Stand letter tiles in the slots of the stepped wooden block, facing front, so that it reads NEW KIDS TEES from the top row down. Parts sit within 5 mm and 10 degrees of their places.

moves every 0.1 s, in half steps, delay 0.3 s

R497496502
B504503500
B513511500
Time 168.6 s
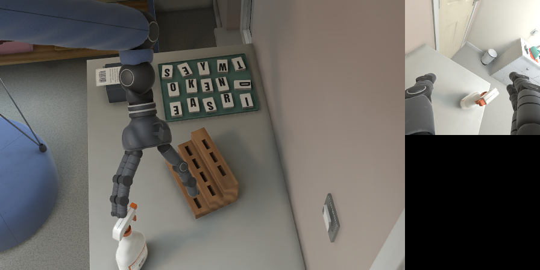C555 R470780398513564424417466457152t500408677i515590678m485590678e402649412

B524520500
R506500508 B531526500
B532528500
B528525500
B518516500
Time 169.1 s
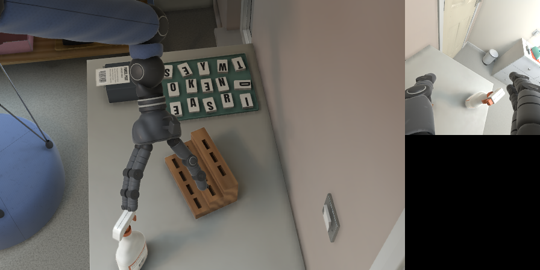C555 R478780404513564424417466457152t500408677i515590678m485590678e408649417

B507506501
hold
hold
hold
hold
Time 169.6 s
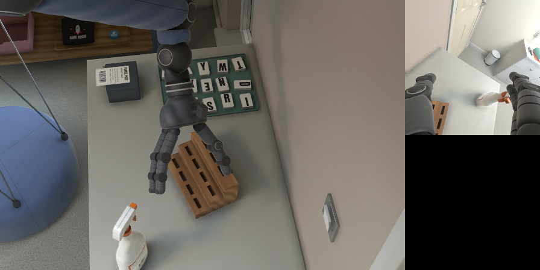C555 R489780412513564424417465457152t500408677i515590678m485590678e420648425

hold
hold
hold
R498496504500502497500t500506500i500494500m500494500
R499498513504506495500t500512500i500488500m500488500
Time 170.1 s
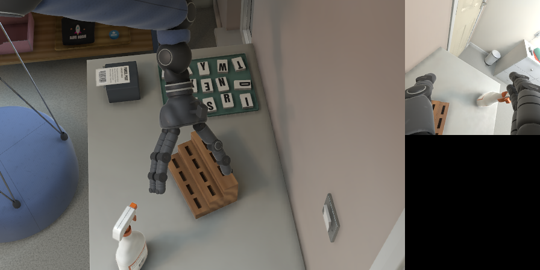C555 R489780412513564424417465457152t500408677i515590678m485590678e421649426

R504502529512514486500t500511500i500489500m500489500
R507506544519526474500t500509499i500490499m500490499e501496504
R510508566529542462500t500507499i500490499m500490499e502490513
R513510587537554456500t500506500i500489500m500489500e498502494
R514512596544564454500t500506500i500488500m500488500e499524474
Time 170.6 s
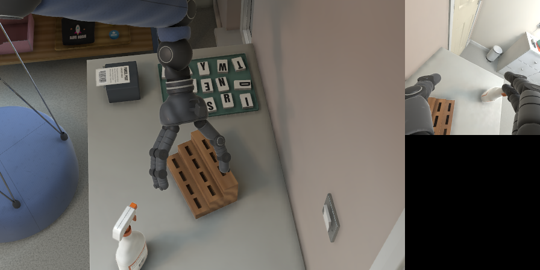C555 R490781416512568428411475462135t500420677i515578679m485578679e420649425

R515516600546572455500t500507500i500488500m500488500e497534465
R515518600545576460500t500508500i500488500m500488500
R516516602543580464500t500508500i500488500m500488500
R517516603544584469500t500508500i500488500m500488500
R514518603544584476500t500509500i500488500m500488500e506556471
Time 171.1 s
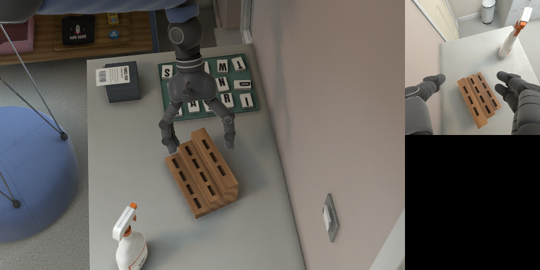C555 R493786441508586450404520519107t500431677i515560678m485560678e420650423

R516518602542588483500t500510500i500488500m500488500e511560477
R516518602540588487500t500510500i500488500m500488500e513564481
R516520602535590490500t500510500i500488500m500488500e516566488
R513520601528590495500t500511500i500488500m500488500e523566501
R514518603520588498500t500512500i500490500m500490500e531562520
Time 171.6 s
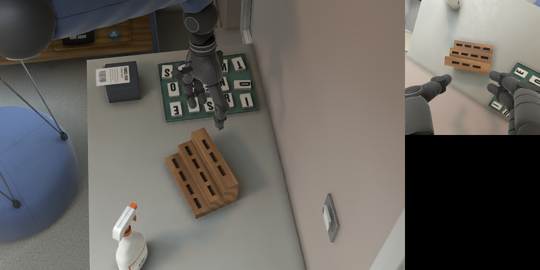C555 R498792469502598481456518588075t500444677i515542678m485542678e422663417

R515518604513588498500t500512500i500495500m500495500e536558533
R515520600507586500500t500512500i500496500m500496500e539550548
R513520601504586499500t500512500i500498500m500498500e541544561
R513520601502588499500t500504499i500495499m500495499
R513518601502588499500t500502500i500499500m500499500
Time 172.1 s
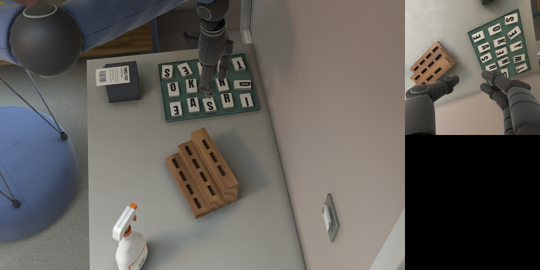C555 R502798497500600499539501592044t500462677i515528678m485528678e430679422

R512518592502580499500t500504499i500498499m500498499e533516574
R510518576500566500500t500511497i500494498m500494498e525478576
R506518557502548499500t500501500i500501500m500501500e519484560
R503524535502528499500t500498501i500503501m500503501
R500526514502514499500t500496502
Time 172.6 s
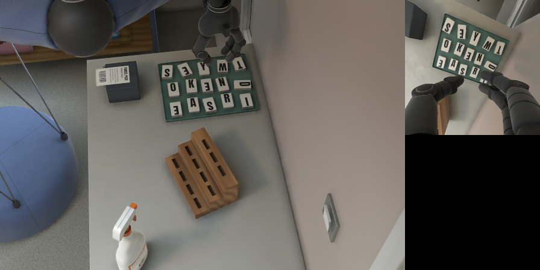C555 R506804523499600500593501537031t500471676i515524677m485524677e440688441

R498526504
R498518501
R498508501
hold
hold
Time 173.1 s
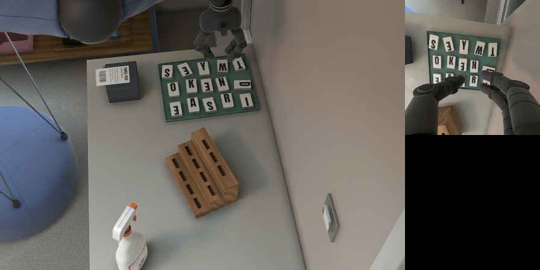C555 R507811530499600500598500518032t500472677i515526678m485526678e443688449

hold
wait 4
R498496504
R496494505
hold
hold
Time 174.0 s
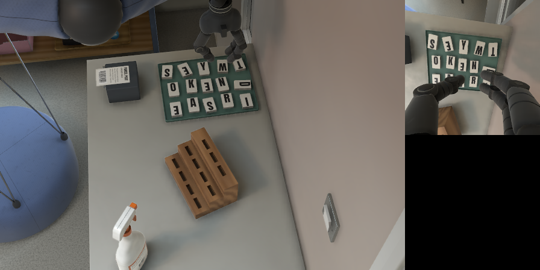C555 R507812530500600500598500518032t500472677i515526678m485526678e444689449

R500506503
R501516504
R503540505
R505560507499498498500
R505570507499496498500e510542520
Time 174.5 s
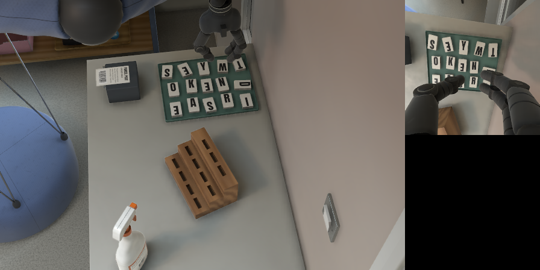C555 R507813531500600500598500518032t500472677i515526678m485526678e444690449

R505568504
R502552503
R500536503
R498520501
R498508501
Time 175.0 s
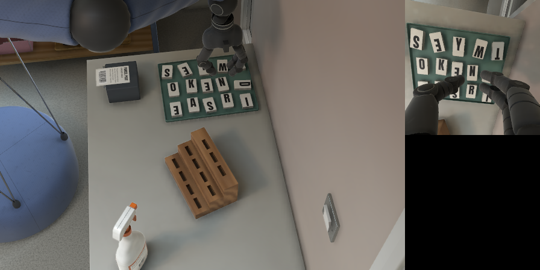C555 R509830531500600500598500520032t500472677i515526678m485526678e446699453

R498502504
hold
hold
hold
hold
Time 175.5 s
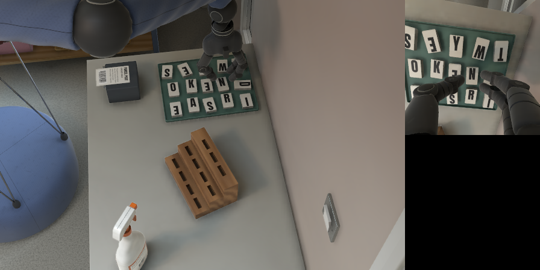C555 R509835532500600500598500520032t500472677i515526678m485526678e446704454

R498500501t500505500i500496500m500496500
R500506500
R500512500t500505500i500495500m500495500
R500516500t500504500i500495500m500495500
R500518500t500506498i500497499m500497499
R498518501t500502500i500498500m500498500
R498512501t500505498i500497499m500497499e504508509
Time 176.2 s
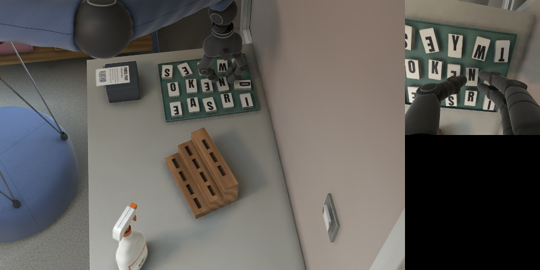C555 R509837532500600500598500520022t500477677i515522678m485522678e446705454

R498508501t500499501i500500501m500500501
Rt500502500i500498500m500498500
Rt500497502i500501501m500501501
R497504500
Rt500496502
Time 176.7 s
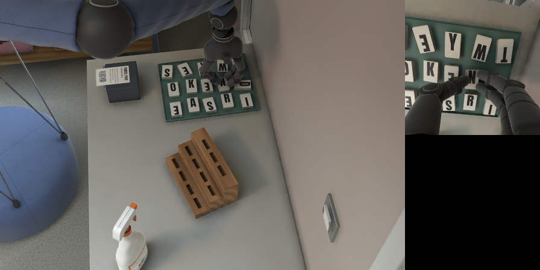C555 R509840532500600500598500520014t500482675i515518677m485518677e447707456

Rt500501501i500497500m500497500
R497502500t500503501i500495500m500496500
R497498500m500495500
Rt500505500i500495500m500495500
Rt500505500i500500499m500501500
Rt500503499i500497499m500497499
Rt500506497i500494498m500495498
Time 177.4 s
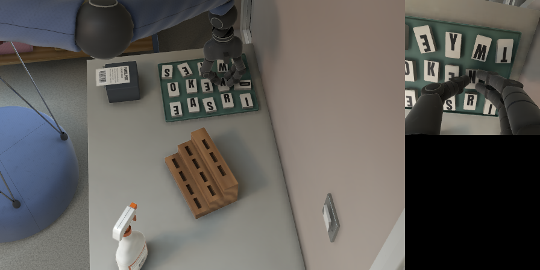C555 R509840531500600500598500520009t500484677i515516678m485516678e447707455

Rt500508496i500491497m500492497
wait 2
R498498501
R498496501
R498488501
R498478501
R498472501498494501500
R502472503498484501500
R511478505500468500500
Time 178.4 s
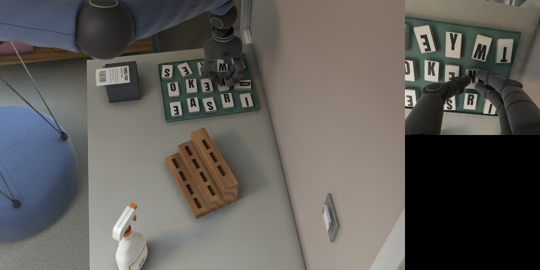C555 R509839531500600500598500520009t500485677i515516679m485516678e447706455

R518486502500450500500e505476524
R523492501499432498500e506472533
R528494505499422498500e507476537
R528496505499422498500e507482541
R525498504499428498500e506484540
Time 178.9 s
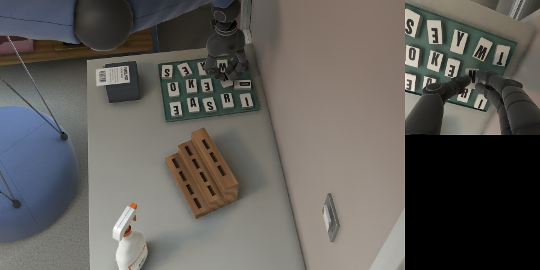C555 R512834531500600500590500543009t500485677i515516679m485516678e447700457

R520498503500442500500e506490535
R511502502500460500500e503498522
R506510501499476498500
R501514502499490498500
R500512503
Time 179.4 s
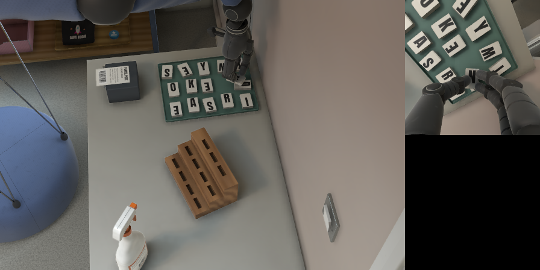C555 R519834532500600500543500590009t500485677i515516679m485516678e448693466

R498508501
hold
hold
hold
Ri500492497
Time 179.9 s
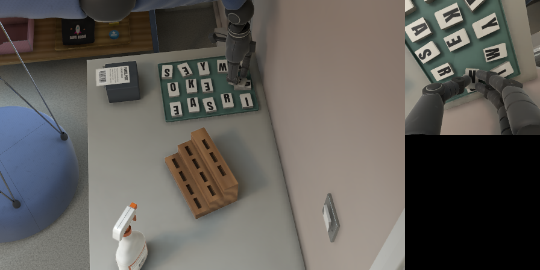C555 R520837532500600500533500594009t500485677i515516679m485516678e449695469

R498496501t500503498i500497498m500497498
R497492502497504492500t500492499i500506499m500506499
R494490502496508483500t500485500i500512500m500512500
R488492504491512474500t500485501i500513501m500513501
R485496503490516465500e497504478
R485498506490518458500t500497500i500504500e499518481
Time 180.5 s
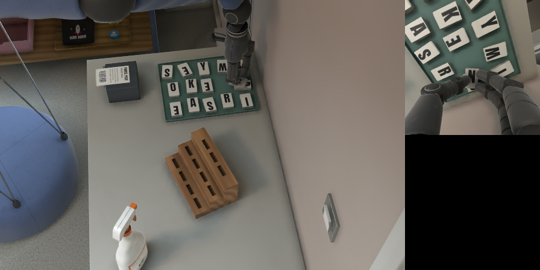C555 R520837532504600498535500594014t500481676i515518677m485518677e449694468

R485500506489518454500e501520494
R485506506489518454500e503518515
R485508506493516459500e507522527
R489510505496512466500
R493510505496508473500e503538515
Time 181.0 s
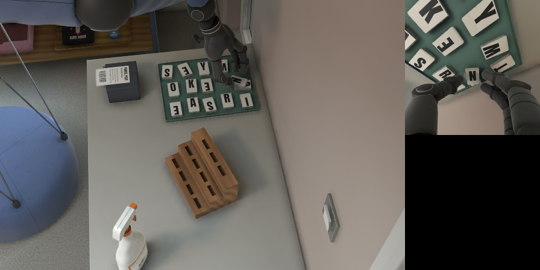C555 R518836532538591486548493587037t500470677i515529678m485529678e448694462

R496512501496504481500e505548504
R496510501497502490500e501542494
R498506501499502496500
hold
hold
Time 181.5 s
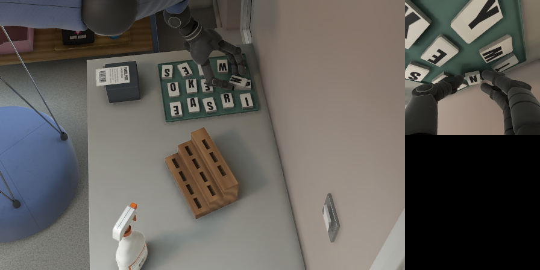C555 R516840532559578479552483583037t500470677i515530678m485529678e449702466

hold
R498498501
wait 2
R500498503500502500500t500505500i500495500m500494500
R498496504500506500500
Rt500505500i500495500m500494500
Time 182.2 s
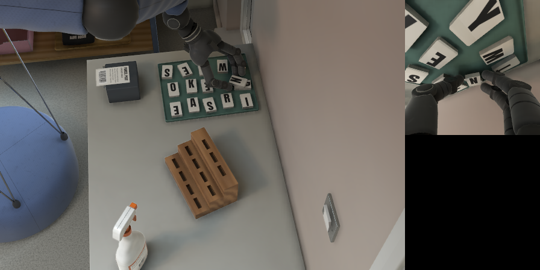C555 R516840532559578479553482583037t500470677i515530678m485529678e449705466

Rt500505500i500494500m500495500
Rt500503499i500497499m500497499
Rt500506498i500495498m500496498
Rt500509496i500492497m500494497
Rt500509497i500491497m500494498
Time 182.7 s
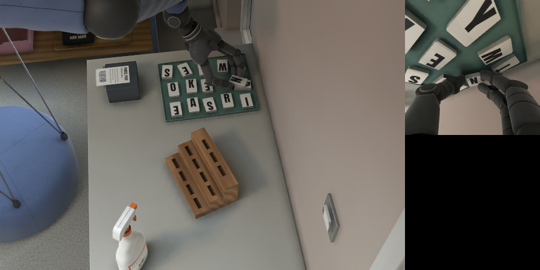C555 R516840533559578477555482582025t500475677i515524679m485522678e449705467

Rt500509497i500490497m500495499
hold
Ri500489497
R498494501
R498490501
R498478501
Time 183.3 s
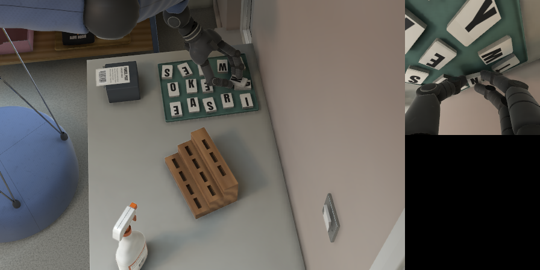C555 R516840533559578477555482582019t500478675i515525678m485514676e449705467

R498466501498498501500
R496458498496494501500
R494458492492486503500e498466487
R490462480484472509500e493452476
R486464466475456513500e489444464
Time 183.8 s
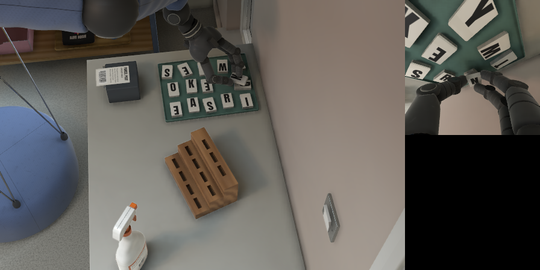C555 R516836532559578477554483582018t500478675i515525678m485514676e449703466

R481468452466442514500e482436451
R477472447460430516500e478434445
R478472445458426517500e474434443
R478472445460426516500e471434445
R477474447460428513500e468436449
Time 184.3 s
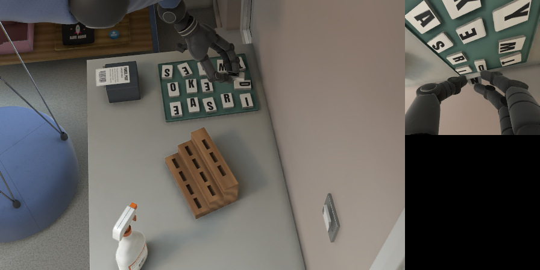C555 R513827525559579482525504597018t500478675i515525678m485514676e446688458

R479472446461428511500i500488496e467440450
R478472445460426509500e464440450
R478472445460426509500e462442451
R479474446461426508500e461446456
R478474449465430506500e461454452
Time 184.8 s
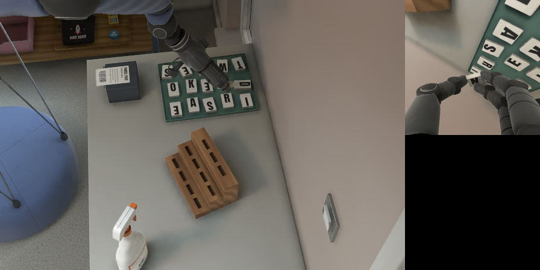C555 R507820510557582492456539581018t500478675i515525678m485514676e438668444

R480474451465432503500e458476434
R481476452467434502500e455496416
R481476450468434500500e451506410
R481476450467434499500e448508409
R481476452469434498500e446512413
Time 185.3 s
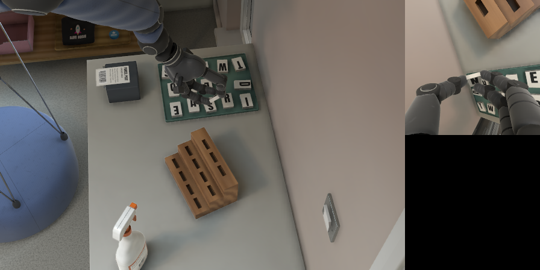C555 R502814495555584501418554518018t500478675i515525678m485514676e427654430

R482474454468432496500e442512416
R482476454468434496500e443514420
R481476452468434493500e440516423
R480476451470432492500e437516425
R480476451469432490500e433516427
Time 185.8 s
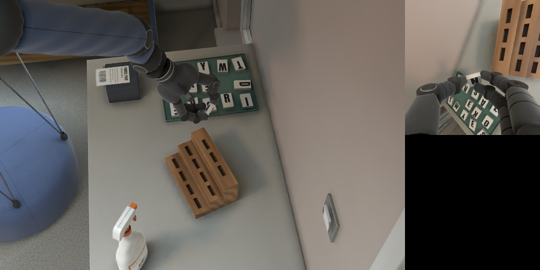C555 R497808481552585510429550451018t500478675i515525678m485514676e412655407

R480476451469432490500e435526429
R483478456471436491500e431542424
R485482459476442490500e435562426
R492494471481458491500e452562443
R500506486488474494500e474554464
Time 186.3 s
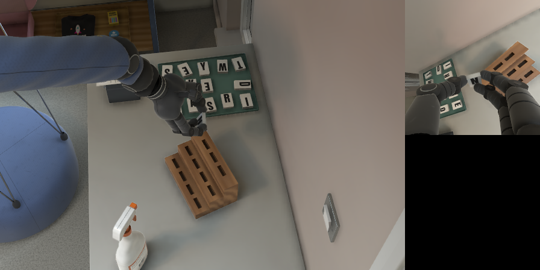C555 R492802468549585518480532407018t500478675i515525678m485514676e394658387

R504516499493486497500e494544482
R508518504e507540493
R503514505e504534492
R500506503t500507499i500487496e500526493
Re499518496
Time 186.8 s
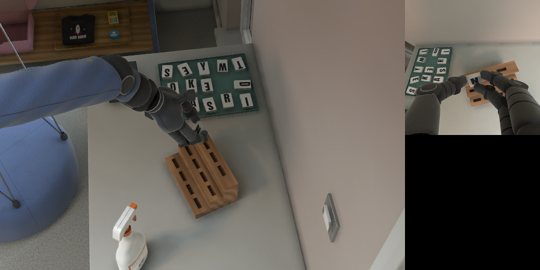C555 R490802461547585523515518403018t500478675i515525678m485514676e384671375

hold
hold
Rt500506498i500489497
Rt500505498i500490497m500501501
Rt500504498i500491497m500502501
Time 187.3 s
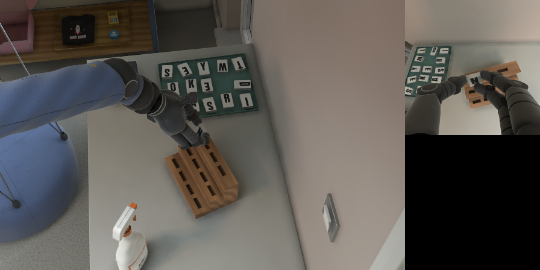C555 R491805461547585523515518403019t500478677i515525678m485514675e384676373

Rt500504499
Rt500504499
Rt500505498i500490497
R500498503t500506498e499516496
R500500503502500499500e492526489
R501508502503500498500t500507498m500499500e490536485
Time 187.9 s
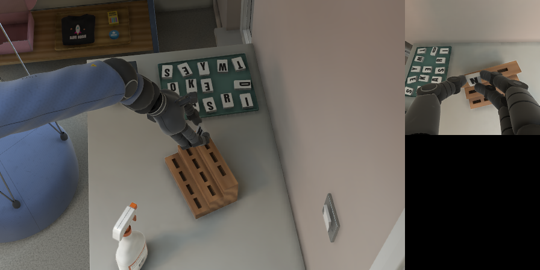C555 R491805461547585523515518403020t500477677i515524678m485515676e385676373

R507512503504500495500e488540484
R508518504505500494500e486556480
R509520506508500494500e482560478
R506520505508500494500t500506498e487548485
R505514504505502494500i500491498m500501500
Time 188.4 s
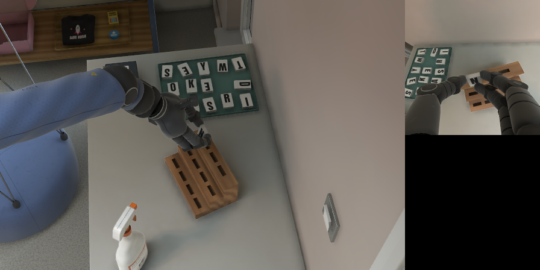C555 R493807462549583525516520403020t500477677i515524678m485515676e383682371

R502508503504502495500
R500502503503500498500t500505498
R500498503
hold
hold
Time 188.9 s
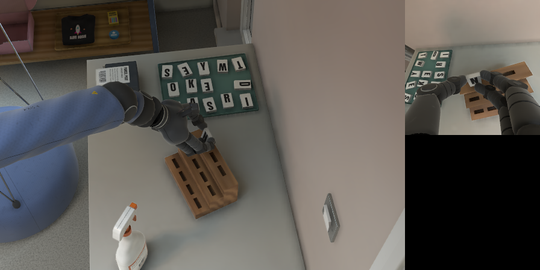C555 R494812463553580529516524404020t500477677i515524678m485515676e381692368

hold
Rt500507498i500490497m500499500
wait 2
R500500503t500506498
R502502503499500498500
R502504503i500491497m500501500
R500504503
R500502503t500505499
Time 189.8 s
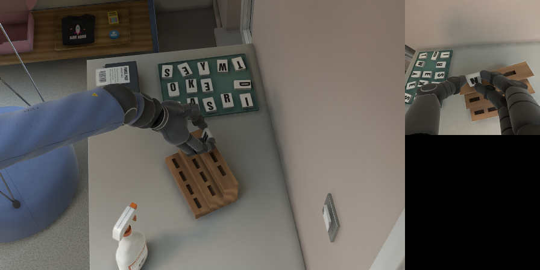C555 R495813463553580530516525404020t500477676i515524678m485515676e381693368

R501500502
R498502501502502496500
R494504499504502492500
R492506499502500486500
R491506501499498481500
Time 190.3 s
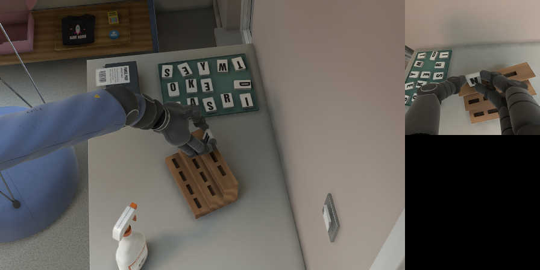C555 R496814463554579529516525404020t500477677i515524678m485515676e382694368

R490508503497498482500
R491508504498500487500i500492498
R495504503499500491500
R497500502
R497500502500500500500t500505499m500501501
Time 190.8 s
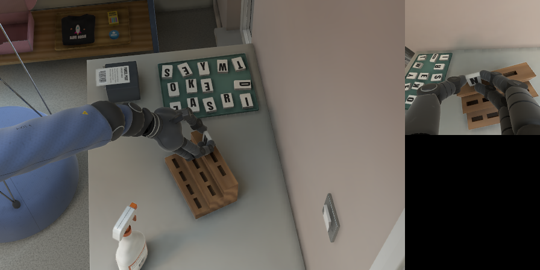C555 R494816463563571530520522405020t500477677i515524678m485515676e376700365

Rt500504499
R498498501i500493498
hold
Rt500503499i500495499
Rt500501500i500498500
R500496503t500499500i500501500m500501500
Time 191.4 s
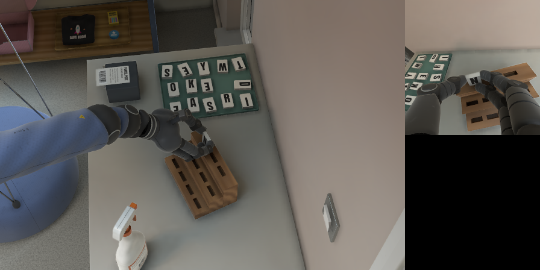C555 R494817463565570530520522405021t500477677i515524678m485517677e375701364

R498494504t500498500i500502500m500502500
R497494502t500497500i500503500m500504500
R498494501t500496500i500504500m500505500
Ri500502500m500506500
Ri500499499m500505500
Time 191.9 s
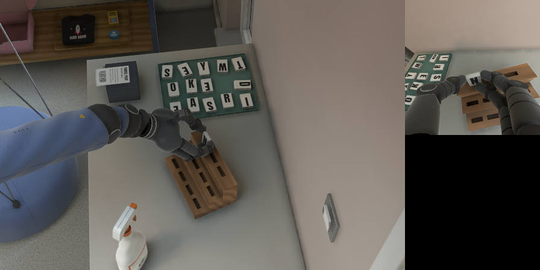C555 R494817463565570530520522405024t500475677i515526679m485518677e375701364

Rm500504500
Rm500503501
R497494502t500501499i500499500
R493490500
R487480495
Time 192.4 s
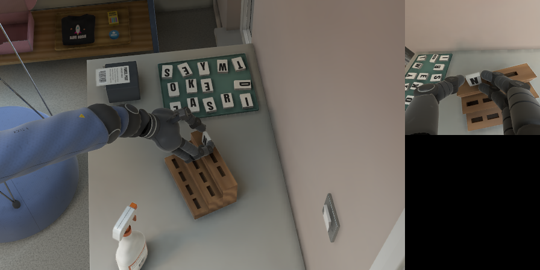C555 R494816463565570530520522405032t500471677i515527678m485525677e375701364

R480470492
R473466497502504503500
R469468505504508509500e483482493
R472480523511520522500e512488506
R474496543517532534500e541502520
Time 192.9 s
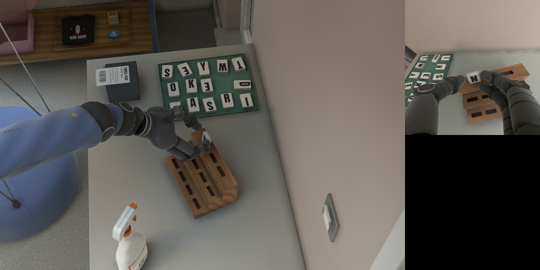C555 R490812461565570530520522404031t500473676i515527678m485526678e371700362

R481512556518540539500e570504536
R485520565518546539500e590494551
R487522568516548540500e601488563
R485524569515552541500e605490572
R485526572512554541500e607492581
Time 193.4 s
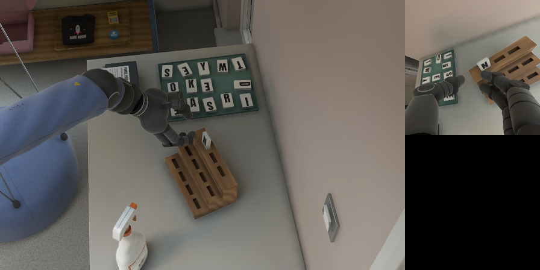C555 R483811470552582524486536408031t500473676i515527678m485526678e377698366

R485528572509556540500e604494588
R486530574505560541500
R485530575502564540500
R484530578499564537500
R486532574496562535500
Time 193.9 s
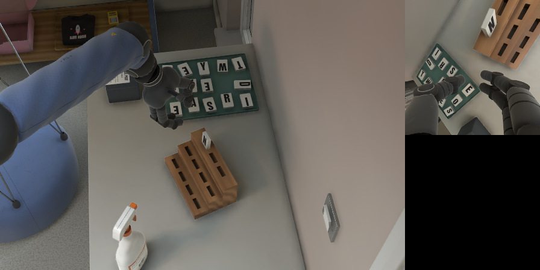C555 R479819488529595514432530434031t500473676i515526678m485526678e405695385

R487532561494552529500e568522592
R490532541493536517500
R493530522496520508500
R497530510
R498522501
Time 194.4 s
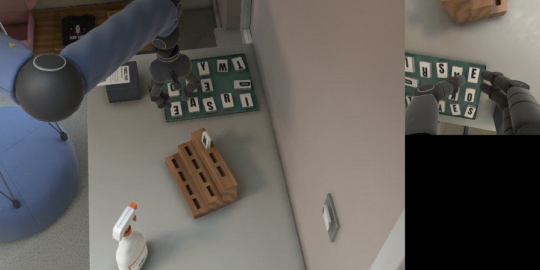C555 R475828506502600502402503481031t500473676i515526678m485526678e428700413

R500510500
R500502503500500500500
hold
hold
hold
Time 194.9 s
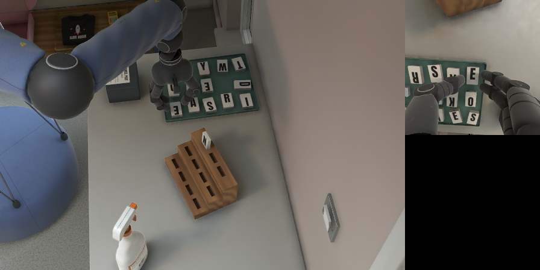C555 R474835507500600501401500486031t500473676i515526678m485526678e431705418

hold
R497500502t500504500i500495500m500494500
R496504501
R496510501t500504500i500495500m500494500
R496514501t500504500i500496500
R497516502t500502499i500498499m500497499
R498516501t500502500i500498500m500499500
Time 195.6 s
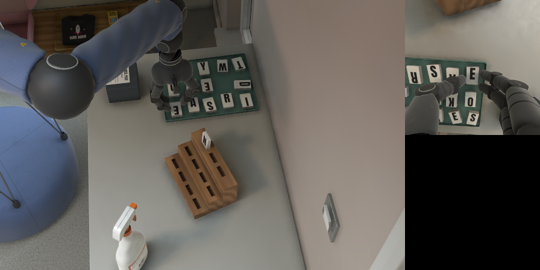C555 R474835507500600501401500486025t500475676i515523678m485522678e431705418

R498510501t500502499m500497499
R498506501t500506499i500496499m500495499
Rt500500501i500499500m500499500
Rt500502499i500497499m500497499
Rt500502499i500497499
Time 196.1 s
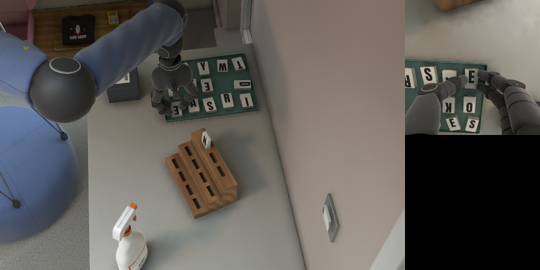C555 R474840507500600501401500486017t500479676i515519678m485519678e432708418

Rt500503499i500496499m500497499
Rt500503499m500496499
Rt500504499i500497499m500495499
Rt500505499i500497499
Ri500497499m500496499
hold
Rt500505498
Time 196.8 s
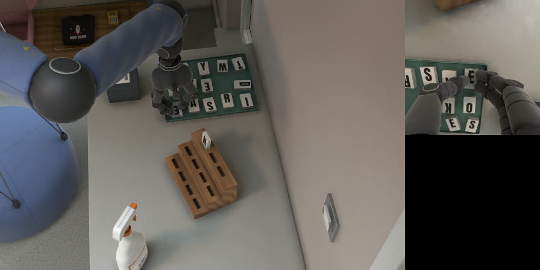C555 R474840507500600501401500486010t500483675i515515677m485515677e432708418

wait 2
R498498501
R500494503
R500486503
R500478503
R503472508500506500500
R510468517500514500500
R524472534498528501500
R542478551498544501500
R557482570500562500500e536512568
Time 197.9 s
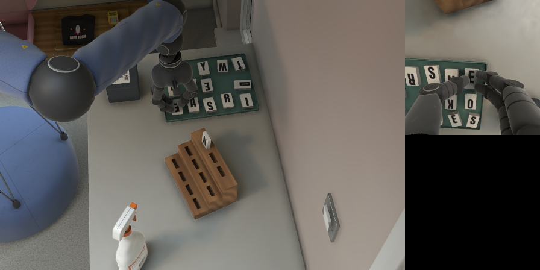C555 R474837508500600501401500488010t500483675i515515677m485515677e431706418

R566486583500574500500e540518584
R571490589500578500500e545502601
R573498588500578500500e539498607
R569502583500574497500e533498602
R561512575500568497500
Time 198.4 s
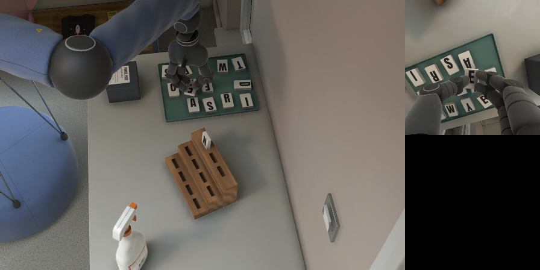C555 R487831523499600500406499535010t500483675i515515677m485515677e439708433

R548510557500552497500
R532512541499536498500e512514555
R516516523499520498500e506508540
R505516511500508497500e504514517
R501510502
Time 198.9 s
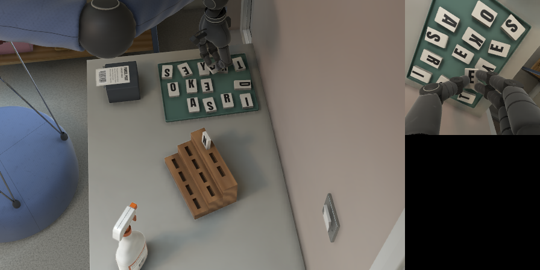C555 R505833544500600500447500585010t500483675i515515677m485515677e447710459

R496512501500500500500
R500500500
hold
hold
hold
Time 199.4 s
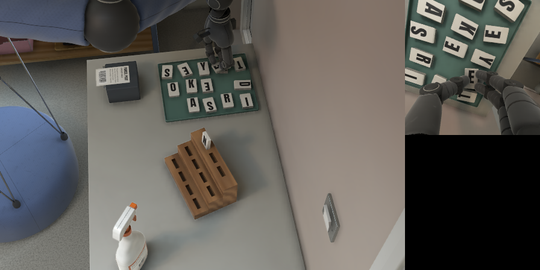C555 R508837547500600500456500590010t500483675i515515677m485515677e449711465

R498496501500504500500t500503499i500498500m500497499
R498496501502506499500t500496500i500505500m500504500
R496494501504506492500t500489501i500511501m500511501
R494490499507508485500t500487501i500514501m500514501
R492492496511512475500t500490501i500510501
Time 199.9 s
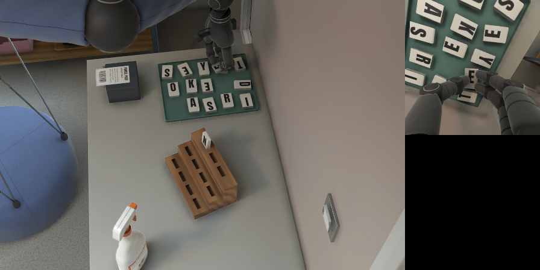C555 R508837547500600500457500590010t500483675i515515677m485515677e449712464

R490496493518516467500
R487498492522518462500
R487500492525518460500
R487504495527516461500e456546401
R488506494526514464500e456548414
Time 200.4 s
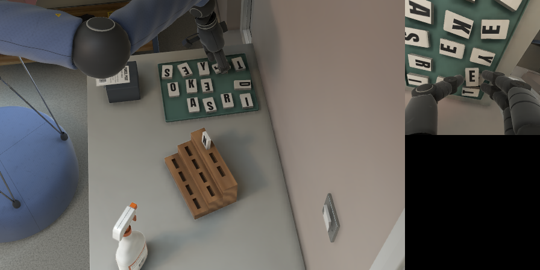C555 R507837546522597510467498594037t500470676i515529678m485529678e445714449

R490510497521512471500
R493512497517510478500
R496512498512506486500
R496510498507502490500
R497506500
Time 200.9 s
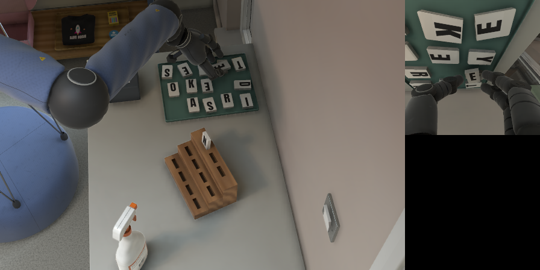C555 R505838545552582524478486597037t500469676i515529678m485529678e435724426

R500502503
hold
hold
hold
R500498503500502500500t500505500i500495500m500495500
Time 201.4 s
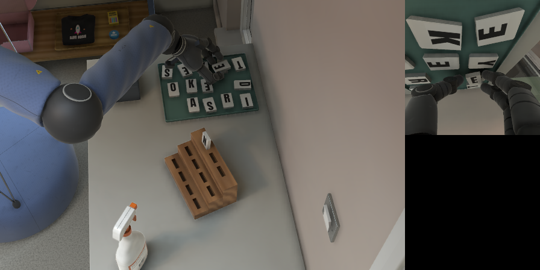C555 R505841544557578526479483596037t500469676i515529678m485529678e431730421

R499500506
R499500506t500505500i500495500m500495500
Rt500505500i500495500m500495500
Rt500501500i500499500m500499500
Rt500504499i500497499m500497499
Rt500507497i500494498m500495498
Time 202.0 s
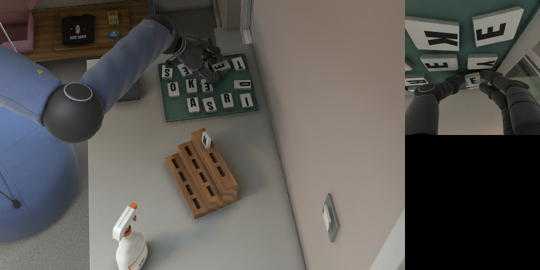C555 R505841545557578526480483596028t500474676i515525678m485525678e431730421

Rt500509497i500493498m500494498
Rt500509497i500491497m500494498
hold
Rt500508498i500489497
R498494501m500498500
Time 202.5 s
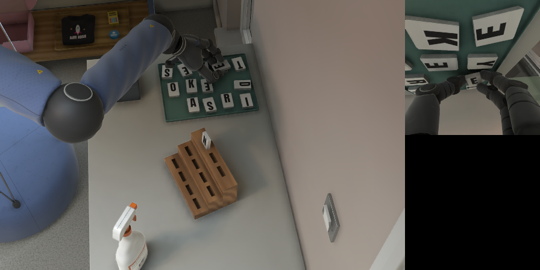C555 R505841545557578526480483596022t500477676i515524678m485519677e431730421

R498484501
R500464503t500508497m500498500
R500440503t500509497i500487496e503466493
R497414500e502448489
R496394498497496500500e500436486
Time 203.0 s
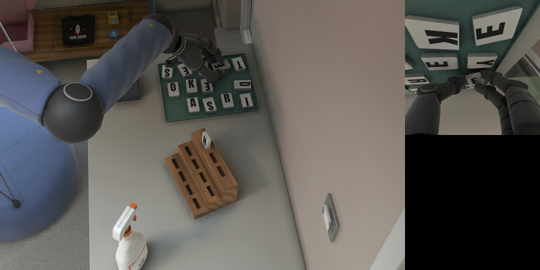C555 R505840545557578526480483596019t500478676i515525678m485515676e431730421

R496382483489486495500t500508497e493422476
R494382465480474492500t500507498i500488497m500501500e483408466
R493388441466456487500e470402450
R489400422456442483500e452400436
R487424409450434482500t500507498
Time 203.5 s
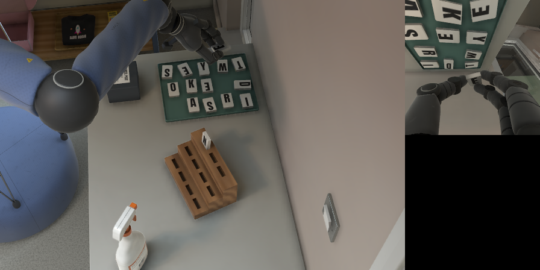C555 R504816543558577526475486596018t500478676i515525678m485514675e431714417

R488440408450432482500t500506498i500489497
R489454409450432482500
R489460412450432482500m500501501e438450441
R487468413452434480500e438460444
R487474416454436481500e436470445
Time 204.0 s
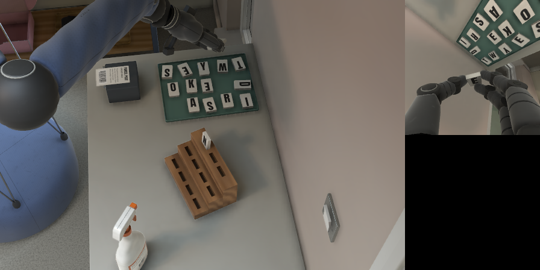C555 R502793521556578527430527567019t500478676i515525679m485515676e418690401

R487482416454436481500e435476446
R488488418456436483500t500505498i500491497
R488494418456436483500m500501500
R488500418456436483500t500505499i500490497
R488506418456436483500e445498461
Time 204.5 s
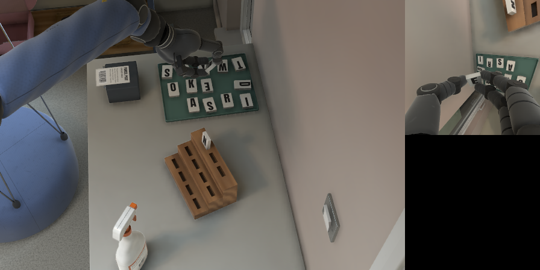C555 R499785497554580527418557496020t500478676i515525679m485516676e401679385

R489510419457436481500t500507498i500489497m500499500e448500466
R489518422458438483500i500490497e452506468
R490524421458438483500t500506498e454510469
R494536423461438483500i500491497e463516475
R498548428461440483500t500505498m500501500e469518478
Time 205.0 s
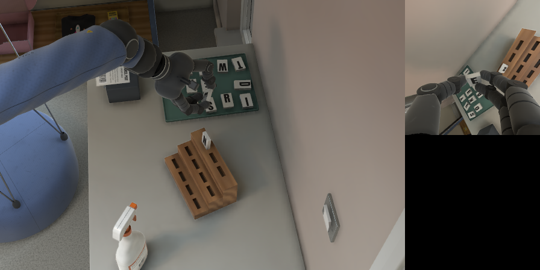C555 R496787473551582526452553430020t500477677i515524679m485516677e385678374

R505554445468452486500e487536485
R511556467479466491500t500504499i500492498e494558485
R514552488488482494500t500505498i500490497e507566493
R513546501493494497500t500507498m500499500e514552500
R512536506e519530506
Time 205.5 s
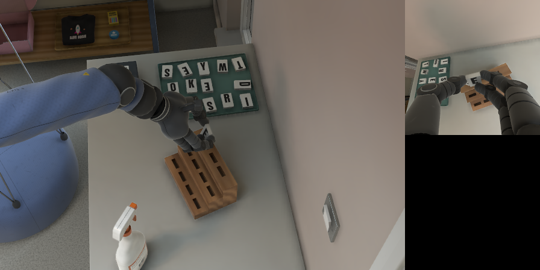C555 R495798454549583526506526404020t500477676i515524678m485516677e376682367

R509526509
R505516507t500506498
R502508503
hold
Rt500504499i500492498m500502500
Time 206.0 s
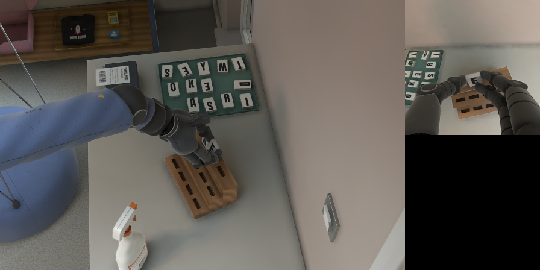C555 R499811452549583525515520403020t500477676i515524678m485515676e380693368

R498496504t500503500i500493498
Rt500502500m500503501
hold
hold
Ri500494498
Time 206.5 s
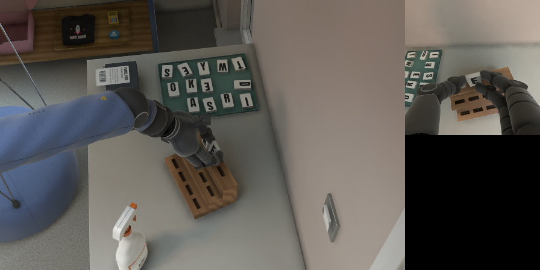C555 R500812453549583525515520403021t500477677i515524679m485517676e380694368

R500496503502500499500
R498500501505500494500
R496502498511500487500
R496502498509500489500
R499502498
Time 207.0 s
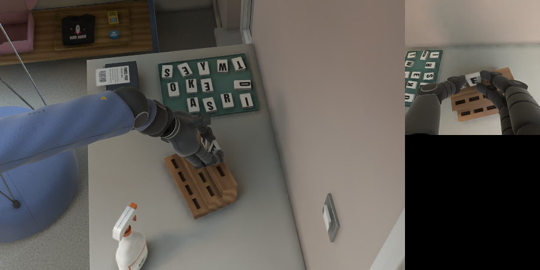C555 R500812453549583526515521403022t500476677i515524678m485518677e380694368

R502502503
R501502502
R497504500500500497500
R494506499503500493500
R493504497507500490500
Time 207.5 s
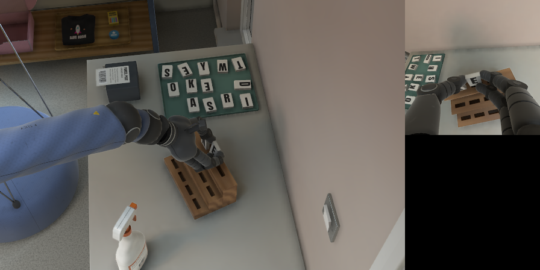C555 R500813453555578530517525405022t500476677i515524678m485518677e376698365

R493504497508500487500
R492504499506500488500
R492504499506500491500t500504498i500493498
Rt500505498
R495504503500498497500t500506498i500492498m500499500
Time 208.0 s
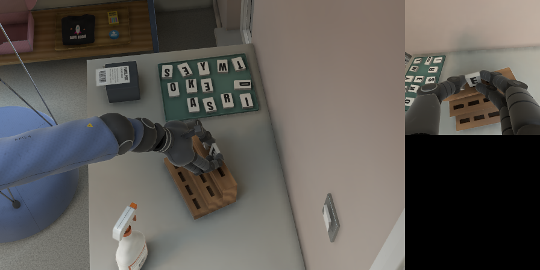C555 R499815452560573533518528406022t500476677i515524678m485518677e371702362

Rt500507498i500490497m500497499
R498498501499500498500t500508498i500489497m500496499
Rm500497499
Rt500507498i500490497
Rt500506498i500492498
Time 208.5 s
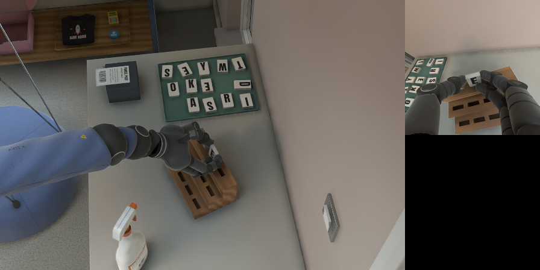C555 R499816452563570535520530407021t500477677i515524678m485518677e368705361

Rt500502499i500497499
Rt500499500i500501500m500501500
R500496500t500498500i500502500m500503500
R500494500t500497500i500503500m500504501
Rt500496500i500503500m500505501
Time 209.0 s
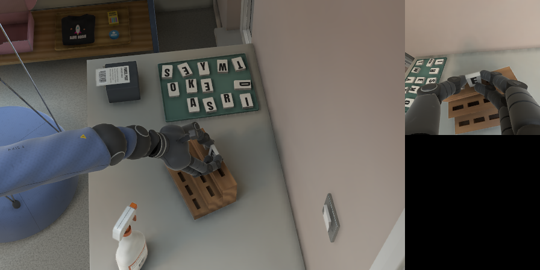C555 R499816451563569535519530406020t500477677i515524679m485515676e368705361

hold
Ri500500499m500502500
Ri500499500
hold
R496494501
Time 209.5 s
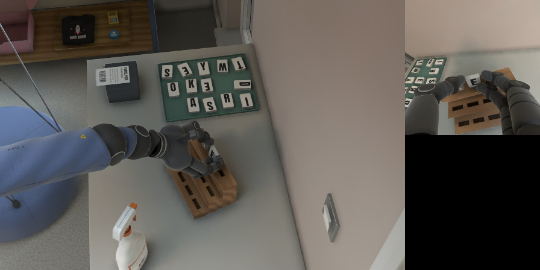C555 R499815451563569535519530406029t500473677i515528679m485520677e368704361

R493488500
R482474496
R470458489
R461444486501502502500i500500499m500504500e453482482
R457438491504502502500i500499500m500505501e447478481
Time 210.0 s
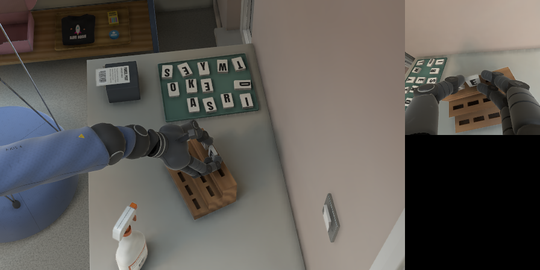C555 R498814451563569535519530406030t500472677i515528679m485521677e367704360

R466446514508508504500i500499500e467490489
R481462538514516510500i500499500e497496500
R500482569521522512500e536494513
R514498596528528515500m500501500e571496528
R522508610529534521500
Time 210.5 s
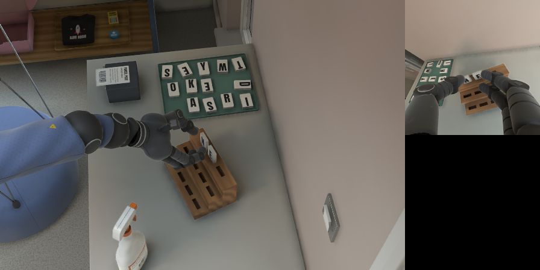C555 R488801451563569535514534407031t500472677i515527679m485525678e355700356

R522512614527536527500
R524512613522536531500
R522514607516536533500
R521514603513536535500
R520516597508534536500
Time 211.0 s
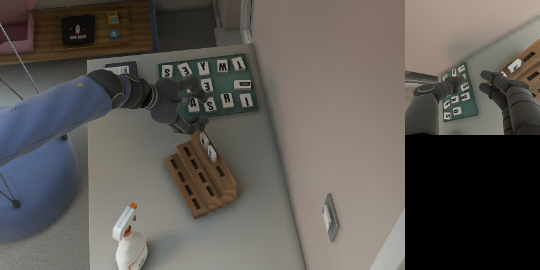C555 R493802477559573534477555420032t500472677i515527679m485526678e377698365

R522518593506534535500
R522520593503536535500
R521522591503536535500e601496617
R521522591502536533500e593498623
R521524591498538531500
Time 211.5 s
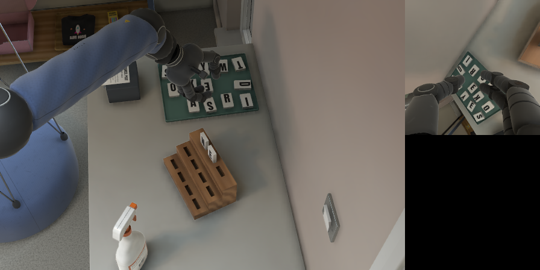C555 R499808503542588524436547439032t500472677i515527679m485526678e410695391

R520528594495538531500
R520532594494540529500
R521534591493540527500
R520534587491538526500
R516538574491532521500
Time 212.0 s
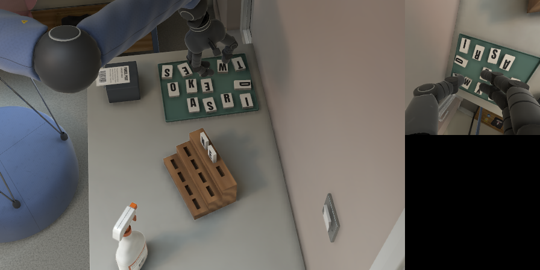C555 R505816528519597512408522468032t500472677i515527679m485526678e435696426

R512542558493524515500
R504542534496516508500e516532567
R502538516497508502500
R502532506
R498526501
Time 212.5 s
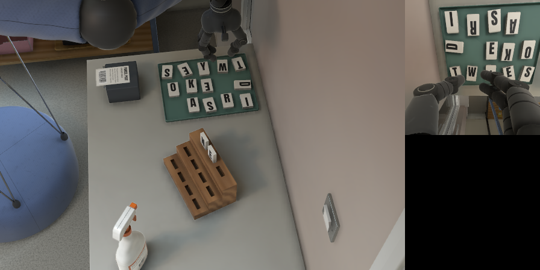C555 R509828547501600502400501496032t500472677i515526679m485526678e448705461

R498510501
R498504501
R498500501500500500500
hold
hold
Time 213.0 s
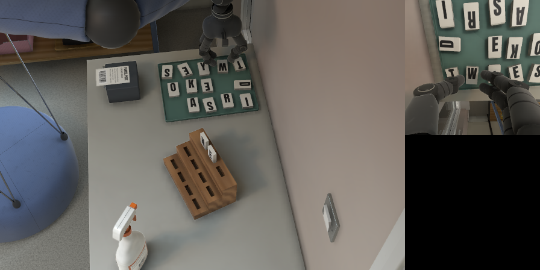C555 R509835548500600501400500498032t500472677i515526679m485526678e449710466

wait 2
R498500501t500506500i500494500m500495500
R498504501
R498510501t500506500i500494500
R498514504500502500500t500501499i500498499m500499500
R498514504t500504498i500496498m500497499
R498514501t500502500i500499500m500497500
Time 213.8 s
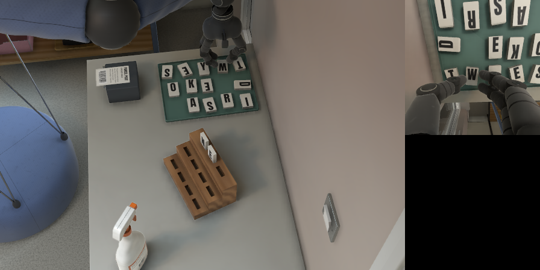C555 R509836548500600501400500498022t500477677i515522679m485522678e449711466

R498512501t500503500i500498500m500498500
R498508501t500505499i500496499m500497499
Rt500499500i500500501m500499500
Rt500498501i500501501m500500501
Rm500501501
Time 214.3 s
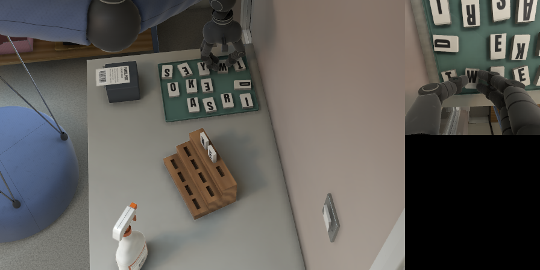C555 R509840548500600501400500499016t500481676i515519678m485519678e449714467

Rt500497501
Rt500503501i500496500m500496500
Rt500504500i500495500m500495500
R498498501t500505500m500495500
Rt500506500i500494500m500494500
Rt500505500i500495500m500494500
Rt500503499i500497499m500497499
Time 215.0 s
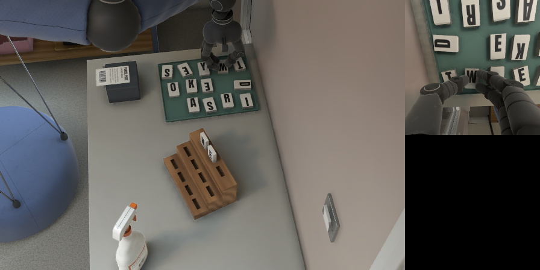C555 R509840548500600501400500499011t500482677i515516678m485516678e449714467

Rt500506496i500495497m500495497
Rt500509495i500493496m500493496
hold
hold
R497498502
R497494502
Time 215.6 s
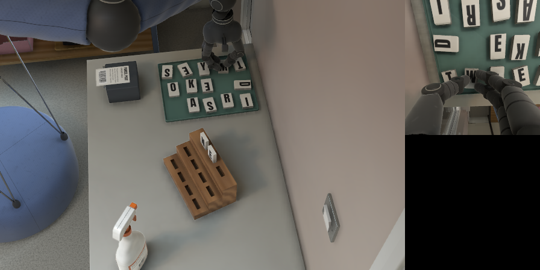C555 R509840548500600501400500499009t500484677i515515678m485515678e449714467

R498486501
R500476500
R499472498500508500500
R500472497500520500500e502492499
R506480491500540500500e501480502
R510488483500558500500e502490499
R515492480500574500500e500518493
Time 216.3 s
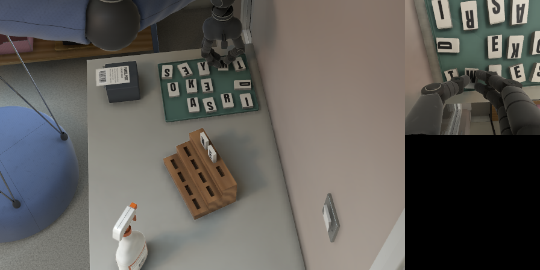C555 R509835548500600501400500504009t500484677i515515678m485515678e449712466

R514500475501586502500e499536488
R516498471500594500500e494534485
R516496474500594500500e497532490
R514500475500596500500
R516500474500594500500e497530492
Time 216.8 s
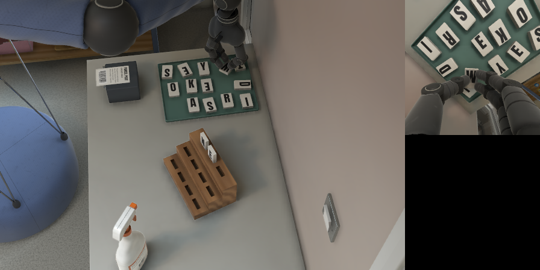C555 R513834542500600501424500565009t500484677i515515678m485515678e448712463

R517492476500590500500e502492503
R513498481500582500500e506464513
R511498485500564500500e503462510
R508500487500548500500e501478509
R504508492500528500500e504492512
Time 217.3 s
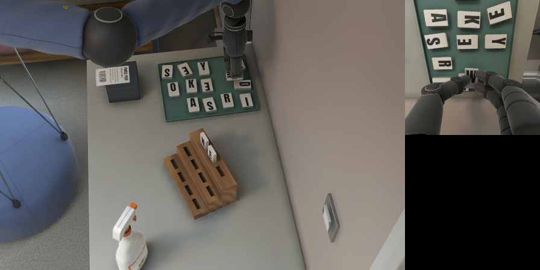C555 R518834535500600500501500600009t500484677i515515678m485515678e447716459

R500516497500512500500e501500512
R500512500
R498506501
hold
hold
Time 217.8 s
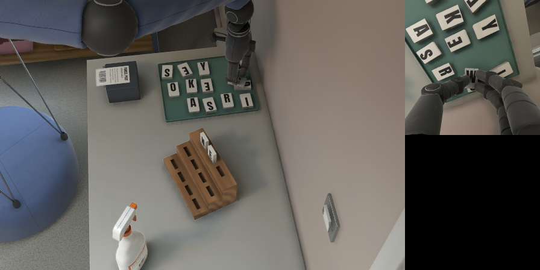C555 R520837532500600500533500594009t500484677i515515678m485515678e448710461

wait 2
Rt500507497i500495498m500495498
R498496501499502498500t500499499i500503499m500503499
R497492502497504492500t500489500i500511500m500511500
R495490503496506483500t500486500i500514500m500514500
R491492504491512474500
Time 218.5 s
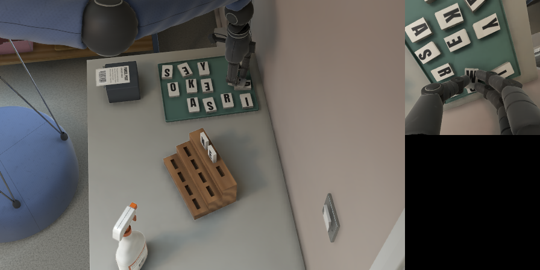C555 R520837532500600500533500594009t500484677i515515678m485515678e448710461

R486496505490516465500t500494500
R485498506490516458500
R483502504489518454500e499500496
R483506504490518455500
R485508506493516459500
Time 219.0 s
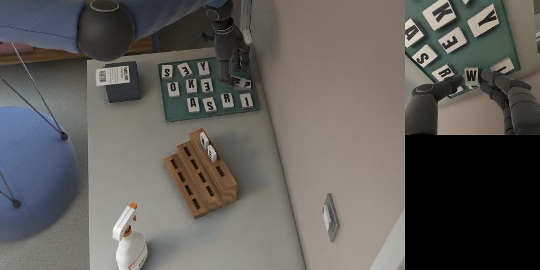C555 R518836532523597492542498591037t500470676i515529678m485529678e447709456

R488510504496512466500
R494510502497508472500
R496510501497506482500
R497510502497504490500
R497506502
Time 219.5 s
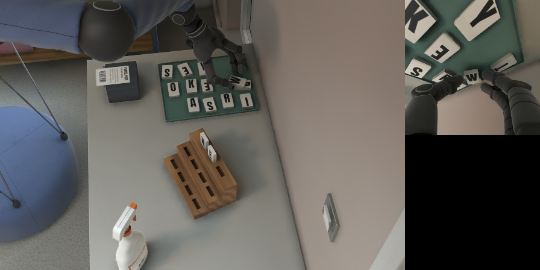C555 R516838533554582481551485584038t500469677i515529678m485529678e447711457

R498504501
hold
hold
R498498501
hold
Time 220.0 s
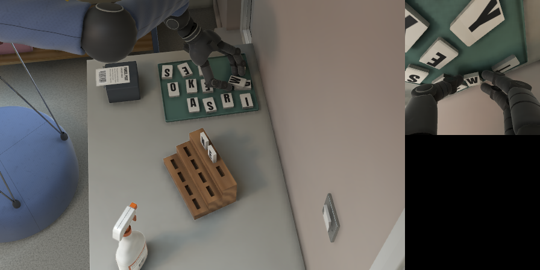C555 R516841533559578479552483583037t500469676i515529678m485529678e447714459

hold
R497496500t500505500i500496500m500495500
Re500498500
Rt500505500i500496500m500495500
Rt500505500i500496500m500495500
Ri500496500m500496500
Rt500501500i500499500m500499500
Rt500503499i500497499m500498499
Rt500507497i500494498m500496498
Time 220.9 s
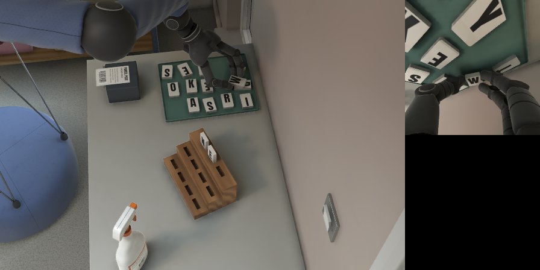C555 R516840532559578479552483583027t500475676i515525678m485524678e447713460

Rt500510496i500492497m500494497
Rm500495498
Ri500490497m500496499
R497492502t500507498i500489497
R497484502
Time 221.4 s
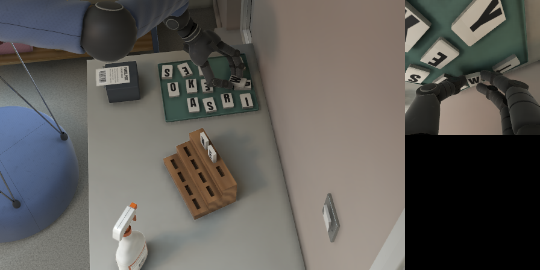C555 R516840532559578479552483583021t500478676i515525678m485518676e447713460

R498466501
R498444501e501466492
R498418501e500450490
R497400500497498500500e495440486
R496386488492488503500e490422473
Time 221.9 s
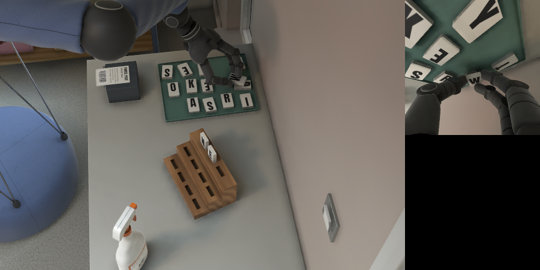C555 R516837532559578479552483583019t500479675i515525678m485514675e447711459

R493388473483474507500
R490394455474456511500
R487410440466442514500e461420415
R486430432462434512500e454428408
R486448432460432513500e452442412
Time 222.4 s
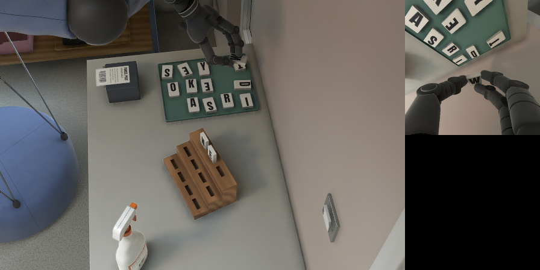C555 R515810529560578481543489589019t500479675i515525678m485514675e445692452

R486460432461432511500e448456409
R487462433463432509500e445460412
R485466434463432509500e442466416
R485470437463434507500e442470421
R485474434463434504500
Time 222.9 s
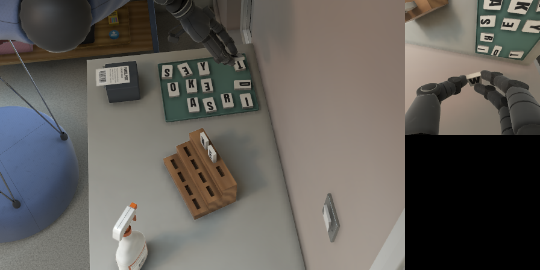C555 R512793511560580490484524596019t500479675i515525678m485514675e432672428

R485478434463434504500
R486482436464434501500e439488428
R488484438464434501500e438486434
R486490439466436500500i500488496e440496437
R486494436466436497500e439500438
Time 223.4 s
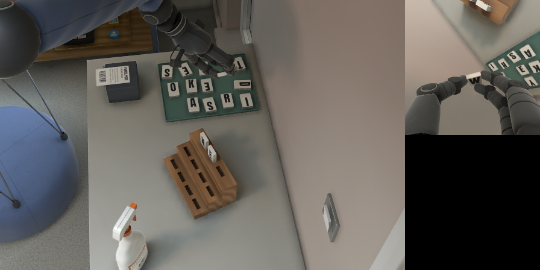C555 R508786493558581500432549554019t500479675i515525678m485514675e416664407

R486496436465434496500
R486500439467434494500
R486504439467436494500e444510449
R486508436467436492500e446508455
R488510438467436492500
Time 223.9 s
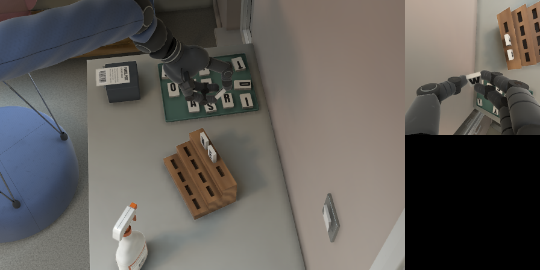C555 R505784475556582509419557486019t500479676i515525678m485514675e399661390

R488512438466436490500
R488520438466434487500e454516464
R488524438468434486500
R491532440468436486500e461544462
R495544445470438485500e463578455
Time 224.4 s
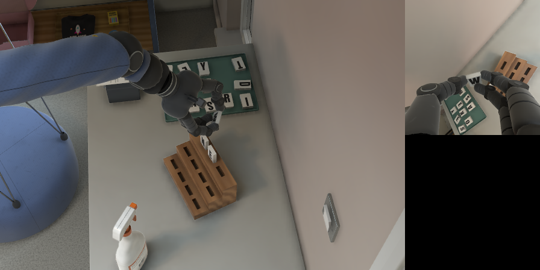C555 R501788457554582518451548427019t500479676i515525678m485514675e384662378

R503552459476450487500e474590460
R508552477484468492500e493584476
R513548494489484495500e506572488
R513542505496494498500e511560495
R513534508e516546501
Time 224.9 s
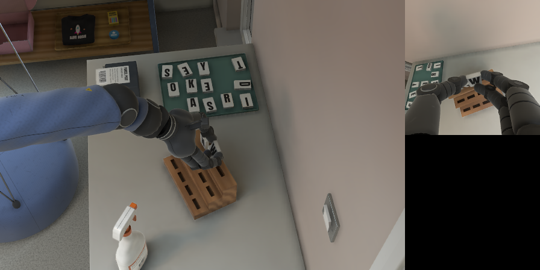C555 R500799442552581527507527404019t500479676i515525678m485514675e374676367

R509526506e510538500
R505514504e508526501
R501506504e506516501
R501498504e503508500
Re504504502
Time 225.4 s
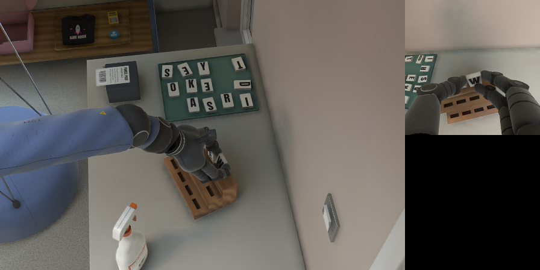C555 R504811442551582527515523404019t500479676i515525678m485514675e377690366

hold
hold
R497498502
hold
hold
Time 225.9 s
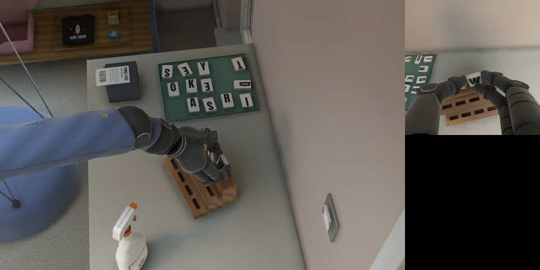C555 R504812442551581527515523404019t500479676i515525678m485514675e378691366

R497500502501502494500
R494502502502502489500
R496504501
hold
R501502502
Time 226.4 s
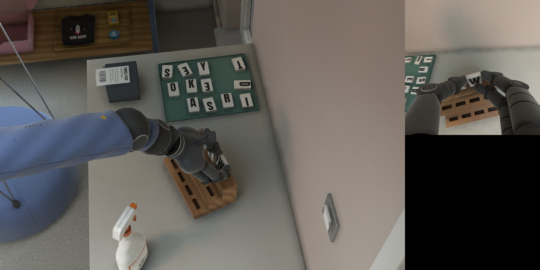C555 R504813442554580527515523404019t500479676i515525678m485514675e377692366

R501502502
R498502501502500496500
R494504499504500492500
R492506499506500488500
R492506499508500487500
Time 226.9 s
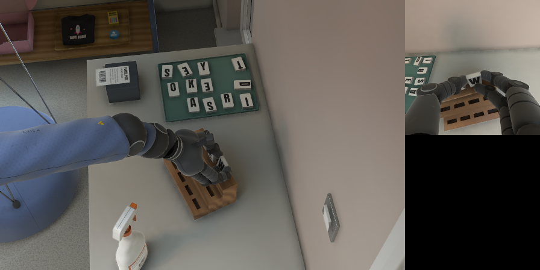C555 R504814442556578528515523404018t500479676i515525678m485514675e376694365

R492504499506500488500
R493502497506500491500
hold
hold
hold
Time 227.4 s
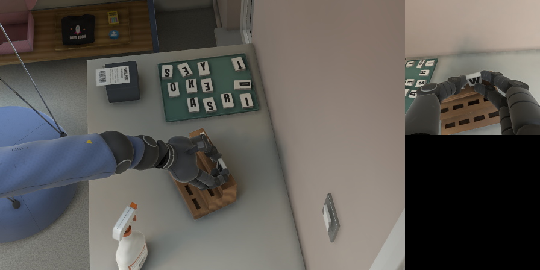C555 R503816442563571532518527405018t500479676i515525678m485514675e369699361

Rt500505499i500490497
Rt500502500i500497499
R500496500t500499500i500501500m500501500
Rt500498499i500502500m500502500
Rt500498499i500503500m500504500
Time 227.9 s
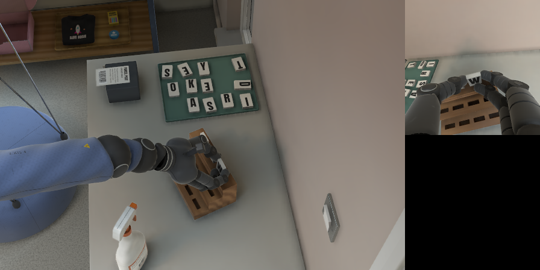C555 R503816441564570533518528406019t500478676i515525678m485514675e368701361

R498498501m500503500
Rt500499500i500501500
Ri500498500
R497496502i500497500
R496492501
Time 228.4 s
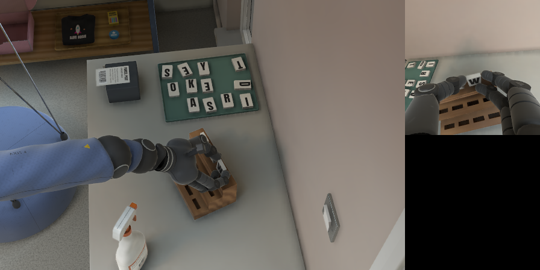C555 R503816441564570533518528406025t500476675i515529678m485518675e368701361

R493484500t500499501
R485468496
R476450490
R466430483501502502500t500499500m500504501e446478479
R458418479505506504500m500506502e435476478
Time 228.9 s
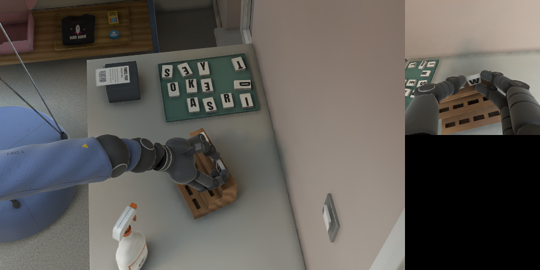C555 R502814441564570533518528406025t500475676i515526678m485518675e367700360

R451412469515514511500t500498500m500506502e421482475
R445416461525524521500m500505502e419494476
R442424450538538532500i500501500e422496480
R441432441548550540500
R440440440550556546500m500501500
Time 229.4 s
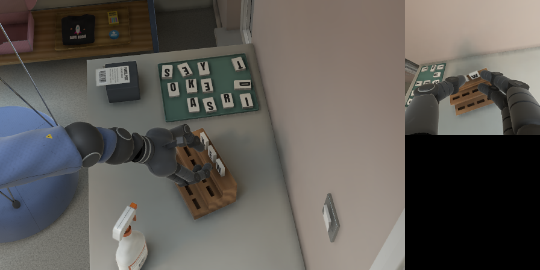C555 R491795434562571533508536407029t500473676i515526678m485523677e350695354

R436446435552560549500
R436456435550564550500
R436466435547566552500
R439476435543566553500
R438488434540568553500
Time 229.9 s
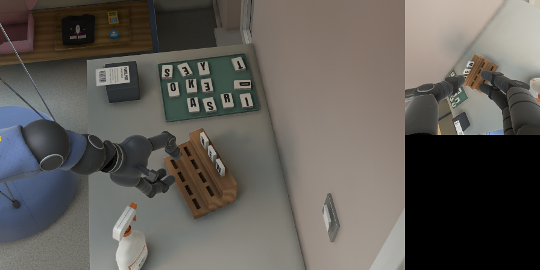C555 R474779417551577538447563443031t500473676i515527678m485526678e329696350

R438498434538568554500
R438504436536568553500
R444508442530564550500
R450512450523554543500
R463516465516540533500
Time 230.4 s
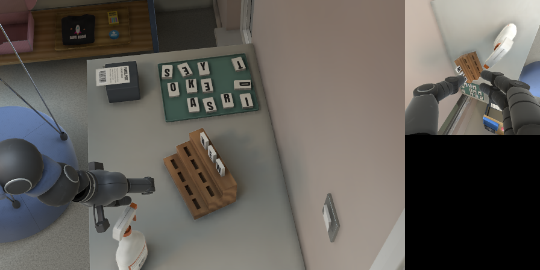C555 R457775398537583541407535513031t500473676i515527678m485526678e317700348

R477520477511528522500
R487522489505514514500
R495522496
R498516501498502501500
R498506501
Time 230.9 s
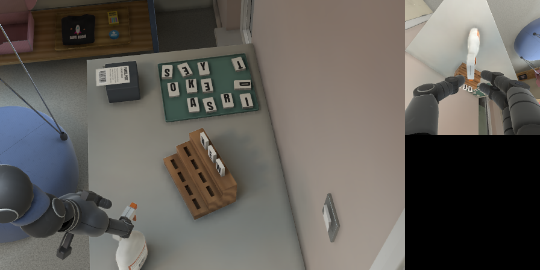C555 R447780388528586543415501553031t500473676i515527678m485526678e313702348

R497500502500500500500
hold
hold
hold
hold
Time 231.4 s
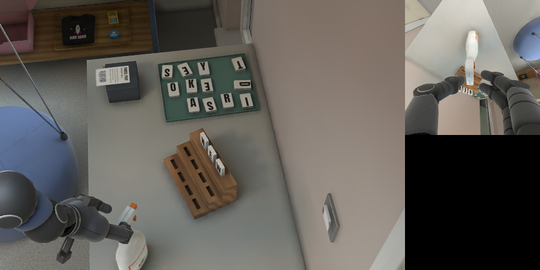C555 R446784387527586543416500554031t500473676i515527678m485526678e313703348

hold
R501498502t500496500i500503500m500504500
R506504501
R510510503500498500500e514490502
R510516507500496500500
R511518509499494498500
R507522510499494498500
R505520511500496500500
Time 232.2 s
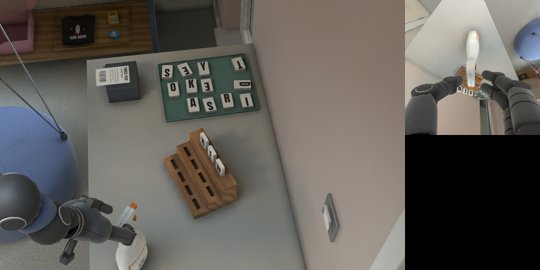C555 R448785387526586543415499553038t500469676i515529678m485529678e315702348

R503518510500496500500
R503510508
R501504504
R498502504
hold
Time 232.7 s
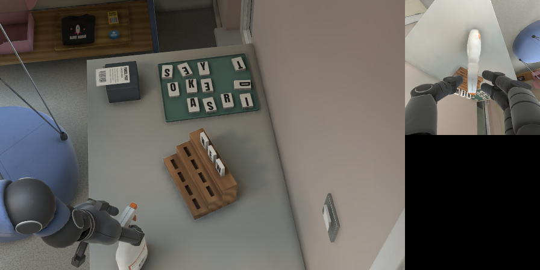C555 R450792390524586544413500549038t500469676i515530678m485530678e320700349

hold
hold
Rt500504500i500495500m500495500
hold
Rt500504500i500495500
Rt500504500i500495500m500495500
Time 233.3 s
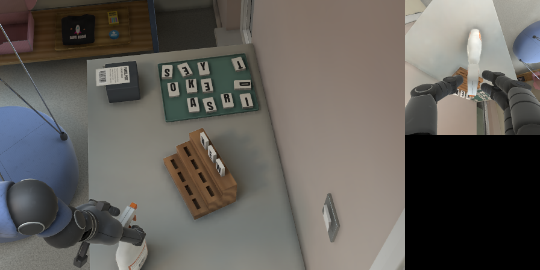C555 R451793390524586544413500549038t500469676i515530678m485530678e320701349

Rt500504500i500495500m500495500
Rt500504500i500495500m500495500
Rt500504500i500495500m500495500
Rt500504500i500495500m500495500
Rt500504500i500500499m500495500
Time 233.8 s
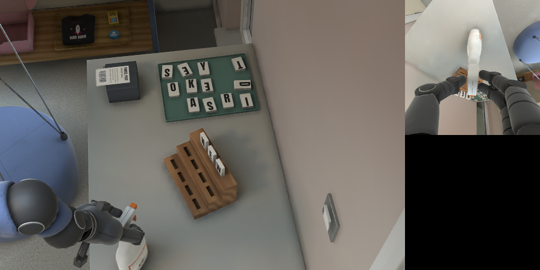C555 R451793390524586544413500549023t500476676i515522678m485522678e320701349

Rt500502499i500497499m500498499
Rt500508497i500492497m500493497
Rt500514494i500487495m500488495
Rt500516493i500486495m500487495
hold
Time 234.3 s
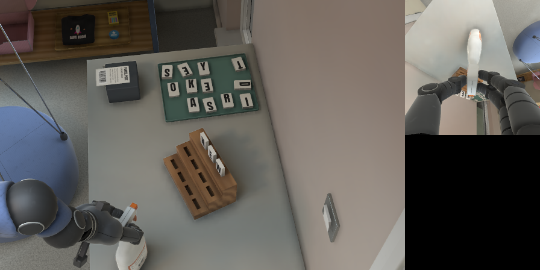C555 R451793390524586544413500549018t500479676i515519678m485519678e320701349

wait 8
R500494503
hold
hold
hold
R498490501
R498486501
R500482503
R498480504
hold
R497484500
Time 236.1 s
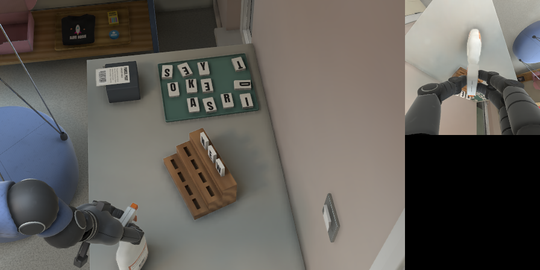C555 R451793390524586544413500549015t500480676i515518678m485518678e320700349

hold
R498490501
hold
hold
R498492497500502500500e500516500
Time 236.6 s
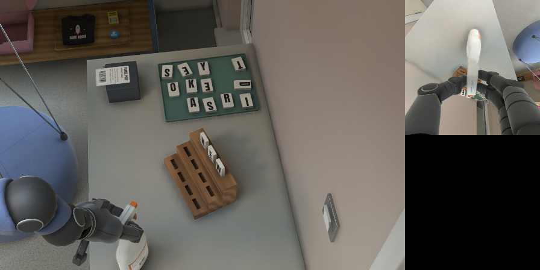C555 R451790390524586544413500549015t500480676i515518678m485518678e320700349

R500492490500506500500e497516500
R502492482500512500500
R505488477500518500500
R505492477500520500500
R505494477499518498500
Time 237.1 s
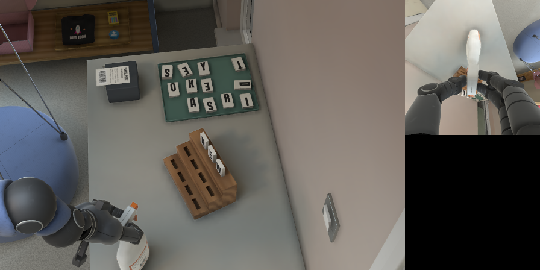C555 R451791389525586544414500551015t500480676i515518678m485518678e319703349

R504496482499514498500
R502496489499510498500
R499496496
R497498500
R497498502
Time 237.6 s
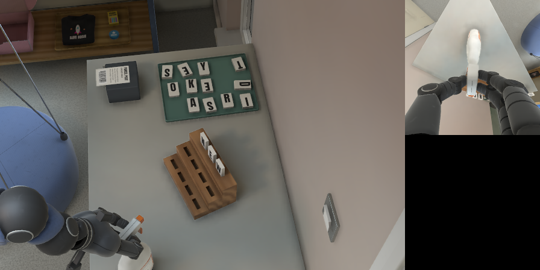C555 R453791382532587539423500564015t500480676i515518678m485518678e316704348

R497496502
hold
R498492501
hold
hold
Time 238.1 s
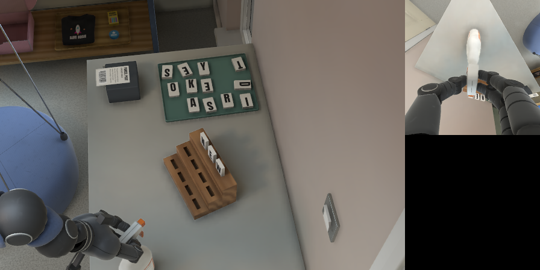C555 R453793382533587538424500565015t500480676i515518678m485518678e315704348

R497496502t500512496i500490497m500490497
Rt500504499i500497499m500497499
R497494502t500499500i500501500m500501500
Rt500498500i500502500m500502500
Rt500497500i500503500m500503500
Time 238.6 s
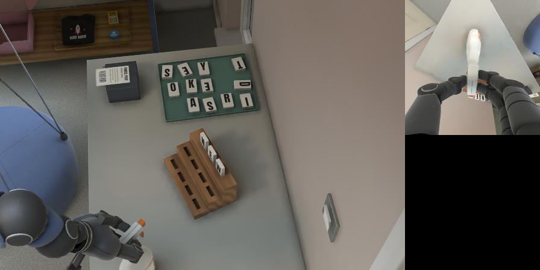C555 R454793382533586538424500565015t500480676i515518678m485518678e316704348

Rt500497500i500504500m500504500
Rt500492500i500508500m500508500
Rt500492500i500507500
Rt500493500m500505500
Rt500499500
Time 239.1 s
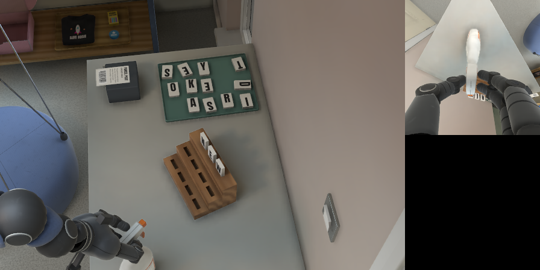C555 R454793382533586538424500565023t500475677i515521678m485521678e315704348

Rt500502500i500501500
Rt500503500
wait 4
R498492501
R498484501
R499464498
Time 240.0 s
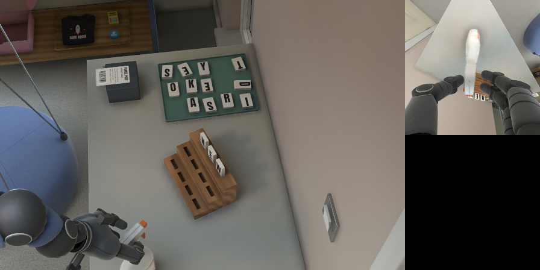C555 R453793382533586538424500565035t500470677i515528678m485528678e315704348

R498446497
R497434502501504502500
R499434513502508506500
R507450537503514510500
R515474563505524514500
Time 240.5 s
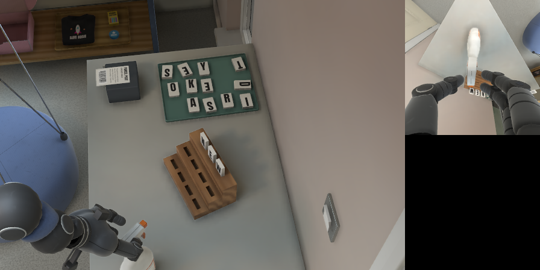C555 R453784381533586538425500566035t500470677i515528678m485528678e315704348

R521498588507534520500e548474505
R524516606506540523500
R525522615506544523500
R524528620507548524500
R524530620506548523500e593472520
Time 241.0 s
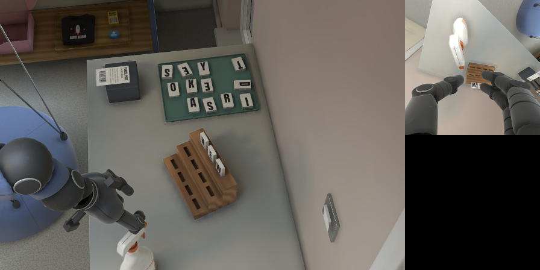C555 R457777396530589534442489581035t500470677i515528678m485528678e322699349

R524530620505548521500e600470527
R524530620505548521500e606478532
R523532619505548521500e610488537
R526534619504548519500e616490545
R527536621503550518500e620490555
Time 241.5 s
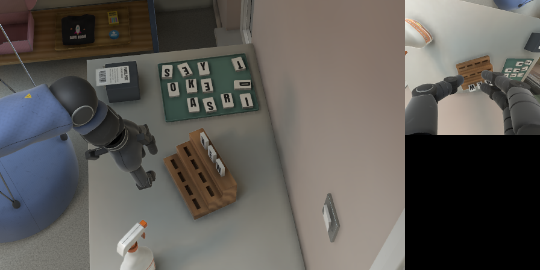C555 R464787428523594525488477597035t500470677i515528678m485528678e347691354

R524536620503550518500e617494561
R523538619502550516500e619502570
R526540619500552514500e621510581
R526540619499552516500e618516586
R524544620499552516500e616520597
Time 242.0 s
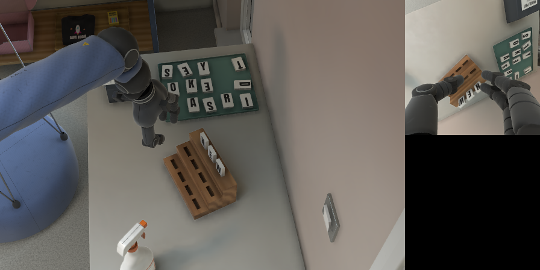C555 R471798461515597518537478590035t500470677i515528678m485528678e380687369

R525544617498550511500e605526599
R524546620498552511500e601532607
R524548620496552512500e597536615
R523550619495552511500e590540623
R524548616494550509500
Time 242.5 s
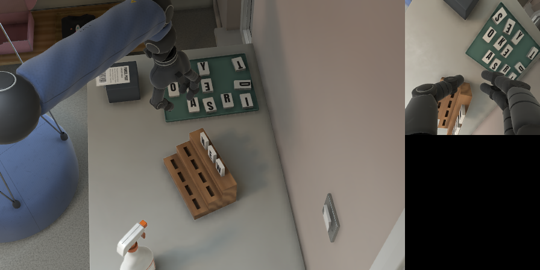C555 R478810493508599509578488561035t500470677i515528678m485528678e413690395

R521544603495544506500
R518540590496540505500
R514538564495528503500
R508536539496516501500e523528550
R503530518499508498500e511522522
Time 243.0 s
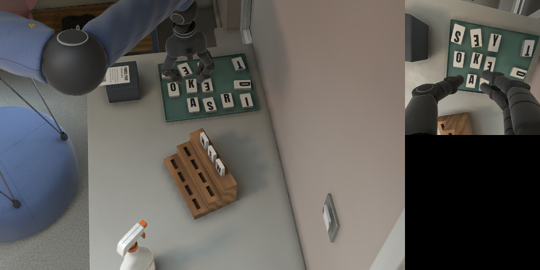C555 R485824523501600502598499520035t500470677i515528678m485528678e437701428

R497526507e505520507
R497518502
R500508503
hold
hold
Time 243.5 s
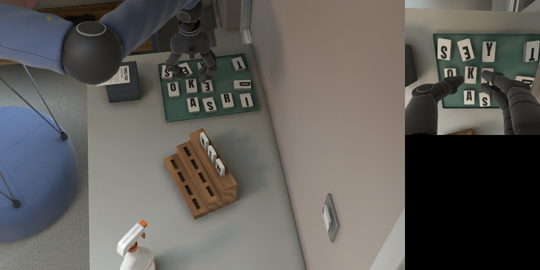C555 R487834530500600499600500508035t500470677i515528678m485528678e442708440

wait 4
R498498501
hold
hold
R496502501t500505500i500494500m500495500
R494506499
R493510497t500505500i500494500m500495500
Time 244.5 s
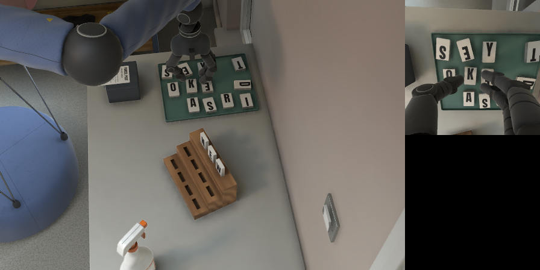C555 R487835530500600500600500509035t500470677i515528678m485528678e442709440

R494514499t500505500i500495500m500495500
R496516501t500505500m500495500
R498516501t500504499i500496499m500497499
R498512501t500502500i500499500m500498500
R498508501
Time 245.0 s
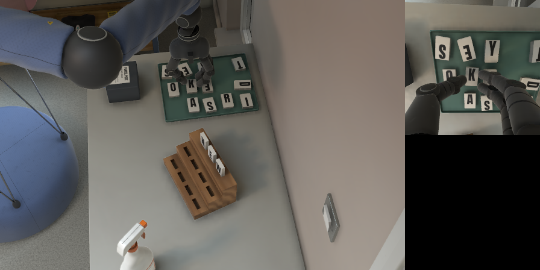C555 R486838530500600500600500509021t500477677i515521678m485522678e442711440

hold
hold
Rt500504500i500496500m500496500
Rm500495500
Rt500505500i500495500m500495500
R498500501t500505500i500494500m500494500
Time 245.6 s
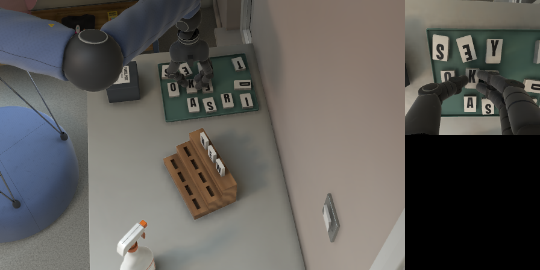C555 R486840530500600500600500509016t500480676i515519678m485519678e442713440

Rt500505500i500499500m500494500
Rt500501499i500498499m500498499
Rt500505498i500496498m500496498
Rt500508496i500493497m500493496
R497502502t500509496
hold
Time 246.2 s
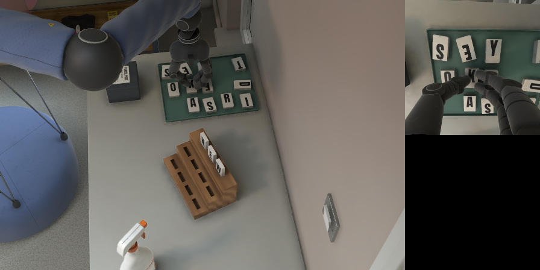C555 R486840530500600500600500509009t500484677i515515678m485515679e442713440

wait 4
R498500501
R498496501
R498486501
R500476503
R507472503500492500500
R517474503500482500500e504480509
R535482504498464501500e511474522
R555488505498444501500e515468538
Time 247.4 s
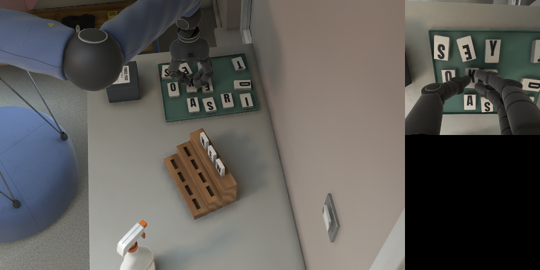C555 R486838530500600500600500509009t500484676i515516678m485516678e442712440

R571494506500430500500e517460554
R580494505499422498500e516460557
R580496505499418498500e516478560
R578496506499420498500e514482561
R566496507500432497500e513488560
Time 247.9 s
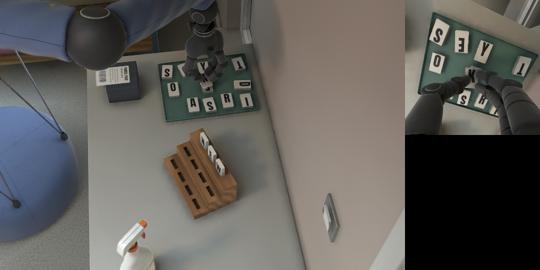C555 R498834531499600500588501548009t500484676i515516678m485516678e445702448

R548502505499450498500e509496547
R528506502499470498500
R511514502500486497500
R503512500500496497500
R498510501
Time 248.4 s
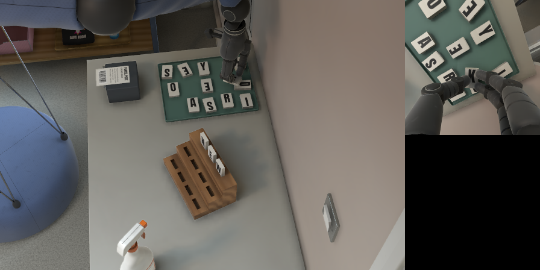C555 R518834531499600500539501592009t500484676i515516678m485516678e448697464

hold
hold
hold
hold
R497496502499502498500t500504498i500496498m500496498
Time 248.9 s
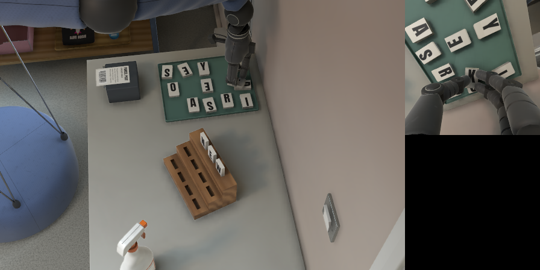C555 R520838532500600500533500594009t500484676i515516678m485516678e448699465

R495492503497504492500t500495499i500505499m500505499
R492492503494506485500t500487500i500512500m500512500
R490492503491512474500t500486501i500514501m500514501
R486494505490516465500
R485498506490518458500e498492494
R483502507489518454500e501498509
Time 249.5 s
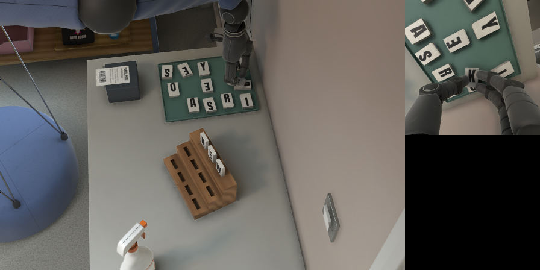C555 R519837532506600498536500593018t500479676i515520677m485520677e448698464

R483504507490518455500e505510521
R485508506493516459500e506516530
R490510503496512466500e507522527
R492512503496508473500e505542514
R496510501497504482500e503548498
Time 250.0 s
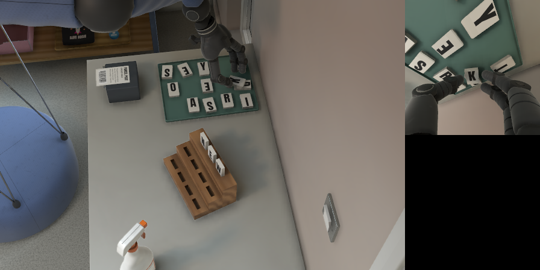C555 R516837533542590485549491586037t500470677i515529678m485529678e448696463

R497510500497504490500e503544498
R498506501
R497504502499500498500
hold
hold
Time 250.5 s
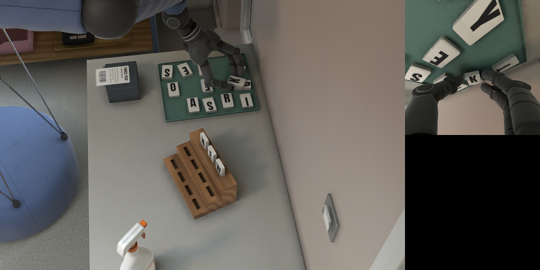C555 R516840532559578479553482583037t500470677i515529678m485529678e449704465

Rt500499500
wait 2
Rt500505500i500494500m500494500
R500498503500502500500
Rt500505500i500494500m500494500
Rt500505500i500495500m500495500
Rt500503499i500497499m500498499
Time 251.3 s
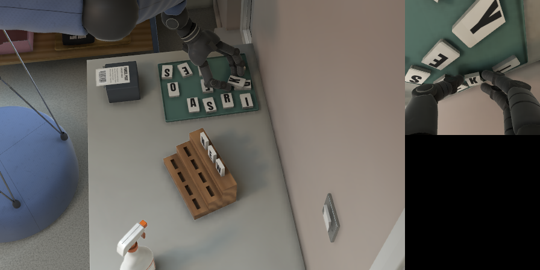C555 R515840532559578479553482583035t500470677i515528678m485528678e449705466

Rt500505498i500495498m500497498
R498498501t500505498
Rt500506498i500493498m500497499
Rm500497500
Ri500492498
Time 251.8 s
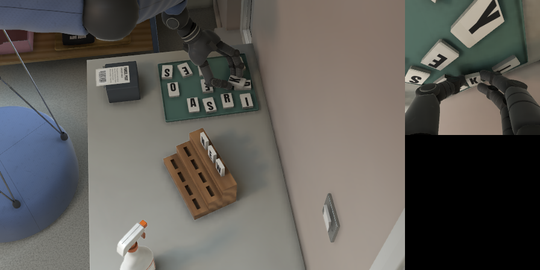C555 R516841533559578478554482583024t500476676i515524679m485521677e449705466

R498496501
R498492501t500507498
R498482501
R498462501i500491497m500499499
R498440501i500490497m500498499
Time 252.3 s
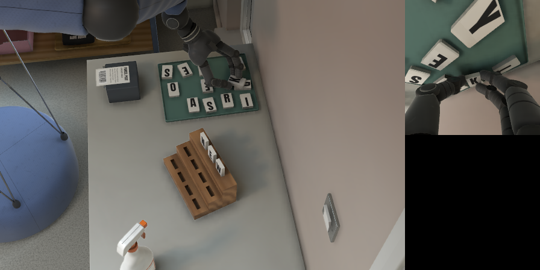C555 R515841532559578478553482583022t500477676i515524678m485517677e449705466

R497420500497496502500t500507498e494444487
R494408495492490503500m500499500e490428483
R487414482485476506500t500508498i500489497m500499500e484430464
R481430470477460509500t500509497i500488496m500498500e480432451
R476448456468444513500e473434438
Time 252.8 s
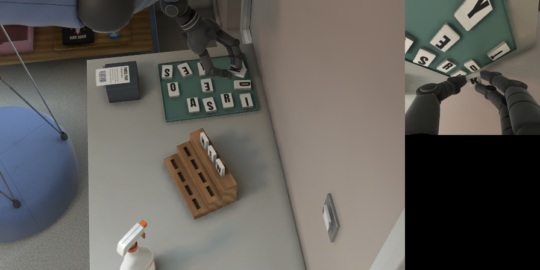C555 R515826532559578479551484584020t500477676i515524679m485516676e448697464

R472462446462432515500t500508498m500499500e468436432
R469474446459428515500t500507498i500490497m500501500e465442430
R469476446459428512500t500506498e463448431
R469478446460428509500i500491497e460452430
R470480448461430508500t500505498m500502500e458454434
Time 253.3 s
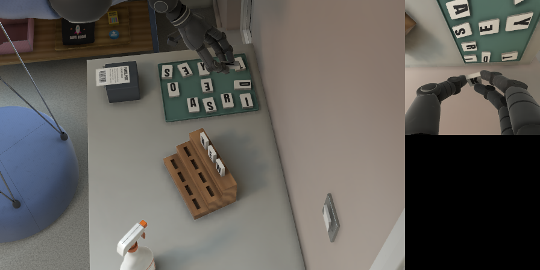C555 R509811521560579486505513599019t500478676i515524679m485514676e441676450

R470484448460430506500e458462437
R471486449462430505500i500490497m500501500e456468435
R471486449463432504500t500507498i500489497m500499500e454470435
R472488451464434501500t500509497i500488496m500497500e455474441
R474492450463434499500e454480439
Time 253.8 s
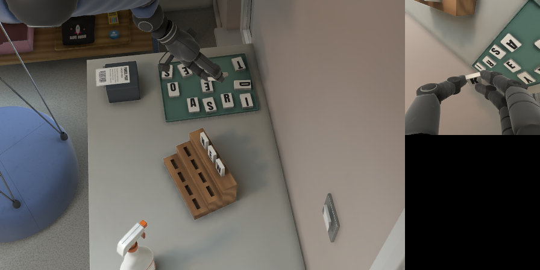C555 R501806506559581497443545568020t500477676i515524679m485516676e430662433

R474494453464434498500i500487496e455484441
R474496453466436497500t500508498i500489497e455488444
R475496454466438497500t500507498m500501500e454496439
R475498454468440496500t500505498i500490497m500502500e450520423
R475500454468438493500t500504499i500491498m500503501e443536410
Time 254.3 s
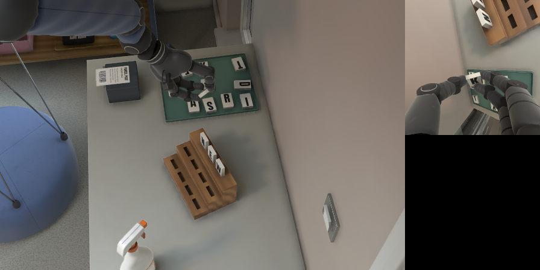C555 R494805492558581507418558504019t500478676i515524679m485514676e418654417

R474504453467438492500e441542410
R475504454469440490500i500490497e440546415
R476504456469440490500i500491497e436542420
R476504456467438489500t500504498i500492497m500501500e434544424
R476506456469438488500i500493498e431544427
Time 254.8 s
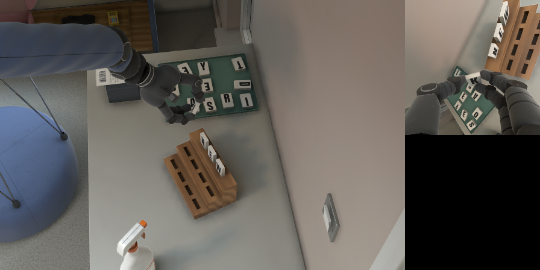C555 R487805479556581515438553443021t500477677i515524679m485516677e404657397

R475510454470438485500e432548433
R477516457471442486500t500506498i500491497e437554439
R486524466474450487500t500509497i500489496m500497499e446566445
R494532477480460490500t500510497i500488496e461576456
R503536490488476494500m500497499e479570471
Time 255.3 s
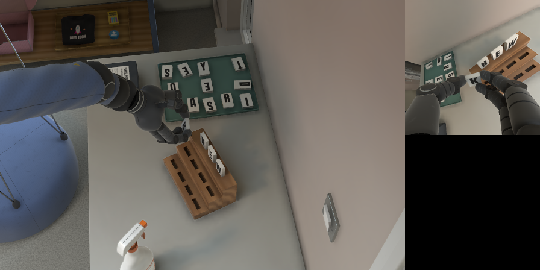C555 R481808467554581524489535407021t500476676i515524679m485517677e386668377

R508536501495490496500t500509497e497562485
R511530505t500508498i500489497e500558490
R508520504e500550493
R502514503t500507498i500490497m500501500e493540490
Rt500505498i500490497e493528493
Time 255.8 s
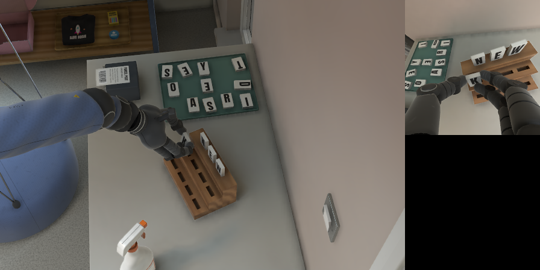C555 R481818463552581528516523404019t500478676i515524678m485514676e379685368

R500498503i500491497m500502501
Rt500504499m500502501
Ri500490497
Rt500505498
hold
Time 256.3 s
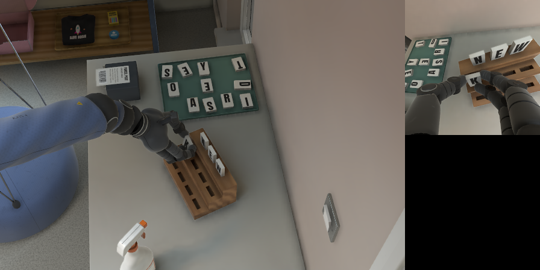C555 R482821463553580528516523404020t500477676i515524679m485515676e378694366

Ri500491497
Rt500506498
Rt500507498i500490497m500499500
R500498503t500508498i500489497
R501500502502502499500e493520493
R500502500t500507498i500490497e489528491
R499504498t500506498i500490497e489528491
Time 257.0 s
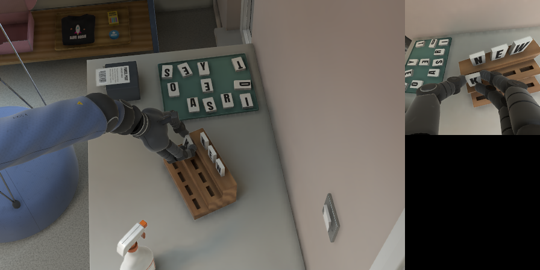C555 R482821463553580528516523404021t500477676i515524678m485516677e378693366

R501502502t500505498i500491497m500501500e494524495
R502502503502500499500t500504498m500502500e495520496
R500504503t500504499i500492498e491522494
R497502500502500496500i500491497m500501500e482530488
R494502499503500490500t500508498i500489497m500498500e471534484
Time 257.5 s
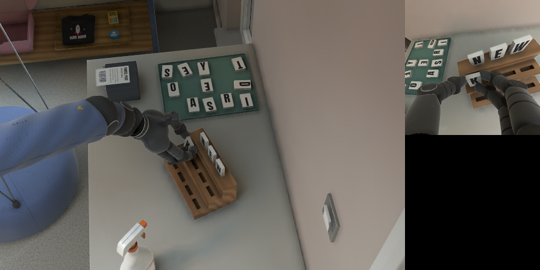C555 R483822463553580528515524404020t500477676i515524679m485516677e376698365

R490508500501500484500
R488510501499498481500
R491508501497500482500t500506498i500490497
R492508503498500487500t500505498i500491497m500501500
Rt500504499i500492497m500502500
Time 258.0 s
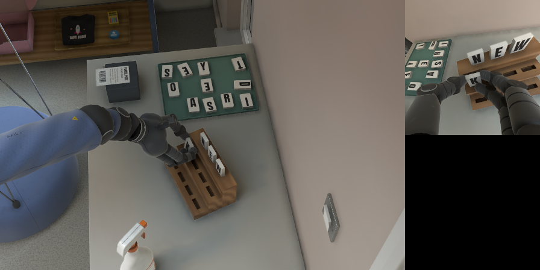C555 R482824463558576530517525405020t500477677i515524679m485516677e371705362

hold
Ri500491497
Rt500506498m500499500
Rt500507498i500490497
hold
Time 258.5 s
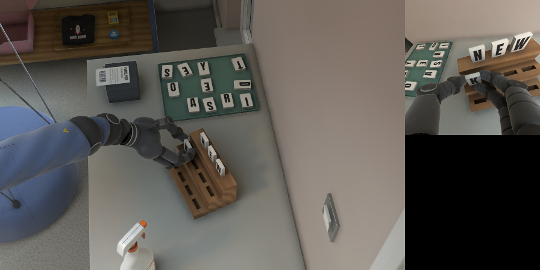C555 R481826463565570529519522404021t500476677i515524678m485517677e368710361

Rt500505499i500493499
R498496501t500501500i500498500m500501500
R498494501t500499500i500501500m500502500
R498492501t500497499i500502499m500504500
R498492501t500496499i500503499m500505500
Rt500497500
Ri500501500m500503500
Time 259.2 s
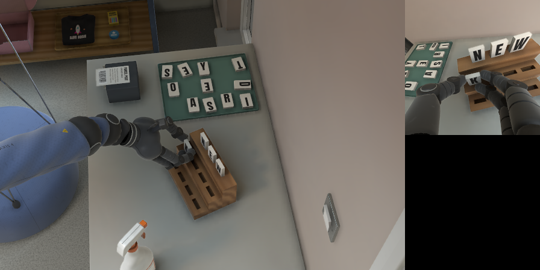C555 R481826463565570529519522404023t500475677i515525679m485517677e367709360

Rm500504501
Rm500504501
Ri500499500m500504501
hold
hold
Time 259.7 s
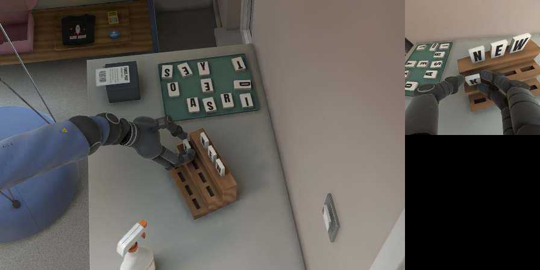C555 R481825463565570529519522404031t500472677i515527678m485523677e367709360

R496492501
R492486499
R481472494
R469456488
R456438483
R449424480501504502500e425476475
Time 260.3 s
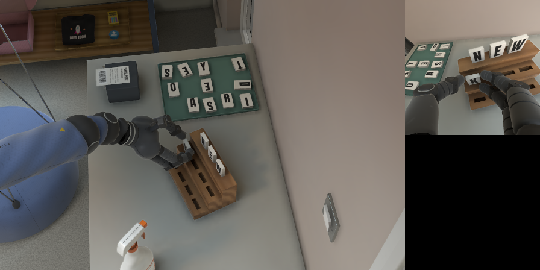C555 R480823462565570529519522404032t500472677i515526678m485526678e366709360

R457420489510512507500e437476481
R476426500521522512500e460480489
R507444520533534518500e507482503
R532460538542546524500e554476518
R553478551546552526500e581478528
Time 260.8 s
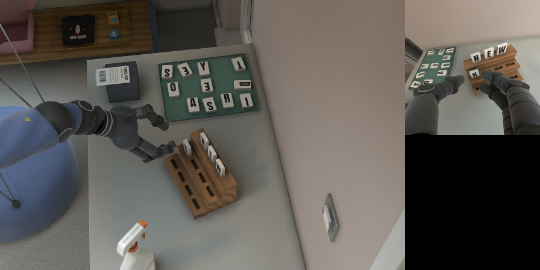C555 R469805458565571529512528405032t500472677i515526678m485526678e350704354

R558492554546554526500e592484535
R561498555546556526500
R562500556546556526500
R563506558546558526500
R567512560547560525500e590506551
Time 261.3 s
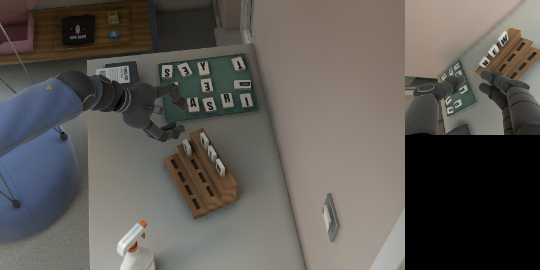C555 R480799469561574529462559429032t500472677i515526678m485526678e364698359

R570514561549564527500e587514553
R571520562550566528500e584528556
R572526564550568528500e582536560
R576532566550570528500e584542566
R576534566550572528500e578548568
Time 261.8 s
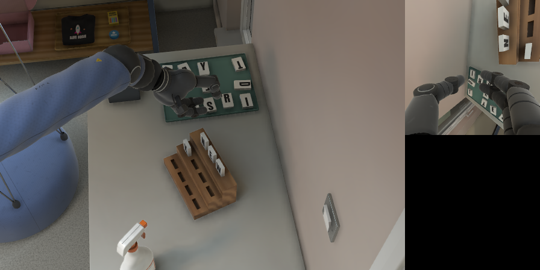C555 R499803484557577528421561493032t500472677i515526678m485526678e390698373

R576540566548572530500e574556570
R573544561545570529500e566560568
R560548553539560524500e552562563
R545548539529546516500e537560552
R529544524519530509500e522548534
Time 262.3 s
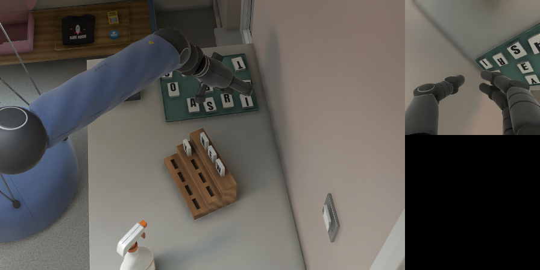C555 R521814502553581527430523568032t500472677i515526678m485526678e412710392

R512544514510516503500
R501540504503506500500
R500530500
R500520500
R498508501
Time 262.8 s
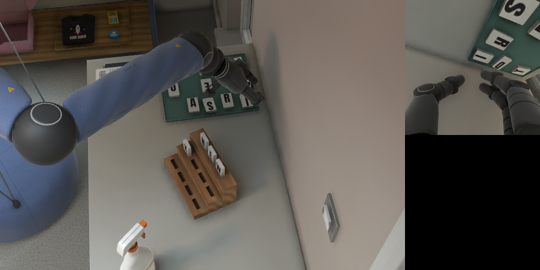C555 R530828510551582527454500589032t500472677i515526678m485526678e422723404

hold
R497498502
hold
hold
hold
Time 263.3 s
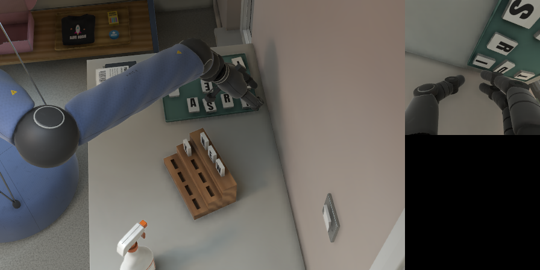C555 R530832510551582527454500589032t500472677i515526678m485526678e422726405

R498500501
R498504501
R498508501
R498512501
R498516501
R497516500
R497512500
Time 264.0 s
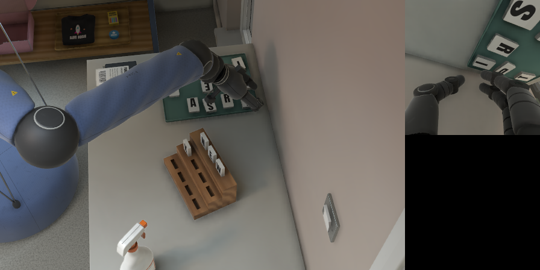C555 R530833510551582527454500589032t500472677i515526678m485526678e422727405

R498504501
R500500503
hold
hold
hold
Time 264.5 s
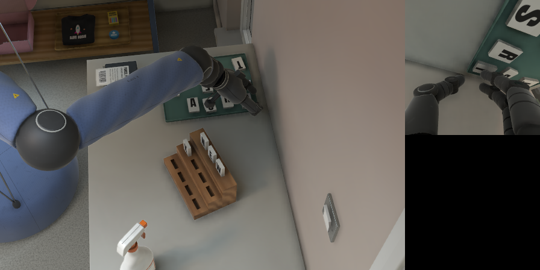C555 R530837510551582527454500589032t500472677i515526678m485526678e421730406

R498498501
R498500501
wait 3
R494500502
R490498503e500498500
R485498503e499498498
R482498503i500501501e497500495
R484498502
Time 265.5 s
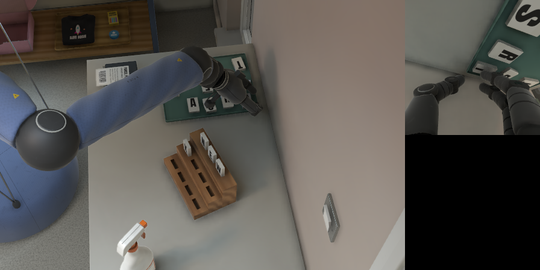C555 R530838510551582527454500589031t500472677i515526678m485526678e421730406

R487498502
Ri500501500
Ri500502500
hold
hold
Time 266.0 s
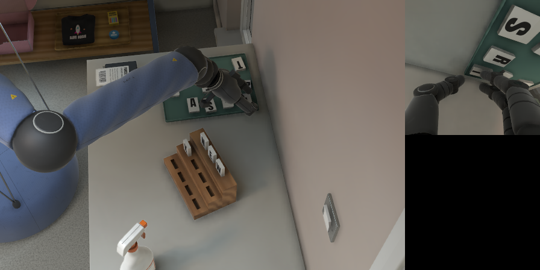C555 R526838510551582527454500589031t500472677i515526678m485526678e420729404

hold
R500494503
R500488503
R500480503
R497476502496496501500i500499500
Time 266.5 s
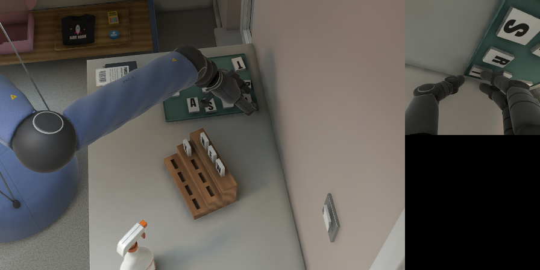C555 R526838510551582527454500589031t500472677i515526678m485526678e420729404

R495476503490490503500
R496480508479476505500
R497486510468460510500
R495494513457442516500e557438577
R494498516452428519500e568428602
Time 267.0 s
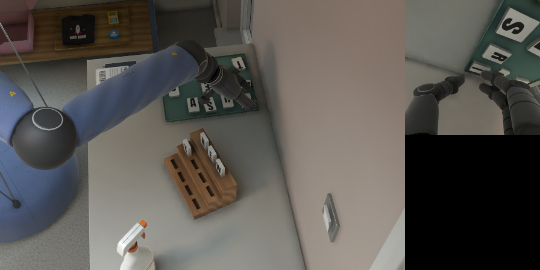C555 R526834510550583526451502587032t500472677i515527678m485526678e421726405

R493498517454420525500e569432618
R492500516458418527500e563440627
R492500513465424527500
R494498512474434526500
R494498509485452520500
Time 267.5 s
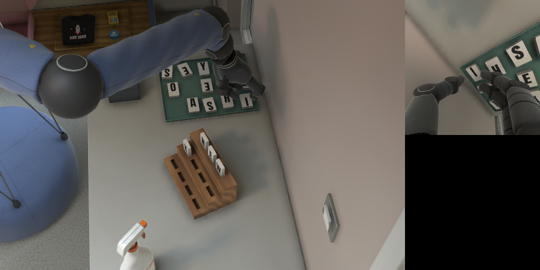C555 R524833513525596514411517541031t500472677i515526678m485526678e436709425

R496500508492472513500
R497502502495486506500
R498502501
hold
hold
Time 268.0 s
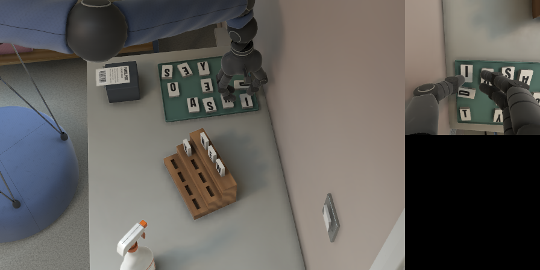C555 R522834515501600502401501487031t500472677i515526678m485526678e445701449

R500498503
hold
hold
hold
R496496501
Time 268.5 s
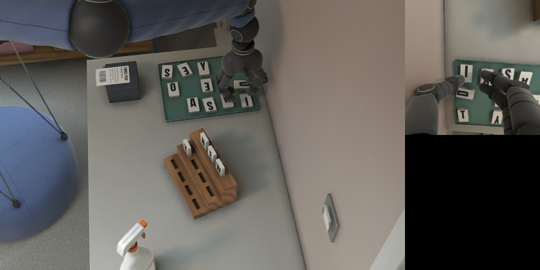C555 R522835515500600501401500485031t500472677i515526678m485526678e445701451

hold
R493492500
R488488501
R488484501500504497500
R487484499502510496500
R492486496506524491500
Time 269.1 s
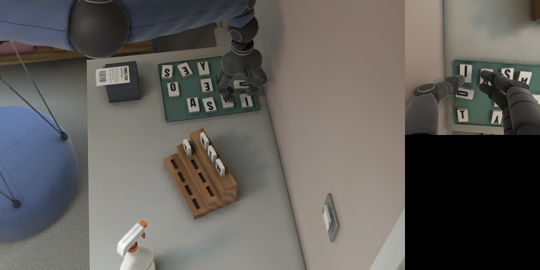C555 R521834515500600501401500485031t500472677i515526678m485526678e445700451

R498488494511540485500
R505492489521558478500
R511492487529572475500e456546394
R512494486536578474500e448554392
R514494488541580475500e442566394
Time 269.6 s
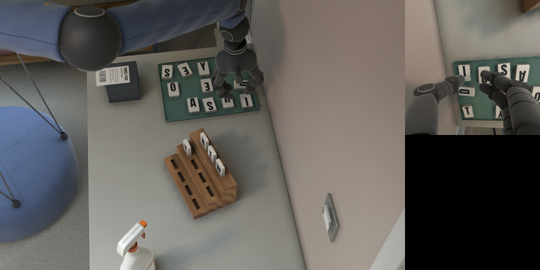C555 R520831514508600504400508504031t500472677i515526678m485526678e442701440

R514496488545574478500e440578405
R515494490545564480500e442570419
R511500492537548486500
R512502496527532490500
R516504501515516494500
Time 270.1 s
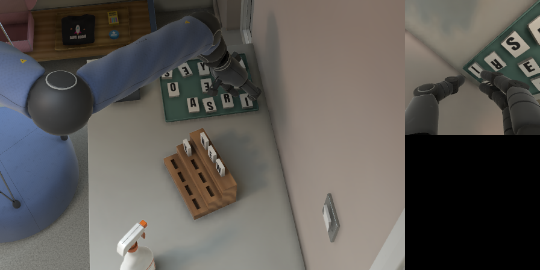C555 R524830511539590520432514572031t500472677i515526678m485526678e428715412

R516508501508506497500
R512504504
R507502503
hold
hold
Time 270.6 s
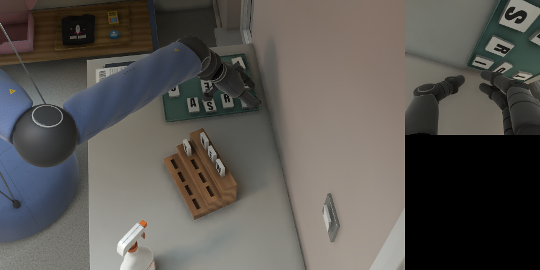C555 R529831510551582526455500589031t500472677i515526678m485526678e421725405

hold
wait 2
R500500503
R500504503
R498510501
R498514501
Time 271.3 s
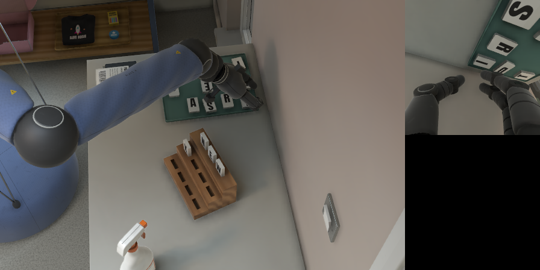C555 R530832510552582526455500589031t500472677i515526678m485526678e421726405

R500516503
R498514504
R497512502
R498506501
hold
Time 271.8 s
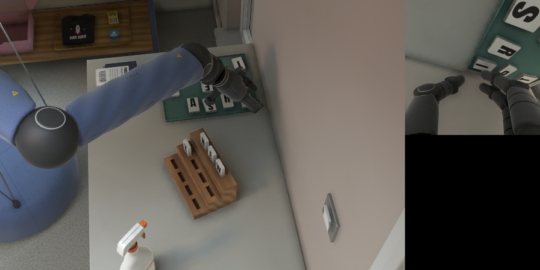C555 R530835510551582526455500589031t500472677i515526678m485526678e422728406

R500498503
hold
hold
R498498501
R498500501
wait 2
R498500501
Ri500501500
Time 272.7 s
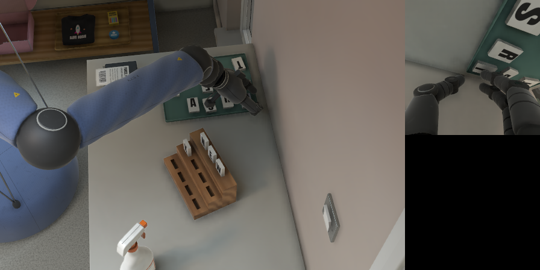C555 R530838510552582526455500589031t500472677i515526678m485526678e422730406

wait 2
R494500502
R490500503
R485498503i500501501
R482498503
R482500503e498496497
R487500502e500496500
Ri500502501e499500498
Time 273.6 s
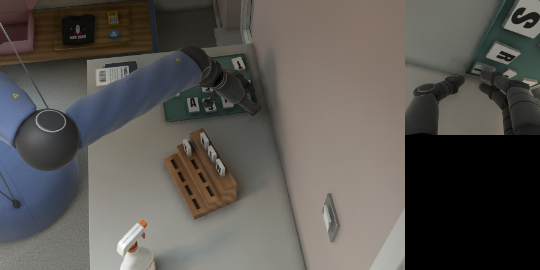C555 R529838510552582526455500589031t500472677i515526678m485526678e421730405

Ri500502501
hold
R497500502
Ri500502501
Ri500503501
hold
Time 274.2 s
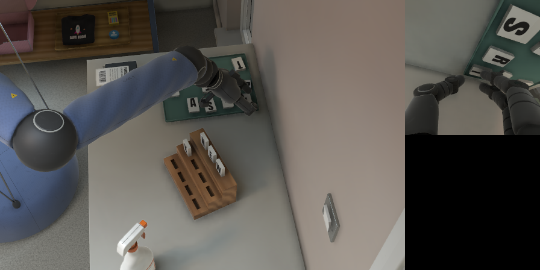C555 R526838510552581526455500589031t500472677i515526678m485526678e421729404

R498498501
R498494501
R498488501i500502500
R497480502498498501500i500500499
R497474502494494502500i500499500
R496476505487486502500i500498500
R497482510476472507500
R496488512465454513500
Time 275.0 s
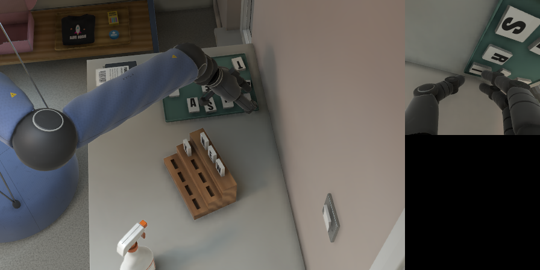C555 R526835510551582526454500589032t500472677i515528678m485526678e421727404

R494494516456436517500
R492500516452424522500
R492500516454418525500
R492500516461418528500e562436628
R493500515470426526500
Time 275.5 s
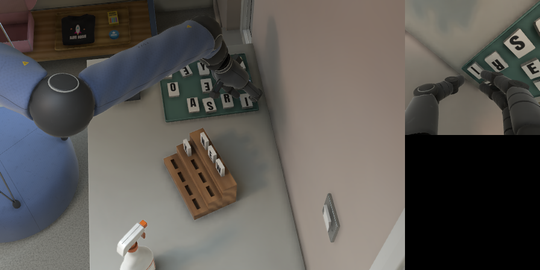C555 R524833512533593518421516559032t500472677i515526678m485526678e430716415

R495498511477440523500
R496500508486458518500
R496498505493478510500
R497500502496490505500
R497504502
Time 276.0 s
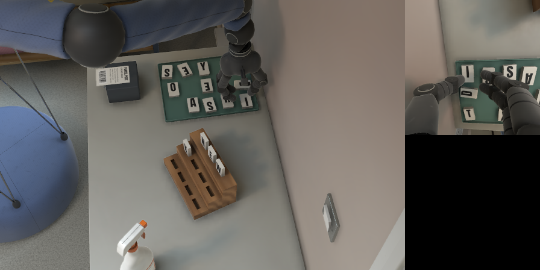C555 R522834515503600503400504492032t500472677i515526678m485526678e444701445

hold
hold
hold
hold
hold
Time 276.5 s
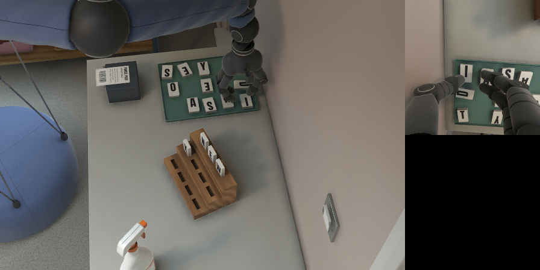C555 R522835515500600501401500485032t500472677i515526678m485526678e445701452

R498496501
R497494502
R494490502
R490488500
R487486499500504497500
R487484499501510494500
R490484497506524491500
R497488492511542485500
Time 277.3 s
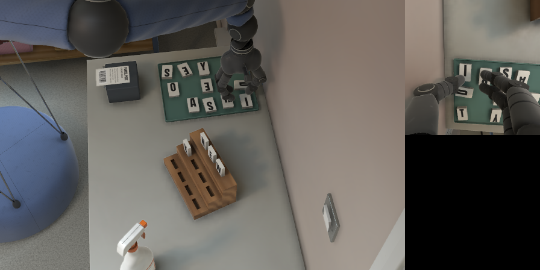C555 R521833515500600501401500486032t500472677i515526678m485526678e445700450

R504492488521558478500
R511494487529572475500e456544394
R514494485536580474500e449556394
R515494490541578475500e443568396
R514496488545572478500e440578405
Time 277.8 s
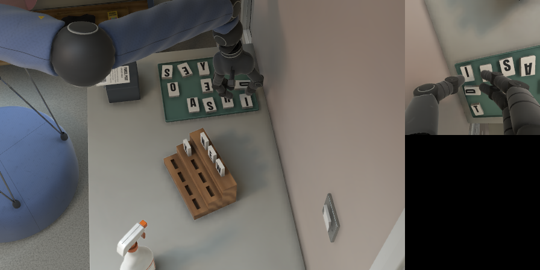C555 R521831513517598509404514524032t500472677i515526678m485526678e440702434

R512496489545564480500e442574419
R511498492537548486500e455562444
R512500496527530490500e468548466
R516504501517518496500
R514508502508506497500
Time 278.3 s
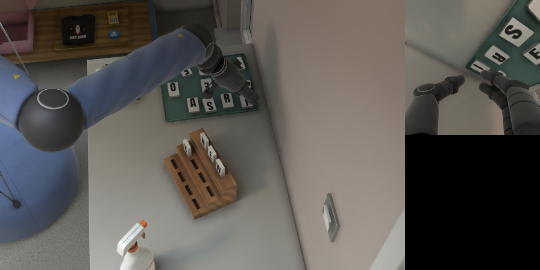C555 R526830510546586523445507583032t500472677i515526678m485526678e425718409

R512506504
R508502501
hold
hold
hold
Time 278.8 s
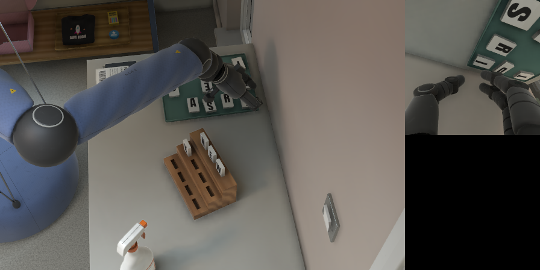C555 R530832510551582526455500589032t500472677i515526678m485526678e421725405

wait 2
R498500501
R498504501
R500510503
R500514503
R497516502
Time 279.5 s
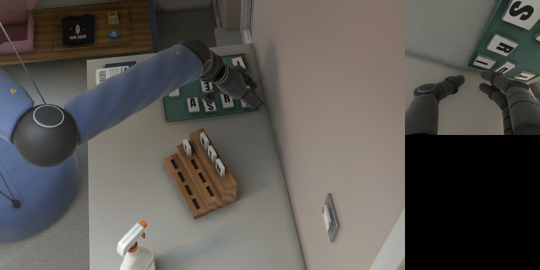C555 R530832510551582526455500589032t500472677i515526678m485526678e422726405

R497514502
R498510501
R500506503
R500502503
hold
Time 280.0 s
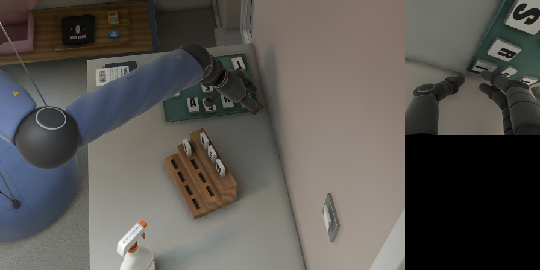C555 R530837510551582526455500589032t500472677i515526678m485526678e422728406

hold
R498498501
R498500501
hold
R498500501
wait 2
R495500503i500501500
R491500504
R486500508i500501500
R484498509
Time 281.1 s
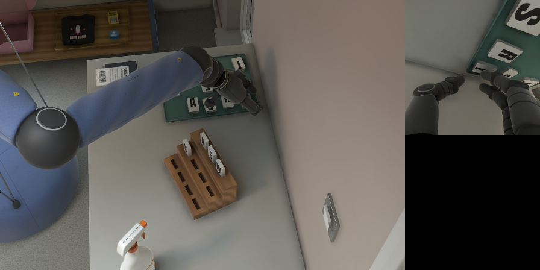C555 R530838510551582527455500589031t500472677i515526678m485526678e422729406

R484498509
R487498506i500503501e502496499
Re503496500
hold
hold
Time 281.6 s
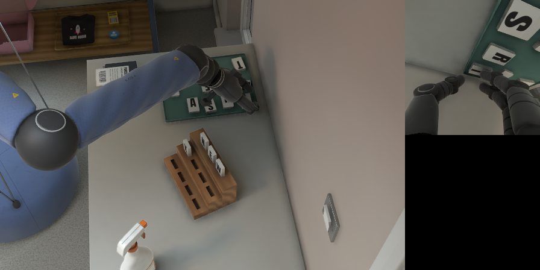C555 R527838512552582526455500589031t500472677i515525678m485526678e421730405

hold
R497494502
R500490503500502500500i500503501
R506488501500506500500i500501500
R512488499500508500500i500499500
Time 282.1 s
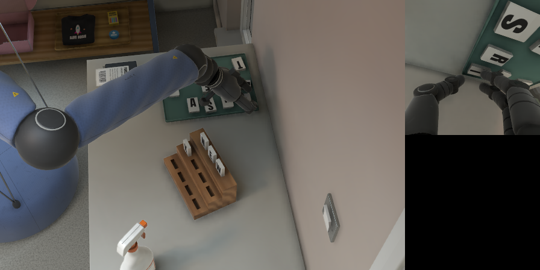C555 R526838512551582526455500589031t500472677i515526678m485526678e421729405

R519492499500512500500
R525496497500516500500
R525498497500518500500
R523498498499518498500
R518500497497514500500
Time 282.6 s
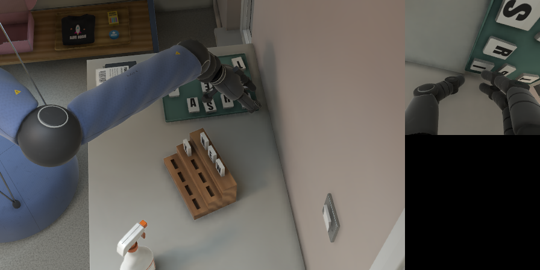C555 R530836511553582523462499592032t500472677i515527678m485526678e423728407

R510504500498508501500
R503506500500504500500
R500508500
R498504501
R498500501
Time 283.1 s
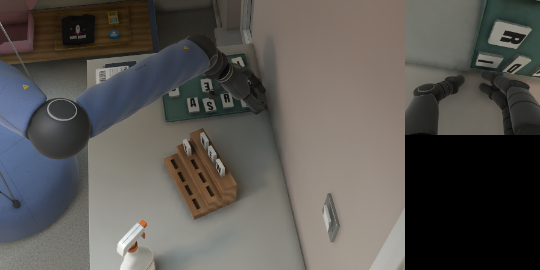C555 R535837510555582516473500596032t500472677i515527678m485526678e426730412

hold
R498498501
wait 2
R497496502
R494496502
R488496501
R486498500
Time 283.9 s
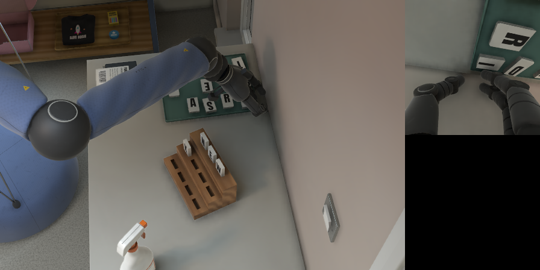C555 R535839510555582516473500596032t500472677i515527678m485526678e426731412

R483498500
R483498500e497498495
R486498500
R488496501
hold
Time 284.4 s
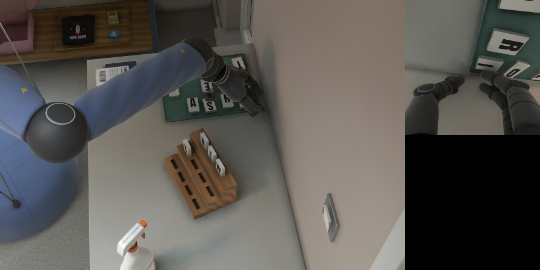C555 R532839509555582516473500596032t500472677i515527678m485526678e425731410

R496498501
R497498502
Ri500500499
hold
hold
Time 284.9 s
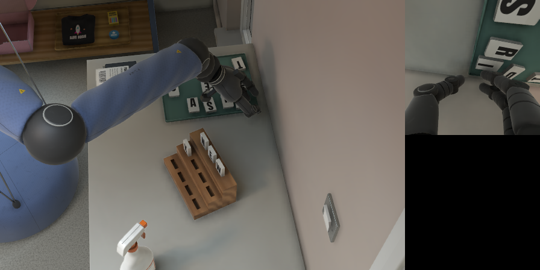C555 R530839509555582516473500596032t500472677i515526678m485526678e424731409

R498494501
R497492502
R494486502
R490480500i500500501
R487476499496496501500
R484476502490488503500
R483480507480472510500
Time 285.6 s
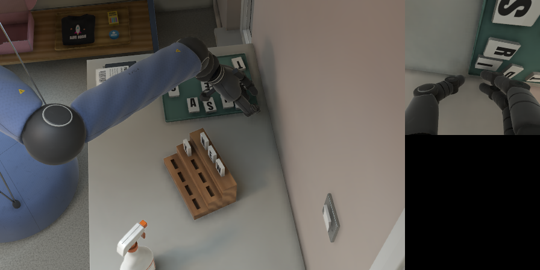C555 R529838509555582516473500596032t500472677i515526677m485526678e424730409

R484486509469456515500e533450540
R484490512461440521500e545438559
R483494514456426524500e552430576
R483496514458416527500
R483496514460412531500
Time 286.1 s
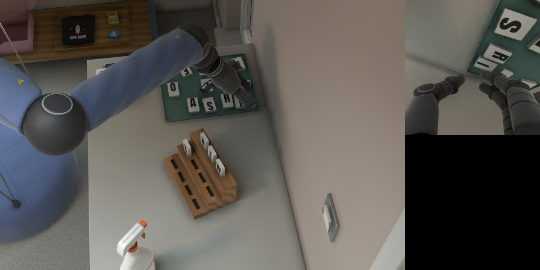C555 R525833510548587514454511588032t500472677i515526678m485526678e427722412

R483496514469414532500
R486496515476418532500
R490498510483436524500
R497500510490456517500
R505504507495474511500
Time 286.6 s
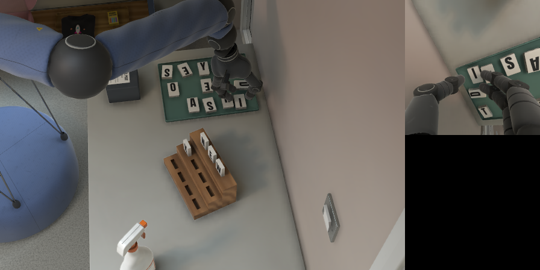C555 R520833512516599506404514524032t500472677i515526678m485526678e439705433

R513506505496488505500
R512506504
R508504504
hold
hold
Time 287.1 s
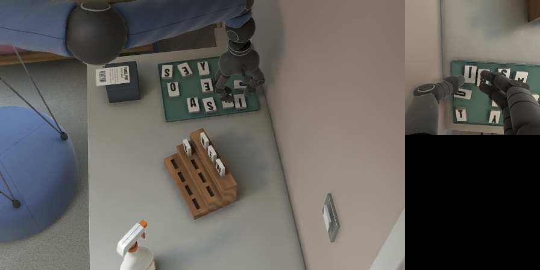C555 R520834514500600501401500485032t500472677i515526678m485526678e445702448

hold
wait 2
R499500498500502500500t500505500i500494500m500493501
R498504497500504500500m500491501
R496510498500504500500t500506500i500494500m500495500
R497514500500504500500t500505500i500494500m500496500
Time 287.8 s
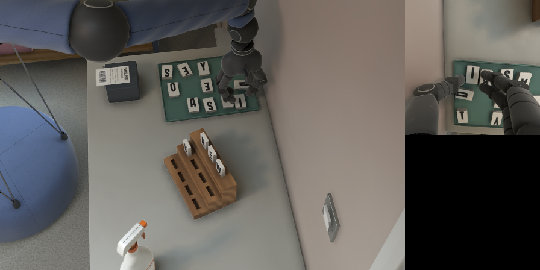C555 R522835514500600500401500485032t500472677i515526678m485526678e445703450

R497516500t500502499i500498499m500497499e505512507
R498514501t500505498i500496498m500494498
R498508501t500502499i500498499m500498499
R498506501t500505499i500496499m500497499
Rt500507498i500494499m500496499
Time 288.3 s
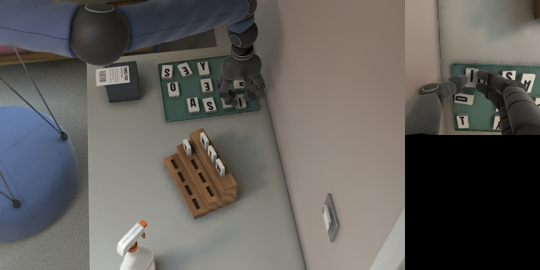C555 R521839513500600500401500488016t500479677i515518678m485518678e445705450

Rt500508497i500493498m500495499
Rt500505499i500495499m500498500
Rt500503499i500496499m500501501
hold
Rt500504498i500495498m500501500
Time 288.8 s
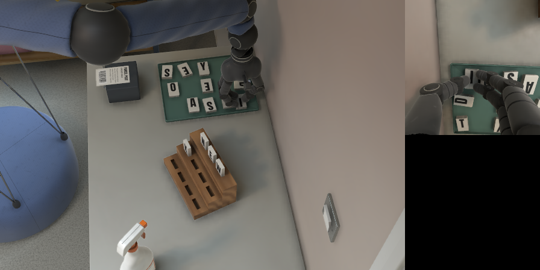C555 R521840513500600500401500488007t500484675i515516677m485511676e445706451

Rt500505498
R498498501
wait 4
R496496501
R493492500
R490484500
R487476502500502500500
R486472508500510500500i500494498
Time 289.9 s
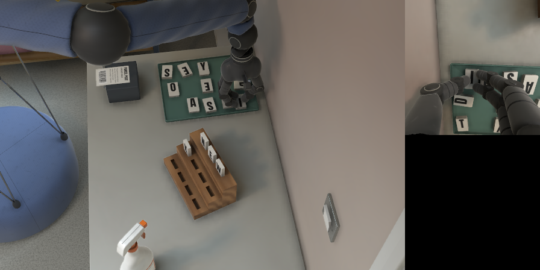C555 R521840513500600500401500488007t500484675i515517677m485511676e445705450

R486474518500524500500
R489482530500542500500
R495490541501560502500
R498494548501570502500
R500498552500570500500m500499500
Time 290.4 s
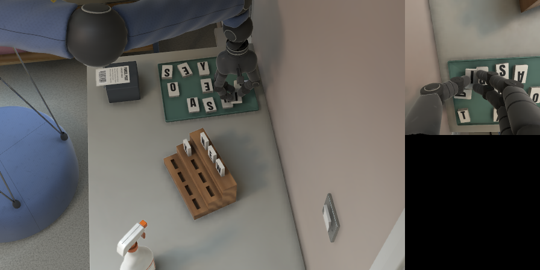C555 R518834516500600500400500502007t500485675i515517678m485511676e444703447

R503502542500558500500e511526536
R508506531500544500500
R511510519500524500500
R514516510500508500500
R514510502
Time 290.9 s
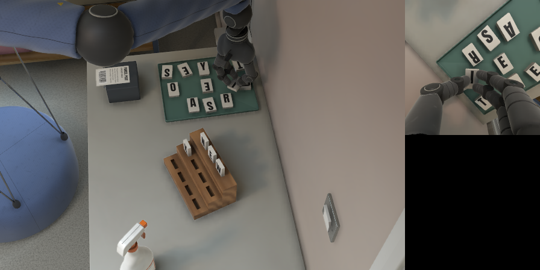C555 R519834527500600500418500557007t500485675i515517678m485511676e446710454

R507504503
R501498502499500498500
hold
hold
Rt500502499i500496499m500502501
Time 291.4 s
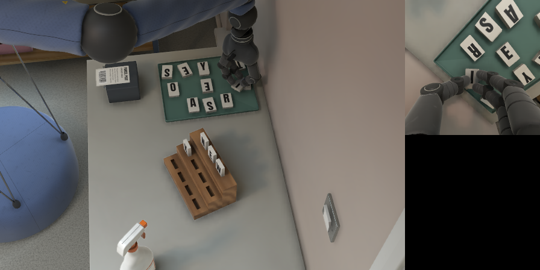C555 R522838529500600500422500563006t500485675i515517678m485510676e447713459

R500496503502498499500t500495500i500502500m500509502
R498494501507502495500t500488501i500510500m500516502
R496490498513506491500t500485502i500513501m500516502
R493492493523510484500m500511501
R493496490531516478500i500505500
R491500487537518476500
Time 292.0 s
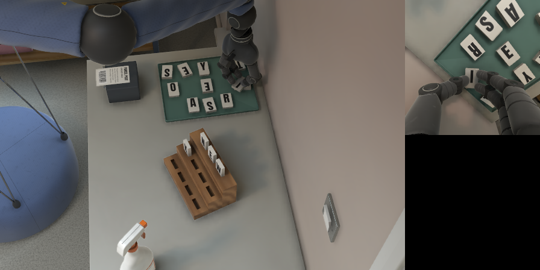C555 R522837529502600502423500563016t500480675i515519678m485518677e447713456

R492500489541518475500
R490502490541518475500
R491506491538516478500
R495510493533512484500e438560424
R497512495527508486500
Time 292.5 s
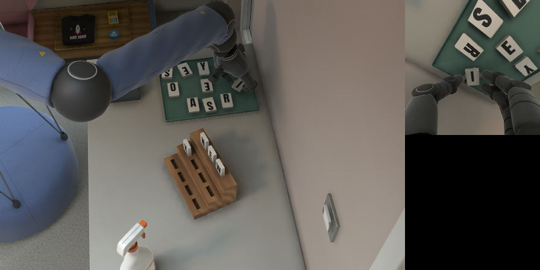C555 R521837527522593528432494573037t500469677i515529678m485529678e434723424

R499512498517504490500
R497510500511504495500
R498504501
R497504500503500498500
hold
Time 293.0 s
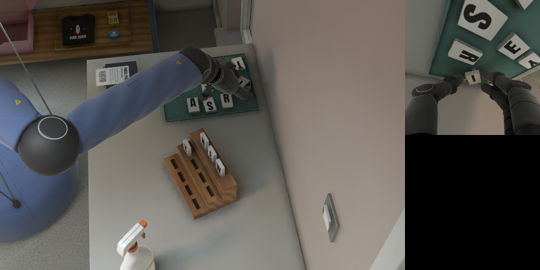C555 R520840526538579547438484577037t500469677i515529678m485529678e420737406

hold
hold
R498500504498498501500t500505500i500496500m500495500
R498500504498496501500t500506500i500495500
Rt500506500m500495500
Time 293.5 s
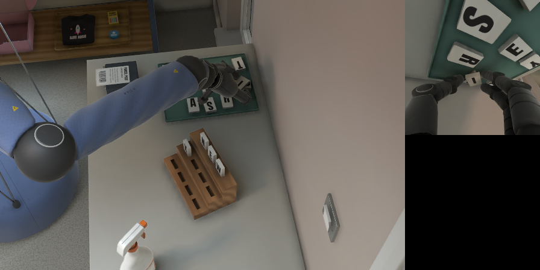C555 R520841526540577549438482577037t500469677i515529678m485529678e418739404

Rt500505500i500495500m500495500
Rt500501500i500499500m500499500
Rt500504498i500497499m500497499
Rt500508497i500494498m500494498
Ri500495498m500495498
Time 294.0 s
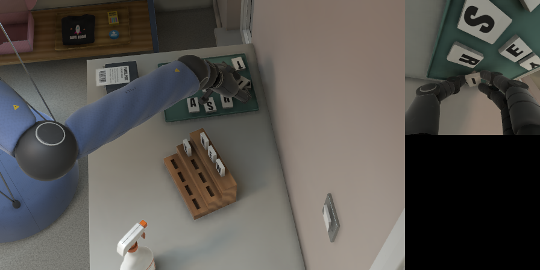C555 R520841526538578550437483576026t500475677i515524678m485523678e419738405

Ri500494498m500494498
hold
hold
R498494501
R498486501
R500464503
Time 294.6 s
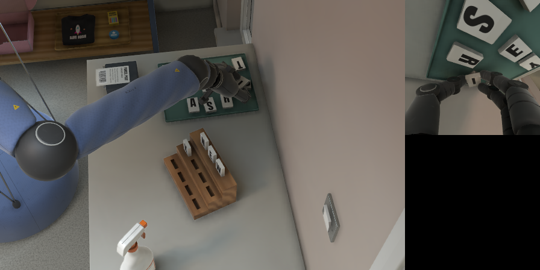C555 R520841526538578550437482576024t500477676i515524678m485523678e419739405

R500440503t500503499i500495499m500501500
R497416500499498498500e501456487
R494396499496496498500e501440484
R488386486491488491500t500504499i500493498m500500501e493432476
R482380471486476483500t500505499i500492498m500499500e483424466
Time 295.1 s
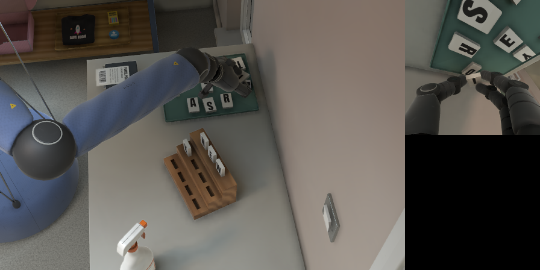C555 R520832526539578550437483576022t500477676i515525678m485518676e419735404

R470388448474460474500t500506498m500497499e469416453
R459406429464446464500t500507498i500491498m500497499e455416444
R455424416458436459500t500508497i500490497m500497499
R451442410453430455500t500508497
R449456408451430456500t500509497i500488496m500497499
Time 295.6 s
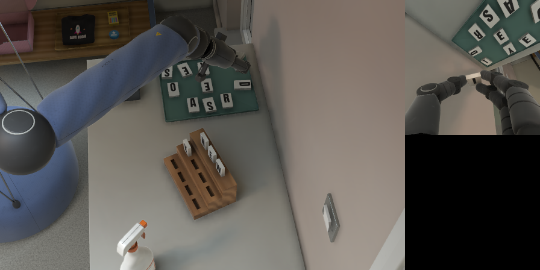C555 R515802517541578547420505560021t500478676i515525678m485518676e414715395

R449472411451432459500
R451484414452434460500e428466448
R454492415452434463500
R455502419453436465500
R455514419452438468500
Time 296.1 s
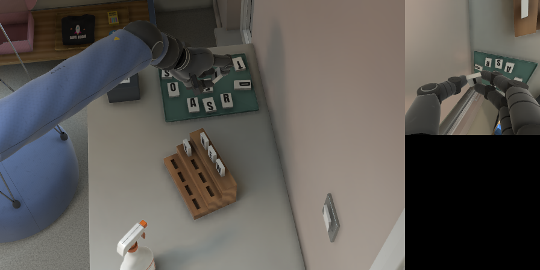C555 R502790492545579541416554489018t500479676i515525678m485514675e396699378

R458520420452440468500
R458530424454440469500t500507498e432504463
R461538427453442472500
R467550433454444474500
R471564439459450477500
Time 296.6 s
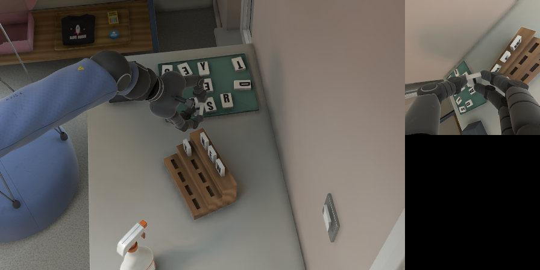C555 R490794468550580534463555425018t500479676i515525678m485514675e376696365

R486564456468462483500
R499560478480476490500i500489497m500501501e499518498
R509554496489488495500
R513544505t500505499i500490497m500502501
R511534509499500498500t500506498i500489497m500501500
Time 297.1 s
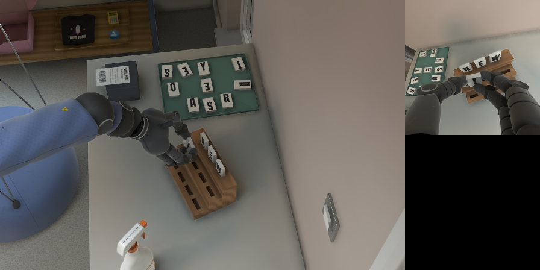C555 R484810452552580529512527404019t500478676i515525678m485514675e363700359

R509522506t500505498i500490497m500501500
R503512505t500502499i500493498m500503501
R501504504i500494498m500504501
Rm500503501
Ri500493498m500501500
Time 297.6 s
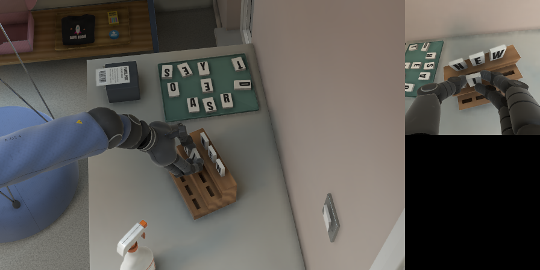C555 R487821453553580528515524404020t500478676i515525678m485516676e369704361

Rt500504499
hold
R498496501
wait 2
R500500503499498498500
R502502503498496497500
R502502503499496498500
R501502502
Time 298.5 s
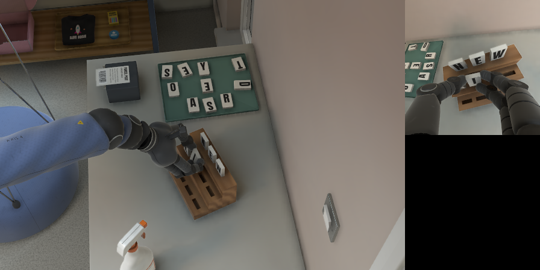C555 R487821453553580528515524404022t500477677i515524678m485519677e369705361

R500502503
R500502503502500499500
R498504501502500496500
R496504498503500493500t500505499m500499500
R493506497505500489500t500506498i500493498
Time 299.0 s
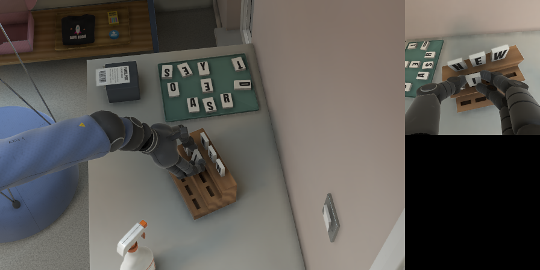C555 R488823453553580529518523404022t500477677i515524678m485519677e370705361

R492506496508500487500t500505499i500493498
R490508497507500490500t500506499i500492498
R492508499506500491500t500507498i500491498m500498500
Rt500507498i500490497m500497499
R495504503
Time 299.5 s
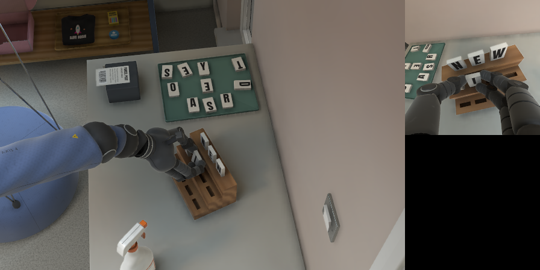C555 R488824452559574532519526405022t500477677i515524678m485518677e364709359

Rt500505498i500492497m500500499
Rt500503499i500493498m500502501
Ri500492498m500502501
Rt500502499i500493498m500503501
hold
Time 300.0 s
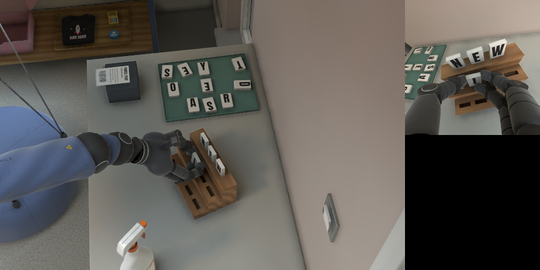C555 R487825452561571534520528406020t500478677i515525678m485516676e362711358

Rt500502499i500494498
R498496501t500501500i500497499m500499500
R498494501t500500501i500501500
R500494500t500499500i500502500m500501500
R500494500t500497500i500503500m500503500
R500494500t500497499i500503500m500504500
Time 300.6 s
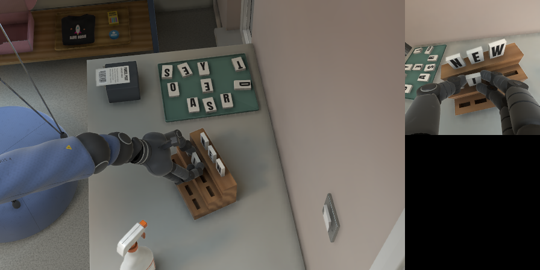C555 R487825452561571534520528406022t500477677i515525678m485519677e362711358

hold
Ri500499500
Rt500499500
hold
R496494501
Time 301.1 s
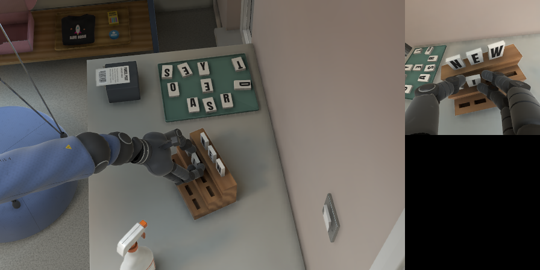C555 R487824452561571534520528406029t500474676i515529678m485522677e361711358

R493490500
R485478496e483490493
R476464490e468484486
R461446483t500499500m500502500e445484478
R450432482m500503500e429484477
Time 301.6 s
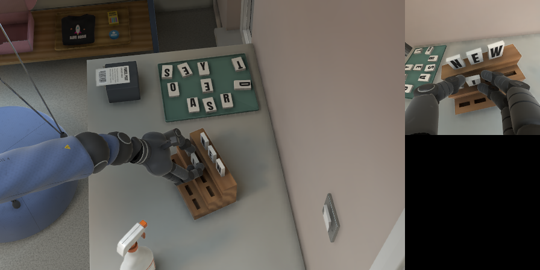C555 R486824452561571534520528406029t500473676i515527678m485522677e360711358

R450422484507508503500m500503501
R456424497515516507500i500499500
R477438519525528514500m500502501
R499452543538540522500
R518472563546550526500
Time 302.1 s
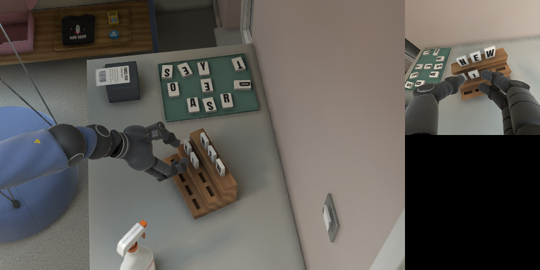C555 R476809447562571534518530406031t500472676i515527678m485525677e345706352

R531488571549554527500e571490521
R536496575549554527500e585494526
R539498575549556527500e588496531
R537502577548558530500
R538504574542556531500
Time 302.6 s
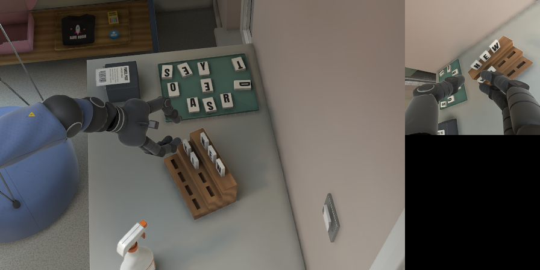C555 R477799459561571534474559424032t500472676i515526678m485526678e351703354

R535506570538552532500
R533508567532552534500
R532510566527552537500
R535510566523552540500
R535514566522556541500
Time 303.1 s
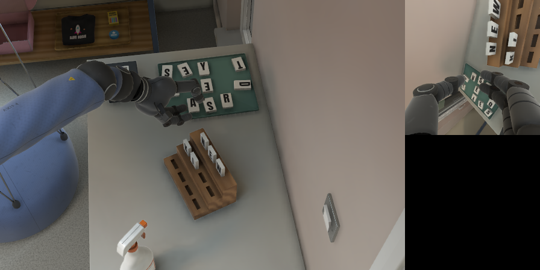C555 R488800478558575532428566478032t500472676i515526678m485526678e377702365

R535516570519560540500
R535518570516562540500
R538522571512566541500
R538524571508568539500
R538526574506570535500e591514621
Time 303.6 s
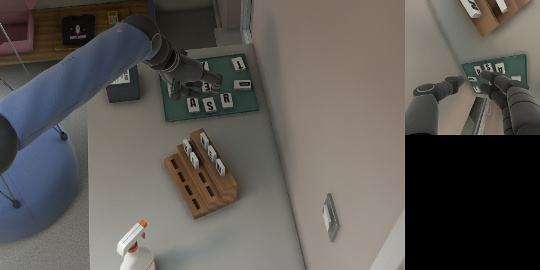C555 R497805496542587524412533534032t500472676i515526678m485526678e406700386

R538530571503570532500
R538534571500570532500
R540544570496568530500
R544544565494564526500e562530645
R539548551494550519500
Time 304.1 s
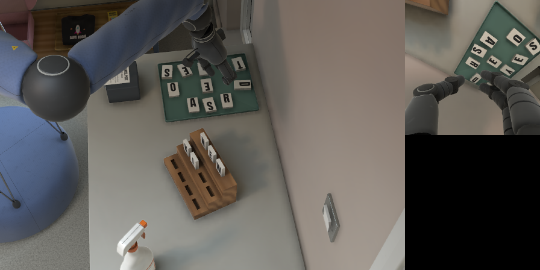C555 R508813515520597511446502584032t500472676i515526678m485526678e432703419

R534546534494534512500e535496608
R528542519496518505500
R523534508
R516532501499500498500e508496536
R511524502
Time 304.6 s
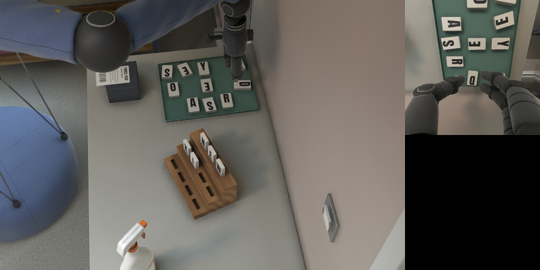C555 R518827530500600501496499600032t500472676i515526678m485526678e446709454

R507508503
R501504502
hold
hold
hold
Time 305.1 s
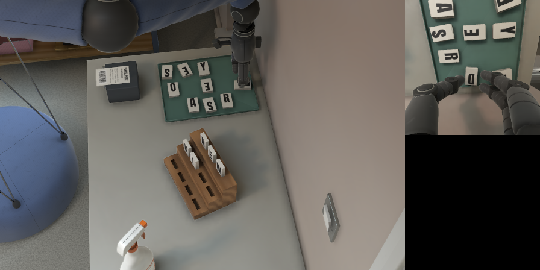C555 R523835531500600500498500600032t500472676i515526678m485526678e448709462

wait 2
R498502501t500504500i500494500m500495500
R498506501
R497510500t500504500i500494500m500495500
R497514500t500504500m500496500
R498516501t500502499i500498499m500498499
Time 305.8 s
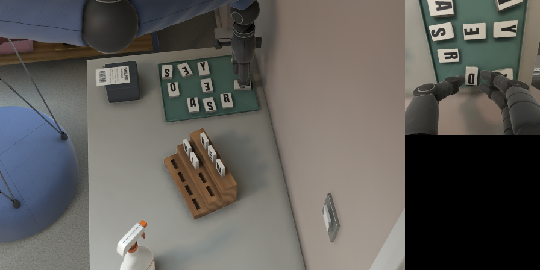C555 R523836531500600500498500600027t500474676i515524678m485524678e448709462

R498516504t500505499i500495499m500495499
R498510501t500501500i500498500m500499500
R498506501t500504499i500496499m500497499
Rt500505499i500497499m500496499
Rt500504499
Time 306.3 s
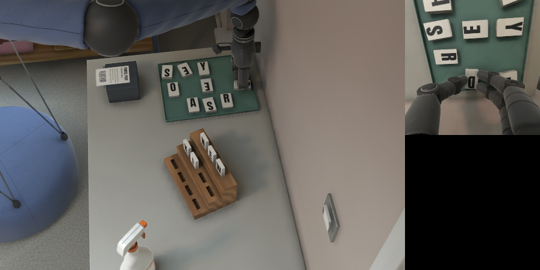C555 R523840531500600500498500600015t500480676i515517678m485518677e448712463

hold
Rm500499500
hold
Rt500503499i500495499m500497499
R498498501t500504499m500496499
Ri500495499
hold
hold
Rt500505498
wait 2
R498498501
R496494501
R492486499
R487478499
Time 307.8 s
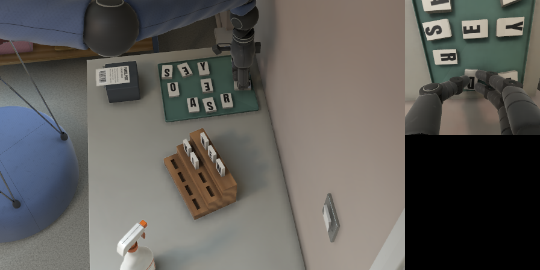C555 R523840531500600500498500600010t500483675i515515677m485515677e448713463

R481472504500506500500
R475474506500514500500
R464480511500530500500
R455486520500548500500e497510485
R447494526501566502500e499520488
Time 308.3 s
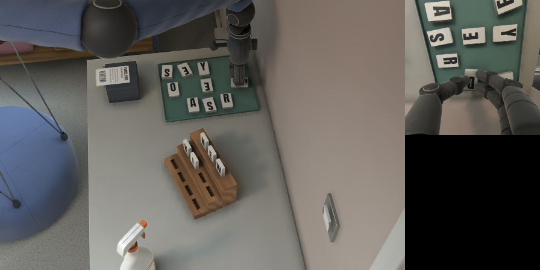C555 R520836531500600500502500600010t500483675i515515677m485515677e448710459

R440496530501578502500
R439498531501580502500
R440498533501580502500
R443500531501576502500e500506500
R448498530501570502500e506468513
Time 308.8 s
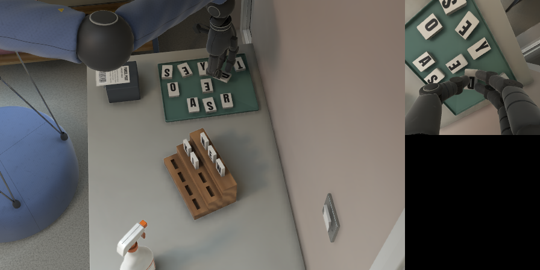C555 R506834537501600500555500583010t500483675i515515677m485515677e446714453

R461500525500554503500e508460521
R480506517498536501500e503468522
R496510508500520500500
R509512506501508502500e502504513
R508516501501502502500e503510510
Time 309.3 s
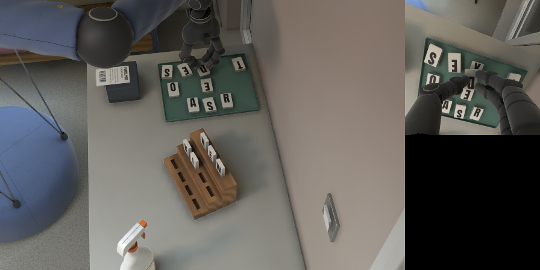C555 R494835544500600499593500535010t500483675i515515677m485515677e446712454

R510504503
hold
hold
hold
hold
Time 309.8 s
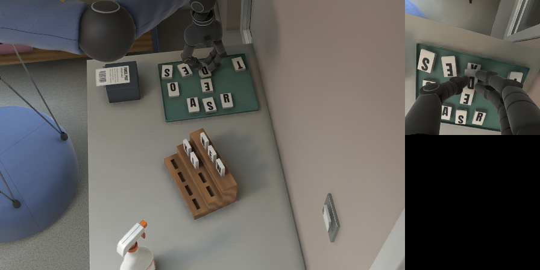C555 R496838545500600500596500529010t500483675i515515677m485515677e447710457

R498496501t500502499i500498499m500499499
R498494501t500495500i500506500m500506500
R498492501t500488501i500513501m500513501
R498486501t500487501i500514501m500514501
R498480501500498500500t500491501m500509501
R498480501502490499500
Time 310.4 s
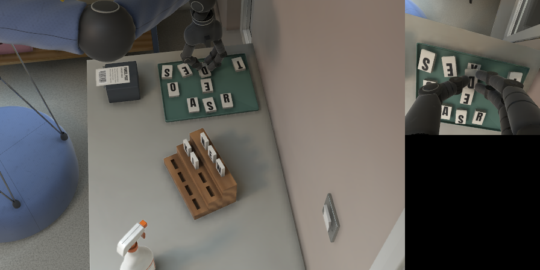C555 R495837545500600500596500530014t500481675i515517677m485518677e447710457

R500482500503478500500
R502488499507460503500
R500494497511440502500e495490479
R499498496516424498500
R499498496518416494500e490484465
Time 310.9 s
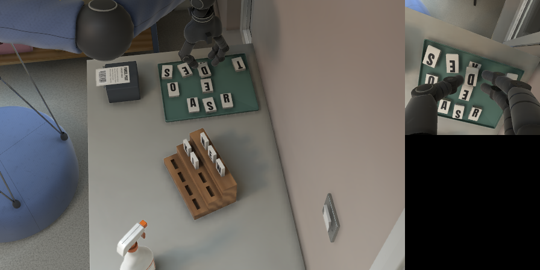C555 R495833544499600502591500541037t500469676i515529678m485529678e447708455

R500498493520412493500
R499498496520410490500e491484477
R501500494521412488500
R501498494523412484500
R500500493523412481500e490488473
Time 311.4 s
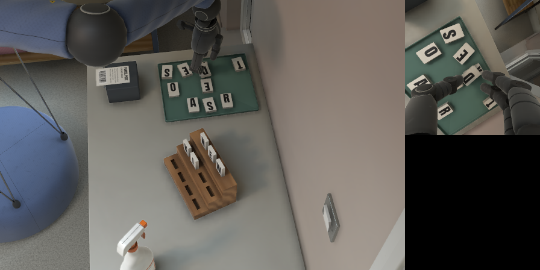C555 R496833543495599516537487592037t500469676i515529678m485529678e444703447

R500500493524414478500
R499500496525414477500e493490483
R499500496526414474500
R501498494525416470500
R501500494527420469500e496490491
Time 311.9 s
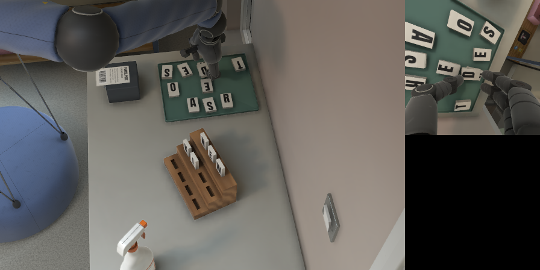C555 R496834542491594533454467582037t500469676i515529678m485529678e442698440

R499500496526424467500
R499500496526432467500
R499502496520446473500e494524482
R498502497514462482500e494544477
R497508500509480489500
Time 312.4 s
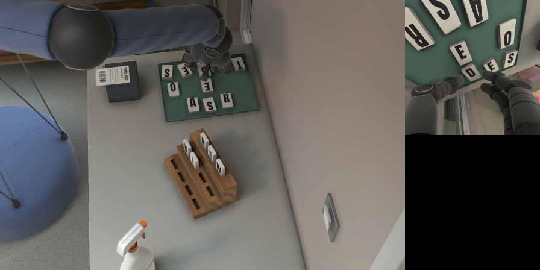C555 R496834540486587546404476517037t500469676i515529678m485529678e440693437

R498514501504492495500e499538491
R500512503e502530499
R500510503e503522500
R500508500508504504500e498530487
R500510497516506508500e494544477
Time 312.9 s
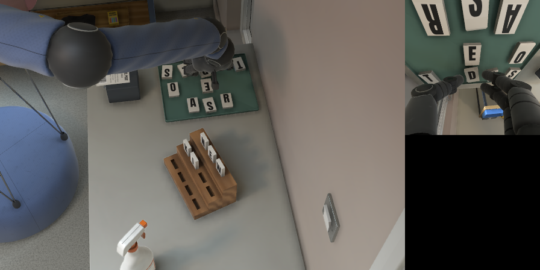C555 R496837540484584552401487490037t500469676i515529678m485529678e439700432

R499512496516506508500
R499510498509504506500
R498506501504502502500
R498502504
hold
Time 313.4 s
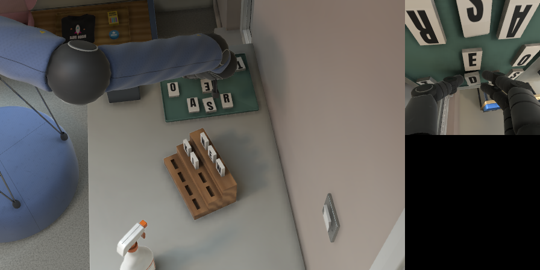C555 R497840539482578560402483492037t500469676i515529678m485529678e437708429

hold
hold
Rt500504501i500495500m500495500
R500498503
Rt500504500i500495500m500495500
Rt500506500i500495500m500495500
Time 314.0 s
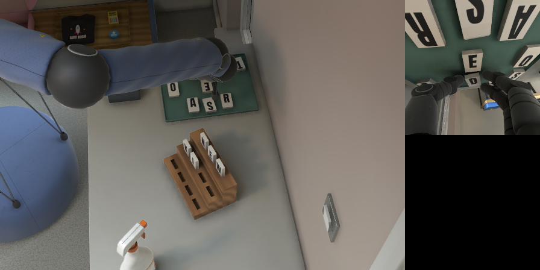C555 R497841539482577561402483493037t500470676i515529678m485529678e437710428

R497498502t500503499i500498499m500499499
Rt500506498i500495499m500496499
Rt500509497i500493498m500493498
Rt500507498i500494499m500494499
Rt500506498i500494498m500494498
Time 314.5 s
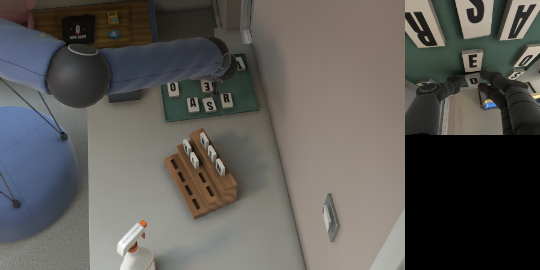C555 R496841539482577560402482493026t500475677i515524678m485523678e437710428

hold
hold
R498494501
R498486501
R498466501i500493498
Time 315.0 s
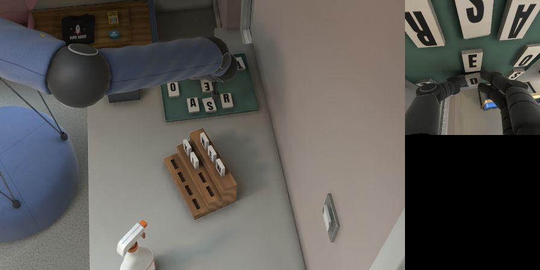C555 R496841539481577560402482493024t500476676i515524678m485523678e437710428

R498444501t500503500i500495499m500501501
R498418501499498498500
R498400497e490440485
R494390485500494493500t500505499i500493499m500499500e480426472
R494386467500488483500i500493498e469418460
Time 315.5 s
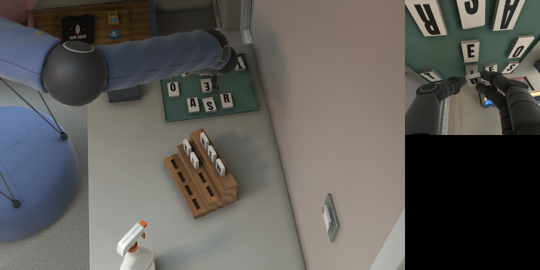C555 R496832539482578560402483493022t500477676i515525678m485518677e436706426

R491394443499480471500e457414450
R486408422497474461500t500504499e442416436
R486426404496468453500t500503498i500494498m500501500e430442419
R485442393493464449500t500504498e423464412
R484458391488464449500t500505498i500493498m500500499e420484412
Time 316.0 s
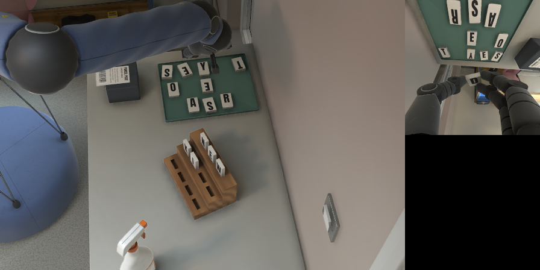C555 R495803529489581558402500482022t500477677i515524678m485518677e428684416

R483466394487462450500t500507498i500492498m500498499e419488418
R485476393484462450500t500509497i500490497m500496499e416504417
R485484393480462451500t500510497i500489497m500496499e417514422
R484496391476462453500t500509497e417528424
R484504391474462453500i500488496e413532427
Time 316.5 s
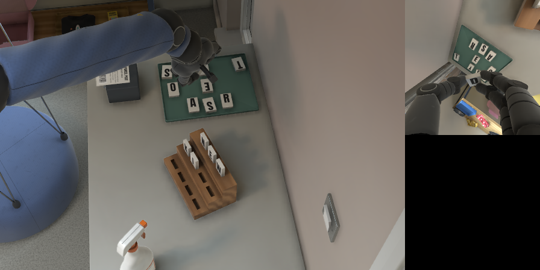C555 R492791499511585552424541449021t500477676i515524678m485518676e406673392

R484514391472462454500i500489497e414548431
R484524391470462455500t500507498i500490497
R486536394468464459500e419558445
R489542402468466462500t500506498m500501500e425560453
R493552411468470466500
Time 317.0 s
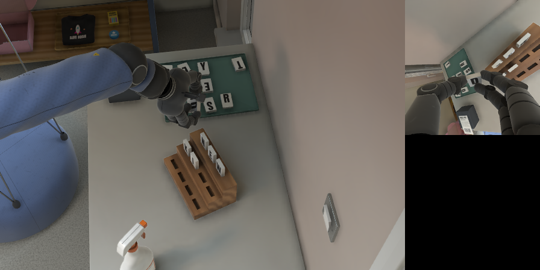C555 R489792468534585540471550418019t500478676i515525679m485514676e382680371

R498558428471474469500t500505498i500491497m500501501
R505560452478482479500i500489497
R510560473486490488500
R514554492493496493500
R515544507e527514510
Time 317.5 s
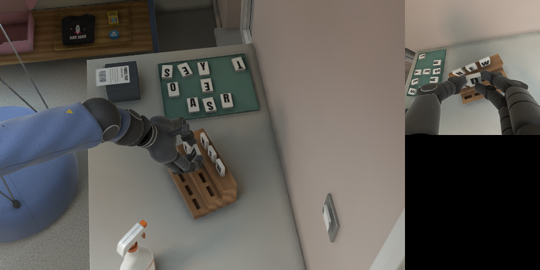C555 R488807444550581530511528405020t500478676i515525679m485516676e363693359

R513532511499500498500
R507522507t500504499i500492497m500502500
R503512505t500503500i500493498
R501504504t500502500i500494498m500503501
R500498503t500503499
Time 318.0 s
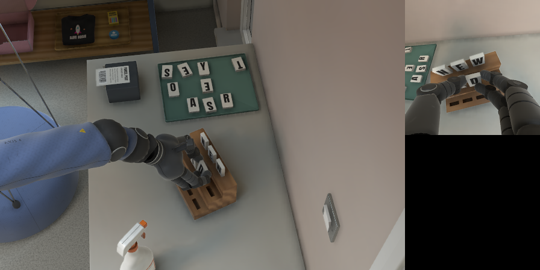C555 R492820442553580528515523404020t500477676i515524679m485516677e368698361

hold
hold
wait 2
R501500502504494499500
R503504500507490500500
R502504499t500504499
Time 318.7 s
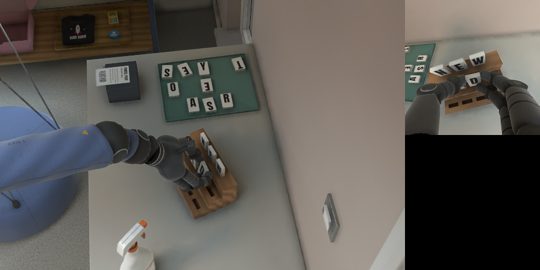C555 R492821443553580528515523404022t500476677i515524678m485519677e369699361

R501502502
R501502502
R500502503
R498504501502500496500t500505498i500494498m500499499
R496508501503500493500t500507498i500493499
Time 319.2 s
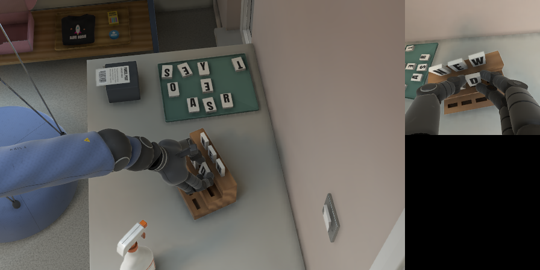C555 R493822443551579533520526406022t500476677i515524678m485519677e369700361

R493508497506500491500t500508497i500493498m500498499
R492508499509500489500t500509497i500490497m500496499
R490506497507500490500t500510497i500488496m500495499
R492504499506500491500t500509497
R496500501503500493500t500507498i500489497m500499500
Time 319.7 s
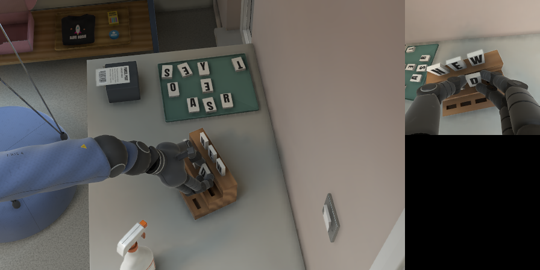C555 R493824442555576535521528406021t500477676i515524678m485518677e366703360

Rt500505499i500491498m500502501
Rt500502499i500494498m500505501
Rt500502499
Rt500502499
hold
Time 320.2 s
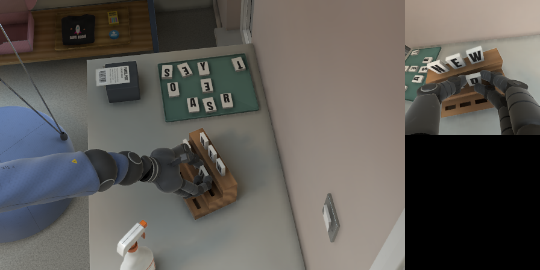C555 R492825442560571538523531408019t500478676i515525679m485514676e362706358

Ri500495499
R500496500t500501500i500498500
R500494500t500499500i500501500
R500492500t500498500i500502500m500502500
R500492500t500497500i500503500m500503500
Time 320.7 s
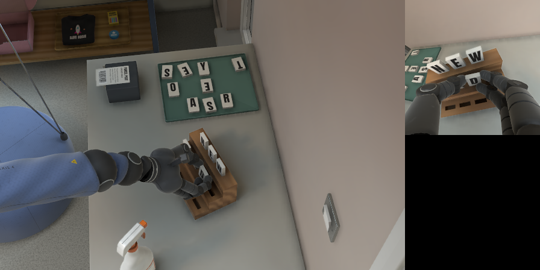C555 R492825442560571538523531408023t500476677i515524678m485519677e362707358

Rm500503500
Ri500501500
hold
hold
R496492501
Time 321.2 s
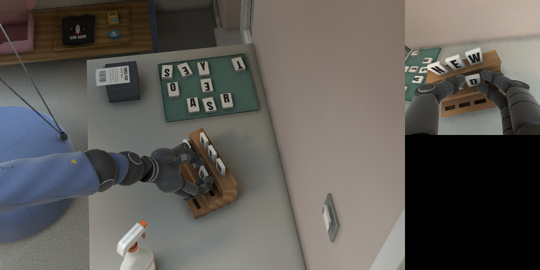C555 R492824441560571538523531408029t500473677i515527679m485522677e361706358

R492486499
R481472494
R467456489m500501500
R454438481i500499500m500503501
R447424481501502502500m500503501e426482479
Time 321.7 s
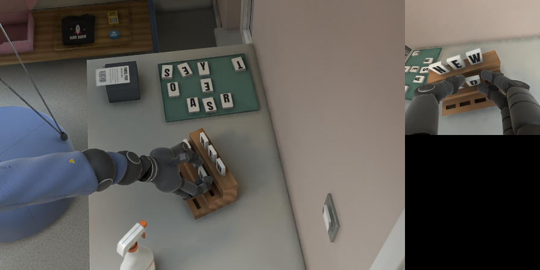C555 R491823441560571538523531408030t500473677i515527679m485522677e360706357

R449422494506506505500m500503501e434482483
R460426513511512509500
R481444546517522517500
R502462572519530526500
R518482590517536534500e599480528
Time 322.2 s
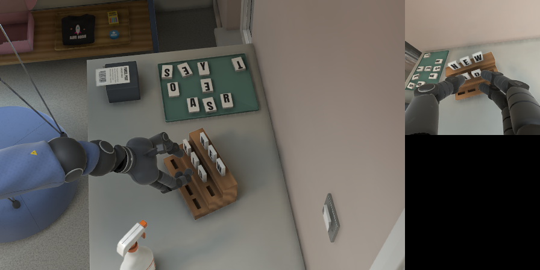C555 R479805437560571538518534408031t500473677i515527679m485525678e343702352

R527496596515538538500e626488543
R528506595511538539500
R528508591507538537500
R525512587504536534500
R526516585502536533500e630472582
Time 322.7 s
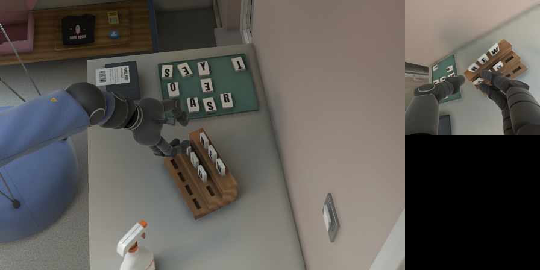C555 R482799458549581532478547415031t500473677i515526679m485526678e359698357

R526520582500538532500
R526524582498538531500
R526530582498540531500
R526532582496540530500
R526538582494540529500e606506621
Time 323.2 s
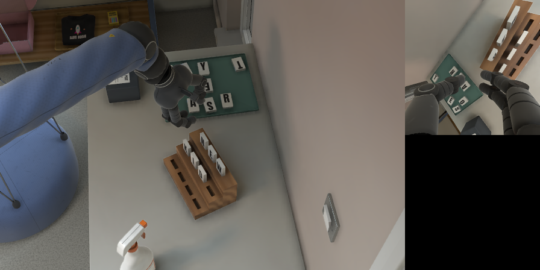C555 R489805480531593520436536431031t500473677i515526679m485526678e396691379

R525544580490540527500e599518626
R525548580490538524500e588534624
R519556568491534519500e571540614
R513558550492526513500
R508554529496514508500
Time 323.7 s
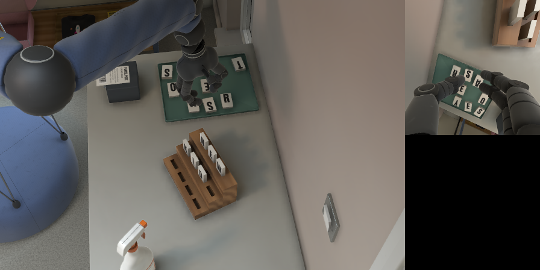C555 R496817502509599506409510461031t500473677i515526679m485526678e426692411

R504544512497506502500
R498536504
R500526503
R500516503
hold
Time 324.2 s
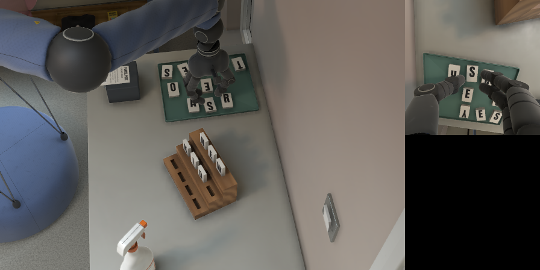C555 R499832511499600500403499476031t500473677i515526679m485526678e438702431

R498498501
hold
hold
hold
hold
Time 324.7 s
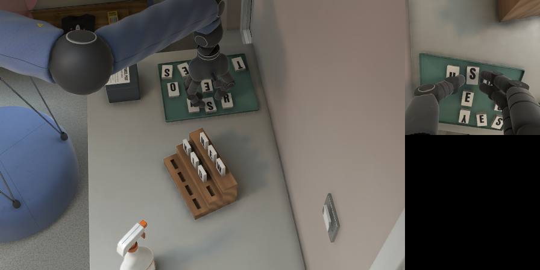C555 R499835511500600500403500476031t500473677i515526679m485526678e439705432

R497500502t500506500i500494500m500495500
R497504502
R496510501t500506500i500494500m500495500
R496514501t500502499i500497499m500499500
R497516500t500505498i500495498m500496499
R498514501t500501500i500499500m500498500
R498510501
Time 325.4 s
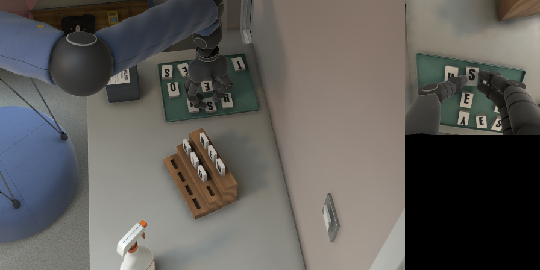C555 R499837511500600500403500476019t500479677i515520679m485521678e439706432

R498506501
R500502503
hold
Rt500498501
hold
Rt500503501i500499500m500496500
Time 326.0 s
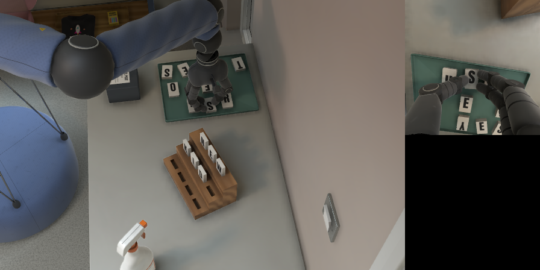C555 R499840511500600500403500476016t500481676i515519678m485519678e439708432

Rt500504501m500495500
R497500502t500505500m500495500
Rt500506500m500494500
Rt500506500m500494500
R498502501t500501499m500493499
Rt500504498i500498499m500497498
Rt500507497i500496499m500494498
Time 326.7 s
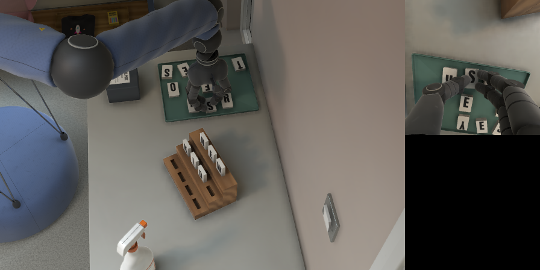C555 R499840511500600500403500476010t500485678i515518678m485516679e439708432

Rt500511496i500493498m500492497
Rt500512496i500494498m500491497
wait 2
R497500502
R497496502
R498488501
R498478504500504500500
R496472512500512500500
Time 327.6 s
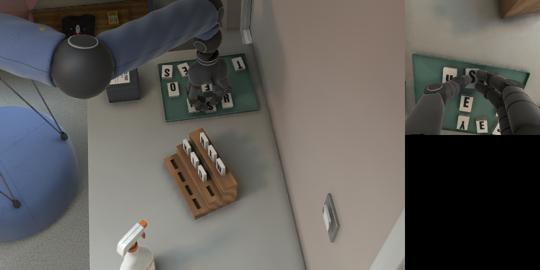C555 R499840511500600500403500476009t500485678i515517678m485516679e439708432

R495474523500522500500
R493480542500540500500e511506522
R492488555500554500500e516516533
R492496557500554500500e516524536
R492502547500546500500
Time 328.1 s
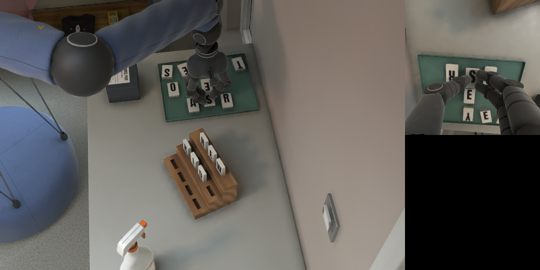C555 R498835514500600501401500490009t500486678i515517678m485516679e439707432

R495508531500530500500
R498514514500514500500
R496514505500506500500
R498508501
hold
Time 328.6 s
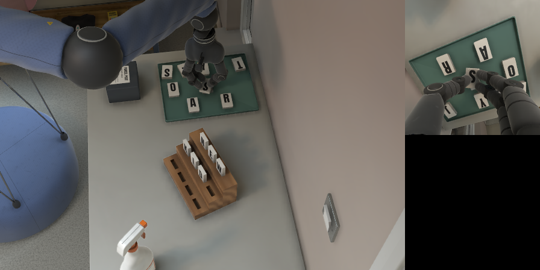C555 R497836526500600500404500529009t500486678i515517678m485516679e442711440

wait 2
R500498503500500500500t500508496i500495498m500492497
Rt500498498i500502499m500500498
R497494500508504497500t500488499i500510500m500510499
R497492495517508496500t500484500i500512501m500513500
R496492491527512493500i500510501m500512500
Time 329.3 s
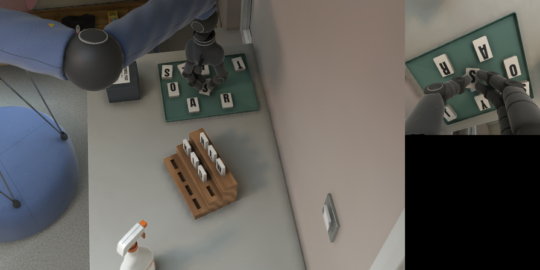C555 R497837526500600500405500531009t500486678i515517678m485516679e442713440

R495496489535514490500m500506500
R495498486543516489500
R494500485547518491500
R497504485546518492500e412568391
R497508490544516493500e419562410
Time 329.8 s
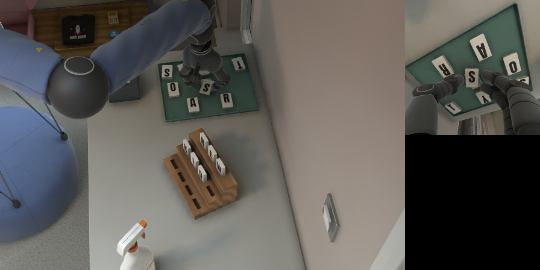C555 R496837525506598518408498539036t500470677i515528678m485529678e434718423

R497510492538512495500e428560431
R498510494528508495500e445554453
R500510497519506496500e463540472
R500510500512504499500e481524487
R498506501
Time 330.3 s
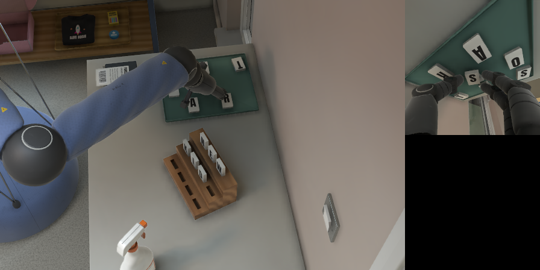C555 R496838523517583553414486549037t500469677i515529678m485529678e414734398

R497502502
R498500501502500499500
hold
hold
hold
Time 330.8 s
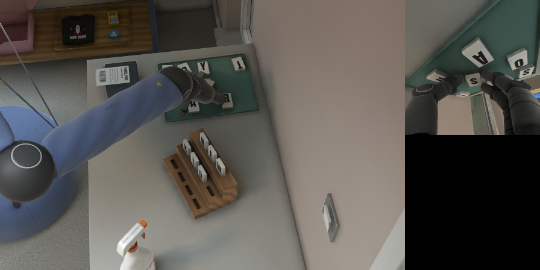C555 R496841522519578560416482551037t500469677i515529678m485529678e409739394

hold
hold
R498498504
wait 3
R499498506t500505500i500494500m500495500
R499498508498500501500
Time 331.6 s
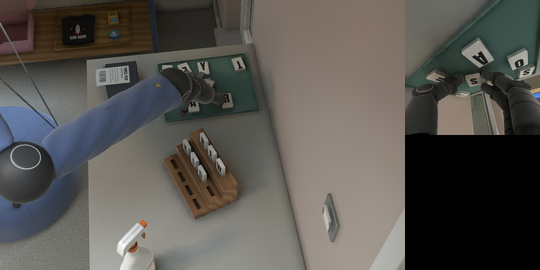C555 R496841522520577560415482550037t500469677i515529678m485529678e409740394

Rt500506500i500494500m500495500
Rt500505500i500495500m500495500
Rt500503499i500497499m500498499
Rt500506498i500494498m500496499
Rt500507497i500493497m500496498
Rt500503498i500495498m500499499
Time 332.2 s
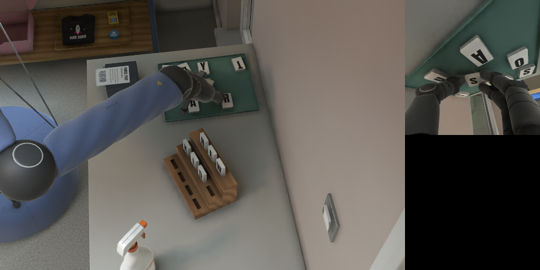C555 R496841523519578560416482551026t500475677i515524679m485524678e409740394

Rt500504499i500494498m500499500
hold
hold
R500492503t500505499i500493498m500499500
R500486503t500506498i500492498m500498499
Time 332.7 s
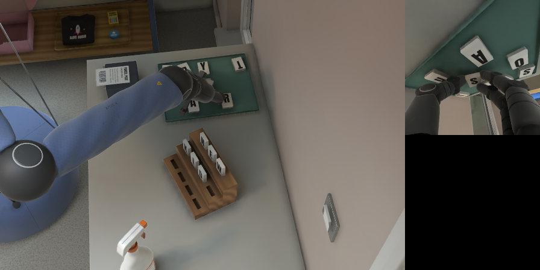C555 R496841523519578560416482551023t500476676i515524678m485520677e409740394

R497468502t500504499i500493499m500499500
R497448502
R498422501499500498500i500493498m500501500
R499404498498498497500e501450487
R498392487497492492500e492440479
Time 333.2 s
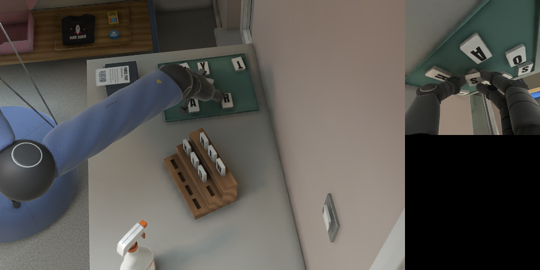C555 R496838523519578560416482551022t500477676i515524678m485519677e409738394

R497388472492484486500t500506498i500492498m500499500e486434473
R494392450487472475500t500505498i500493498e474430464
R492404430482462464500t500506498e456432453
R492420410476454456500t500506498i500491497m500499500e446436448
R491440401471448452500t500507498m500498500
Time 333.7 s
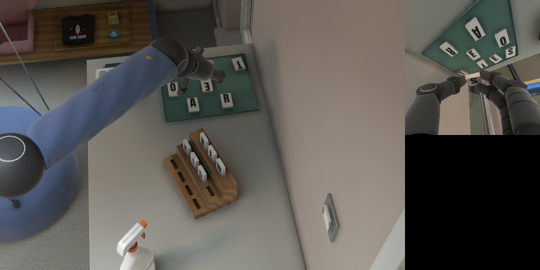C555 R496812520522578558412490546023t500476677i515524679m485519677e407724388

R492454395468444452500t500508497i500490496m500497499
R492464395466444453500t500510497i500489496m500497499
R493474397465444454500t500509497e432470453
R490484397462444453500t500509497i500488496e431474458
R490494397460444455500i500487496e429484459
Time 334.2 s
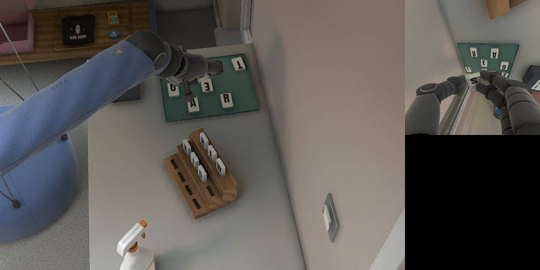C555 R494793495530580552406535501021t500477676i515524678m485517676e392707374

R491506398460446457500e433494464
R492516400459446460500e435500468
R492524400458446461500e437504471
R495534403457448464500e447512477
R496544402454448464500e448514478
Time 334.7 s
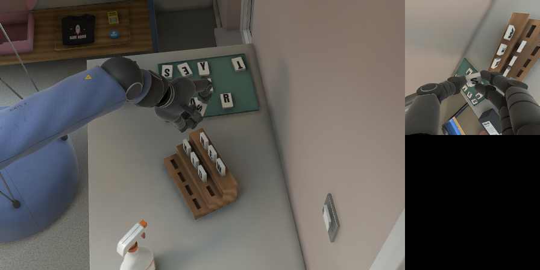C555 R493790465540581543444559442019t500478676i515524678m485515676e373701363

R500558417459454470500e461518483
R504562433465462476500e479520491
R510558459476474483500e496518498
R513554481485484489500e513518505
R515548497491494494500
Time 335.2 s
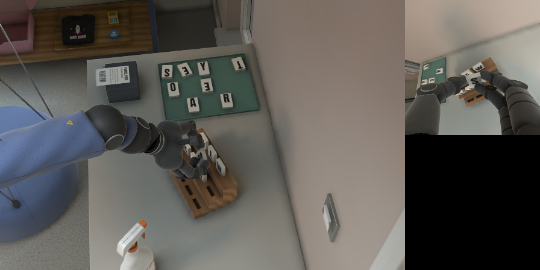C555 R492802438549581533501538407019t500478676i515524678m485515676e358704357

R513540505t500507498i500488497
R509532509500500500500t500506499i500489497m500501501
R507520507t500503499i500491497m500503501
R503512505t500502499m500504501
Ri500492498
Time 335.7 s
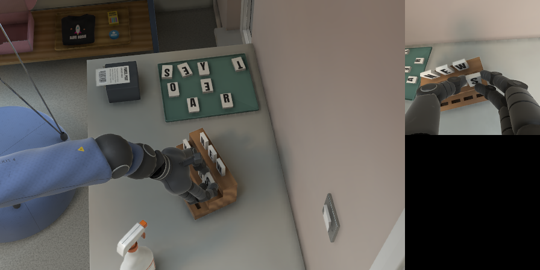C555 R496818432552580530517525405019t500478676i515524678m485515676e361708358

R500498503i500493498
Rt500505498
Rt500505499
hold
hold
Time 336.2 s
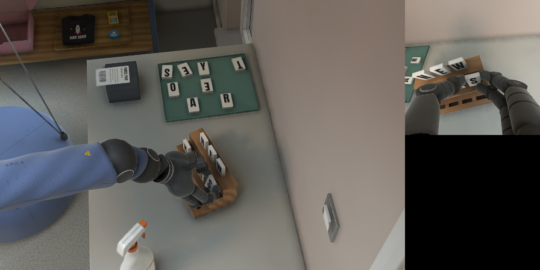C555 R497821433552580530517525405023t500476677i515523678m485519677e363710359

hold
hold
R498494501
hold
hold
R498496501
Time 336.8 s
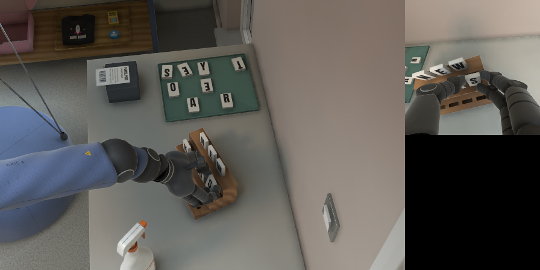C555 R497821433552580530517525405023t500476677i515523678m485519677e364710359

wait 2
R501500502502498499500
R503502500505494497500
R503504500
R501502502
R500502503
R500502503
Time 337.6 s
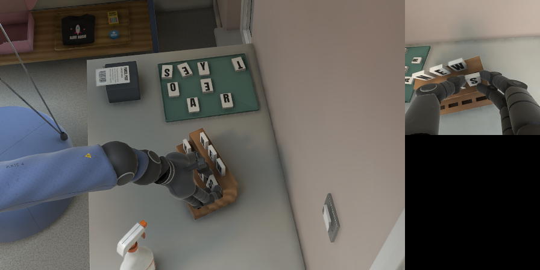C555 R498822432552579533520526406023t500476677i515523678m485519677e363710358

R498502501502500496500
R494504499503500493500t500506498m500499500
R493506497506500491500t500507498i500492498m500498500
R493506497509500489500t500508498i500491498
R492506499507500490500t500508497i500490497m500497499
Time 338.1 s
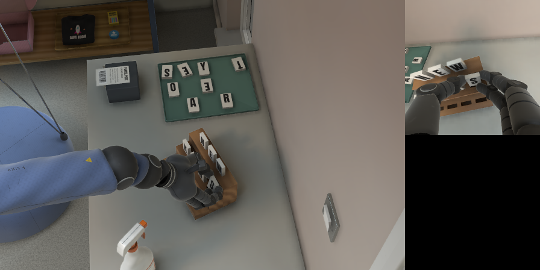C555 R498823432553578534520527406023t500476677i515523678m485519677e363711358

R493502497505500489500t500508497i500489497
Rt500504498i500492497m500501500
Ri500491497
Rt500504499i500492498
Rt500504499i500493498m500502501
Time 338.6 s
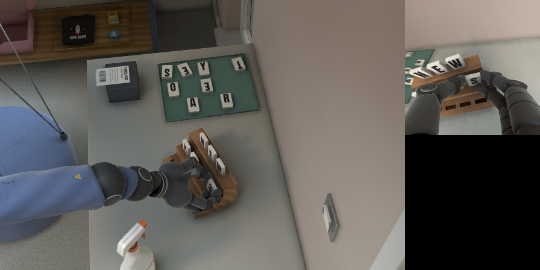C555 R497825432559571538523531408020t500477676i515524679m485516676e357715356

hold
Rt500505499m500501500
Rt500504499i500495498
Rt500502500i500498500
R498494501t500499500i500501500
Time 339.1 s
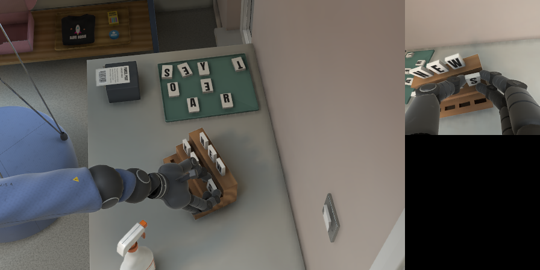C555 R497825431560570539523531408023t500476677i515523679m485519677e356715356

R500494500t500498500i500502500m500502500
R500492500t500497499i500503499m500504500
Rt500497500
Rt500498500i500502500
hold
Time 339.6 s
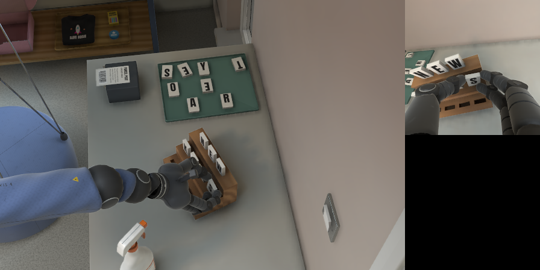C555 R497825431560570539523531408026t500474677i515525679m485520677e356715356

hold
R496494501
R492490499
R478478493
R462464488
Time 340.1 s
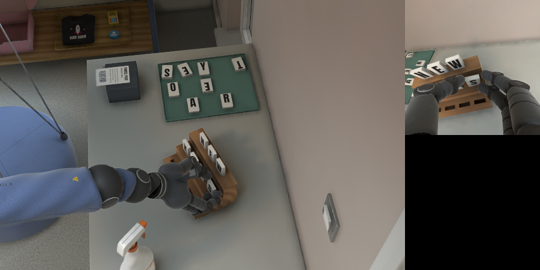C555 R497824431560570539523531408031t500472677i515527678m485523677e356715356

R446448482m500502500
R434436480503502500500i500499500m500502501
R429428487505506504500m500503501
R437430501509512509500
R458438527518522514500e465484493
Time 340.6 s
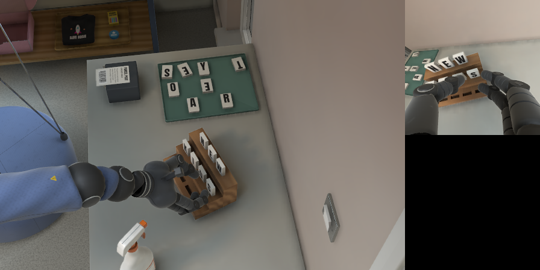C555 R488815427560570538523531408031t500472677i515527678m485524677e346713353

R479450554527534520500e504486499
R505466580533544526500e543492506
R524482596536550526500e579496518
R537494604537554528500e602494523
R542498607539554527500e611498532
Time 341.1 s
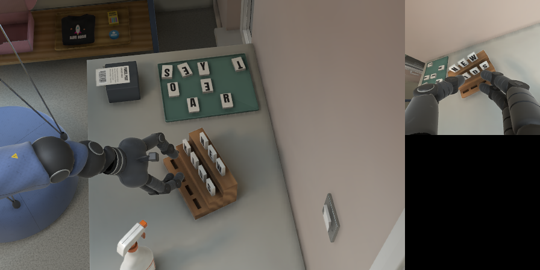C555 R476800434560571536498547412032t500472677i515527678m485526678e332708350

R542502607537554525500e614498536
R542504607537556525500
R544506606538556522500
R544510606538556522500
R544514606538558522500e614512564
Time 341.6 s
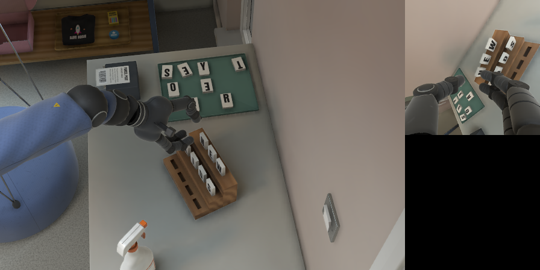C555 R487799462559575531445565448032t500472677i515527678m485526678e360707357

R544516611538560522500e616514577
R544520614538562522500e615522585
R547524614539562521500e608532593
R547526611538562519500e599538591
R544528611537562518500e592546599
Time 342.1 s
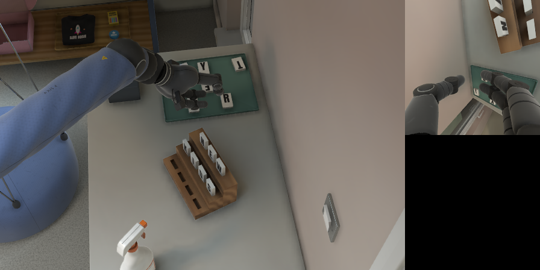C555 R500804491558577526419557510032t500472677i515527678m485526678e392710375

R546528612537564518500e588548602
R544534611536564516500e579554608
R545538605535560514500e568556609
R545540601534556513500
R544542582527548510500
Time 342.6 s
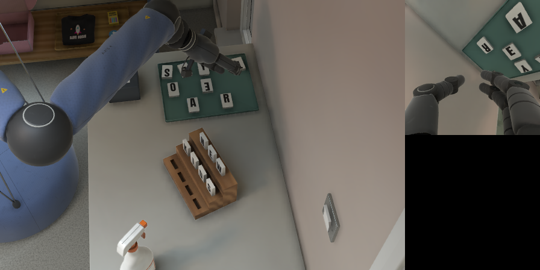C555 R513813521557580520436528572032t500472677i515527678m485526678e420720402

R539546561519536506500
R534542537511522502500
R527538517506510501500
R521532505
R517524500
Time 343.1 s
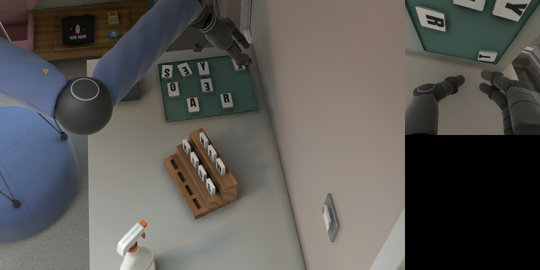C555 R525826544555582515472502596032t500472677i515527678m485526678e435735429

R510516500e501504504
R503508500
hold
R500498503
hold
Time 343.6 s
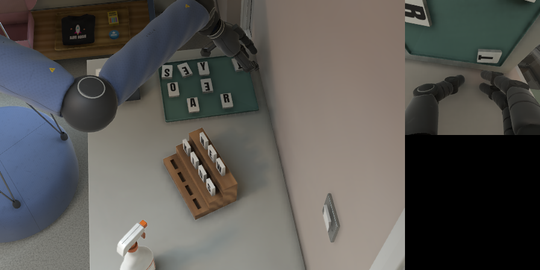C555 R530833545556582514475500597032t500472677i515527678m485526678e436740435

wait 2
R498500501
R498504501
R498508504
R497512507
R499514506
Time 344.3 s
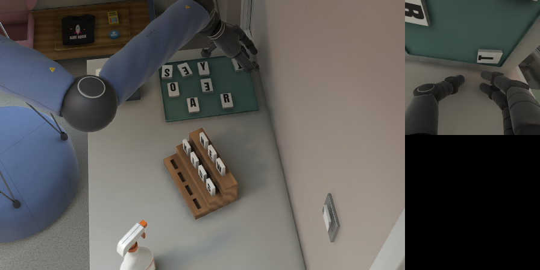C555 R531834545556582515475500597032t500472677i515527678m485526678e436740435

R499512506
R498508504
R498504504
R500500503
hold
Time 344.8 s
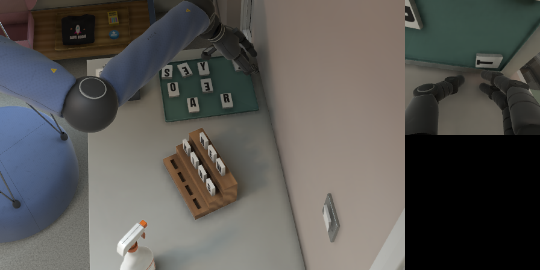C555 R531838547556582515475500597032t500472677i515527678m485526678e436743436

R498498501
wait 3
R498498501
Ri500500499
hold
R498498501
hold
hold
R496498501i500500501
R493498500
R489498498
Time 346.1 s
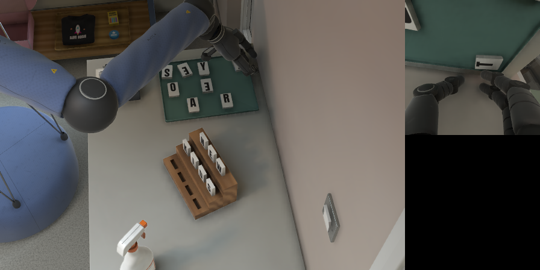C555 R531839547556582515475500597032t500472677i515526677m485526678e436743436

R483496497
R480498497
R479498498
R479498498
R482498498
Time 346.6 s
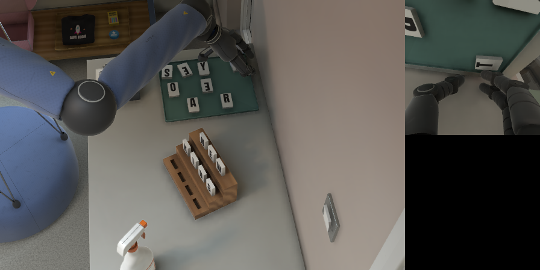C555 R528839546556582515475500597032t500472677i515527678m485526678e435744435

R487498499
R492498499
hold
Ri500500499
hold
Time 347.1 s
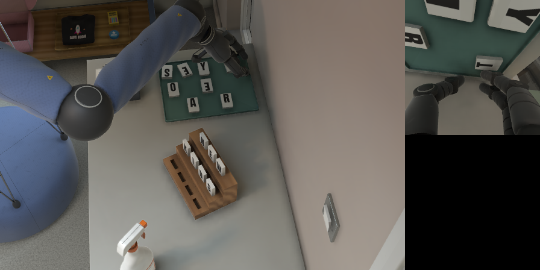C555 R524839545556582515475500597032t500472677i515526678m485526678e433744432

hold
hold
R498496501
R496492501i500500501
R493488500
R491482501
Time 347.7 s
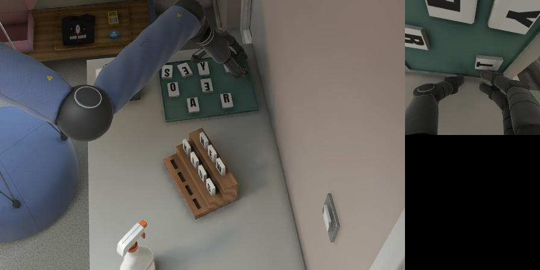C555 R523839545556582515475500597032t500472677i515526677m485526678e433744432

R488478501497498500500
R485476503493492500500e506478498
R486478505485480503500
R486482508476466507500
R484490509467450512500
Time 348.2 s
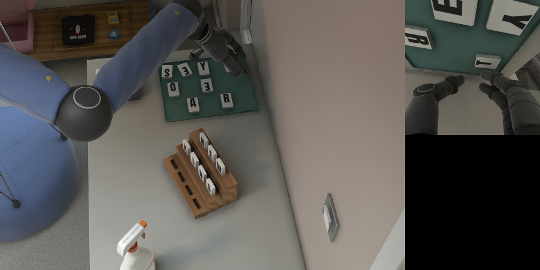C555 R522836544556582514474501597032t500472677i515526678m485526678e433743431

R485494510458436517500
R486496512457426523500e536436565
R486496512460420526500e536436575
R485496510464418528500e532442576
R485498510468416530500
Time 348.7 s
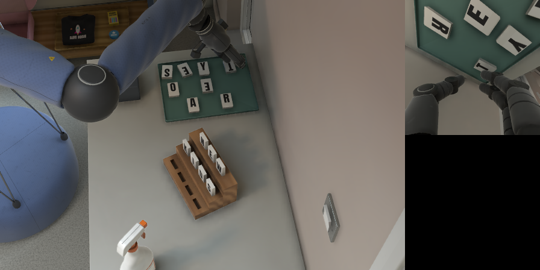C555 R518833545544589512439520576032t500472677i515526678m485526678e439731437

R485498510474420529500
R488496511481430526500
R494498509490446520500
R499502508493462515500e509478557
R508504504496480508500e509474550
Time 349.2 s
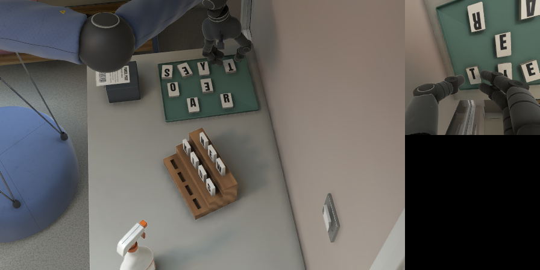C555 R513833547513599504401512504032t500472677i515526678m485526678e447715457

R515504504e507484537
R512506504500498500500
R507502503
R501498502500500500500
hold
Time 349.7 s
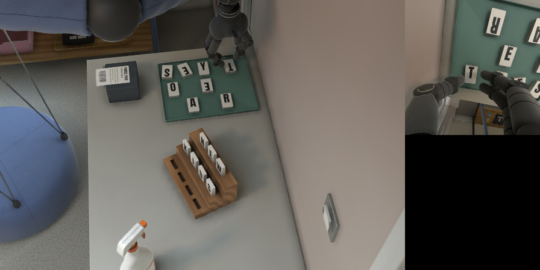C555 R514834549500600500404500473032t500472677i515526678m485526678e449709470

hold
R500498503
hold
R498498501
hold
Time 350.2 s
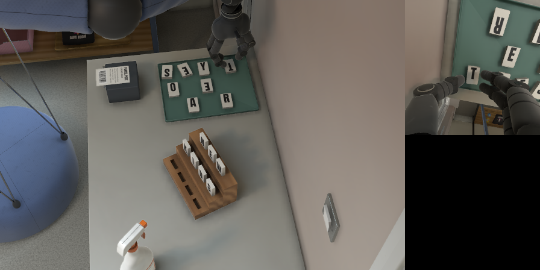C555 R515835549500600501404500473032t500472677i515526678m485526678e450709471

hold
R496500501500504500500t500504500i500495500m500496500
R494504499500508500500t500505500i500494500
R494510499500510500500t500505500i500494500m500496500
R494514499500508500500t500505500i500496500m500496500
R496516501500504500500t500503499i500497499m500498500
R498514501t500502500i500499500m500498500
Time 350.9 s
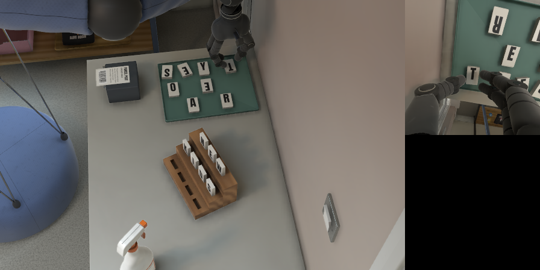C555 R515836549500600501403500476026t500475677i515523678m485523678e449709470

R498510501t500503499i500497499
R498506501t500506498i500495498m500496498
Rt500500501i500501500m500499500
Rt500498501
Rt500496502
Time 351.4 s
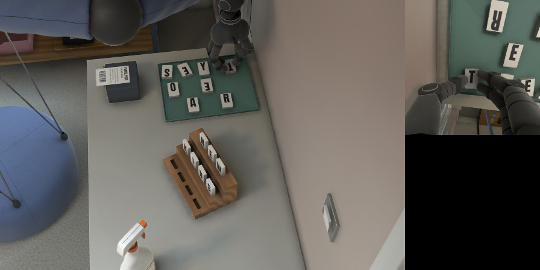C555 R515840548500600501402500479017t500480676i515519678m485520678e449713470

hold
Rt500496501
Rt500503501i500496500m500496500
hold
Rt500503501i500495500m500496500
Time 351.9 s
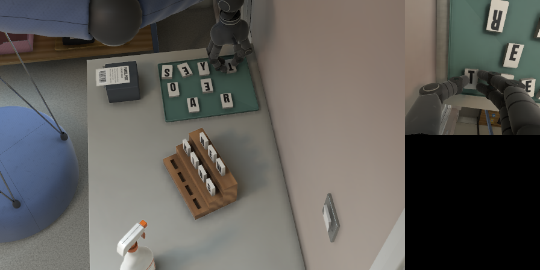C555 R514840548500600501402500479015t500482676i515519678m485519678e449713470

R498500501t500505500i500495500m500496500
Rt500500499i500495500m500500501
Rt500502499i500499499m500499499
Rt500505498i500497499m500497499
Rt500509497i500495498m500495498
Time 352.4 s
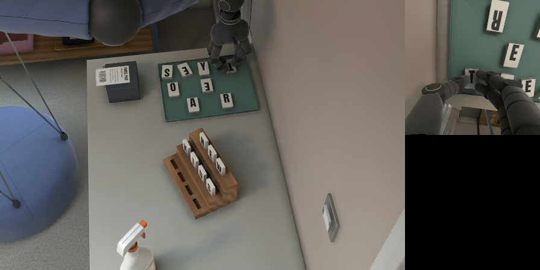C555 R515840548500600501402500479009t500484677i515515678m485516678e449713470

Rt500510496i500493497m500493497
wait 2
R497500502
R497496502
R498488501
R497478500500502500500
R491472494500506500500
R483472483500512500500
R468480466498524501500
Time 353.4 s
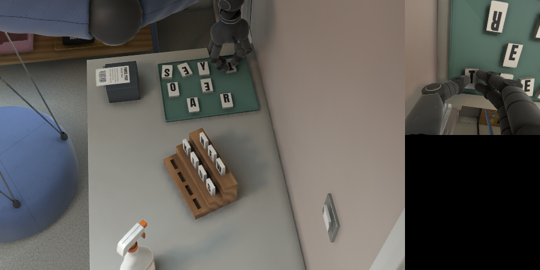C555 R515839548500600501402500480009t500484677i515516678m485516678e449712470

R454488449498536501500
R445494436500544500500e482492420
R442496433501546502500e482478422
R449498446501538502500
R461504459498530501500
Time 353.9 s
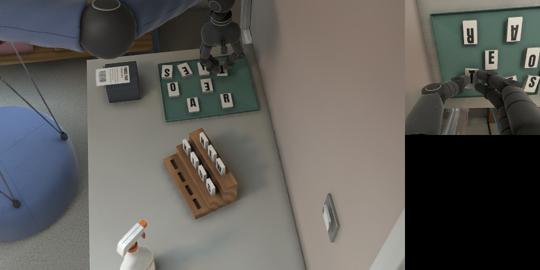C555 R507834539500600500400500502009t500484677i515516678m485516678e447710458

R478510476498518501500
R491516491
R497512500501502502500
R497506502
R498502501
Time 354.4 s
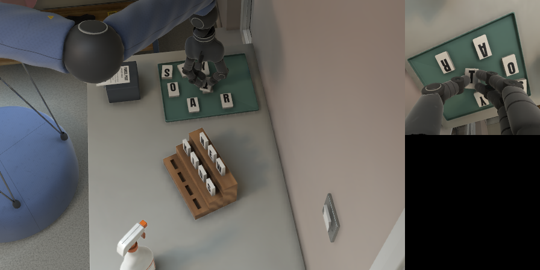C555 R497836527501600500405500530009t500484677i515516678m485516678e443709442

hold
hold
hold
R498496501499498498500t500508497i500495498m500495498
Rt500499498i500502499m500502499
R497492500506500498500t500489500i500511500m500511500
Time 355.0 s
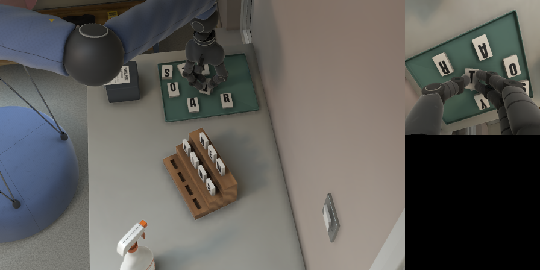C555 R497838527500600501405500531009t500484677i515516678m485516678e442710441

R496492498517504496500t500485500i500513500m500513500
R497494492527510493500t500487501i500511501
R497496490536516492500
R496496488545518490500t500498500e433552378
R495500486547518491500
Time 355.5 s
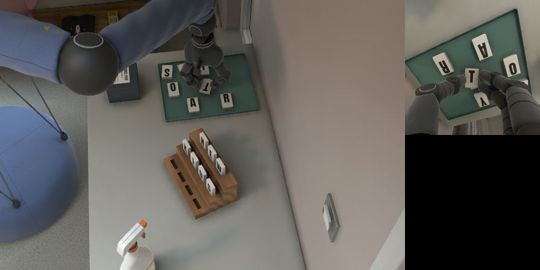C555 R496837526503600509405500532030t500473676i515526678m485526678e440711436

R498502487547518494500
R499506488545516495500
R498510494538512495500
R499510496529508496500
R499510498520506498500
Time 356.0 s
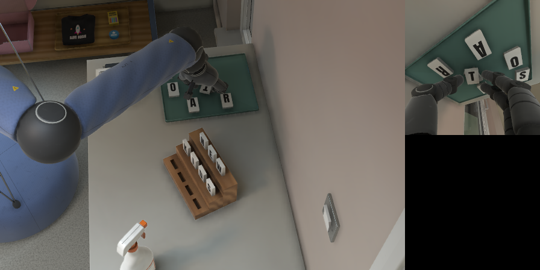C555 R496837524513588545411490545037t500469676i515529678m485529678e423725407

R499510498512504499500
R498506501506502498500
R500502500
R498500501
hold
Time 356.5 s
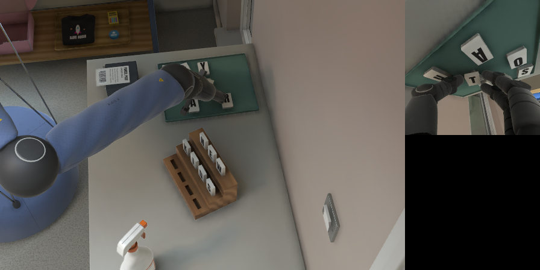C555 R496840524518578560414482548037t500469676i515529678m485529678e411737395

hold
Rt500504500i500495500m500496500
R500498503498500501500t500505500
Rt500505500i500494500m500496500
Rt500505500i500495500m500496500
Rt500504500m500496500
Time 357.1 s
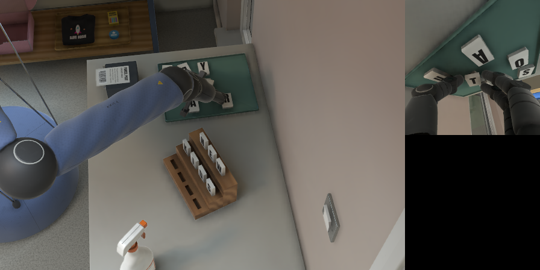C555 R496841523519577561414483548036t500470676i515528678m485528678e410738395

Rt500501500i500498499m500501500
Rt500504498i500495498m500498499
Rt500508497i500492497m500496498
Rt500509497m500495499
Rt500504499i500494498m500499500
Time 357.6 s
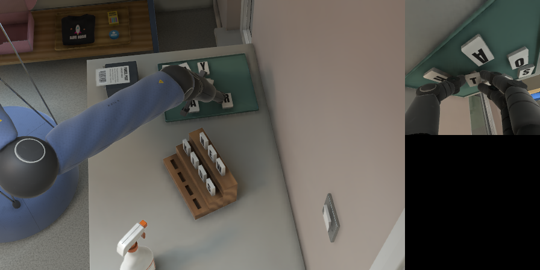C555 R496841524518578560414482549026t500475677i515524679m485523678e411737395

Rt500502500i500495499m500501501
R497492502t500502499
R497484502
R500464503t500504499i500493498m500499500
R500444503e500468493
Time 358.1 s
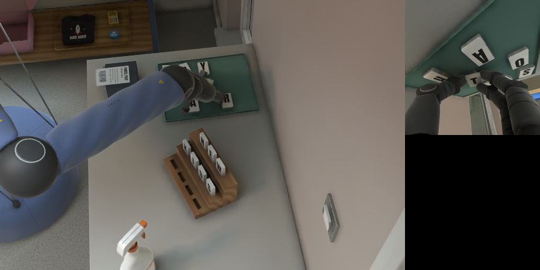C555 R496841524518578560414482549023t500476676i515524678m485520677e411737395

R496424498498498497500
R494414492495494493500
R489414481493484483500
R482426464487472472500t500505498i500492498
R474442443481458460500i500493498e460442455
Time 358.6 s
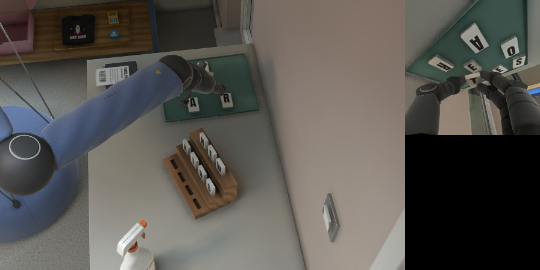C555 R496830523519578560414484548023t500476676i515524678m485520677e410731393

R468460427474448450500t500506498i500492498m500499499
R463472421469442446500t500507498i500491497m500498499
R461480415465438444500i500490497m500498499
R462486416462436446500t500508498i500489497m500498500
R464492418460436447500t500509497i500488496m500497499
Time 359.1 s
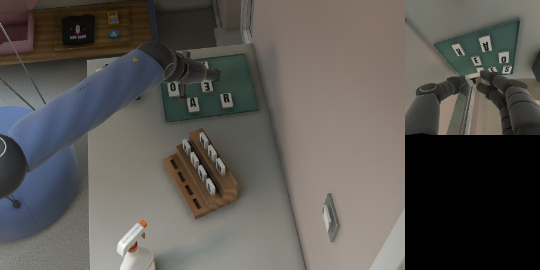C555 R491812510526579555404518519022t500477676i515524678m485519677e401716382

R465498420460438450500e430478454
R463506421459442453500t500509497i500487496e431482458
R465510424458442454500
R464516425455444458500
R467522426455446461500
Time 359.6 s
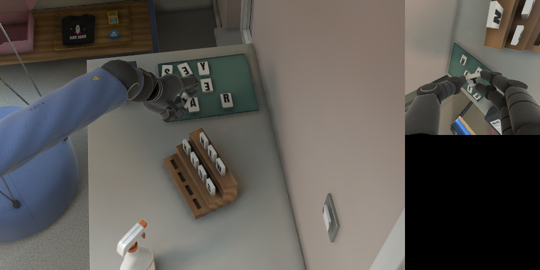C555 R481810487537581546433557453020t500478676i515524679m485516676e382708368

R469526429456446463500
R475532437460452467500
R485536454468462476500
R495540472476474483500e489508498
R505542489486486490500
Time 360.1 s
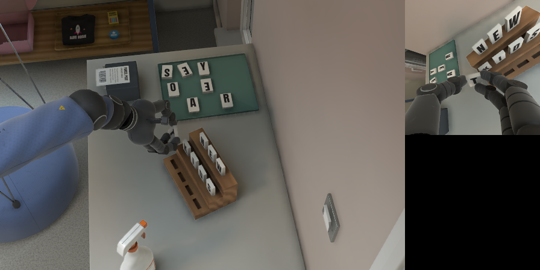C555 R472815465547580536494544410020t500478676i515524679m485516675e362708358

R510536503
R509530506497500500500t500506498i500489497m500501501
R506520505t500503500i500492498m500504502
R502510503
R501502502t500503499
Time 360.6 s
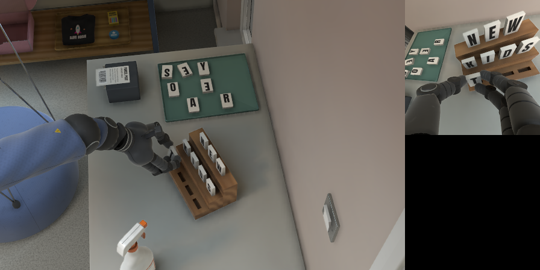C555 R472827458551580532519526405020t500478676i515524679m485516675e360711357

hold
Ri500493498m500501500
hold
hold
hold
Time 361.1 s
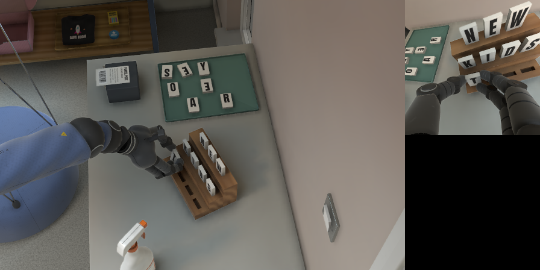C555 R473830458551580532519525405023t500476677i515524679m485519677e362713358

hold
R498498504500500497500
Rt500505499
R498500501502500499500
R500502500
R501502502
R501502502
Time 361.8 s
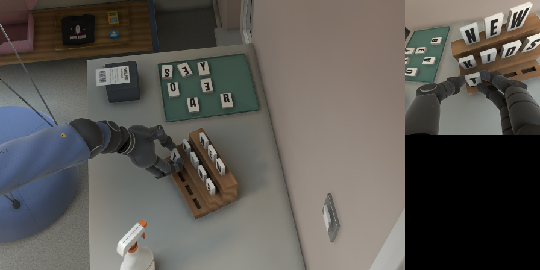C555 R473830459552579532519526405023t500476677i515524679m485520677e362713358

R498502501502500496500
R496506501503500490500t500505498
R490510500502500486500t500506498i500493498m500499500
R490510500500498483500i500492498
R491508501498498484500t500505498
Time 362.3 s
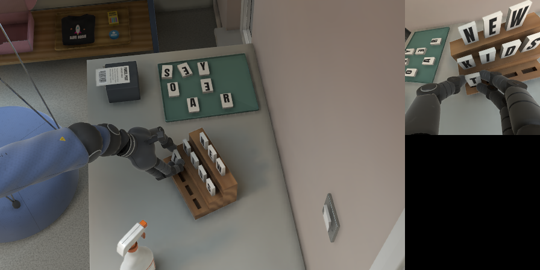C555 R474831458554577533519527406023t500476677i515523678m485520677e361714358

R491506504498500487500t500503499i500493498m500501500
R492504503499500491500t500504499
Rt500503499
Rt500504499
Rt500505498i500492498m500499500
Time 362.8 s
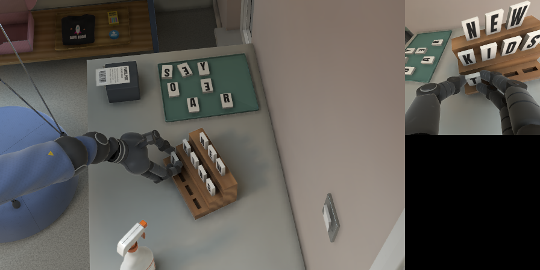C555 R472834459563570533524523406023t500476677i515524679m485520677e356719356

Rt500506498i500491498
Rt500507497i500491497m500498499
Rt500505499i500493498m500499500
Rt500501500i500498499m500501500
R500494503t500499500i500501500
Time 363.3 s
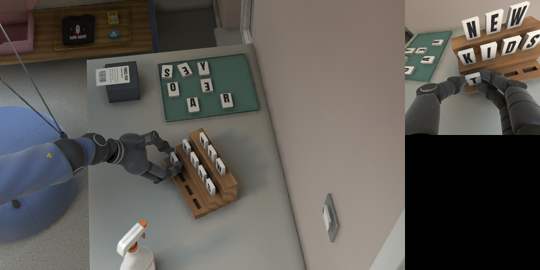C555 R472834458564570533524523406022t500477677i515524679m485519677e355719356

R500492503t500498500i500502500m500503500
R498492501t500496500i500503500m500504500
R498494501m500504500
hold
Rm500503501
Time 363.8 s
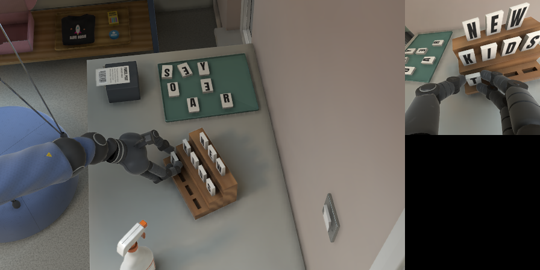C555 R472834459564570533524523406026t500475677i515526679m485520677e355719356

Ri500499499
Rm500502501
hold
Rm500501500
Rm500501500
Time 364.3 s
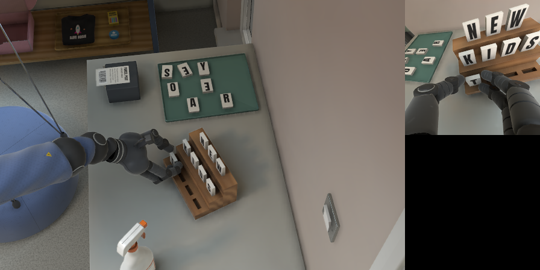C555 R472833458564570533524523406031t500472677i515527678m485525678e355719356

hold
hold
hold
hold
hold
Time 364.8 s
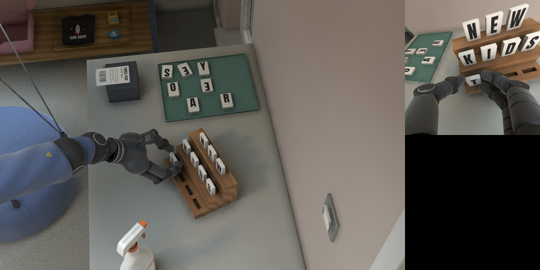C555 R472833458564570533524523406032t500472677i515526678m485526678e355719356

hold
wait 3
R496494501
R492488499
R481472491
R471456486
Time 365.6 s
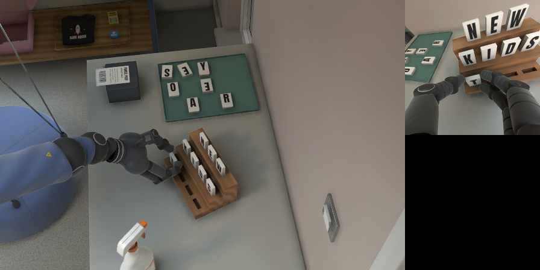C555 R472833458564570533524523406032t500472677i515526678m485526678e355719356

R462444488501502502500
R461440493502504503500
R475448513509512509500e481478494
R497464537514520517500e529484506
R518484563517528524500e581496524
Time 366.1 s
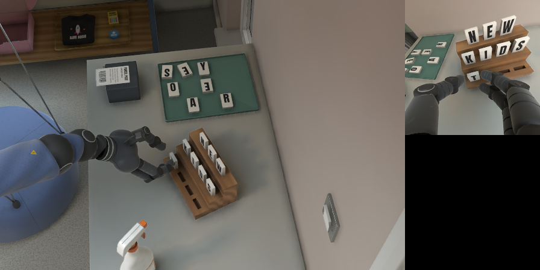C555 R466825456564570533523524406032t500472677i515526678m485526678e345716353

R534500582519534533500
R541504589517538534500e642502551
R540506584513538535500e641508564
R537508579512536533500
R537506579510538532500
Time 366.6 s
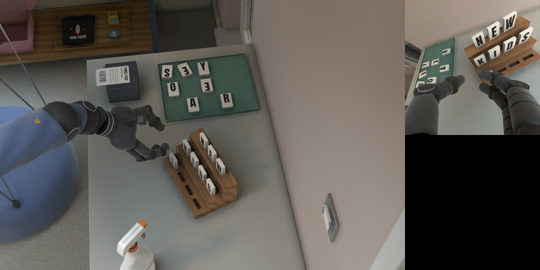C555 R466818467557577530497538408032t500472677i515527678m485526678e359713357

R537504579508538531500
R537508579506540533500e626484597
R537508579503542532500
R539506583502542530500
R540508584501544529500
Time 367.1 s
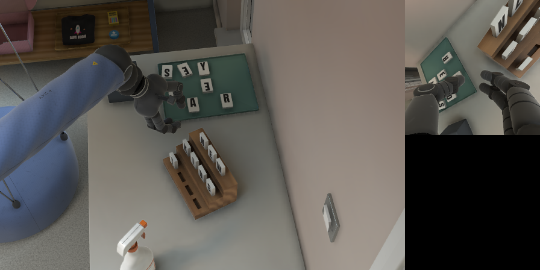C555 R477821488540589521453540421032t500472677i515527678m485526678e395712377

R539510583498546528500
R542510586495546528500
R539512583494546526500
R535512580493544525500e570488632
R529516568494538519500e559470620
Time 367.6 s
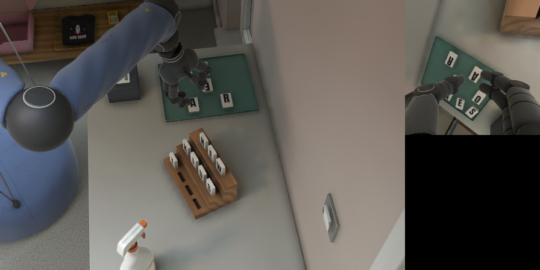C555 R488825510519598511416522450032t500472677i515527678m485526678e425711408

R521518544494524512500e539470590
R510524525496514505500
R504522509
R498522501500500500500e506490515
R500510500
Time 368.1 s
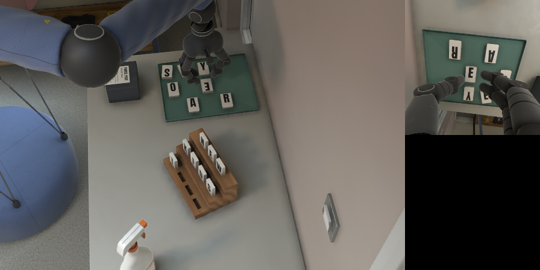C555 R496830528500600501401500483032t500472677i515527678m485526678e442708440

R500502503
hold
R498498501
hold
hold
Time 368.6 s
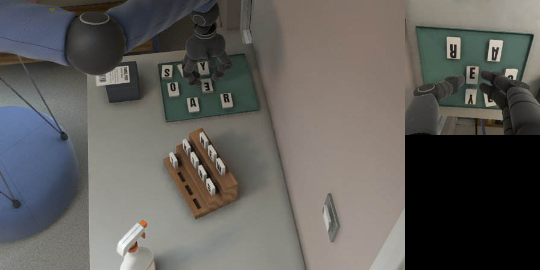C555 R497835529500600500401500486032t500472677i515527678m485526678e444706445

hold
R498500501t500506500i500495500m500495500
R498504501
R497510500t500506500i500495500m500495500
R497514500t500501500i500499500m500499500
R498516501t500504498i500497499m500497499
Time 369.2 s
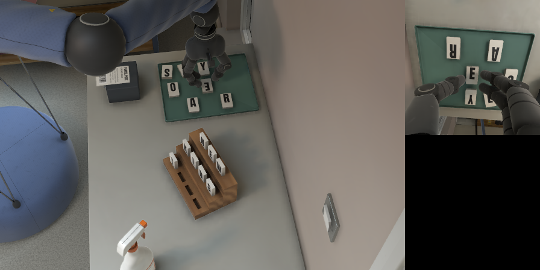C555 R497835529500600501401500486027t500475677i515524678m485524678e443706444

R498514501t500501500i500497500m500498500
R498510501t500504499i500498499m500498499
R498506501t500506498i500496499m500496499
R497502502t500499500i500501500m500501500
Rt500501500i500499500m500499500
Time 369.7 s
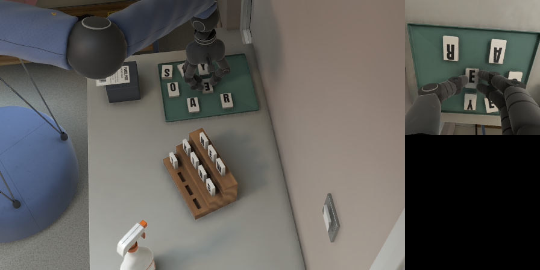C555 R497840529500600501401500486017t500480676i515520678m485520678e444709445

Rt500503499i500497499m500497499
Ri500496499
Rt500504499i500496499m500496499
Rt500504498i500496499
hold
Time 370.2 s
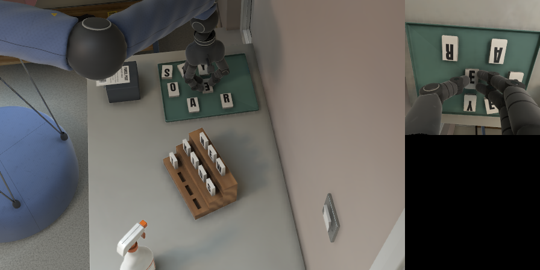C555 R497840529500600501401500486011t500484675i515518677m485517677e444710445

Rt500505498m500497499
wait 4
R498496501
R498492501
R498484501
R500476500
R509474491
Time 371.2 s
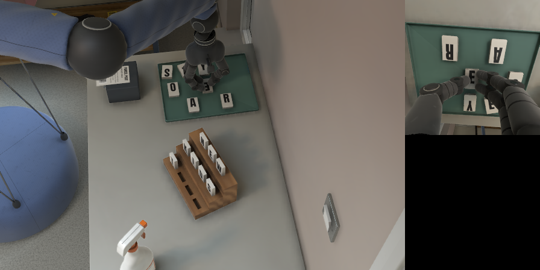C555 R497840529500600501401500486010t500484675i515517677m485517677e444710445

R520474480
R536480464500502500500
R548488451
R550496450
R543500457499502498500
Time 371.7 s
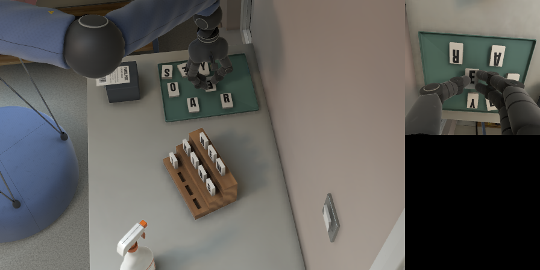C555 R500835526500600501401500486010t500484675i515517677m485517677e443707443

R526508474
R510514490e505508507
R502512499
R498506501
hold
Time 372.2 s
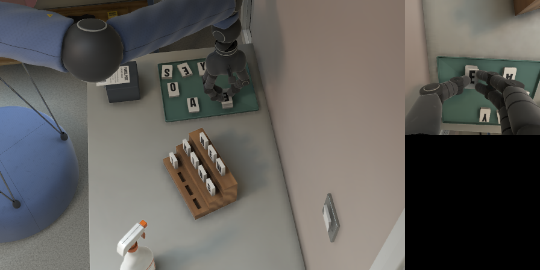C555 R511836515500600501401500487010t500484675i515517677m485517677e442707441

hold
hold
hold
R498496501500498500500t500503499i500498499m500498499
R498496501501496502500t500496500i500504500m500504500
R500494500507500503500t500488501i500510501m500510501
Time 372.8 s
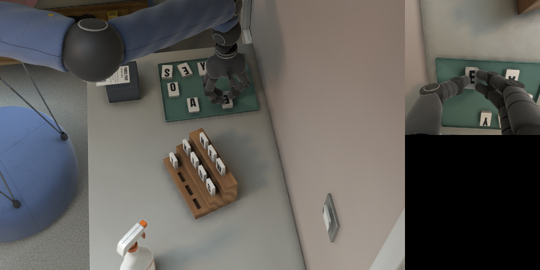C555 R511838514500600500401500487010t500484675i515517677m485517677e442707442

R499492498516506501500t500485502i500512502m500512502
R500492493527512503500i500509501m500509501
R499494488537514508500t500495501
R501498487544516510500
R502502486546518514500
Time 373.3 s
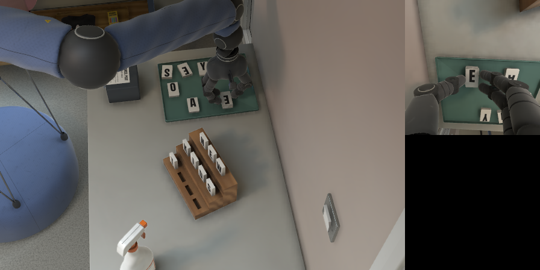C555 R511837514499600509401500489032t500472676i515526678m485526678e441708438

R504504488545518512500
R500508490543516511500
R500510493535512512500
R501510494526510509500
R502510499516506506500
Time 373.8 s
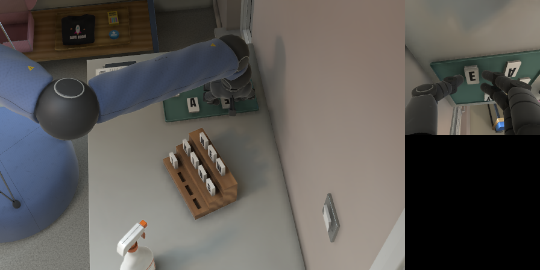C555 R512837512493588547401490503037t500469677i515529678m485529678e431722418

R498510501511504505500
R498504501506502501500
R497504500
hold
hold
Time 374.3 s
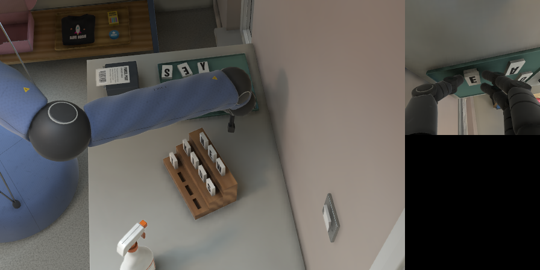C555 R512840512490578562402482507037t500469677i515529678m485529678e426732412

hold
R498498501t500505500i500495500m500495500
R500498500498500501500
Rt500505500i500495500m500495500
Rt500505500i500495500m500495500
Rt500501500i500499500m500499500
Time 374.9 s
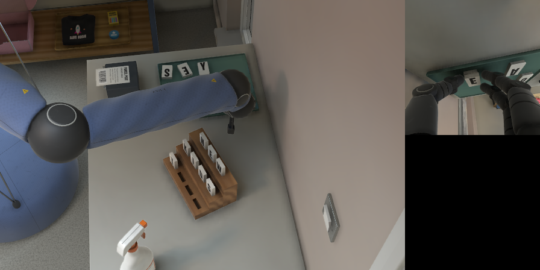C555 R512841511491577563402483507033t500472677i515527678m485527678e425733412

Rt500504498i500497499m500498499
Rt500506497i500495498m500496498
Rt500504499i500497499m500498499
Rt500504499i500496499m500497499
Rt500505499i500495499
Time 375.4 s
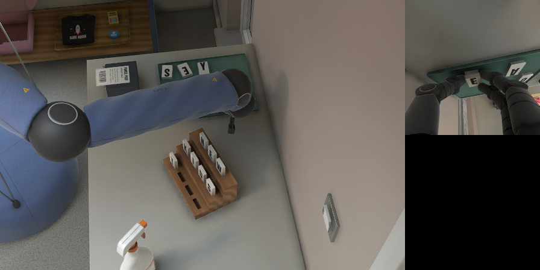C555 R512841511491578562402482507025t500476676i515524678m485523678e425733412

Ri500495498m500496499
R498494501t500506498i500494498m500495499
R498484501t500506498i500493498
R497464502t500504499i500494499m500499500
R497440502t500503500
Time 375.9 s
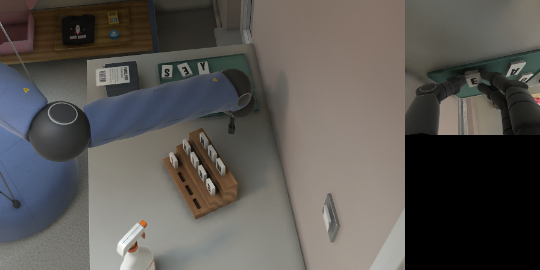C555 R512841511491578562402482507023t500477676i515524678m485521677e425733412

R498414501m500501500
R496394498499498496500t500503499e494444477
R487384485498490487500t500504498e482432464
R477382467497482475500i500495498e466430446
R463392448495470459500i500494498
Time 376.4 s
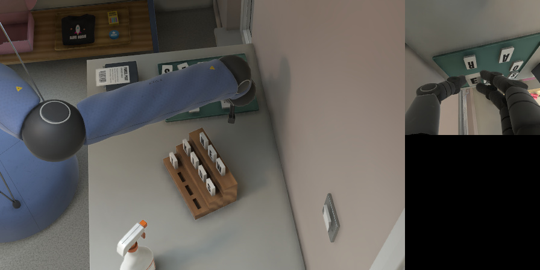C555 R512826511491578562402483507023t500476677i515524678m485519677e424727409

R450410430492458447500t500504499
R444434417487452440500t500505499i500493498m500499500
R440454413484448436500t500506499i500492498m500498500
R437474408478444435500t500507498
R438488409474444435500t500508497i500490497m500497499e391476423
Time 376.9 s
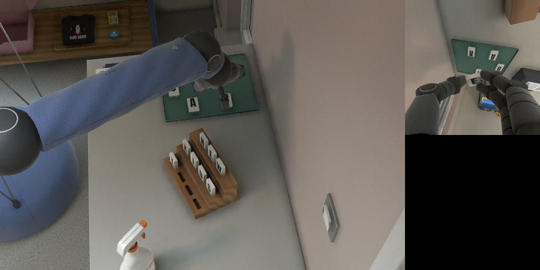C555 R503798497505582557404519481023t500477676i515524678m485519677e410708390

R438508409470446440500t500508497m500497499
R439524411467446443500i500489496
R443540413463446445500t500509497i500488496m500498499
R446550418461452449500e401512455
R453564428460456455500e416514464
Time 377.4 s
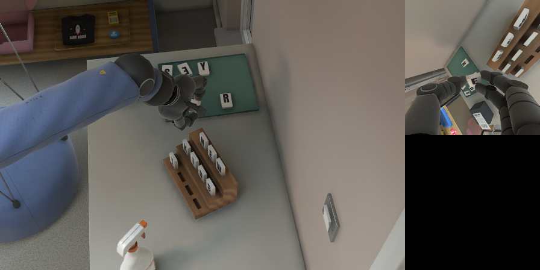C555 R487796471529584546453555431020t500478676i515525678m485516676e381699367

R461574435462458461500e429530472
R476576453469468470500e456536483
R490572473479480481500e484530494
R504562492489490488500e508522504
R512550504
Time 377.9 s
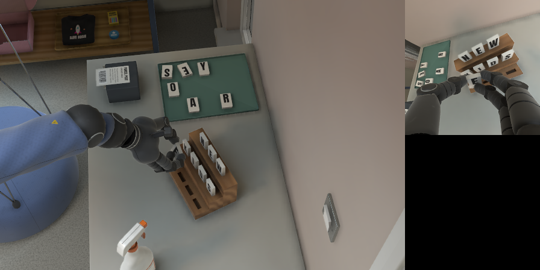C555 R475813449547581535510534407019t500478676i515525678m485515675e356704356

R513536508499500498500
R509524509t500505499i500489497m500501501
R503514505t500502500i500492498m500504502
R502504503
R500500503
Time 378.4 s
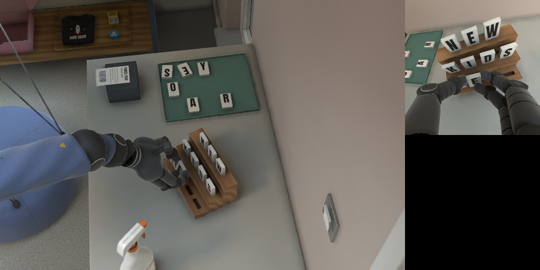C555 R478828448551580532519526405019t500478676i515525678m485515675e358710356

Ri500493498
Ri500494498
Rm500501500
Rt500503499
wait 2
R500498503496500498500
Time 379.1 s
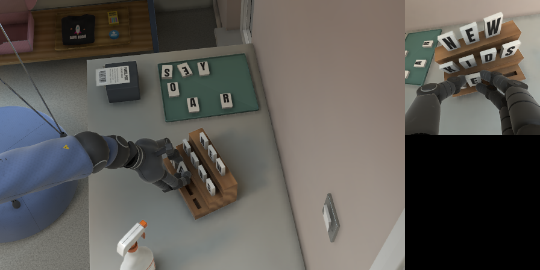C555 R478830448551580532519526405023t500476677i515524678m485519677e359711357

R502500503495500496500t500504498
R502502503498500497500
R501502502
R500502503m500499500
R500502503i500493498
R498502501502500496500t500504499
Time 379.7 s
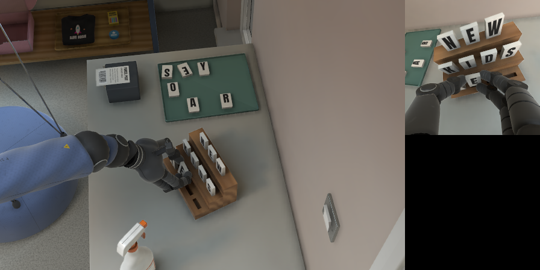C555 R479831449553579531520524405023t500476676i515524678m485519677e360712357

R496504501503500493500t500506499
R494508499505500489500t500507498i500492498m500498499
R493506497508500487500t500507498i500491497m500497499
R492506499509500489500t500508497i500489497m500496499
R493506500506500491500t500509497
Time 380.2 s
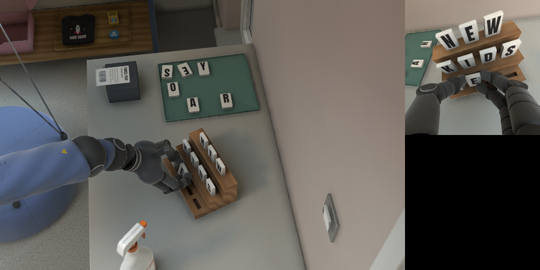C555 R479832448555577532520525405022t500477676i515524678m485519677e359713357

R494506502t500509497i500488496m500495499
R497504502500498497500i500487496
R500496503t500505499i500490497m500501500
Ri500489497
Ri500490497
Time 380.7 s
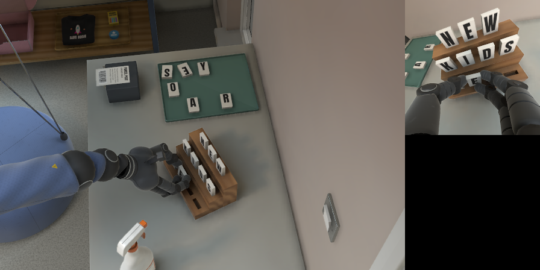C555 R478834448561571536522529407019t500478676i515524678m485515676e353717355

hold
Rt500502499i500493498m500503501
hold
Rt500501500i500496499m500501501
R500496500t500501500i500499500m500498499
Rt500499500i500502500m500500499
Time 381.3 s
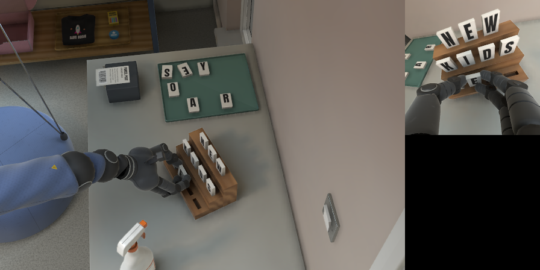C555 R478833448561570536522529407021t500477676i515524678m485517676e353717355

R500496500t500498500i500503500m500502500
Rt500497499i500503499m500504500
Rt500497500i500502500
Rt500498500i500499500
Ri500499500
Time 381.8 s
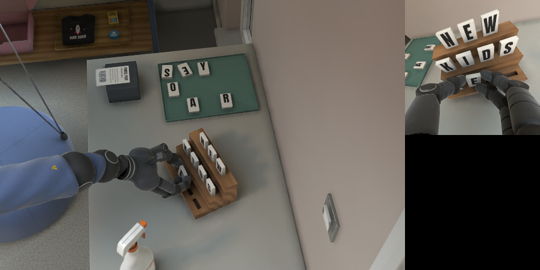C555 R478833447561570536522529407025t500475677i515527679m485518676e353717355

Rt500498500
hold
hold
hold
hold
hold
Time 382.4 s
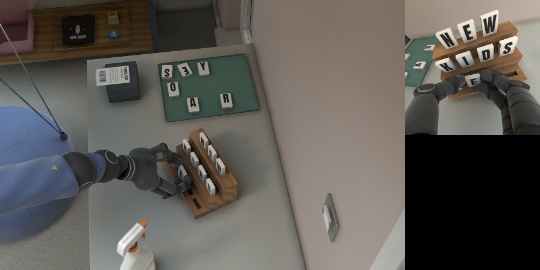C555 R478833447561570536522529407028t500473676i515527678m485521676e353717355

Rt500498501
hold
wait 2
R496494501
R490486497
R480470492
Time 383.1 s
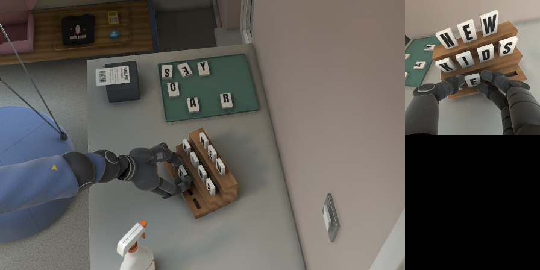C555 R478833447561570536522529407029t500473677i515527678m485521676e353717355

R469454488t500501500
R459442487500502500500t500501500m500503501
R457440494502504503500m500504501
R468450520508508504500m500504502e470486492
R482466550513514508500m500503501e510490503
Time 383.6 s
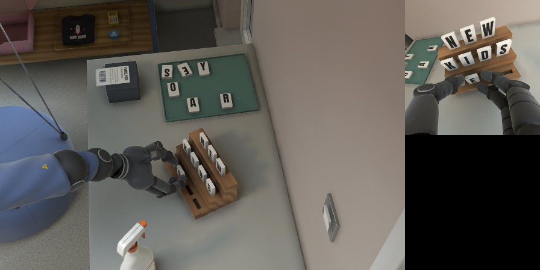C555 R474828445561570536522529407030t500472677i515527678m485521676e346715353

R498486583519522513500e551496510
R509502606523526518500
R516510616519528523500m500501500
R516510619515530528500
R516506612509530530500
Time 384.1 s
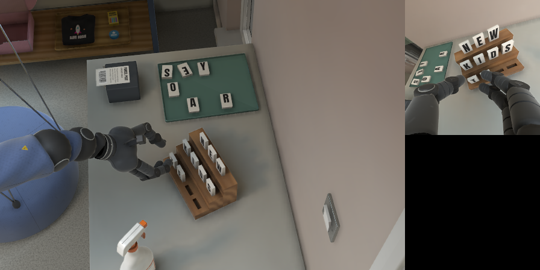C555 R467817454561571536509539408031t500473677i515527678m485525678e344711352

R515504600505528531500
R514504596505526531500
R513506591502526530500
R513506587499526530500
R514504588499528530500e620478603
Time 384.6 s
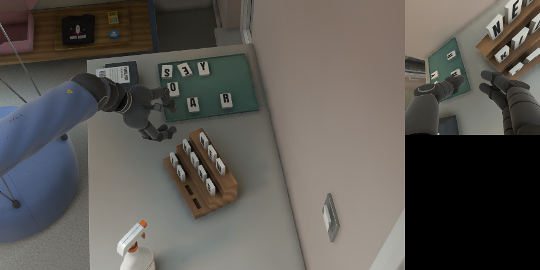C555 R471821484550581529473547416031t500473677i515527678m485526678e381711367

R514506588498528528500e612480609
R512506590495528528500
R512508590495530528500
R515506593495532528500e591496627
R513508594493532527500
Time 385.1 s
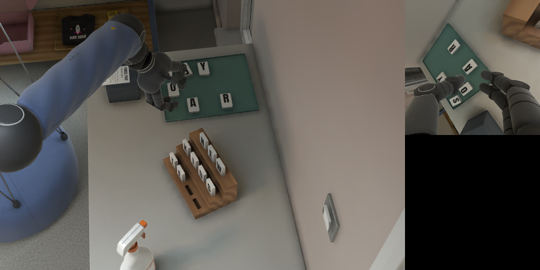C555 R475823508532593519441536428032t500473677i515527678m485526678e414706394

R513508594491530526500
R513510591490530524500
R511514578490526520500
R507520554492518513500e533508587
R504524529496510508500e519498555
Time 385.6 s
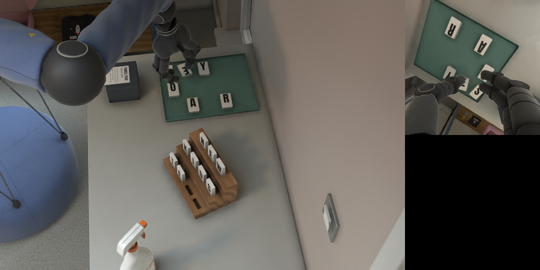C555 R479827532511599507416513448032t500473677i515527678m485526678e437706429

R501524512
R500520503
R498514501
R500504503
hold
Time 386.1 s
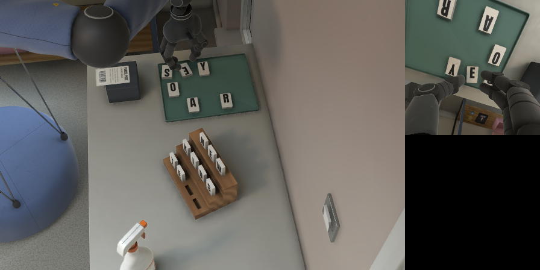C555 R481833545499600500408499461032t500473677i515527678m485526678e445708450

hold
R498498501500502500500
hold
hold
hold
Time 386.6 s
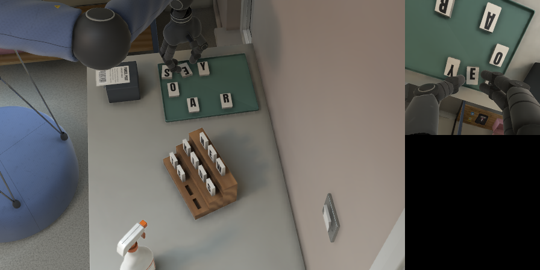C555 R481835545500600500408500461032t500473677i515527678m485526678e445709450

R497500502t500506500i500495500m500495500
R497506502
R496510501t500506500i500495500
R496514501t500501500i500499500m500499500
R497516502t500504498i500497499m500497499
R498516504t500501500i500497500m500497500
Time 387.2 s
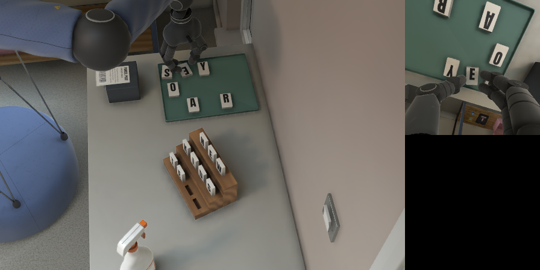C555 R480836545499600500408500461024t500477677i515524678m485523678e445710450

R498510501t500504499i500497499m500498499
R498506501t500506498i500495499m500496499
Rt500499500i500499500m500499500
Rm500500501
Rt500495502
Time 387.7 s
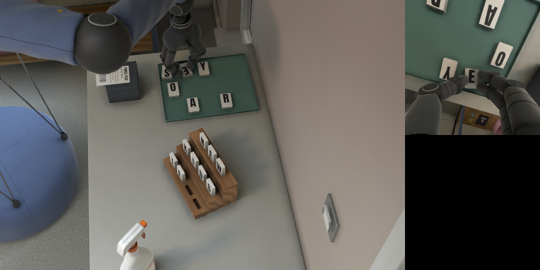C555 R480840545499600501408500461016t500481676i515520678m485519677e445713451

Rt500495502i500501501m500501501
Rt500500502i500497501m500497501
Rt500503501i500496500m500495500
Ri500501500
Rt500506499i500501499m500493499
Rt500505500
Rt500501500i500499500m500499500
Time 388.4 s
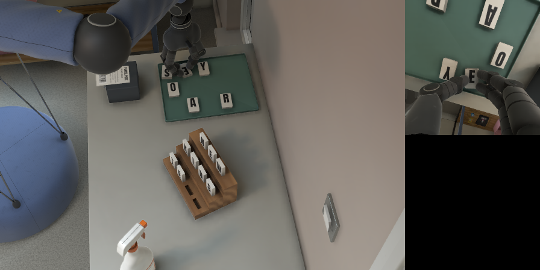C555 R480840545500600501408500461014t500482677i515518679m485518679e445713451

R498502501t500504498i500496499m500496498
Rt500507496i500494498m500493497
Rt500508496i500493498m500492497
hold
hold
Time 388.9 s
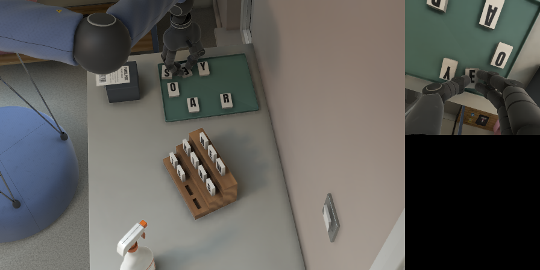C555 R480840545499600501408500461009t500485677i515517678m485516678e445713451

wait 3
R498498501
R498494501
R500486500
R503476500499502498500
R519470499500510500500
R537472496500520500500
R551484493500530500500e505488514
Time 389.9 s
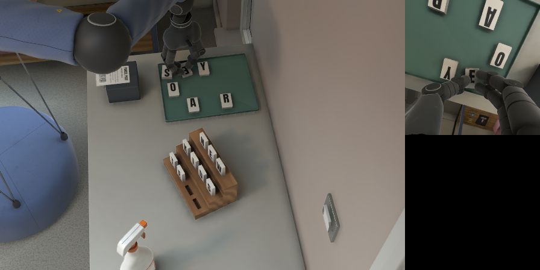C555 R480838544500600500408500462009t500485676i515516678m485516678e445712450

R559496493500534500500
R545506495500524500500
R522514497499514498500e506492518
R507512500
R501504502
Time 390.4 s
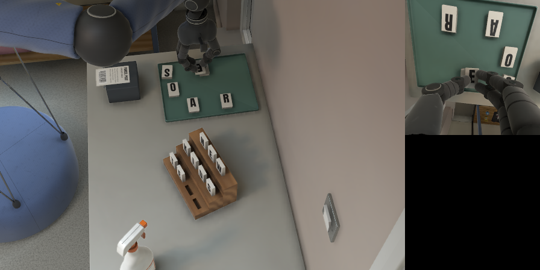C555 R492835543499600501401499484009t500484676i515516678m485516678e446709453

R498502501
hold
hold
R498498501
hold
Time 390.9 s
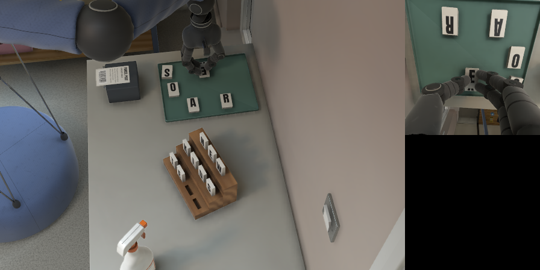C555 R494837542500600500401500488009t500484676i515516678m485516678e447708455

hold
Rt500507497i500496498m500494497
R498496501503500500500t500498499i500503500m500502499
R500492500508502501500t500488500i500510500m500510500
R500492497516506501500t500485500i500513500m500513500
R500494493525512504500i500510501
R499496488537514508500
R502498486544516510500
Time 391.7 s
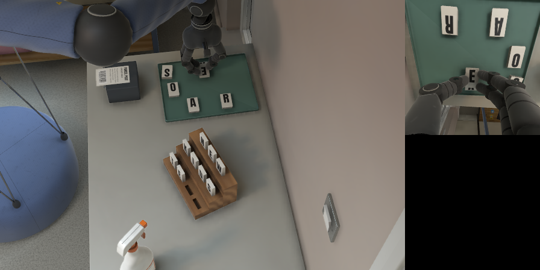C555 R495837542499600505401500489021t500478676i515522678m485521678e446709452

R504502485547518511500i500501500
R501506487545518512500
R500508490543516511500
R501510492535512512500
R501512494526510509500
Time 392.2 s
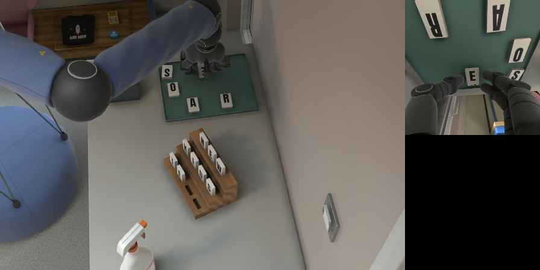C555 R495837540494592539400493503037t500469676i515529678m485529678e436721428

R500512500519506506500
R500512500512504504500
R500504500
R497502502
R497500502
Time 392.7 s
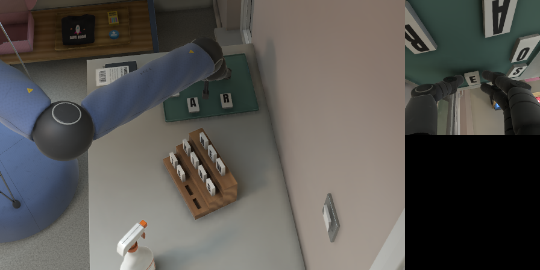C555 R496840539492578562402483509037t500469676i515529678m485529678e426736415

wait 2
Rt500500501
Rt500499501
hold
R500498503t500504500i500495500m500496500
Rt500505500
R500496503t500505500i500494500m500496500
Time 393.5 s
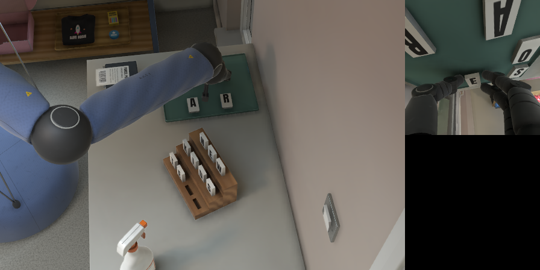C555 R495841539492577563402483509037t500470677i515529678m485529678e425737414

R500496503497500500500t500505500i500494500m500496500e503492505
Rt500504500m500496500e503492505
R498496504500500500500t500501499i500498499m500499500
R497498502t500504498i500496498m500499499
Rt500508497i500492497m500496499
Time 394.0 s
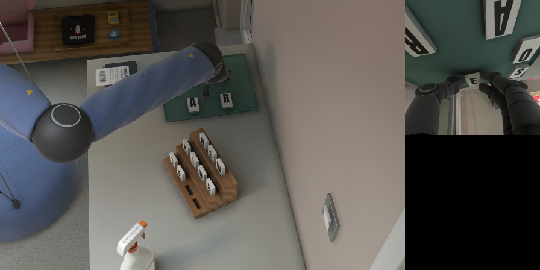C555 R496840539492578562402483509026t500475677i515524679m485524678e426737414

Rt500511496i500490497m500494498
Rt500510497
Ri500489497
R498496501m500498500
R498492501i500488496
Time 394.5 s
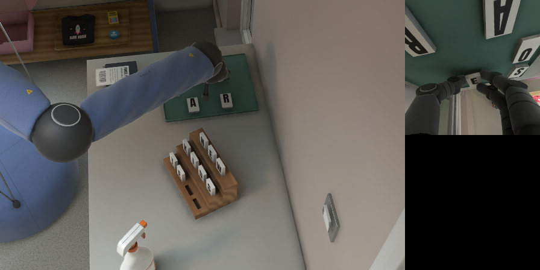C555 R496841539492578562402483509021t500477676i515524678m485519676e426736414

R498484501
R500464503
R498442501
R497418500
R497398495500498497500
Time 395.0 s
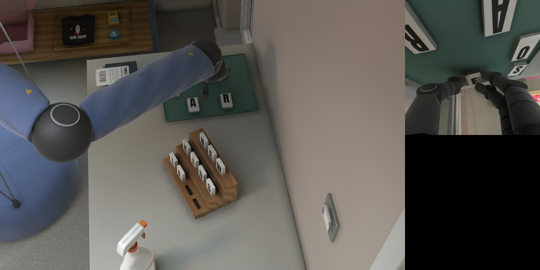C555 R496838539492578562402483509020t500478676i515524679m485516676e426736414

R494386482497492490500e492432471
R491388463496486481500e480426458
R485402437496476471500e460434440
R481418415495468459500e447436425
R477438399491462453500
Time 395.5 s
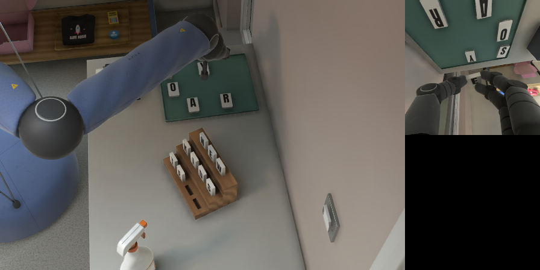C555 R495813536495579561401489506020t500478676i515524679m485516676e424723408

R475454393488460449500
R475470393486460449500
R478476393482460451500e417466429
R477488391479458453500e418472436
R477494389478458452500e409482435
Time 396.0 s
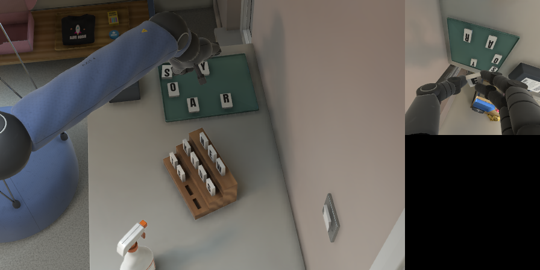C555 R490796509511582556408530473020t500478676i515524679m485516676e407706387

R475504390476458453500e407496441
R475516390473458455500e410502446
R477526391469460456500
R478528390466458456500
R475544393465460458500
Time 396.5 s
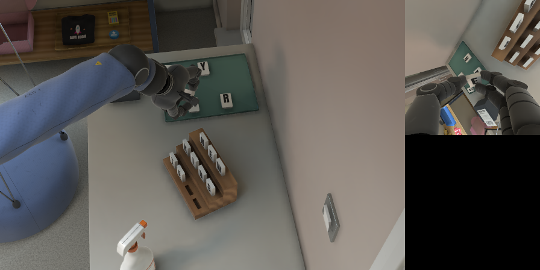C555 R484795478528583547448555435020t500478676i515524679m485516676e382700368

R479552395465460461500
R485562403466464466500
R493566421469470470500
R500566448478478479500
R507562473485486486500e500520500
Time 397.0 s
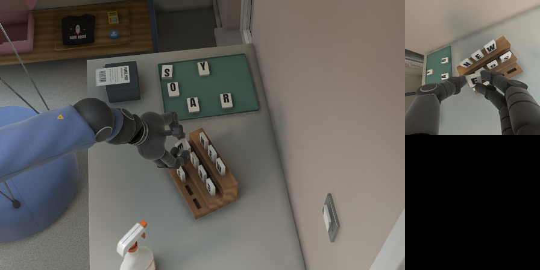C555 R479807448545582536500541409020t500478676i515524679m485516676e358704356

R511556492e519512506
R515544504498500497500t500507498i500487496e526514509
R513532508
R507524507
R503512505
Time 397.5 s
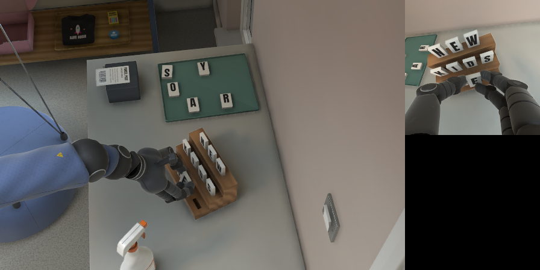C555 R481825437551580532519526405020t500478676i515524679m485516676e353710355

R501504504
hold
hold
hold
hold
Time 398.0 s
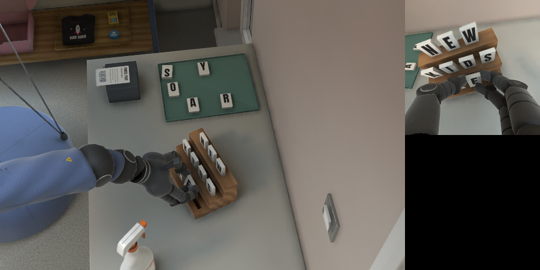C555 R483830438552580531519525405020t500478676i515524679m485516676e357712356

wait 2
R500500503499502498500
R501502504499504496500
R501502504499504496500
R501502504499502496500t500508498i500486495
R501502504500500497500
R500502503
R501502502i500488496
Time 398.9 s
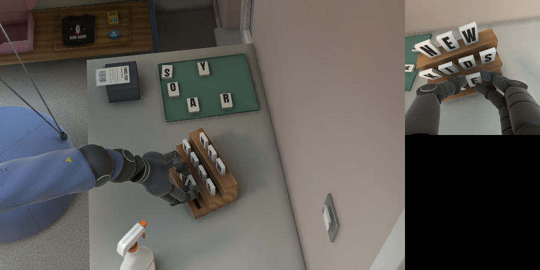C555 R484831439554579530517525405020t500478676i515524679m485516676e357713356

R501504502
R498506501502500496500t500508498i500489497m500501500
R497510500503500493500
R496512498506500491500
R493512497509500489500
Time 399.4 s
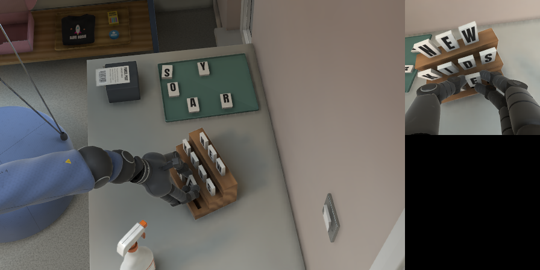C555 R484831439555578530517525405020t500477677i515523678m485516676e357714356

R493512497507500490500t500509497i500487496m500499500
R494510499504500492500
hold
Rm500500501
R495508503498498497500
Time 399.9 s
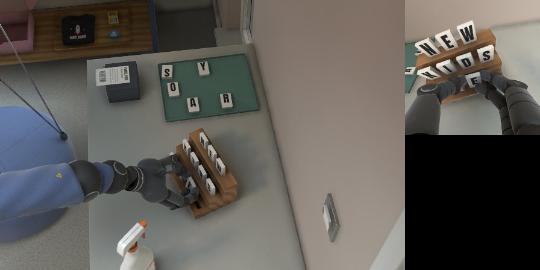C555 R484833438561571535519529406020t500477677i515524678m485516675e352717355

hold
hold
hold
R500498503
Rt500507498i500488496
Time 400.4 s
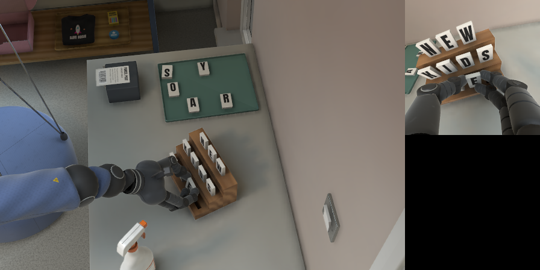C555 R483833438563569536519530407020t500478676i515524679m485516675e350718354

Rt500504499i500494498
R501496502t500501500i500499500
R501494502t500498500i500501500m500502500
R500492500t500497500i500502500m500503500
R500492500500500500500t500496499i500503499m500504500
Rt500497500
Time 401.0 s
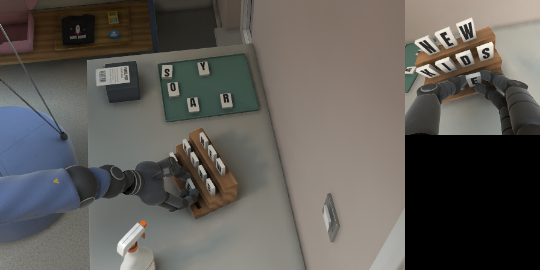C555 R483834438563569536520530407020t500477677i515525679m485516676e350718354

Ri500501500m500502500
Rt500498500
hold
hold
Rt500499501
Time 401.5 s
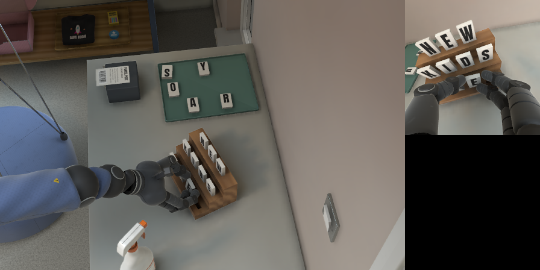C555 R483833438563569536520530407027t500474676i515528678m485520676e350718354

hold
R496494501t500499501
R492490499
R481472494
R469454488
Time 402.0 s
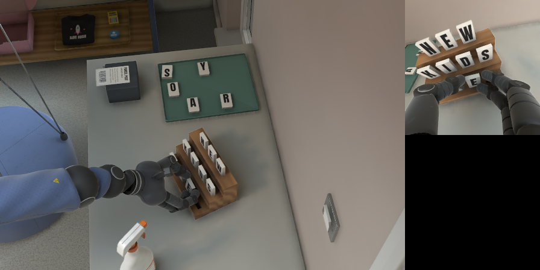C555 R483833437563569536520530407028t500473676i515528679m485520676e350718354

R461440486500502500500i500499500m500502501
R457436494504504502500m500504502
R467440519511510505500m500505502
R482454550516516508500
R499472584522524514500e543494509
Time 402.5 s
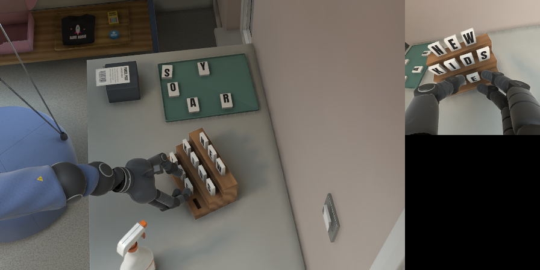C555 R477825435563569535519530407029t500473677i515528679m485521676e340715352

R509486609529530516500e573498517
R514492623531534520500m500501501e592502523
R512494627529536524500i500499500
R509494623525536529500i500499499m500501500
R504498620520534532500
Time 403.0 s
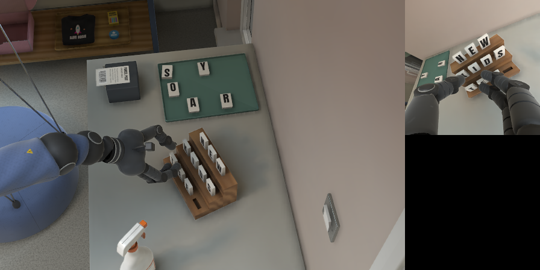C555 R474815451563569535498547412031t500473677i515527679m485525678e344713352

R503498611514534534500
R500500600510532535500
R498502597507532537500
R495504592503532535500
R493504591502534533500e622478599
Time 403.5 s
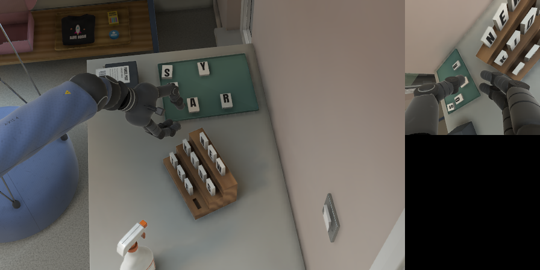C555 R476815483554578531456557431031t500473677i515526678m485526678e377712365

R491508590502534533500e614476605
R489510591499534533500
R485512589496536532500
R483514593496538532500
R481516597493540532500
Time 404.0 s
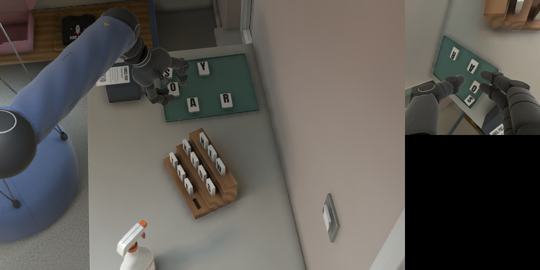C555 R474817508535592520422540453031t500473677i515526678m485526678e412707392

R480518596490540531500
R481524590490536527500
R483530573491530521500
R489536550495520513500
R493538525497510507500
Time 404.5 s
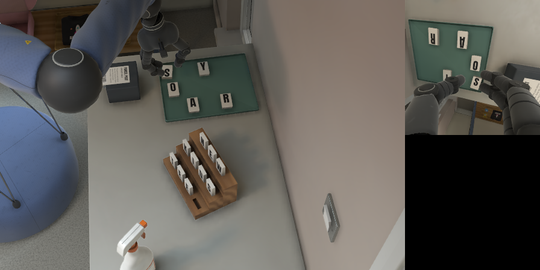C555 R469822533511599507402512484031t500473677i515526678m485526678e436707426

R497534510
R498528504e513448528
R498516501
R501502502
R497504500500500500500
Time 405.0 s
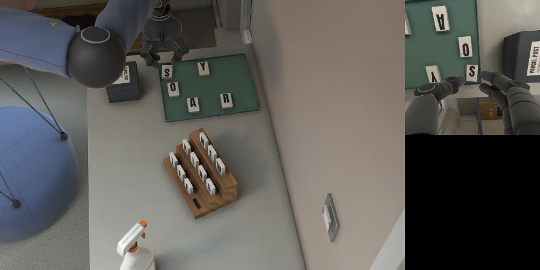C555 R466832544500600501400500500031t500473677i515526678m485526678e443715443

hold
hold
hold
hold
R498500501t500506500i500496500m500495500
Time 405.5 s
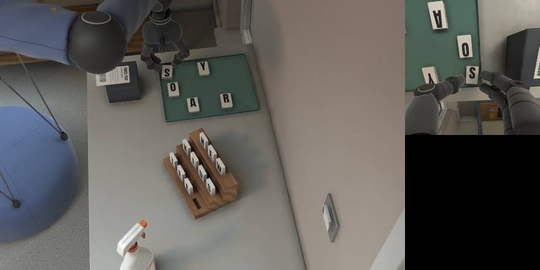C555 R466835544500600501400500500031t500473677i515526678m485526678e444707446

R497504500
R496510498t500506500i500496500m500495500
R498514497i500496500m500496500
R499516498t500502499i500499500m500499500
R498514501t500505498i500497499m500497499
R498510504t500502500i500499500m500499500
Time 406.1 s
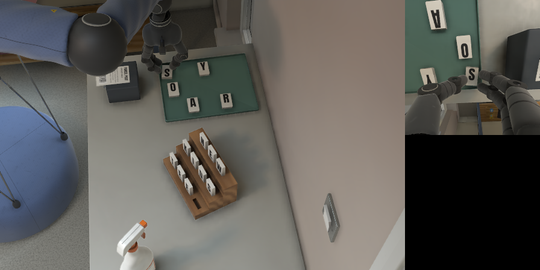C555 R466837543500600501400500500021t500479677i515522678m485521678e444708446

R500508503t500504499i500498499m500497499
Rt500505498i500496499m500495499
Rt500496501i500499501m500500501
Rt500494502
R498500501t500494502m500502501
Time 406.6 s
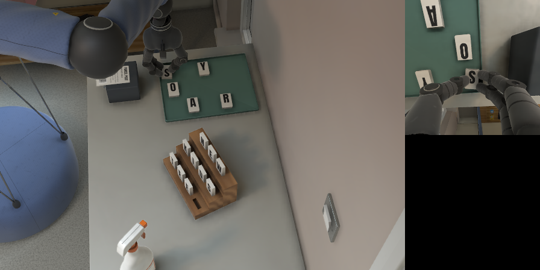C555 R466840543500600501400500500013t500483675i515519677m485518677e444711446

Rt500501502i500497501m500497501
R498500501t500503501i500495500m500495500
R498498501t500504500i500495500
Rt500506499i500493499m500493499
Rt500506500i500494500m500494500
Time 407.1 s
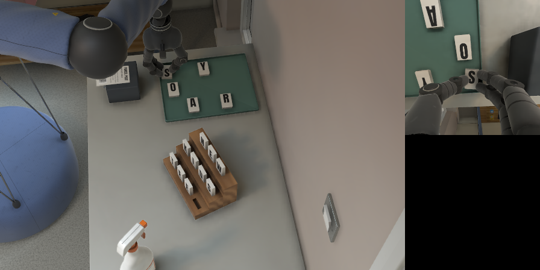C555 R466840543500600501400500500014t500481677i515518679m485518679e444711446

Rt500502499i500498499m500498499
Rt500506497i500496498m500496498
Rt500509496i500494497m500493497
Rt500510496i500493497m500492497
hold
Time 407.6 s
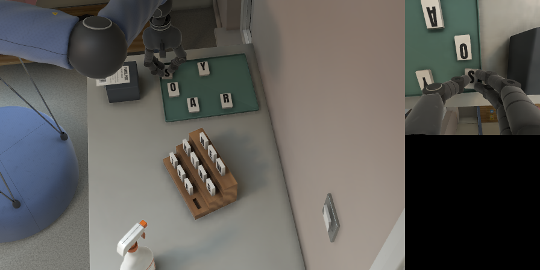C555 R466840543500600501400500500009t500483678i515515679m485514679e444711446

hold
R500500503
R500496503
R498488501
R500480500500502500500
R508474501500506500500
R520474503500512500500
R541480503500526500500
R564486501500540500500
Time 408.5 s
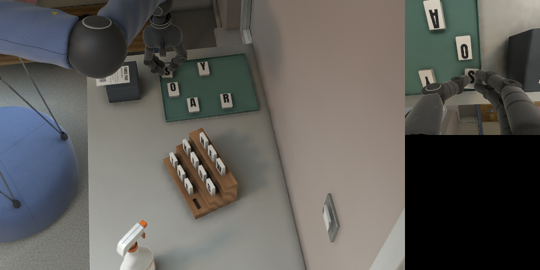C555 R467837543500600501400500502009t500483677i515515678m485515679e444710446

R580492502500548500500e509508523
R583496502500552500500e511510529
R570500502499544498500e510496532
R553502502499532498500e510484532
R531506502499520498500e508494521
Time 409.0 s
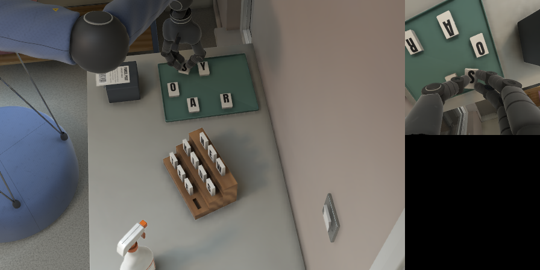C555 R483834543499600501406499534009t500483677i515515678m485515679e445709448

R511514502500510497500e503510508
R503512500
R500506500
hold
R498498504
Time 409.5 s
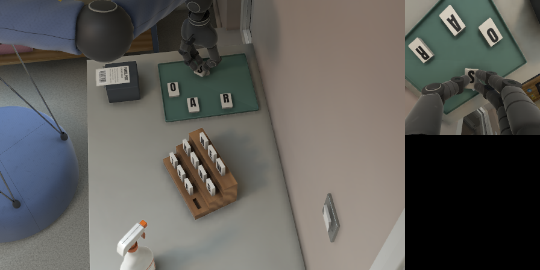C555 R493836543500600500416500555009t500483677i515515678m485515679e446708455

hold
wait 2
Rt500508496i500495497m500494497
R498496501t500499498i500503499m500502498
R498492501506502498500t500489499i500511499m500511499
R497490500514506492500t500486500i500514500m500514500
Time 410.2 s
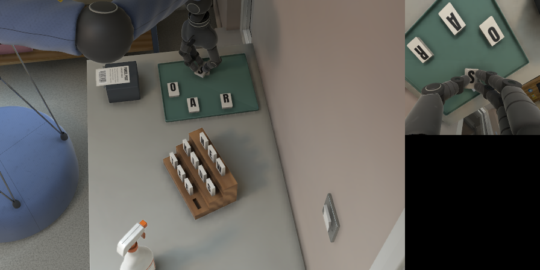C555 R493837543501600501416500554009t500483677i515515678m485515679e446709455

R495494493524510485500t500488501m500512501
R493498490533514481500i500506501
R494498487539518479500
R495500486542518480500
R494504487543518481500e423572375
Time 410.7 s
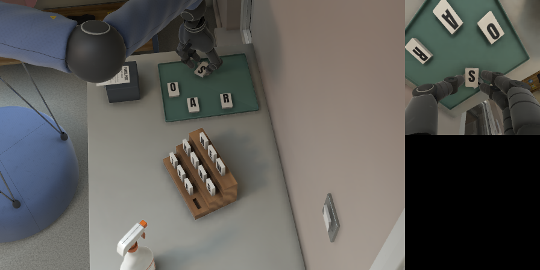C555 R493836543509599513419499559035t500470676i515528678m485528678e443711443

R495508489542516483500e422574391
R497510492536512484500e431566414
R497512495526508489500e445558441
R498512497519506492500e461544462
R499510498512504496500e475532479
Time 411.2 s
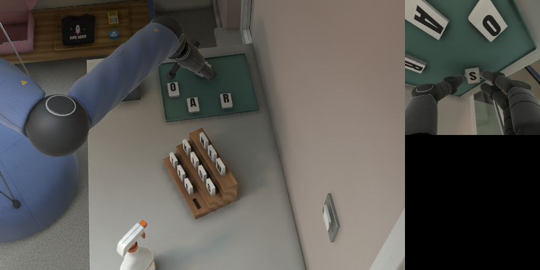C555 R492838541528585544429488569037t500469677i515529678m485529678e426727411

R498506501e487518489
R498504504e495510496
Re497508500
hold
hold
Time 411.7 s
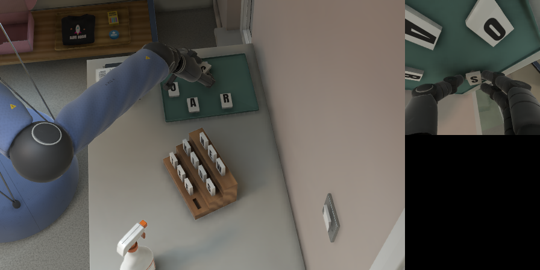C555 R492840541534578553431482570037t500469677i515529678m485529678e418736403

R496500501t500504500i500495500m500496500
R494500502t500505500m500495500
R497500502500500497500t500505500i500495500m500495500
Rt500505500i500495500m500495500
R498498501500500500500t500502500i500498500m500499500
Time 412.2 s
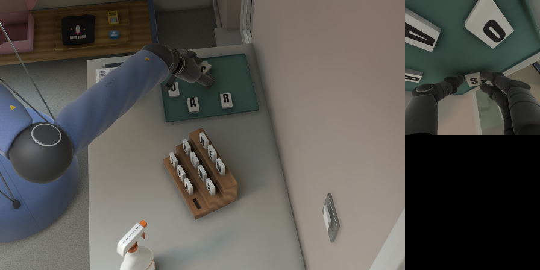C555 R492841541534578553431482570033t500471677i515527678m485527678e417736402

Rt500505498i500495498m500497498
Rt500508497i500492497m500494498
Rt500509497i500491497m500493498
Rt500507498m500496499
Rt500505498i500492498m500499500
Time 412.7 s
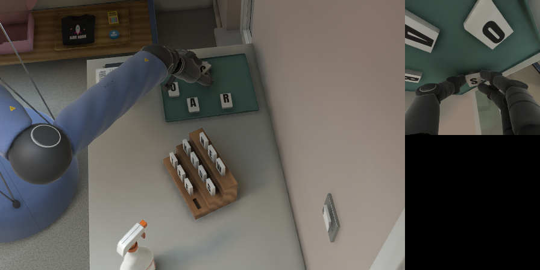C555 R492841541534577553431482570024t500476676i515524678m485522677e417737402

R498496501t500504499i500493498m500502501
R498492501
R500486503t500506498i500491497m500500501
R500466503t500503499i500494498m500501500
R498444501i500494499e503466493
R497420500e502452489
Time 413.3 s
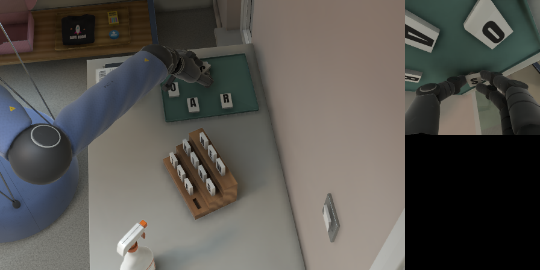C555 R492840541534577553431483570022t500477676i515524678m485519677e417737402

R498400497499498498500e498442484
R496392483494490492500t500504499i500493498m500499500e491434477
R494390467488482486500t500505499i500492498m500498500e481430467
R493400441482470478500t500506498i500491497m500497499e466428456
R491418418476460470500t500508498i500490497m500497499e448432441
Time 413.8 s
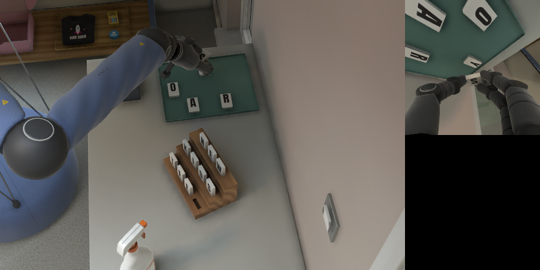C555 R492824540535577553430483570023t500477676i515524679m485520677e417726399

R490438399470452465500t500508497m500497499e438440436
R489454392467448460500t500509497i500489496e430452437
R487468389464446459500i500488496m500497499e422462435
R487474389463446462500e420468439
R490480389463448462500e422476445
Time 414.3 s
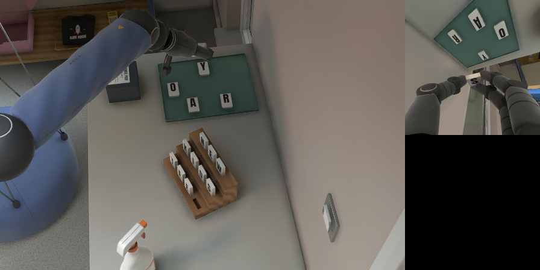C555 R490800521538578550412513545020t500477676i515524678m485517676e406707386

R489486388462446463500e421484448
R488498390460446465500e421492451
R487508389460446465500e423498457
R488510390460448465500e422502460
R487518389458448466500e422506462
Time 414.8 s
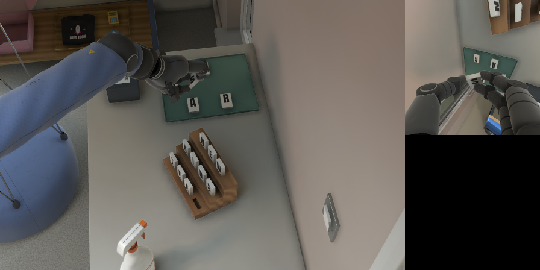C555 R487793490543579544416553487019t500478676i515524678m485514675e384698370

R488528386457446467500e424512466
R490530389458446469500e430512471
R491540391456446470500e439516477
R491552394456448470500e448522483
R495556407461454473500e462520488
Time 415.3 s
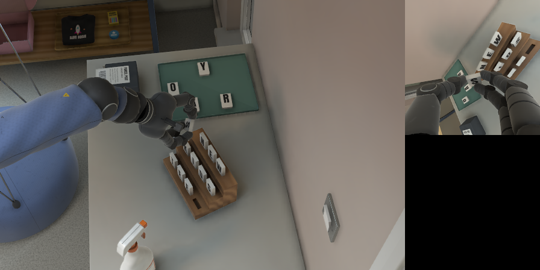C555 R485799458548579538458559431019t500478676i515524678m485514675e363699359

R501562426466462480500e480520492
R508562450475472486500e503518500
R513558474483482490500e518514504
R513552494e525516507
R512540506
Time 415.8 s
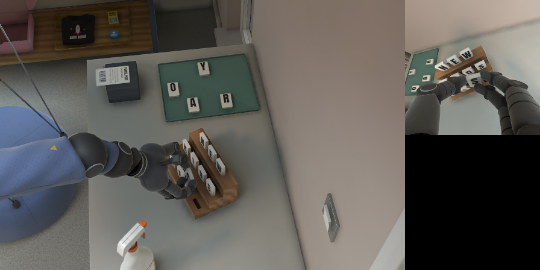C555 R484814431552579533509533406019t500478676i515524678m485514675e350704354

R511532509t500507499i500489497m500501501
R507522507t500503499i500491497m500504501
R503512505t500502500i500492498m500504502
R502502503i500493498m500504501
Rt500503499
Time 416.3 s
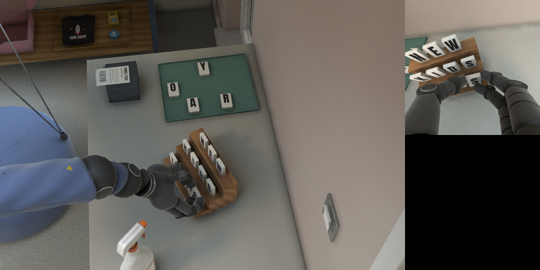C555 R488828428552579531518525405019t500478676i515524678m485514675e357707356

hold
hold
hold
hold
Rt500504499m500499500
hold
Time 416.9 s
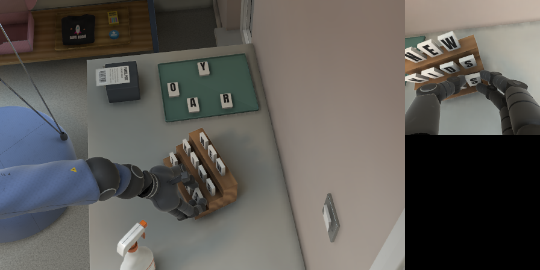C555 R489830428553579531518525405022t500476677i515524678m485518677e358708357

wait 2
R501498502500496500500
R501500502500494500500
R501500502500496503500
R504502502
R504502502
R501502502
R501502502t500505498
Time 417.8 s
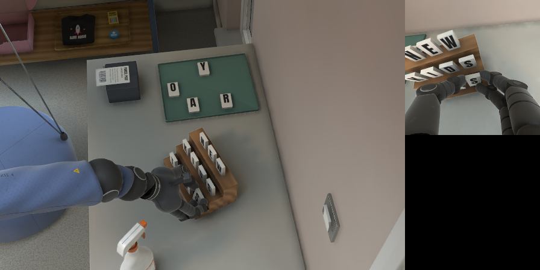C555 R489830428551580533520526406022t500476677i515524678m485518677e359708357

R501504502
R498506501502500496500t500506498i500494499
R497508500504500492500t500508498i500493499m500498500
R494510499506500491500t500510497m500498499
R493512497507498490500t500511496i500492498m500497499
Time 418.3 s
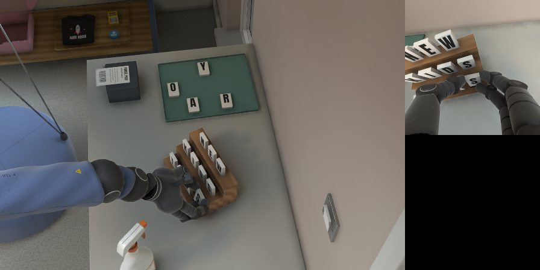C555 R490831428551579532520526405022t500475677i515522677m485518677e360708357

R494510499507498490500t500511496i500490497m500497499
R493506500506500491500t500509497i500489496
Ri500488496
R498500501
hold
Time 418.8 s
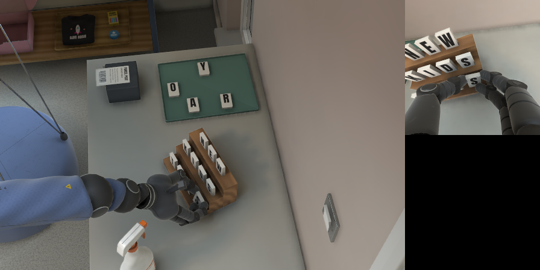C555 R489833427558573537523529407020t500478676i515524679m485517676e355712356

hold
hold
Rt500504499i500494498m500499500
R500496500t500499500i500499500m500501500
R500494500t500499500i500502500m500502500
R500492500t500498500i500503500m500504500
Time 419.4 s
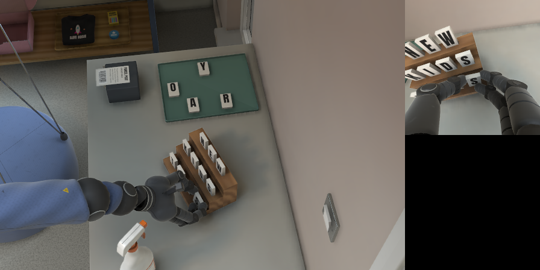C555 R488834427559572538523530407020t500477676i515524678m485515676e354713355

Rt500497500i500503500m500504500
hold
Ri500501500
hold
Rt500497500i500503500m500505501
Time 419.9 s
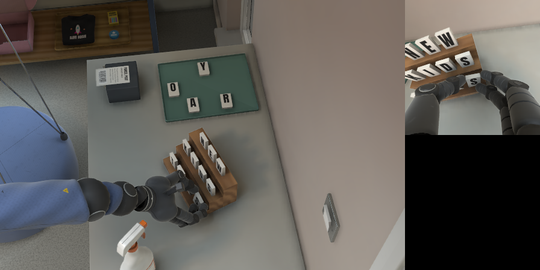C555 R489833427559571538523530407026t500474677i515527679m485518676e353713355

R498494501t500488500i500511500m500516502
R496490501t500478500i500518500m500524502
R489482498t500477499i500515499
R482472498t500478499m500512500
R477462495t500492500
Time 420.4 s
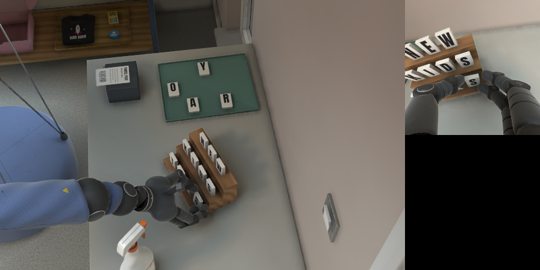C555 R489833427559571538523530407036t500470676i515531679m485525677e353712355

R473458493t500503501i500501500e469484490
R466462500498500504500t500507501e470486492
R461464508496500508500e470490492
R455472520494498509500e478492493
R451478525493500510500e484490494
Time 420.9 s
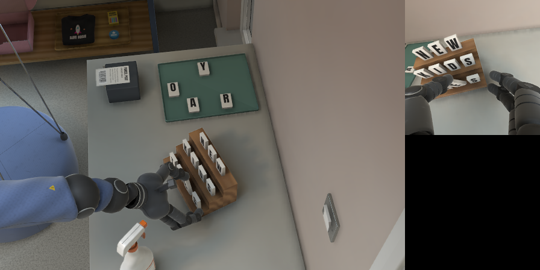C555 R484826425559571538523530407075t500448676i515546678m485545678e346710353

R451482528494500512500
R454484525494500512500
R462486522494500512500
R473490517496500508500
R484492512496498505500
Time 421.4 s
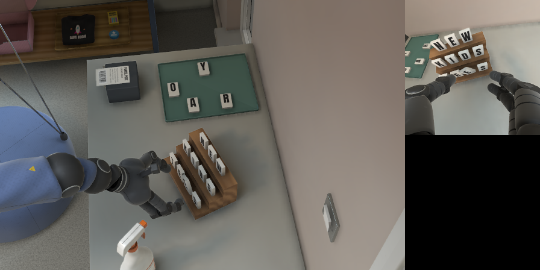C555 R472819429553578534521527406070t500453677i515546678m485545678e339707351

R492494506
hold
hold
hold
hold
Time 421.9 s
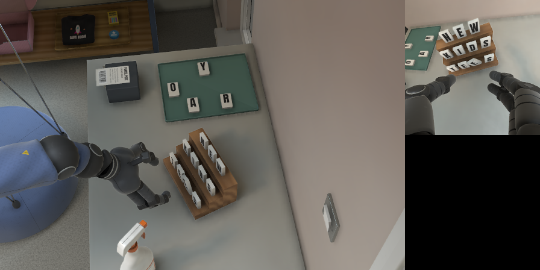C555 R465817433548582531520524405070t500453677i515546678m485545678e339706351

hold
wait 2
R498498504500502500500t500503500i500497500m500498500
R501496504501504502500t500511500i500489500m500489500
R503494505500512503500t500512500i500488500m500488500
R509492509501520504500t500512500i500488500m500488500e523492505
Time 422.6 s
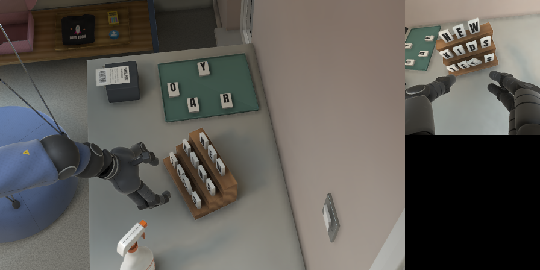C555 R465817433548582531519524405070t500453677i515546678m485545678e339706351

R513490515502528506500t500512500i500488500m500488500e536488509
R517488517501538509500t500513500i500488500m500488500e548488512
R519490516501542509500t500513500i500488500m500488500e559486517
R521490519500544507500t500502499i500498499m500499499e567482521
R520492518501546504500t500505498i500495499m500496499
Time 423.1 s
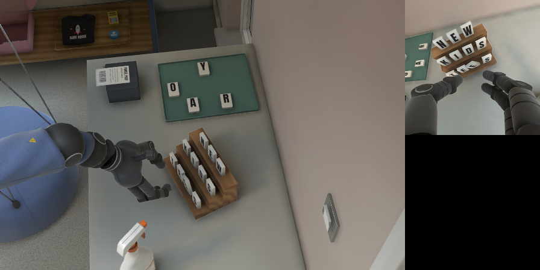C555 R468816435549584523500526403036t500470677i515529678m485529678e344704352

R521492519502548503500t500501500i500499500m500499500
R520498520501546502500t500506499i500496499m500496499
R521500519501546502500t500508498i500494499m500494499
R520502518502546499500t500510497i500493498m500493498e586488542
R520502518500546497500t500498501i500502501m500502501
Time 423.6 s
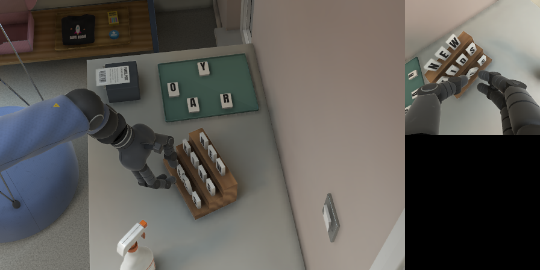C555 R474815438550587503458527413019t500479676i515521678m485521678e362700358

R517504517500540497500t500499501i500500501m500500501
R513508515500534497500t500494503i500502502m500501502
R508514511499524496500
R505520507498514497500t500497501
R501524504500508500500
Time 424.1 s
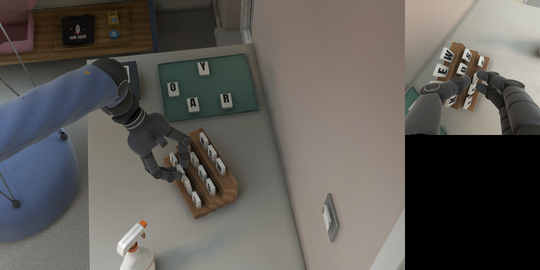C555 R479817442548586484428529437011t500484675i515518678m485518677e384697369

R500524503
R500516503
R498506501
R497500502
hold
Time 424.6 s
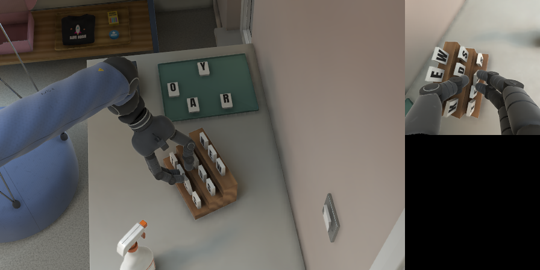C555 R481823442548585479422530445014t500481677i515518678m485517678e392700375

hold
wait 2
R500500503498500501500
R501502502497502502500
R501506502496504505500
R501510502497504507500e524498517
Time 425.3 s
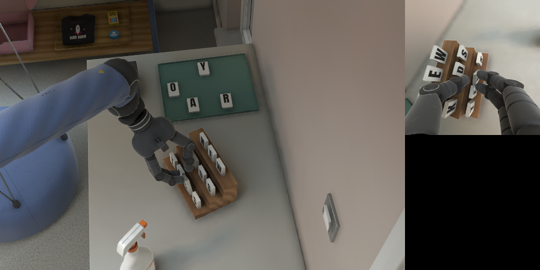C555 R481824442548585479422530444014t500481677i515518678m485517678e392701375

R501514502496502505500
R500514503498502504500
R498514501
R500512503
R500508503
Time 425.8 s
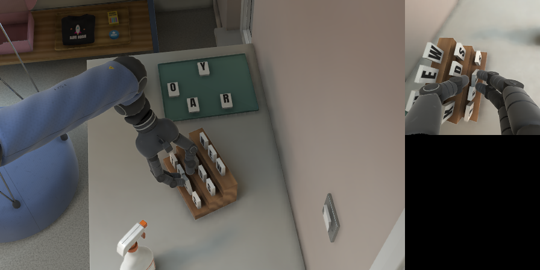C555 R481828442543587475420524446014t500481677i515518678m485517678e398700379

R497506502
R497508502
hold
hold
R497502502
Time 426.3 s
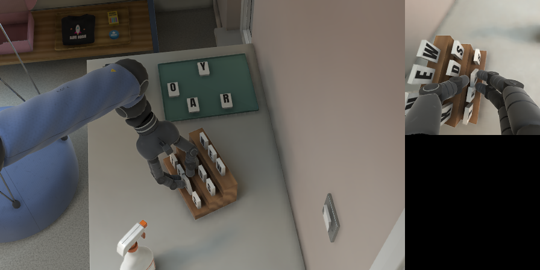C555 R481830442543587475419525446014t500481676i515518678m485517678e398702379

R497496502t500499501
R497496502
hold
hold
Rt500502499i500498499m500498499
Rt500505498i500495498m500496498
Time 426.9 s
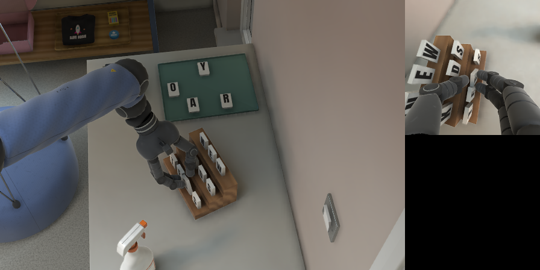C555 R481830442543587475419524446014t500481677i515518678m485517678e398702379

Rt500507497i500494498m500494498
hold
Rt500503499
Rt500496502i500502501m500503501
Rt500499501i500501500m500501500
Ri500499500
Rt500502500m500499500
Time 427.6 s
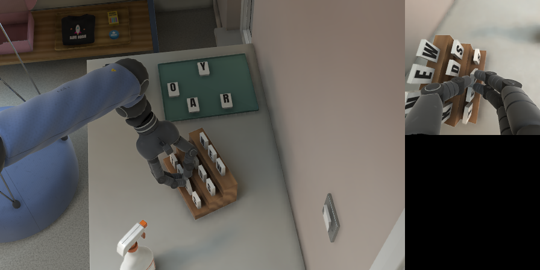C555 R481830442542587475419524446003t500487674i515512677m485512676e398702379

R498500501
Rt500501500m500499500
R498502501t500496502i500503502m500502502
Ri500503501
Rt500496502m500502501
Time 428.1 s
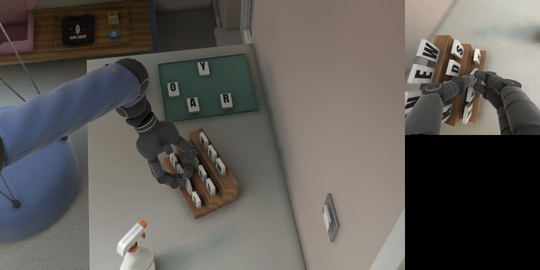C555 R481830442542587475419524446003t500487675i515512677m485513677e398702379

R498502501t500497501i500501500
Rt500498501
hold
Ri500498500m500497500
Rt500499500i500496500m500495500
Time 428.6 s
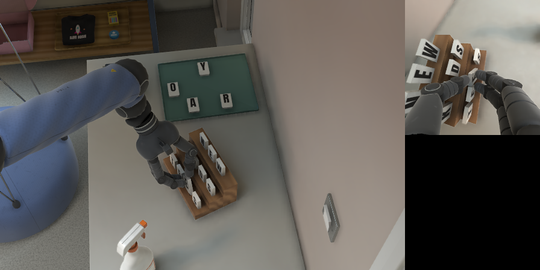C555 R481830442543587475419524446009t500483677i515515678m485515678e398702379

R498500501498500501500t500501500i500496500m500495500
Rt500501500i500495500m500495500
Rt500500501i500495500m500496500
Rt500501500i500500499m500499500
Rt500504499i500499499m500498499
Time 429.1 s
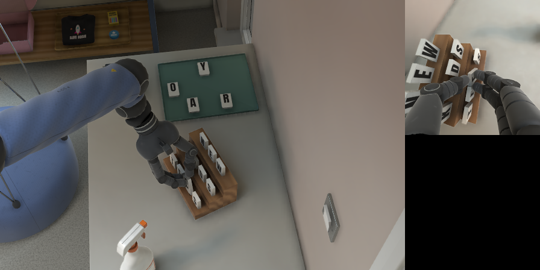C555 R481830442543587475419524446005t500483676i515511678m485510678e399702380

Rt500505498m500497498
hold
Rt500503499
hold
Ri500498499
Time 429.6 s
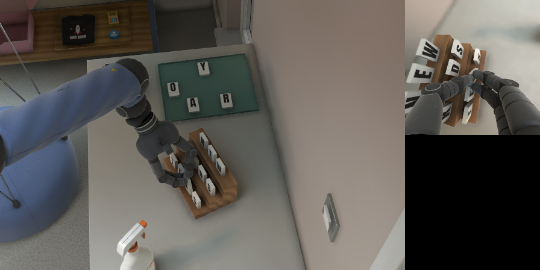C555 R481830442542587475419524446001t500485676i515509677m485508678e399702380

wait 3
R496500501
R494500499
R493500497
R493500497
R494498499
Rm500498499
R497500500
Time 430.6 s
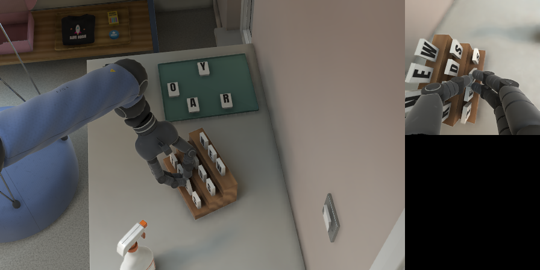C555 R480830442543587475419524446001t500485676i515508677m485508678e398702379

hold
hold
Rt500499500i500503500m500503500
Rt500499500
Rt500501500
Rt500501500i500503500m500504501
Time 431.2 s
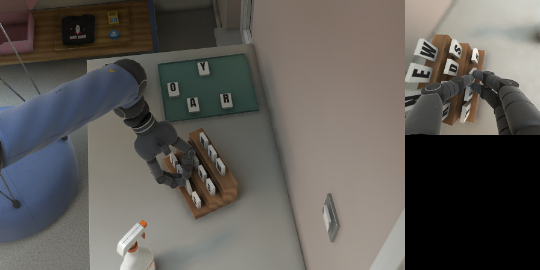C555 R480830442542587475419524446001t500485676i515508677m485508677e398702379

Rm500504501
Ri500503500m500504501
Ri500503500m500504501
Ri500503500m500504501
hold
Rm500502500
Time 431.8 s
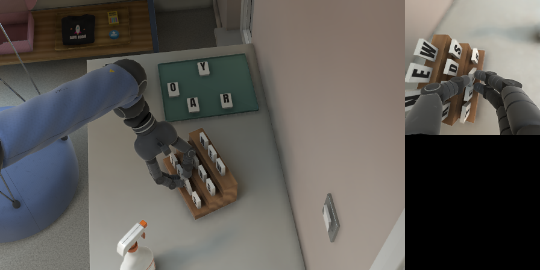C555 R480830442542587475419524446008t500484676i515514677m485514678e398702379

hold
Rm500501500
hold
R498498501
R498494501
R498492501
R498492501
hold
Ri500501501
Ri500502501
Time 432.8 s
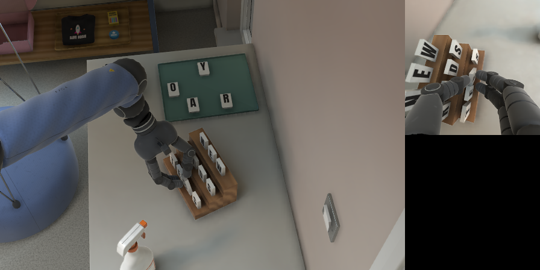C555 R480829442542587475419524446010t500484676i515516677m485518679e398702379

Ri500502501m500501499
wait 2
R501496502i500501500
R504496502
R505496504
R505496504
R504498502
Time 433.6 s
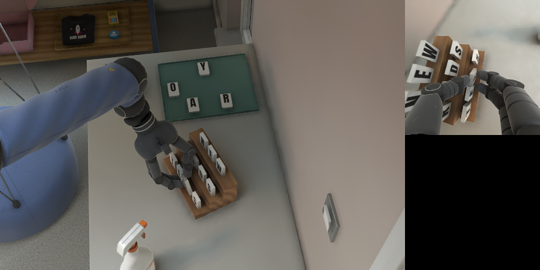C555 R480829442542587475419523446011t500484676i515518678m485518678e398701379

R501500502498500501500
R500500500
R500502500498502501500
hold
R500500503500500500500
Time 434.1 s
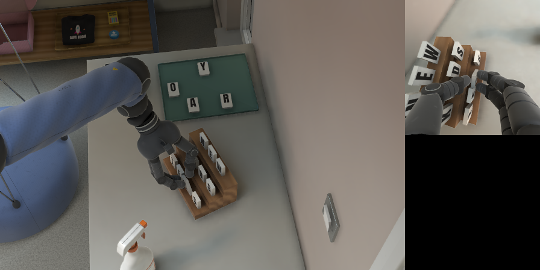C555 R482829442542587474419523446011t500484676i515518678m485518678e399702380

R498500501
R497500500
hold
hold
hold
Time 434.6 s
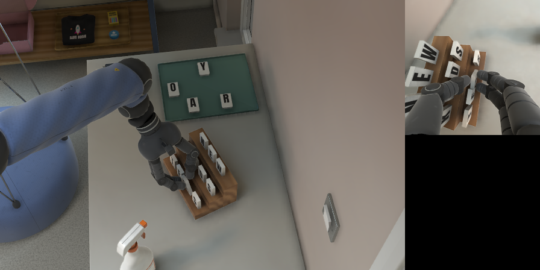C555 R482830441541587474419522446011t500484676i515518678m485518678e399702380

R496498505
R495500506
hold
hold
hold
Rt500503500i500494498m500494498
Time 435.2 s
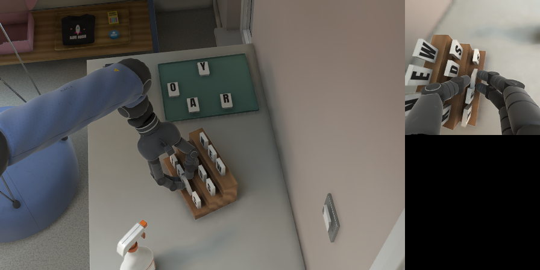C555 R481831442541587474419522446011t500484676i515518678m485518678e400702380

hold
Rt500504500
Ri500495498m500495499
Rt500504500i500495498
hold
Rt500505499m500496498
Rt500507497
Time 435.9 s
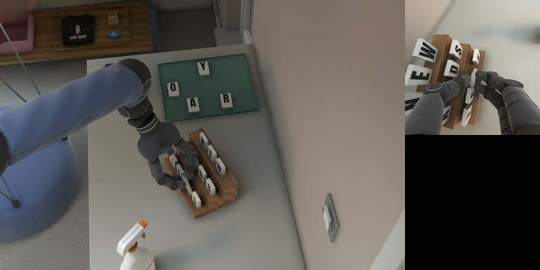C555 R481831442541587474419522446006t500486677i515515677m485514677e400702380

Rt500509496
hold
hold
R498496501501502502500
R498494501
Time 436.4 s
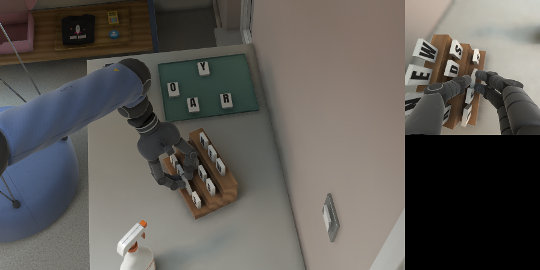C555 R481831442541587474419522446005t500487677i515515677m485514677e400702380

R498492501504502502500
R498490501508500504500
R500490500510500507500
R502490496513500508500e478492483
R502492496515498507500e476496480
R502492496516498508500e472506478
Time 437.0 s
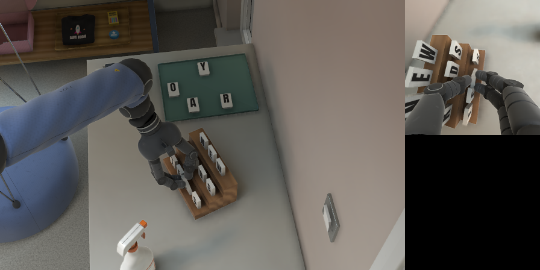C555 R481830442539589476417522448005t500487677i515515677m485514677e398702379

R504492495516498508500e473508480
R504492495515498507500
R502494496511500505500
R500496497507500503500
R500496500504500502500
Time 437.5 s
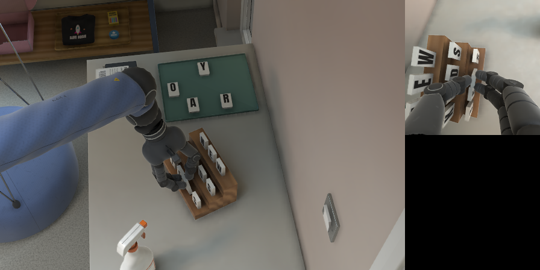C555 R482829441532594489416522450005t500487677i515515677m485514677e392701375

hold
hold
R500496500503500500500
R500498497504500502500
R499498496508498504500
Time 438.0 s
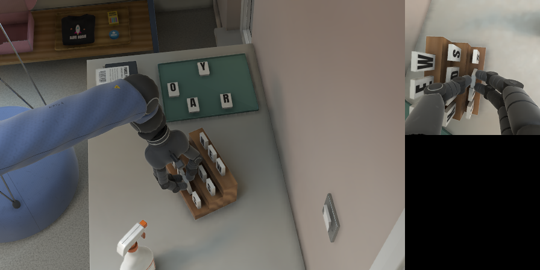C555 R483829440528596495415523452005t500487677i515515677m485514677e389701373

R502498496511498505500
R503500493511500505500
R502500496511500505500
R502500496511500505500
R502502496508500504500
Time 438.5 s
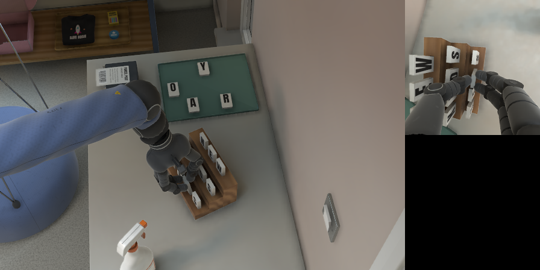C555 R483829439526597500415523452005t500487677i515515677m485514677e387702371

R499502498507498503500
R499500498
hold
hold
hold
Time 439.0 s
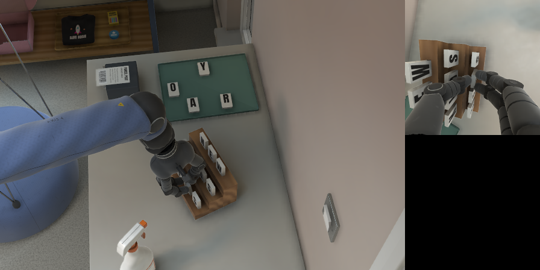C555 R484830438522597509414523454005t500487677i515515677m485514677e385704370

Rt500501500i500503500m500502500
Rt500501500
Rt500501500m500503500
Ri500503500m500503500
hold
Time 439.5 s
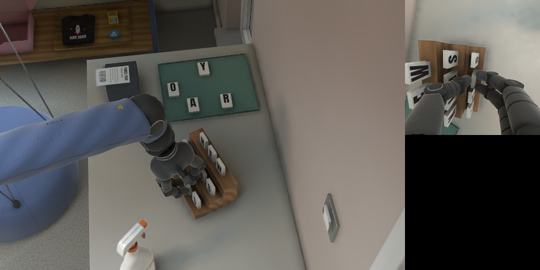C555 R484830437522597510414524454007t500487677i515517677m485516677e385704370

Rt500500499i500503500m500503500
hold
Rm500501500
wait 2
R500494503
R500490503
R497484502
R496478501
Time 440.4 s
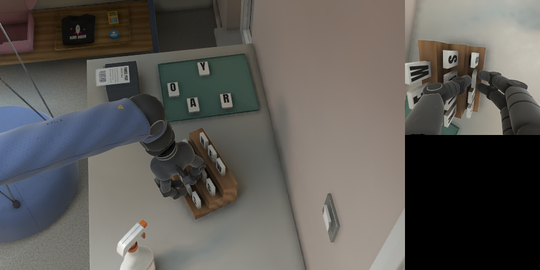C555 R484830437522597510414524454012t500487676i515521677m485520677e385704370

R492470499t500500501i500499501m500500501
R488462496500502497500
R484460494504500495500
R480460492504500495500e459490477
R479466491503500493500e462488481
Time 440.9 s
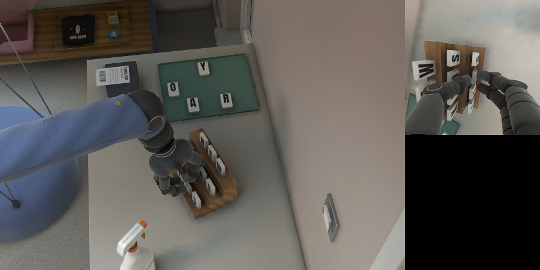C555 R483826437522597509414524454012t500487676i515521677m485521677e383702369

R484474494503500493500e466496483
R490484497e476504487
hold
R498498501
hold
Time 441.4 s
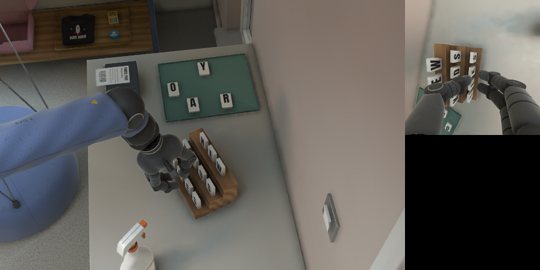C555 R479817435527595512416530455011t500487677i515520678m485521678e373699363

hold
hold
R492490499502500499500t500493499i500498500m500498500
R485482496502500496500t500485499i500506500m500506500
R474470491504500492500t500478499i500515500m500515500
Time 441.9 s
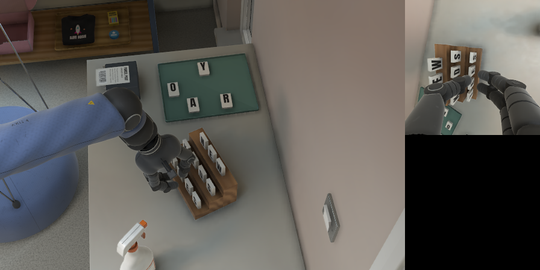C555 R478817435528595512416530455011t500487677i515520678m485521678e372699363

R466460487505500489500t500475500i500523500m500523500
R464458484505500489500t500480500i500520500m500520500
R467458484505500489500
R475468489506500491500
R481480494504500495500
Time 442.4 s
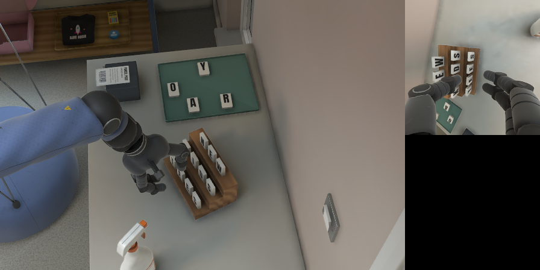C555 R473810432534593515418537457053t500461676i515537678m485537678e361700358

R492490499
hold
R500496503
hold
hold
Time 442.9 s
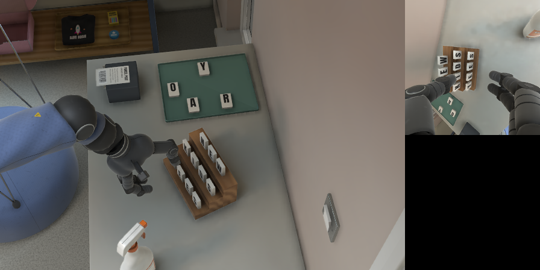C555 R468804430539590518420543458069t500453676i515545678m485545678e348701354

hold
hold
hold
hold
hold
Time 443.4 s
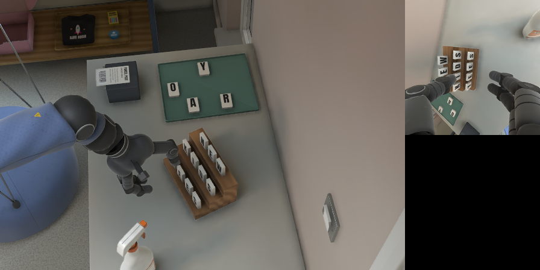C555 R468804430538591518420542458069t500453676i515545678m485545678e348701354

hold
hold
hold
hold
hold
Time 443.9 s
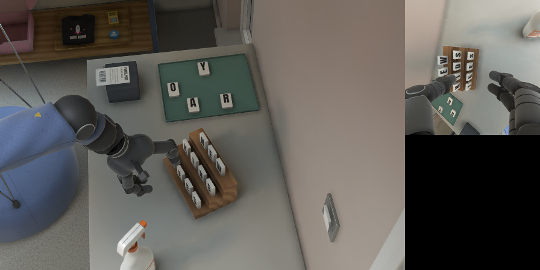C555 R468804430538591518420542458069t500453676i515545678m485545678e348701354

done
